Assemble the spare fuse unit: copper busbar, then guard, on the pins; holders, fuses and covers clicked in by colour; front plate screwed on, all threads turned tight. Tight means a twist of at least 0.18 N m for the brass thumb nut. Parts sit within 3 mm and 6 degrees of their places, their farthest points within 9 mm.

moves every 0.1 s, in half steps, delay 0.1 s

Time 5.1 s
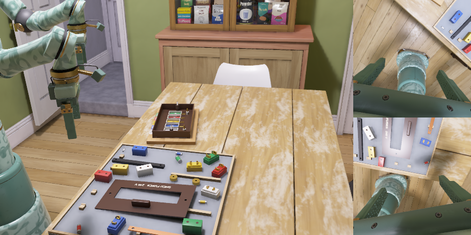C525 R430604466500600499516499401110e364563491 L408599586499600500516500401110e348559623

hold
B501501500
B504503499
B508506498
B511510498
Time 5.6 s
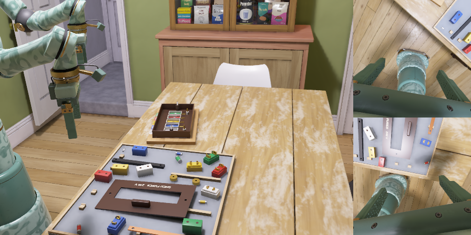C525 R432604467500600499516499401110e365563493 L410599588499600500516500401110e350559625

B515513497
L501500503 B519516496
B521519495
B524521495
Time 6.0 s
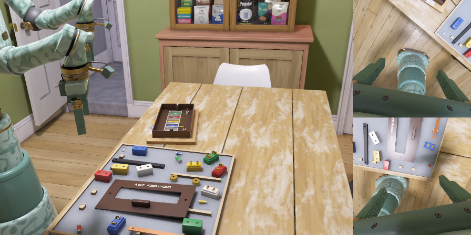C525 R437604474500600499515499401110e371563500 L416599594499600500515500401110e357559632

R499498502 B526522494
B528524494
B529525494
B530526494
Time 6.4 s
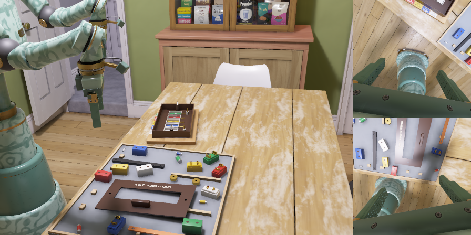C525 R446604483500600499513499401110e380563511 L427599605499600500513500401110e369559644

B530526493
B531526493
B530525494
B528524494
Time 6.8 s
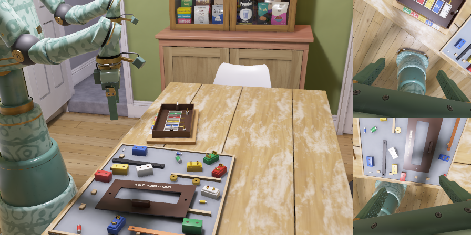C525 R456604494500600499511499401110e390563523 L439599616499600500511500401110e382559655

B526522494
B524521495
B522519496
B519516496
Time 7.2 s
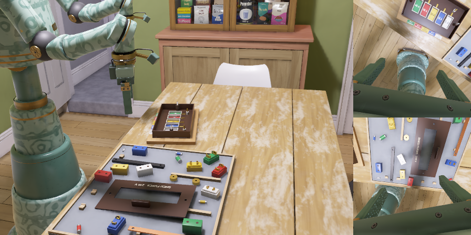C525 R464604503500600499510499400110e399563532 L449599624499600500510500400110e393559665

B516513497
B512510497
L496498498 B508507498
B504504499
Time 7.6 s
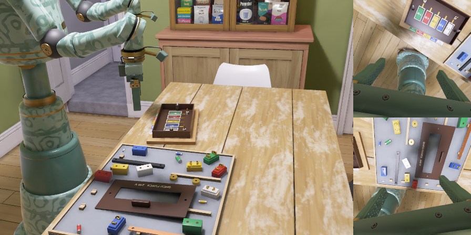C525 R468604507500600499509499400110e403563537 L455599628499600500509500400110e398559670

hold
hold
hold
hold
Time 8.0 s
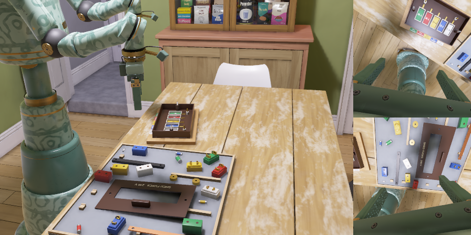C525 R468604507500600499509499400110e404563537 L455599629499600500509500400110e398559670

hold
hold
hold
hold
R500498500e500510496 L500498500e504508502
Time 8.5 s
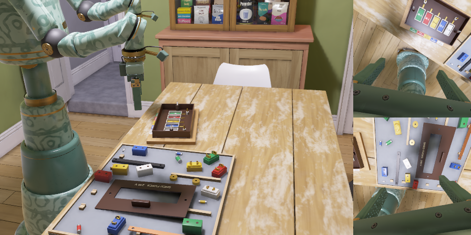C525 R468604507500600499509499400110e404563537 L455599629499600500509500400110e398559670

Re501516494 Le506512501
Re500518491 Le506516501
Re501518489 Le508514502
R498498499e501522487 Le509516505
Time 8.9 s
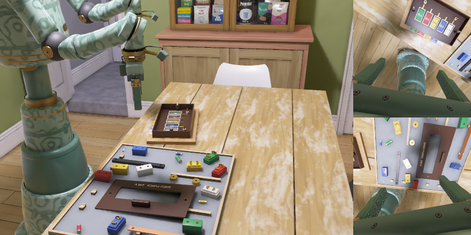C525 R468603507500600499509499400110e404567535 L455599629499600500509500400110e400562671

Re501524482 L498498499e511518506
Re501528478 Le514518508
Re501530473 Le518518512
R500498500e508530489 Le521516516
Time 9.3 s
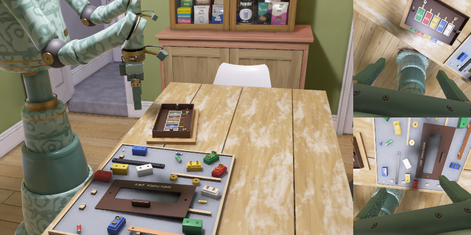C525 R468603507500600499509499400110e404572531 L455598629499600500509500400110e403566672

R504496497501500498500e526526532 L500498500e525514521
R504498500e547516581 Le529512525
R501500503e554508593 Le531508526
Re551504578 Le533506527
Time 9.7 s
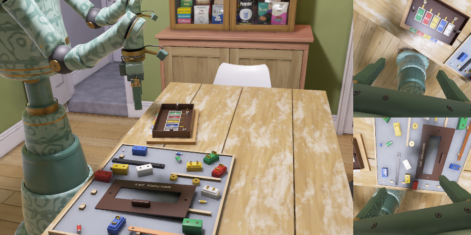C525 R469603507501600500509500400110e412576543 L455598629499600500509500400110e408569677

Re546504562 Le533504527
Re545502552 Le533502527
Re541500545 Le532502524
Re540500540 Le531502522
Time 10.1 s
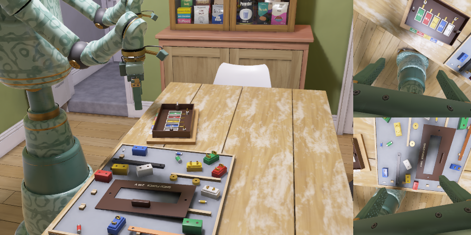C525 R468603507501600500509500400110e421577555 L455598629499600500509500400110e416569683

Re537500536 Le530502521
Re536500531 Le529500518
R498500499e533500527 L498498499e527500517
Re530500524 Le526502514
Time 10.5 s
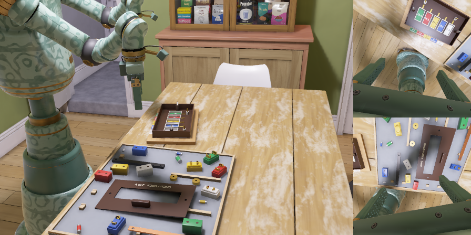C525 R468603507500600499509499400110e429577561 L455598629499600500509500400110e422570687

Re530500521 Le525502513
Re528500520 Le525502513
Re527500517 Le525500513
Re527502517 Le524502511
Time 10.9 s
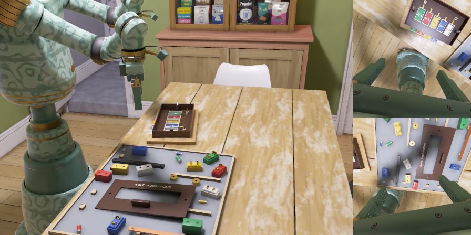C525 R468603507500600499509499400110e435577565 L455598629499600500509500400110e427570689

Re526502514 Le522502510
Re523500512 L498500499e519502508
Re518500510 Le515502506
R497500501e514502508 Le512502507
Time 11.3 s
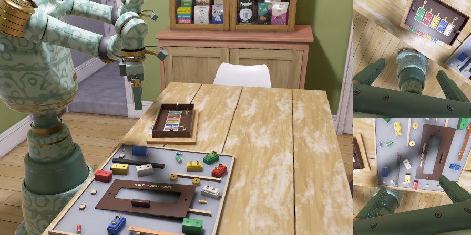C525 R468603507500600499509499400110e440577568 L455598629499600500509500400110e431570691

Re512502507 L499500502e511502506
Re511502506 Le509502505
L500502500
Re505502503 Le506502501
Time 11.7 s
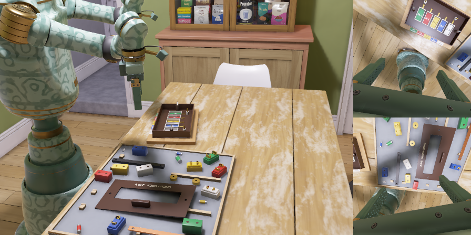C525 R468603507500600499509499400110e443577569 L455598629499600500509500400110e433570692

R498502499
hold
hold
hold
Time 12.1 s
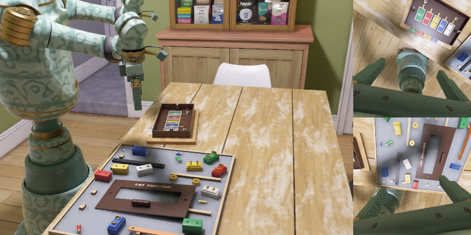C525 R468604507500600499509499400110e443577569 L455599629499600500509500400110e434570692

hold
R500506500e504506502 L500506500e503484511
R500518500e505518503 L500518500e508468523
R500530500e507530504 L500530500e510468524
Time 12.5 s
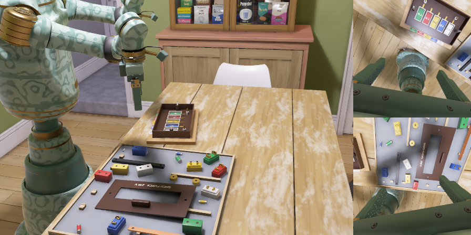C525 R468605507500600499509499400110e444579569 L455600629499600500509500400110e435567694

R500540500e507540504 L502540501e511478522
R500550500499500502500e507550504 L500550500e511490517
R500552500e507552504 L500552500e511502513
R500546500e510548503 L500546500e511510508
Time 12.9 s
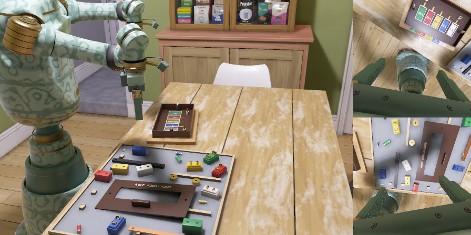C525 R468616507499600499509499400110e445590570 L455611629499600500509500400110e437565698

R500540500e511546501 L500540500e510512508
R500540500e511546501 L497540501499500502500e511516506
R500542500e511548501 L497540501e511518504
R500544500e511548501 L500542500e511518504
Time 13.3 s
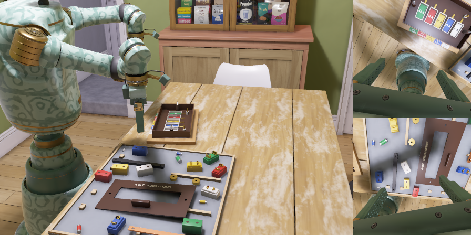C525 R469625507499600499509499400110e447600570 L455620629498600500509500400110e439568699

R498540499e513546501 L500538500e512518502
R498538499e515544501 L500538500e512520502
R500542500e513548501 L498542499e512522502
R500542500e513548501 L500542500e513520501
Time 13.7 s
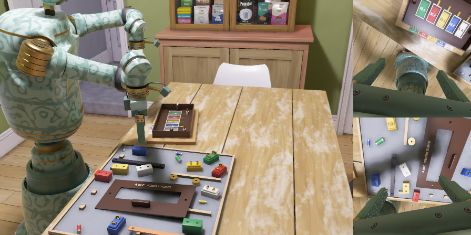C525 R468633507499600499508499400110e450610571 L455628629498600499509500400110e442573700

R498540499e515546501 L500540500e513520501
R498540499e515546501 L497540501e513518501
R500538500e515544501 L497538501e513516501
R498536499e517540502 L498534499e512512500
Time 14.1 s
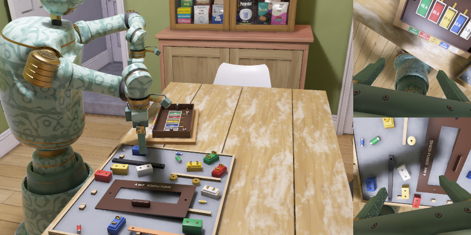C525 R468642507499600499508499400110e453620571 L455637629498600500509500400110e445577700

R497530501e520534504 L498528499501500498500e513506498
R497520501501500498500e520524504 L497518501e508498498
Le501486498
R498498499
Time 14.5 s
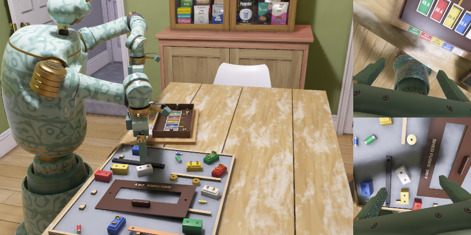C525 R468648507500600499509499400110e457625571 L455642629499600500509500400110e447576700

hold
hold
hold
R498500499500500500460 L501500523
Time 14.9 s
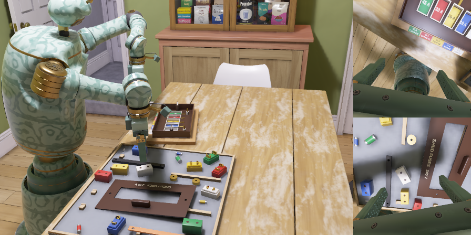C525 R468647507500600499509499400110e457624571 L455642629499600500509500400110e446576700

R497500501500500500460 L502500551
R499500502498500499460 L501500581
R499500502498500499460 L501500598
R498500499500500500475 L498500608
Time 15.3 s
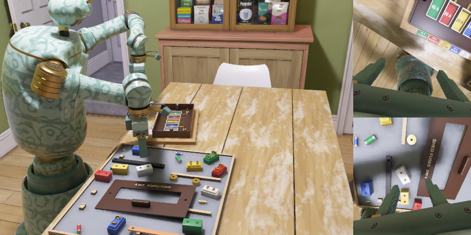C525 R468647507500600499508499400030e457625572 L455642644499600499509499400110e436578714

L496500612501500498500
L494498611
L492498610
L490500611
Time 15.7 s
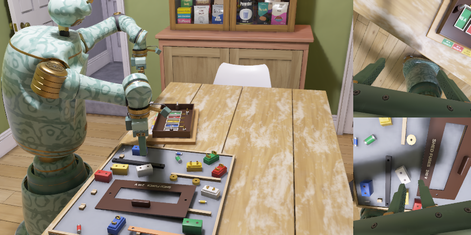C525 R468647507500600499509499400027e457625571 L454642665500600499509499400110e416583730

L489500612
L487500611
L485500610
L482500609
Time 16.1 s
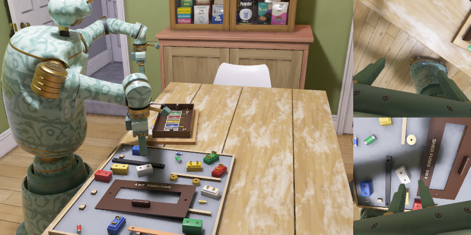C525 R468647507500600499509499400027e457625571 L452642688500600499508499400110e395590737

L482498604
L483498584
L487500561
L493500533
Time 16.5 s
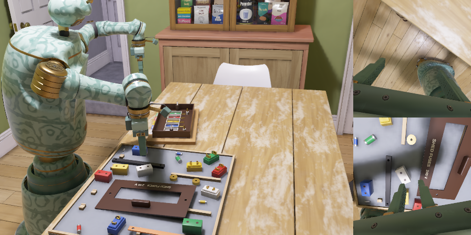C525 R468647507500600499509499400027e457625571 L448642708500600499509499400110e382593739

hold
hold
L500498500
hold
R496498498499498502500
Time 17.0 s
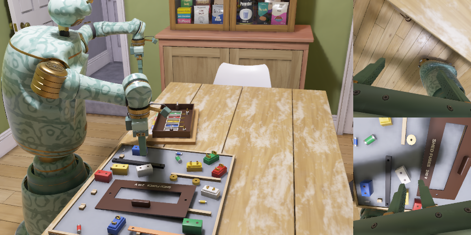C525 R468647507500600499509499400027e457625571 L448642711500600500509500400110e381594739

R493500492497496505500
R487502482495494509500
R481502472491492516500
R474500461488488523500
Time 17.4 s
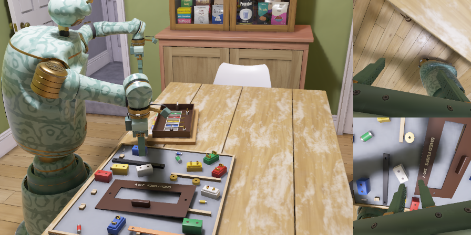C525 R466648504495600496512497401027e457627569 L448642711500600500509500400110e381594739

R468498450486484529500
R462494440486480533500
R456488430482476541500e500524459
R450478420480474548500
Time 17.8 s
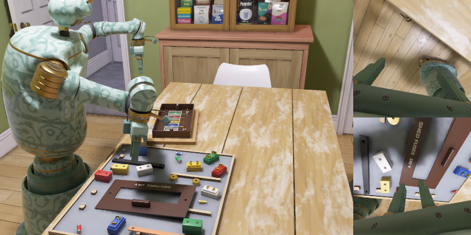C525 R459647493474595484526491404027e458631561 L448642711500600500509500400110e381594739

R448466412479474555500
R447452405479472564500
R449436397478470573500e486538433
R456418394479470580500e482536429
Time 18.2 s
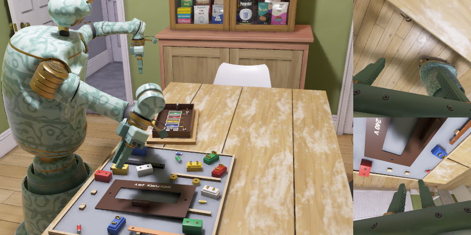C525 R448638473442572463549494413027e456639548 L448642711500600500509500400110e381594739

R467400393479472589500e475538420
R484384396480472599500
R509372400483476607500
R536362406484480617500
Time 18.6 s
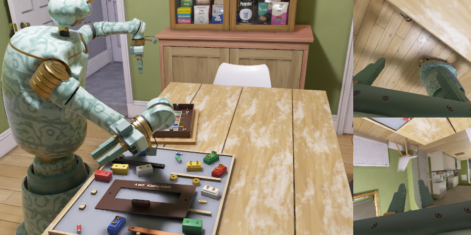C525 R444615451421516441561522424027e450646529 L448642711500600500509500400110e381594739

R565364415485486624500
R598380426485492631500
R629402436484498637500
R650426459474504639500
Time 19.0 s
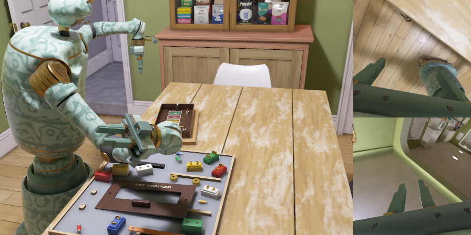C525 R461589434446443439527558423027e439649509 L448642711500600500509500400110e381594739

R664452508456500634500
R675492559446492628500e412510436
R672540585447482622500e416510449
R644568579467468603500e421504457
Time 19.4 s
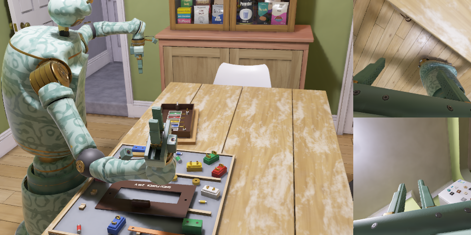C525 R497582438523409466480530407027e422650494 L448642711500600500509500400110e381594739

R601562562498452574500e435500464
R566546554526444553500e446498473
R550544555543446546500e452498479
R540550556551450544500e454494479
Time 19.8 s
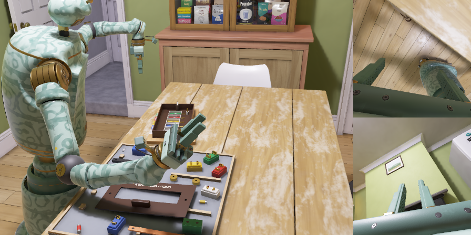C525 R518597453577439483504531405027e411650488 L448642711500600500509500400110e381594739

R531554556553460545500e459488475
R536554547546472550500e472472464
R547544530526486557500e492444448
R547536510507500563500
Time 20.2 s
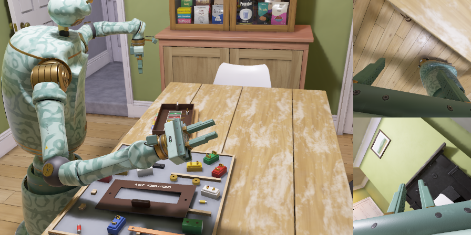C525 R526608463596476486504561421027e406644481 L448642711500600500509500400110e381594739

R536538497496506566500
R523552483492510569500e519410449
R509564471491512570500e525420463
R492572461488514571500e524426472
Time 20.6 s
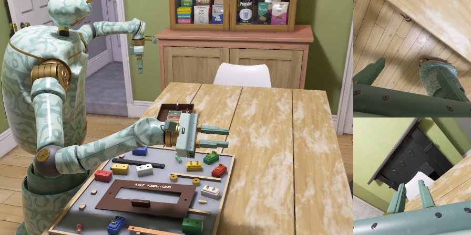C525 R532617461597517481474553419027e410627471 L448642711500600500509500400110e381594739

R470566451488514571500e520428477
R448556442489514569500
R427546437488514568500
R416542436490510568500e502444488
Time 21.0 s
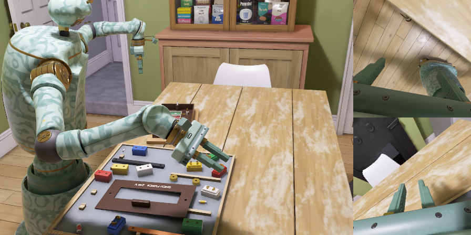C525 R524630450574560468445525420027e413613467 L448642711500600500509500400110e381594739

R418544446497504564500e508458493
R429548463504496559500e518476501
R443546480511490551500e522490505
R449536488513486543500e522492505
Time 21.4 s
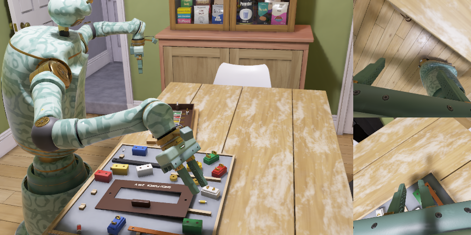C525 R507640439540585467440497420027e415606466 L448642711500600500509500400110e381594739

R453526495513482539500e518492505
R456518497513482535500e518490505
R460512498515482531500e515490506
R462506499515482527500e516490504
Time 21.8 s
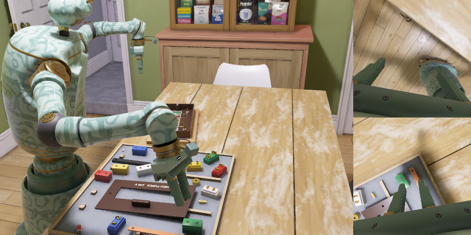C525 R497645438518596480453491412027e419603467 L448642711500600500509500400110e381593739

R466502500514484521500e510490503
R470500500511486517500e508490502
R473498499510486515500e508492502
R477496501509486512500e508494502
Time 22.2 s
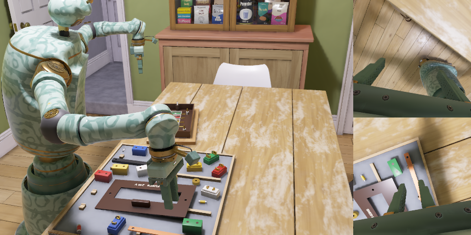C525 R490646438504600492466494406027e420601467 L448642711500600500509500400110e381594739

R481496501509490509500e508496502
R485496499508492507500e506494501
R489496499504494505500
R491496500503496504500
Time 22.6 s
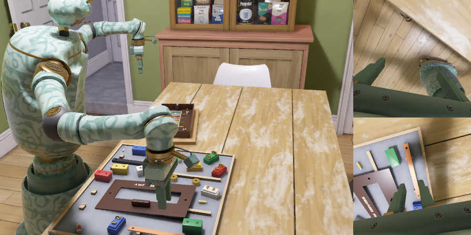C525 R487645438499600498473498404027e421600467 L448642711500600500509500400110e381594739

hold
hold
hold
R496504500500502500500
R494510499
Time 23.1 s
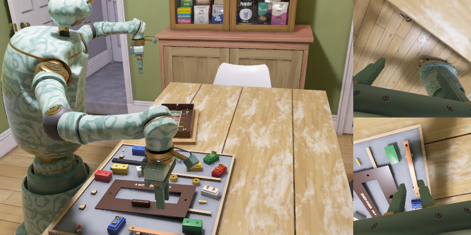C525 R486645438499600498474498404027e421600467 L448642711500600500509500400110e381594739

R494522499
R498536499
R498546499
R500550500
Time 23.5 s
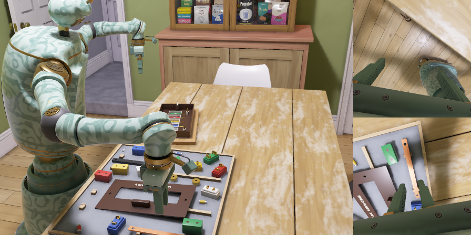C525 R485651438498600498473498404027e420602467 L448642711500600500509500400110e381594739

R500550500
R500550500
R498550499
R498548499
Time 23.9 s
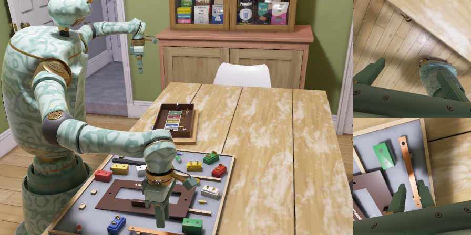C525 R485662438498600498473498404027e420605467 L448642711500600500509500400110e381594739

R500538500
R500524500
R499510502
hold
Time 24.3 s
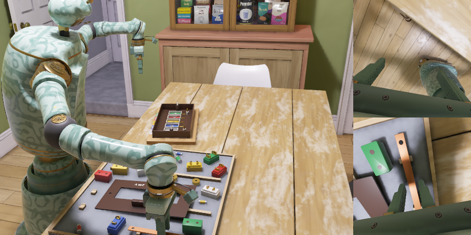C525 R485670437498600498473498404027e421607468 L448642711500600500509500400110e381594739

hold
R498500499
R498500499500502500480
hold
hold
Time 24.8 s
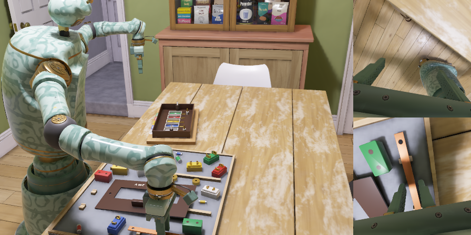C525 R485670437498600498472498404014e421607468 L448642711500600500509500400110e381594739

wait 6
R500496500
hold
hold
hold
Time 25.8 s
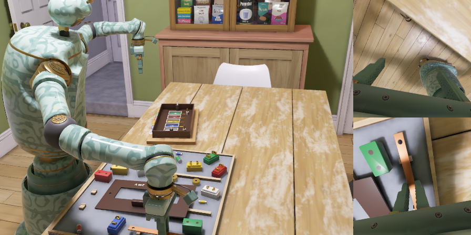C525 R485669437498600498472498404014e421607468 L448642711500600500509500400110e381594739

R497474501
R498448504501498498500
R502430517503494499500
R505428537503490499500
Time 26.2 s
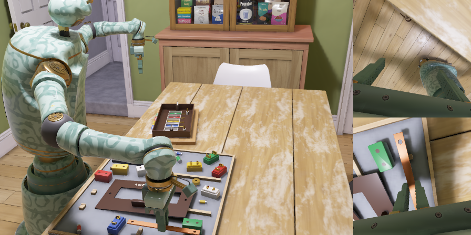C525 R486658440499600499475499403014e419604467 L448642711500600500509500400110e381594739

R508448568503482499500
R510474594502472501500
R511494609502468501500
R512500611502468501500
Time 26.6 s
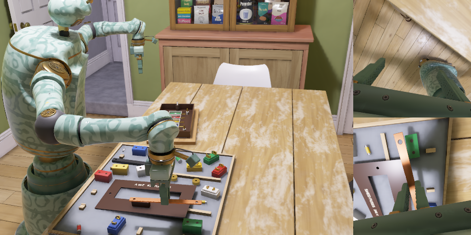C525 R488653457499600499492499400014e416601466 L448642711500600500509500400110e381594739

R511500613502468501500
R511500613502466501500
R511500613500466500500
R514500612500468500500
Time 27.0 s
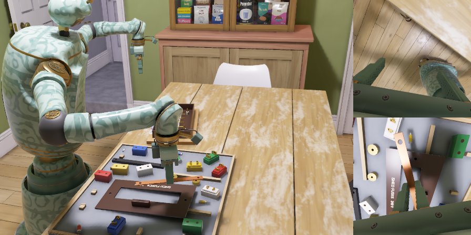C525 R490654483499600498519499402014e420604467 L448642711500600500509500400110e381594739

R512500611502468501500e541514520
R512500611502466501500
R512498611500466500500
R512500611500468500500
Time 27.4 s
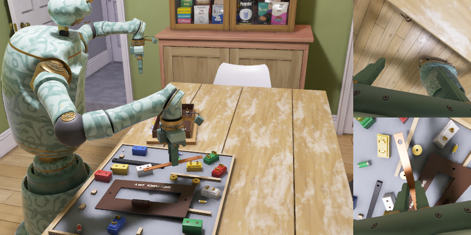C525 R493654504499600498540499408014e430608473 L448642711500600500509500400110e381593739

R513498610502468501500
R511498609502468501500
R510498610501468498500
R512500611501468498500
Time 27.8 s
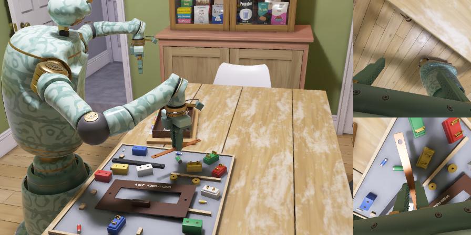C525 R496654531499600499563499422014e442611483 L448642711500600500509500400110e381593739

R512498611500468500500
R513498610500468500500
R511498609501468498500e553516574
R511498609503466499500e549516582
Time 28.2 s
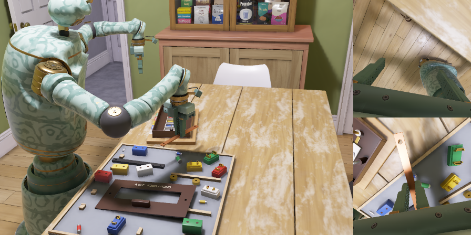C525 R499654555499600499580500440014e455614498 L448642711500600500509500400110e381593739

R511498609502468501500e546510587
R512498611500468500500e541506591
R512500611501468498500e535508594
R512498611501468498500e529506598
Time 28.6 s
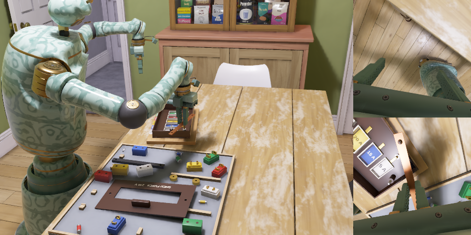C525 R502654576499600499591500458014e464616518 L448642711500600500509500400110e381593739

R511498609501468498500e521504603
R510500606501468498500e513504605
R510506602501470498500e505508603
R509516592501472498500
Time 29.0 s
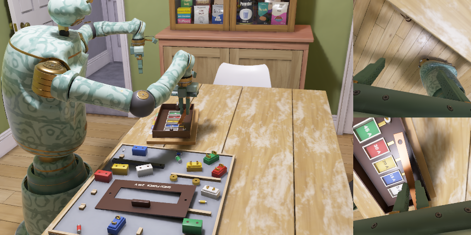C525 R504655599499600498598501481014e467616540 L448642711500600500509500400110e381593739

R507530558501482498500
R503538527501492498500
R502526505
hold
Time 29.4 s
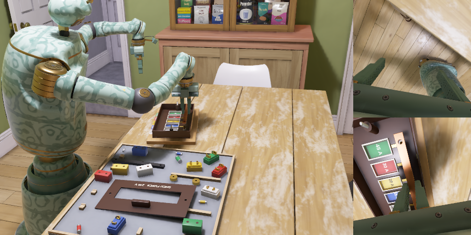C525 R505661607500600499599500490014e465620549 L448642711500600500509500400110e381594739

R499500497
hold
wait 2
R498502499
R498506499499500502500
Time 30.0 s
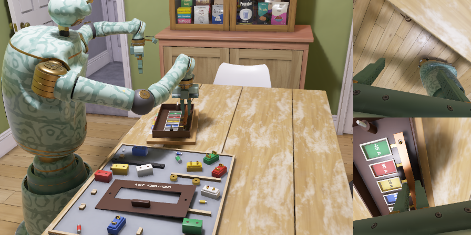C525 R505662607500600499599500489014e465620549 L448642711500600500509500400110e381594739

R497510501
R497512501
R498514499
R498516499
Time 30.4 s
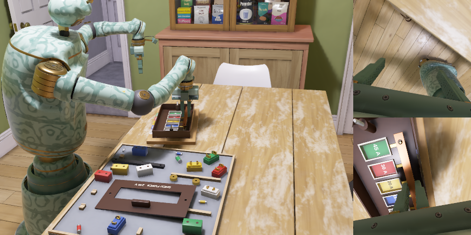C525 R505664607499600498599501490014e465622550 L448642711500600500509500400110e381594739

R498516499
R498514499
R500508500
hold
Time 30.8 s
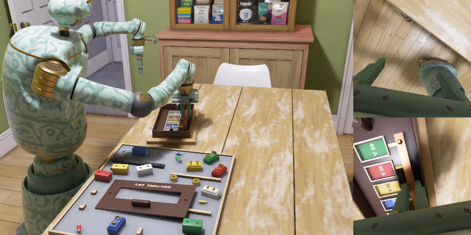C525 R505668607499600499599501489014e464624550 L448642711500600500509500400110e381594739

R498500499500500500500
hold
hold
R500500500500500500510
R500500500500500500507
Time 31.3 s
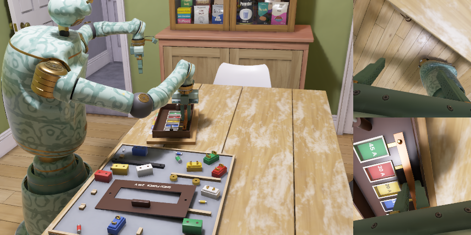C525 R505668607499600499599501489024e464624549 L448642711500600500509500400110e381594739

hold
hold
R498494499
R498474499
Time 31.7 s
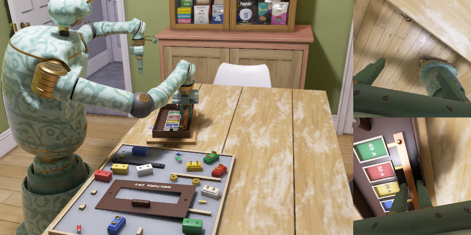C525 R505668607499600499599501489021e464624549 L448642711500600500509500400110e381594739

R499452497
R494432490500506500500
R488428480500514500500
R479450463500524500500
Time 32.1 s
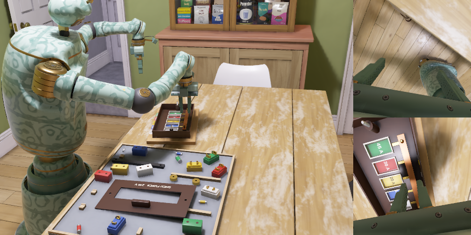C525 R504655605500600499599500485021e467616546 L448642711500600500509500400110e381594739

R469478449500532500508
R465494442501538503500
R465500440501538503500
R465502442499538502500e490498431
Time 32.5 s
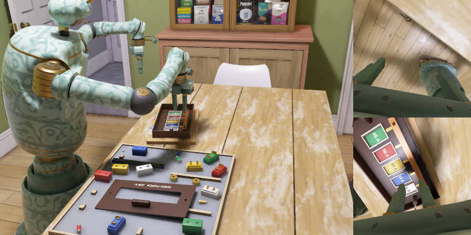C525 R497652593500600500592500460029e467613530 L448642711500600500509500400110e381594739

R465502442499538502500
R465502442499538502500
R464502441499538502500
R464502441499538502500
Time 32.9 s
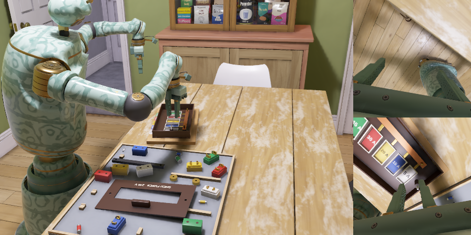C525 R490653581500600499577500436029e464612516 L448642711500600500509500400110e381593739

R464502441500538500500
R465502442500538500500
R465502442501538503500e471494441
R466502441501538503500e468496442
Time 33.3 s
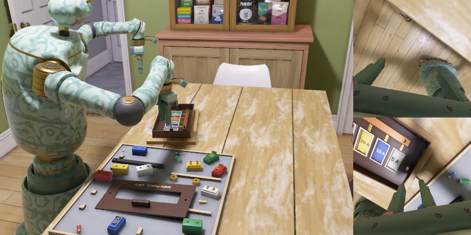C525 R483653569500600499556500417029e459609502 L448642711500600500509500400110e381593739

R465502442499536502500
R465502442499536502500
R465502442500538500500
R465502442500538500500
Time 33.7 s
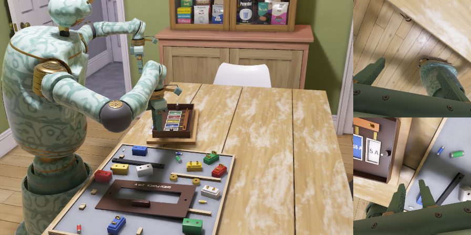C525 R475654556500600499531500405029e451607490 L448642711500600500509500400110e381594739

R465502442499538502500
R465502442499536502500
R465500442500536500500
R465500442500536500500
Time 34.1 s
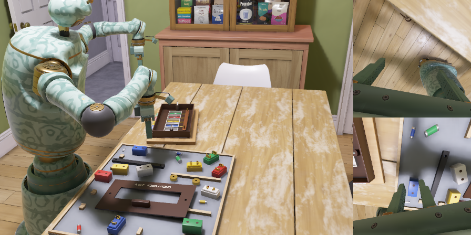C525 R468654544500600499504499400029e440604478 L448642711500600500509500400110e381594739

R467502443499538502500
R468510446499536502500
R469518449500532500500
R477530462500524500500
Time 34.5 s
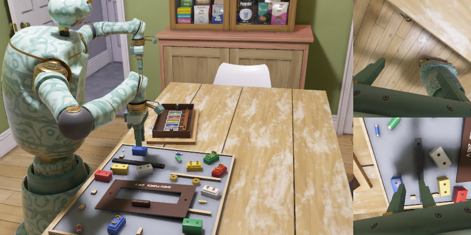C525 R461656532499600499477499403029e426602470 L448642711500600500509500400110e381594739

R488536480499512502500
R497526494499504502500
hold
hold
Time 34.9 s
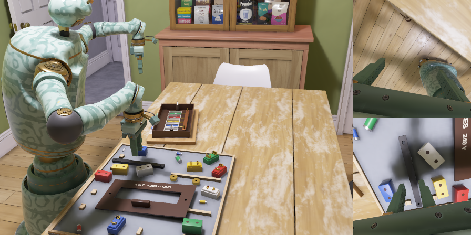C525 R460661529499600499471499404029e423603468 L448642711500600500509500400110e381594739

hold
R500516500
R498534499
R498542499
R500540500499500497500
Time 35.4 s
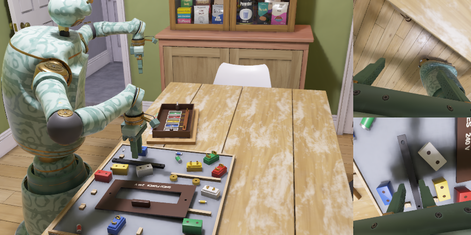C525 R459666529498600499471498404029e423605469 L448642711500600500509500400110e381594739

R500532500
R498522499
hold
R500502500
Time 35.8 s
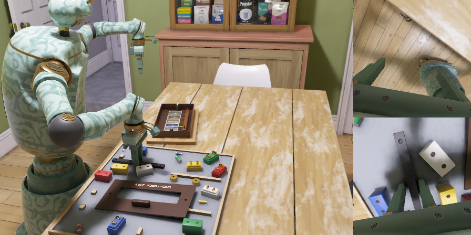C525 R459673529499600498471498404029e423607469 L448642711500600500509500400110e381594739

hold
R500498500500500500478
hold
hold
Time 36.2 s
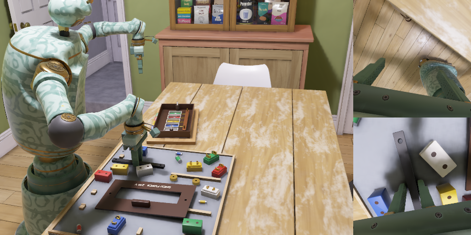C525 R460673529499600498471498404016e423607469 L448642711500600500509500400110e381594739

hold
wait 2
R498476499
R499450502
R502428508502496501500
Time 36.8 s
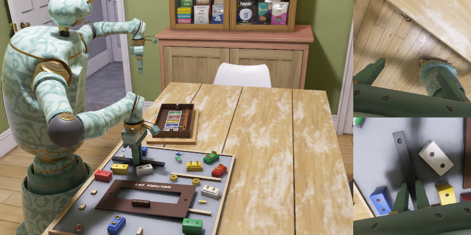C525 R460667529500600499471499404015e423605469 L448642711500600500509500400110e381594739

R507420515501490503500
R518436533499478502500
R528462549500468500500
R532482558500462500500
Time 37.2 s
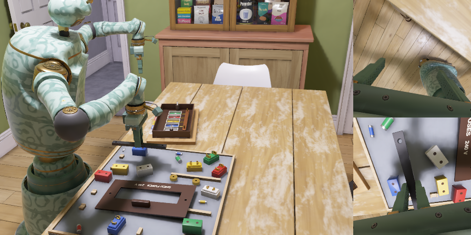C525 R463654536499600499486499401015e431603473 L448642711500600500509500400110e381594739

R534494559500462500500
R534498559500462500500
R532498558501462498500
R533500557501462498500
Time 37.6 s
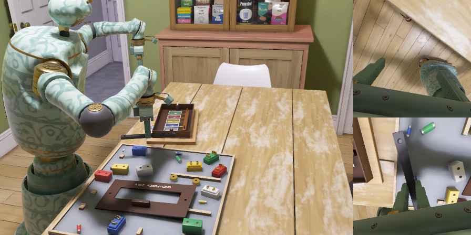C525 R471654549499600499515499401015e445606483 L448642711500600500509500400110e381594739

R533500557501462498500
R533498557500462500500
R532498558501464498500
R534498559501464498500
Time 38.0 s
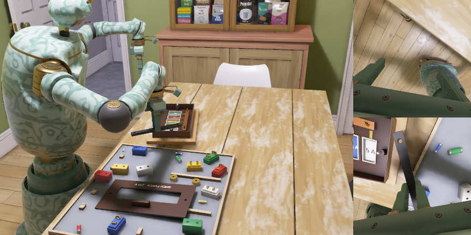C525 R479654563499600499545499411015e455608495 L448642711500600500509500400110e381594739

R533498557501462498500e534520559
R533498557501462498500
R533500557500462500500
R533498557500464500500
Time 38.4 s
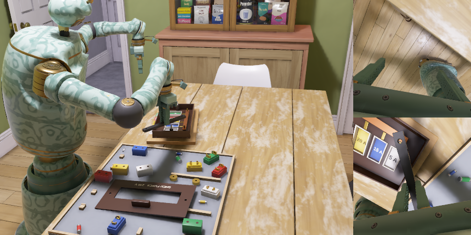C525 R486654575499600499569500427015e462611508 L448642711500600500509500400110e381594739

R533498557501464498500
R533500557501462498500
R533500557501462498500
R533498557501462498500e511518568
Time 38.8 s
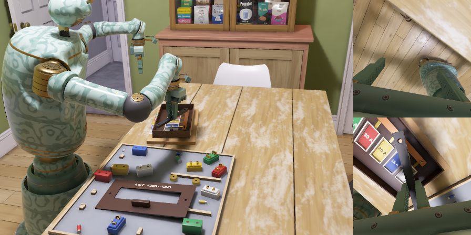C525 R493654586499600499584500446015e466613522 L448642711500600500509500400110e381594739

R533498557501462498500
R533500557501464498500
R533500557501464498500
R533506557501464498500
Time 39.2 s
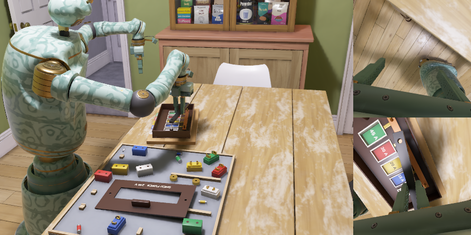C525 R500654599499600499596501472015e467616538 L448642711500600500509500400110e381594739

R529516550501466498500
R520530534501478498500
R509538516501490498500
R504526505501496498500
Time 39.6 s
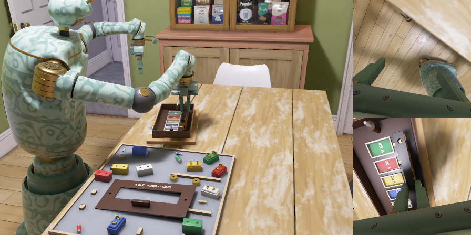C525 R504661607499600499599501490015e466619548 L448642711500600500509500400110e381594739

hold
hold
hold
R498504499
R498508499
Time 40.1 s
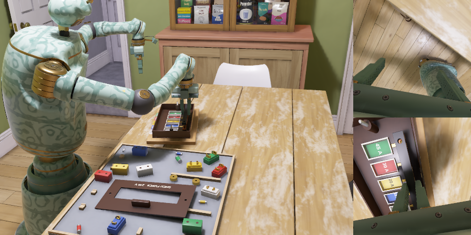C525 R505662607499600499599501490015e465620549 L448642711500600500509500400110e381594739

R498512499
R498516499e494516503
R498518499
R500516500
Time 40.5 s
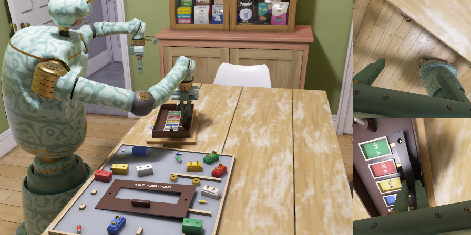C525 R504665607499600499599501490015e464623549 L448642711500600500509500400110e381594739

R500510500
hold
hold
R499502497500500500510
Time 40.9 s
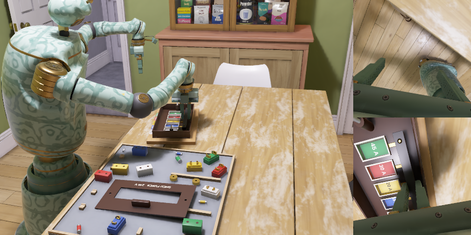C525 R504666607499600499599501490015e464624549 L448642711500600500509500400110e381594739

R499502497500500500507
hold
hold
R498494499
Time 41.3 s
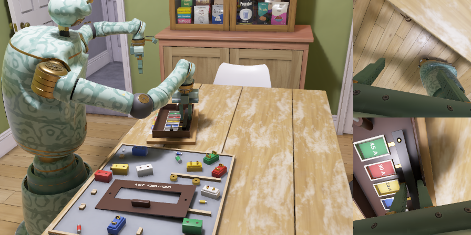C525 R504667606499600499599501490022e464624549 L448642711500600500509500400110e381594739

R500474500
R501452494500502500500
R508444468500508500500
R516450438498518499518
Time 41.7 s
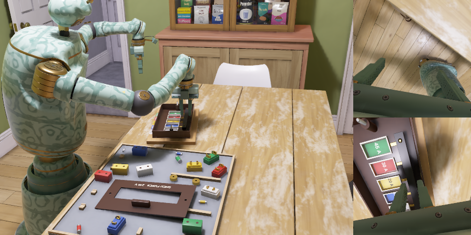C525 R506657602499600499599500485022e466619546 L448642711500600500509500400110e381594739

R522470414500524500500
R525490400500528500500
R527500396499530502500e493502425
R528500395499530502500e489502432
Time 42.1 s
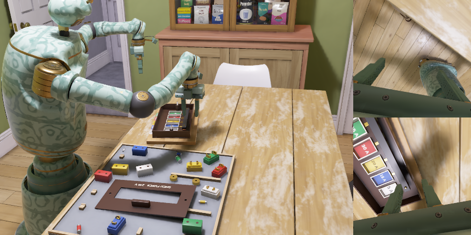C525 R511655584499600499595500467040e466617530 L448642711500600500509500400110e381594739

R528498395500530500500e486500433
R526498394500530500500
R525500395500530500500
R528498395500530500500
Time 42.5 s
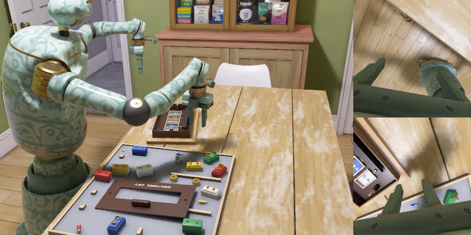C525 R518655558499600500583501445040e463616516 L448642711500600500509500400110e381594739

R528498395498530499500
R527500396498528499500
R526506403500526500500
R523516412500524500500e488506480
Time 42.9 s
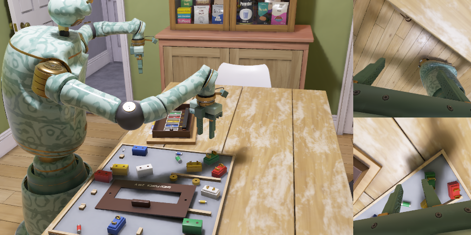C525 R523655539499600500572501430040e460615507 L448642711500600500509500400110e381594739

R514528441500518500500e490516492
R506536472
R502526492498502499500
hold
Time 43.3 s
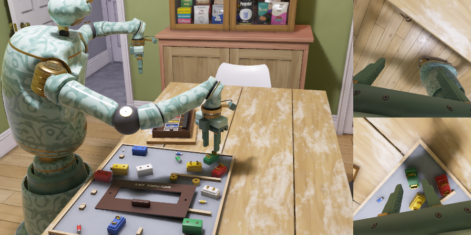C525 R525662530499600500566501425040e459618506 L448642711500600500509500400110e381593739

hold
hold
R497512501
R497528501
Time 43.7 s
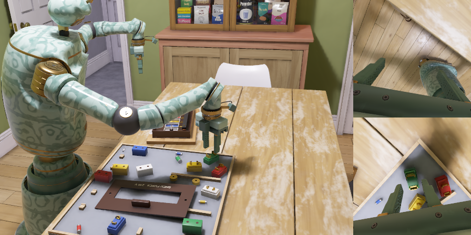C525 R525663531499600499566500425040e458618506 L448642711500600500509500400110e381593739

R500534500
R500530500
R498524499
R498518499
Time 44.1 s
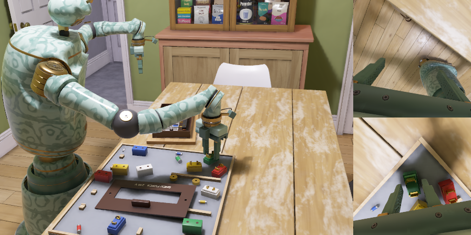C525 R525670531499600499566500425040e458621507 L448642711500600500509500400110e381593739

hold
hold
hold
R500500500500500500476
R500500500
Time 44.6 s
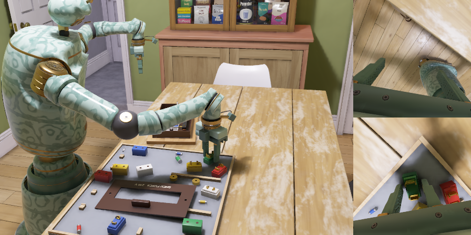C525 R525671531499600499566500425031e458622508 L448642711500600500509500400110e381593739

hold
hold
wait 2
R498476499
R497450501
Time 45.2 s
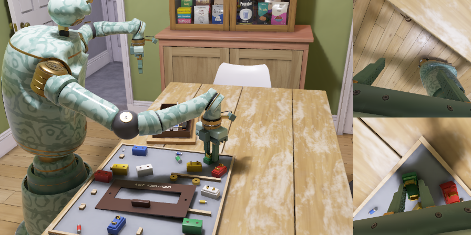C525 R525671531498600499566500425027e458621507 L448642711500600500509500400110e381593739

R496428511500502500500
R491420525500506500500
R483434552500512500500
R474456577500518500500
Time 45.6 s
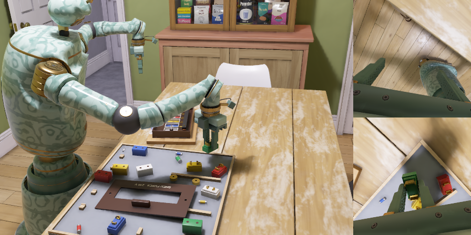C525 R524656534500600499563500423027e460614506 L448642711500600500509500400110e381593739

R469478595502522501500
R467492603502524501500
R466498604501524503500
R466496604502524501500
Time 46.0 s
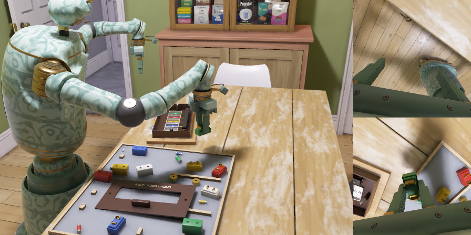C525 R517652555499600499550499413027e463612512 L448642711500600500509500400110e381593739

R466496604502526501500
R464498603500526500500e519494554
R464498603500524500500e517496560
R467498603500524500500e516492563
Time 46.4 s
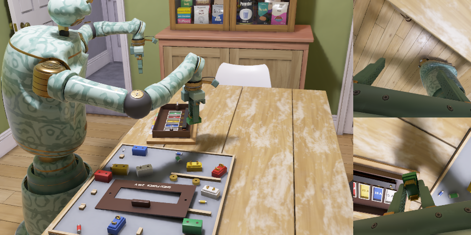C525 R509652580499600499530499405027e467610524 L448642711500600500509500400110e381594739

R467496603502524501500e513488569
R466498604502524501500e508488573
R464498603501524498500e506488576
R464498603501524498500e501488581
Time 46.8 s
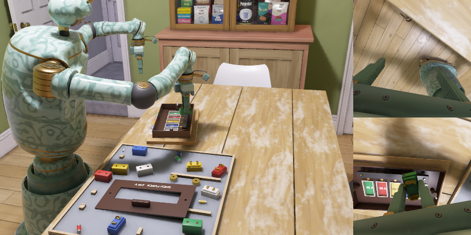C525 R503651599498600499515499401027e469607540 L448642711500600500509500400110e381593739

R467496603500524500500e497488585
R468498601502524501500
R469510590501522498500
R475520575501518498500
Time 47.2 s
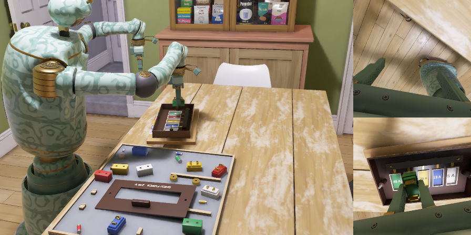C525 R496652621498600499497499400027e467605558 L448642711500600500509500400110e381594739

R485536544501510498500
R494548515503504499500
R499550502
R501542498500500500500
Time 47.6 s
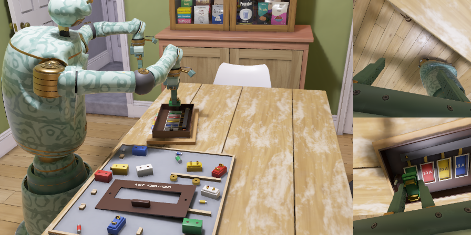C525 R493661630499600499489499401027e465610564 L448642711500600500509500400110e381594739

R498524499
R498506499
hold
hold
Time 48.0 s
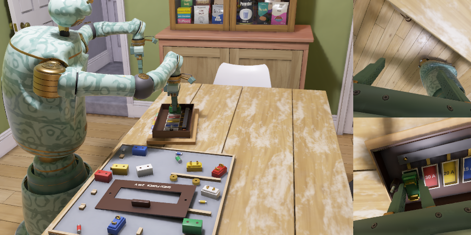C525 R493665630499600499490499401027e465611564 L448642711500600500509500400110e381594739

R501502498
R501506498
R498510499
R498512499
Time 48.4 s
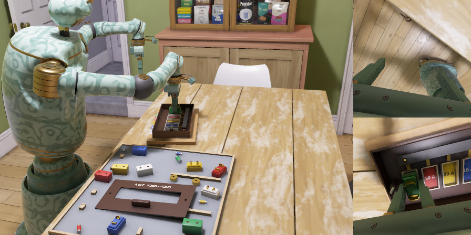C525 R493666629499600499490499401027e464612564 L448642711500600500509500400110e381594739

R498514499
R498518499
R499524497
R499526497499500502500
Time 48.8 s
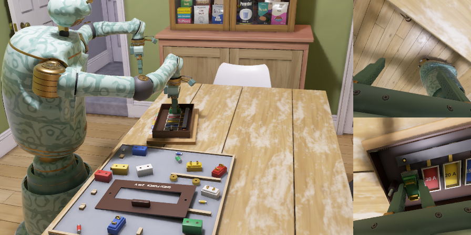C525 R493668629499600499490499401027e464613564 L448642711500600500509500400110e381594739

R498530495
R498534495
R498536495
hold
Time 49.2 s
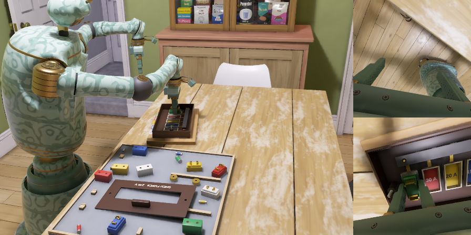C525 R493668629499600499490499401027e464613565 L447642711500600500509500400110e381594739

hold
R499518497
R500504500
R500500500
R500500500502500501510
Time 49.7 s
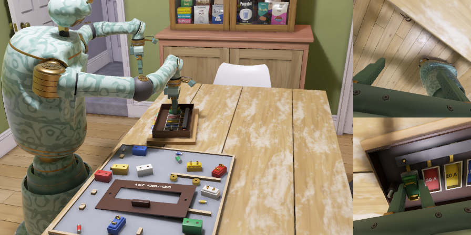C525 R493668629499600499490499401027e464613564 L448642711500600500509500400110e381594739

R500500500502500501507
hold
hold
R498496499
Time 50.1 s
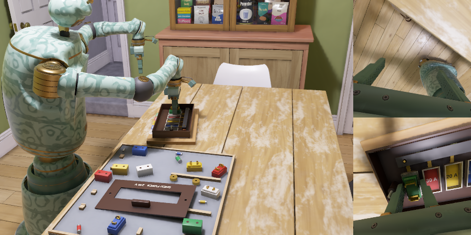C525 R493668629499600499490499401034e464614564 L448642711500600500509500400110e381594739

R497476496497500501500
R498452495
R497430496
R499424493
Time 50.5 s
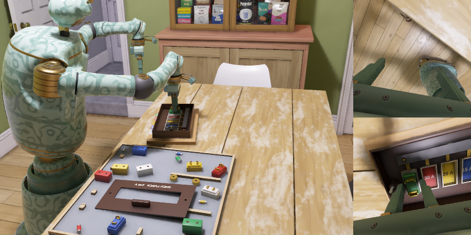C525 R493659629499600498490498401034e466608563 L448642711500600500509500400110e381594739

R505440462
R511466426500498500506
R514488403
R516500397500498500500e508514402
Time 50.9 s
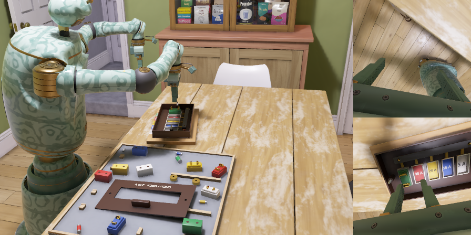C525 R494650619500600499491499400040e469603550 L448642711500600500509500400110e381594739

R515506394500498500500
R515506394500498500500
R516506392499498502500
R516506392499498502500
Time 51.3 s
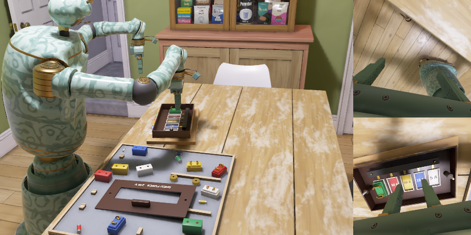C525 R498651594500600499493499400040e469606529 L448642711500600500509500400110e381594739

R513506393499498502500e478514415
R513506393500498500500
R515506394500498500500
R515504394497498501500
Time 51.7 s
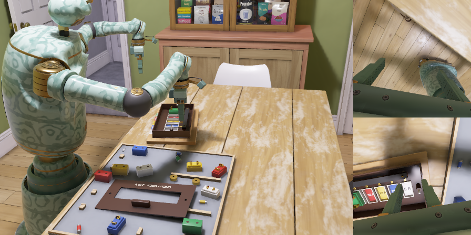C525 R501652573500600500494500400040e463608511 L448642711500600500509500400110e381593739

R515504394497496501500
R514504396e465510440
R516504397500498500500
R516504395
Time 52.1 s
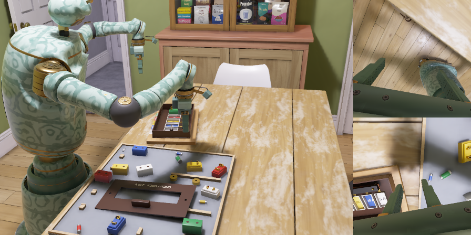C525 R504653551499600499496499400040e456610497 L448642711500600500509500400110e381593739

R515504394500498500500
R514506396
R513512405498498499500
R512520415
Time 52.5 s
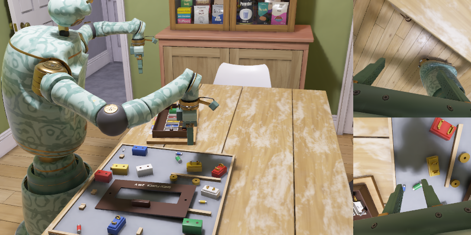C525 R508655528499600500497500400040e448610488 L448642711500600500509500400110e381593739

R508530443
R503536474
R500524491
hold
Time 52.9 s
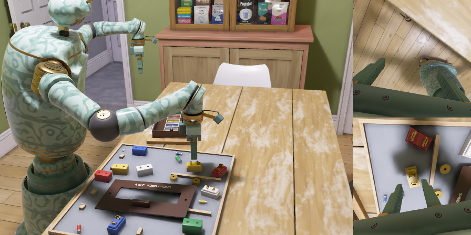C525 R509661518499600500498499400040e446613486 L448642711500600500509500400110e381593739

R499500502
R499500502
hold
hold
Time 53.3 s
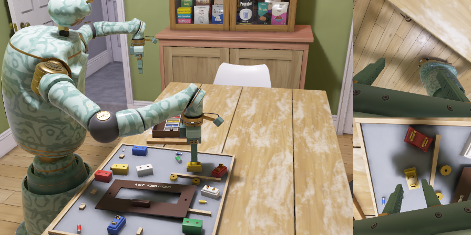C525 R509662518499600499498499400040e446613486 L448642711500600500509500400110e381593739

R498514499500498500500
R498528499
R500532500
R499530502e497522505
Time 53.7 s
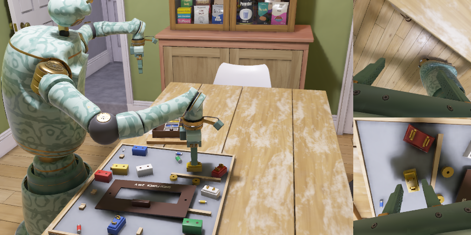C525 R509666518499600499499499400040e445615486 L448642711500600500509500400110e381593739

R499524502
R498518499
R498508499
hold
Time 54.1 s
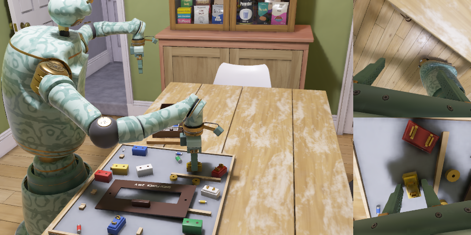C525 R509671518499600499499499400040e445618487 L448642711500600500509500400110e381594739

R500500500
R500500500500500500476
hold
hold
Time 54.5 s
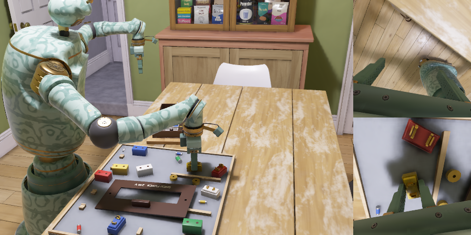C525 R509671518499600499499499400027e445618487 L448642711500600500509500400110e381594739

hold
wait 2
R498476499
R499450502
R497428514
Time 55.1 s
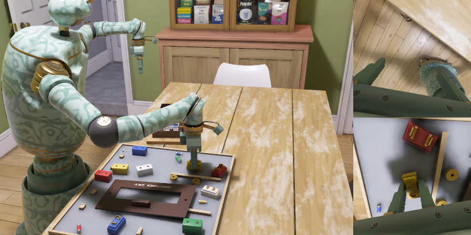C525 R509666518499600499499499400027e445616487 L448642711500600500509500400110e381594739

R492422532
R487436557500502500500
R483456582
R479476596501502503500
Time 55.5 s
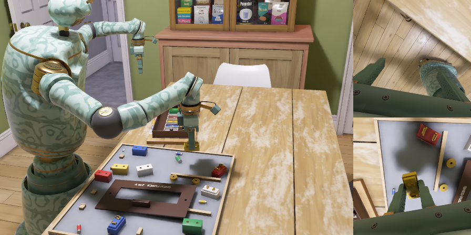C525 R507653530500600499498499400027e449609489 L448642711500600500509500400110e381594739

R478490602501504503500
R478498607500504500500
R476498606
R476498606501502498500e535502556
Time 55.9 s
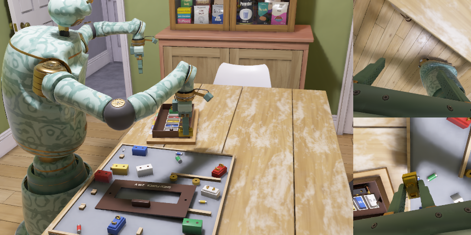C525 R502652552499600498496498400027e457607498 L448642711500600500509500400110e381594739

R477496604502504501500e534502562
R476498606502504501500e533498568
R477498604e531496572
R477498604501502498500e529496575
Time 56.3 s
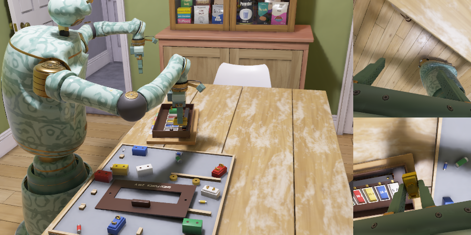C525 R498651575499600499493499400027e464607513 L448642711500600500509500400110e381593739

R476498606500504500500e526494581
R476496606502504501500e520492584
R477498604e515494586
R480510591501502498500e508504577
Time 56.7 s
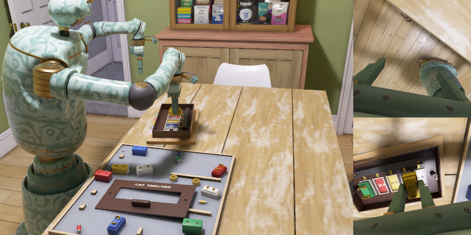C525 R492651600499600499491498400027e469605531 L448642711500600500509500400110e381593739

R485524574e503516565
R492536544
R496546516
R497548501
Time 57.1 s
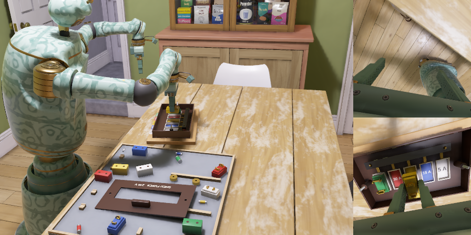C525 R491659608499600498490498401027e469610541 L448642711500600500509500400110e381594739

R499542497
R501524498500502500500
hold
hold
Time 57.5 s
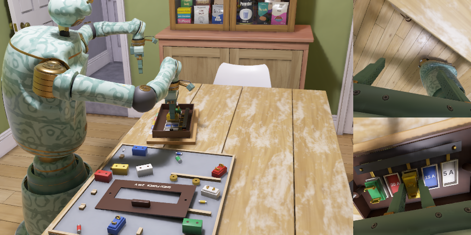C525 R491665608499600499489499401027e468614541 L448642711500600500509500400110e381594739

hold
R498502499
R498506499
R498512499500498500500
R498514499
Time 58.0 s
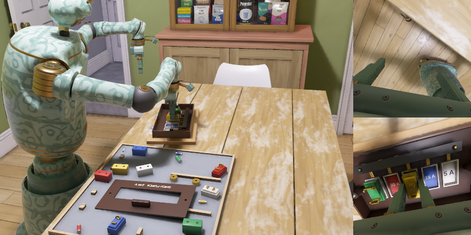C525 R491666608499600499490498401027e468615541 L448642711500600500509500400110e381594739

R498514499
R498518499
R497526496
R497528496499500502500
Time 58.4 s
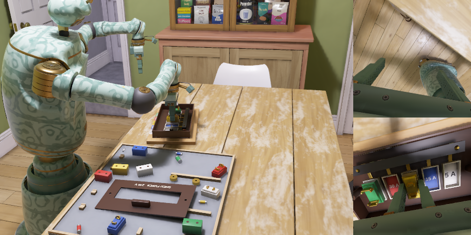C525 R491668608500600499490499401027e467616541 L448642711500600500509500400110e381594739

R496528495
R496534495
R496536495
hold
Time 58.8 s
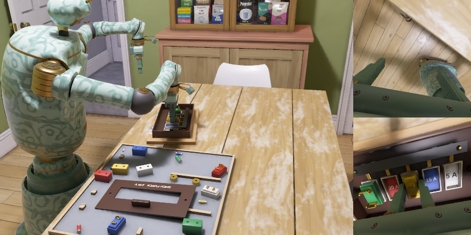C525 R491668608500600499490499401027e467617541 L447642711500600500509500400110e381593739

hold
R497518496
R498504499
R498500499500500500500
R498500499500500500510
R498500499500500500507
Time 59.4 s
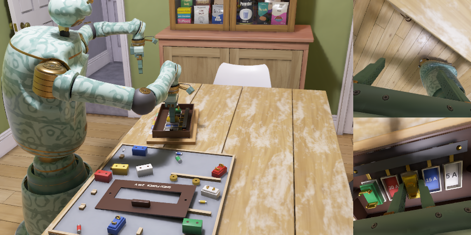C525 R491668608500600499490499401030e467616541 L448642711500600500509500400110e381594739

R498496499
R498476499499500502500e502490501
R498450495
R500430488
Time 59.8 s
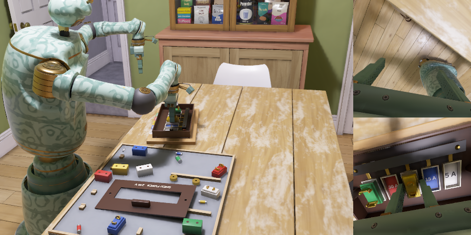C525 R490665608499600499490499401034e468614540 L448642711500600500509500400110e381594739

R504426477500502500500
R514448446500506500500
R521478416500508500506
R524496399500510500500e487504415
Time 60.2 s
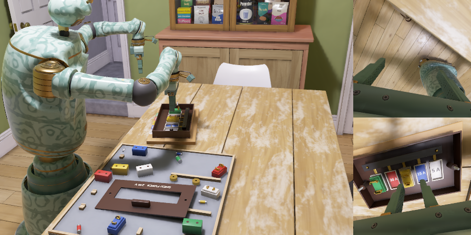C525 R493652599499600499487499401034e469605530 L448642711500600500509500400110e381594739

R524500394500510500500e480510416
R524502394500510500500e476508419
R525502395500510500500e473504424
R523504396499510502500e472502430
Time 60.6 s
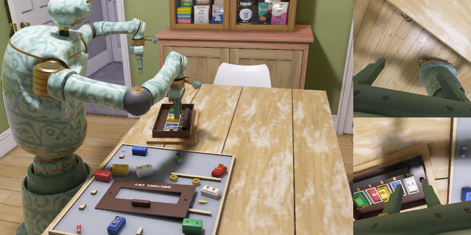C525 R498652577500600500480500402040e464607512 L448642711500600500509500400110e381593739

R524502394499510502500e470502434
R524502394498510499500
R525502395498510499500
R524502394500510500500
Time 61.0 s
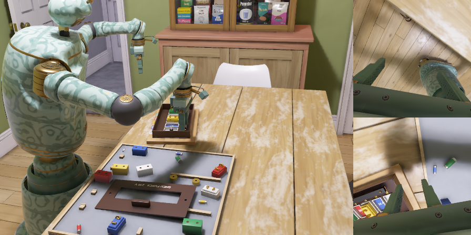C525 R503653554499600499473499404040e457607498 L448642711500600500509500400110e381594739

R524502394500510500500
R524502394498510499500
R524502394498510499500
R525502395500512500500
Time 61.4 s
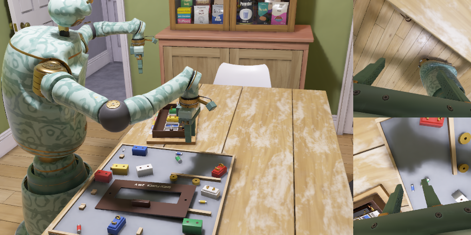C525 R508654531499600500466499406040e450607489 L448642711500600500509500400110e381594739

R524502397500512500500
R523502396498510499500
R524502394498510499500
R524502394498510499500
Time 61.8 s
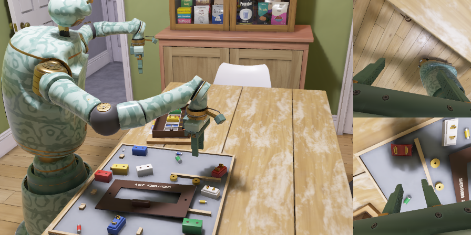C525 R514654506499600500457500410040e446606485 L448642711500600500509500400110e381594739

R524502397498510499500
R523508401498510499500
R520518413500508500500
R513530443
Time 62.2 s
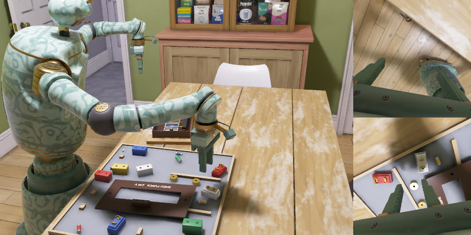C525 R518656487498600500451500413040e448606486 L448642711500600500509500400110e381594739

R507536474498502499500
R504526493
hold
R500498500498500499500
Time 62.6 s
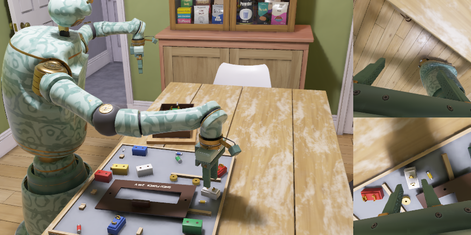C525 R520662482498600501450500413040e449608488 L448642711500600500509500400110e381594739

hold
R499502502
R499514502
R498526499
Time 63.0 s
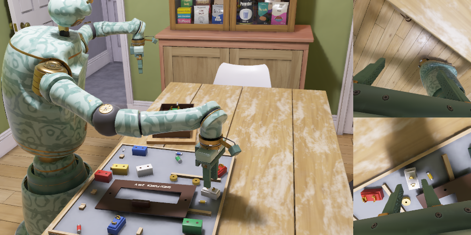C525 R520662482499600500450499413040e449609488 L448642711500600500509500400110e381594739

R498532499
R500530500
R500524500
R499518502
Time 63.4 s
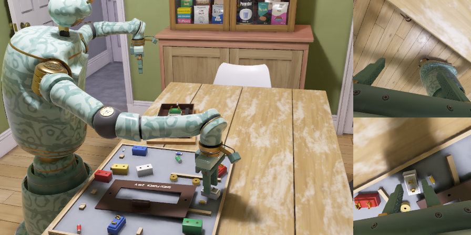C525 R520669482498600500450499413040e449611489 L448642711500600500509500400110e381594739

hold
hold
hold
R498500499500500500476
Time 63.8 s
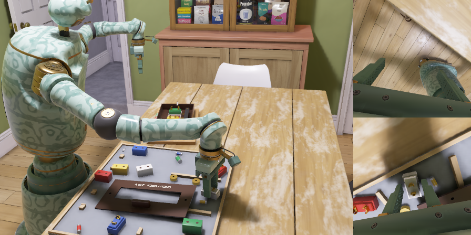C525 R520670482498600500450499413040e449612489 L448642711500600500509500400110e381594739

hold
hold
hold
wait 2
R500474500
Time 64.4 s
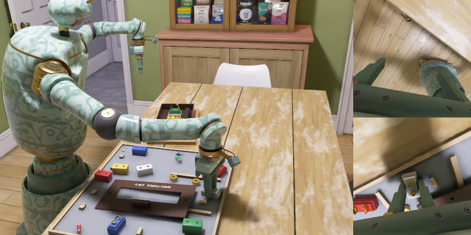C525 R520670482498600500450499413027e449612489 L448642711500600500509500400110e381594739

R499448502
R495424513
R490418531500496500500
R481436560500492500500
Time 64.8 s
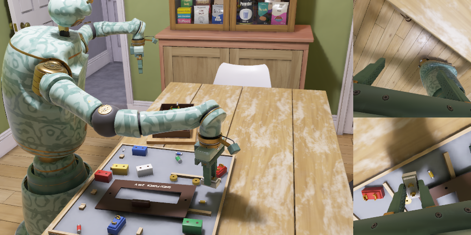C525 R519655486499600499452499412027e448607486 L448642711500600500509500400110e381594739

R472460585500490500500
R467482603501488503500
R465492609501488503500
R465498611502488501500
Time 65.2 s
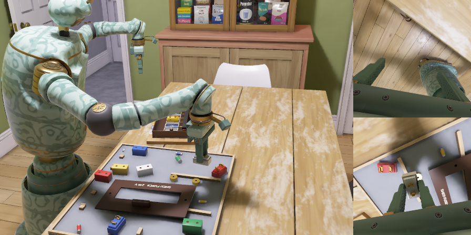C525 R513651505499600498458498409027e446606484 L448642711500600500509500400110e381594739

R465500611502488501500
R464500612502486501500
R466498612502486501500
R466498612502488501500
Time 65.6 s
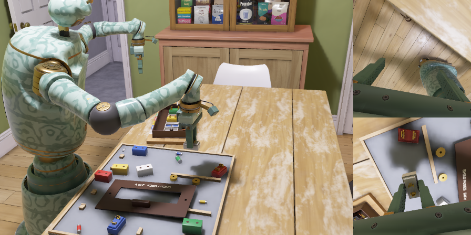C525 R506651528499600498467498406027e449606487 L448642711500600500509500400110e381594739

R465498611502488501500e532506538
R465498609502488501500e533508543
R465498609502488501500
R467498610502488501500
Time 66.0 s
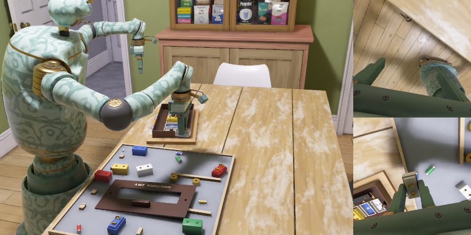C525 R499651551499600499476499403027e456607496 L448642711500600500509500400110e381594739

R467498610500486500500
R466498607500486500500
R467498605502488501500e534504571
R469508599502490501500e527512572
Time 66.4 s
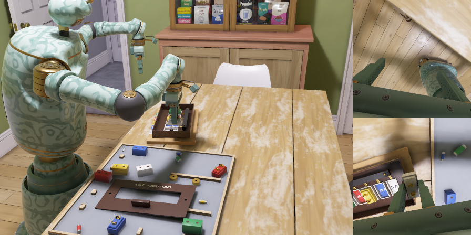C525 R492651575499600499485498401027e464606510 L448642711500600500509500400110e381594739

R474520584500490500500e519516565
R483534552
R491548520
R498550504503500499500
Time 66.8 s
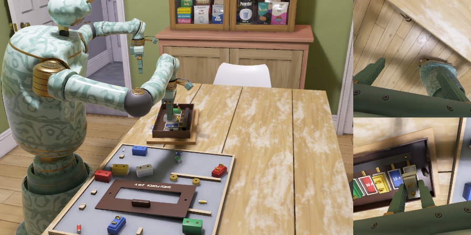C525 R488658587499600498489498401027e466611520 L448642711500600500509500400110e381593739

R498544499
R498526499
hold
hold
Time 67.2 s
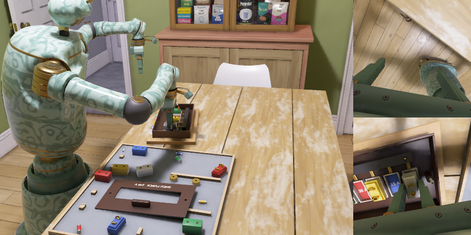C525 R488665587499600499489499401027e465616520 L448642711500600500509500400110e381593739

hold
R501500498
R501504498
R498510499
R498514499
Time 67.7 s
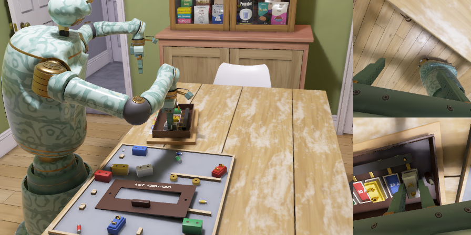C525 R488666587499600499489499401027e464616520 L448642711500600500509500400110e381593739

R498516499
R498518499
R497524496499498502500
R497526496
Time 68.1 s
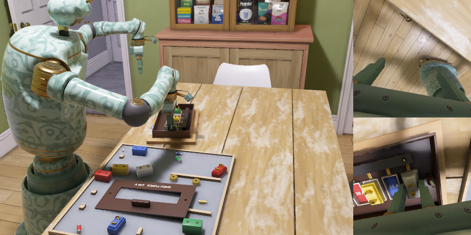C525 R488668587500600499490499401027e464618520 L448642711500600500509500400110e381593739

R496530495496500503500e494524503
R496534495
R496536495
hold
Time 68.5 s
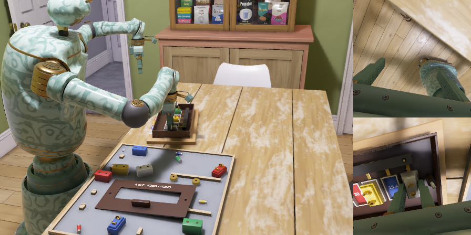C525 R488668587499600499490499400027e464619520 L447642711500600500509500400110e381593739

hold
R497518496499500502500
R498504499
R500500500
R500500500500500500510
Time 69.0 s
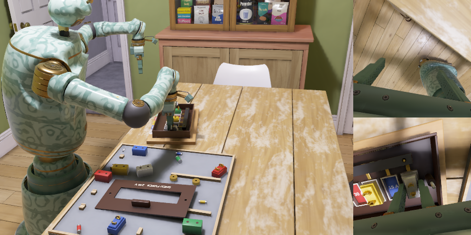C525 R488668587499600499490499400030e464619520 L448642711500600500509500400110e381594739

R498500499500500500507
R498496499
R496476498499500502500
R497454496
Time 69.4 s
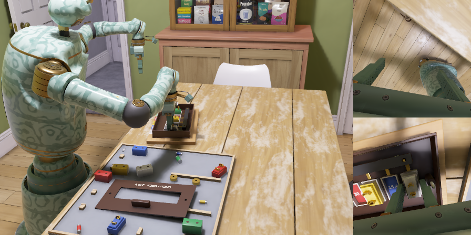C525 R488665587499600499490499401034e464617520 L448642711500600500509500400110e381594739

R497432496499500502500
R502424492499498502500
R517440468500488500500
R534466439500476500506e488494459
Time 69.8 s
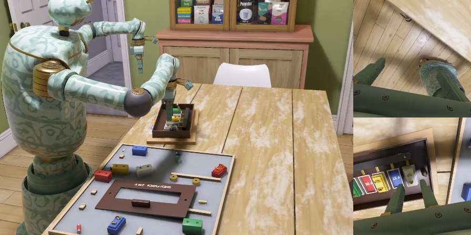C525 R490652584499600499494498400034e466607517 L448642711500600500509500400110e381593739

R545488418500470500500
R551502412501466498500
R550506409501466498500
R548506408500466500500
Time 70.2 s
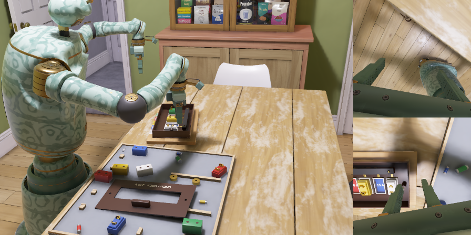C525 R500651565499600500518500402040e461610507 L448642711500600500509500400110e381594739

R548506408498466499500e480520471
R550506409498466499500e482522479
R550506409498466499500e485518482
R548506408498466499500
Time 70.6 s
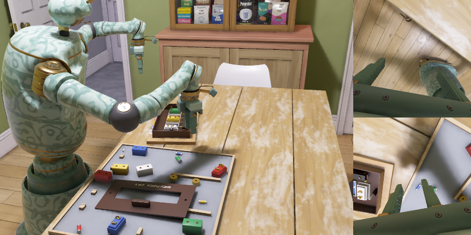C525 R512653543499600499545500411040e457614501 L448642711500600500509500400110e381594739

R548506408498466499500
R550504409500466500500
R550504409499466497500
R549506411499466497500
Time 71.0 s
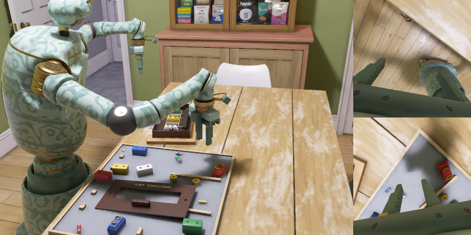C525 R521654526498600500564501423040e456615500 L448642711500600500509500400110e381594739

R545514418498468499500
R539522428498472499500
R527532455499482497500
R514536478497492496500
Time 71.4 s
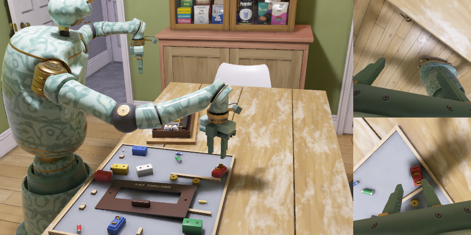C525 R529660510498600501578502437040e459614505 L448642711500600500509500400110e381594739

R506524494
R501508498498500499500
hold
R499498502
R499500502
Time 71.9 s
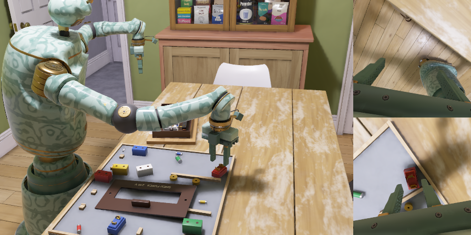C525 R530662510499600500578501437040e459616505 L448642711500600500509500400110e381594739

R499512502
R499526502
R500532500
R500532500
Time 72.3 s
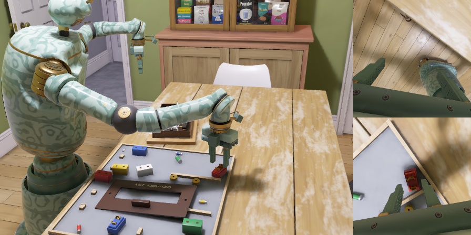C525 R530666510499600500578501437040e459617506 L448642711500600500509500400110e381594739

R500526500
R499516502
R500508500
hold
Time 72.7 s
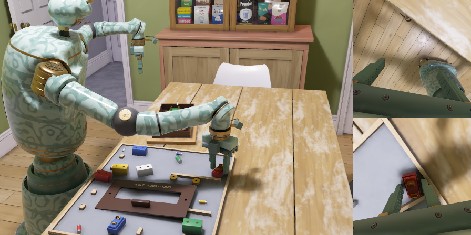C525 R530671510499600500578501437040e458619507 L448642711500600500509500400110e381594739

hold
hold
R498498499500500500476
hold
hold
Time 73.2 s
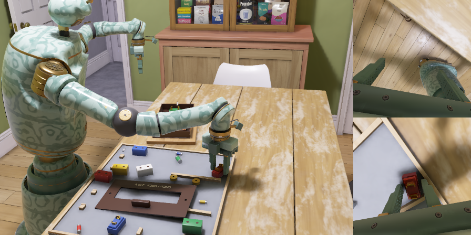C525 R530671510499600499578501437027e458619507 L448642711500600500509500400110e381594739

hold
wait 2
R499476502
R498450504
R495428513500504500500
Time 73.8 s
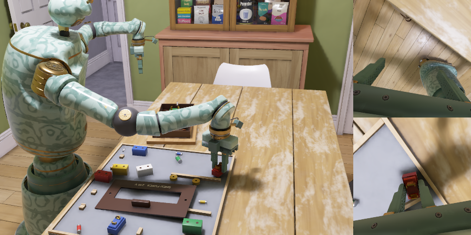C525 R530666510499600499578501437027e459617506 L448642711500600500509500400110e381594739

R488422530500508500500
R479434555500514500500
R471456578500520500500
R467478594502524501500
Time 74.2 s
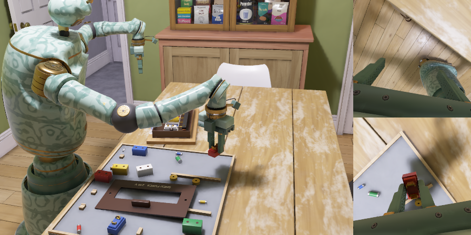C525 R526653521500600499571499430027e458614504 L448642711500600500509500400110e381594739

R463490601502526501500
R462496602501528503500
R462498602501528503500
R463500605502526501500
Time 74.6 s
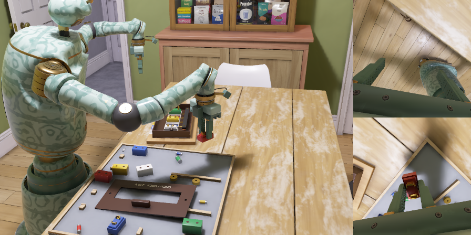C525 R518652545499600498554499416027e460614506 L448642711500600500509500400110e381594739

R463498605502526501500e516500534
R463498605502526501500
R462498602502528501500
R462498602502528501500
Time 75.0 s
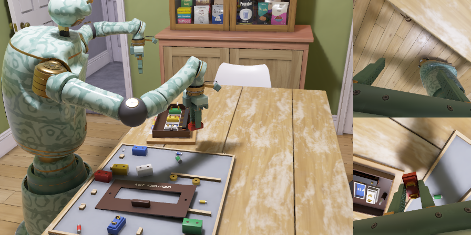C525 R510651567499600499536499407027e464612514 L448642711500600500509500400110e381594739

R462498602500526500500
R463498601500526500500e517490560
R463496601502526501500e516492563
R463496601503526499500e514490567
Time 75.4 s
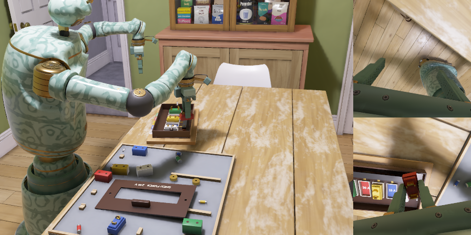C525 R503651587499600499519499402027e468610527 L448642711500600500509500400110e381594739

R463498601501528498500e511488572
R465498602500528500500e508486577
R463500601500526500500e502488579
R467510589502522501500
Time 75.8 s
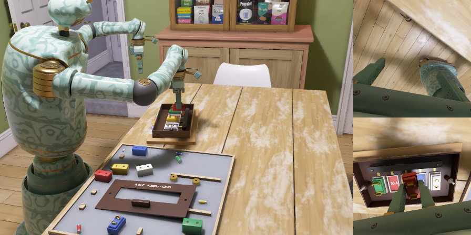C525 R496651609499600498499498400027e469607544 L448642711500600500509500400110e381594739

R474520572503518499500
R483536543503512499500
R493548517
R499548502
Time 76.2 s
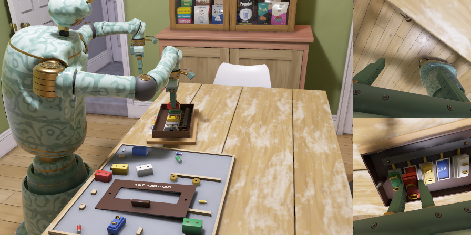C525 R492659619499600499490499401027e468610552 L448642711500600500509500400110e381594739

R499540497
R499524497
hold
hold
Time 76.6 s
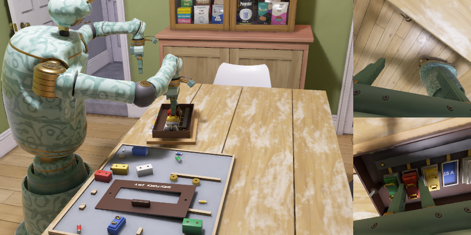C525 R492665619499600499490499401027e467614552 L448642711500600500509500400110e381594739

hold
R500502500
R500506500
R498510499
R498512499
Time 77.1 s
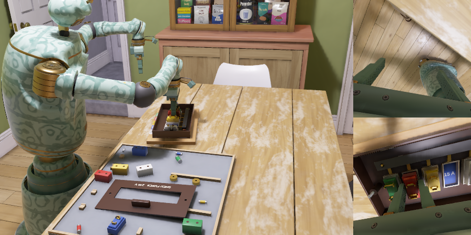C525 R492666619499600499490499401027e467615552 L448642711500600500509500400110e381594739

R498514499
R498518499497500501500
R499524497
R497526496
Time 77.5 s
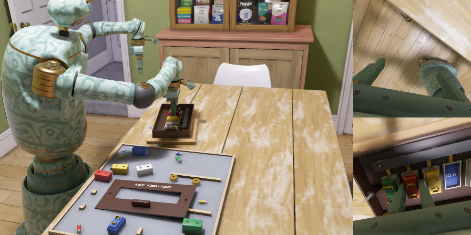C525 R492668619499600498490498401027e466616553 L448642711500600500509500400110e381593739

R497530496
R496534495
hold
R496536495
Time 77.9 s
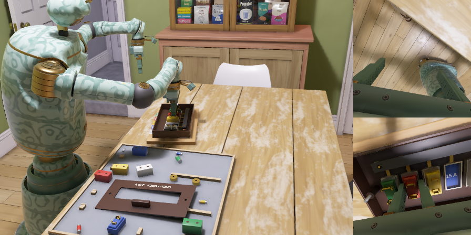C525 R492668619499600499490498401027e466616553 L447642711500600500509500400110e381593739

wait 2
R497518496
R498504499
R498500499500500500500
R498500499500500500510
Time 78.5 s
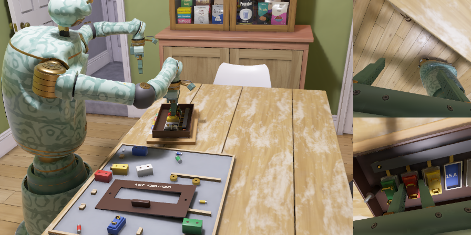C525 R492668619499600499490498401027e466616552 L448642711500600500509500400110e381594739

R498500499500500500507
hold
hold
R500496500
R498474499e502490501
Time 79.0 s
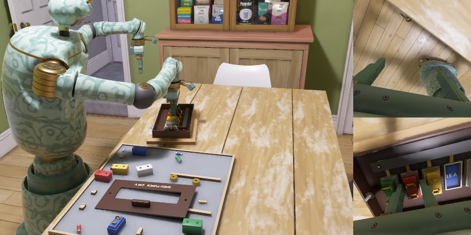C525 R492668619499600499490498401034e466616552 L448642711500600500509500400110e381594739

R497448496499500502500e508474498
R499426490500498500500e512456491
R502420480500494500500e512450482
R508440448500482500500e511468451
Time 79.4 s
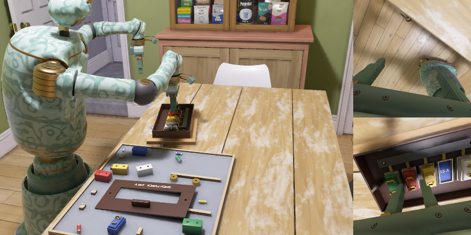C525 R492656617499600499491499400034e468608550 L448642711500600500509500400110e381593739

R513472414500470500506e507496421
R516494395500464500500e499514406
R516502388500462500500e491520404
R514504387499460502500e484522405
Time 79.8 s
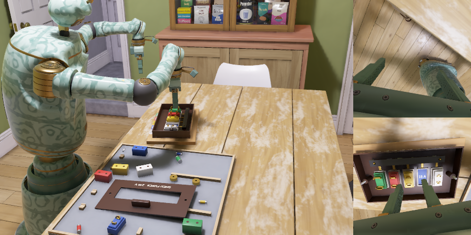C525 R495650599500600499513499401040e468609531 L448642711500600500509500400110e381594739

R514506387499460502500e478520411
R515506385499462502500e472520414
R515504385500462500500e467518418
R514506387498462499500e465518426
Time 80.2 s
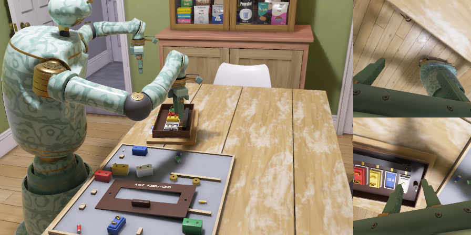C525 R499651572500600500544500410040e463613512 L448642711500600500509500400110e381593739

R515506385497462501500e462518431
R517506386499462502500
R517504386500462500500
R516504388498462499500
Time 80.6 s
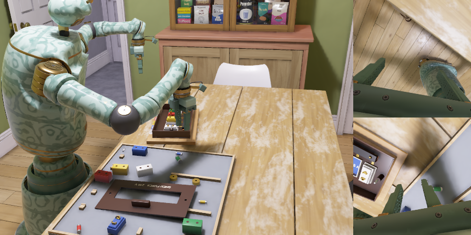C525 R502652551499600500565501424040e454617498 L448642711500600500509500400110e381594739

R516504388498462499500e462516457
R516504388498462499500e465518465
R514504387498462499500e466514470
R514504387498462499500e471502470
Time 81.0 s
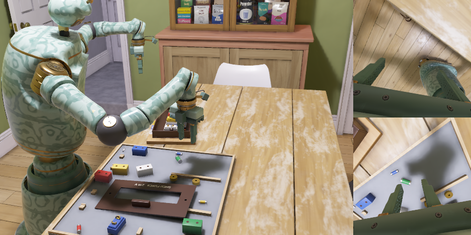C525 R506653523499600500586500449040e446620490 L448642711500600500509500400110e381593739

R516504388498462499500e476496473
R516504388500460500500e483500481
R515502390500462500500e489504492
R515502390498462499500e496506500
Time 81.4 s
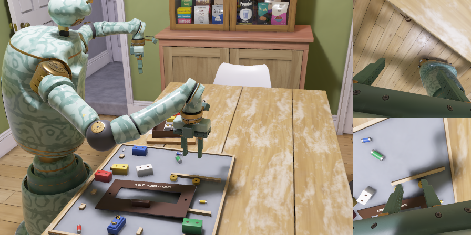C525 R509654502499600500596501472040e442620485 L448642711500600500509500400110e381593739

R516502395498464499500
R512504415498470499500
R509504439498478499500
R506500469498488499500
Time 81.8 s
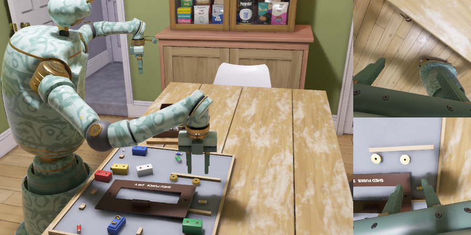C525 R511654482499600501600502495040e443620486 L448642711500600500509500400110e381593739

hold
R502498501
R500500500498500499500
hold
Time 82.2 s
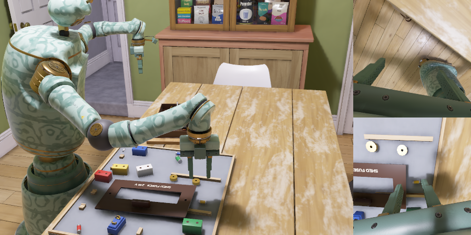C525 R512654479499600500600501499040e444620487 L448642711500600500509500400110e381593739

B500500499
R499498502 B499503491
B497508476
B495513460
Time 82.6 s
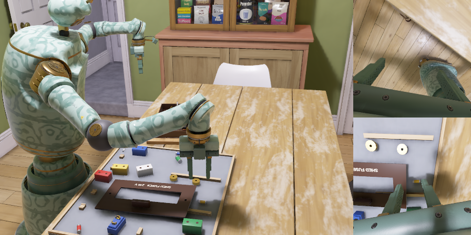C525 R509655477499600500600501497040e439620486 L450642710500600500507500400110e385593739

B493517446
B492520437
B491522433
B492522434
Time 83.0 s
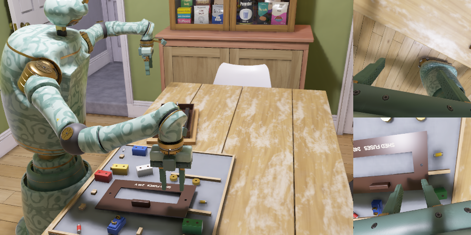C525 R484655461499600500598501480040e414620481 L463642700500600500490500400110e406593740

B493520439
B494516449
B495511463
B497506480
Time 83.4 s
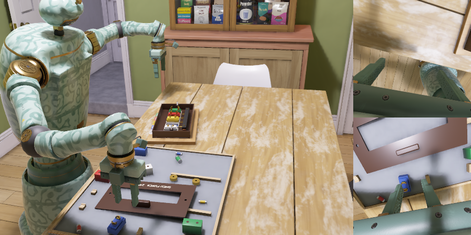C525 R456655450499600500593501464040e392620480 L476642689500600500473500404110e424593738

hold
hold
hold
hold
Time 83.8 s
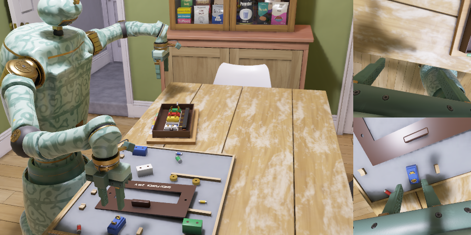C525 R452655449499600500593501462040e391620480 L477642687500600500471500404110e426593738

hold
R500516500
R502532501
R502542501
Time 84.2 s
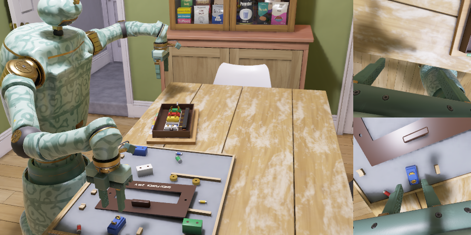C525 R452658449499600500593501462040e391621481 L477642687500600500471500404110e425593738

R500546500
R500544500
R500540500
R497530501
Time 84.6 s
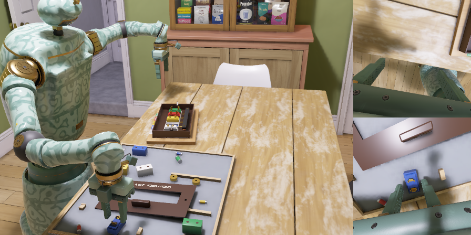C525 R452668449499600500593501462040e391625483 L477642687500600500471500404110e425593738

R499520502
R500510500
hold
hold
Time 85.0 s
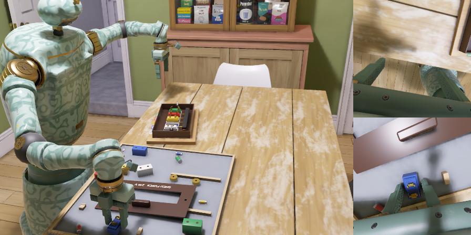C525 R452671449499600500593501462040e391627483 L477642687500600500471500404110e425593738

R497498501500500500476
hold
hold
R500498500
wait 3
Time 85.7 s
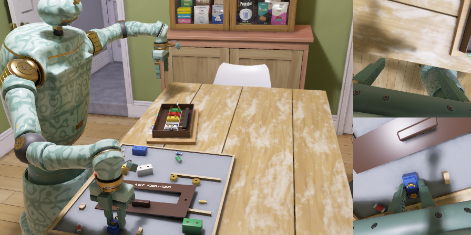C525 R452670449499600500593501462027e390627483 L477642687500600500471500404110e425593738

R500476500
R500450504
R502428517500504500500
R507420533500508500500
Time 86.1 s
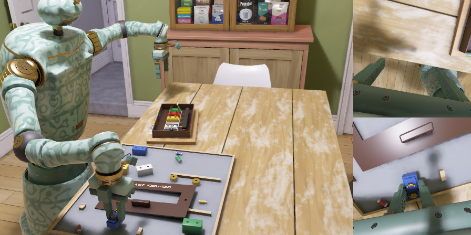C525 R453659451499600500592501460027e390623482 L477642687500600500471500404110e425593738

R514434558500514500500
R519456581500520500500
R523478599502524501500e496476491
R525492607504526502500
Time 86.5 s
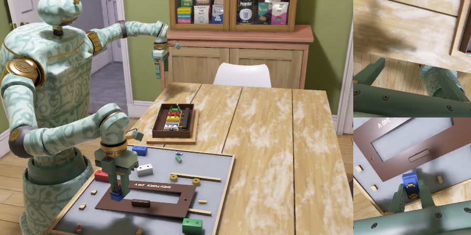C525 R457651466499600498586500449027e390618479 L477642687500600500471500404110e425593738

R525500609503528499500
R526500610503528499500
R526498610503526499500
R526498610502526501500
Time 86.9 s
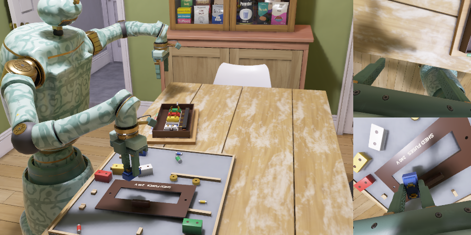C525 R462651489499600499574500433027e394616481 L477642687500600500471500404110e425593738

R525498609502526501500
R525498609503526499500e548496524
R525498607501526498500e552500531
R527498608500526500500e556496535
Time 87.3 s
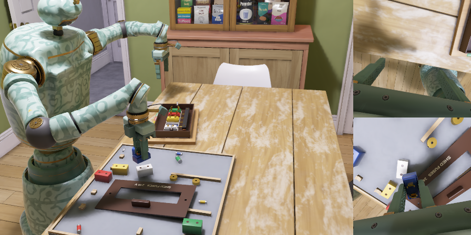C525 R469651514499600499558499418027e404615486 L477642687500600500471500404110e425593738

R525498607500526500500e559492539
R525498607503528499500e558490543
R525498607503528499500e557490550
R524496607500526500500e556488556
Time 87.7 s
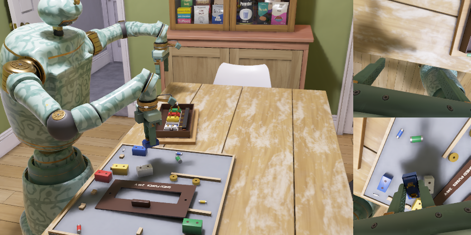C525 R474651535499600499542500409027e417613495 L477642687500600500471500404110e425593738

R524496607500526500500
R525498607501526498500
R526498606501526498500
R525498605501526498500e547490576
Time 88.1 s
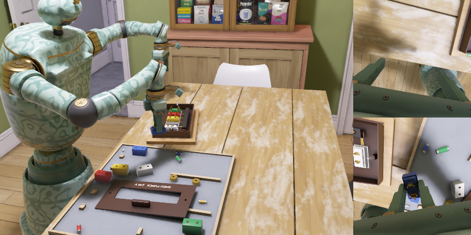C525 R480651560499600498521499402027e429609510 L477642687500600500471500404110e425593738

R524498607503526499500e543492583
R525496607503526499500e539490587
R526496606501526498500e535488594
R526500606501526498500
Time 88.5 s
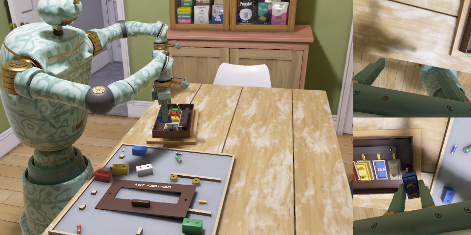C525 R485651581499600499504499400027e437607529 L477642687500600500471500404110e425593738

R523508595501524498500
R519520581501520498500
R513536548501512498500
R504548518
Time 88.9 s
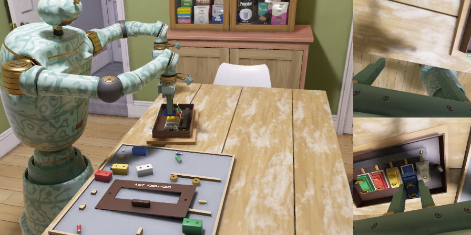C525 R489655598499600499490499401027e440606546 L477642687500600500471500404110e425593738

R499550502
R498544499
R500524500
hold
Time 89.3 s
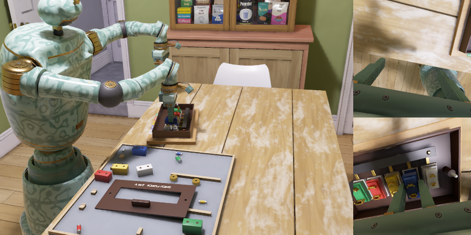C525 R489664598499600499490499401027e439612547 L477642687500600500471500404110e425593738

R499498497
hold
R500500500
R501504498
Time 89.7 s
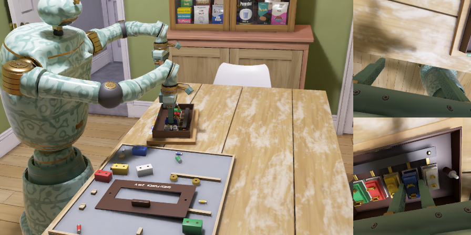C525 R489665598499600499490499401027e439612547 L477642687500600500471500404110e425593738

R501508498
R501512498
R500514500
R498514499
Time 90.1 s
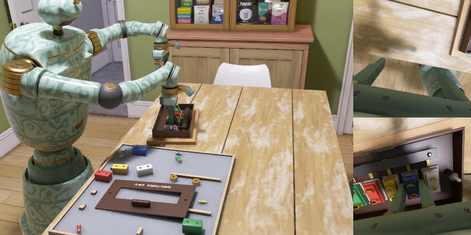C525 R489667597499600499489499401027e438613548 L477642687500600500471500404110e425593738

R497518496
R497522496499500502500
R497526496
R497530496
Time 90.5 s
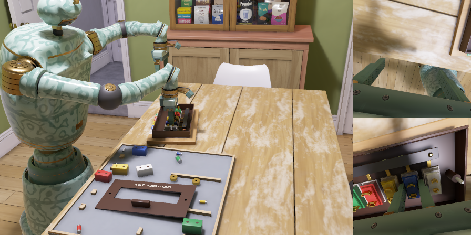C525 R489668597499600499490499401027e438614548 L477642687500600500471500404110e425593738

R496536495
hold
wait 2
R499520497
R500506500
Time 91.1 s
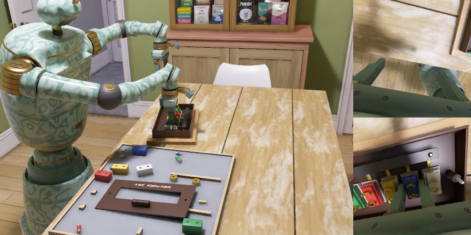C525 R489668597499600499490499401027e438614548 L477642687500600500471500404110e426593738

R500502500
R498502499500500500510
R498502499500500500507
hold
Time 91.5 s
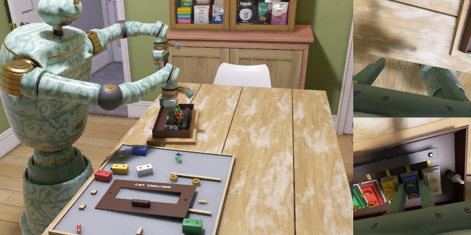C525 R489668597499600499490499401037e438614547 L477642687500600500471500404110e425593738

R500498500
R500494500
R498476499499500502500
R496454495
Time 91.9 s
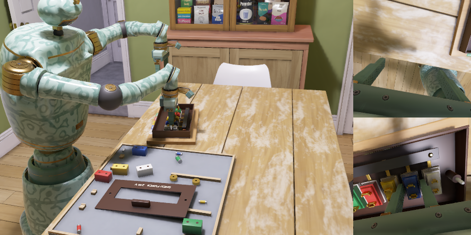C525 R489668597499600499490499401034e438613547 L477642687500600500471500404110e425593738

R497434494499498502500
R501426487500492500500
R504444472500480500500
R505470457500470500503
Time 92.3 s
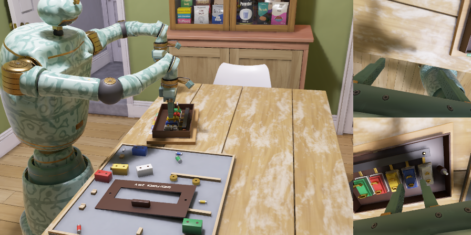C525 R489654595499600499494499400034e440606544 L477642687500600500471500404110e425593738

R507490449500466500500
R508500448500464500500
R506504447500464500500
R505504446500464500500
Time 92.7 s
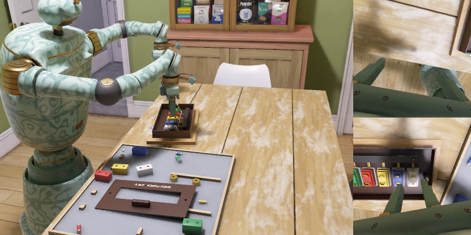C525 R491652584499600499520499402037e439607536 L477642687500600500471500404110e425593738

R505504446500464500500
R506504447500464500500e490520472
R506504447500464500500
R506504447500464500500
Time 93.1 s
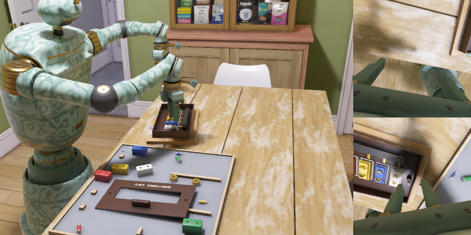C525 R493653571499600500549500413037e436611529 L477642687500600500471500404110e425593738

R505504446498466499500
R504504447498466499500
R506504448500464500500
R506502447500464500500
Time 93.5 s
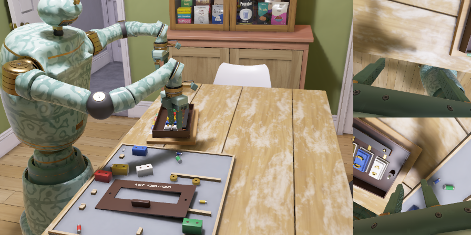C525 R494654561499600500568500426037e434613523 L477642687500600500471500404110e425593738

R506502447500464500500
R505506446500464500500
R506512448498466499500
R505520453498468499500
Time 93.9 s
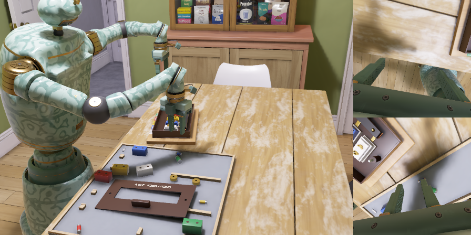C525 R495655550499600500585501447037e432615519 L477642687500600500471500404110e425593738

R504530468500478500500
R501538482500488500500e491528504
R499524493e494520506
hold
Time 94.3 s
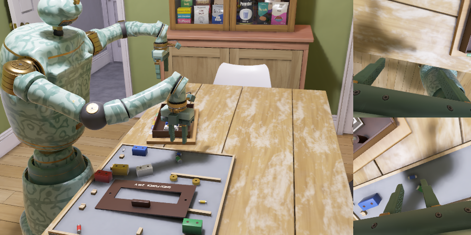C525 R496662544499600500592501460037e430620519 L477642687500600500471500404110e425593738

hold
R499516502
R499532502
R499538502
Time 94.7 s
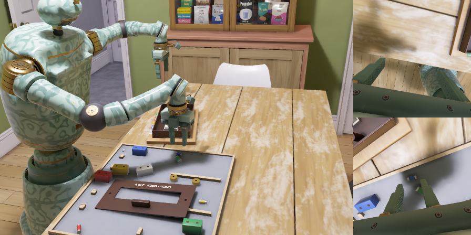C525 R496664544499600500592501460037e430622520 L477642687500600500471500404110e425593738

R499534502498500499500
R499528502
R498520499
R498510499
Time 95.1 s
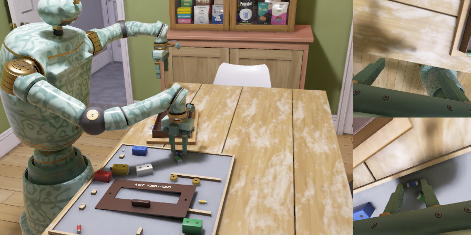C525 R496671544499600499592501460037e429625521 L477642687500600500471500404110e425593738

hold
hold
R500498500500500500475
hold
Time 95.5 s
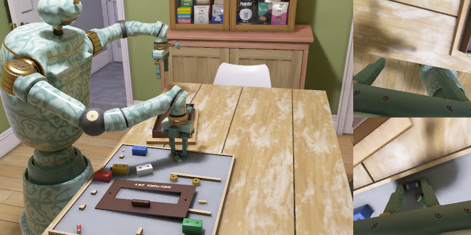C525 R496672544499600499592501460025e429625521 L477642687500600500471500404110e425593738

hold
hold
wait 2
R498478499
R499454502
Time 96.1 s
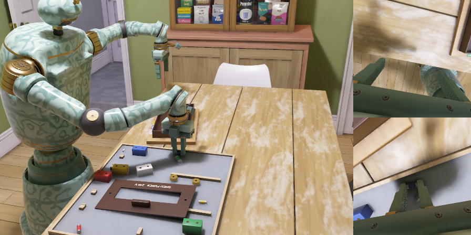C525 R496671544499600499592500460023e429624521 L477642687500600500471500404110e425593738

R499434511500498500500
R495426525500496500500
R492436548502492501500
R490452572501488503500
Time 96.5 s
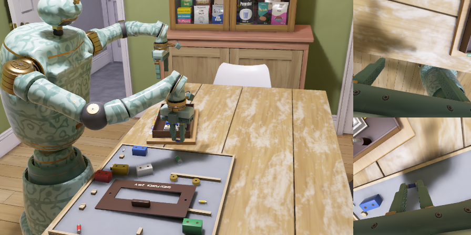C525 R495657549500600499593500463023e432617521 L477642687500600500471500404110e425593738

R488474589499486502500
R487490598500484500500
R485498601500482500500
R485498601500484500500
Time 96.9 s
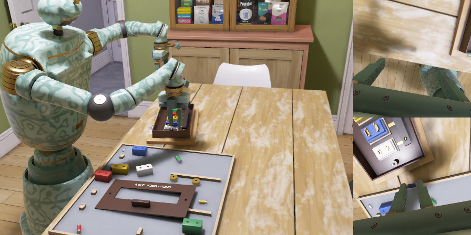C525 R493653569499600499597501474023e436615531 L477642687500600500471500404110e425593738

R485498601501484498500e513504564
R486500600503484499500
R488508594502484501500
R488516580500486500500
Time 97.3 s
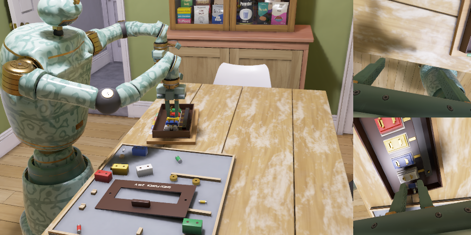C525 R490654591499600499599501486023e438615545 L477642687500600500471500404110e425593738

R493530551
R497534521501496498500
R499524506
hold
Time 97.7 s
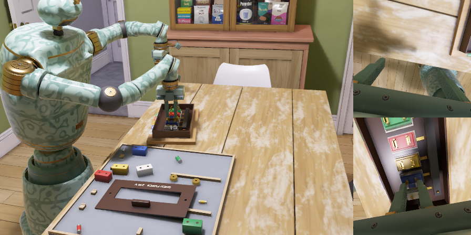C525 R489660598499600499599501490023e437618551 L477642687500600500471500404110e425593738

hold
hold
R499502497
R499504497
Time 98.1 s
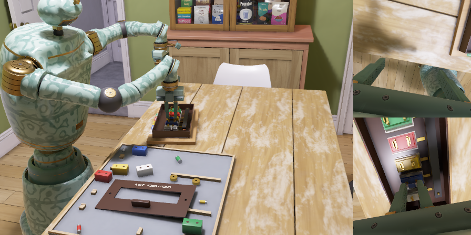C525 R489661598499600499599501490023e437618551 L477642687500600500471500404110e425593738

R498506499
R498508499
R498510499
R498510499499500502500
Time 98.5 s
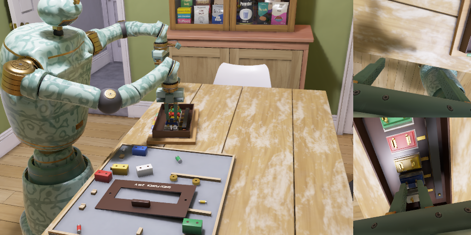C525 R489663597499600499599501490023e437619551 L477642687500600500471500404110e425593738

R498508499
R498510499
R498512499
hold
hold
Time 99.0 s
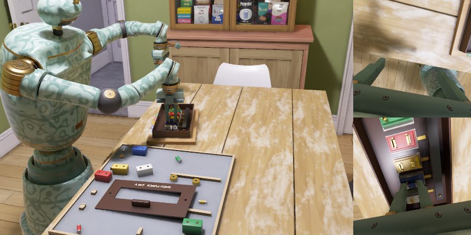C525 R489663597499600499599501490023e437619551 L477642687500600500471500404110e425593738

R498514499
R499516497
hold
hold
R499520497
R497522496
R497522496499502502500
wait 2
R498512499499500502500
R500504500
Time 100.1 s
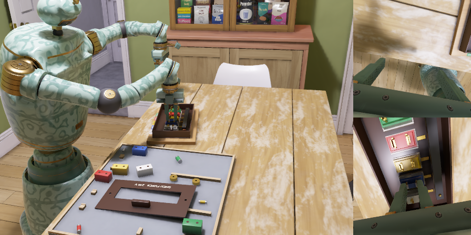C525 R489663597499600499599501490023e437619551 L477642687500600500471500404110e426593738

R500502500
R500502500500500500510
R498502499500500500507
hold
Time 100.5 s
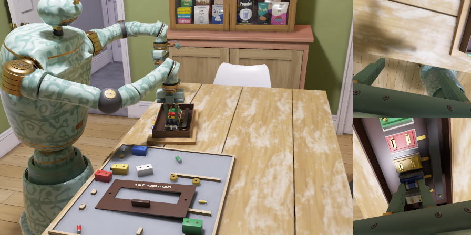C525 R489663597498600499599501489030e437619551 L477642687500600500471500404110e425593738

hold
hold
R499498502500500500497
R499498502500500500509
hold
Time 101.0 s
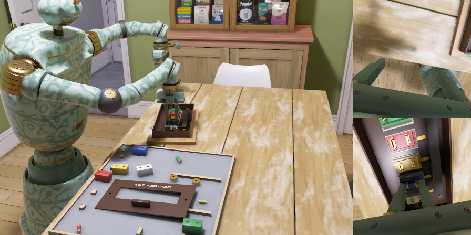C525 R489663598498600499599501489029e437619551 L477642687500600500471500404110e425593738

R498496499
R496474495500502500500
R491454491500508500500
R479456480500520500500
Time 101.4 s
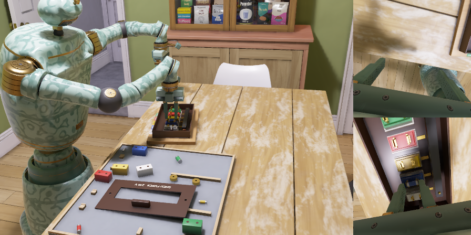C525 R488657596499600499599501485029e437617549 L477642687500600500471500404110e425593738

R468472471500532500504
R464488466500538500500
R462496465500540500500
R462500465500540500500
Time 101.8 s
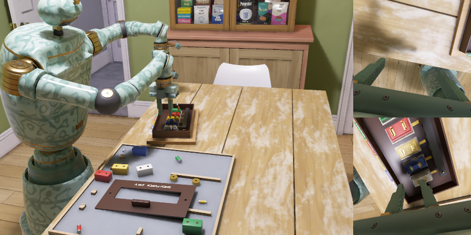C525 R482654590500600499592500462033e437615537 L477642687500600500471500404110e425593738

R462500465502540501500
R462502465502540501500e488498448
R462502465501540503500e486498451
R460502464499538502500
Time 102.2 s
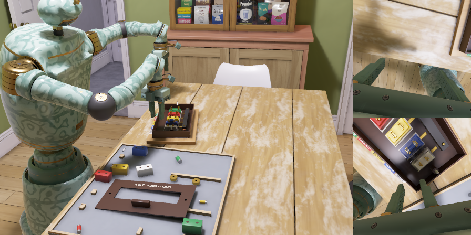C525 R473654582500600499575500434033e434614525 L477642687500600500471500404110e425593738

R460500464499538502500
R462500465500540500500
R463500464500540500500
R462500465501540503500
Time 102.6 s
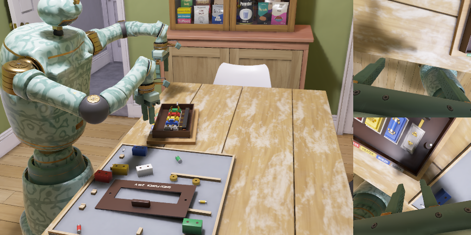C525 R466654575500600499556499417033e431611514 L477642687500600500471500404110e425593738

R462500465501538503500
R462502465500538500500e476492457
R462500465500538500500e475494459
R460500464499538502500
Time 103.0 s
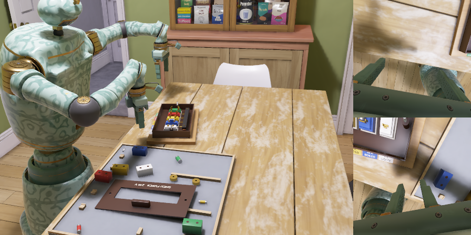C525 R456655567500600499526499404033e425609505 L477642687500600500471500404110e425593738

R462500465499538502500
R462500465500540500500
R462502465502540501500
R463506468502538501500
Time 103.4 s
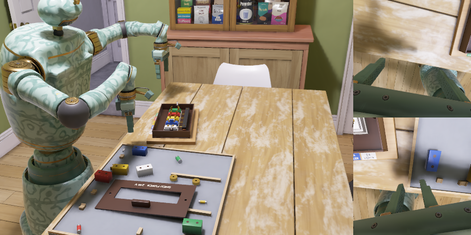C525 R448655559500600499497499400033e419606496 L477642687500600500471500404110e425593738

R464516469499534502500
R474530477499526502500
R484536487500516500500e479530488
R492526493
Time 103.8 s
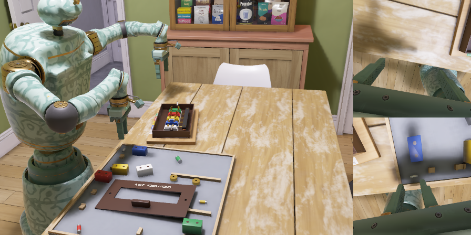C525 R444660555499600499480499402033e413608491 L477642687500600500471500404110e425593738

hold
hold
hold
R500516500
R500532500
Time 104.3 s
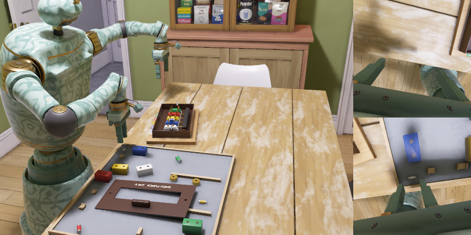C525 R444662555500600499480499402033e412611491 L477642687500600500471500404110e425593738

R500538500
R500538500
R500532500
R500520500
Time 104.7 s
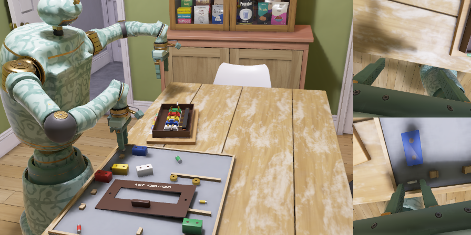C525 R444670555499600499480499402033e411616491 L477642687500600500471500404110e425593738

R500510500
hold
R497498501
R497498501500500500477
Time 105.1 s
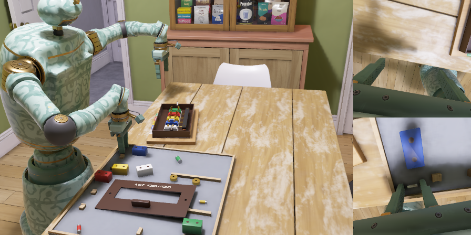C525 R444672555499600499480499402033e411617492 L477642687500600500471500404110e425593738

hold
hold
hold
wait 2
R500476500
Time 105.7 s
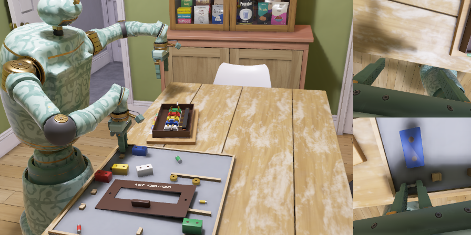C525 R444672555499600499480499402020e411617492 L477642687500600500471500404110e425593738

R501450503500498500500
R510432508500488500500
R519428515499478502500e528458511
R528442520499470502500
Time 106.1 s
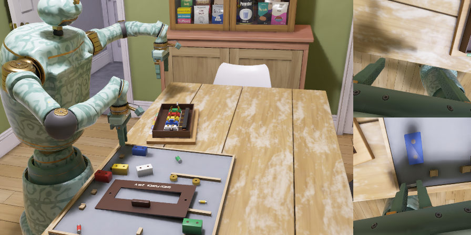C525 R446659557499600499489499401020e415608492 L477642687500600500471500404110e425593738

R532462524500466500500
R534478525500464500500
R534486525500462500500
R534494525501464498500
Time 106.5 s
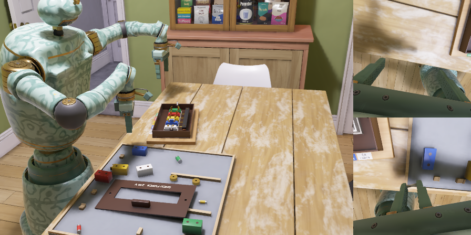C525 R452654561499600499512499401020e422606499 L477642687500600500471500404110e425593738

R535498524501464498500
R535500524500462500500e520520534
R534498525500462500500
R532500524501464498500
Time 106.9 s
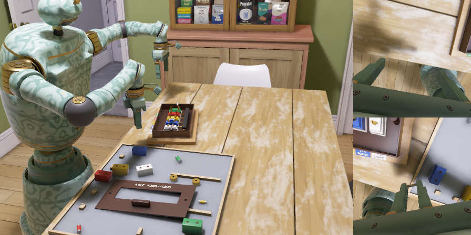C525 R460654567498600499539500408020e426609506 L477642687500600500471500404110e425593738

R533500523501464498500
R533500523501462498500
R534498525501464498500
R534498525498464499500e518516542
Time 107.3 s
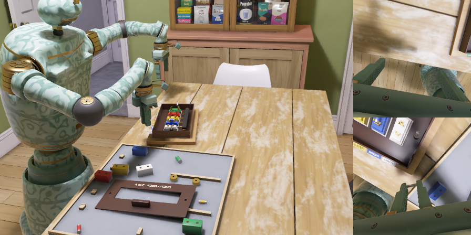C525 R467654572499600500563501423020e430612514 L477642687500600500471500404110e425593738

R534498525498462499500
R534500525501462498500
R534498525501464498500
R532498524501464498500
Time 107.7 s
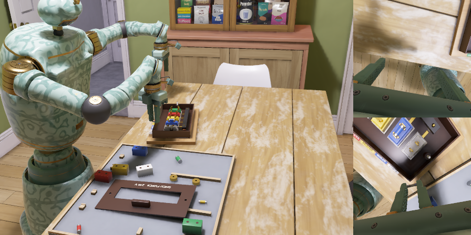C525 R475654577499600500582501443020e433615523 L477642687500600500471500404110e425593738

R533500523499464497500
R534500525501462498500
R534500525500462500500
R532508524500464500500e505518553
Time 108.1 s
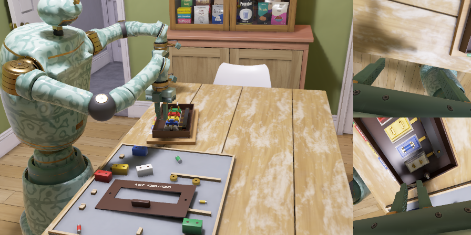C525 R482654583498600500595501468020e436616533 L477642687500600500471500404110e425593738

R531518522499468497500
R522530514499476497500
R511536508499486497500
R505524503
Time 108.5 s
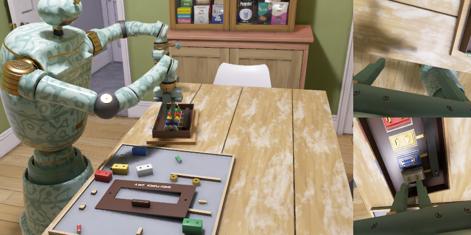C525 R488660587499600499599501490020e436621541 L477642687500600500471500404110e425593738

hold
hold
hold
R497504501
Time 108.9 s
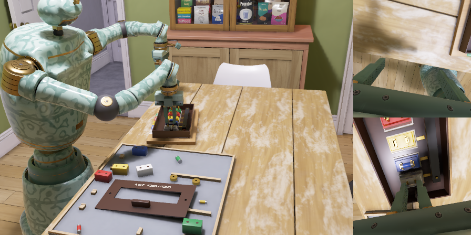C525 R488661587499600499599501490020e435622542 L477642687500600500471500404110e425593738

R497508501
R497508501
R498508499
R498510499
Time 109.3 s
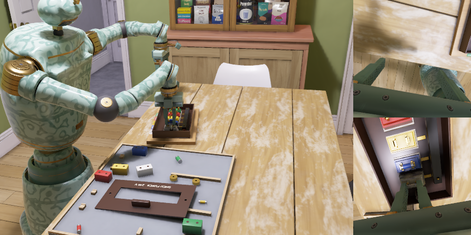C525 R488663587499600499599501490020e435623542 L477642687500600500471500404110e425593738

R498512499
R498514499
R498518499501500503500
hold
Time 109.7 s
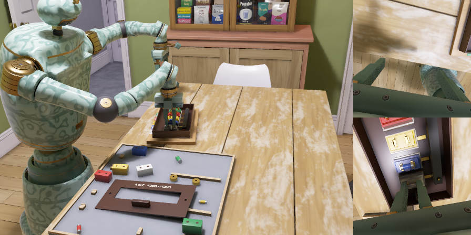C525 R488663587499600500599501490020e435623542 L477642687500600500471500404110e425593738

hold
R498510499
R498502499500500500500
hold
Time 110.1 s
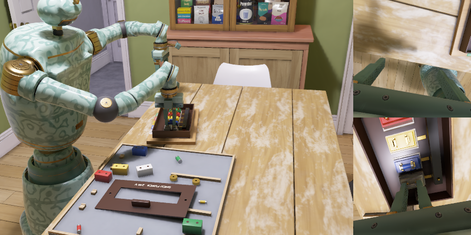C525 R488663587499600500599501490020e435623542 L477642687500600500471500404110e425593738

R498502499500498500510
R498502499500500500507
hold
hold
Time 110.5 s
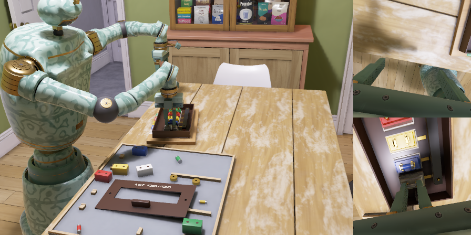C525 R488663587499600500599501490020e435623541 L477642687500600500471500404110e425593738

hold
hold
R500494500
R498474499499500502500
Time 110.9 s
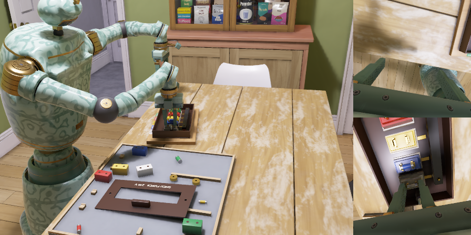C525 R488663587499600500599501490027e435623541 L477642687500600500471500404110e425593738

R496452498
R492436486500504500500
R485434469500508500500
R475458438500514500500
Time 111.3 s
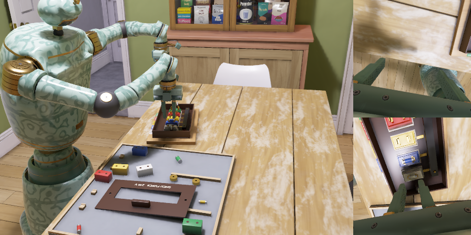C525 R486650582499600499599501486027e437615536 L477642687500600500471500404110e425593738

R463488414500522500512e478498408
R458502402500524500500e465508401
R456506401499524502500e457504404
R454504402499526502500e453500406
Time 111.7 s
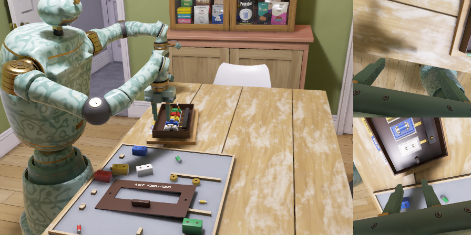C525 R479650564500600499596500471039e430615516 L477642687500600500471500404110e425593738

R455504400499526502500e446500411
R455506400501524503500e440500417
R455504400501524503500e436498422
R454504402499526502500e433498427
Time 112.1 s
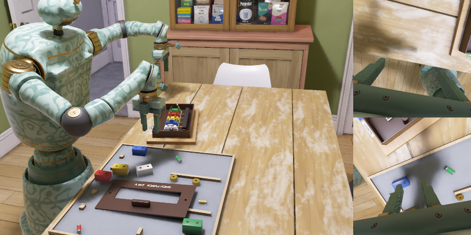C525 R468651541499600499588500452039e418615498 L477642687500600500471500404110e425593738

R455504400499526502500e427496433
R455504400500524500500e425496441
R455504400500524500500e422496446
R455506403499526502500e423496453
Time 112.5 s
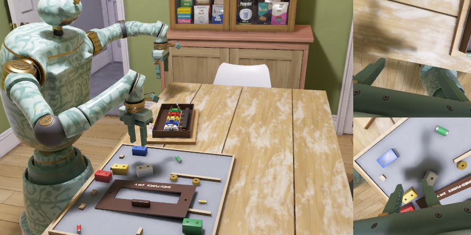C525 R460651522500600500579500439039e402615484 L477642687500600500471500404110e425593738

R457504404499526502500e425492459
R456502401499524502500e424488463
R455504403500524500500e425490470
R455504403500524500500e427490476
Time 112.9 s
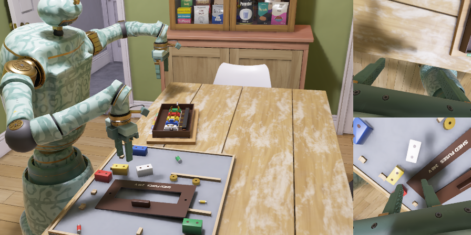C525 R450652501499600500566501425039e385613476 L477642687500600500471500404110e425593738

R455504403500524500500
R457502404499524502500
R457502404497524501500
R457502404498524499500
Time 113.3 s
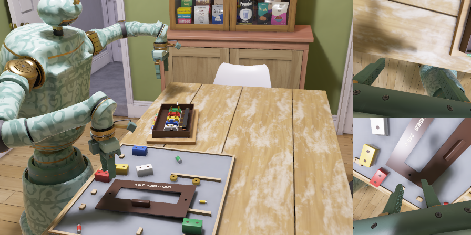C525 R441653480498600500551501414039e371609472 L477642687500600500471500404110e425593738

R455504403500524500500
R455504403500524500500
R457504404498524499500
R459510409497524501500
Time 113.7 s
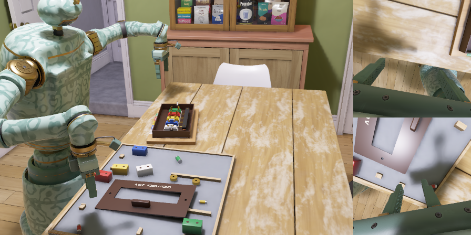C525 R430654457499600500533501406039e361605471 L477642687500600500471500404110e425593738

R464520421499520502500
R476532448500512500500
R488536475498506499500
R495524493
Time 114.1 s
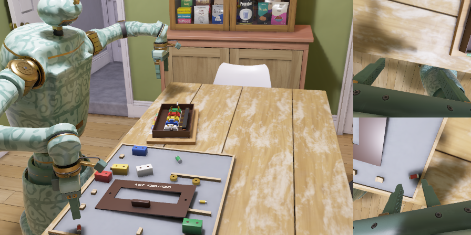C525 R426661447498600500525501403039e359605471 L477642687500600500471500404110e425593738

hold
hold
hold
R502504501500502500500
R502510501
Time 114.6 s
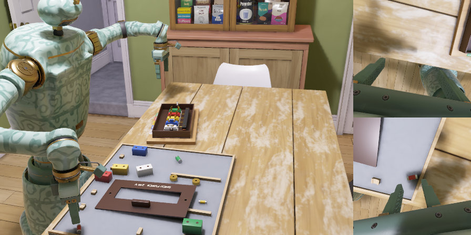C525 R426662447499600500524500403039e359605471 L477642687500600500471500404110e425593738

R502528501
R500544500
R500542500
R500528500
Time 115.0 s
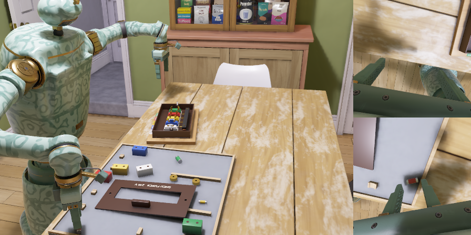C525 R426668447498600500524500403039e360608472 L477642687500600500471500404110e425593738

R499514502
hold
hold
hold
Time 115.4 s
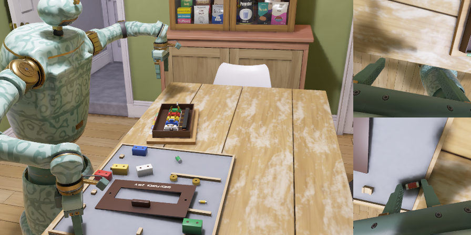C525 R426671447498600500524500403039e360609472 L477642687500600500471500404110e425593738

R500498500500500500476
hold
hold
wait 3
R500476500
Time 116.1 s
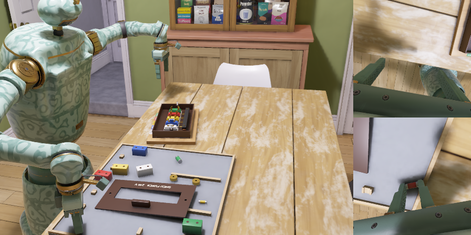C525 R426671447498600500524500403026e360609472 L477642687500600500471500404110e425593738

R501450503
R504426514500498500500
R512420532500494500500
R523436558500490500500
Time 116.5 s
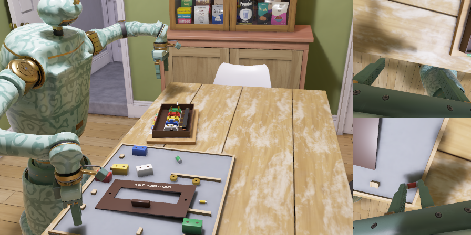C525 R428657451499600499526500403026e359605471 L477642687500600500471500404110e425593738

R531458581502488501500
R538478594502484501500
R541490600502482501500
R542496603502484501500
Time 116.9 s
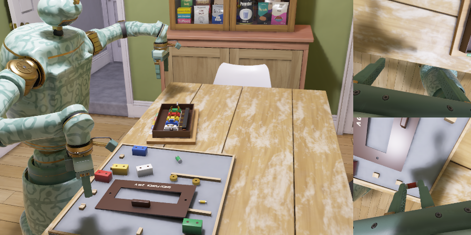C525 R434652466499600499535500406026e365606471 L477642687500600500471500404110e425593738

R544496604500484500500
R543496605500484500500
R542496603501484498500
R542496603503484499500
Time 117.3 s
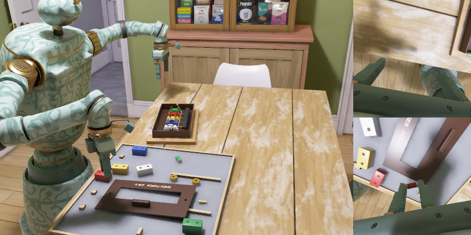C525 R445651491499600499547499412026e377610474 L477642687500600500471500404110e425593738

R540496602502482501500
R542496603500482500500
R542496603500484500500
R540496602501484498500e578514541
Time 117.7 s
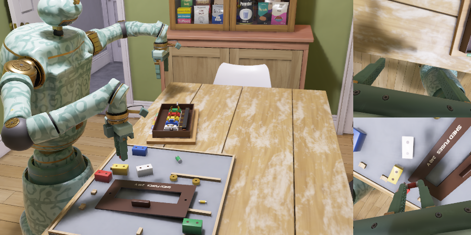C525 R454650513498600499558500419026e394612479 L477642687500600500471500404110e426593738

R540496602501484498500
R540496602502484501500
R542496603502484501500
R542496603501482498500e575504564
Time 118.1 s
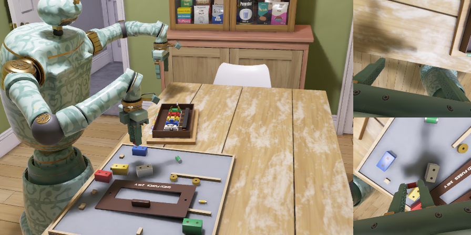C525 R462650533498600499566500425026e411612491 L477642687500600500471500404110e425593738

R542496603501482498500e571506571
R542494603501484498500e566502575
R541494600501484498500e560500581
R540496602501484498500e555500587
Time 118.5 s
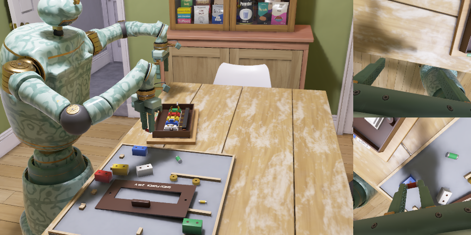C525 R471649555499600499575500434026e426613507 L477642687500600500471500404110e425593738

R540496602501484498500e550500591
R543496601501484498500e545500597
R539498595501484498500e536502597
R527512567501488498500
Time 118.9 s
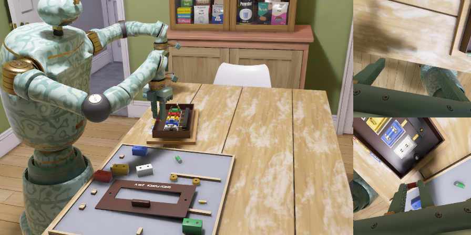C525 R480649577498600499583501444026e436612528 L477642687500600500471500404110e425593738

R514526537501494498500
R507522513
hold
R500500500
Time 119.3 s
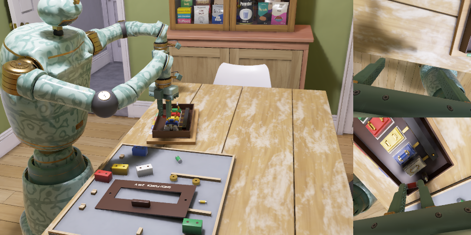C525 R483653584499600499585500448026e436615534 L477642687500600500471500404110e425593738

hold
B500500501
R498500499 B501497508
B504491522
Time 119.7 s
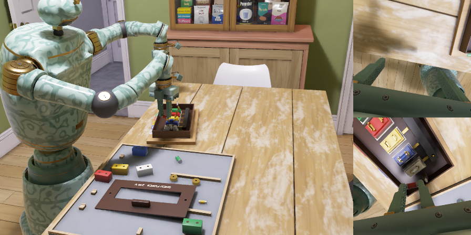C525 R484653586499600499586500449026e437615534 L476642689500600500473500404110e424593738

B507485538
B509480551
B511477562
B512474569
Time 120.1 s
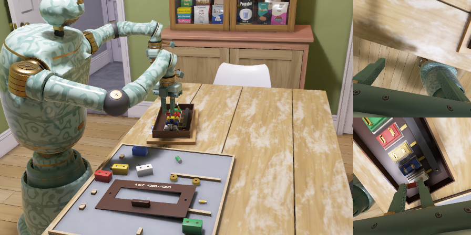C525 R488653595499600499592500461026e449615538 L466642696500600500486500401110e408593738

B513473571
B512474570
B511476564
B510479555
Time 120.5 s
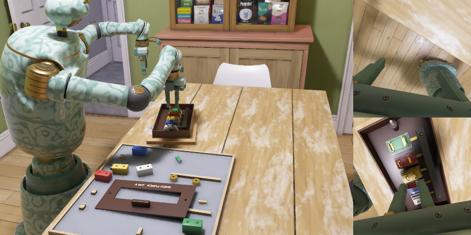C525 R491653612499600499598500481026e465615548 L449642706500600500507500400110e383593735

B508483543
B505489529
B502495513
hold
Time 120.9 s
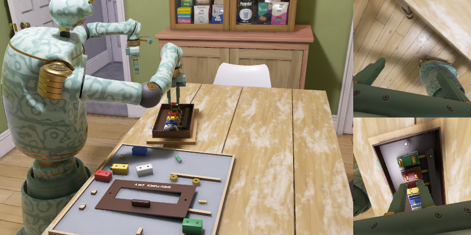C525 R492653619500600499599500490026e472615553 L441642709500600500516500401110e373593732

hold
hold
hold
R498512499
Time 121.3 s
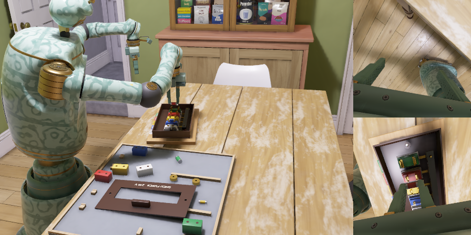C525 R492653619500600499599500490026e472615553 L442642709500600500516500401110e373593732

R498526499
R498530499
R497526501
R497516501
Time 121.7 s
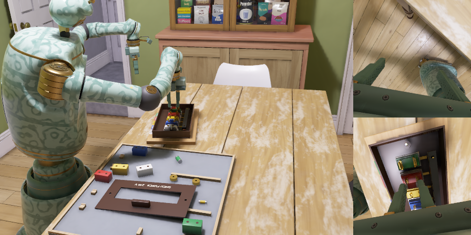C525 R492658619500600499599500490026e470619553 L442642709500600500516500401110e373593732

hold
R501498498
hold
R500498500
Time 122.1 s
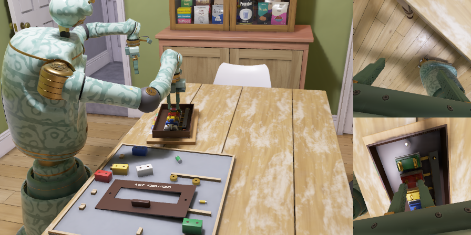C525 R492659619499600499599500490026e470620553 L442642709500600500516500401110e373593732

hold
R498500499
R498504499
R500508500
R500510500
R498510499
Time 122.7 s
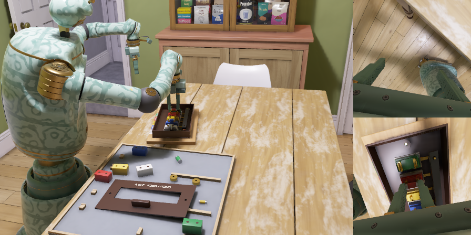C525 R492661619500600499599500490026e470621553 L442642709500600500516500401110e373593732

R498508499
R498508499
R498510499498500499500
R498512499
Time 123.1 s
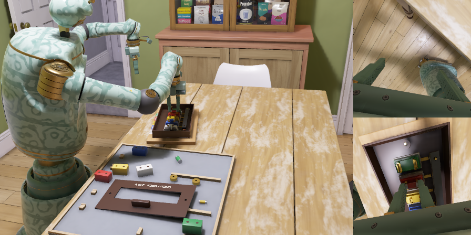C525 R492662619500600499599500490026e469622553 L441642709500600500516500401110e373593732

R498518499
R498520499
hold
hold
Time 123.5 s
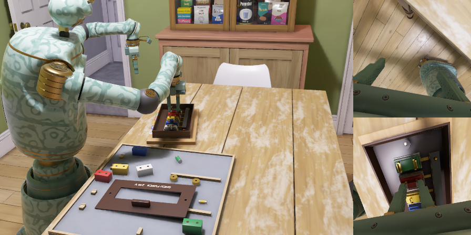C525 R492662619500600498599500490026e469622553 L441642709500600500516500401110e373593732

R498510499
R498504499500500500500
R498502499
R499502502500500500510
R500502500500500500507
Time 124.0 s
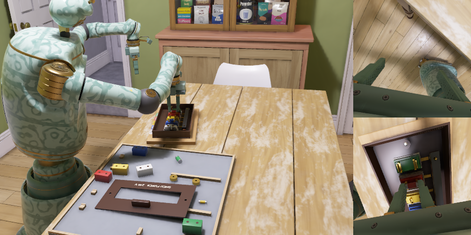C525 R492662619500600498599500490026e470622553 L442642709500600500516500401110e373593732

hold
R498498499
R498494499
R498476495
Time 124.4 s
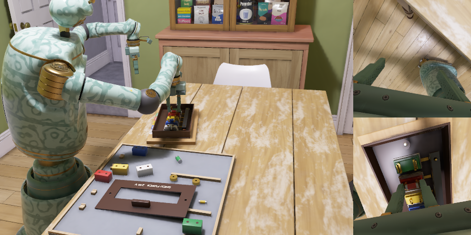C525 R492662619500600498599500490033e470622553 L442642709500600500516500401110e373593732

R499458486
R504458455e516480459
R511472422e514492428
R514486403501502503500e511498410
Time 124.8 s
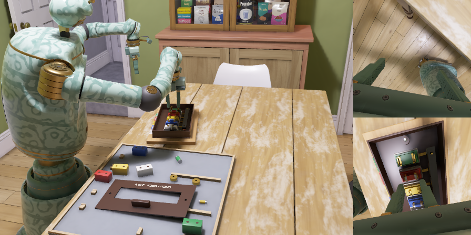C525 R493655613501600498599499490033e473618544 L441642709500600500516500401110e373593732

R516496397e503502403
R515500394500502500500e497506402
R516500392e488506405
R516502392e482504408
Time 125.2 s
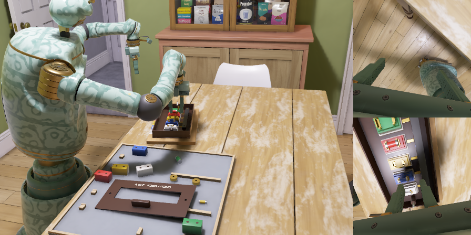C525 R496654591500600499599499489033e472619523 L442642709500600500516500401110e373593732

R516500392499502502500e477502412
R514502391e474504415
R515500394e469502419
R515500394498502499500e466502424
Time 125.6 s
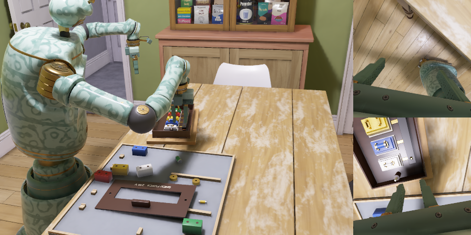C525 R499654568500600499599500488033e467620505 L442642709500600500516500401110e373593732

R515500394e463500430
R515502394499502502500e460500435
R516500395e459498441
R515500394500502500500e459498446
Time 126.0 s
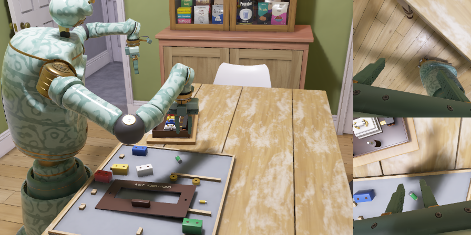C525 R503654545499600499599500486033e458620491 L442642709500600500516500401110e373593732

R515500394e459498450
R514500396498502499500e462498457
R514500396
R514500396
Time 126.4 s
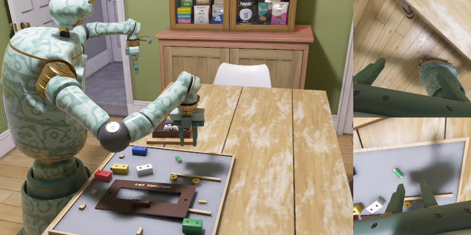C525 R506654522500600499599500485033e450619480 L442642709500600500516500401110e373593732

R515500394500502500500
R516500395
R516500395498502499500e481500485
R514500396e485502490
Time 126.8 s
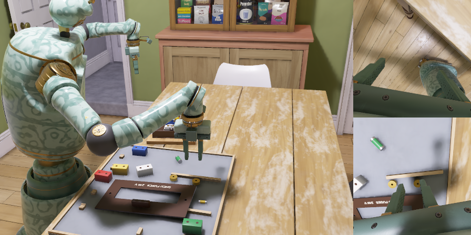C525 R509654500499600500599501485033e444618475 L442642709500600500516500401110e373593732

R514502396e492500493
R514508403498502499500e498500499
R512518415e500508504
R507528445
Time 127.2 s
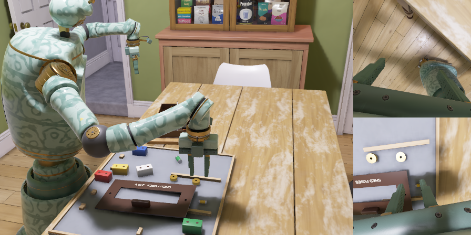C525 R513656476499600500599501483033e443618475 L442642709500600500516500401110e373593732

R504536472
R502524492
R500510500
hold
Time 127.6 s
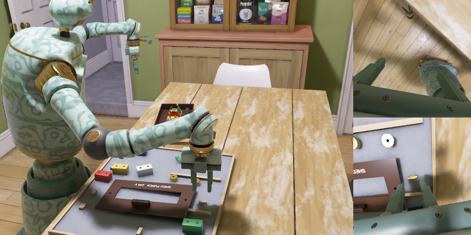C525 R513661472499600500599501483033e443621476 L442642709500600500516500401110e373593732

hold
R502514501500502500500
R502530501
R500538500
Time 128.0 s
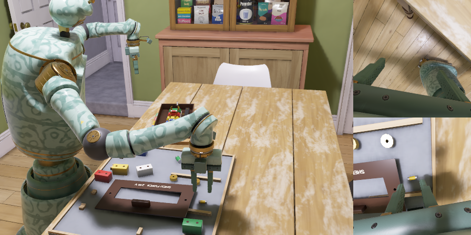C525 R513665473499600499598501483033e443622476 L442642709500600500516500401110e373593732

R500536500
R500528500
R500520500
R498508499
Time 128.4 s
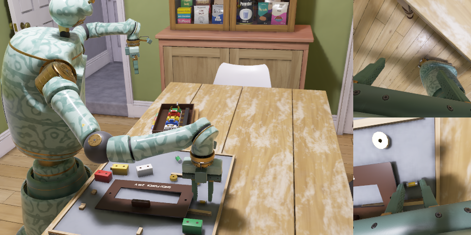C525 R513671473499600499598501483033e442625477 L442642709500600500516500401110e373593732

hold
hold
hold
R500500500500500500480
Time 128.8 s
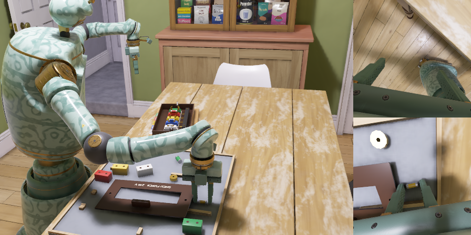C525 R513671473499600499598501482031e442625477 L442642709500600500516500401110e373593732

hold
hold
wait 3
R500476500
R499452502
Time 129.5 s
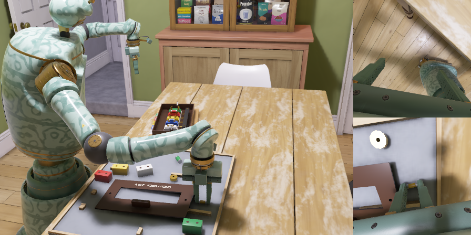C525 R514670473499600499598501482023e443624477 L442642709500600500516500401110e373593732

R497430510
R494424524
R490436552
R486456579501498503500
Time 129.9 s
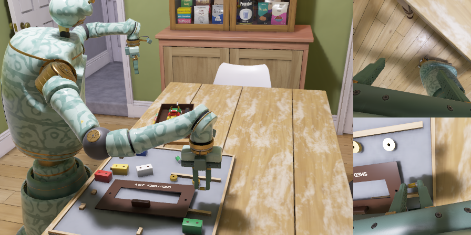C525 R513657476500600499598500482023e443618475 L442642709500600500516500401110e373593732

R484478596
R482492604502498501500
R481500606
R481500606503498499500
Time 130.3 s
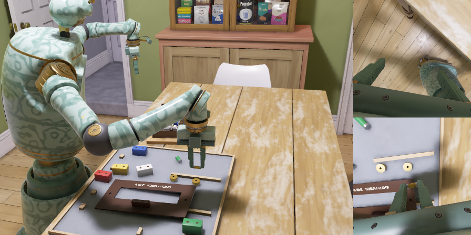C525 R510653497499600498599500484023e445617475 L442642709500600500516500401110e373593732

R482500609e525510525
R482500609502498501500e531512531
R480500608
R481500606500498500500
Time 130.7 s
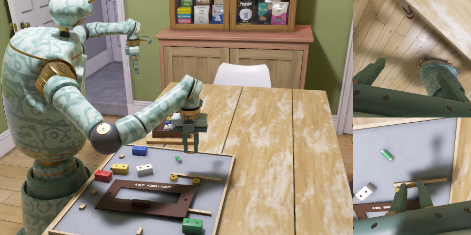C525 R506653519499600499599500485023e451618481 L442642709500600500516500401110e373593732

R481498606
R481498606502498501500
R482498604e541506554
R482500604502498501500e540508561
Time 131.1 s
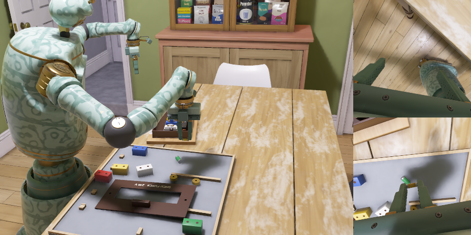C525 R501653545499600498599500486023e459618491 L442642709500600500516500401110e373593732

R482500604e540504565
R482498604501498498500e538500569
R482498604501496498500e535500574
R482500604e533498577
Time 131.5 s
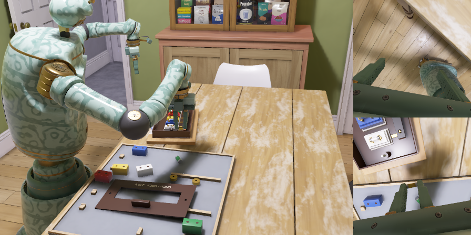C525 R498653564500600498599500487023e468618506 L442642709500600500516500401110e373593732

R482500604e528498582
R482498604e522498585
R480498603502498501500e518498588
R480500603e513500589
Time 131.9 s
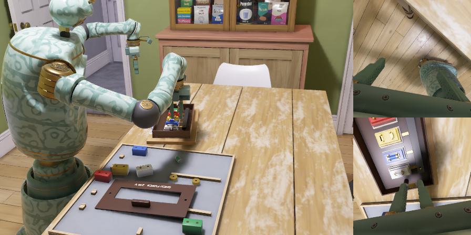C525 R494653587500600498599500489023e473617525 L442642709500600500516500401110e373593732

R483508598e504504589
R484512587501498498500e495510579
R488526555
R495536525
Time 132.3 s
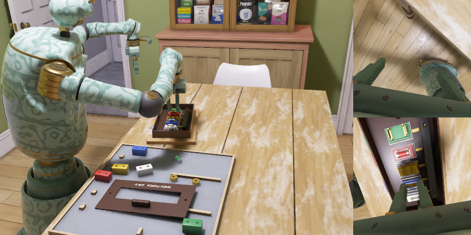C525 R491655607500600498600500490023e472619541 L441642709500600500516500401110e373593732

R499526506
R500508500
hold
hold
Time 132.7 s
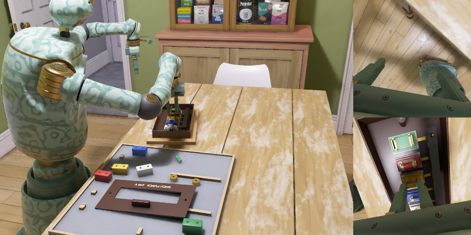C525 R491660609500600499600500490023e471622542 L442642709500600500516500401110e373593732

hold
hold
R501502498
R501506498
R498508499
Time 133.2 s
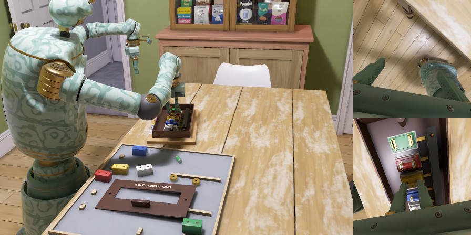C525 R491661608500600499600500490023e471623542 L442642709500600500516500401110e373593732

R498508499
R498508499
R500508500
R498508499
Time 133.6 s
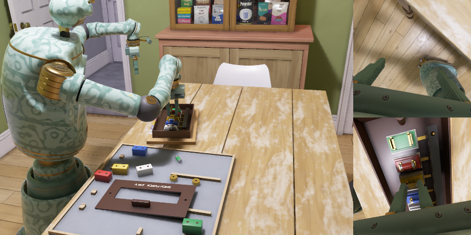C525 R491662608500600499600500490023e471624542 L442642709500600500516500401110e373593732

R498510499
R496516498499500502500
R497518496
R497520496
hold
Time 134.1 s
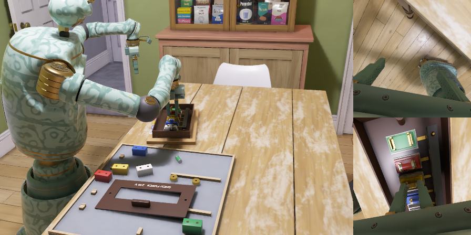C525 R491662608501600499600499490023e470624542 L441642709500600500516500401110e373593732

hold
R498510499
R498502499499500502500
hold
R498502499502500501510
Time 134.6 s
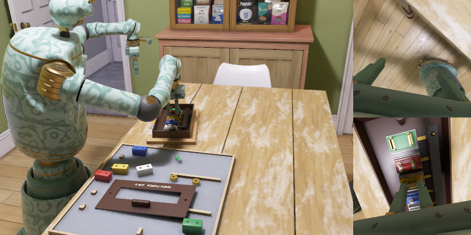C525 R491662608500600499600500490023e471624542 L442642709500600500516500401110e373593732

R498502499500500500507
hold
hold
R498494499
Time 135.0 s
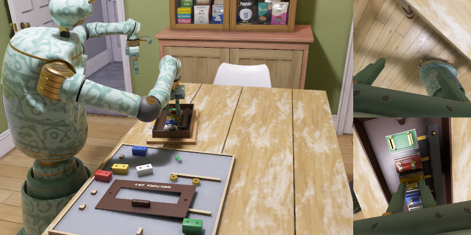C525 R491663608500600499600500490030e471624542 L442642709500600500516500401110e373593732

R499476497
R500458488499504502500
R502458460499516502500e514468462
R503470431500528500515e509476434
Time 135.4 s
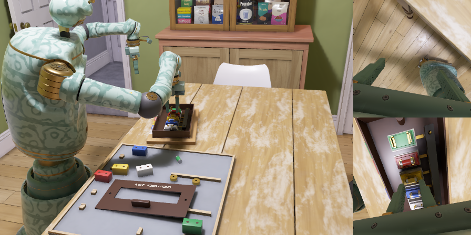C525 R491656605500600498599500485030e473619538 L442642709500600500516500401110e373593732

R507484417500536500500e503484420
R506494414500538500500e496490416
R506500414500536500500e490494415
R507502413500536500500e484494416
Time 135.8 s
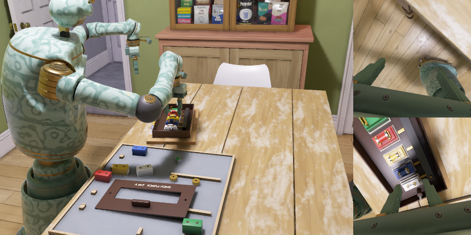C525 R493654584500600499590499457045e472616520 L442642709500600500516500401110e373593732

R505502412500538500500e481492419
R505500412499538502500e477492421
R507500413499536502500
R507500413500536500500
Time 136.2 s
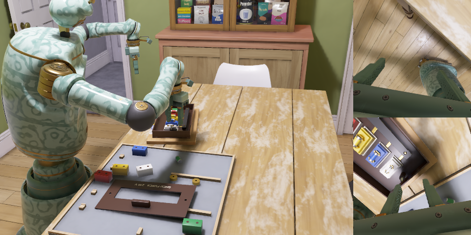C525 R494654568500600499577500436045e468615503 L442642709500600500516500401110e373594732

R505500412500536500500
R504500413499536502500
R504502413499536502500
R504502413500536500500
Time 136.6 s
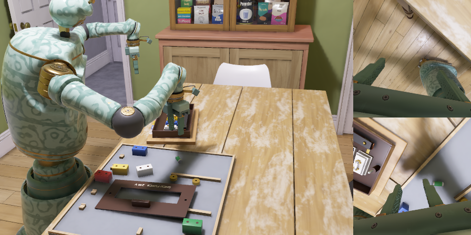C525 R495655549499600499557500418045e459612488 L442642709500600500516500401110e373594732

R505508416500536500500e455498448
R506516423500532500500
R506530448498522499500
R503536474498510499500
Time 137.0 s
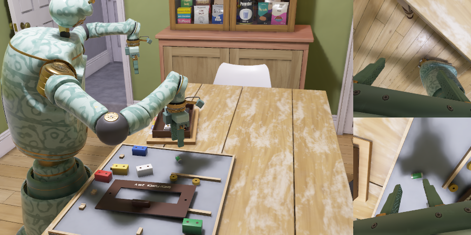C525 R496659533499600499536499407045e451612479 L441642709500600500516500401110e373593732

R499526493
R498508499
R498498499500500500500
hold
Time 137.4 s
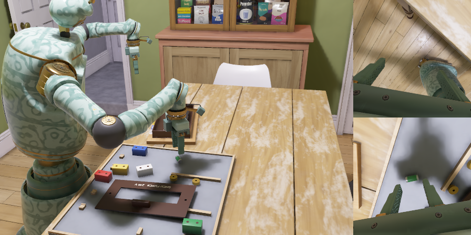C525 R496662532499600499535499406045e450613478 L442642709500600500516500401110e373593732

R500502500
R499514502
R497526501500502500500
R497534501
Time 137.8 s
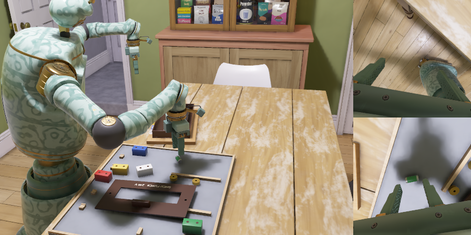C525 R496665532499600499534499406045e450615478 L442642709500600500516500401110e373593732

R498532499
R500526500
R501518498
R498510499
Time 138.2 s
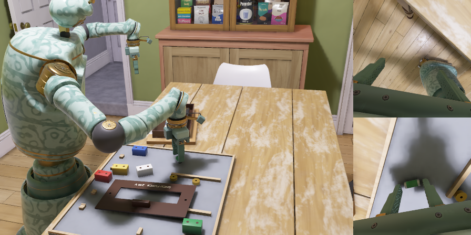C525 R496671532499600499534499406045e449617479 L442642709500600500516500401110e373593732

hold
hold
R500498500500500500476
hold
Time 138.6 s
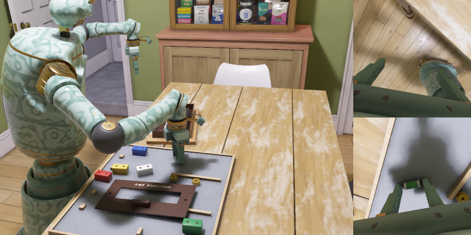C525 R496671532499600499534499406032e449618479 L442642709500600500516500401110e373593732

hold
hold
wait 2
R498476499
R498450504500498500500
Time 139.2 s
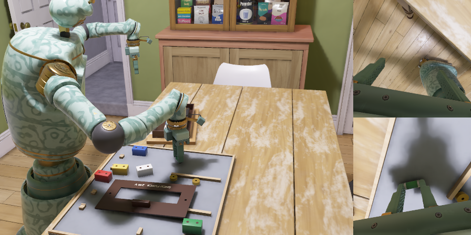C525 R496669532499600499534499406031e449617479 L442642709500600500516500401110e373594732

R499430515500494500500
R498424533500490500500
R497436560500480500500
R497458585499472502500
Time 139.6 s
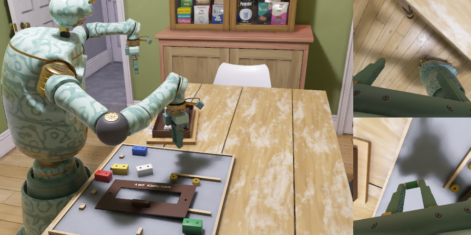C525 R496655540500600499542499409031e455610482 L442642709500600500516500401110e373593732

R497480601499468502500e556504572
R496494607500466500500e553514579
R495498609501464498500e548514583
R496498607501464498500e541510587
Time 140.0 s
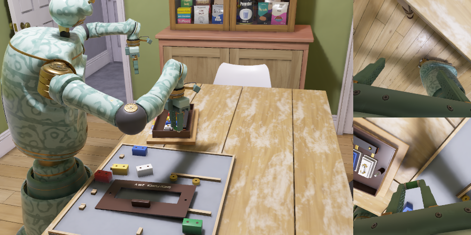C525 R495652562499600498564499423031e466612499 L442642709500600500516500401110e373593732

R496498607502464501500e537510591
R495500609502464501500e530510594
R495500609501464498500e526510599
R496498607501464498500e518510601
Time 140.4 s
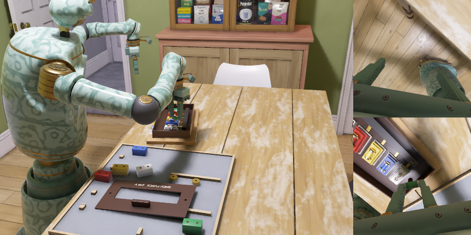C525 R494652585499600498582499443031e473613520 L442642709500600500516500401110e373593732

R495500609503464499500e510510603
R497500610503464499500e500508607
R496500607501464498500e492508610
R496500607501464498500e485506610
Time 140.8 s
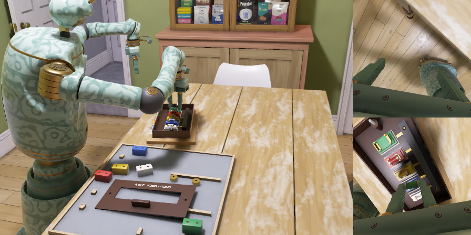C525 R494652609499600498594500467031e474615543 L442642709500600500516500401110e373593732

R497504606501466498500e476506610
R497510597501468498500e469506602
R498524565503478499500e471516569
R500534530503490499500
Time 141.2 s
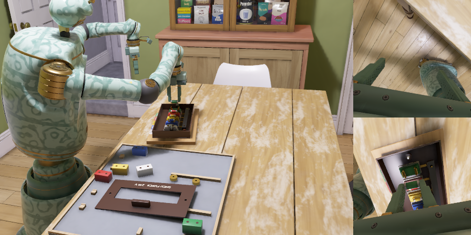C525 R493655629499600498599501489031e468616564 L441642709500600500516500401110e373593732

R501526507
hold
hold
R501500498
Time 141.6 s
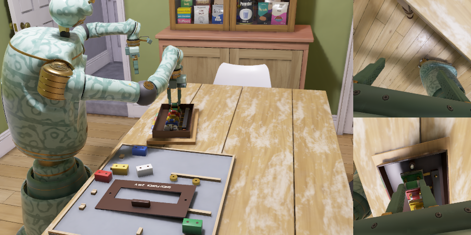C525 R493658630499600499600500490031e467618565 L442642709500600500516500401110e373593732

hold
hold
R498502499
R499506497
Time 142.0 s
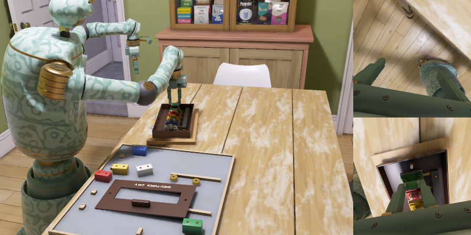C525 R493659630499600499599501490031e467618565 L442642709500600500516500401110e373593732

R501510498
R501510498
R498510499
R498510499
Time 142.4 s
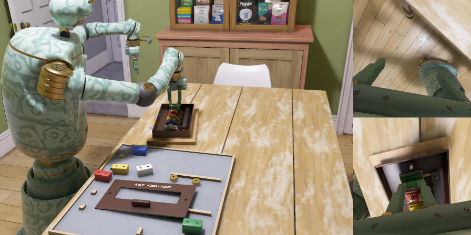C525 R493661629499600499599501490031e466620565 L442642709500600500516500401110e373593732

R498510499
R499510497
R499516497
R499520497497500501500
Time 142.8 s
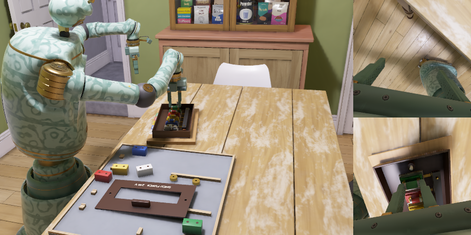C525 R493662629499600499599501490031e466620565 L441642709500600500516500401110e373593732

hold
hold
R499512497
R498504499500500500500
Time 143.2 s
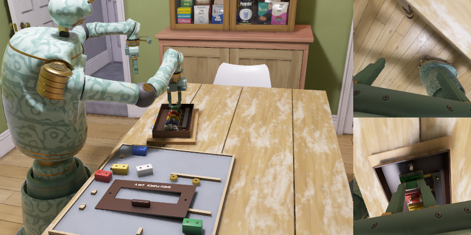C525 R493662629499600499599501490031e466620565 L441642709500600500516500401110e373593732

R500502500
R500502500500500500510
R500502500500500500507
hold
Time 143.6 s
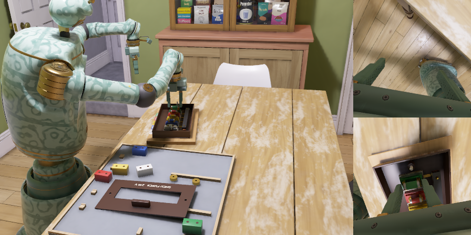C525 R493662629499600499599501490038e466620565 L442642709500600500516500401110e373593732

R498498499
R498494499
R499474497
R499454490498500499500
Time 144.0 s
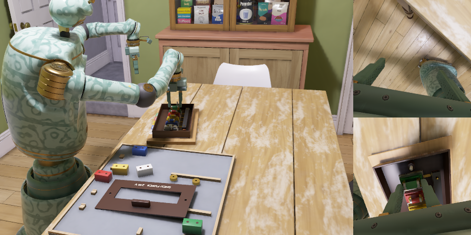C525 R493659629499600499599501490038e467619565 L442642709500600500516500401110e373593732

R502454460
R504466427500502500526
R508482402
R507494392e518510396
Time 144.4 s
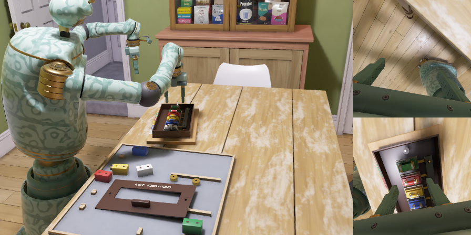C525 R494652613500600499599500489064e472616550 L442642709500600500516500401110e373593732

R506500389e509514396
R506502389499502502500e502510396
R507502387
R506502389
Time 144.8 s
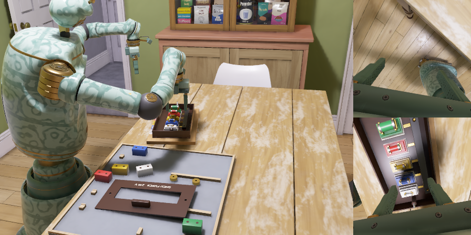C525 R496653590500600499599500488064e473618528 L442642709500600500516500401110e373593732

R506502389499502502500
R506502389e474506406
R506502389e467508411
R506502389500502500500e463506414
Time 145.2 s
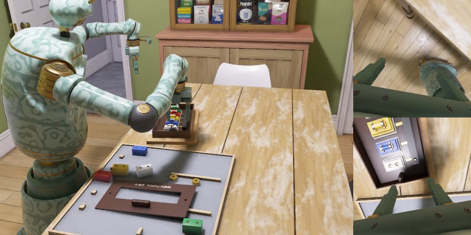C525 R497653569500600499599500488064e468619508 L442642709500600500516500401110e373593732

R507502387e459502416
R506502389497502501500e455500423
R506502389e452498430
R506502389e450498434
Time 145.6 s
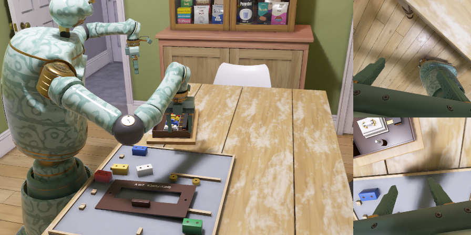C525 R499653545500600499599500486064e458620491 L442642709500600500516500401110e373593732

R505502391500502500500e450498438
R507500392e450496445
R508500390e451494452
R506500389498502499500e452494458
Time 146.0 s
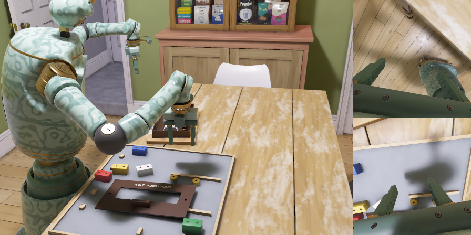C525 R500653522499600499599500486064e447619478 L442642709500600500516500401110e373593732

R505502391
R506502394499502502500
R507500392
R505500391498502499500
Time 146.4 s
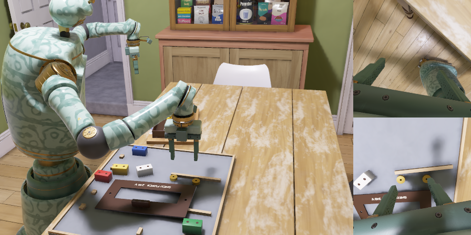C525 R501654499499600499599501484064e438617471 L442642709500600500516500401110e373593732

R505500391e471494482
R507500392498502499500e481498489
R507502392e488498493
R507502392e495498497
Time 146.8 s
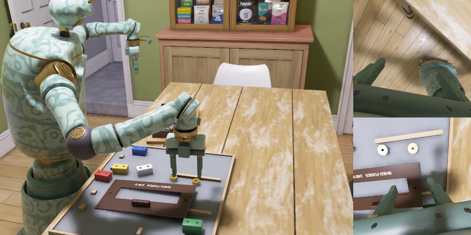C525 R503654472499600500599501483064e434615468 L442642709500600500516500401110e373593732

R507502392498502499500e508500502
R509502393e516502509
R507508399498502499500e525504513
R506516410
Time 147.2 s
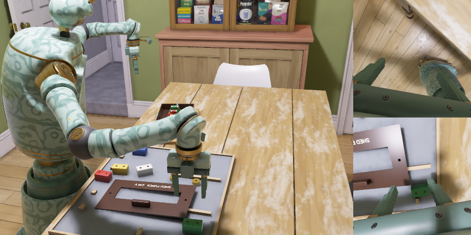C525 R504655452499600500598501482064e436616469 L442642709500600500516500401110e373593732

R503530440
R503538474
R502526492
hold
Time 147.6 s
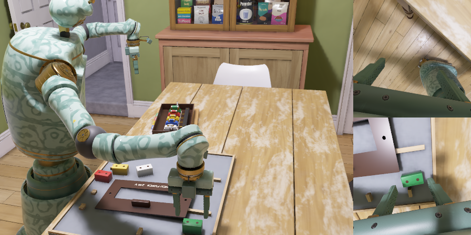C525 R505661444499600500598501482064e439617472 L442642709500600500516500401110e373593732

hold
hold
hold
hold
R499512502500502500500
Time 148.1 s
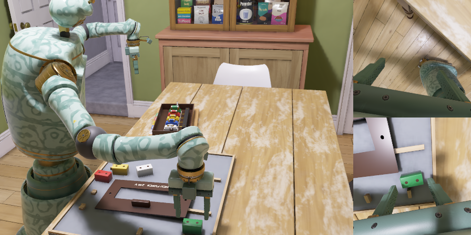C525 R505661444499600499598501482064e439617472 L442642709500600500516500401110e373593732

R499524502
R497530501
R498528499
R500522500
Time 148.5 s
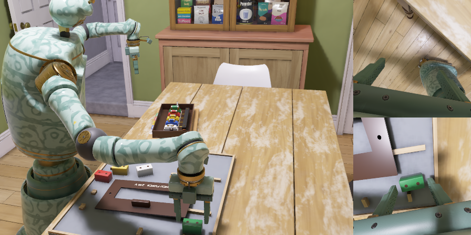C525 R505667444499600500598501481064e439620472 L442642709500600500516500401110e373593732

R500516500
hold
R498502499
hold
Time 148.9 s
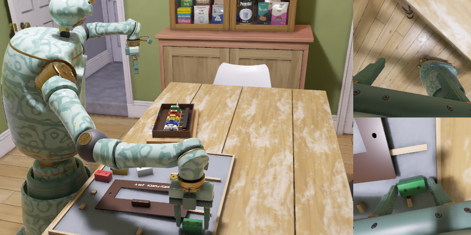C525 R505669444499600499598501481064e439620473 L442642709500600500516500401110e373593732

R500500500500500500476
hold
hold
hold
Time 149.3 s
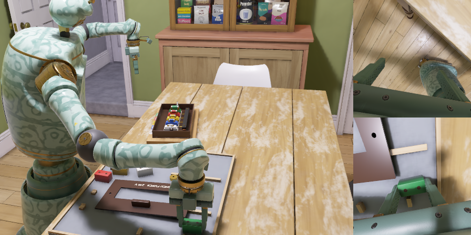C525 R505669444499600500598501481051e439620473 L442642709500600500516500401110e373593732

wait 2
R497474501
R499448502
R498426512
R497420530
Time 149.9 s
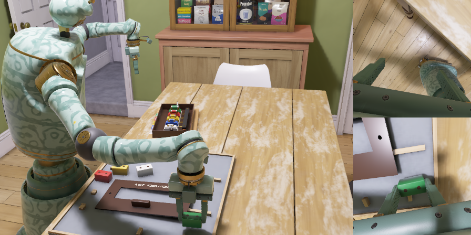C525 R505660445499600499598501481051e439617471 L442642709500600500516500401110e373593732

R497436560
R494460586502498501500
R491482604
R491494612
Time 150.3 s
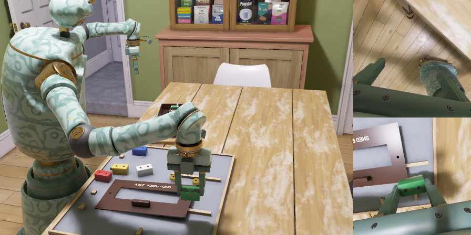C525 R504650464499600498598500482051e435614468 L442642709500600500516500401110e373593732

R492500614502498501500
R492502614
R492500614
R491500616504498500500
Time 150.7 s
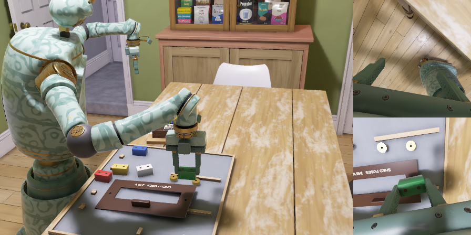C525 R502651488499600498598500483051e435614468 L442642709500600500516500401110e373593732

R491500616e529514523
R492500614502498501500e536516529
R492500614e542514532
R492500614
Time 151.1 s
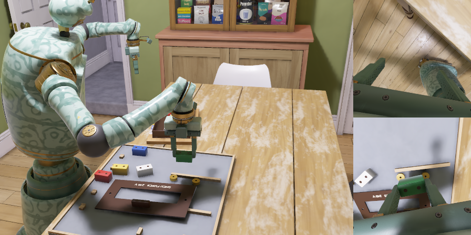C525 R501651513499600498599500484051e443617474 L442642709500600500516500401110e373593732

R490500613502498501500
R491498612
R491498612
R493498613501498498500e551508560
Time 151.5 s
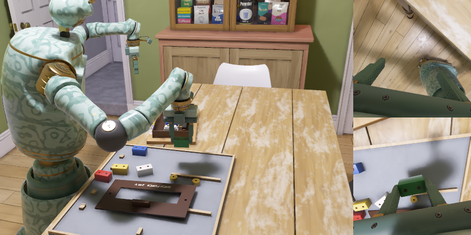C525 R499651534499600498599501485051e454617484 L442642709500600500516500401110e373593732

R493500613e550510566
R491500612502498501500e549504573
R492498610502498501500e547500576
R492498610e543500580
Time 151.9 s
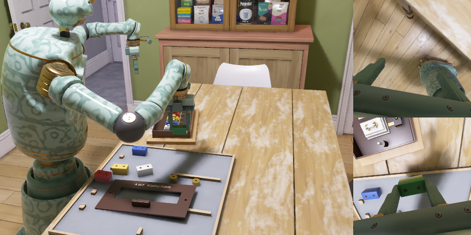C525 R498651561499600498599500486051e464618499 L442642709500600500516500401110e373593732

R491500612500498500500e540500586
R491498612e534498592
R491498612501498498500e527498592
R491498612e521498596
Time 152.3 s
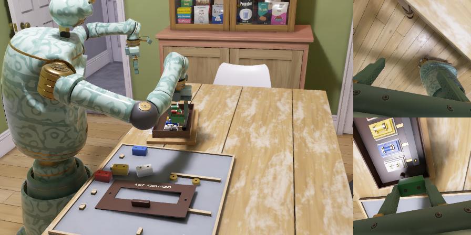C525 R496651582499600498599500487051e472617519 L442642709500600500516500401110e373593732

R492500610503498499500e513500601
R494498611503498499500e505500603
R491498612e499498606
R491500612501498498500e491496609
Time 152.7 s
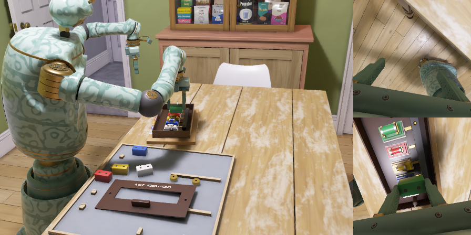C525 R494651609499600498599500488051e474616542 L442642709500600500516500401110e373593732

R492500610e481494610
R493502604503498499500e473494604
R495514575e474506577
R497528544
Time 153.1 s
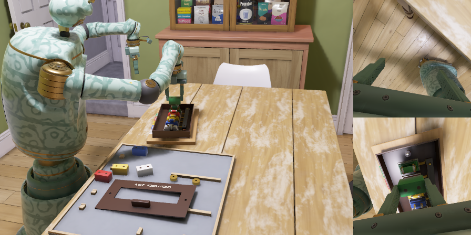C525 R493653627499600498599500490051e468615563 L441642709500600500516500401110e373593732

R500522516
R501508503
hold
hold
hold
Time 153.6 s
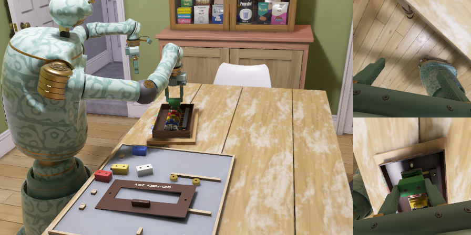C525 R493656630500600499599500490051e467617565 L442642709500600500516500401110e373593732

hold
R499502497
R499506497
R500514500
R500522500498498499500
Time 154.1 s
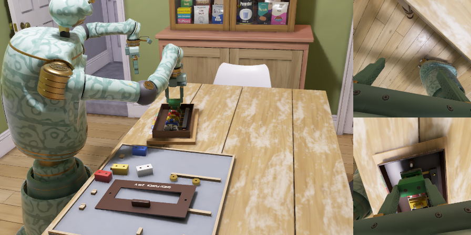C525 R493657629500600499599500490051e467618565 L442642709500600500516500401110e373593732

R498526499
R498526499500500500500
R498522499
R498518499
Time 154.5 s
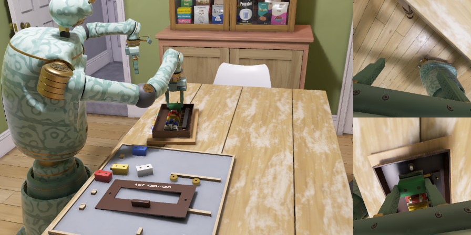C525 R493663629500600498600500490051e465621565 L442642709500600500516500401110e373593732

R499512497
R499512497
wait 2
R501506498
R500502500
hold
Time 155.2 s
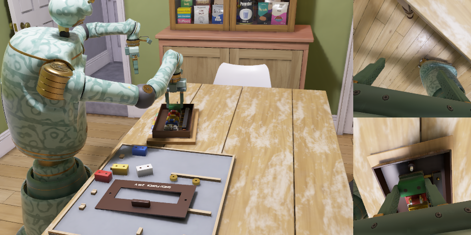C525 R493663629500600498600500490051e465621565 L441642709500600500516500401110e373593732

R500502500500500500510
R500502500500500500507
hold
hold
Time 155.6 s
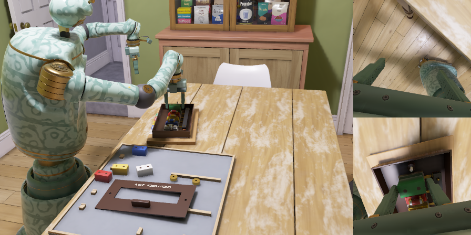C525 R493663630500600498600500490058e465621565 L442642709500600500516500401110e373593732

R499492497
R499472497
R499452493
R503446470499506502500
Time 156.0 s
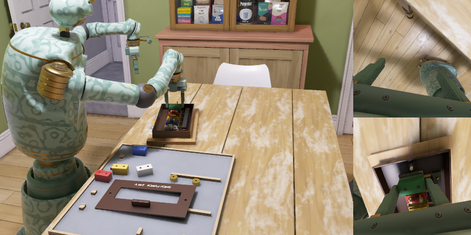C525 R493658629500600498600500490058e467618564 L442642709500600500516500401110e373593732

R509452441500514500500
R515474415500518500500
R518494396500522500482e523506401
R519504390499524502500e514512396
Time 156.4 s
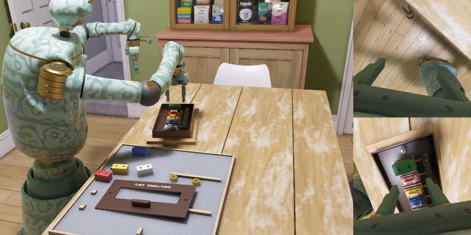C525 R496652612500600499598499478049e473616548 L442642709500600500516500401110e373593732

R518504389501524503500e508508395
R519504387500524500500e500502395
R519504387500524500500e493502400
R519504387499524502500e486502405
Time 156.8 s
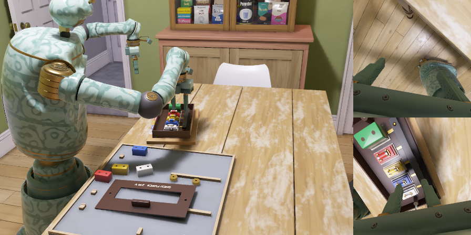C525 R500652589500600499592499461040e473617526 L442642709500600500516500401110e373593732

R520506388499524502500
R519506390499524502500
R520504388499524502500
R519504390500524500500e469500424
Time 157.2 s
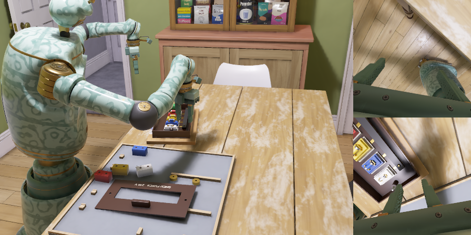C525 R504653568500600499585500447040e468617507 L442642709500600500516500401110e373593732

R518504389498524499500e465504431
R517504391498524499500
R518502396500522500500
R515502415499518502500
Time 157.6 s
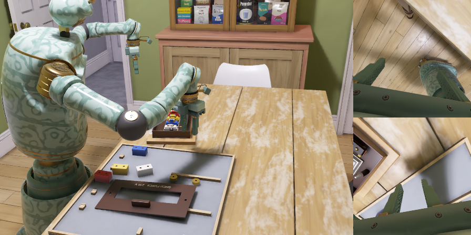C525 R508654544500600499574500433040e460617492 L442642709500600500516500401110e373593732

R510500440497512501500
R506500469498506499500
R500500491
hold
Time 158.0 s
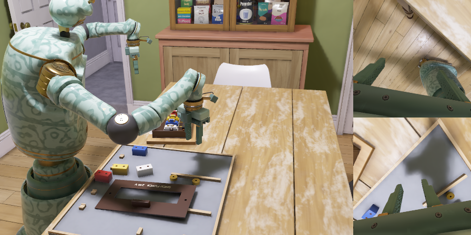C525 R510654534499600499569500428040e458616488 L442642709500600500516500401110e373593732

hold
B500501499
B499505492
B498514478
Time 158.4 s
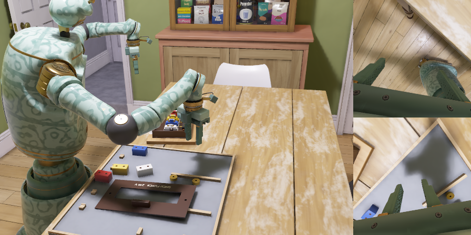C525 R510655533499600499569499427040e457616488 L442642709500600500516500401110e374593733

B497524462
B496533448
B495539439
B495544432
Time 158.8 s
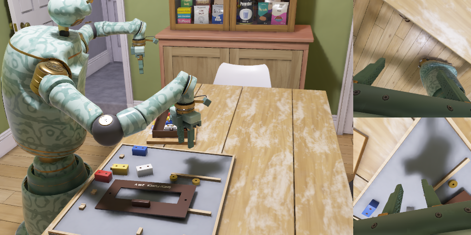C525 R499655526499600499559499419040e438616488 L453642709500600500503500400110e391593742

B495545429
B495544431
B495540437
B495534446
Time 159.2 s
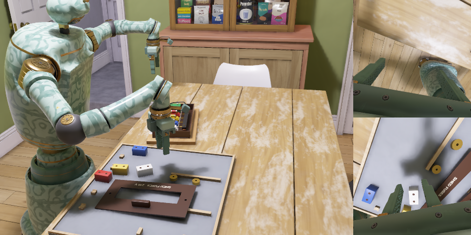C525 R478654518499600499541499409040e411616493 L471642706500600500483500401110e417593751

B496527458
B498517473
B499507488
hold
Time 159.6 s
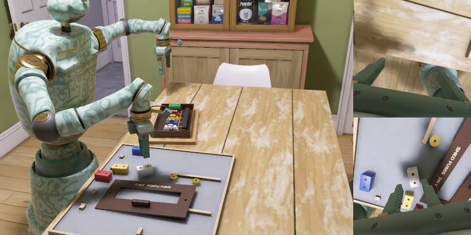C525 R467654515499600499531499405040e400616496 L481642703500600500472499404110e429593753

hold
hold
hold
hold
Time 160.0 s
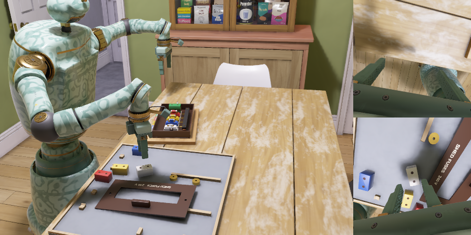C525 R467655515499600499531499405040e400616496 L480642703500600500472500404110e428593753

hold
R499504497
R498510495500502500500
R498526495
R499542497
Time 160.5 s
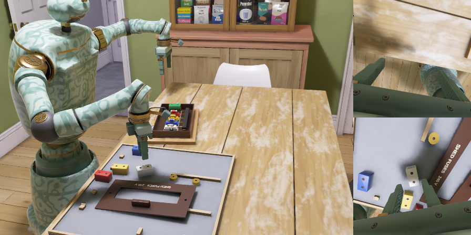C525 R467656514499600499530499405040e399618496 L480642703500600500472500404110e428593753

R498552499
R498552499
R499540502
R499528502
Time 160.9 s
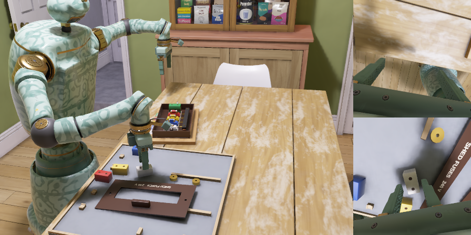C525 R466667514498600499530500405040e398624498 L480642703500600500472500404110e428593753

R500514500
hold
hold
R497498501500500500476
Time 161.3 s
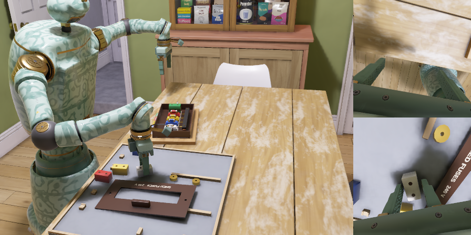C525 R467670514499600499530500405040e398625498 L480642703500600500472500404110e428593753

hold
hold
hold
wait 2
R500474500
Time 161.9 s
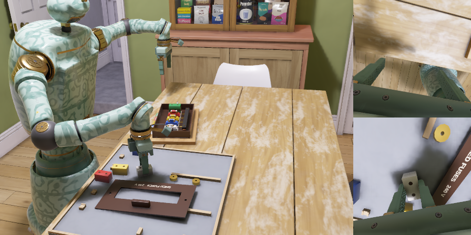C525 R466669514499600499530500405027e398624498 L480642703500600500472500404110e428593753

R501448503
R503426511500502500500
R506418526502504501500
R515436556500508500500
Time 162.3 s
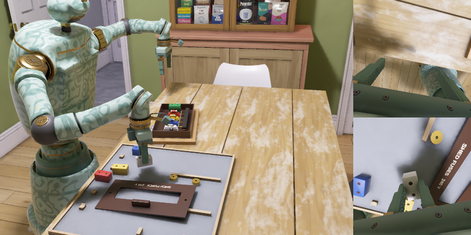C525 R468654518499600499528500404027e401616497 L480642703500600500472500404110e428593753

R524464586500514500500e551480523
R530484603500516500500e560492535
R530494608502516501500e564494542
R530498608500516500500e564494546
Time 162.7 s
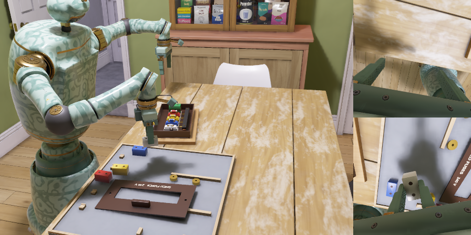C525 R473651537499600499518499402027e413613503 L480642703500600500472500404110e428593753

R532498609501518498500e564494553
R531498610501518498500e563494560
R531498610501518498500
R532500609501518498500
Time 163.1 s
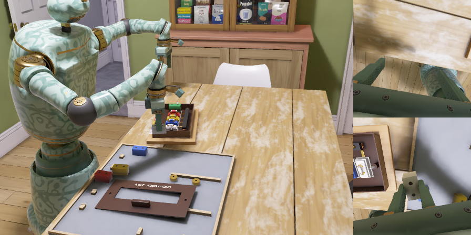C525 R480651560499600498505498400027e427611516 L480642703500600500472500404110e428593753

R532500609503516499500
R529504605503516499500e547498581
R526510594501514498500e538506580
R519526565501510498500
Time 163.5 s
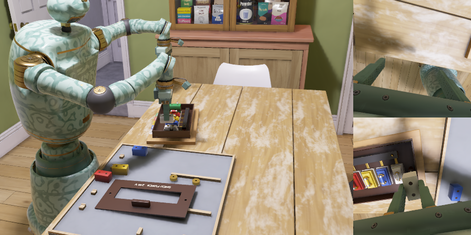C525 R487652583499600499493499400027e437610533 L480642703500600500472500404110e428593753

R509538534501506498500
R501528510
hold
hold
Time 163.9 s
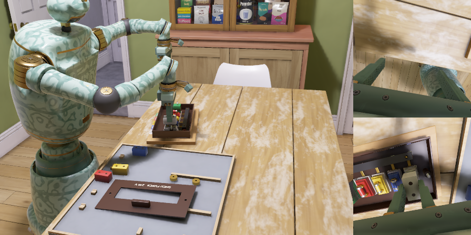C525 R488658587499600499490499400027e438613537 L480642703500600500472500404110e428593753

hold
R501502498
R501508498499500502500
R500516500
R500524500
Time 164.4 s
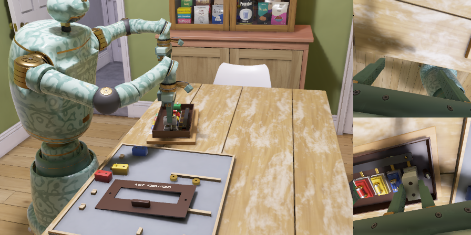C525 R488660587498600499490499401027e438614538 L480642703500600500472500404110e428593753

R498526499
R498522499
R498512499
hold
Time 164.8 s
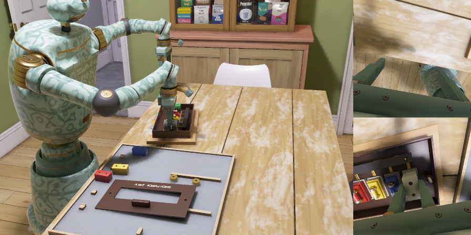C525 R488663587499600499490499400027e437616538 L480642703500600500472500404110e428593753

R498512499
hold
hold
R498506499
R500502500
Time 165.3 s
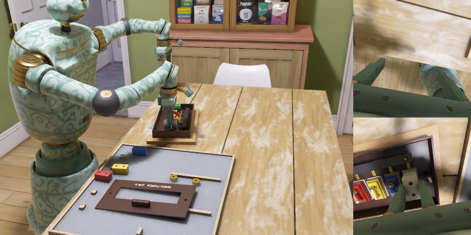C525 R488663587499600499490499400027e437616538 L480642703500600500472500404110e428593753

hold
R500502500500500500510
R500502500500500500507
R500496500
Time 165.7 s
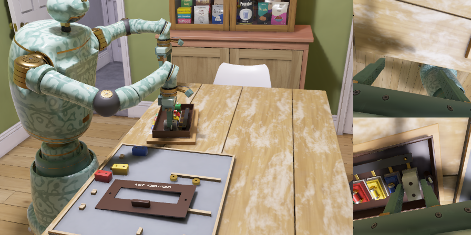C525 R488663587499600499490499401034e437616538 L480642703500600500472500404110e428593753

R498474499
R496454495
R488442484
R477444467
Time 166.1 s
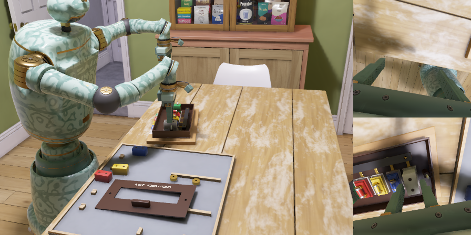C525 R487655586499600499490499400034e438611536 L480642703500600500472500404110e428593753

R464466441502502501500e474484435
R452492421502502501506e457504420
R446506411500502500500e446510416
R444506410e440508419
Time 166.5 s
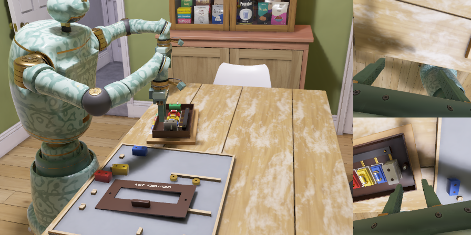C525 R478651570500600499489499401040e430609520 L480642703500600500472500404110e428593753

R444506410499502502500e435508423
R445506408499504502500e430506428
R444508410e425504434
R443506409e422502439
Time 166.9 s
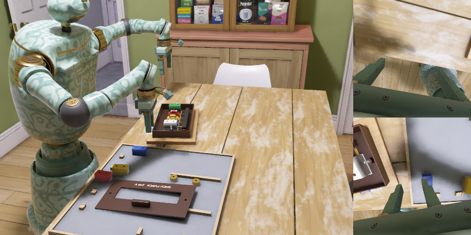C525 R465652549500600499487499401040e415611504 L480642703500600500472500404110e428593753

R443506409499502502500e417502443
R444508410e415500451
R444508410499502502500e412498456
R445508413
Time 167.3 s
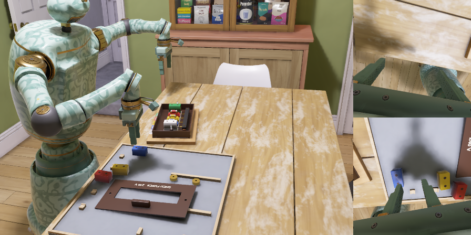C525 R455654532499600499486499401040e396611493 L480642703500600500472500404110e428593753

R449514418500502500500
R457522429500502500500
R470532454
R486536479
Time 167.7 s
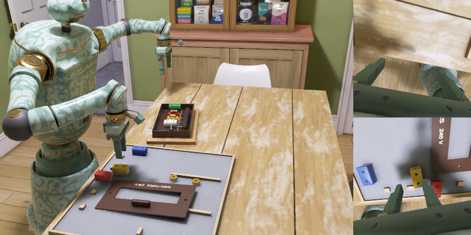C525 R446659517499600500485499401040e381610488 L480642703500600500472500404110e428593753

R497524494
R498508499
hold
hold
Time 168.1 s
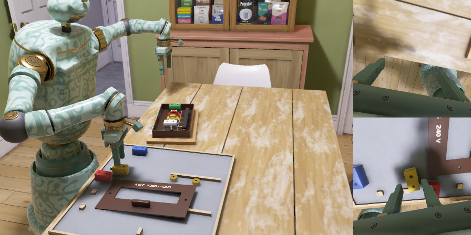C525 R445662517499600499485499401040e380612488 L480642703500600500472500404110e428593753

R500512500
R500526500
R498530499
R500526500
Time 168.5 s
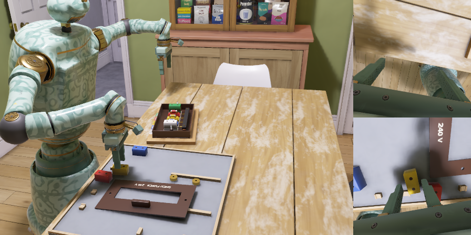C525 R445667517499600499485499401040e380613489 L480642703500600500472500404110e428593753

R500522500
R499516502
R497508501
hold
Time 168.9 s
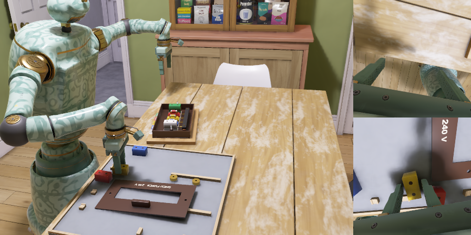C525 R445670517499600499485499401040e380615489 L480642703500600500472500404110e428593753

R500500500
R500500500500500500476
hold
hold
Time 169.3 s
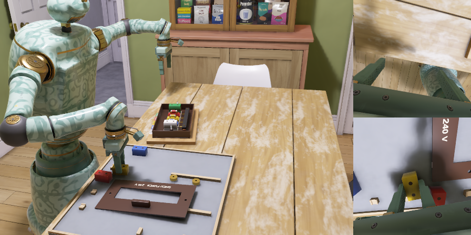C525 R445670517499600499485499401027e380615489 L480642703500600500472500404110e428593753

R500498500
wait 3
R498474499
R499446502
R503426511
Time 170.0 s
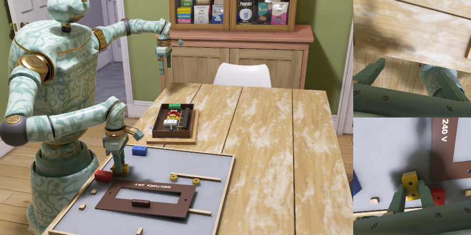C525 R446664517499600499485499401027e380613489 L480642703500600500472500404110e428593753

R512420525
R526438553
R538462580
R546484596500498500500
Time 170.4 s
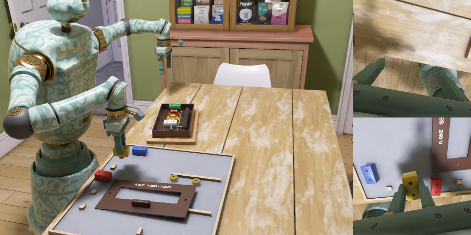C525 R450652525499600499485499401027e391608491 L480642703500600500472500404110e428593753

R548494599e593510542
R549500602500498500500e593510551
R549500602e590506556
R548498604501498498500
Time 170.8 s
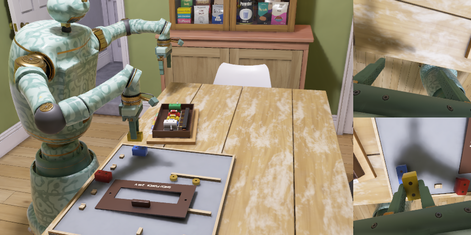C525 R462651549499600498486498401027e411609501 L480642703500600500472500404110e428593753

R548500604
R549498602503498499500
R551498603e569502581
R551500603501498498500e563506589
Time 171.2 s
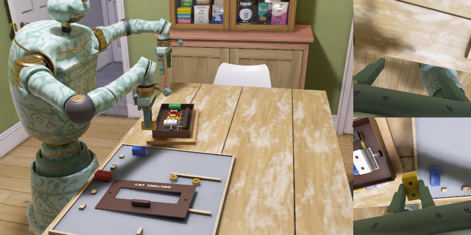C525 R471651568498600499487499401027e428609517 L480642703500600500472500404110e428593753

R549500602e556504593
R549500602e550500596
R550500600501498498500e543498601
R550502600e535498606
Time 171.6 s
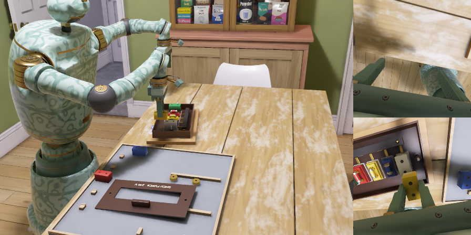C525 R483651593498600498489498401027e439608539 L480642703500600500472500404110e428593753

R545506593502498496500e526502603
R532522566
R517534535
R508526511
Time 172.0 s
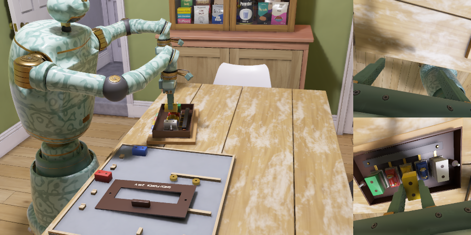C525 R490654607499600498489498401027e443610556 L480642703500600500472500404110e428593753

R502510501
hold
hold
hold
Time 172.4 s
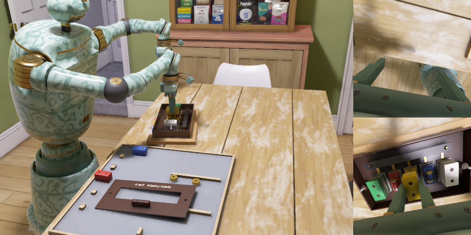C525 R490657608500600499489499401027e442611556 L480642703500600500472500404110e428593753

hold
R498502499
R498506499
R498512499
R500518500
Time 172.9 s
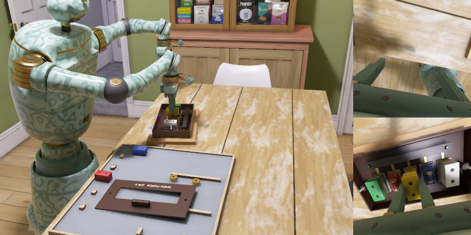C525 R490659608499600499489499401027e442612556 L480642703500600500472500404110e428593753

R500522500
R497520501
R498518499500500500500
R498516499499500502500
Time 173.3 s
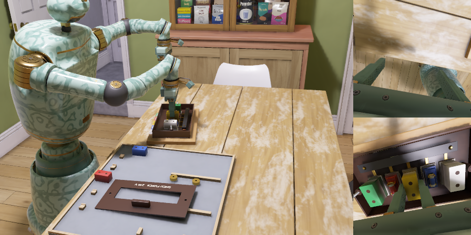C525 R490663608499600499489499401027e442615556 L480642703500600500472500404110e428593753

R498512499
hold
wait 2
R498506499
R500502500500500500500
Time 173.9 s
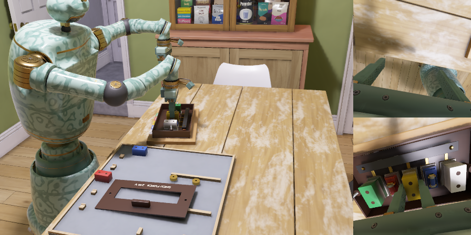C525 R490663608499600499489499401027e442615557 L480642703500600500472500404110e428593753

hold
R500502500500500500510
R498502499500500500507
hold
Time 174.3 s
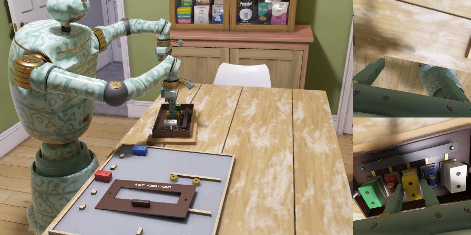C525 R490663608499600499490499401037e442615557 L480642703500600500472500404110e428593753

hold
R500494500
R500472500
R496450495
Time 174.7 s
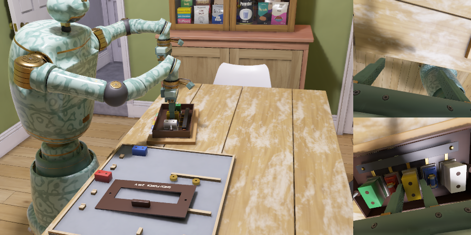C525 R490659608499600499490499401034e442613556 L480642703500600500472500404110e428593753

R483446473500502500500
R472454446500504500500
R461476422501506503500e483494411
R453494406501506503506e469506399
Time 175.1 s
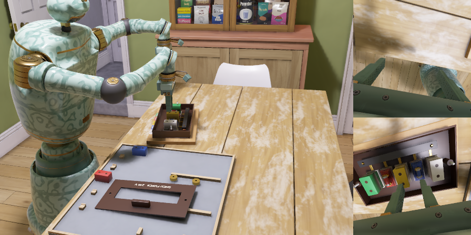C525 R485652598499600499487499401034e441609543 L480642703500600500472500404110e428593753

R447506400499506502500e459510396
R448506399500506500500e450506400
R447508398499506502500e443508405
R447506398499508502500e437506411
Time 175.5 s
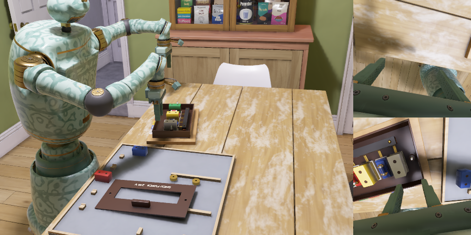C525 R475653577500600499483499402040e431611522 L480642703500600499472500404110e428593753

R447508398499508502500e432504415
R447508400499506502500e426504423
R450514404499506502500e423508433
R456522414499506502500e426512444
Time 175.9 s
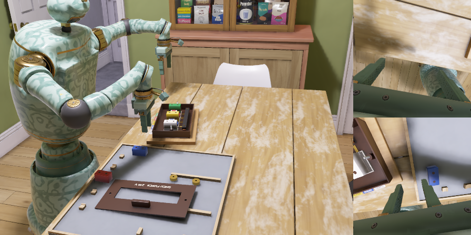C525 R463655553500600499477499403040e415612505 L480642703500600500472500404110e428593753

R470534442e448522467
R484540471499502502500
R494526490
hold
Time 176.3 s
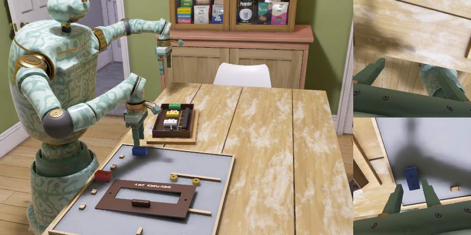C525 R460662547499600499476499403040e407616500 L480642703500600500472500404110e428593753

hold
R499512502
R499526502
R500530500
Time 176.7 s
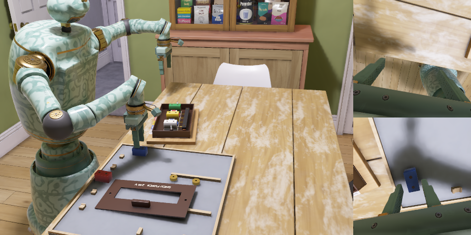C525 R459665547498600499476499403040e407618501 L480642703500600500472500404110e428593753

R500528500
R499522502
R500516500
hold
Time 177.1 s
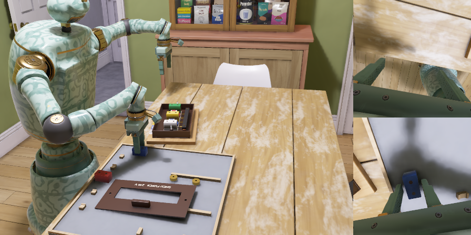C525 R460670547498600499476498403040e406621501 L480642703500600500472500404110e428593753

hold
hold
R499500502500500500476
hold
hold
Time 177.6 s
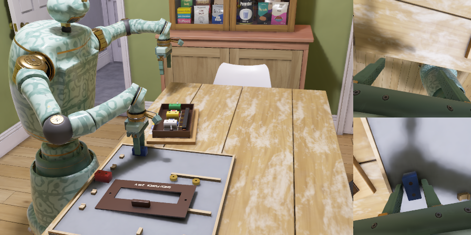C525 R460670548498600499476498403027e406621502 L480642703500600500472500404110e428593753

R498500499
hold
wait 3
R500478500
R501454503
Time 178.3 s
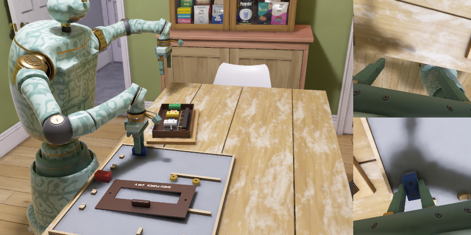C525 R460667548499600499476499403027e406620501 L480642703500600500472500404110e428593753

R505434512
R513424523500498500500
R525434546500496500500e550464525
R539454567500494500500
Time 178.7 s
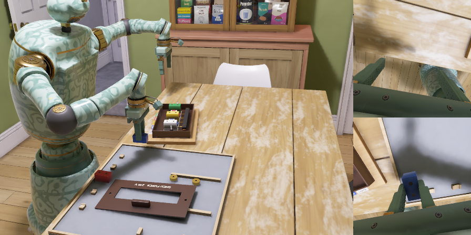C525 R464653555499600499477499403027e413611503 L480642703500600500472500404110e428593753

R547476581500492500500
R550490587500492500500
R551498590501494498500
R552500588501494498500e558506582
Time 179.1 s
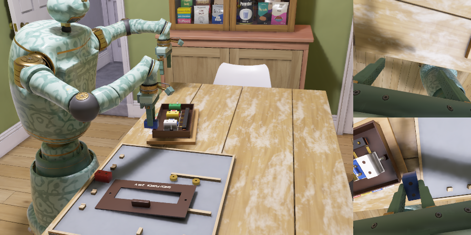C525 R473651571498600499482498402027e428608518 L480642703500600500472500404110e428593753

R554498589501492498500e552508588
R553500591501492498500e548506592
R550504587501492498500
R546510578501494498500
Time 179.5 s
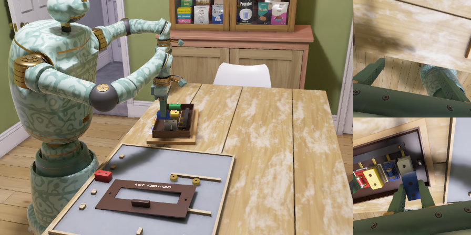C525 R485651590498600499488498401027e439609538 L480642703500600500472500404110e428593753

R532524554501496498500
R515534527
R505524507
hold
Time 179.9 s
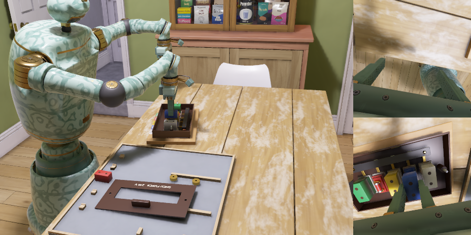C525 R489657597498600499489499401027e441612547 L480642703500600500472500404110e428593753

R499500502
hold
hold
R498502499
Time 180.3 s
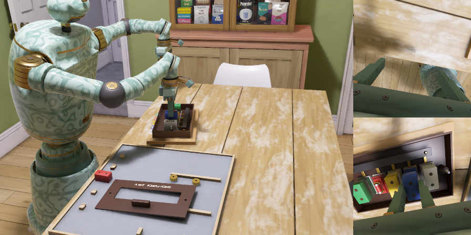C525 R489657598498600499489499401027e441612547 L480642703500600500472500404110e428593753

R498506499
R500514500500498500500
R500518500
R498520499
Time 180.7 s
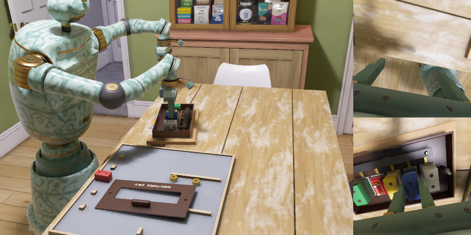C525 R489660597498600499490499400027e440614547 L480642703500600500472500404110e428593753

R498520499
R498520499
R498516499
R498512499
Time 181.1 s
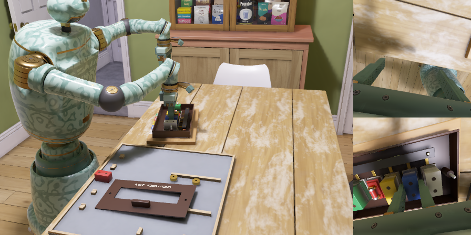C525 R489663597499600499490499400027e440616547 L480642703500600500472500404110e428593753

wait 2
R498508499
R498502499
Re499508502
R500502500500500500510
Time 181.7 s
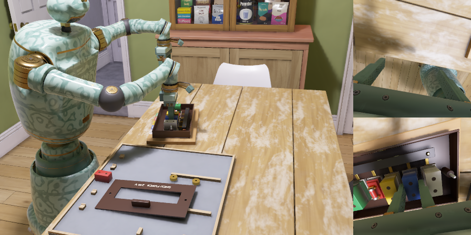C525 R489663597499600499490499400027e440616547 L480642703500600500472500404110e428593753

R500502500500500500507
hold
hold
R497494501
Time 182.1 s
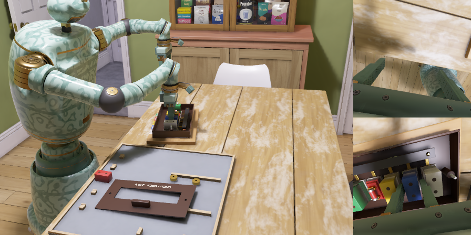C525 R489663597498600499490499400034e440617547 L480642703500600500472500404110e428593753

R497474501
R496454495
R487442482500502500500
R476444464
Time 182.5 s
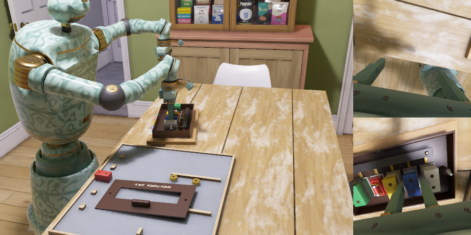C525 R489657597499600499490499400034e441611544 L480642703500600500472500404110e428593753

R463464439500504500500
R450490420500506500506
R443504412500508500500e452510408
R443506409499508502500e446512411
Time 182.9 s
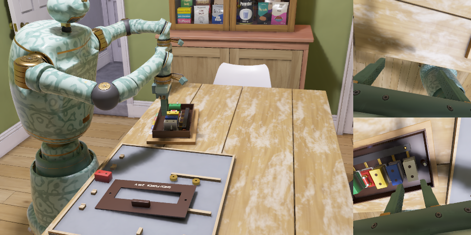C525 R480651583500600499487499401040e434609527 L480642703500600500472500404110e428593753

R443506409499506502500e441506415
R443506409501506503500e436504417
R441506408501508503500e429502422
R441506408499508502500e423502428
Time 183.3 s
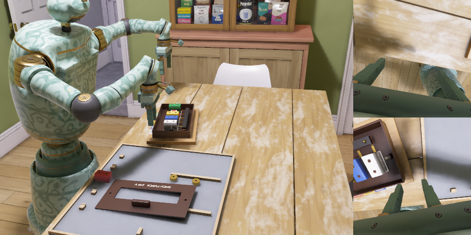C525 R469652564500600500482500402040e420610509 L480642703500600500472500404110e428593753

R442506411499508502500e419502435
R443506409499506502500e415500439
R441506408499506502500e410498444
R441504408499508502500
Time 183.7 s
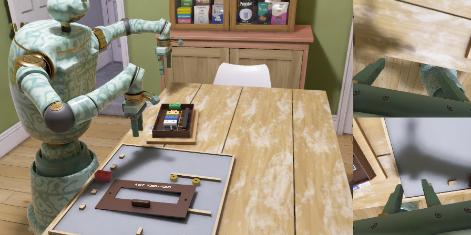C525 R456653545499600499477499403040e402611496 L480642703500600500472500404110e428593753

R443504409499508502500
R443506409500506500500
R442506411500506500500
R443506412499508502500
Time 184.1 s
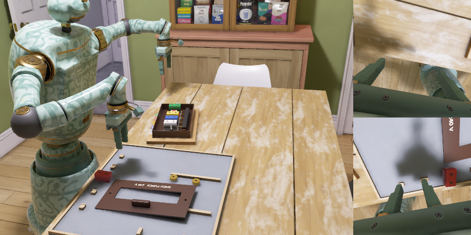C525 R444654525499600500471500404040e381608488 L480642703500600500472500404110e428594753

R448512419499508502500
R455520428500506500500
R470530451
R485536478
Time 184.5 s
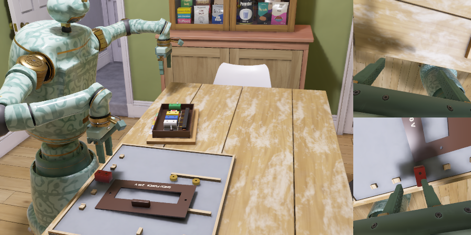C525 R433657509499600500467500406040e365603486 L480642703500600500472500404110e428594753

R495526493
R498508499
hold
hold
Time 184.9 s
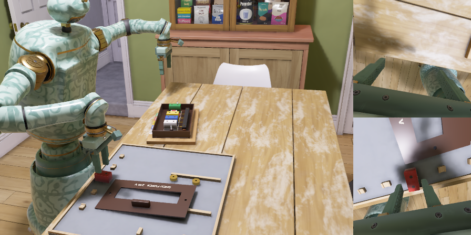C525 R432662507499600500467499406040e364604486 L480642703500600500472500404110e428594753

R500512500
R500526500
R500530500
R500528500
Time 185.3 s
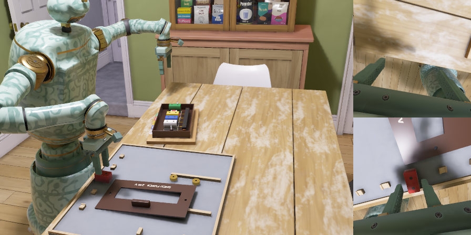C525 R432666507498600500467499406040e365605486 L480642703500600500472500404110e428594753

R499522502
R497516501
hold
hold
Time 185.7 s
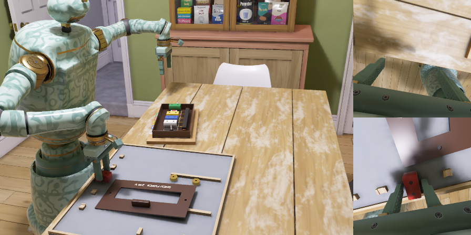C525 R432670507499600500467499406040e365606486 L480642703500600500472500404110e428594753

hold
R500500500500502500476
hold
hold
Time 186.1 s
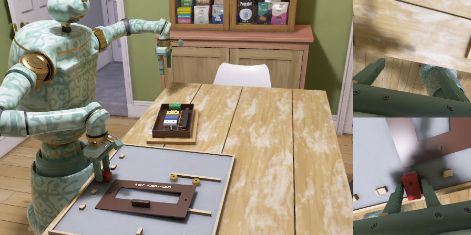C525 R432670507499600500466499406027e365606486 L480642703500600500472500404110e428593753

hold
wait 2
R499474502
R501448503
R507426513
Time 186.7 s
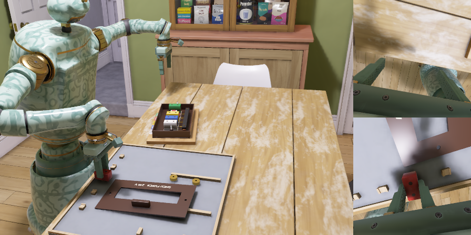C525 R433662508499600500466499406027e365605486 L480642703500600500472500404110e428594753

R512422527499498502500
R528438554499496502500
R542462578500494500500
R549482593500494500500
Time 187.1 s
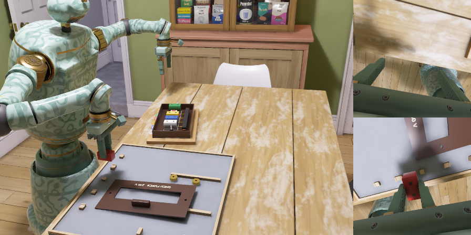C525 R438651518499600499469499405027e375605486 L480642703500600500472500404110e428593753

R551494599500494500500
R552500601500494500500
R552500601503494499500
R553500600503494499500e598514547
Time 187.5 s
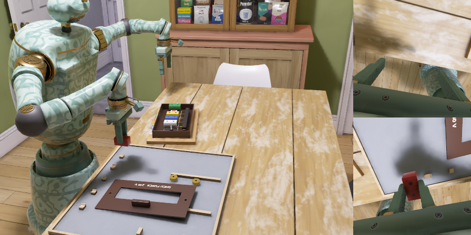C525 R450651540498600499473498404027e398609493 L480642703500600500472500404110e428593753

R551500599501494498500e595512556
R551500599501494498500e592506564
R552498601501494498500e586502568
R553500600501494498500e580502574
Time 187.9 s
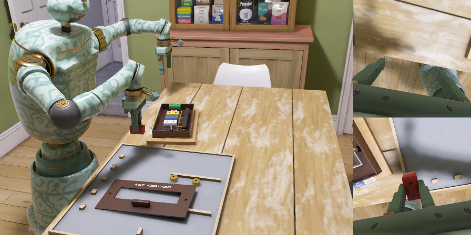C525 R461651561498600499477498403027e418610507 L480642703500600500472500404110e428593753

R553498600501494498500e575502580
R551498599501492498500e568504585
R553500600501492498500e560502590
R553500600501494498500e553502595
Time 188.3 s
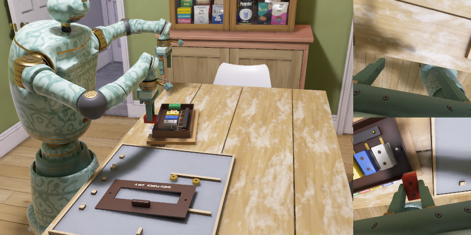C525 R473651582499600498482498402027e433610525 L480642703500600500472500404110e428593753

R553500600501494498500e546502598
R553500600503494499500e539502604
R553500600503494499500e530500608
R554498598502494496500e522498614
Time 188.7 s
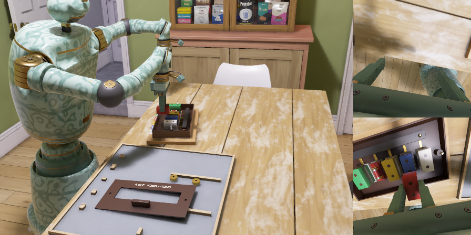C525 R485651607498600499487498401027e442609549 L480642703500600500472500404110e428593753

R550504591502494496500
R535520565
R519534536501498498500
R508526511
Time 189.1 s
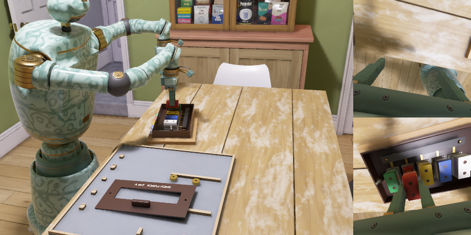C525 R491655619498600499490498401027e443610567 L480642703500600500472500404110e428593753

R502510501
hold
hold
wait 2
R501500498
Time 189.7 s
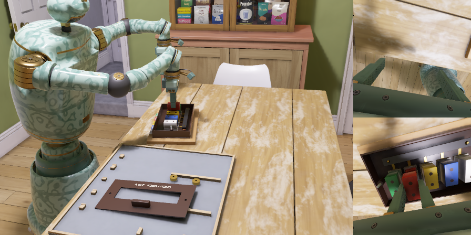C525 R492656619499600499490499401027e443610568 L480642703500600500472500404110e428593753

hold
hold
hold
R497500501
R497504501
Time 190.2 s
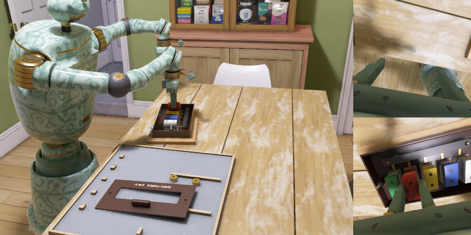C525 R492657619499600499490499401027e443611568 L480642703500600500472500404110e428593753

R498514499
R498520499
R498522499
R498522499
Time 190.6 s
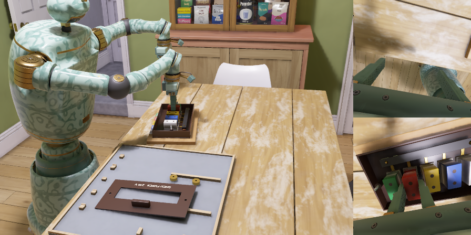C525 R491661619499600499490499401027e442613568 L480642703500600500472500404110e428593753

R498520499
R498516499
R498512499
hold
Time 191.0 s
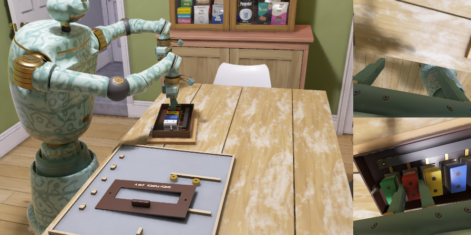C525 R491663619499600499490499401027e442614568 L480642703500600500472500404110e428593753

hold
R498506499
R498502499
hold
R498502499500500500510
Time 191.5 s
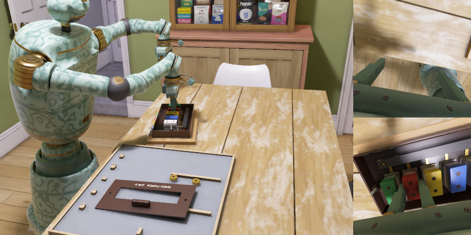C525 R491663619499600499490499401027e442614568 L480642703500600500472500404110e428593753

R498502499500500500507
hold
hold
R499494502
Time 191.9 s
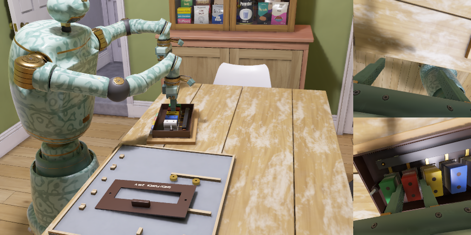C525 R491663619499600499490499401034e442614567 L480642703500600500472500404110e428593753

R498472499
R497450494
R495444468
R490452440500502500491
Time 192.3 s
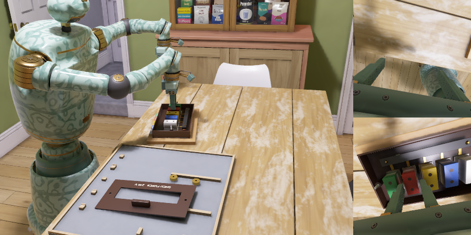C525 R491655616499600499490499401034e443610564 L480642703500600500472500404110e428593753

R487474411
R484494396498504499500e485510403
R482502387e475516400
R480504386500504500500e470512401
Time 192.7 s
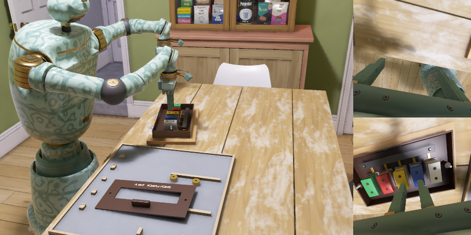C525 R488652595501600499488499401025e440611544 L480642703500600500472500404110e428593753

R480502386500504500500e464510407
R480502386
R482504387500504500500
R482504387
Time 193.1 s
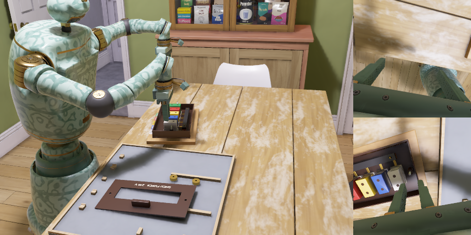C525 R484652571501600499485500401025e432613524 L480642703500600499472500404110e428593753

R481502389498504499500e450508434
R481502389e449510440
R482504387497504501500e447508443
R482504387498504499500e448506449
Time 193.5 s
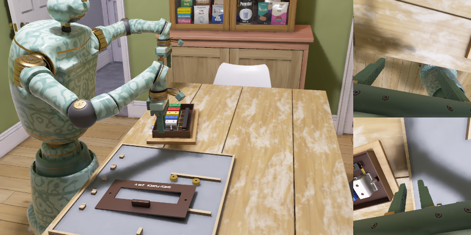C525 R480653544502600499482499402025e420614510 L480642703500600500472500404110e428593753

R481502389498504499500e445504454
R481502389500504500500e449504460
R481502389500504500500e450502466
R483502390498504499500e455502471
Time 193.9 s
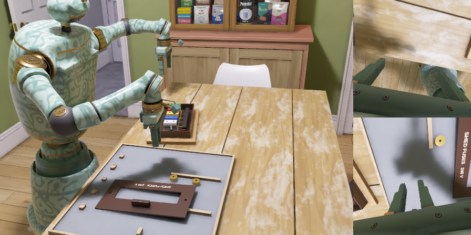C525 R476654520502600499479500402025e409615501 L480642703500600500472500404110e428593753

R483500390498504499500e459500475
R481502389498504499500e463502480
R482502387
R483502390499504497500
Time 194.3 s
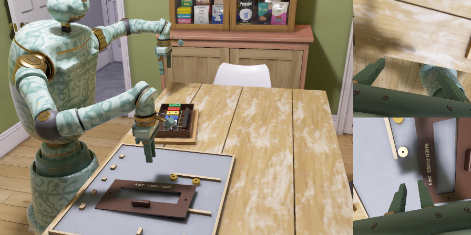C525 R473654499503600499477499403025e401615497 L480642703500600500472500404110e428593753

R483502390499504497500
R483504390498504499500
R483508397498504499500
R486516408
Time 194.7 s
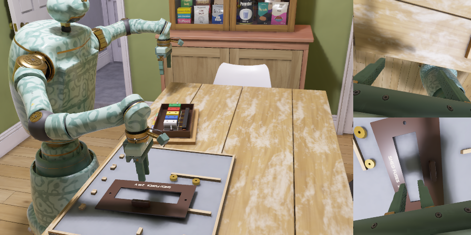C525 R469655476504600499475500403025e399614495 L480642703500600500472500404110e428593753

R491530438498502499500
R496538470
R499526490
R501508498
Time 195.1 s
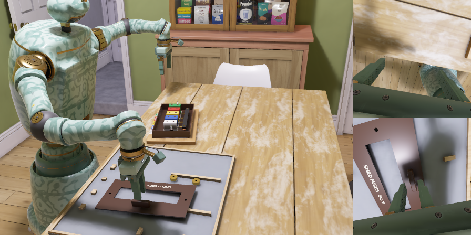C525 R467662467504600499474500404025e400616496 L480642703500600500472500404110e428593753

hold
hold
hold
hold
hold
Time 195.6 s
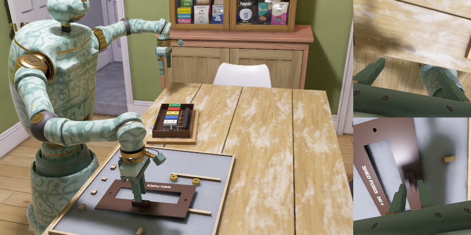C525 R468662467504600499474500404025e400616496 L480642703500600500472500404110e428593753

R499498502
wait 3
R499512502
R499524502
R499530502
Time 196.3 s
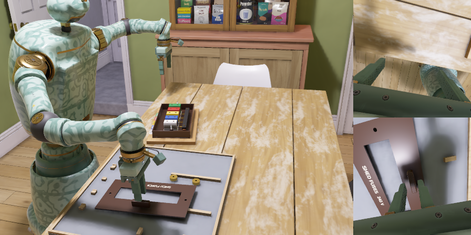C525 R468663468504600499474500404025e399617496 L480642703500600500472500404110e428593753

R498528499
R500520500
R499514502
R500508500
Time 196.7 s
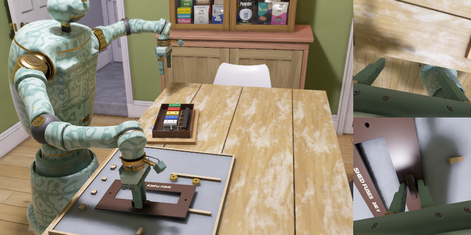C525 R468669468504600499474500404025e399619497 L480642703500600500472500404110e428593753

R498502499
hold
hold
hold
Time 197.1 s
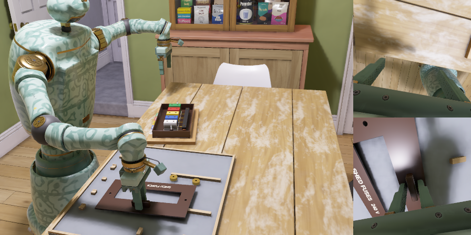C525 R467670468504600499474500404025e399619497 L480642703500600500472500404110e428593753

R500498500501500498475
hold
hold
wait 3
R499476502
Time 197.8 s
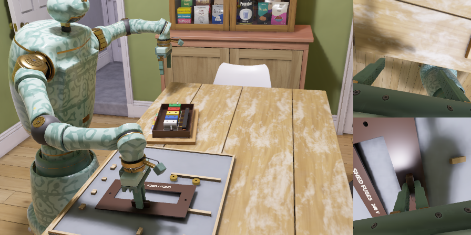C525 R468669468504600499474500404012e399619497 L480642703500600500472500404110e428593753

R500452504500498500500
R505432521500494500500
R509426542500486500500
R516440566499476502500
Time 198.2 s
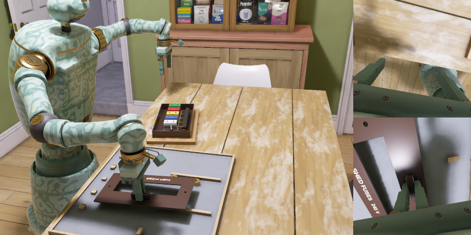C525 R468659471504600499477500403012e399615495 L480642703500600500472500404110e428593753

R522462585499470502500
R526482599499466502500
R525492605501464503500
R525498607502462501500
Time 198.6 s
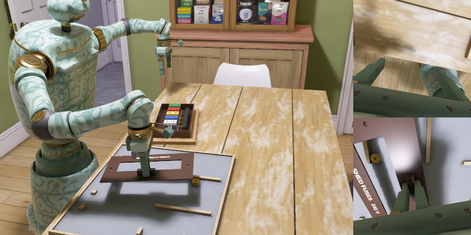C525 R473652488504600498500498400012e402615497 L480642703500600500472500404110e428593753

R526498606500462500500
R526498606499462502500e539514528
R526496606501464503500
R526498606501464503500
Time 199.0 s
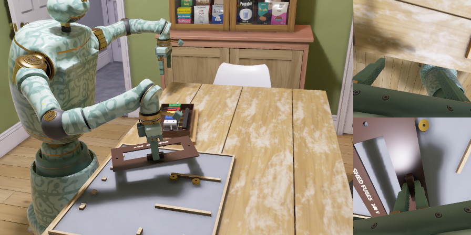C525 R479652511503600498528497404012e410617503 L480642703500600500472500404110e428593753

R526496603500464500500
R526496603500464500500
R526496603501464503500
R526496603501464503500e552506556
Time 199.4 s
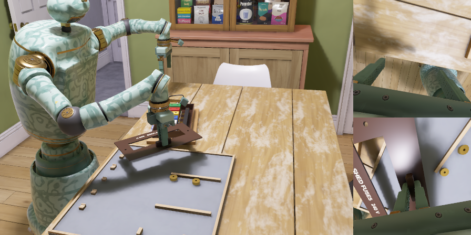C525 R485652533502600498552497415012e420617512 L480642703500600500472500404110e428593753

R526496603500462500500
R526498603500464500500
R526496603500464500500
R526496603502464501500e543502576
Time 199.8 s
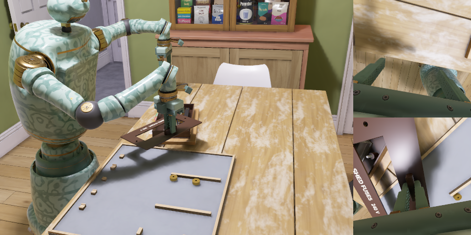C525 R491652555501600498574498432012e431618525 L480642703500600500472500404110e428593753

R526496603501464503500e540504586
R525498605499464502500
R526496603500464500500
R524496602502464501500
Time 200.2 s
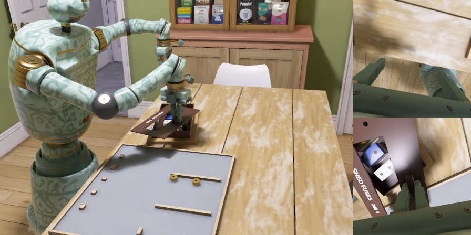C525 R497652578500600498590500455012e439617545 L480642703500600500472500404110e428593753

R524496602502464501500
R527496601501464498500
R525500596501466498500
R518512567500476500500
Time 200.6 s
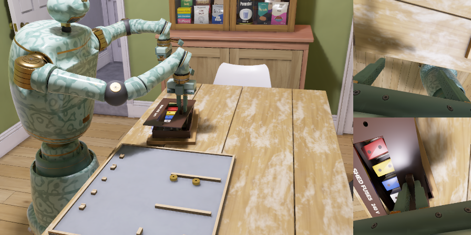C525 R502652600499600499598501481012e443612567 L480642703500600500472500404110e428593753

R510524535500488500500
R505520512501496498500
hold
hold
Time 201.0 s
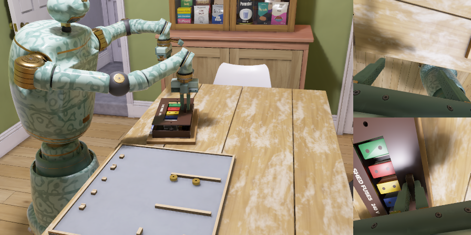C525 R504656607499600499599501490012e442612572 L480642703500600500472500404110e428593753

hold
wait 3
R496498498
hold
hold
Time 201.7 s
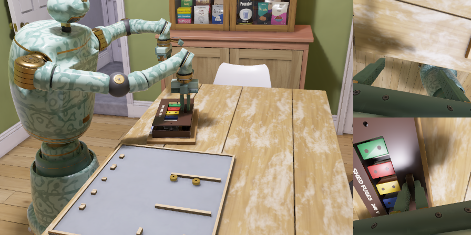C525 R504656607499600499599501490012e442612572 L480642703500600500472500404110e428593753

hold
R500498500501500503500
R497502501
R497506501
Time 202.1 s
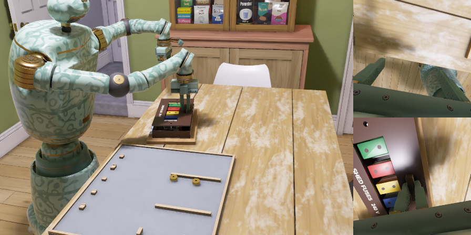C525 R504656607498600500599502490012e442612572 L480642703500600500472500404110e428593753

R497510501
R498512499
R498514499
R500514500
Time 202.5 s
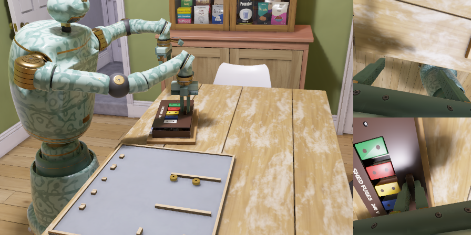C525 R504660607498600500599502490012e442613572 L480642703500600500472500404110e428593753

R499514502
R497508501
hold
hold
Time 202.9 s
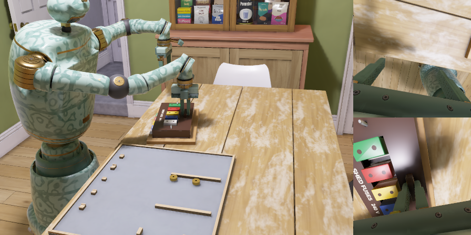C525 R504662607498600500599502490012e442614573 L480642703500600500472500404110e428593753

hold
R498500499500500500510
R498500499500500500506
hold
hold
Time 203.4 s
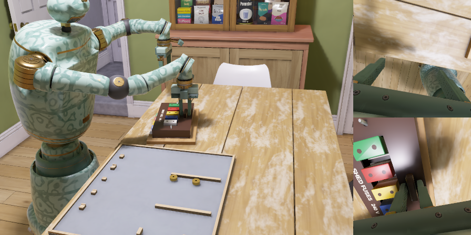C525 R504662607498600500599502490018e442614572 L480642703500600500472500404110e428593753

R500486500
R500462500
R498442492
R492430477
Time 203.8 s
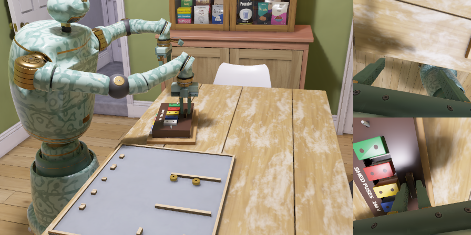C525 R504657607498600500599502490018e442612572 L480642703500600500472500404110e428593753

R487442449e505488437
R479474418e497508405
R472498398500498500513
R470504392e479518388
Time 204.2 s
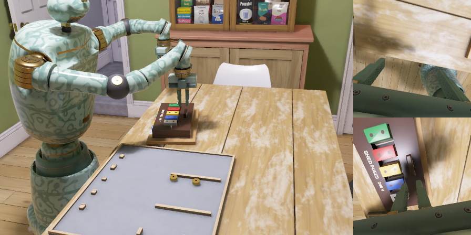C525 R501648594499600499599501490018e442613554 L480642703500600500472500404110e428593753

R471504391e473506392
R470506392
R468506391
R468506391499498502500
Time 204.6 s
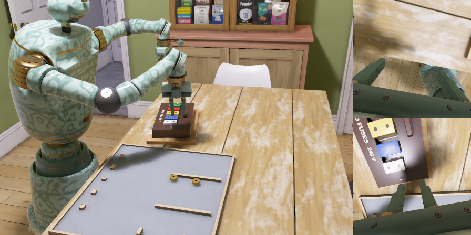C525 R495649571500600500600500491031e435615532 L480642703500600500472500404110e428593753

R471506391e456498419
R470506392e453496424
R470504392e451500435
R470504392e451506444
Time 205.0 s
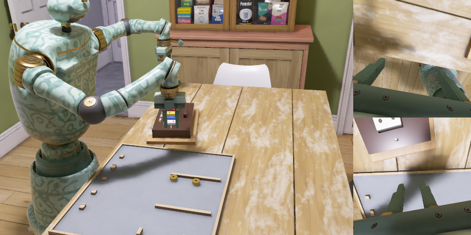C525 R488650545499600499600501492031e425615516 L480642703500600500472500404110e428593753

R471504395500498500500e452508451
R472504393e452506455
R472502393e455504462
R471504395e456506467
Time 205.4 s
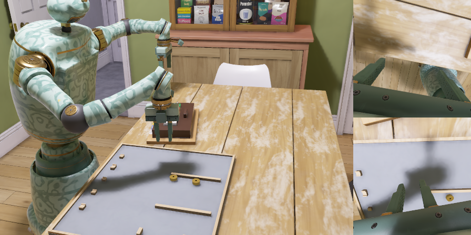C525 R483651524499600500600501493031e415616506 L480642703500600500472500404110e428593753

R471504395e461506472
R471504395
R471502395498498499500
R471504395
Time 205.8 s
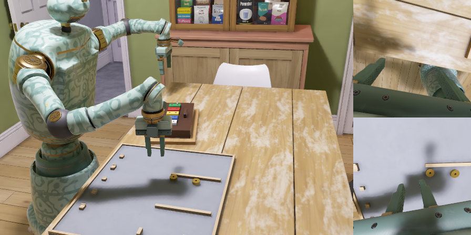C525 R476652502499600500600501493031e407617500 L480642703500600500472500404110e428593753

R472504393
R473504396
R475502409
R479502429
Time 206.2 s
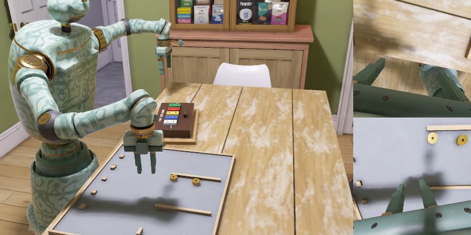C525 R470653477499600500600501494031e404616498 L480642703500600500472500404110e428593753

R487500457497498501500
R496500482
hold
hold
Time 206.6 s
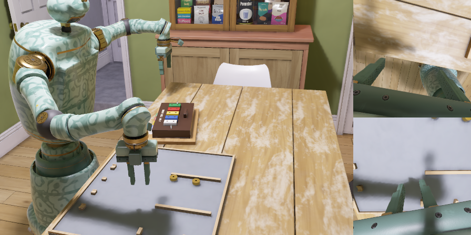C525 R468653471499600500600501495031e404615498 L480642703500600500472500404110e428593753

R499498502
B501500504
B506500517
B511499534
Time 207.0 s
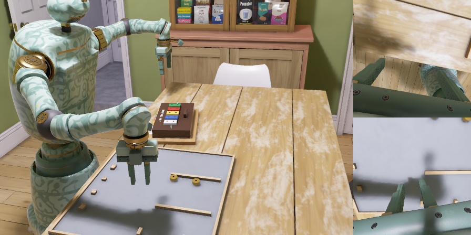C525 R472653473499600500600501497031e407615499 L479642705500600500474500403110e427593754

B515499548
B517499554
B517499552
B514499543
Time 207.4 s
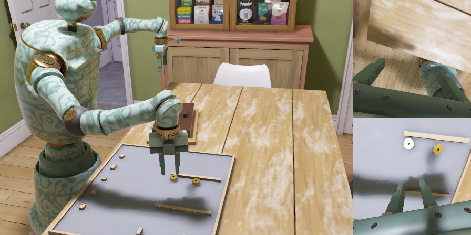C525 R497653488499600499600501510031e433615506 L475642719500600500487500401110e414593761

B509500528
hold
hold
hold
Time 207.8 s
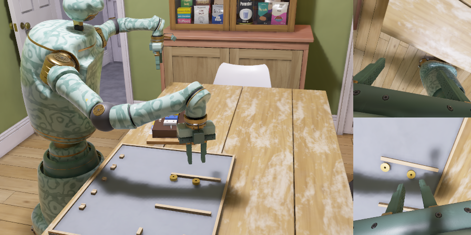C525 R510653498499600499599501517031e441615509 L471642726500600499494499400110e409593763

hold
hold
hold
hold
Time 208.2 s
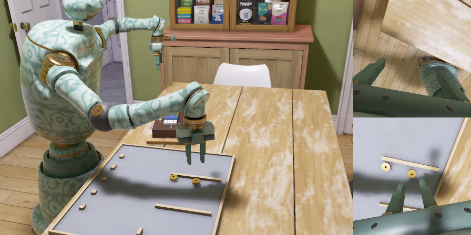C525 R509653497499600499599501516031e441615509 L471642726500600500494500400110e410593763

R497518501
R497540501
R497552501502502501500
R498554499
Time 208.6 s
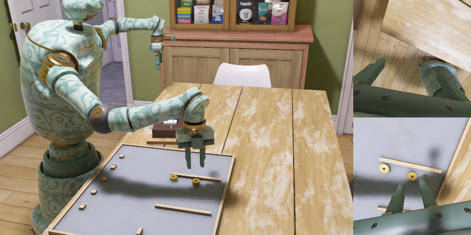C525 R509660497499600500599501516031e440618510 L471642726500600500494500400110e410593763

R500556500500500500500
R500552500
R500540500
R497526501
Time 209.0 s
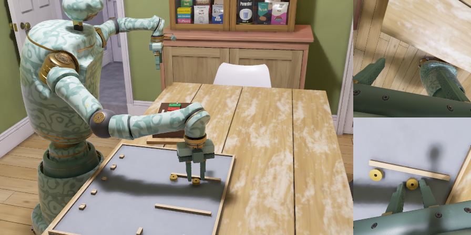C525 R509671497498600500599502516031e440623511 L471642726500600500494500400110e410593763

R497512501
hold
R500498500
R500498500500500500482
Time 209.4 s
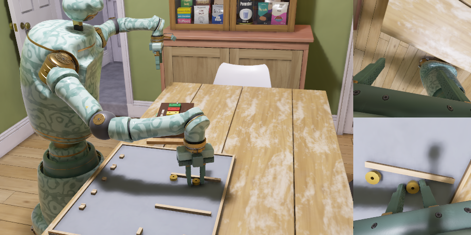C525 R509673497498600500599502516031e439624511 L471642726500600500494500400110e410593763

hold
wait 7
R499498502
hold
hold
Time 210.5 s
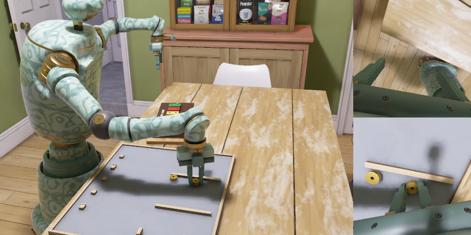C525 R509672498498600500599502516023e439624511 L471642726500600500494500400110e410593763

hold
R500476500
R499452502
R495430509
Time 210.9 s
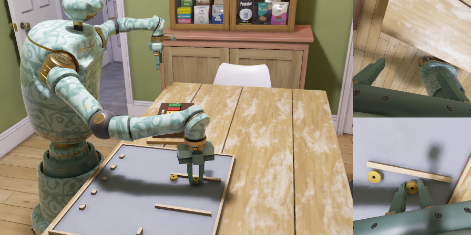C525 R509666498499600500599501516023e439622511 L471642726500600500494500400110e410593763

R492420523500498500500
R486428547500494500500
R481446572500492500500
R475470591502490501500
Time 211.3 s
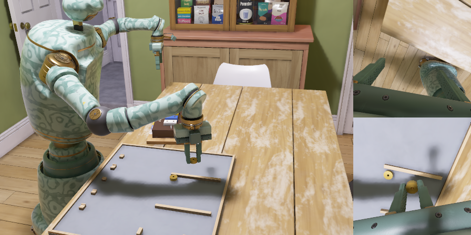C525 R507653507500600499598500519023e437618507 L471642726500600500494500400110e410593763

R472488601501490503500
R472498605501490503500
R471500607502490501500
R471500607502488501500
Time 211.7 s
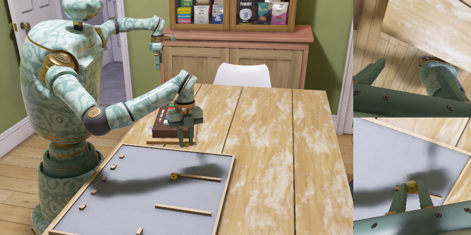C525 R501652529500600498596501526023e437617506 L471642726500600500494500400110e410593763

R471500607502488501500
R472500605502490501500
R472498605502490501500e529504527
R472498605502490501500
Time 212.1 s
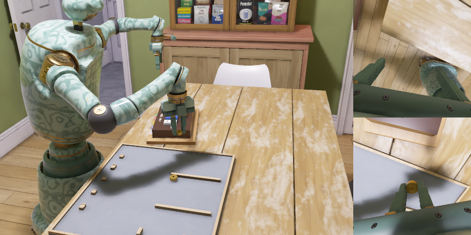C525 R495652554500600498594501535023e441617510 L471642726500600500494500400110e410593763

R473500608502488501500
R473500604502488501500
R473504599502490501500
R480518569502494501500
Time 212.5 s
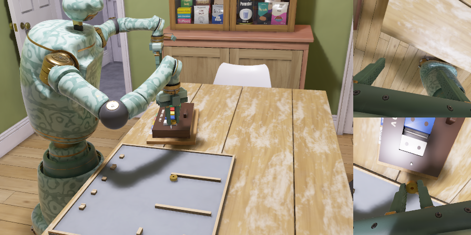C525 R490653573499600499591501541023e449617518 L471642726500600500494500400110e410593763

R490528535e505532523
R495522513e498528512
R498508504e498510504
hold
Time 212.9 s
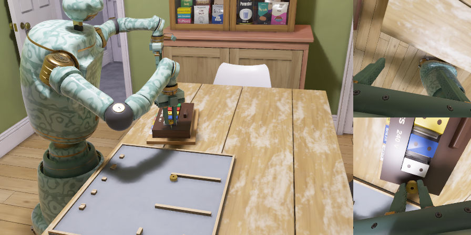C525 R489657578499600499591501542023e450621522 L471642726500600500494500400110e410593763

hold
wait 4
R501502498
R502506496
R501510498
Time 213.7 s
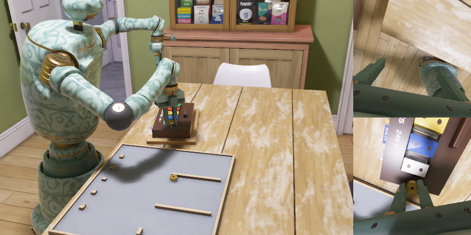C525 R489658578499600499591501542023e449622522 L471642726500600500494500400110e410593763

R500512500
R498514499
R498514499
R500508500
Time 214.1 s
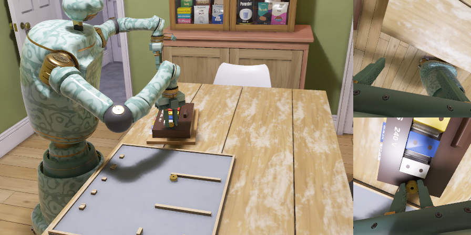C525 R489660577499600499591501542023e448624522 L471642726500600500494500400110e410593763

hold
hold
R498502499500540500500
R500502500500580500500
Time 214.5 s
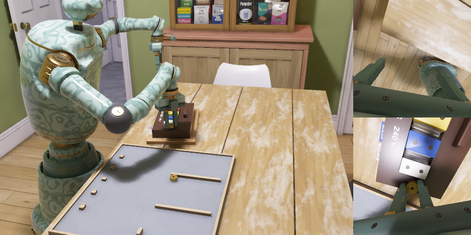C525 R489661577499600499595501532023e448623521 L471642726500600500494500400110e410593763

R500502500500594500500e505480491
R500502500500596500500
R498502499500598500500
R498502499500592500500
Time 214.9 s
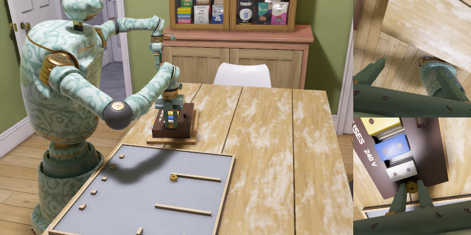C525 R489661577500600499593500462023e449618519 L471642726500600500494500400110e410593763

R498502499500556500500
R498502499500514500510
R498502499500464500506e497516505
R500500500500424500500
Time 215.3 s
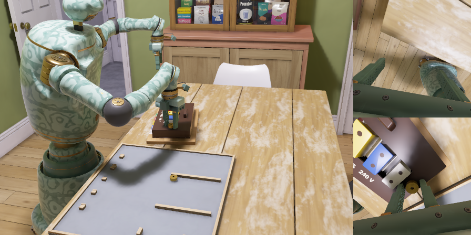C525 R489661577499600499590500457029e449617519 L471642726500600500494500400110e410593763

R499498502500406500500
R499498502500402500500e496526511
R498500499500402500500
R498500499498410499500
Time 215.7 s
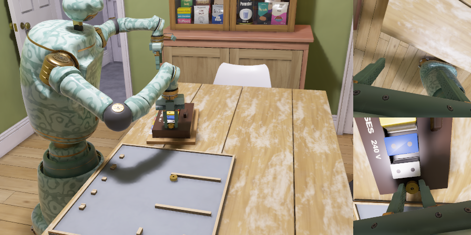C525 R489661577499600499598501519029e448623521 L471642726500600500494500400110e410593763

R498500499498444499500
R500498500500486500483
R500498500500536500500e501496498
R500498500500578500500
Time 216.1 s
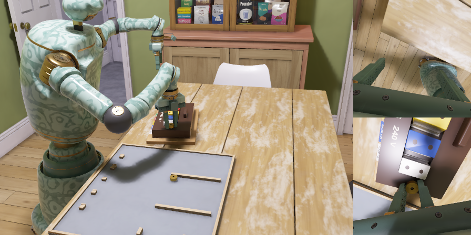C525 R489661577499600499595501532025e448624522 L471642726500600500494500400110e410593763

R500498500500596500500
R500498500500598500500
R500498500501596498500e502480492
R500498500500590500500
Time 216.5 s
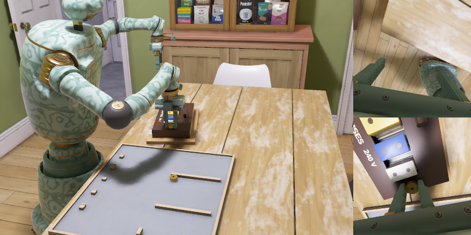C525 R489661577499600499589500455025e449618520 L471642726500600500494500400110e410593763

R500498500500556500500
R500498500501514498510
R500498500500464500504
R498500499500424500500
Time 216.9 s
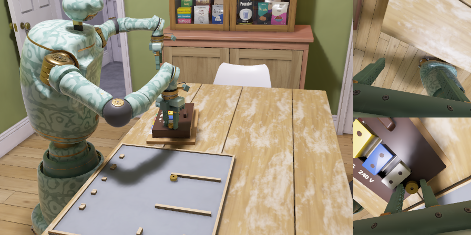C525 R489661577499600499587500450032e449617519 L471642726500600500494500400110e410593763

R497500501500406500500e495528509
R497500501500402500500
R500500500498402499500
R500498500498410499500e496526511
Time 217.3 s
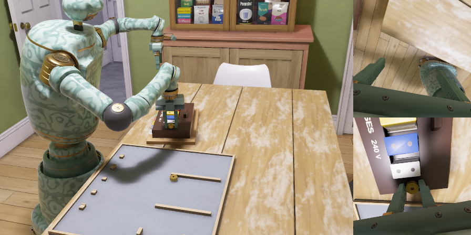C525 R489661577499600499598501519029e449622521 L471642726500600500494500400110e410593763

R500498500500444500500
R498498499500486500484
R498498499500536500500
R500498500500576500500
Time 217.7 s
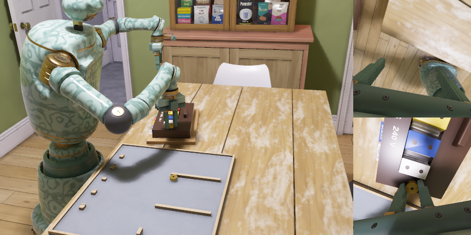C525 R489661577499600499595501532024e448624522 L471642726500600500494500400110e410593763

R500498500500596500500
R498498499500598500500e503478490
R498498499500598500500
R498498499500590500500
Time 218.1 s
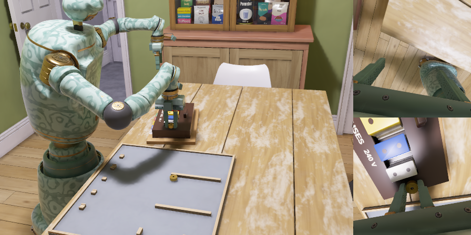C525 R489661577499600499589500454024e449618520 L471642726500600500494500400110e410593763

R498498499500556500500
R498498499500514500510
R498498499500464500505
R497498501500424500500e498522508
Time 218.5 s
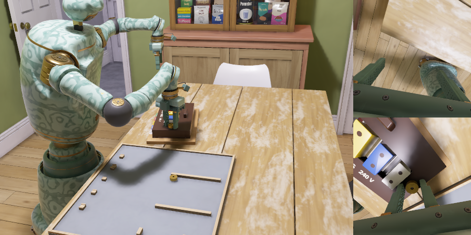C525 R489661577499600499586500450029e449617519 L471642726500600500494500400110e410593763

R499500502500404500500
R500500500498402499500
R500500500498404499500
R498500499500410500500e494528511
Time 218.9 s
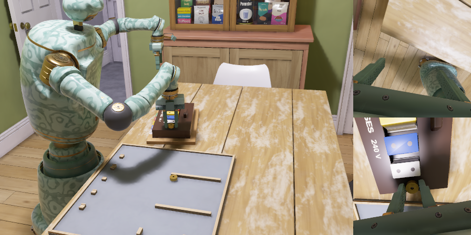C525 R489661577499600499598501519029e449622521 L471642726500600500494500400110e410593763

R498498499500444500500
R500498500500486500483
R500498500500536500500
R500500500500576500500
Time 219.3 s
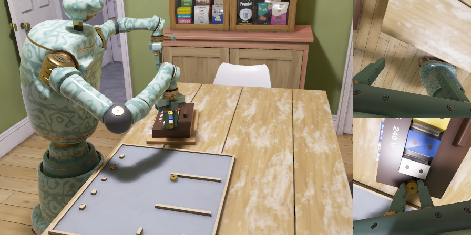C525 R489661577499600499597501525024e449623521 L471642726500600500494500400110e410593763

R500500500500594500500e503478490
R500500500500598500500
R500500500500598500500
R500500500500590500500
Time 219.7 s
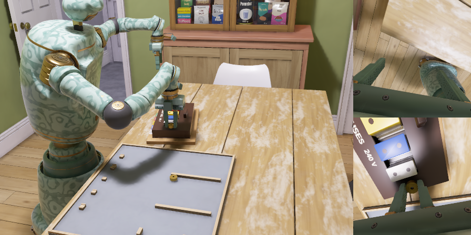C525 R489661577499600499589501455024e449618519 L471642726500600500494500400110e410593763

R500500500500556500500
R500500500500514500510
R500500500500464500505e497516505
R497500501501424498500
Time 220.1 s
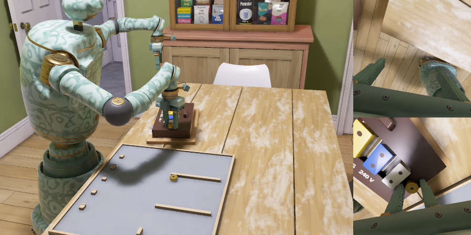C525 R489661577499600499587501450029e450617519 L471642726500600500494500400110e410593763

R497498501501406498500
R498498499498402499500e497526510
R500500500498402499500
R500500500500410500500
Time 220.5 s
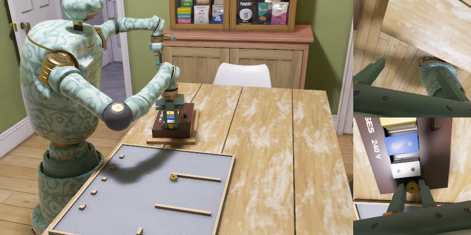C525 R489661578499600499596501527029e449622521 L471642726500600500494500400110e410593763

R498498499500444500500
R498498499500486500484
R500500500500538500500
R500500500500578500500e503484495
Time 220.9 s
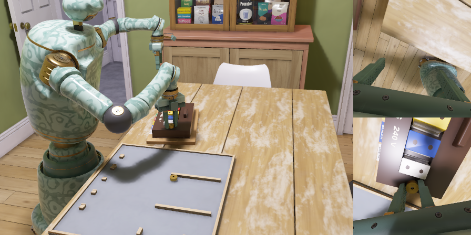C525 R489661577499600499595501532025e449623521 L471642726500600500494500400110e410593763

R500500500500594500500
R500500500500596500500
R500500500500596500500
R500500500500592500500e503482495
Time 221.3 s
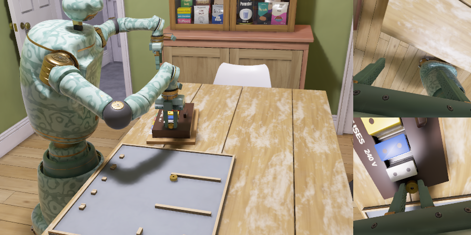C525 R489661577499600499589500455025e449617519 L471642726500600500494500400110e410593763

R500500500500558500500
R500500500500514500510
R500500500500462500504
R500500500500424500500
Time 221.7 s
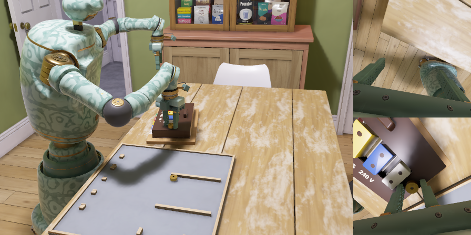C525 R489661577499600499590501457029e449617519 L471642726500600500494500400110e410593763

R498498499500406500500
R497498501500402500500e497528510
R497498501498402499500
R500500500498410499500
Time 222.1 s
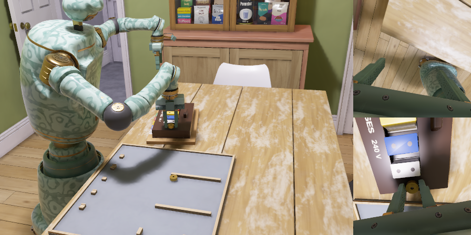C525 R489661577499600499596501527029e449622521 L471642726500600500494500400110e410593763

R500498500500444500500
R498500499500480500500
hold
hold
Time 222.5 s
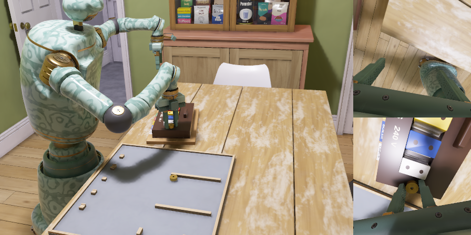C525 R489661577499600499590501543029e449624522 L471642726500600500494500400110e410593763

hold
R500498500501540498483e499494497
R500498500501580498500
R500498500500596500500
R500498500500598500500e505476491
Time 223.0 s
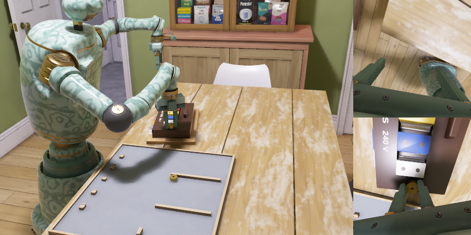C525 R489661577499600499600501498024e449620520 L471642726500600500494500400110e410593763

R500498500500598500500
R500498500500590500500
R500498500500556500500
R498498499500514500510
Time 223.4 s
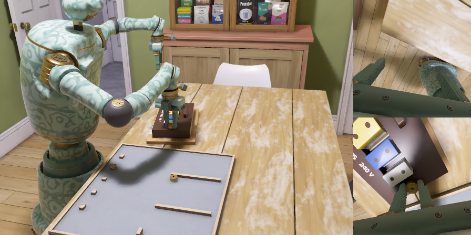C525 R489661577499600499582500443024e450616519 L471642726500600500494500400110e410593763

R498498499500464500505
R500498500500424500500e496524507
R499500502500406500500
R497500501500402500500
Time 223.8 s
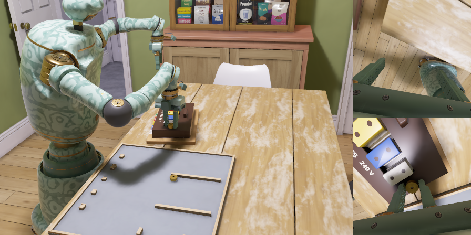C525 R489661578499600499598501482029e449619520 L471642726500600500494500400110e410593763

R498500499500402500500e495526509
R500498500500410500500
R500500500500444500500
R498500499500486500483
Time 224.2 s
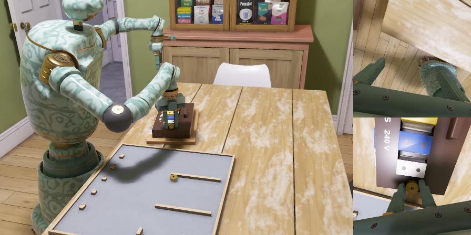C525 R489661578499600499592501540029e449624522 L471642726500600500494500400110e410593763

R498500499498538499500
R500498500498578499500e502484492
R500498500500594500500
R500498500500596500500
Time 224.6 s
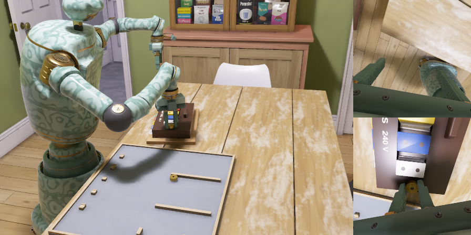C525 R489661577499600499600501498024e449621520 L471642726500600500494500400110e410593763

R498498499500598500500
R498498499500592500500
R498498499500558500500e500490496
R498498499500514500510
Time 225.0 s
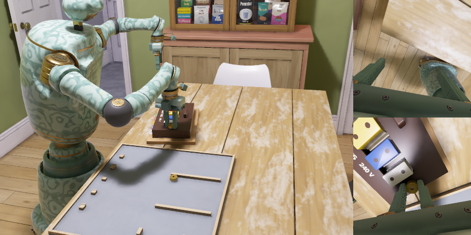C525 R489661577499600499582500443024e450616519 L471642726500600500494500400110e410593763

R498498499500462500505
R499498502500422500500
R499500502500406500500
R500500500500404500500e495530509
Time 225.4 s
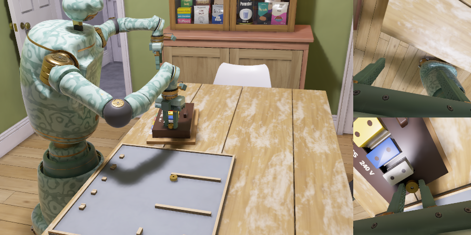C525 R489661578499600499598501483029e449619520 L471642726500600500494500400110e410593763

R498498499500402500500
R498500499500410500500
R500498500501442498500
R500500500499486497483
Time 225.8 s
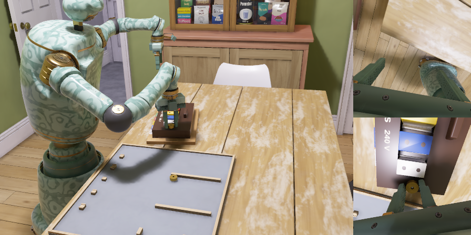C525 R489661577499600500591501542029e448624521 L471642726500600500494500400110e410593763

R498500499498538499500
R498498499500576500500e503482495
R500498500500594500500
R500498500500598500500
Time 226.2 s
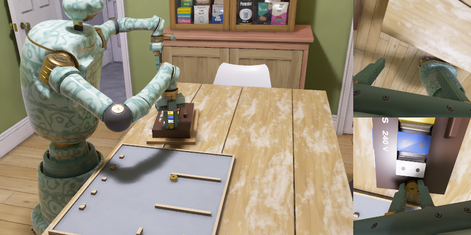C525 R489661577500600499600500498025e449620520 L471642726500600500494500400110e410593763

R500498500500598500500
R498498499500590500500e502482492
R498498499500558500500
R498498499500514500510
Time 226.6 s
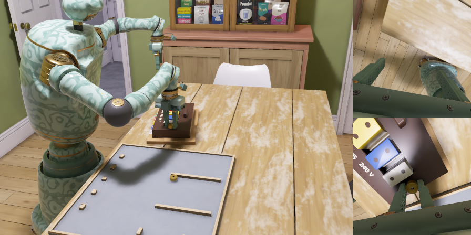C525 R489661577499600499582500443025e450616519 L471642726500600500494500400110e410593763

R500498500500462500504
R499498502500424500500
R497500501500406500500
R498500499500402500500e495528509
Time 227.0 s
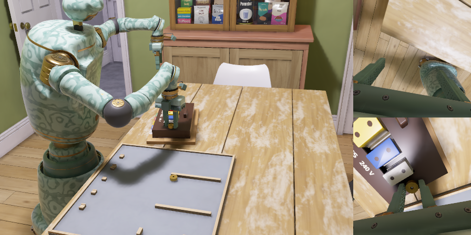C525 R489661578499600499599500483029e449619520 L471642726500600500494500400110e410593763

R500500500500404500500
R500500500500410500500
R498498499500444500500
R498498499500486500483
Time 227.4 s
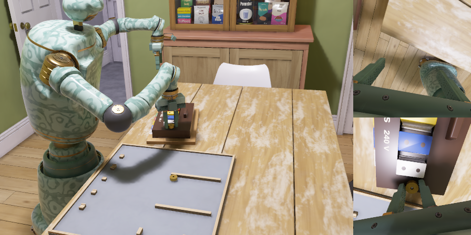C525 R489661577499600499592501540029e449623521 L471642726500600500494500400110e410593763

R500500500500538500500e500496500
R500500500500576500500
R500500500500594500500
R500500500500598500500
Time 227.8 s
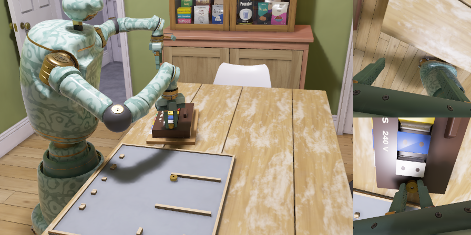C525 R489661577499600499600501498023e449620520 L471642726500600500494500400110e410593763

R500500500500598500500e504478493
R500500500500590500500
R500500500500556500500
R500500500500514500510
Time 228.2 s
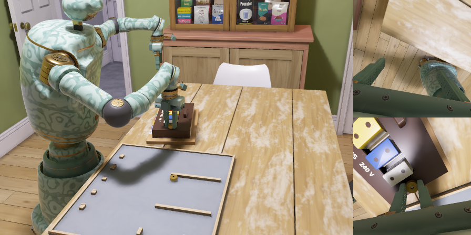C525 R489661577499600499582500443023e449616519 L471642726500600500494500400110e410593763

R500500500500464500505
R500500500500424500500e498522508
R499498502500406500500
R497498501500402500500
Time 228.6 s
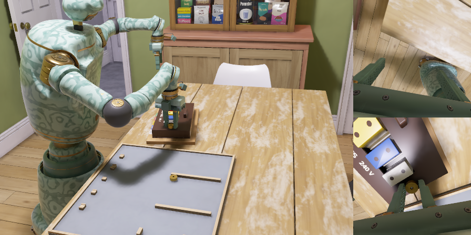C525 R489661577499600499596501473028e449619520 L471642726500600500494500400110e410593763

R498498499498402499500e496526511
R500500500498408499500
R500500500500442500500
R500500500500486500484
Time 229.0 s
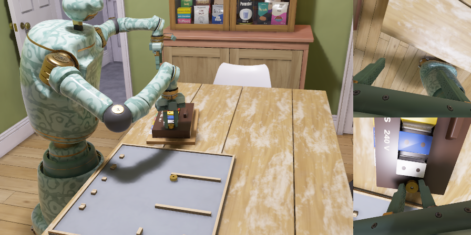C525 R489661578499600499591501542028e448624522 L471642726500600500494500400110e410593763

R498498499500538500500
R498500499500578500500
R498500499500596500500e503480490
R498498499500598500500
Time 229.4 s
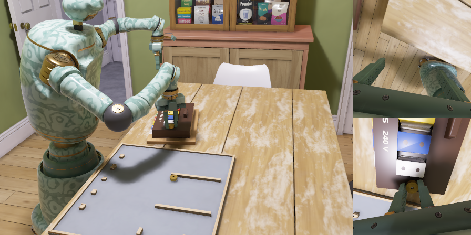C525 R489661577499600499600501507024e449620520 L471642726500600500494500400110e410593763

R498498499500598500500
R498498499500590500500
R498498499500556500500
R498498499500514500510
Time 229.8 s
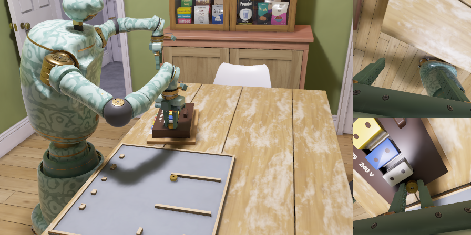C525 R489661577499600499583500443024e450615519 L471642726500600500494500400110e410593763

R498498499500464500504e498514504
R497500501500424500500
R499500502500406500500
R500498500500402500500e497526510
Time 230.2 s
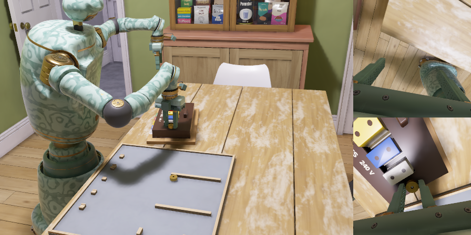C525 R489661577499600499597501474028e449619520 L471642726500600500494500400110e410593763

R500498500501404498500
R500500500501410498500
R500500500498444499500
R497500501498480499500
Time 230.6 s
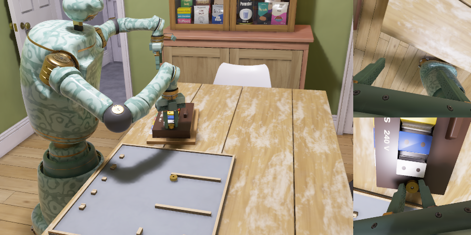C525 R489661577499600500592501540028e449623521 L471642726500600500494500400110e410593763

hold
R498498499500500500500
hold
hold
R500500500500540500484
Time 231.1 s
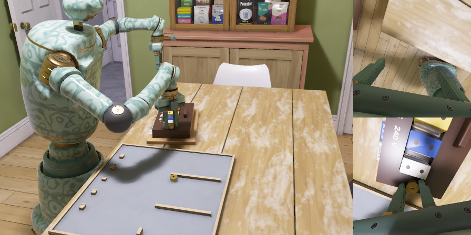C525 R489661577499600499590501543028e449623521 L471642726500600500494500400110e410593763

R500500500500580500500e501484494
R500500500500596500500
R500500500500598500500
R500500500500598500500
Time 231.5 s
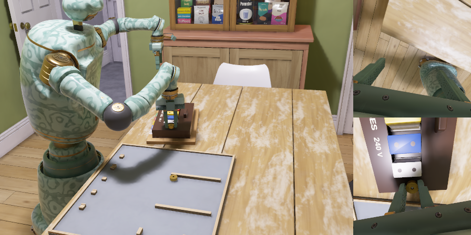C525 R489661578499600499599500489025e449618520 L471642726500600500494500400110e410593763

R498500499500590500500e502482492
R498500499500556500500
R498500499500514500510
R498498499500464500504
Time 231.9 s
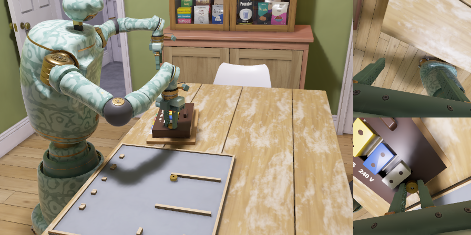C525 R489661577499600499581500441025e450616519 L471642726500600500494500400110e410593763

R500498500500424500500
R499498502500404500500
R499500502500402500500e494530511
R498500499500404500500
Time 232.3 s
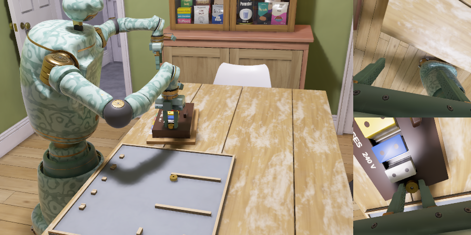C525 R489661578499600499600501501029e449620520 L471642726500600500494500400110e410593763

R498500499500410500500
R500498500500444500500
R500500500500486500484
R500500500500536500500
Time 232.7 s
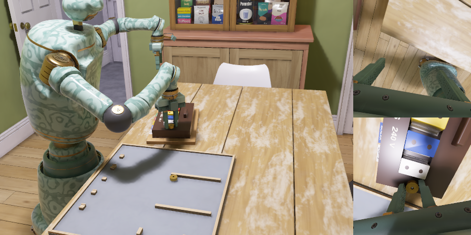C525 R489661578499600499591501541023e449623521 L471642726500600500494500400110e410593763

R498500499500576500500e502486492
R498500499500594500500
R498500499500598500500
R498500499500598500500
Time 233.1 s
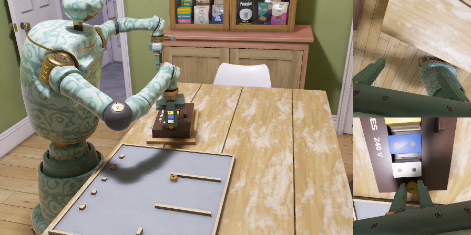C525 R489661578499600499599501489023e449618520 L471642726500600500494500400110e410593763

R498500499500590500500e503482495
R498500499500558500500
R498500499500516500510
R498500499498464499506
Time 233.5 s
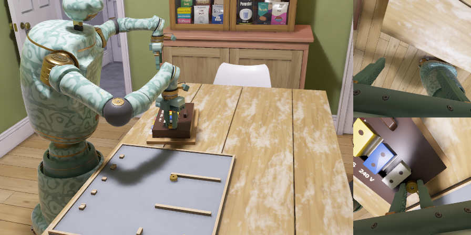C525 R489661577499600499581500441026e450616519 L471642726500600500494500400110e410593763

R498500499498422499500
R499498502500404500500e495526509
R499498502500402500500
R500498500500404500500
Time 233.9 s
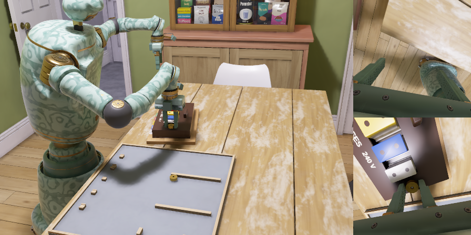C525 R489661578499600499600501501029e449620520 L471642726500600500494500400110e410593763

R498500499500410500500
R498500499500444500500e496520507
R500498500500486500483
R500498500500538500500
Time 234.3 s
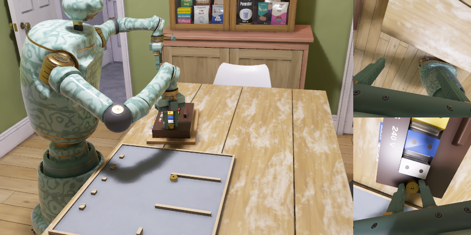C525 R489661577499600499591501542025e448624522 L471642726500600500494500400110e410593763

R500498500500578500500
R500498500500594500500
R500498500500598500500e505478491
R500498500500598500500
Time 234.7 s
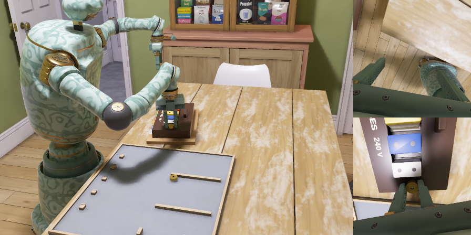C525 R489661577499600499598501479024e449619520 L471642726500600500494500400110e410593763

R500498500500590500500
R500498500500556500500
R500498500500514500510
R500498500500464500504
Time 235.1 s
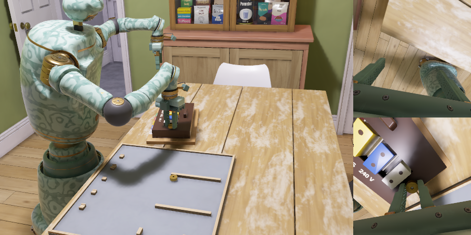C525 R489661577499600499580500441024e450615518 L471642726500600500494500400110e410594763

R500498500500424500500e496522507
R498500499500404500500
R498500499498402499500
R498500499498402499500e496526511
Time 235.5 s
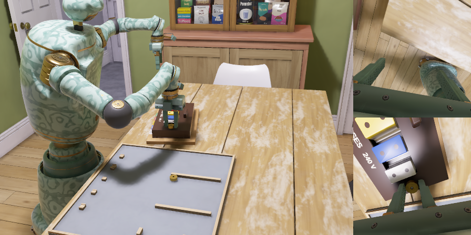C525 R489661577499600499600501501028e449620520 L471642726500600500494500400110e410593763

R500500500500410500500
R499500502500444500500
R497500501500486500484
R498498499500536500500
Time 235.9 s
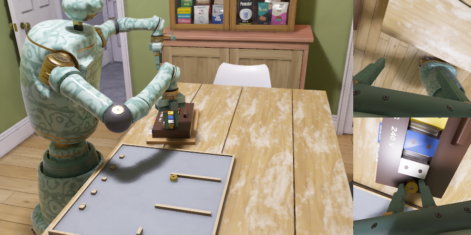C525 R489661578499600499591501542028e449623521 L471642726500600500494500400110e410593763

R500498500500576500500
R501498498500596500500e503478490
R501498498500600500500
R498498499500598500500
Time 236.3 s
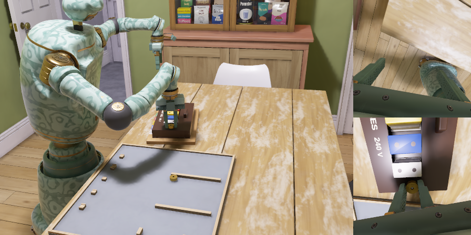C525 R489661578499600499599501489024e449619520 L471642726500600500494500400110e410593763

R498498499500590500500
R498498499500558500500
R498498499500514500510
R498498499500464500504e498514504
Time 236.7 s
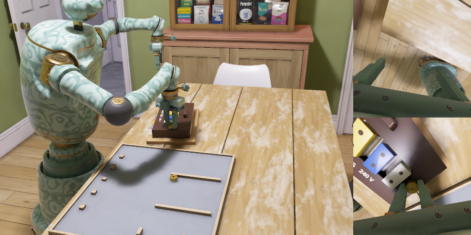C525 R489661578499600499580500441024e450615519 L471642726500600500494500400110e410593763

R498498499500424500500
R500498500500406500500
R500498500498402499500e497526510
R498500499498402499500
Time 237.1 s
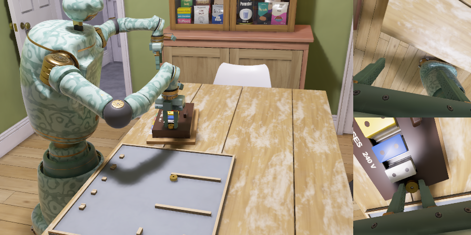C525 R489661577499600499600501492028e449620520 L471642726500600500494500400110e410593763

R498500499500410500500
R499500502500444500500
R499500502500486500484
R500498500500538500500
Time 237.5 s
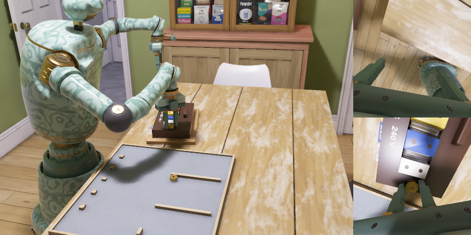C525 R489661578499600499591501542028e449623521 L471642726500600500494500400110e410593763

R498498499501578498500e501484494
R498498499500594500500
R498498499500598500500
R498498499500600500500
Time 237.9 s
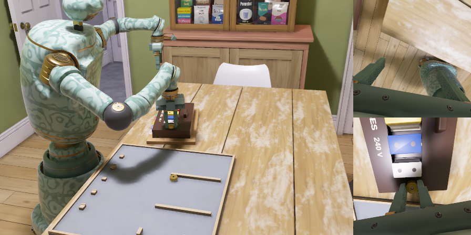C525 R489661578499600499599501489023e449618520 L471642726500600500494500400110e410593763

R498498499500592500500e502482492
R498498499500556500500
R498498499500514500510
R498498499500464500506
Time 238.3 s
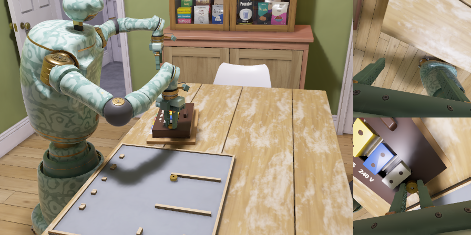C525 R489661578499600499581500441024e450616519 L471642726500600500494500400110e410593763

R498498499500424500500
R499500502500406500500
R500500500500404500500e495528509
R498498499500404500500
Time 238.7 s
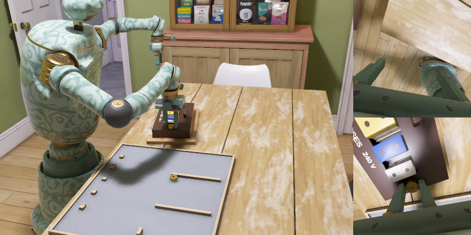C525 R489661578499600499600501492029e449620520 L471642726500600500494500400110e410593763

R498500499500410500500
R499500502501442498500
hold
R498498499
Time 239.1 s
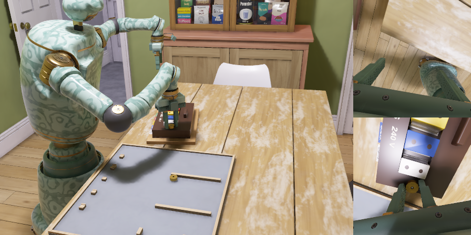C525 R489661578499600500590501543029e449623521 L471642726500600500494500400110e410593763

hold
hold
hold
hold
R500500500500540500483
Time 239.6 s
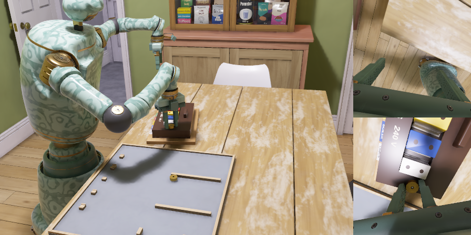C525 R489661577499600500592501540029e448623521 L471642726500600500494500400110e410593763

R500500500500580500500e505482496
R500498500500596500500
R500498500500596500500
R498498499499596502500e504476493
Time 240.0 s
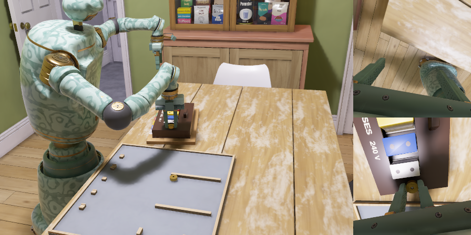C525 R489661577500600499598500479024e449618519 L471642726500600500494500400110e410593763

R498498499499590502500
R498498499500558500500
R498498499500514500510
R498498499500464500505
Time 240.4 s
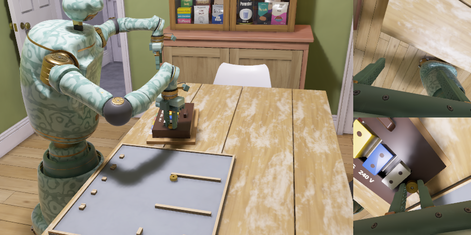C525 R489661577500600499583500444032e450615519 L471642726500600500494500400110e410593763

R498498499500424500500
R499500502500404500500e497528510
R499500502500402500500
R500500500500404500500
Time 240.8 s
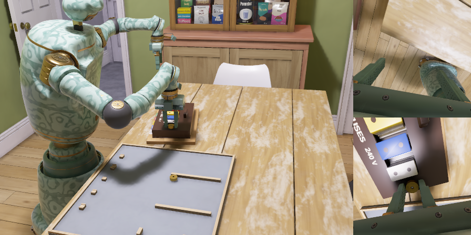C525 R489661578499600500600501501029e449620520 L471642726500600500494500400110e410593763

R498498499498410499500e496524511
R498500499498444499500
R500500500500486500483
R500498500500536500500
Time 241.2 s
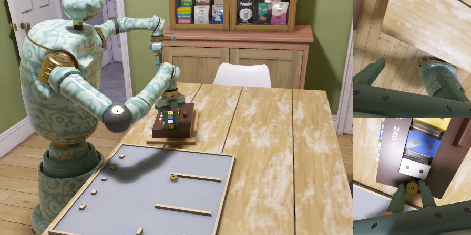C525 R489661577499600499591501541025e448623521 L471642726500600500494500400110e410593763

R500498500500576500500
R500498500500596500500
R500498500500598500500e505478491
R500498500500598500500
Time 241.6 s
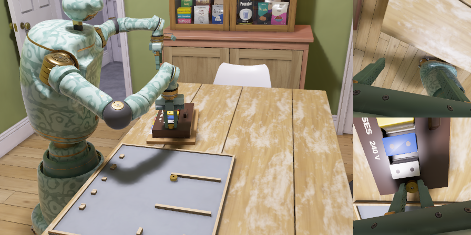C525 R489661577499600499596500471025e449618520 L471642726500600500494500400110e410593763

R500498500500590500500
R500498500500556500500
R500498500500514500510
R500498500500464500504
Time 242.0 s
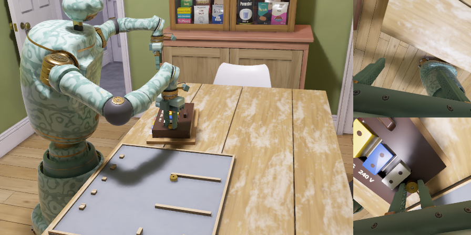C525 R489661577499600499581500441027e450615519 L471642726500600500494500400110e410593763

R500498500500424500500e496522507
R497500501500406500500
R497500501500402500500
R498500499500402500500e495526509
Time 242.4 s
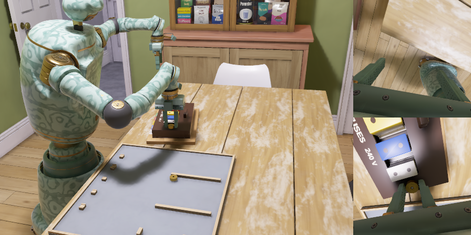C525 R489661578499600499600501501029e449619520 L471642726500600500494500400110e410593763

R498500499500410500500
R500500500500444500500
R500498500498486499484
R500498500498536499500
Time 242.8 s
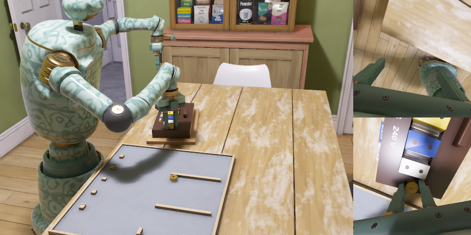C525 R489661577499600499592501538023e449622521 L471642726500600500494500400110e410593763

R500498500500576500500e502484492
R498498499500596500500
R498498499500598500500
R498498499500596500500
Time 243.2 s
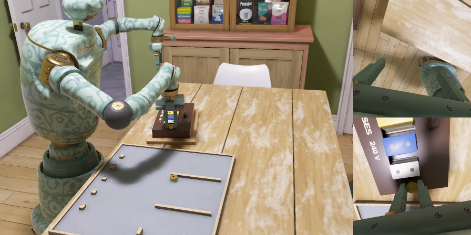C525 R489661577499600499598501479023e449618519 L471642726500600500494500400110e410593763

R498498499500590500500e503482495
R498498499500556500500
R498498499500514500510
R498498499500464500506
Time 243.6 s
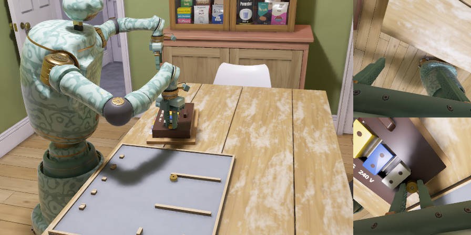C525 R489661577499600499581500442032e450616519 L471642726500600500494500400110e410593763

R498498499500424500500
R499500502500406500500
R499500502500404500500e497528510
R498500499500402500500
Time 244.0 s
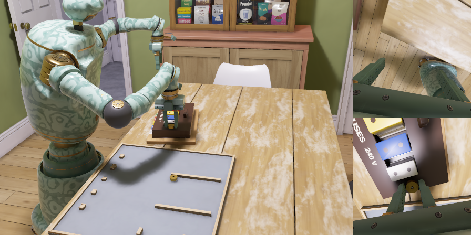C525 R489661578499600499600501500029e449620520 L471642726500600500494500400110e410593763

R498500499498408499500
R500498500498444499500
R500498500500486500483
R498500499500538500500
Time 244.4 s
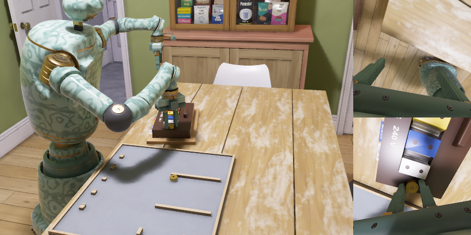C525 R489661577499600499592501538025e449622521 L471642726500600500494500400110e410593763

R498500499500578500500e501486494
R498500499500594500500
R498500499500598500500
R498500499500598500500
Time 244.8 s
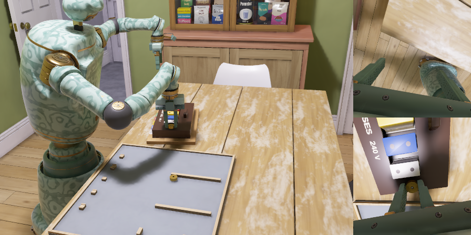C525 R489661577499600499598501480024e450618520 L471642726500600500494500400110e410593763

R498500499500592500500
R498500499500558500500e499492497
R498500499500514500510
R498500499500464500504
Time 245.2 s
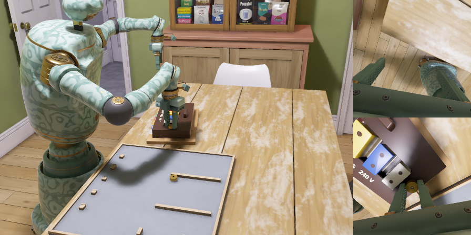C525 R489661577499600499581500442034e450615519 L471642726500600500494500400110e410593763

R500498500501424498500
R499498502501406498500
R497500501500402500500e497526510
R498498499498402499500
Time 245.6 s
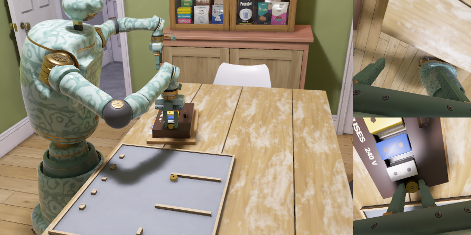C525 R489661577499600500600501501028e449620520 L471642726500600500494500400110e410593763

R500500500498410499500
R500500500500444500500
R500498500500486500484
R498498499500538500500e501496498
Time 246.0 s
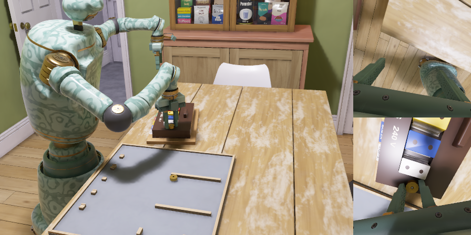C525 R489661577499600499591501542025e449622521 L471642726500600500494500400110e410593763

R498498499500578500500
R498498499500594500500
R498498499500598500500
R498498499500598500500
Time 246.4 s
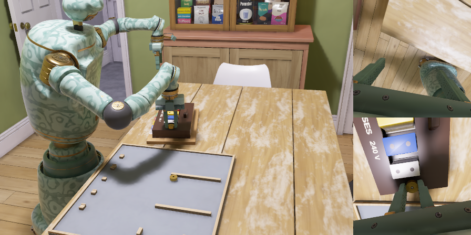C525 R489661577499600499598500480024e449618519 L471642726500600500494500400110e410593763

R498498499500590500500e503482495
R498498499500558500500
R498498499500494500510
R498498499500476500504
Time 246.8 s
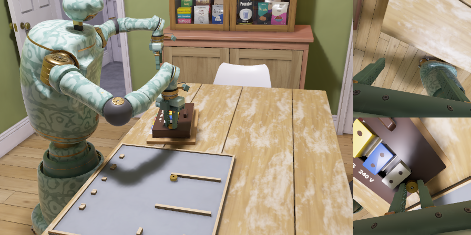C525 R489661577499600499585500447034e450616519 L471642726500600500494500400110e410593763

hold
R500500500
hold
R499500502500500500484
hold
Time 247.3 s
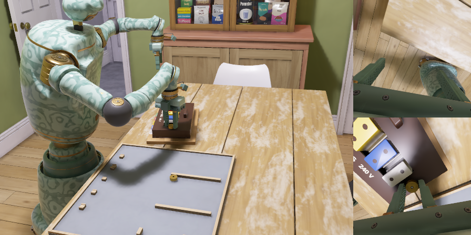C525 R489661577499600499587500451024e450616519 L471642726500600500494500400110e410593763

hold
R500498500500508500500
R500498500500520500500
R500498500500526500500
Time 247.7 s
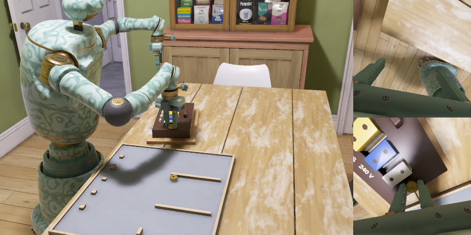C525 R489661577499600499585500448024e450615519 L471642726500600500494500400110e410593763

R500498500500528500500
R500498500500522500500
hold
hold
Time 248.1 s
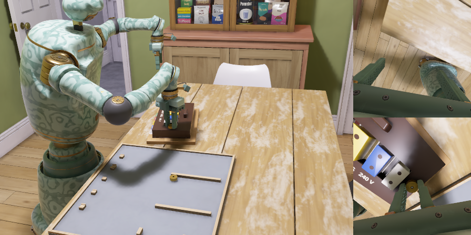C525 R489661577499600499577500436024e450614518 L471642726500600500494500400110e410593763

R500498500500504500510
R500498500500502500506
hold
R498482499
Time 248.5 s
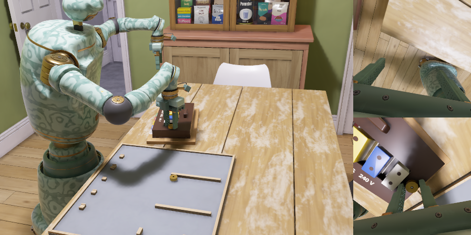C525 R489661577499600499576500435030e450614518 L471642726500600500494500400110e410593763

R497462496
R498456470500496500500
R501464436500492500508
R502480412500488500500
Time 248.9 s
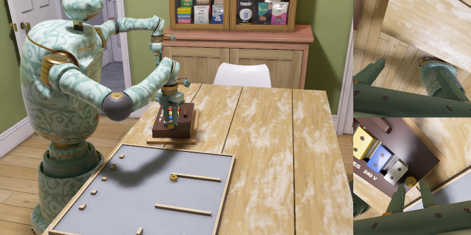C525 R489653571499600499578500437038e448609514 L471642726500600500494500400110e410593763

R502494401500486500500
R502500396500486500500
R503500394499486502500e447508460
R502500396499486502500
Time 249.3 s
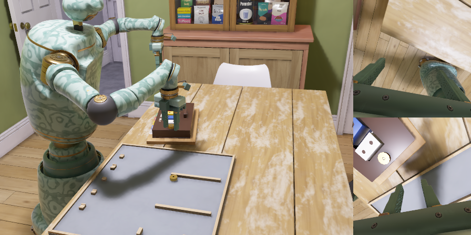C525 R490652552499600500583500445038e436609503 L471642726500600500494500400110e409593763

R502502396498486499500
R503502394498486499500
R502500396498486499500
R504500397500486500500
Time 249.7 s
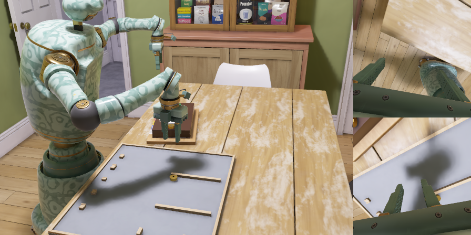C525 R491653529499600500589501454038e426609497 L471642726500600500494500400110e409593763

R503502399500488500500
R502514410498490499500
R502528426498490499500
R501538453
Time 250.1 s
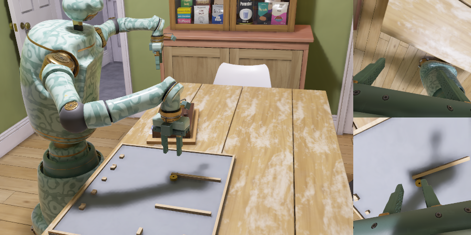C525 R491656507498600500593501463038e422609495 L471642726500600500494500400110e409593763

R501540478498496499500
R500526496
R500510500
hold
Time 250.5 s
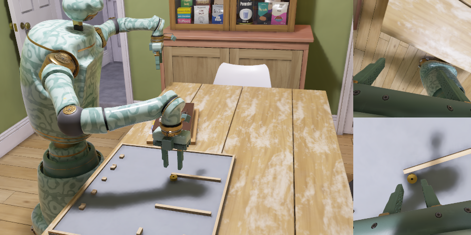C525 R491662504499600500593501464038e421612495 L471642726500600500494500400110e410593763

hold
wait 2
R499498502
R498498504
hold
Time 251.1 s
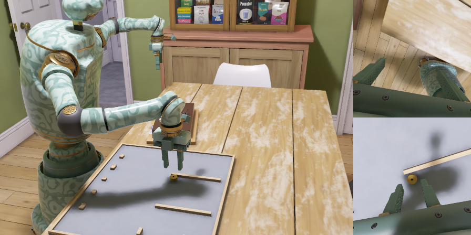C525 R491662504499600499593501464038e421612495 L471642726500600500494500400110e410593763

hold
R499502497
R499508497
R498518499
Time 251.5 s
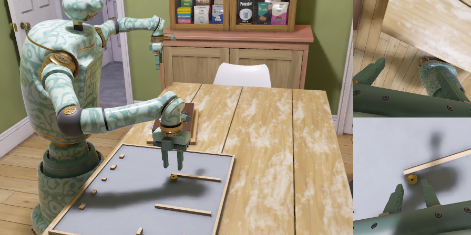C525 R491662504499600499593501464038e421612495 L471642726500600500494500400110e410593763

R498526499500502500500
R498534499
R500538500
R500532500
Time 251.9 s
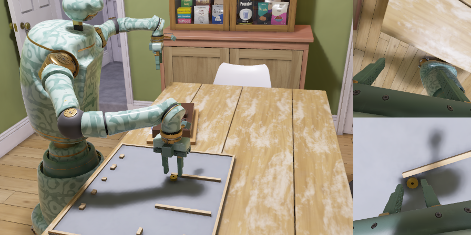C525 R491671504498600499593501464038e420615496 L471642726500600500494500400110e410593763

R498520499
R500508500
R500502500
hold
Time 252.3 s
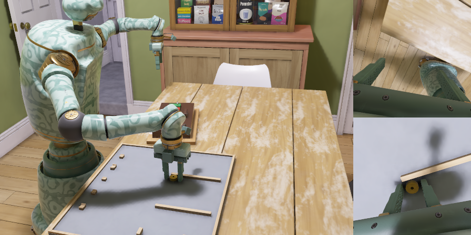C525 R491672504498600499593501464038e420616496 L471642726500600500494500400110e410593763

R497498501500500500476
hold
hold
R500500500
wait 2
R500476500
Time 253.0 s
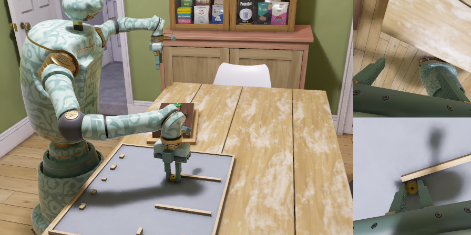C525 R491672504498600499593501464023e420616496 L471642726500600500494500400110e410593763

R499448502
R499426511500498500500
R499418527500496500500
R501430553500490500500
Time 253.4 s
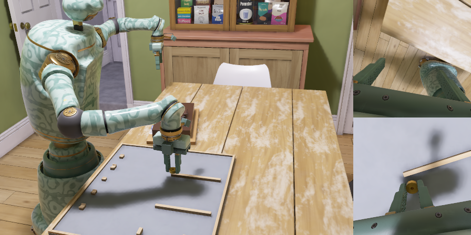C525 R491659507499600499594501465023e421611495 L471642726500600500494500400110e410593763

R501450581502486501500
R503474599502484501500
R503490607500482500500
R503498611500480500500
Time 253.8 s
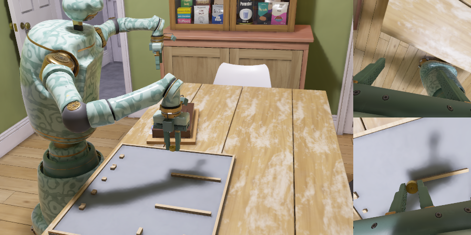C525 R492652523499600499597501474023e428609498 L471642726500600500494500400110e410593763

R503498611502480501500
R503498611502480501500
R503500611500482500500
R503500611500482500500e556512551
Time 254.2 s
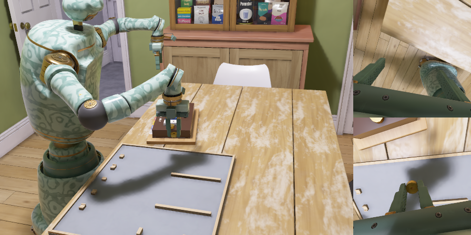C525 R493652547499600499599501489023e439611506 L471642726500600500494500400110e410593763

R503498611500482500500e558512557
R503498611502480501500
R503498611503480499500
R503498611501482498500
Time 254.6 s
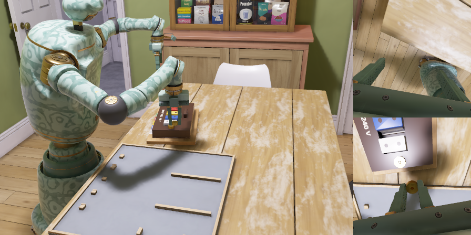C525 R494652571499600499600501503023e451612519 L471642726500600500494500400110e410593763

R501500610500480500500
R504498609500480500500e545506584
R504498609501482498500e539508587
R503498611503482499500e534506592
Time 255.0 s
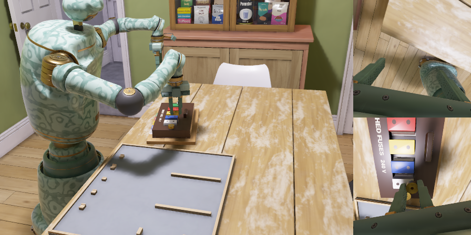C525 R495652598499600498598501519023e461613538 L471642726500600500494500400110e410593763

R503498611503480499500e528502595
R503498611501480498500e520502600
R503498611501480498500e514502603
R501500610501482498500e507502604
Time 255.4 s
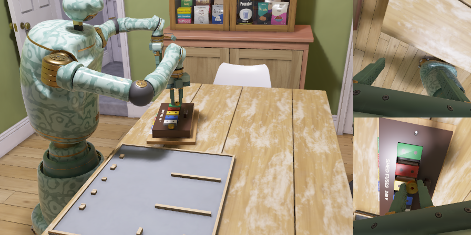C525 R495652619499600499595501532023e466613559 L471642726500600500494500400110e410593763

R503504602501482498500e500502600
R502518572501488498500e492514573
R501530539503494499500
R501522514
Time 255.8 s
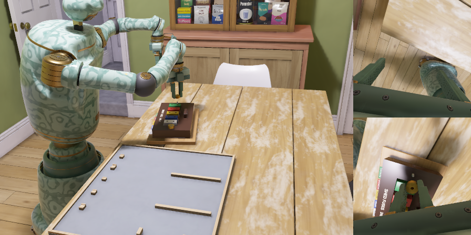C525 R496656638499600499591501542023e465615576 L471642726500600500494500400110e410593763

hold
hold
hold
hold
R499500497
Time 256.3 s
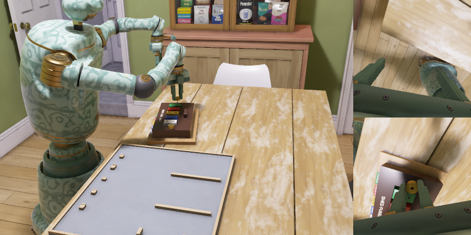C525 R496657639499600499591501542023e465616576 L471642726500600500494500400110e410593763

R499500497
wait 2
R498502499
R496504498498500499500
R496510498
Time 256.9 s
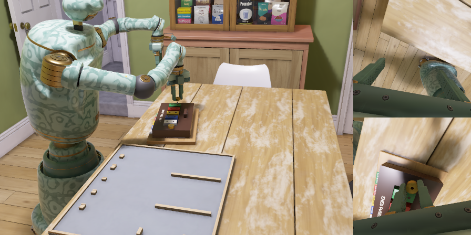C525 R496658639499600499591501542023e465616576 L471642726500600500494500400110e410593763

R498512499
R500514500
R500516500
hold
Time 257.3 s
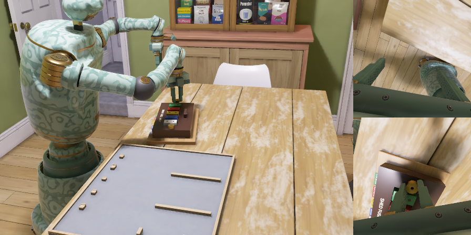C525 R496660639499600499591501542023e464618576 L471642726500600500494500400110e410593763

R498502499
hold
hold
R498502499500540500500
R498502499500580500500
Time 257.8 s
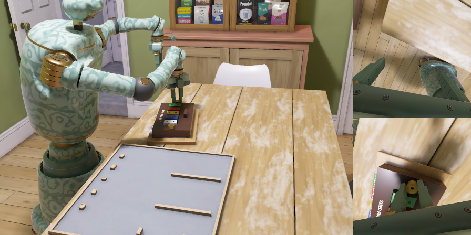C525 R496661639500600499595501532023e464618576 L471642726500600500494500400110e410593763

R498502499500596500500
R498502499500598500500
R498502499500596500500
R498502499500590500500e505488496
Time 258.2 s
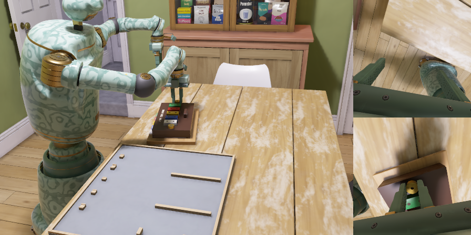C525 R496661639499600499589500455023e466613574 L471642726500600500494500400110e410593763

R498502499500558500500
R498502499500516500510
R498502499500464500505
R498502499500424500500
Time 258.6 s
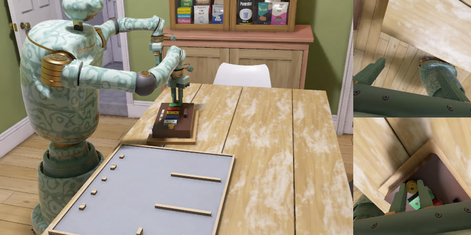C525 R496661638499600499587500450028e466613574 L471642726500600500494500400110e410593763

R497498501500406500500
R497498501500404500500
R498498499500404500500e491524509
R500498500500410500500
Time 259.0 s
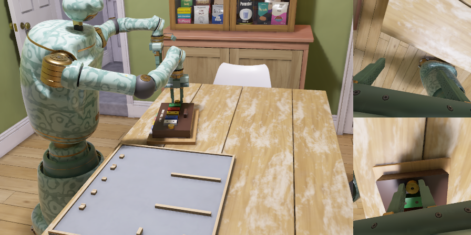C525 R495661638499600499598501519028e464617575 L471642726500600500494500400110e410593763

R500500500500444500500
R500500500500486500484
R498500499501536498500
R498498499499576497500
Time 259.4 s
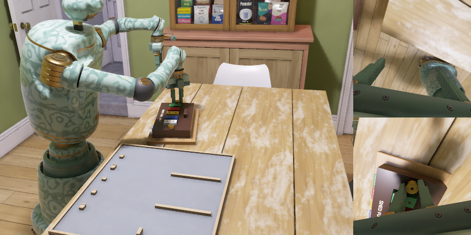C525 R496661639499600499595501532025e464618576 L471642726500600500494500400110e410593763

R498498499498594499500
R498498499500598500500
R498498499500598500500
R498498499500592500500
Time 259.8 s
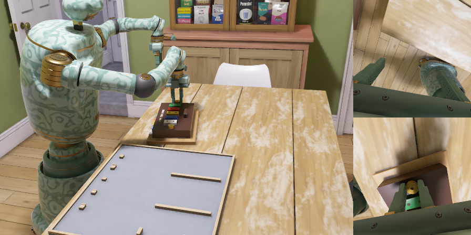C525 R496661639499600499589500455025e466613574 L471642726500600500494500400110e410593763

R498498499500558500500
R498498499500514500510e500504500
R498498499500464500504
R498498499500424500500
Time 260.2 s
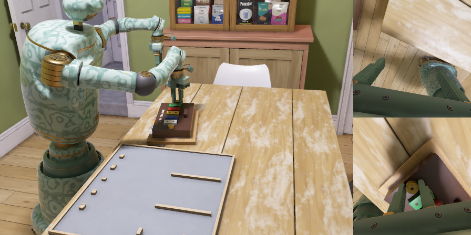C525 R496661638499600499587500450029e466613574 L471642726500600500494500400110e410593763

R498500499500406500500
R500500500500402500500
R499498502500402500500
R499498502500410500500e491522509
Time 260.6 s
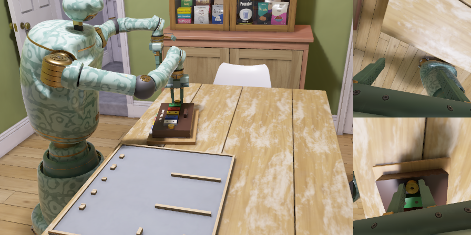C525 R496661638499600499598502519029e465617575 L471642726500600500494500400110e410593763

R498498499501444498500
R498498499499486497484
R500498500498538499500
R500500500500576500500
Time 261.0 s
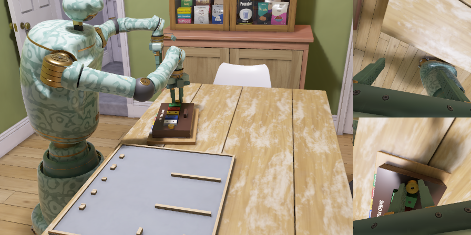C525 R495661638500600498595501532024e464618576 L471642726500600500494500400110e410593763

R500500500500594500500
R500500500500598500500
R500500500500598500500
R500500500500592500500
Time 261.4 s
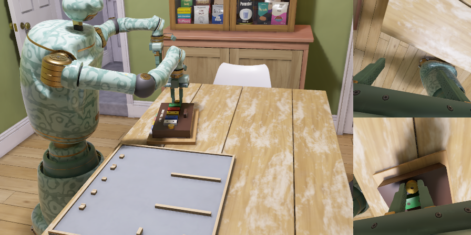C525 R495661638499600498593500463024e466613574 L471642726500600500494500400110e410593763

R500500500500558500500
R500500500500514500510
R500500500500462500504e496516503
R500500500500424500500
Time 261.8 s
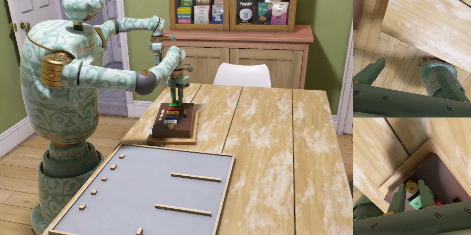C525 R496661638499600498587500450028e466613574 L471642726500600500494500400110e410593763

R497498501500406500500
R497498501500402500500
R500498500500402500500
R500500500500410500500
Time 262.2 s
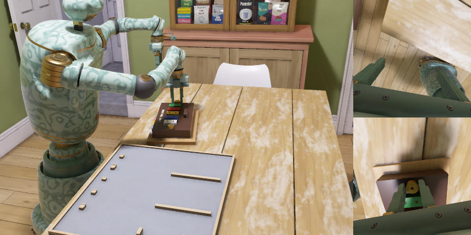C525 R496661639499600499596501527028e465617575 L471642726500600500494500400110e410593763

R498500499500444500500e493516505
R498500499500486500484
R500498500501538498500
R500498500500578500500
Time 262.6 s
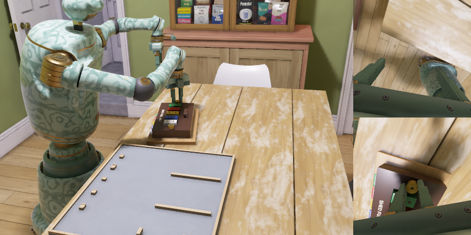C525 R495661639499600499595501532023e464618576 L471642726500600500494500400110e410593763

R500498500500594500500
R500500500501596498500
R500500500500598500500
R500500500500590500500
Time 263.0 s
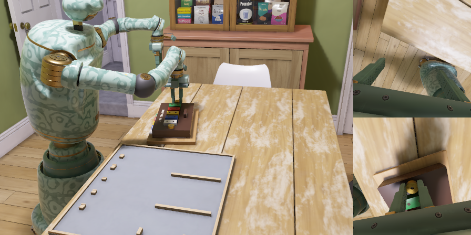C525 R495661639499600499589500454023e466613574 L471642726500600500494500400110e410593763

R500500500500556500500
R498498499500514500510
R498498499500464500505e496514503
R500500500500424500500
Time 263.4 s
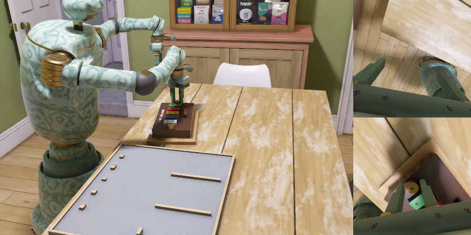C525 R495661638499600499590501457028e466613574 L471642726500600500494500400110e410593763

R500500500500406500500
R500498500500402500500
R498498499500402500500
R498498499501410498500
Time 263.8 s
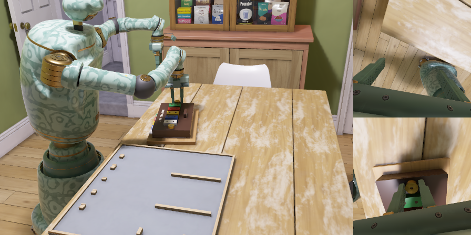C525 R496661638499600499598502519028e465617575 L471642726500600500494500400110e410593763

R497500501501444498500e494518506
R500500500498486499484
R500498500498536499500
R500498500500576500500
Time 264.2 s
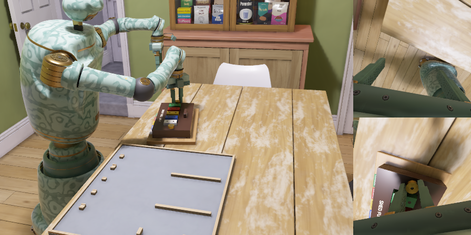C525 R495661639499600499597501525025e464618576 L471642726500600500494500400110e410593763

R500498500500596500500
R500498500500600500500
R500498500500598500500
R498498499500590500500
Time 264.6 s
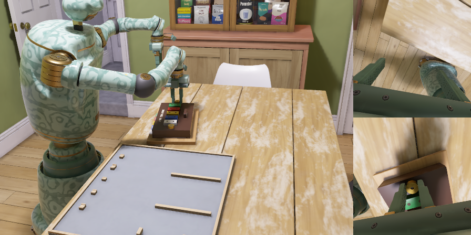C525 R495661639499600499589500454025e466613574 L471642726500600500494500400110e410593763

R498498499500556500500
R498498499500514500510
R498498499500464500504e495516504
R498498499500424500500
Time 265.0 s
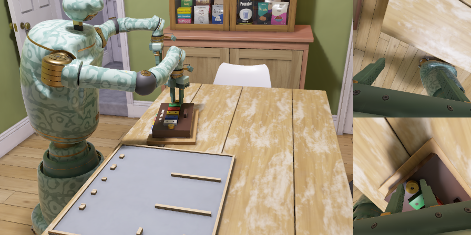C525 R495661638499600499590500457029e466613574 L471642726500600500494500400110e410593763

R500500500500406500500
R500500500500402500500
R498500499500402500500
R498498499500410500500
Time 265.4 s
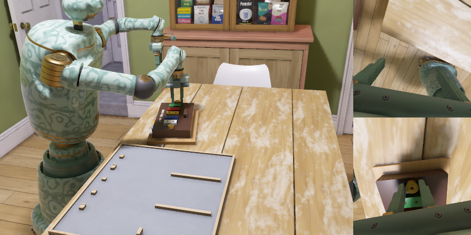C525 R495661638499600499598501519029e464617575 L471642726500600500494500400110e410593763

R500498500500444500500
R500500500499480497500
hold
R498498499500500500500
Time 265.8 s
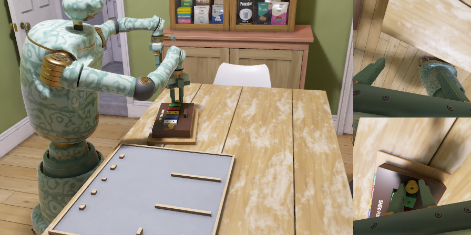C525 R495661638500600499590501543029e464618576 L471642726500600500494500400110e410593763

hold
hold
R500500500500542500484e502498501
R500500500500582500500
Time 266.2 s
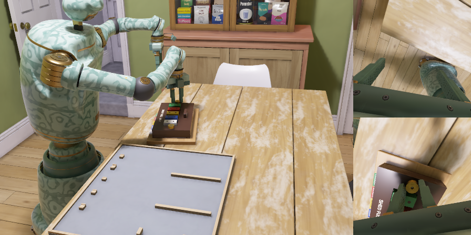C525 R495661638499600499597501524024e464618576 L471642726500600500494500400110e410593763

R500500500500596500500
R500500500500596500500
R500500500500596500500
R500500500500590500500
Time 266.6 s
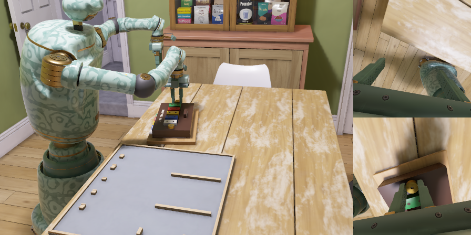C525 R495661638499600499589500455024e466613574 L471642726500600500494500400110e410593763

R500500500500558500500
R500500500500514500510
R500500500500464500504
R500498500500424500500e494522506
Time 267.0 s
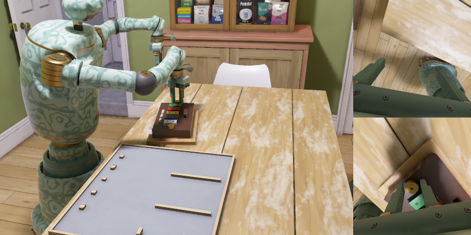C525 R496661638499600499586500450028e466612574 L471642726500600500494500400110e410593763

R498498499500406500500
R497500501500402500500
R499498502501402498500
R498498499501410498500
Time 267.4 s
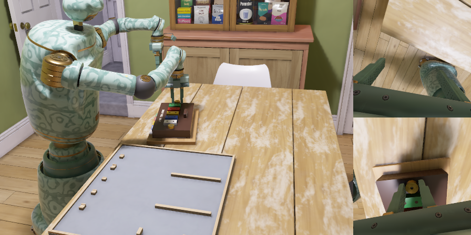C525 R496661639499600499598501519028e465617575 L471642726500600500494500400110e410593763

R498500499500444500500
R500500500498486499484
R500498500498536499500
R500498500500576500500e502490496
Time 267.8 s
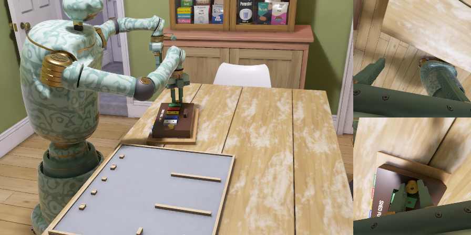C525 R495661639499600499595501532023e464617576 L471642726500600500494500400110e410593763

R500498500500596500500
R500498500500598500500
R500498500500598500500
R500498500500590500500
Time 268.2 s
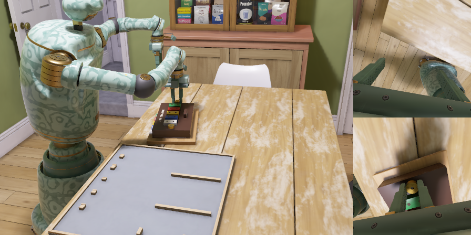C525 R495661639499600499592500462023e465614574 L471642726500600500494500400110e410593763

R500498500500556500500
R500498500500514500510
R500498500500464500505
R498498499500424500500
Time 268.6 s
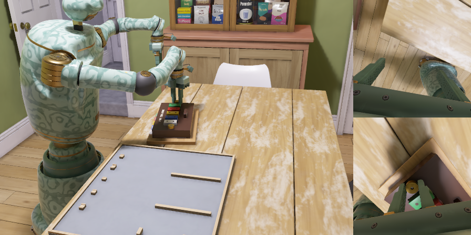C525 R496661639499600499586500450028e466612574 L471642726500600500494500400110e410593763

R498498499500406500500e493526505
R498500499500402500500
R500500500500402500500
R499498502500410500500
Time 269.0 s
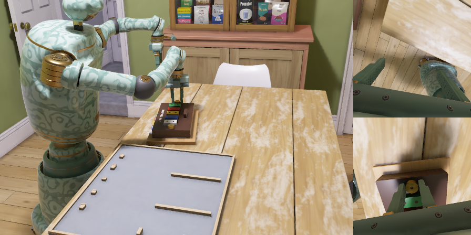C525 R496661638499600499596501527028e464617575 L471642726500600500494500400110e410593763

R498498499500442500500
R498500499499486497484
R500500500499538497500
R500500500500576500500
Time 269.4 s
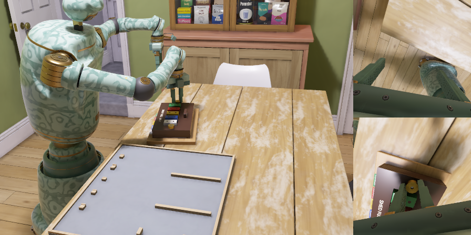C525 R495661638499600498595501532025e464617576 L471642726500600500494500400110e410593763

R500500500500594500500
R500500500501598498500e504486493
R500500500501598498500
R500500500501590498500
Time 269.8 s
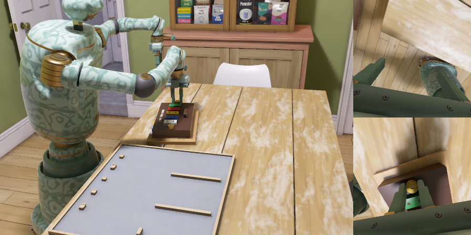C525 R495661638499600499593500462025e465614574 L471642726500600500494500400110e409593763

R500500500501558498500
R500500500500514500510
R500500500500462500504
R500500500501424498500
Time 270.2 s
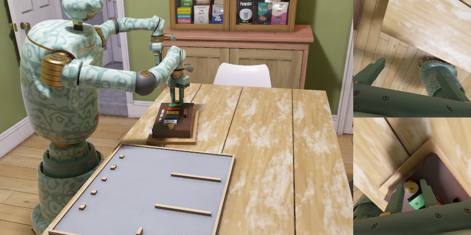C525 R496661638498600498587501450035e466612574 L471642726500600500494500400110e410593763

R497498501501406498500
R498498499500402500500e493524508
R500498500500402500500
R500500500500410500500
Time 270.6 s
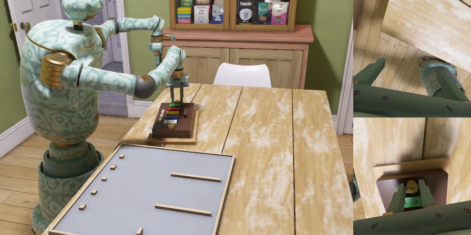C525 R496661638499600499598501519029e464617575 L471642726500600500494500400110e410593763

R498498499499444497500
R498498499499486497484
R500500500500536500500
R500500500500576500500
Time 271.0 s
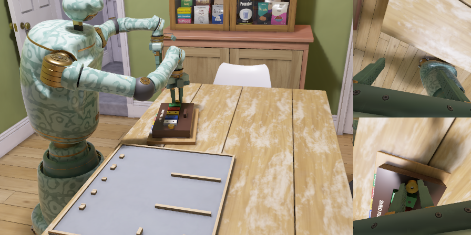C525 R495661638500600499595501532024e464618576 L471642726500600500494500400110e410593763

R500500500500596500500
R500500500500600500500e505486496
R500500500500598500500
R500500500500590500500
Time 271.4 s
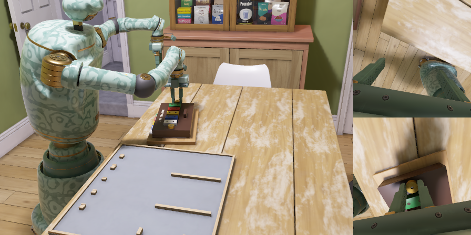C525 R495661638499600498589500455024e466614575 L471642726500600500494500400110e410593763

R500500500500556500500
R500500500500514500510
R500500500500464500505
R500500500500424500500
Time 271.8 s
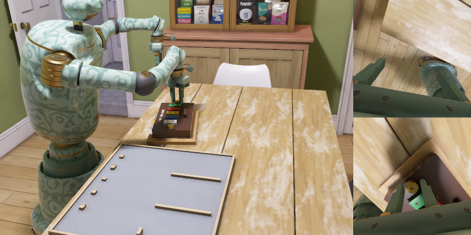C525 R496661638499600498587500450029e466613574 L471642726500600500494500400110e410593763

R498498499500406500500
R498498499500402500500
R500498500500404500500e491524509
R499500502500410500500
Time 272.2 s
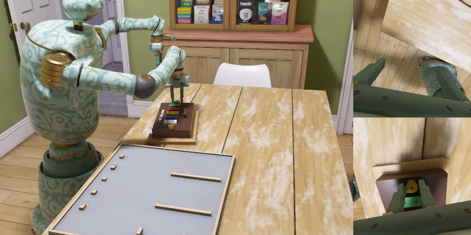C525 R496661638499600499598501519029e464617575 L471642726500600500494500400110e410593763

R497500501500444500500
R498500499500486500483
R498500499500536500500
R501498498500576500500
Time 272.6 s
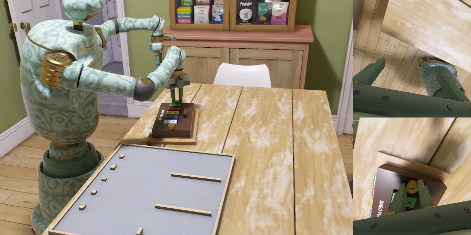C525 R495661639499600499597501524024e464618576 L471642726500600500494500400110e410593763

R501498498500594500500
R501500498498598499500
R500500500498598499500
R500500500500592500500e505486496
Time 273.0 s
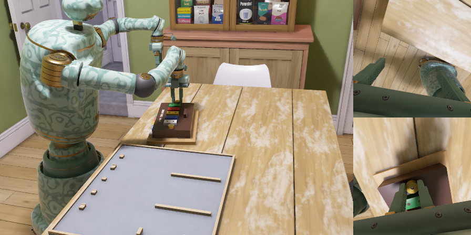C525 R495661639499600499593500462024e466613575 L471642726500600500494500400110e410593763

R498500499501556498500
R498498499501514498510
R498498499500464500505
R500498500500424500500
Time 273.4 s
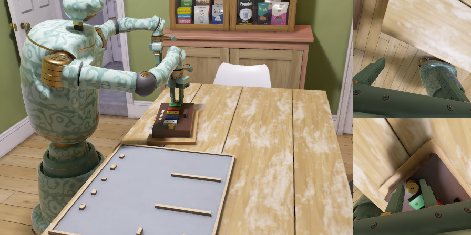C525 R495661638499600499586500450034e466613574 L471642726500600500494500400110e410593763

R500500500500406500500
R500500500498402499500
R498498499498402499500e491524509
R497498501500410500500
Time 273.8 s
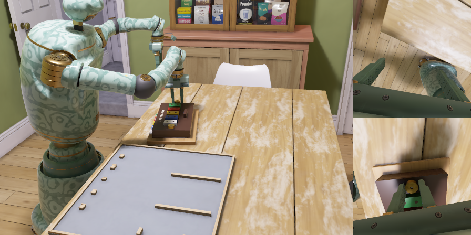C525 R496661638499600498598501519029e464617576 L471642726500600500494500400110e410593763

R498500499500442500500
hold
hold
hold
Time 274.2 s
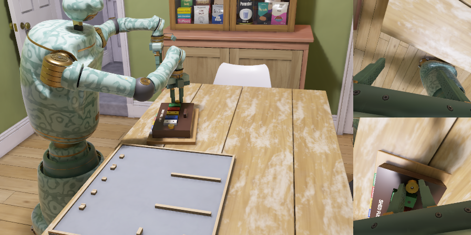C525 R495661638499600498590501543029e464619576 L471642726500600500494500400110e410593763

R500498500500540500484
R500498500501580498500
R500498500501598498500
R500498500500598500500
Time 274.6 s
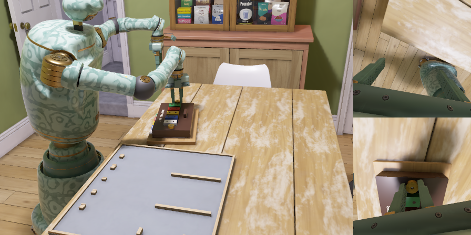C525 R495661638499600498600501497025e465615575 L471642726500600500494500400110e410593763

R500498500501596498500
R500498500501590498500e505486496
R500498500501558498500
R500498500501516498510
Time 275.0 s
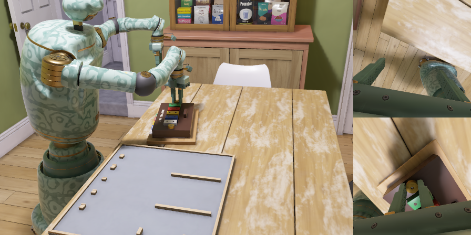C525 R495661638499600499581500441025e466612574 L471642726500600500494500400110e410593763

R500498500501462498504
R500498500500422500500
R498500499500406500500
R498500499500404500500
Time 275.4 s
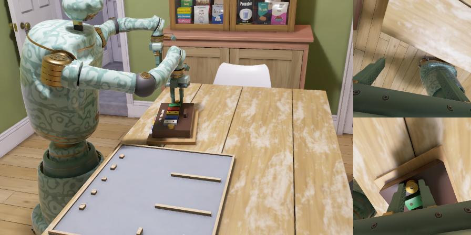C525 R496661638499600499598501483029e465615575 L471642726500600500494500400110e410593763

R498498499500404500500e492524507
R499498502500410500500
R499500502501442498500
R500500500499486497484
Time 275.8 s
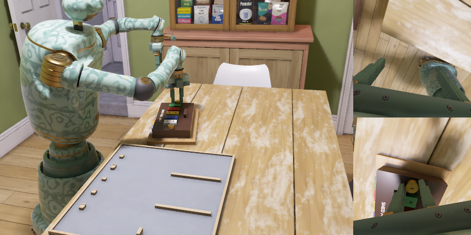C525 R495661639499600499591501542029e464619576 L471642726500600500494500400110e410593763

R499500497500538500500
R501498498500576500500
R498498499500594500500
R498498499500598500500
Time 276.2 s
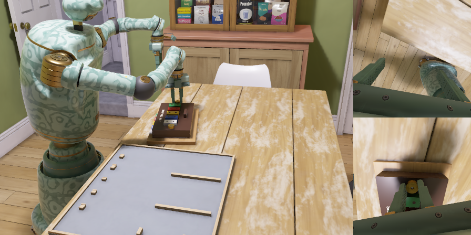C525 R496661639499600499599501489024e465616575 L471642726500600500494500400110e410593763

R498498499500598500500
R498498499500592500500e504484497
R498498499500558500500
R498498499500516500510
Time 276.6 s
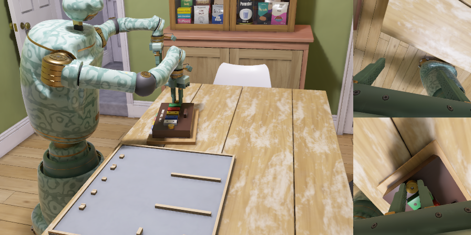C525 R496661639499600499580500441024e466612574 L471642726500600500494500400110e410593763

R498498499500464500505
R498498499500422500500
R498500499500406500500
R500500500500404500500
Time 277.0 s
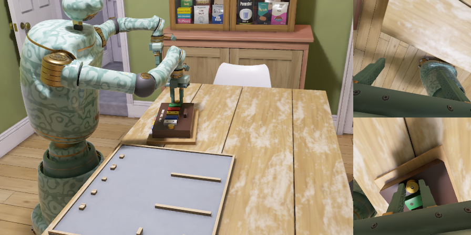C525 R495661638499600499598501482029e465615574 L471642726500600500494500400110e410593763

R500500500498402499500e492524510
R500498500500410500500
R497498501500442500500
R498498499500486500483
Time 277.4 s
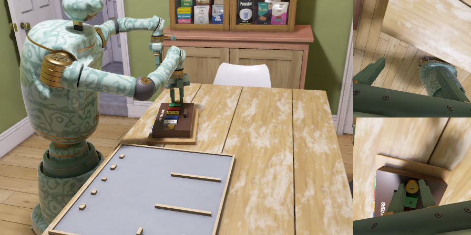C525 R496661638499600499591501542029e464618576 L471642726500600500494500400110e410593763

R498500499500538500500
R501500498498576499500
R500500500498594499500
R500500500500598500500
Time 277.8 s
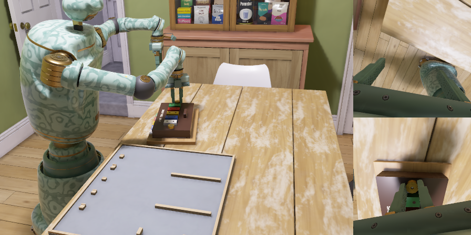C525 R495661639499600498600501498023e465615575 L471642726500600500494500400110e410593763

R500500500501598498500e506486494
R500500500501590498500
R500500500500558500500
R498500499500514500510
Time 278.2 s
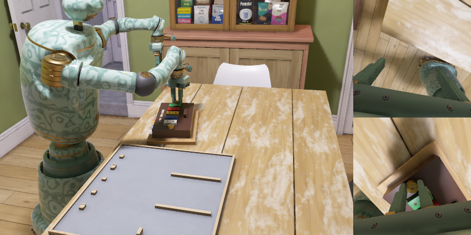C525 R495661639499600499581500441023e466612574 L471642726500600500494500400110e410593763

R498500499500462500505
R500498500500424500500
R500498500500406500500
R498500499500404500500
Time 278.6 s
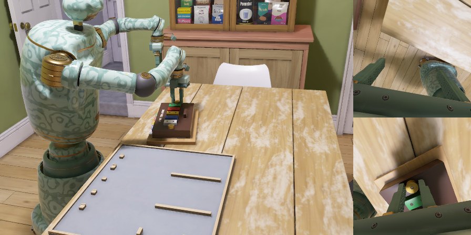C525 R496661638499600499598501483028e465614575 L471642726500600500494500400110e410593763

R498498499500402500500e491524509
R500498500500410500500
R500500500500444500500
R500500500501486498484
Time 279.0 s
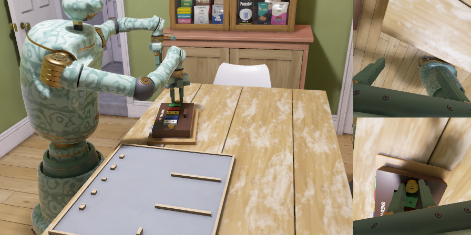C525 R496661638499600499591502542028e464618576 L471642726500600500494500400110e410593763

R498500499501536498500
R498498499498576499500
R498498499500596500500
R498498499500598500500
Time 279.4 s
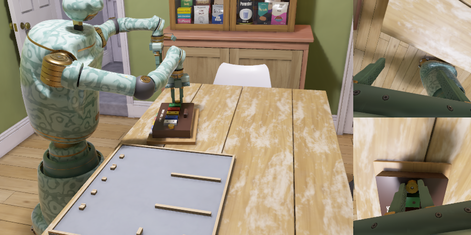C525 R496661639499600499600501498025e465616575 L471642726500600500494500400110e410593763

R498498499500598500500
R498498499500592500500e505486496
R498498499500558500500
R498498499500514500510
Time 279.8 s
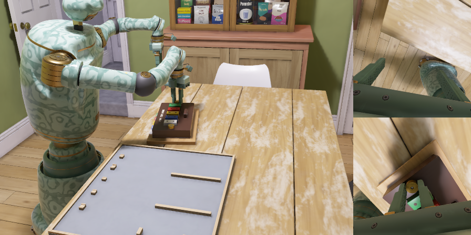C525 R496661639499600499581500441025e466613574 L471642726500600500494500400110e410593763

R498498499500464500504
R498498499500424500500
R498500499500406500500
R500500500498402499500
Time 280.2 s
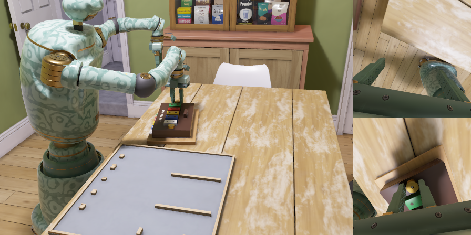C525 R496661638499600499598501482029e465615574 L471642726500600500494500400110e410593763

R498500499498402499500
R497498501500410500500e492522510
R500498500500444500500
R500500500500486500483
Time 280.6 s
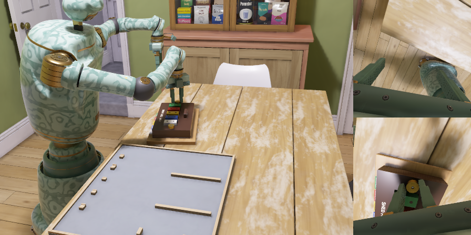C525 R496661638499600499591501542029e464619576 L471642726500600500494500400110e410593763

R498500499500536500500
R498500499500576500500
R498500499500594500500
R498500499500598500500
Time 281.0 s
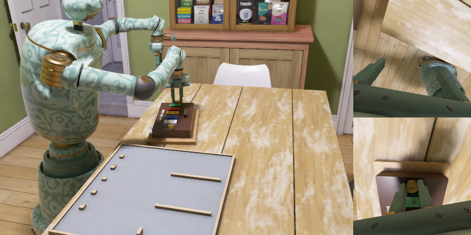C525 R496661638499600499600501498024e465616575 L471642726500600500494500400110e410593763

R498500499500598500500
R498500499500590500500
R498500499500558500500e501494498
R498500499500514500510
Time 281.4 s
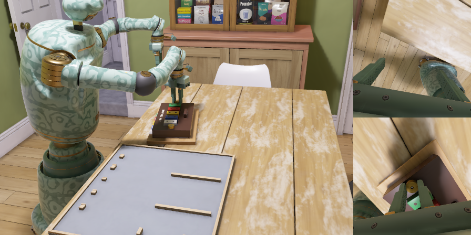C525 R496661638499600499581500441024e466612574 L471642726500600500494500400110e410593763

R498500499500462500505
R498498499500424500500
R500498500500406500500
R500498500500402500500
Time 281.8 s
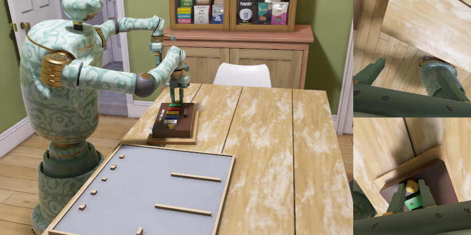C525 R496661638499600499600501492029e465615575 L471642726500600500494500400110e410593763

R497500501500402500500e493524508
R497498501500410500500
R500498500501444498500
R501498498499480497500
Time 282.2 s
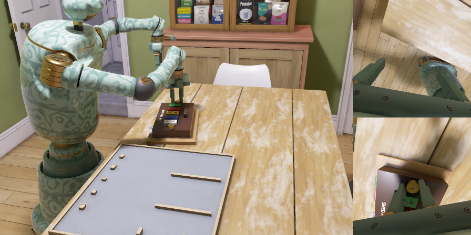C525 R495661639499600499591501542029e464618576 L471642726500600500494500400110e410593763

hold
R500500500500500500500
hold
hold
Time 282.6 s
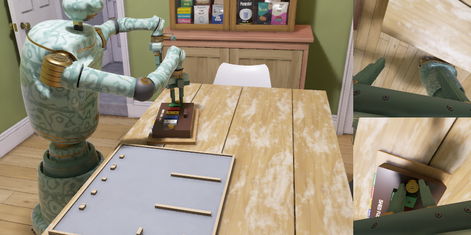C525 R496661638500600499590501543029e464619576 L471642726500600500494500400110e410593763

R498498499500540500483
R498498499500582500500
R498498499500596500500
R498498499500598500500e505484496
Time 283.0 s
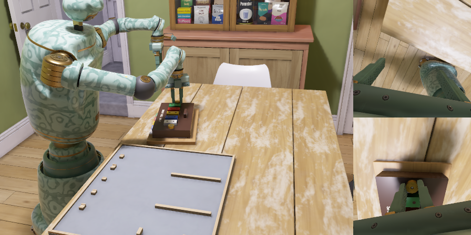C525 R495661639499600499600501497023e465615575 L471642726500600500494500400110e410593763

R498498499500598500500
R498498499500590500500
R498498499500556500500
R498498499500514500510
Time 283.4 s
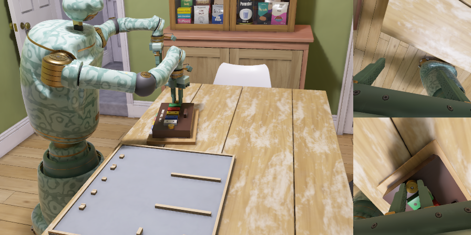C525 R496661638499600499581500441023e466612574 L471642726500600500494500400110e410593763

R498498499500464500505
R498498499500424500500
R500498500500406500500
R500500500500402500500
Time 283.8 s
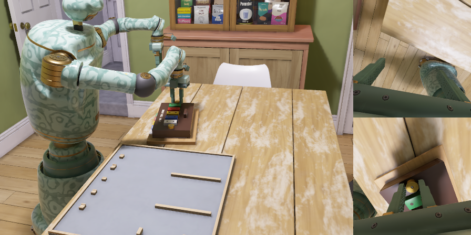C525 R495661638499600499598501482028e465614574 L471642726500600500494500400110e410593763

R500500500500402500500e492526510
R497498501500410500500
R497498501498444499500
R500498500499486497484
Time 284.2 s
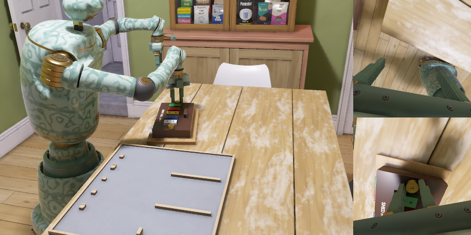C525 R495661639499600498591501542028e464618576 L471642726500600500494500400110e410593763

R500500500500538500500
R501500498500576500500
R501498498500594500500
R498498499501598498500
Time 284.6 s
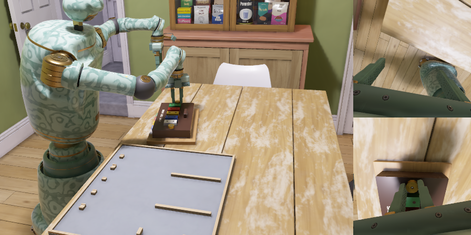C525 R496661639499600498600501497024e465615575 L471642726500600500494500400110e410593763

R498500499501596498500e503486495
R498500499500590500500
R498500499500558500500
R498498499500514500510
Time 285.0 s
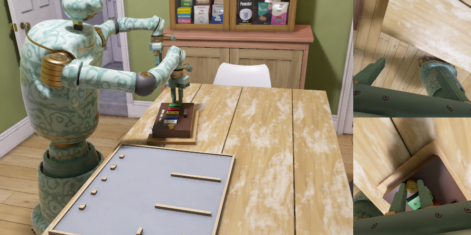C525 R496661639499600499581500441024e466612574 L471642726500600500494500400110e410593763

R498498499500462500505
R498498499500424500500
R497500501500406500500
R500500500500402500500
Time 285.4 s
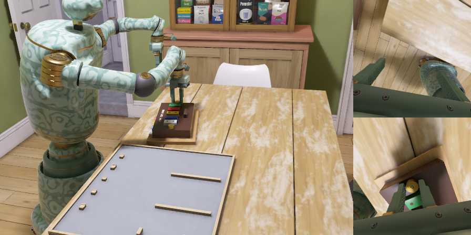C525 R495661638499600499598501482029e465615575 L471642726500600500494500400110e410593763

R500500500500402500500e493524508
R498498499500410500500
R497498501500444500500
R500498500500486500483
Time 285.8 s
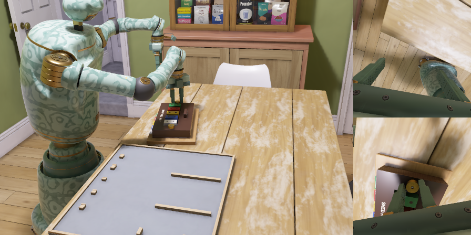C525 R495661639499600499591502542029e464618576 L471642726500600500494500400110e410593763

R500500500500538500500
R498500499499576497500
R500500500498594499500
R500500500500598500500e505486496
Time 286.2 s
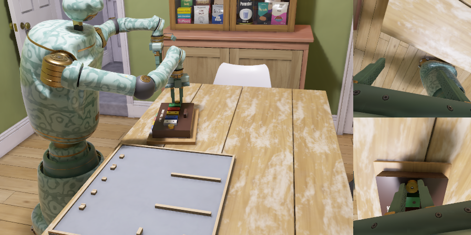C525 R495661639499600498600501498025e465615575 L471642726500600500494500400110e410593763

R498500499501598498500
R498500499501590498500
R498500499500556500500
R498500499500514500510
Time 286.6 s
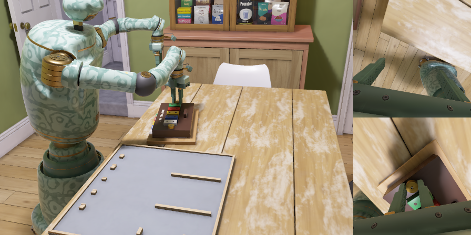C525 R496661639499600499581500441025e466612574 L471642726500600500494500400110e410593763

R498500499500464500504
R500498500500424500500
R500498500500406500500
R500498500500402500500
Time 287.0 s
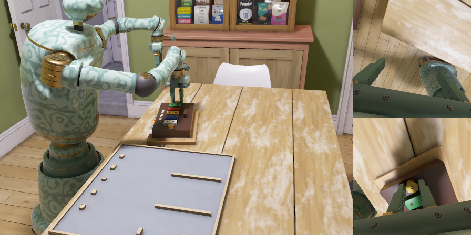C525 R496661638499600499600501492029e465614575 L471642726500600500494500400110e410593763

R498498499501404498500e491526509
R497500501501410498500
R498500499500442500500
R500500500498486499483
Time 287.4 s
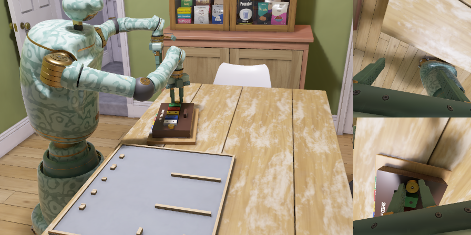C525 R495661638499600499591501542029e464619576 L471642726500600500494500400110e409593763

R500500500498538499500
R500498500500578500500
R500498500500594500500
R500498500500596500500
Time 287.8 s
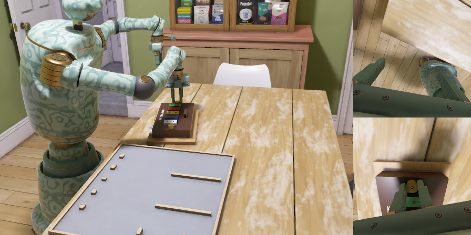C525 R495661638499600498600501498023e465615575 L471642726500600500494500400110e410593763

R500498500501598498500
R500498500501590498500
R500498500500556500500
R500498500500514500510e500504500
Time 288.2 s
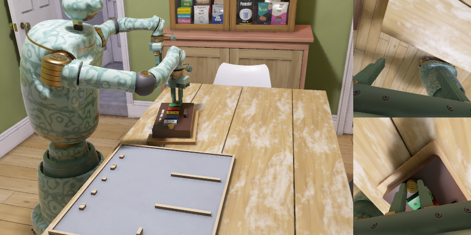C525 R495661638499600499581500441026e466611574 L471642726500600500494500400110e409593763

R500498500500464500505
R498500499500424500500
R498500499500406500500
R497498501500402500500
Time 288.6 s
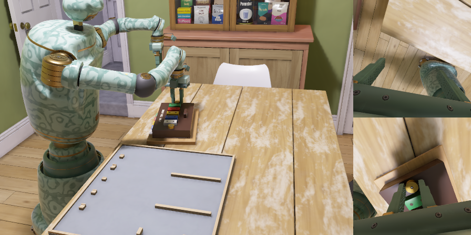C525 R496661638499600499598501483028e465615575 L471642726500600500494500400110e410593763

R500498500500402500500
R500500500500410500500e491522509
R498500499500444500500
R498500499499486497484
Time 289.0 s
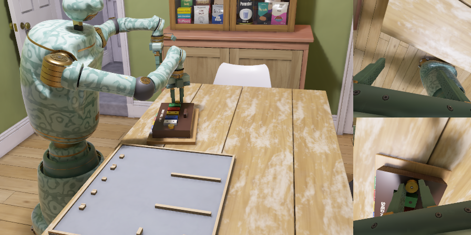C525 R495661638499600499591502542028e464618576 L471642726500600500494500400110e410593763

R500498500499536497500
R500498500500576500500
R500498500500596500500
R500498500500598500500
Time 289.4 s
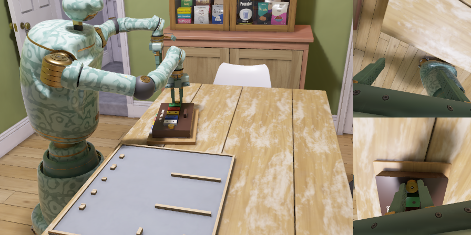C525 R495661638499600498600501497024e465615575 L471642726500600500494500400110e410593763

R500498500500596500500
R500498500500590500500e505486496
R500498500500558500500
R500498500500514500510
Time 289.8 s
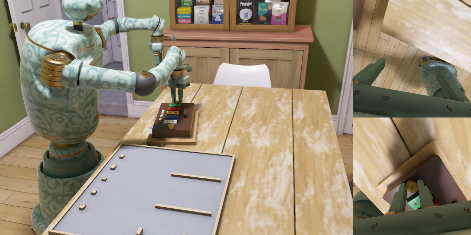C525 R495661638499600499581500441024e466612574 L471642726500600500494500400110e410593763

R500498500500464500505
R498500499500424500500
R498500499500406500500
R497498501500402500500
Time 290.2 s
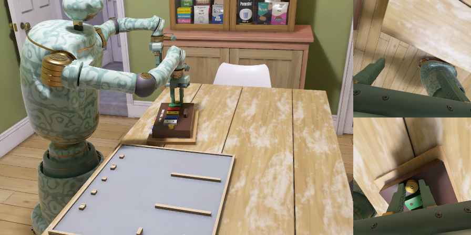C525 R496661638499600499598501482029e465615575 L471642726500600500494500400110e410593763

R499498502500402500500
R500500500500410500500e491524509
R498500499500444500500
R498500499500480500500
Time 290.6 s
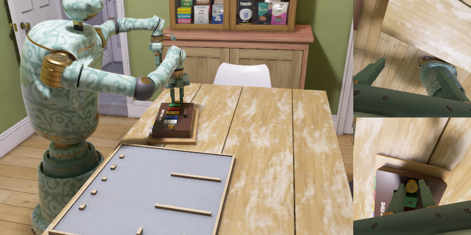C525 R495661638499600499591501541029e464619576 L471642726500600500494500400110e410593763

hold
hold
hold
R498498499500540500483
R498498499500580500500
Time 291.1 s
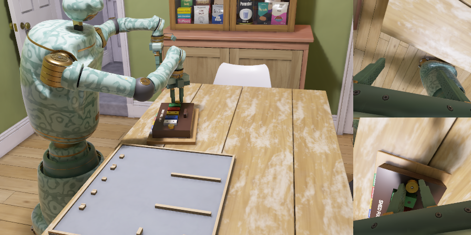C525 R495661639499600499595501532029e464618576 L471642726500600500494500400110e410593763

R500498500499596497500
R500498500499592497500
R498498499500480500500
hold
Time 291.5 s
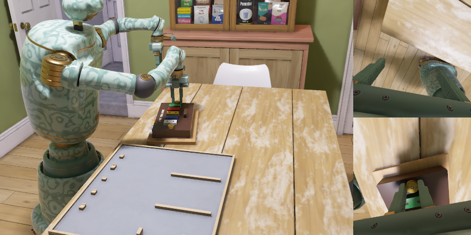C525 R495661639499600498600501495025e465615575 L471642726500600500494500400110e410593763

hold
hold
hold
R500498500500510500500
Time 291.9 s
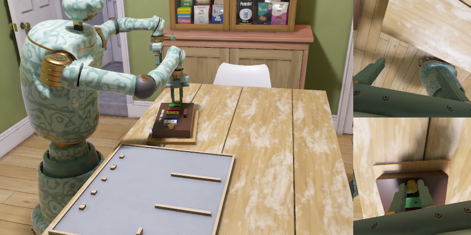C525 R495661639499600499600501506025e465616575 L471642726500600500494500400110e410593763

R500498500500520500500
R500498500500528500500
R498498499500528500500
R498498499500518500500
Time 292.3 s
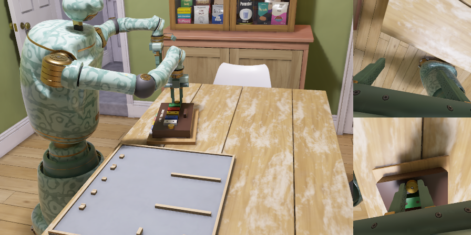C525 R495661639499600499599501490025e465615575 L471642726500600500494500400110e410593763

hold
hold
R500498500500502500510
R500498500500502500505
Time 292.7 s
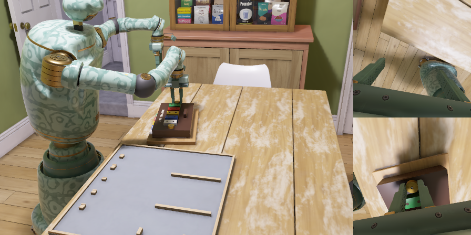C525 R495661639499600499599501487035e465614575 L471642726500600500494500400110e410593763

hold
R498500499
R498496499
R498480499
R500458500
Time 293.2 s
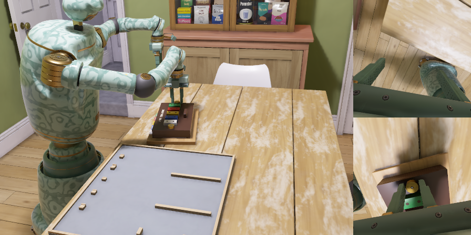C525 R495660638499600499599501487030e466613574 L471642726500600500494500400110e410593763

R500440500
R498430499500498500530
R498422499e508452502
R500420500502498501500
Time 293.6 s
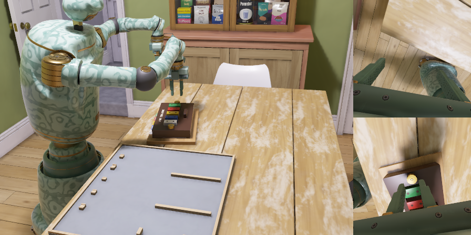C525 R496647638499600499599500488057e468604574 L471642726500600500494500400110e410593763

R499430502
R498446499
R498470499
hold
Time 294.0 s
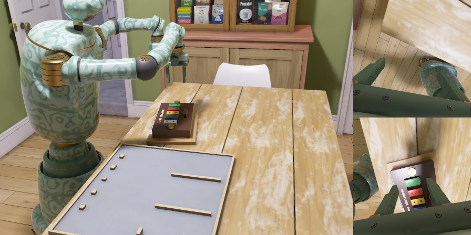C525 R496634639499600500599501488060e468595574 L471642726500600500494500400110e410593763

hold
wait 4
R497498501
hold
hold
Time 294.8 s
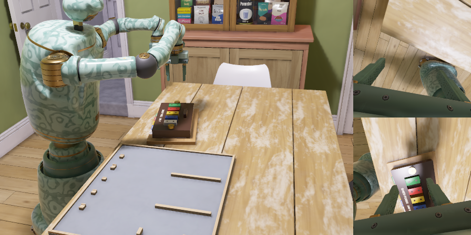C525 R496633639499600500599501488060e468595575 L471642726500600500494500400110e410593763

hold
hold
hold
hold
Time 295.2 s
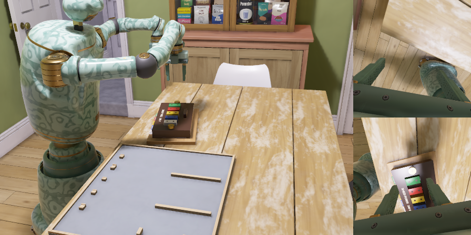C525 R495633639499600500599501488060e468595575 L471642726500600500494500400110e410593763

hold
hold
hold
hold
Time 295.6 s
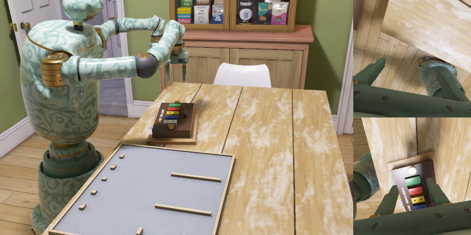C525 R495633639499600500599501488060e468595575 L471642726500600500494500400110e410593763

done
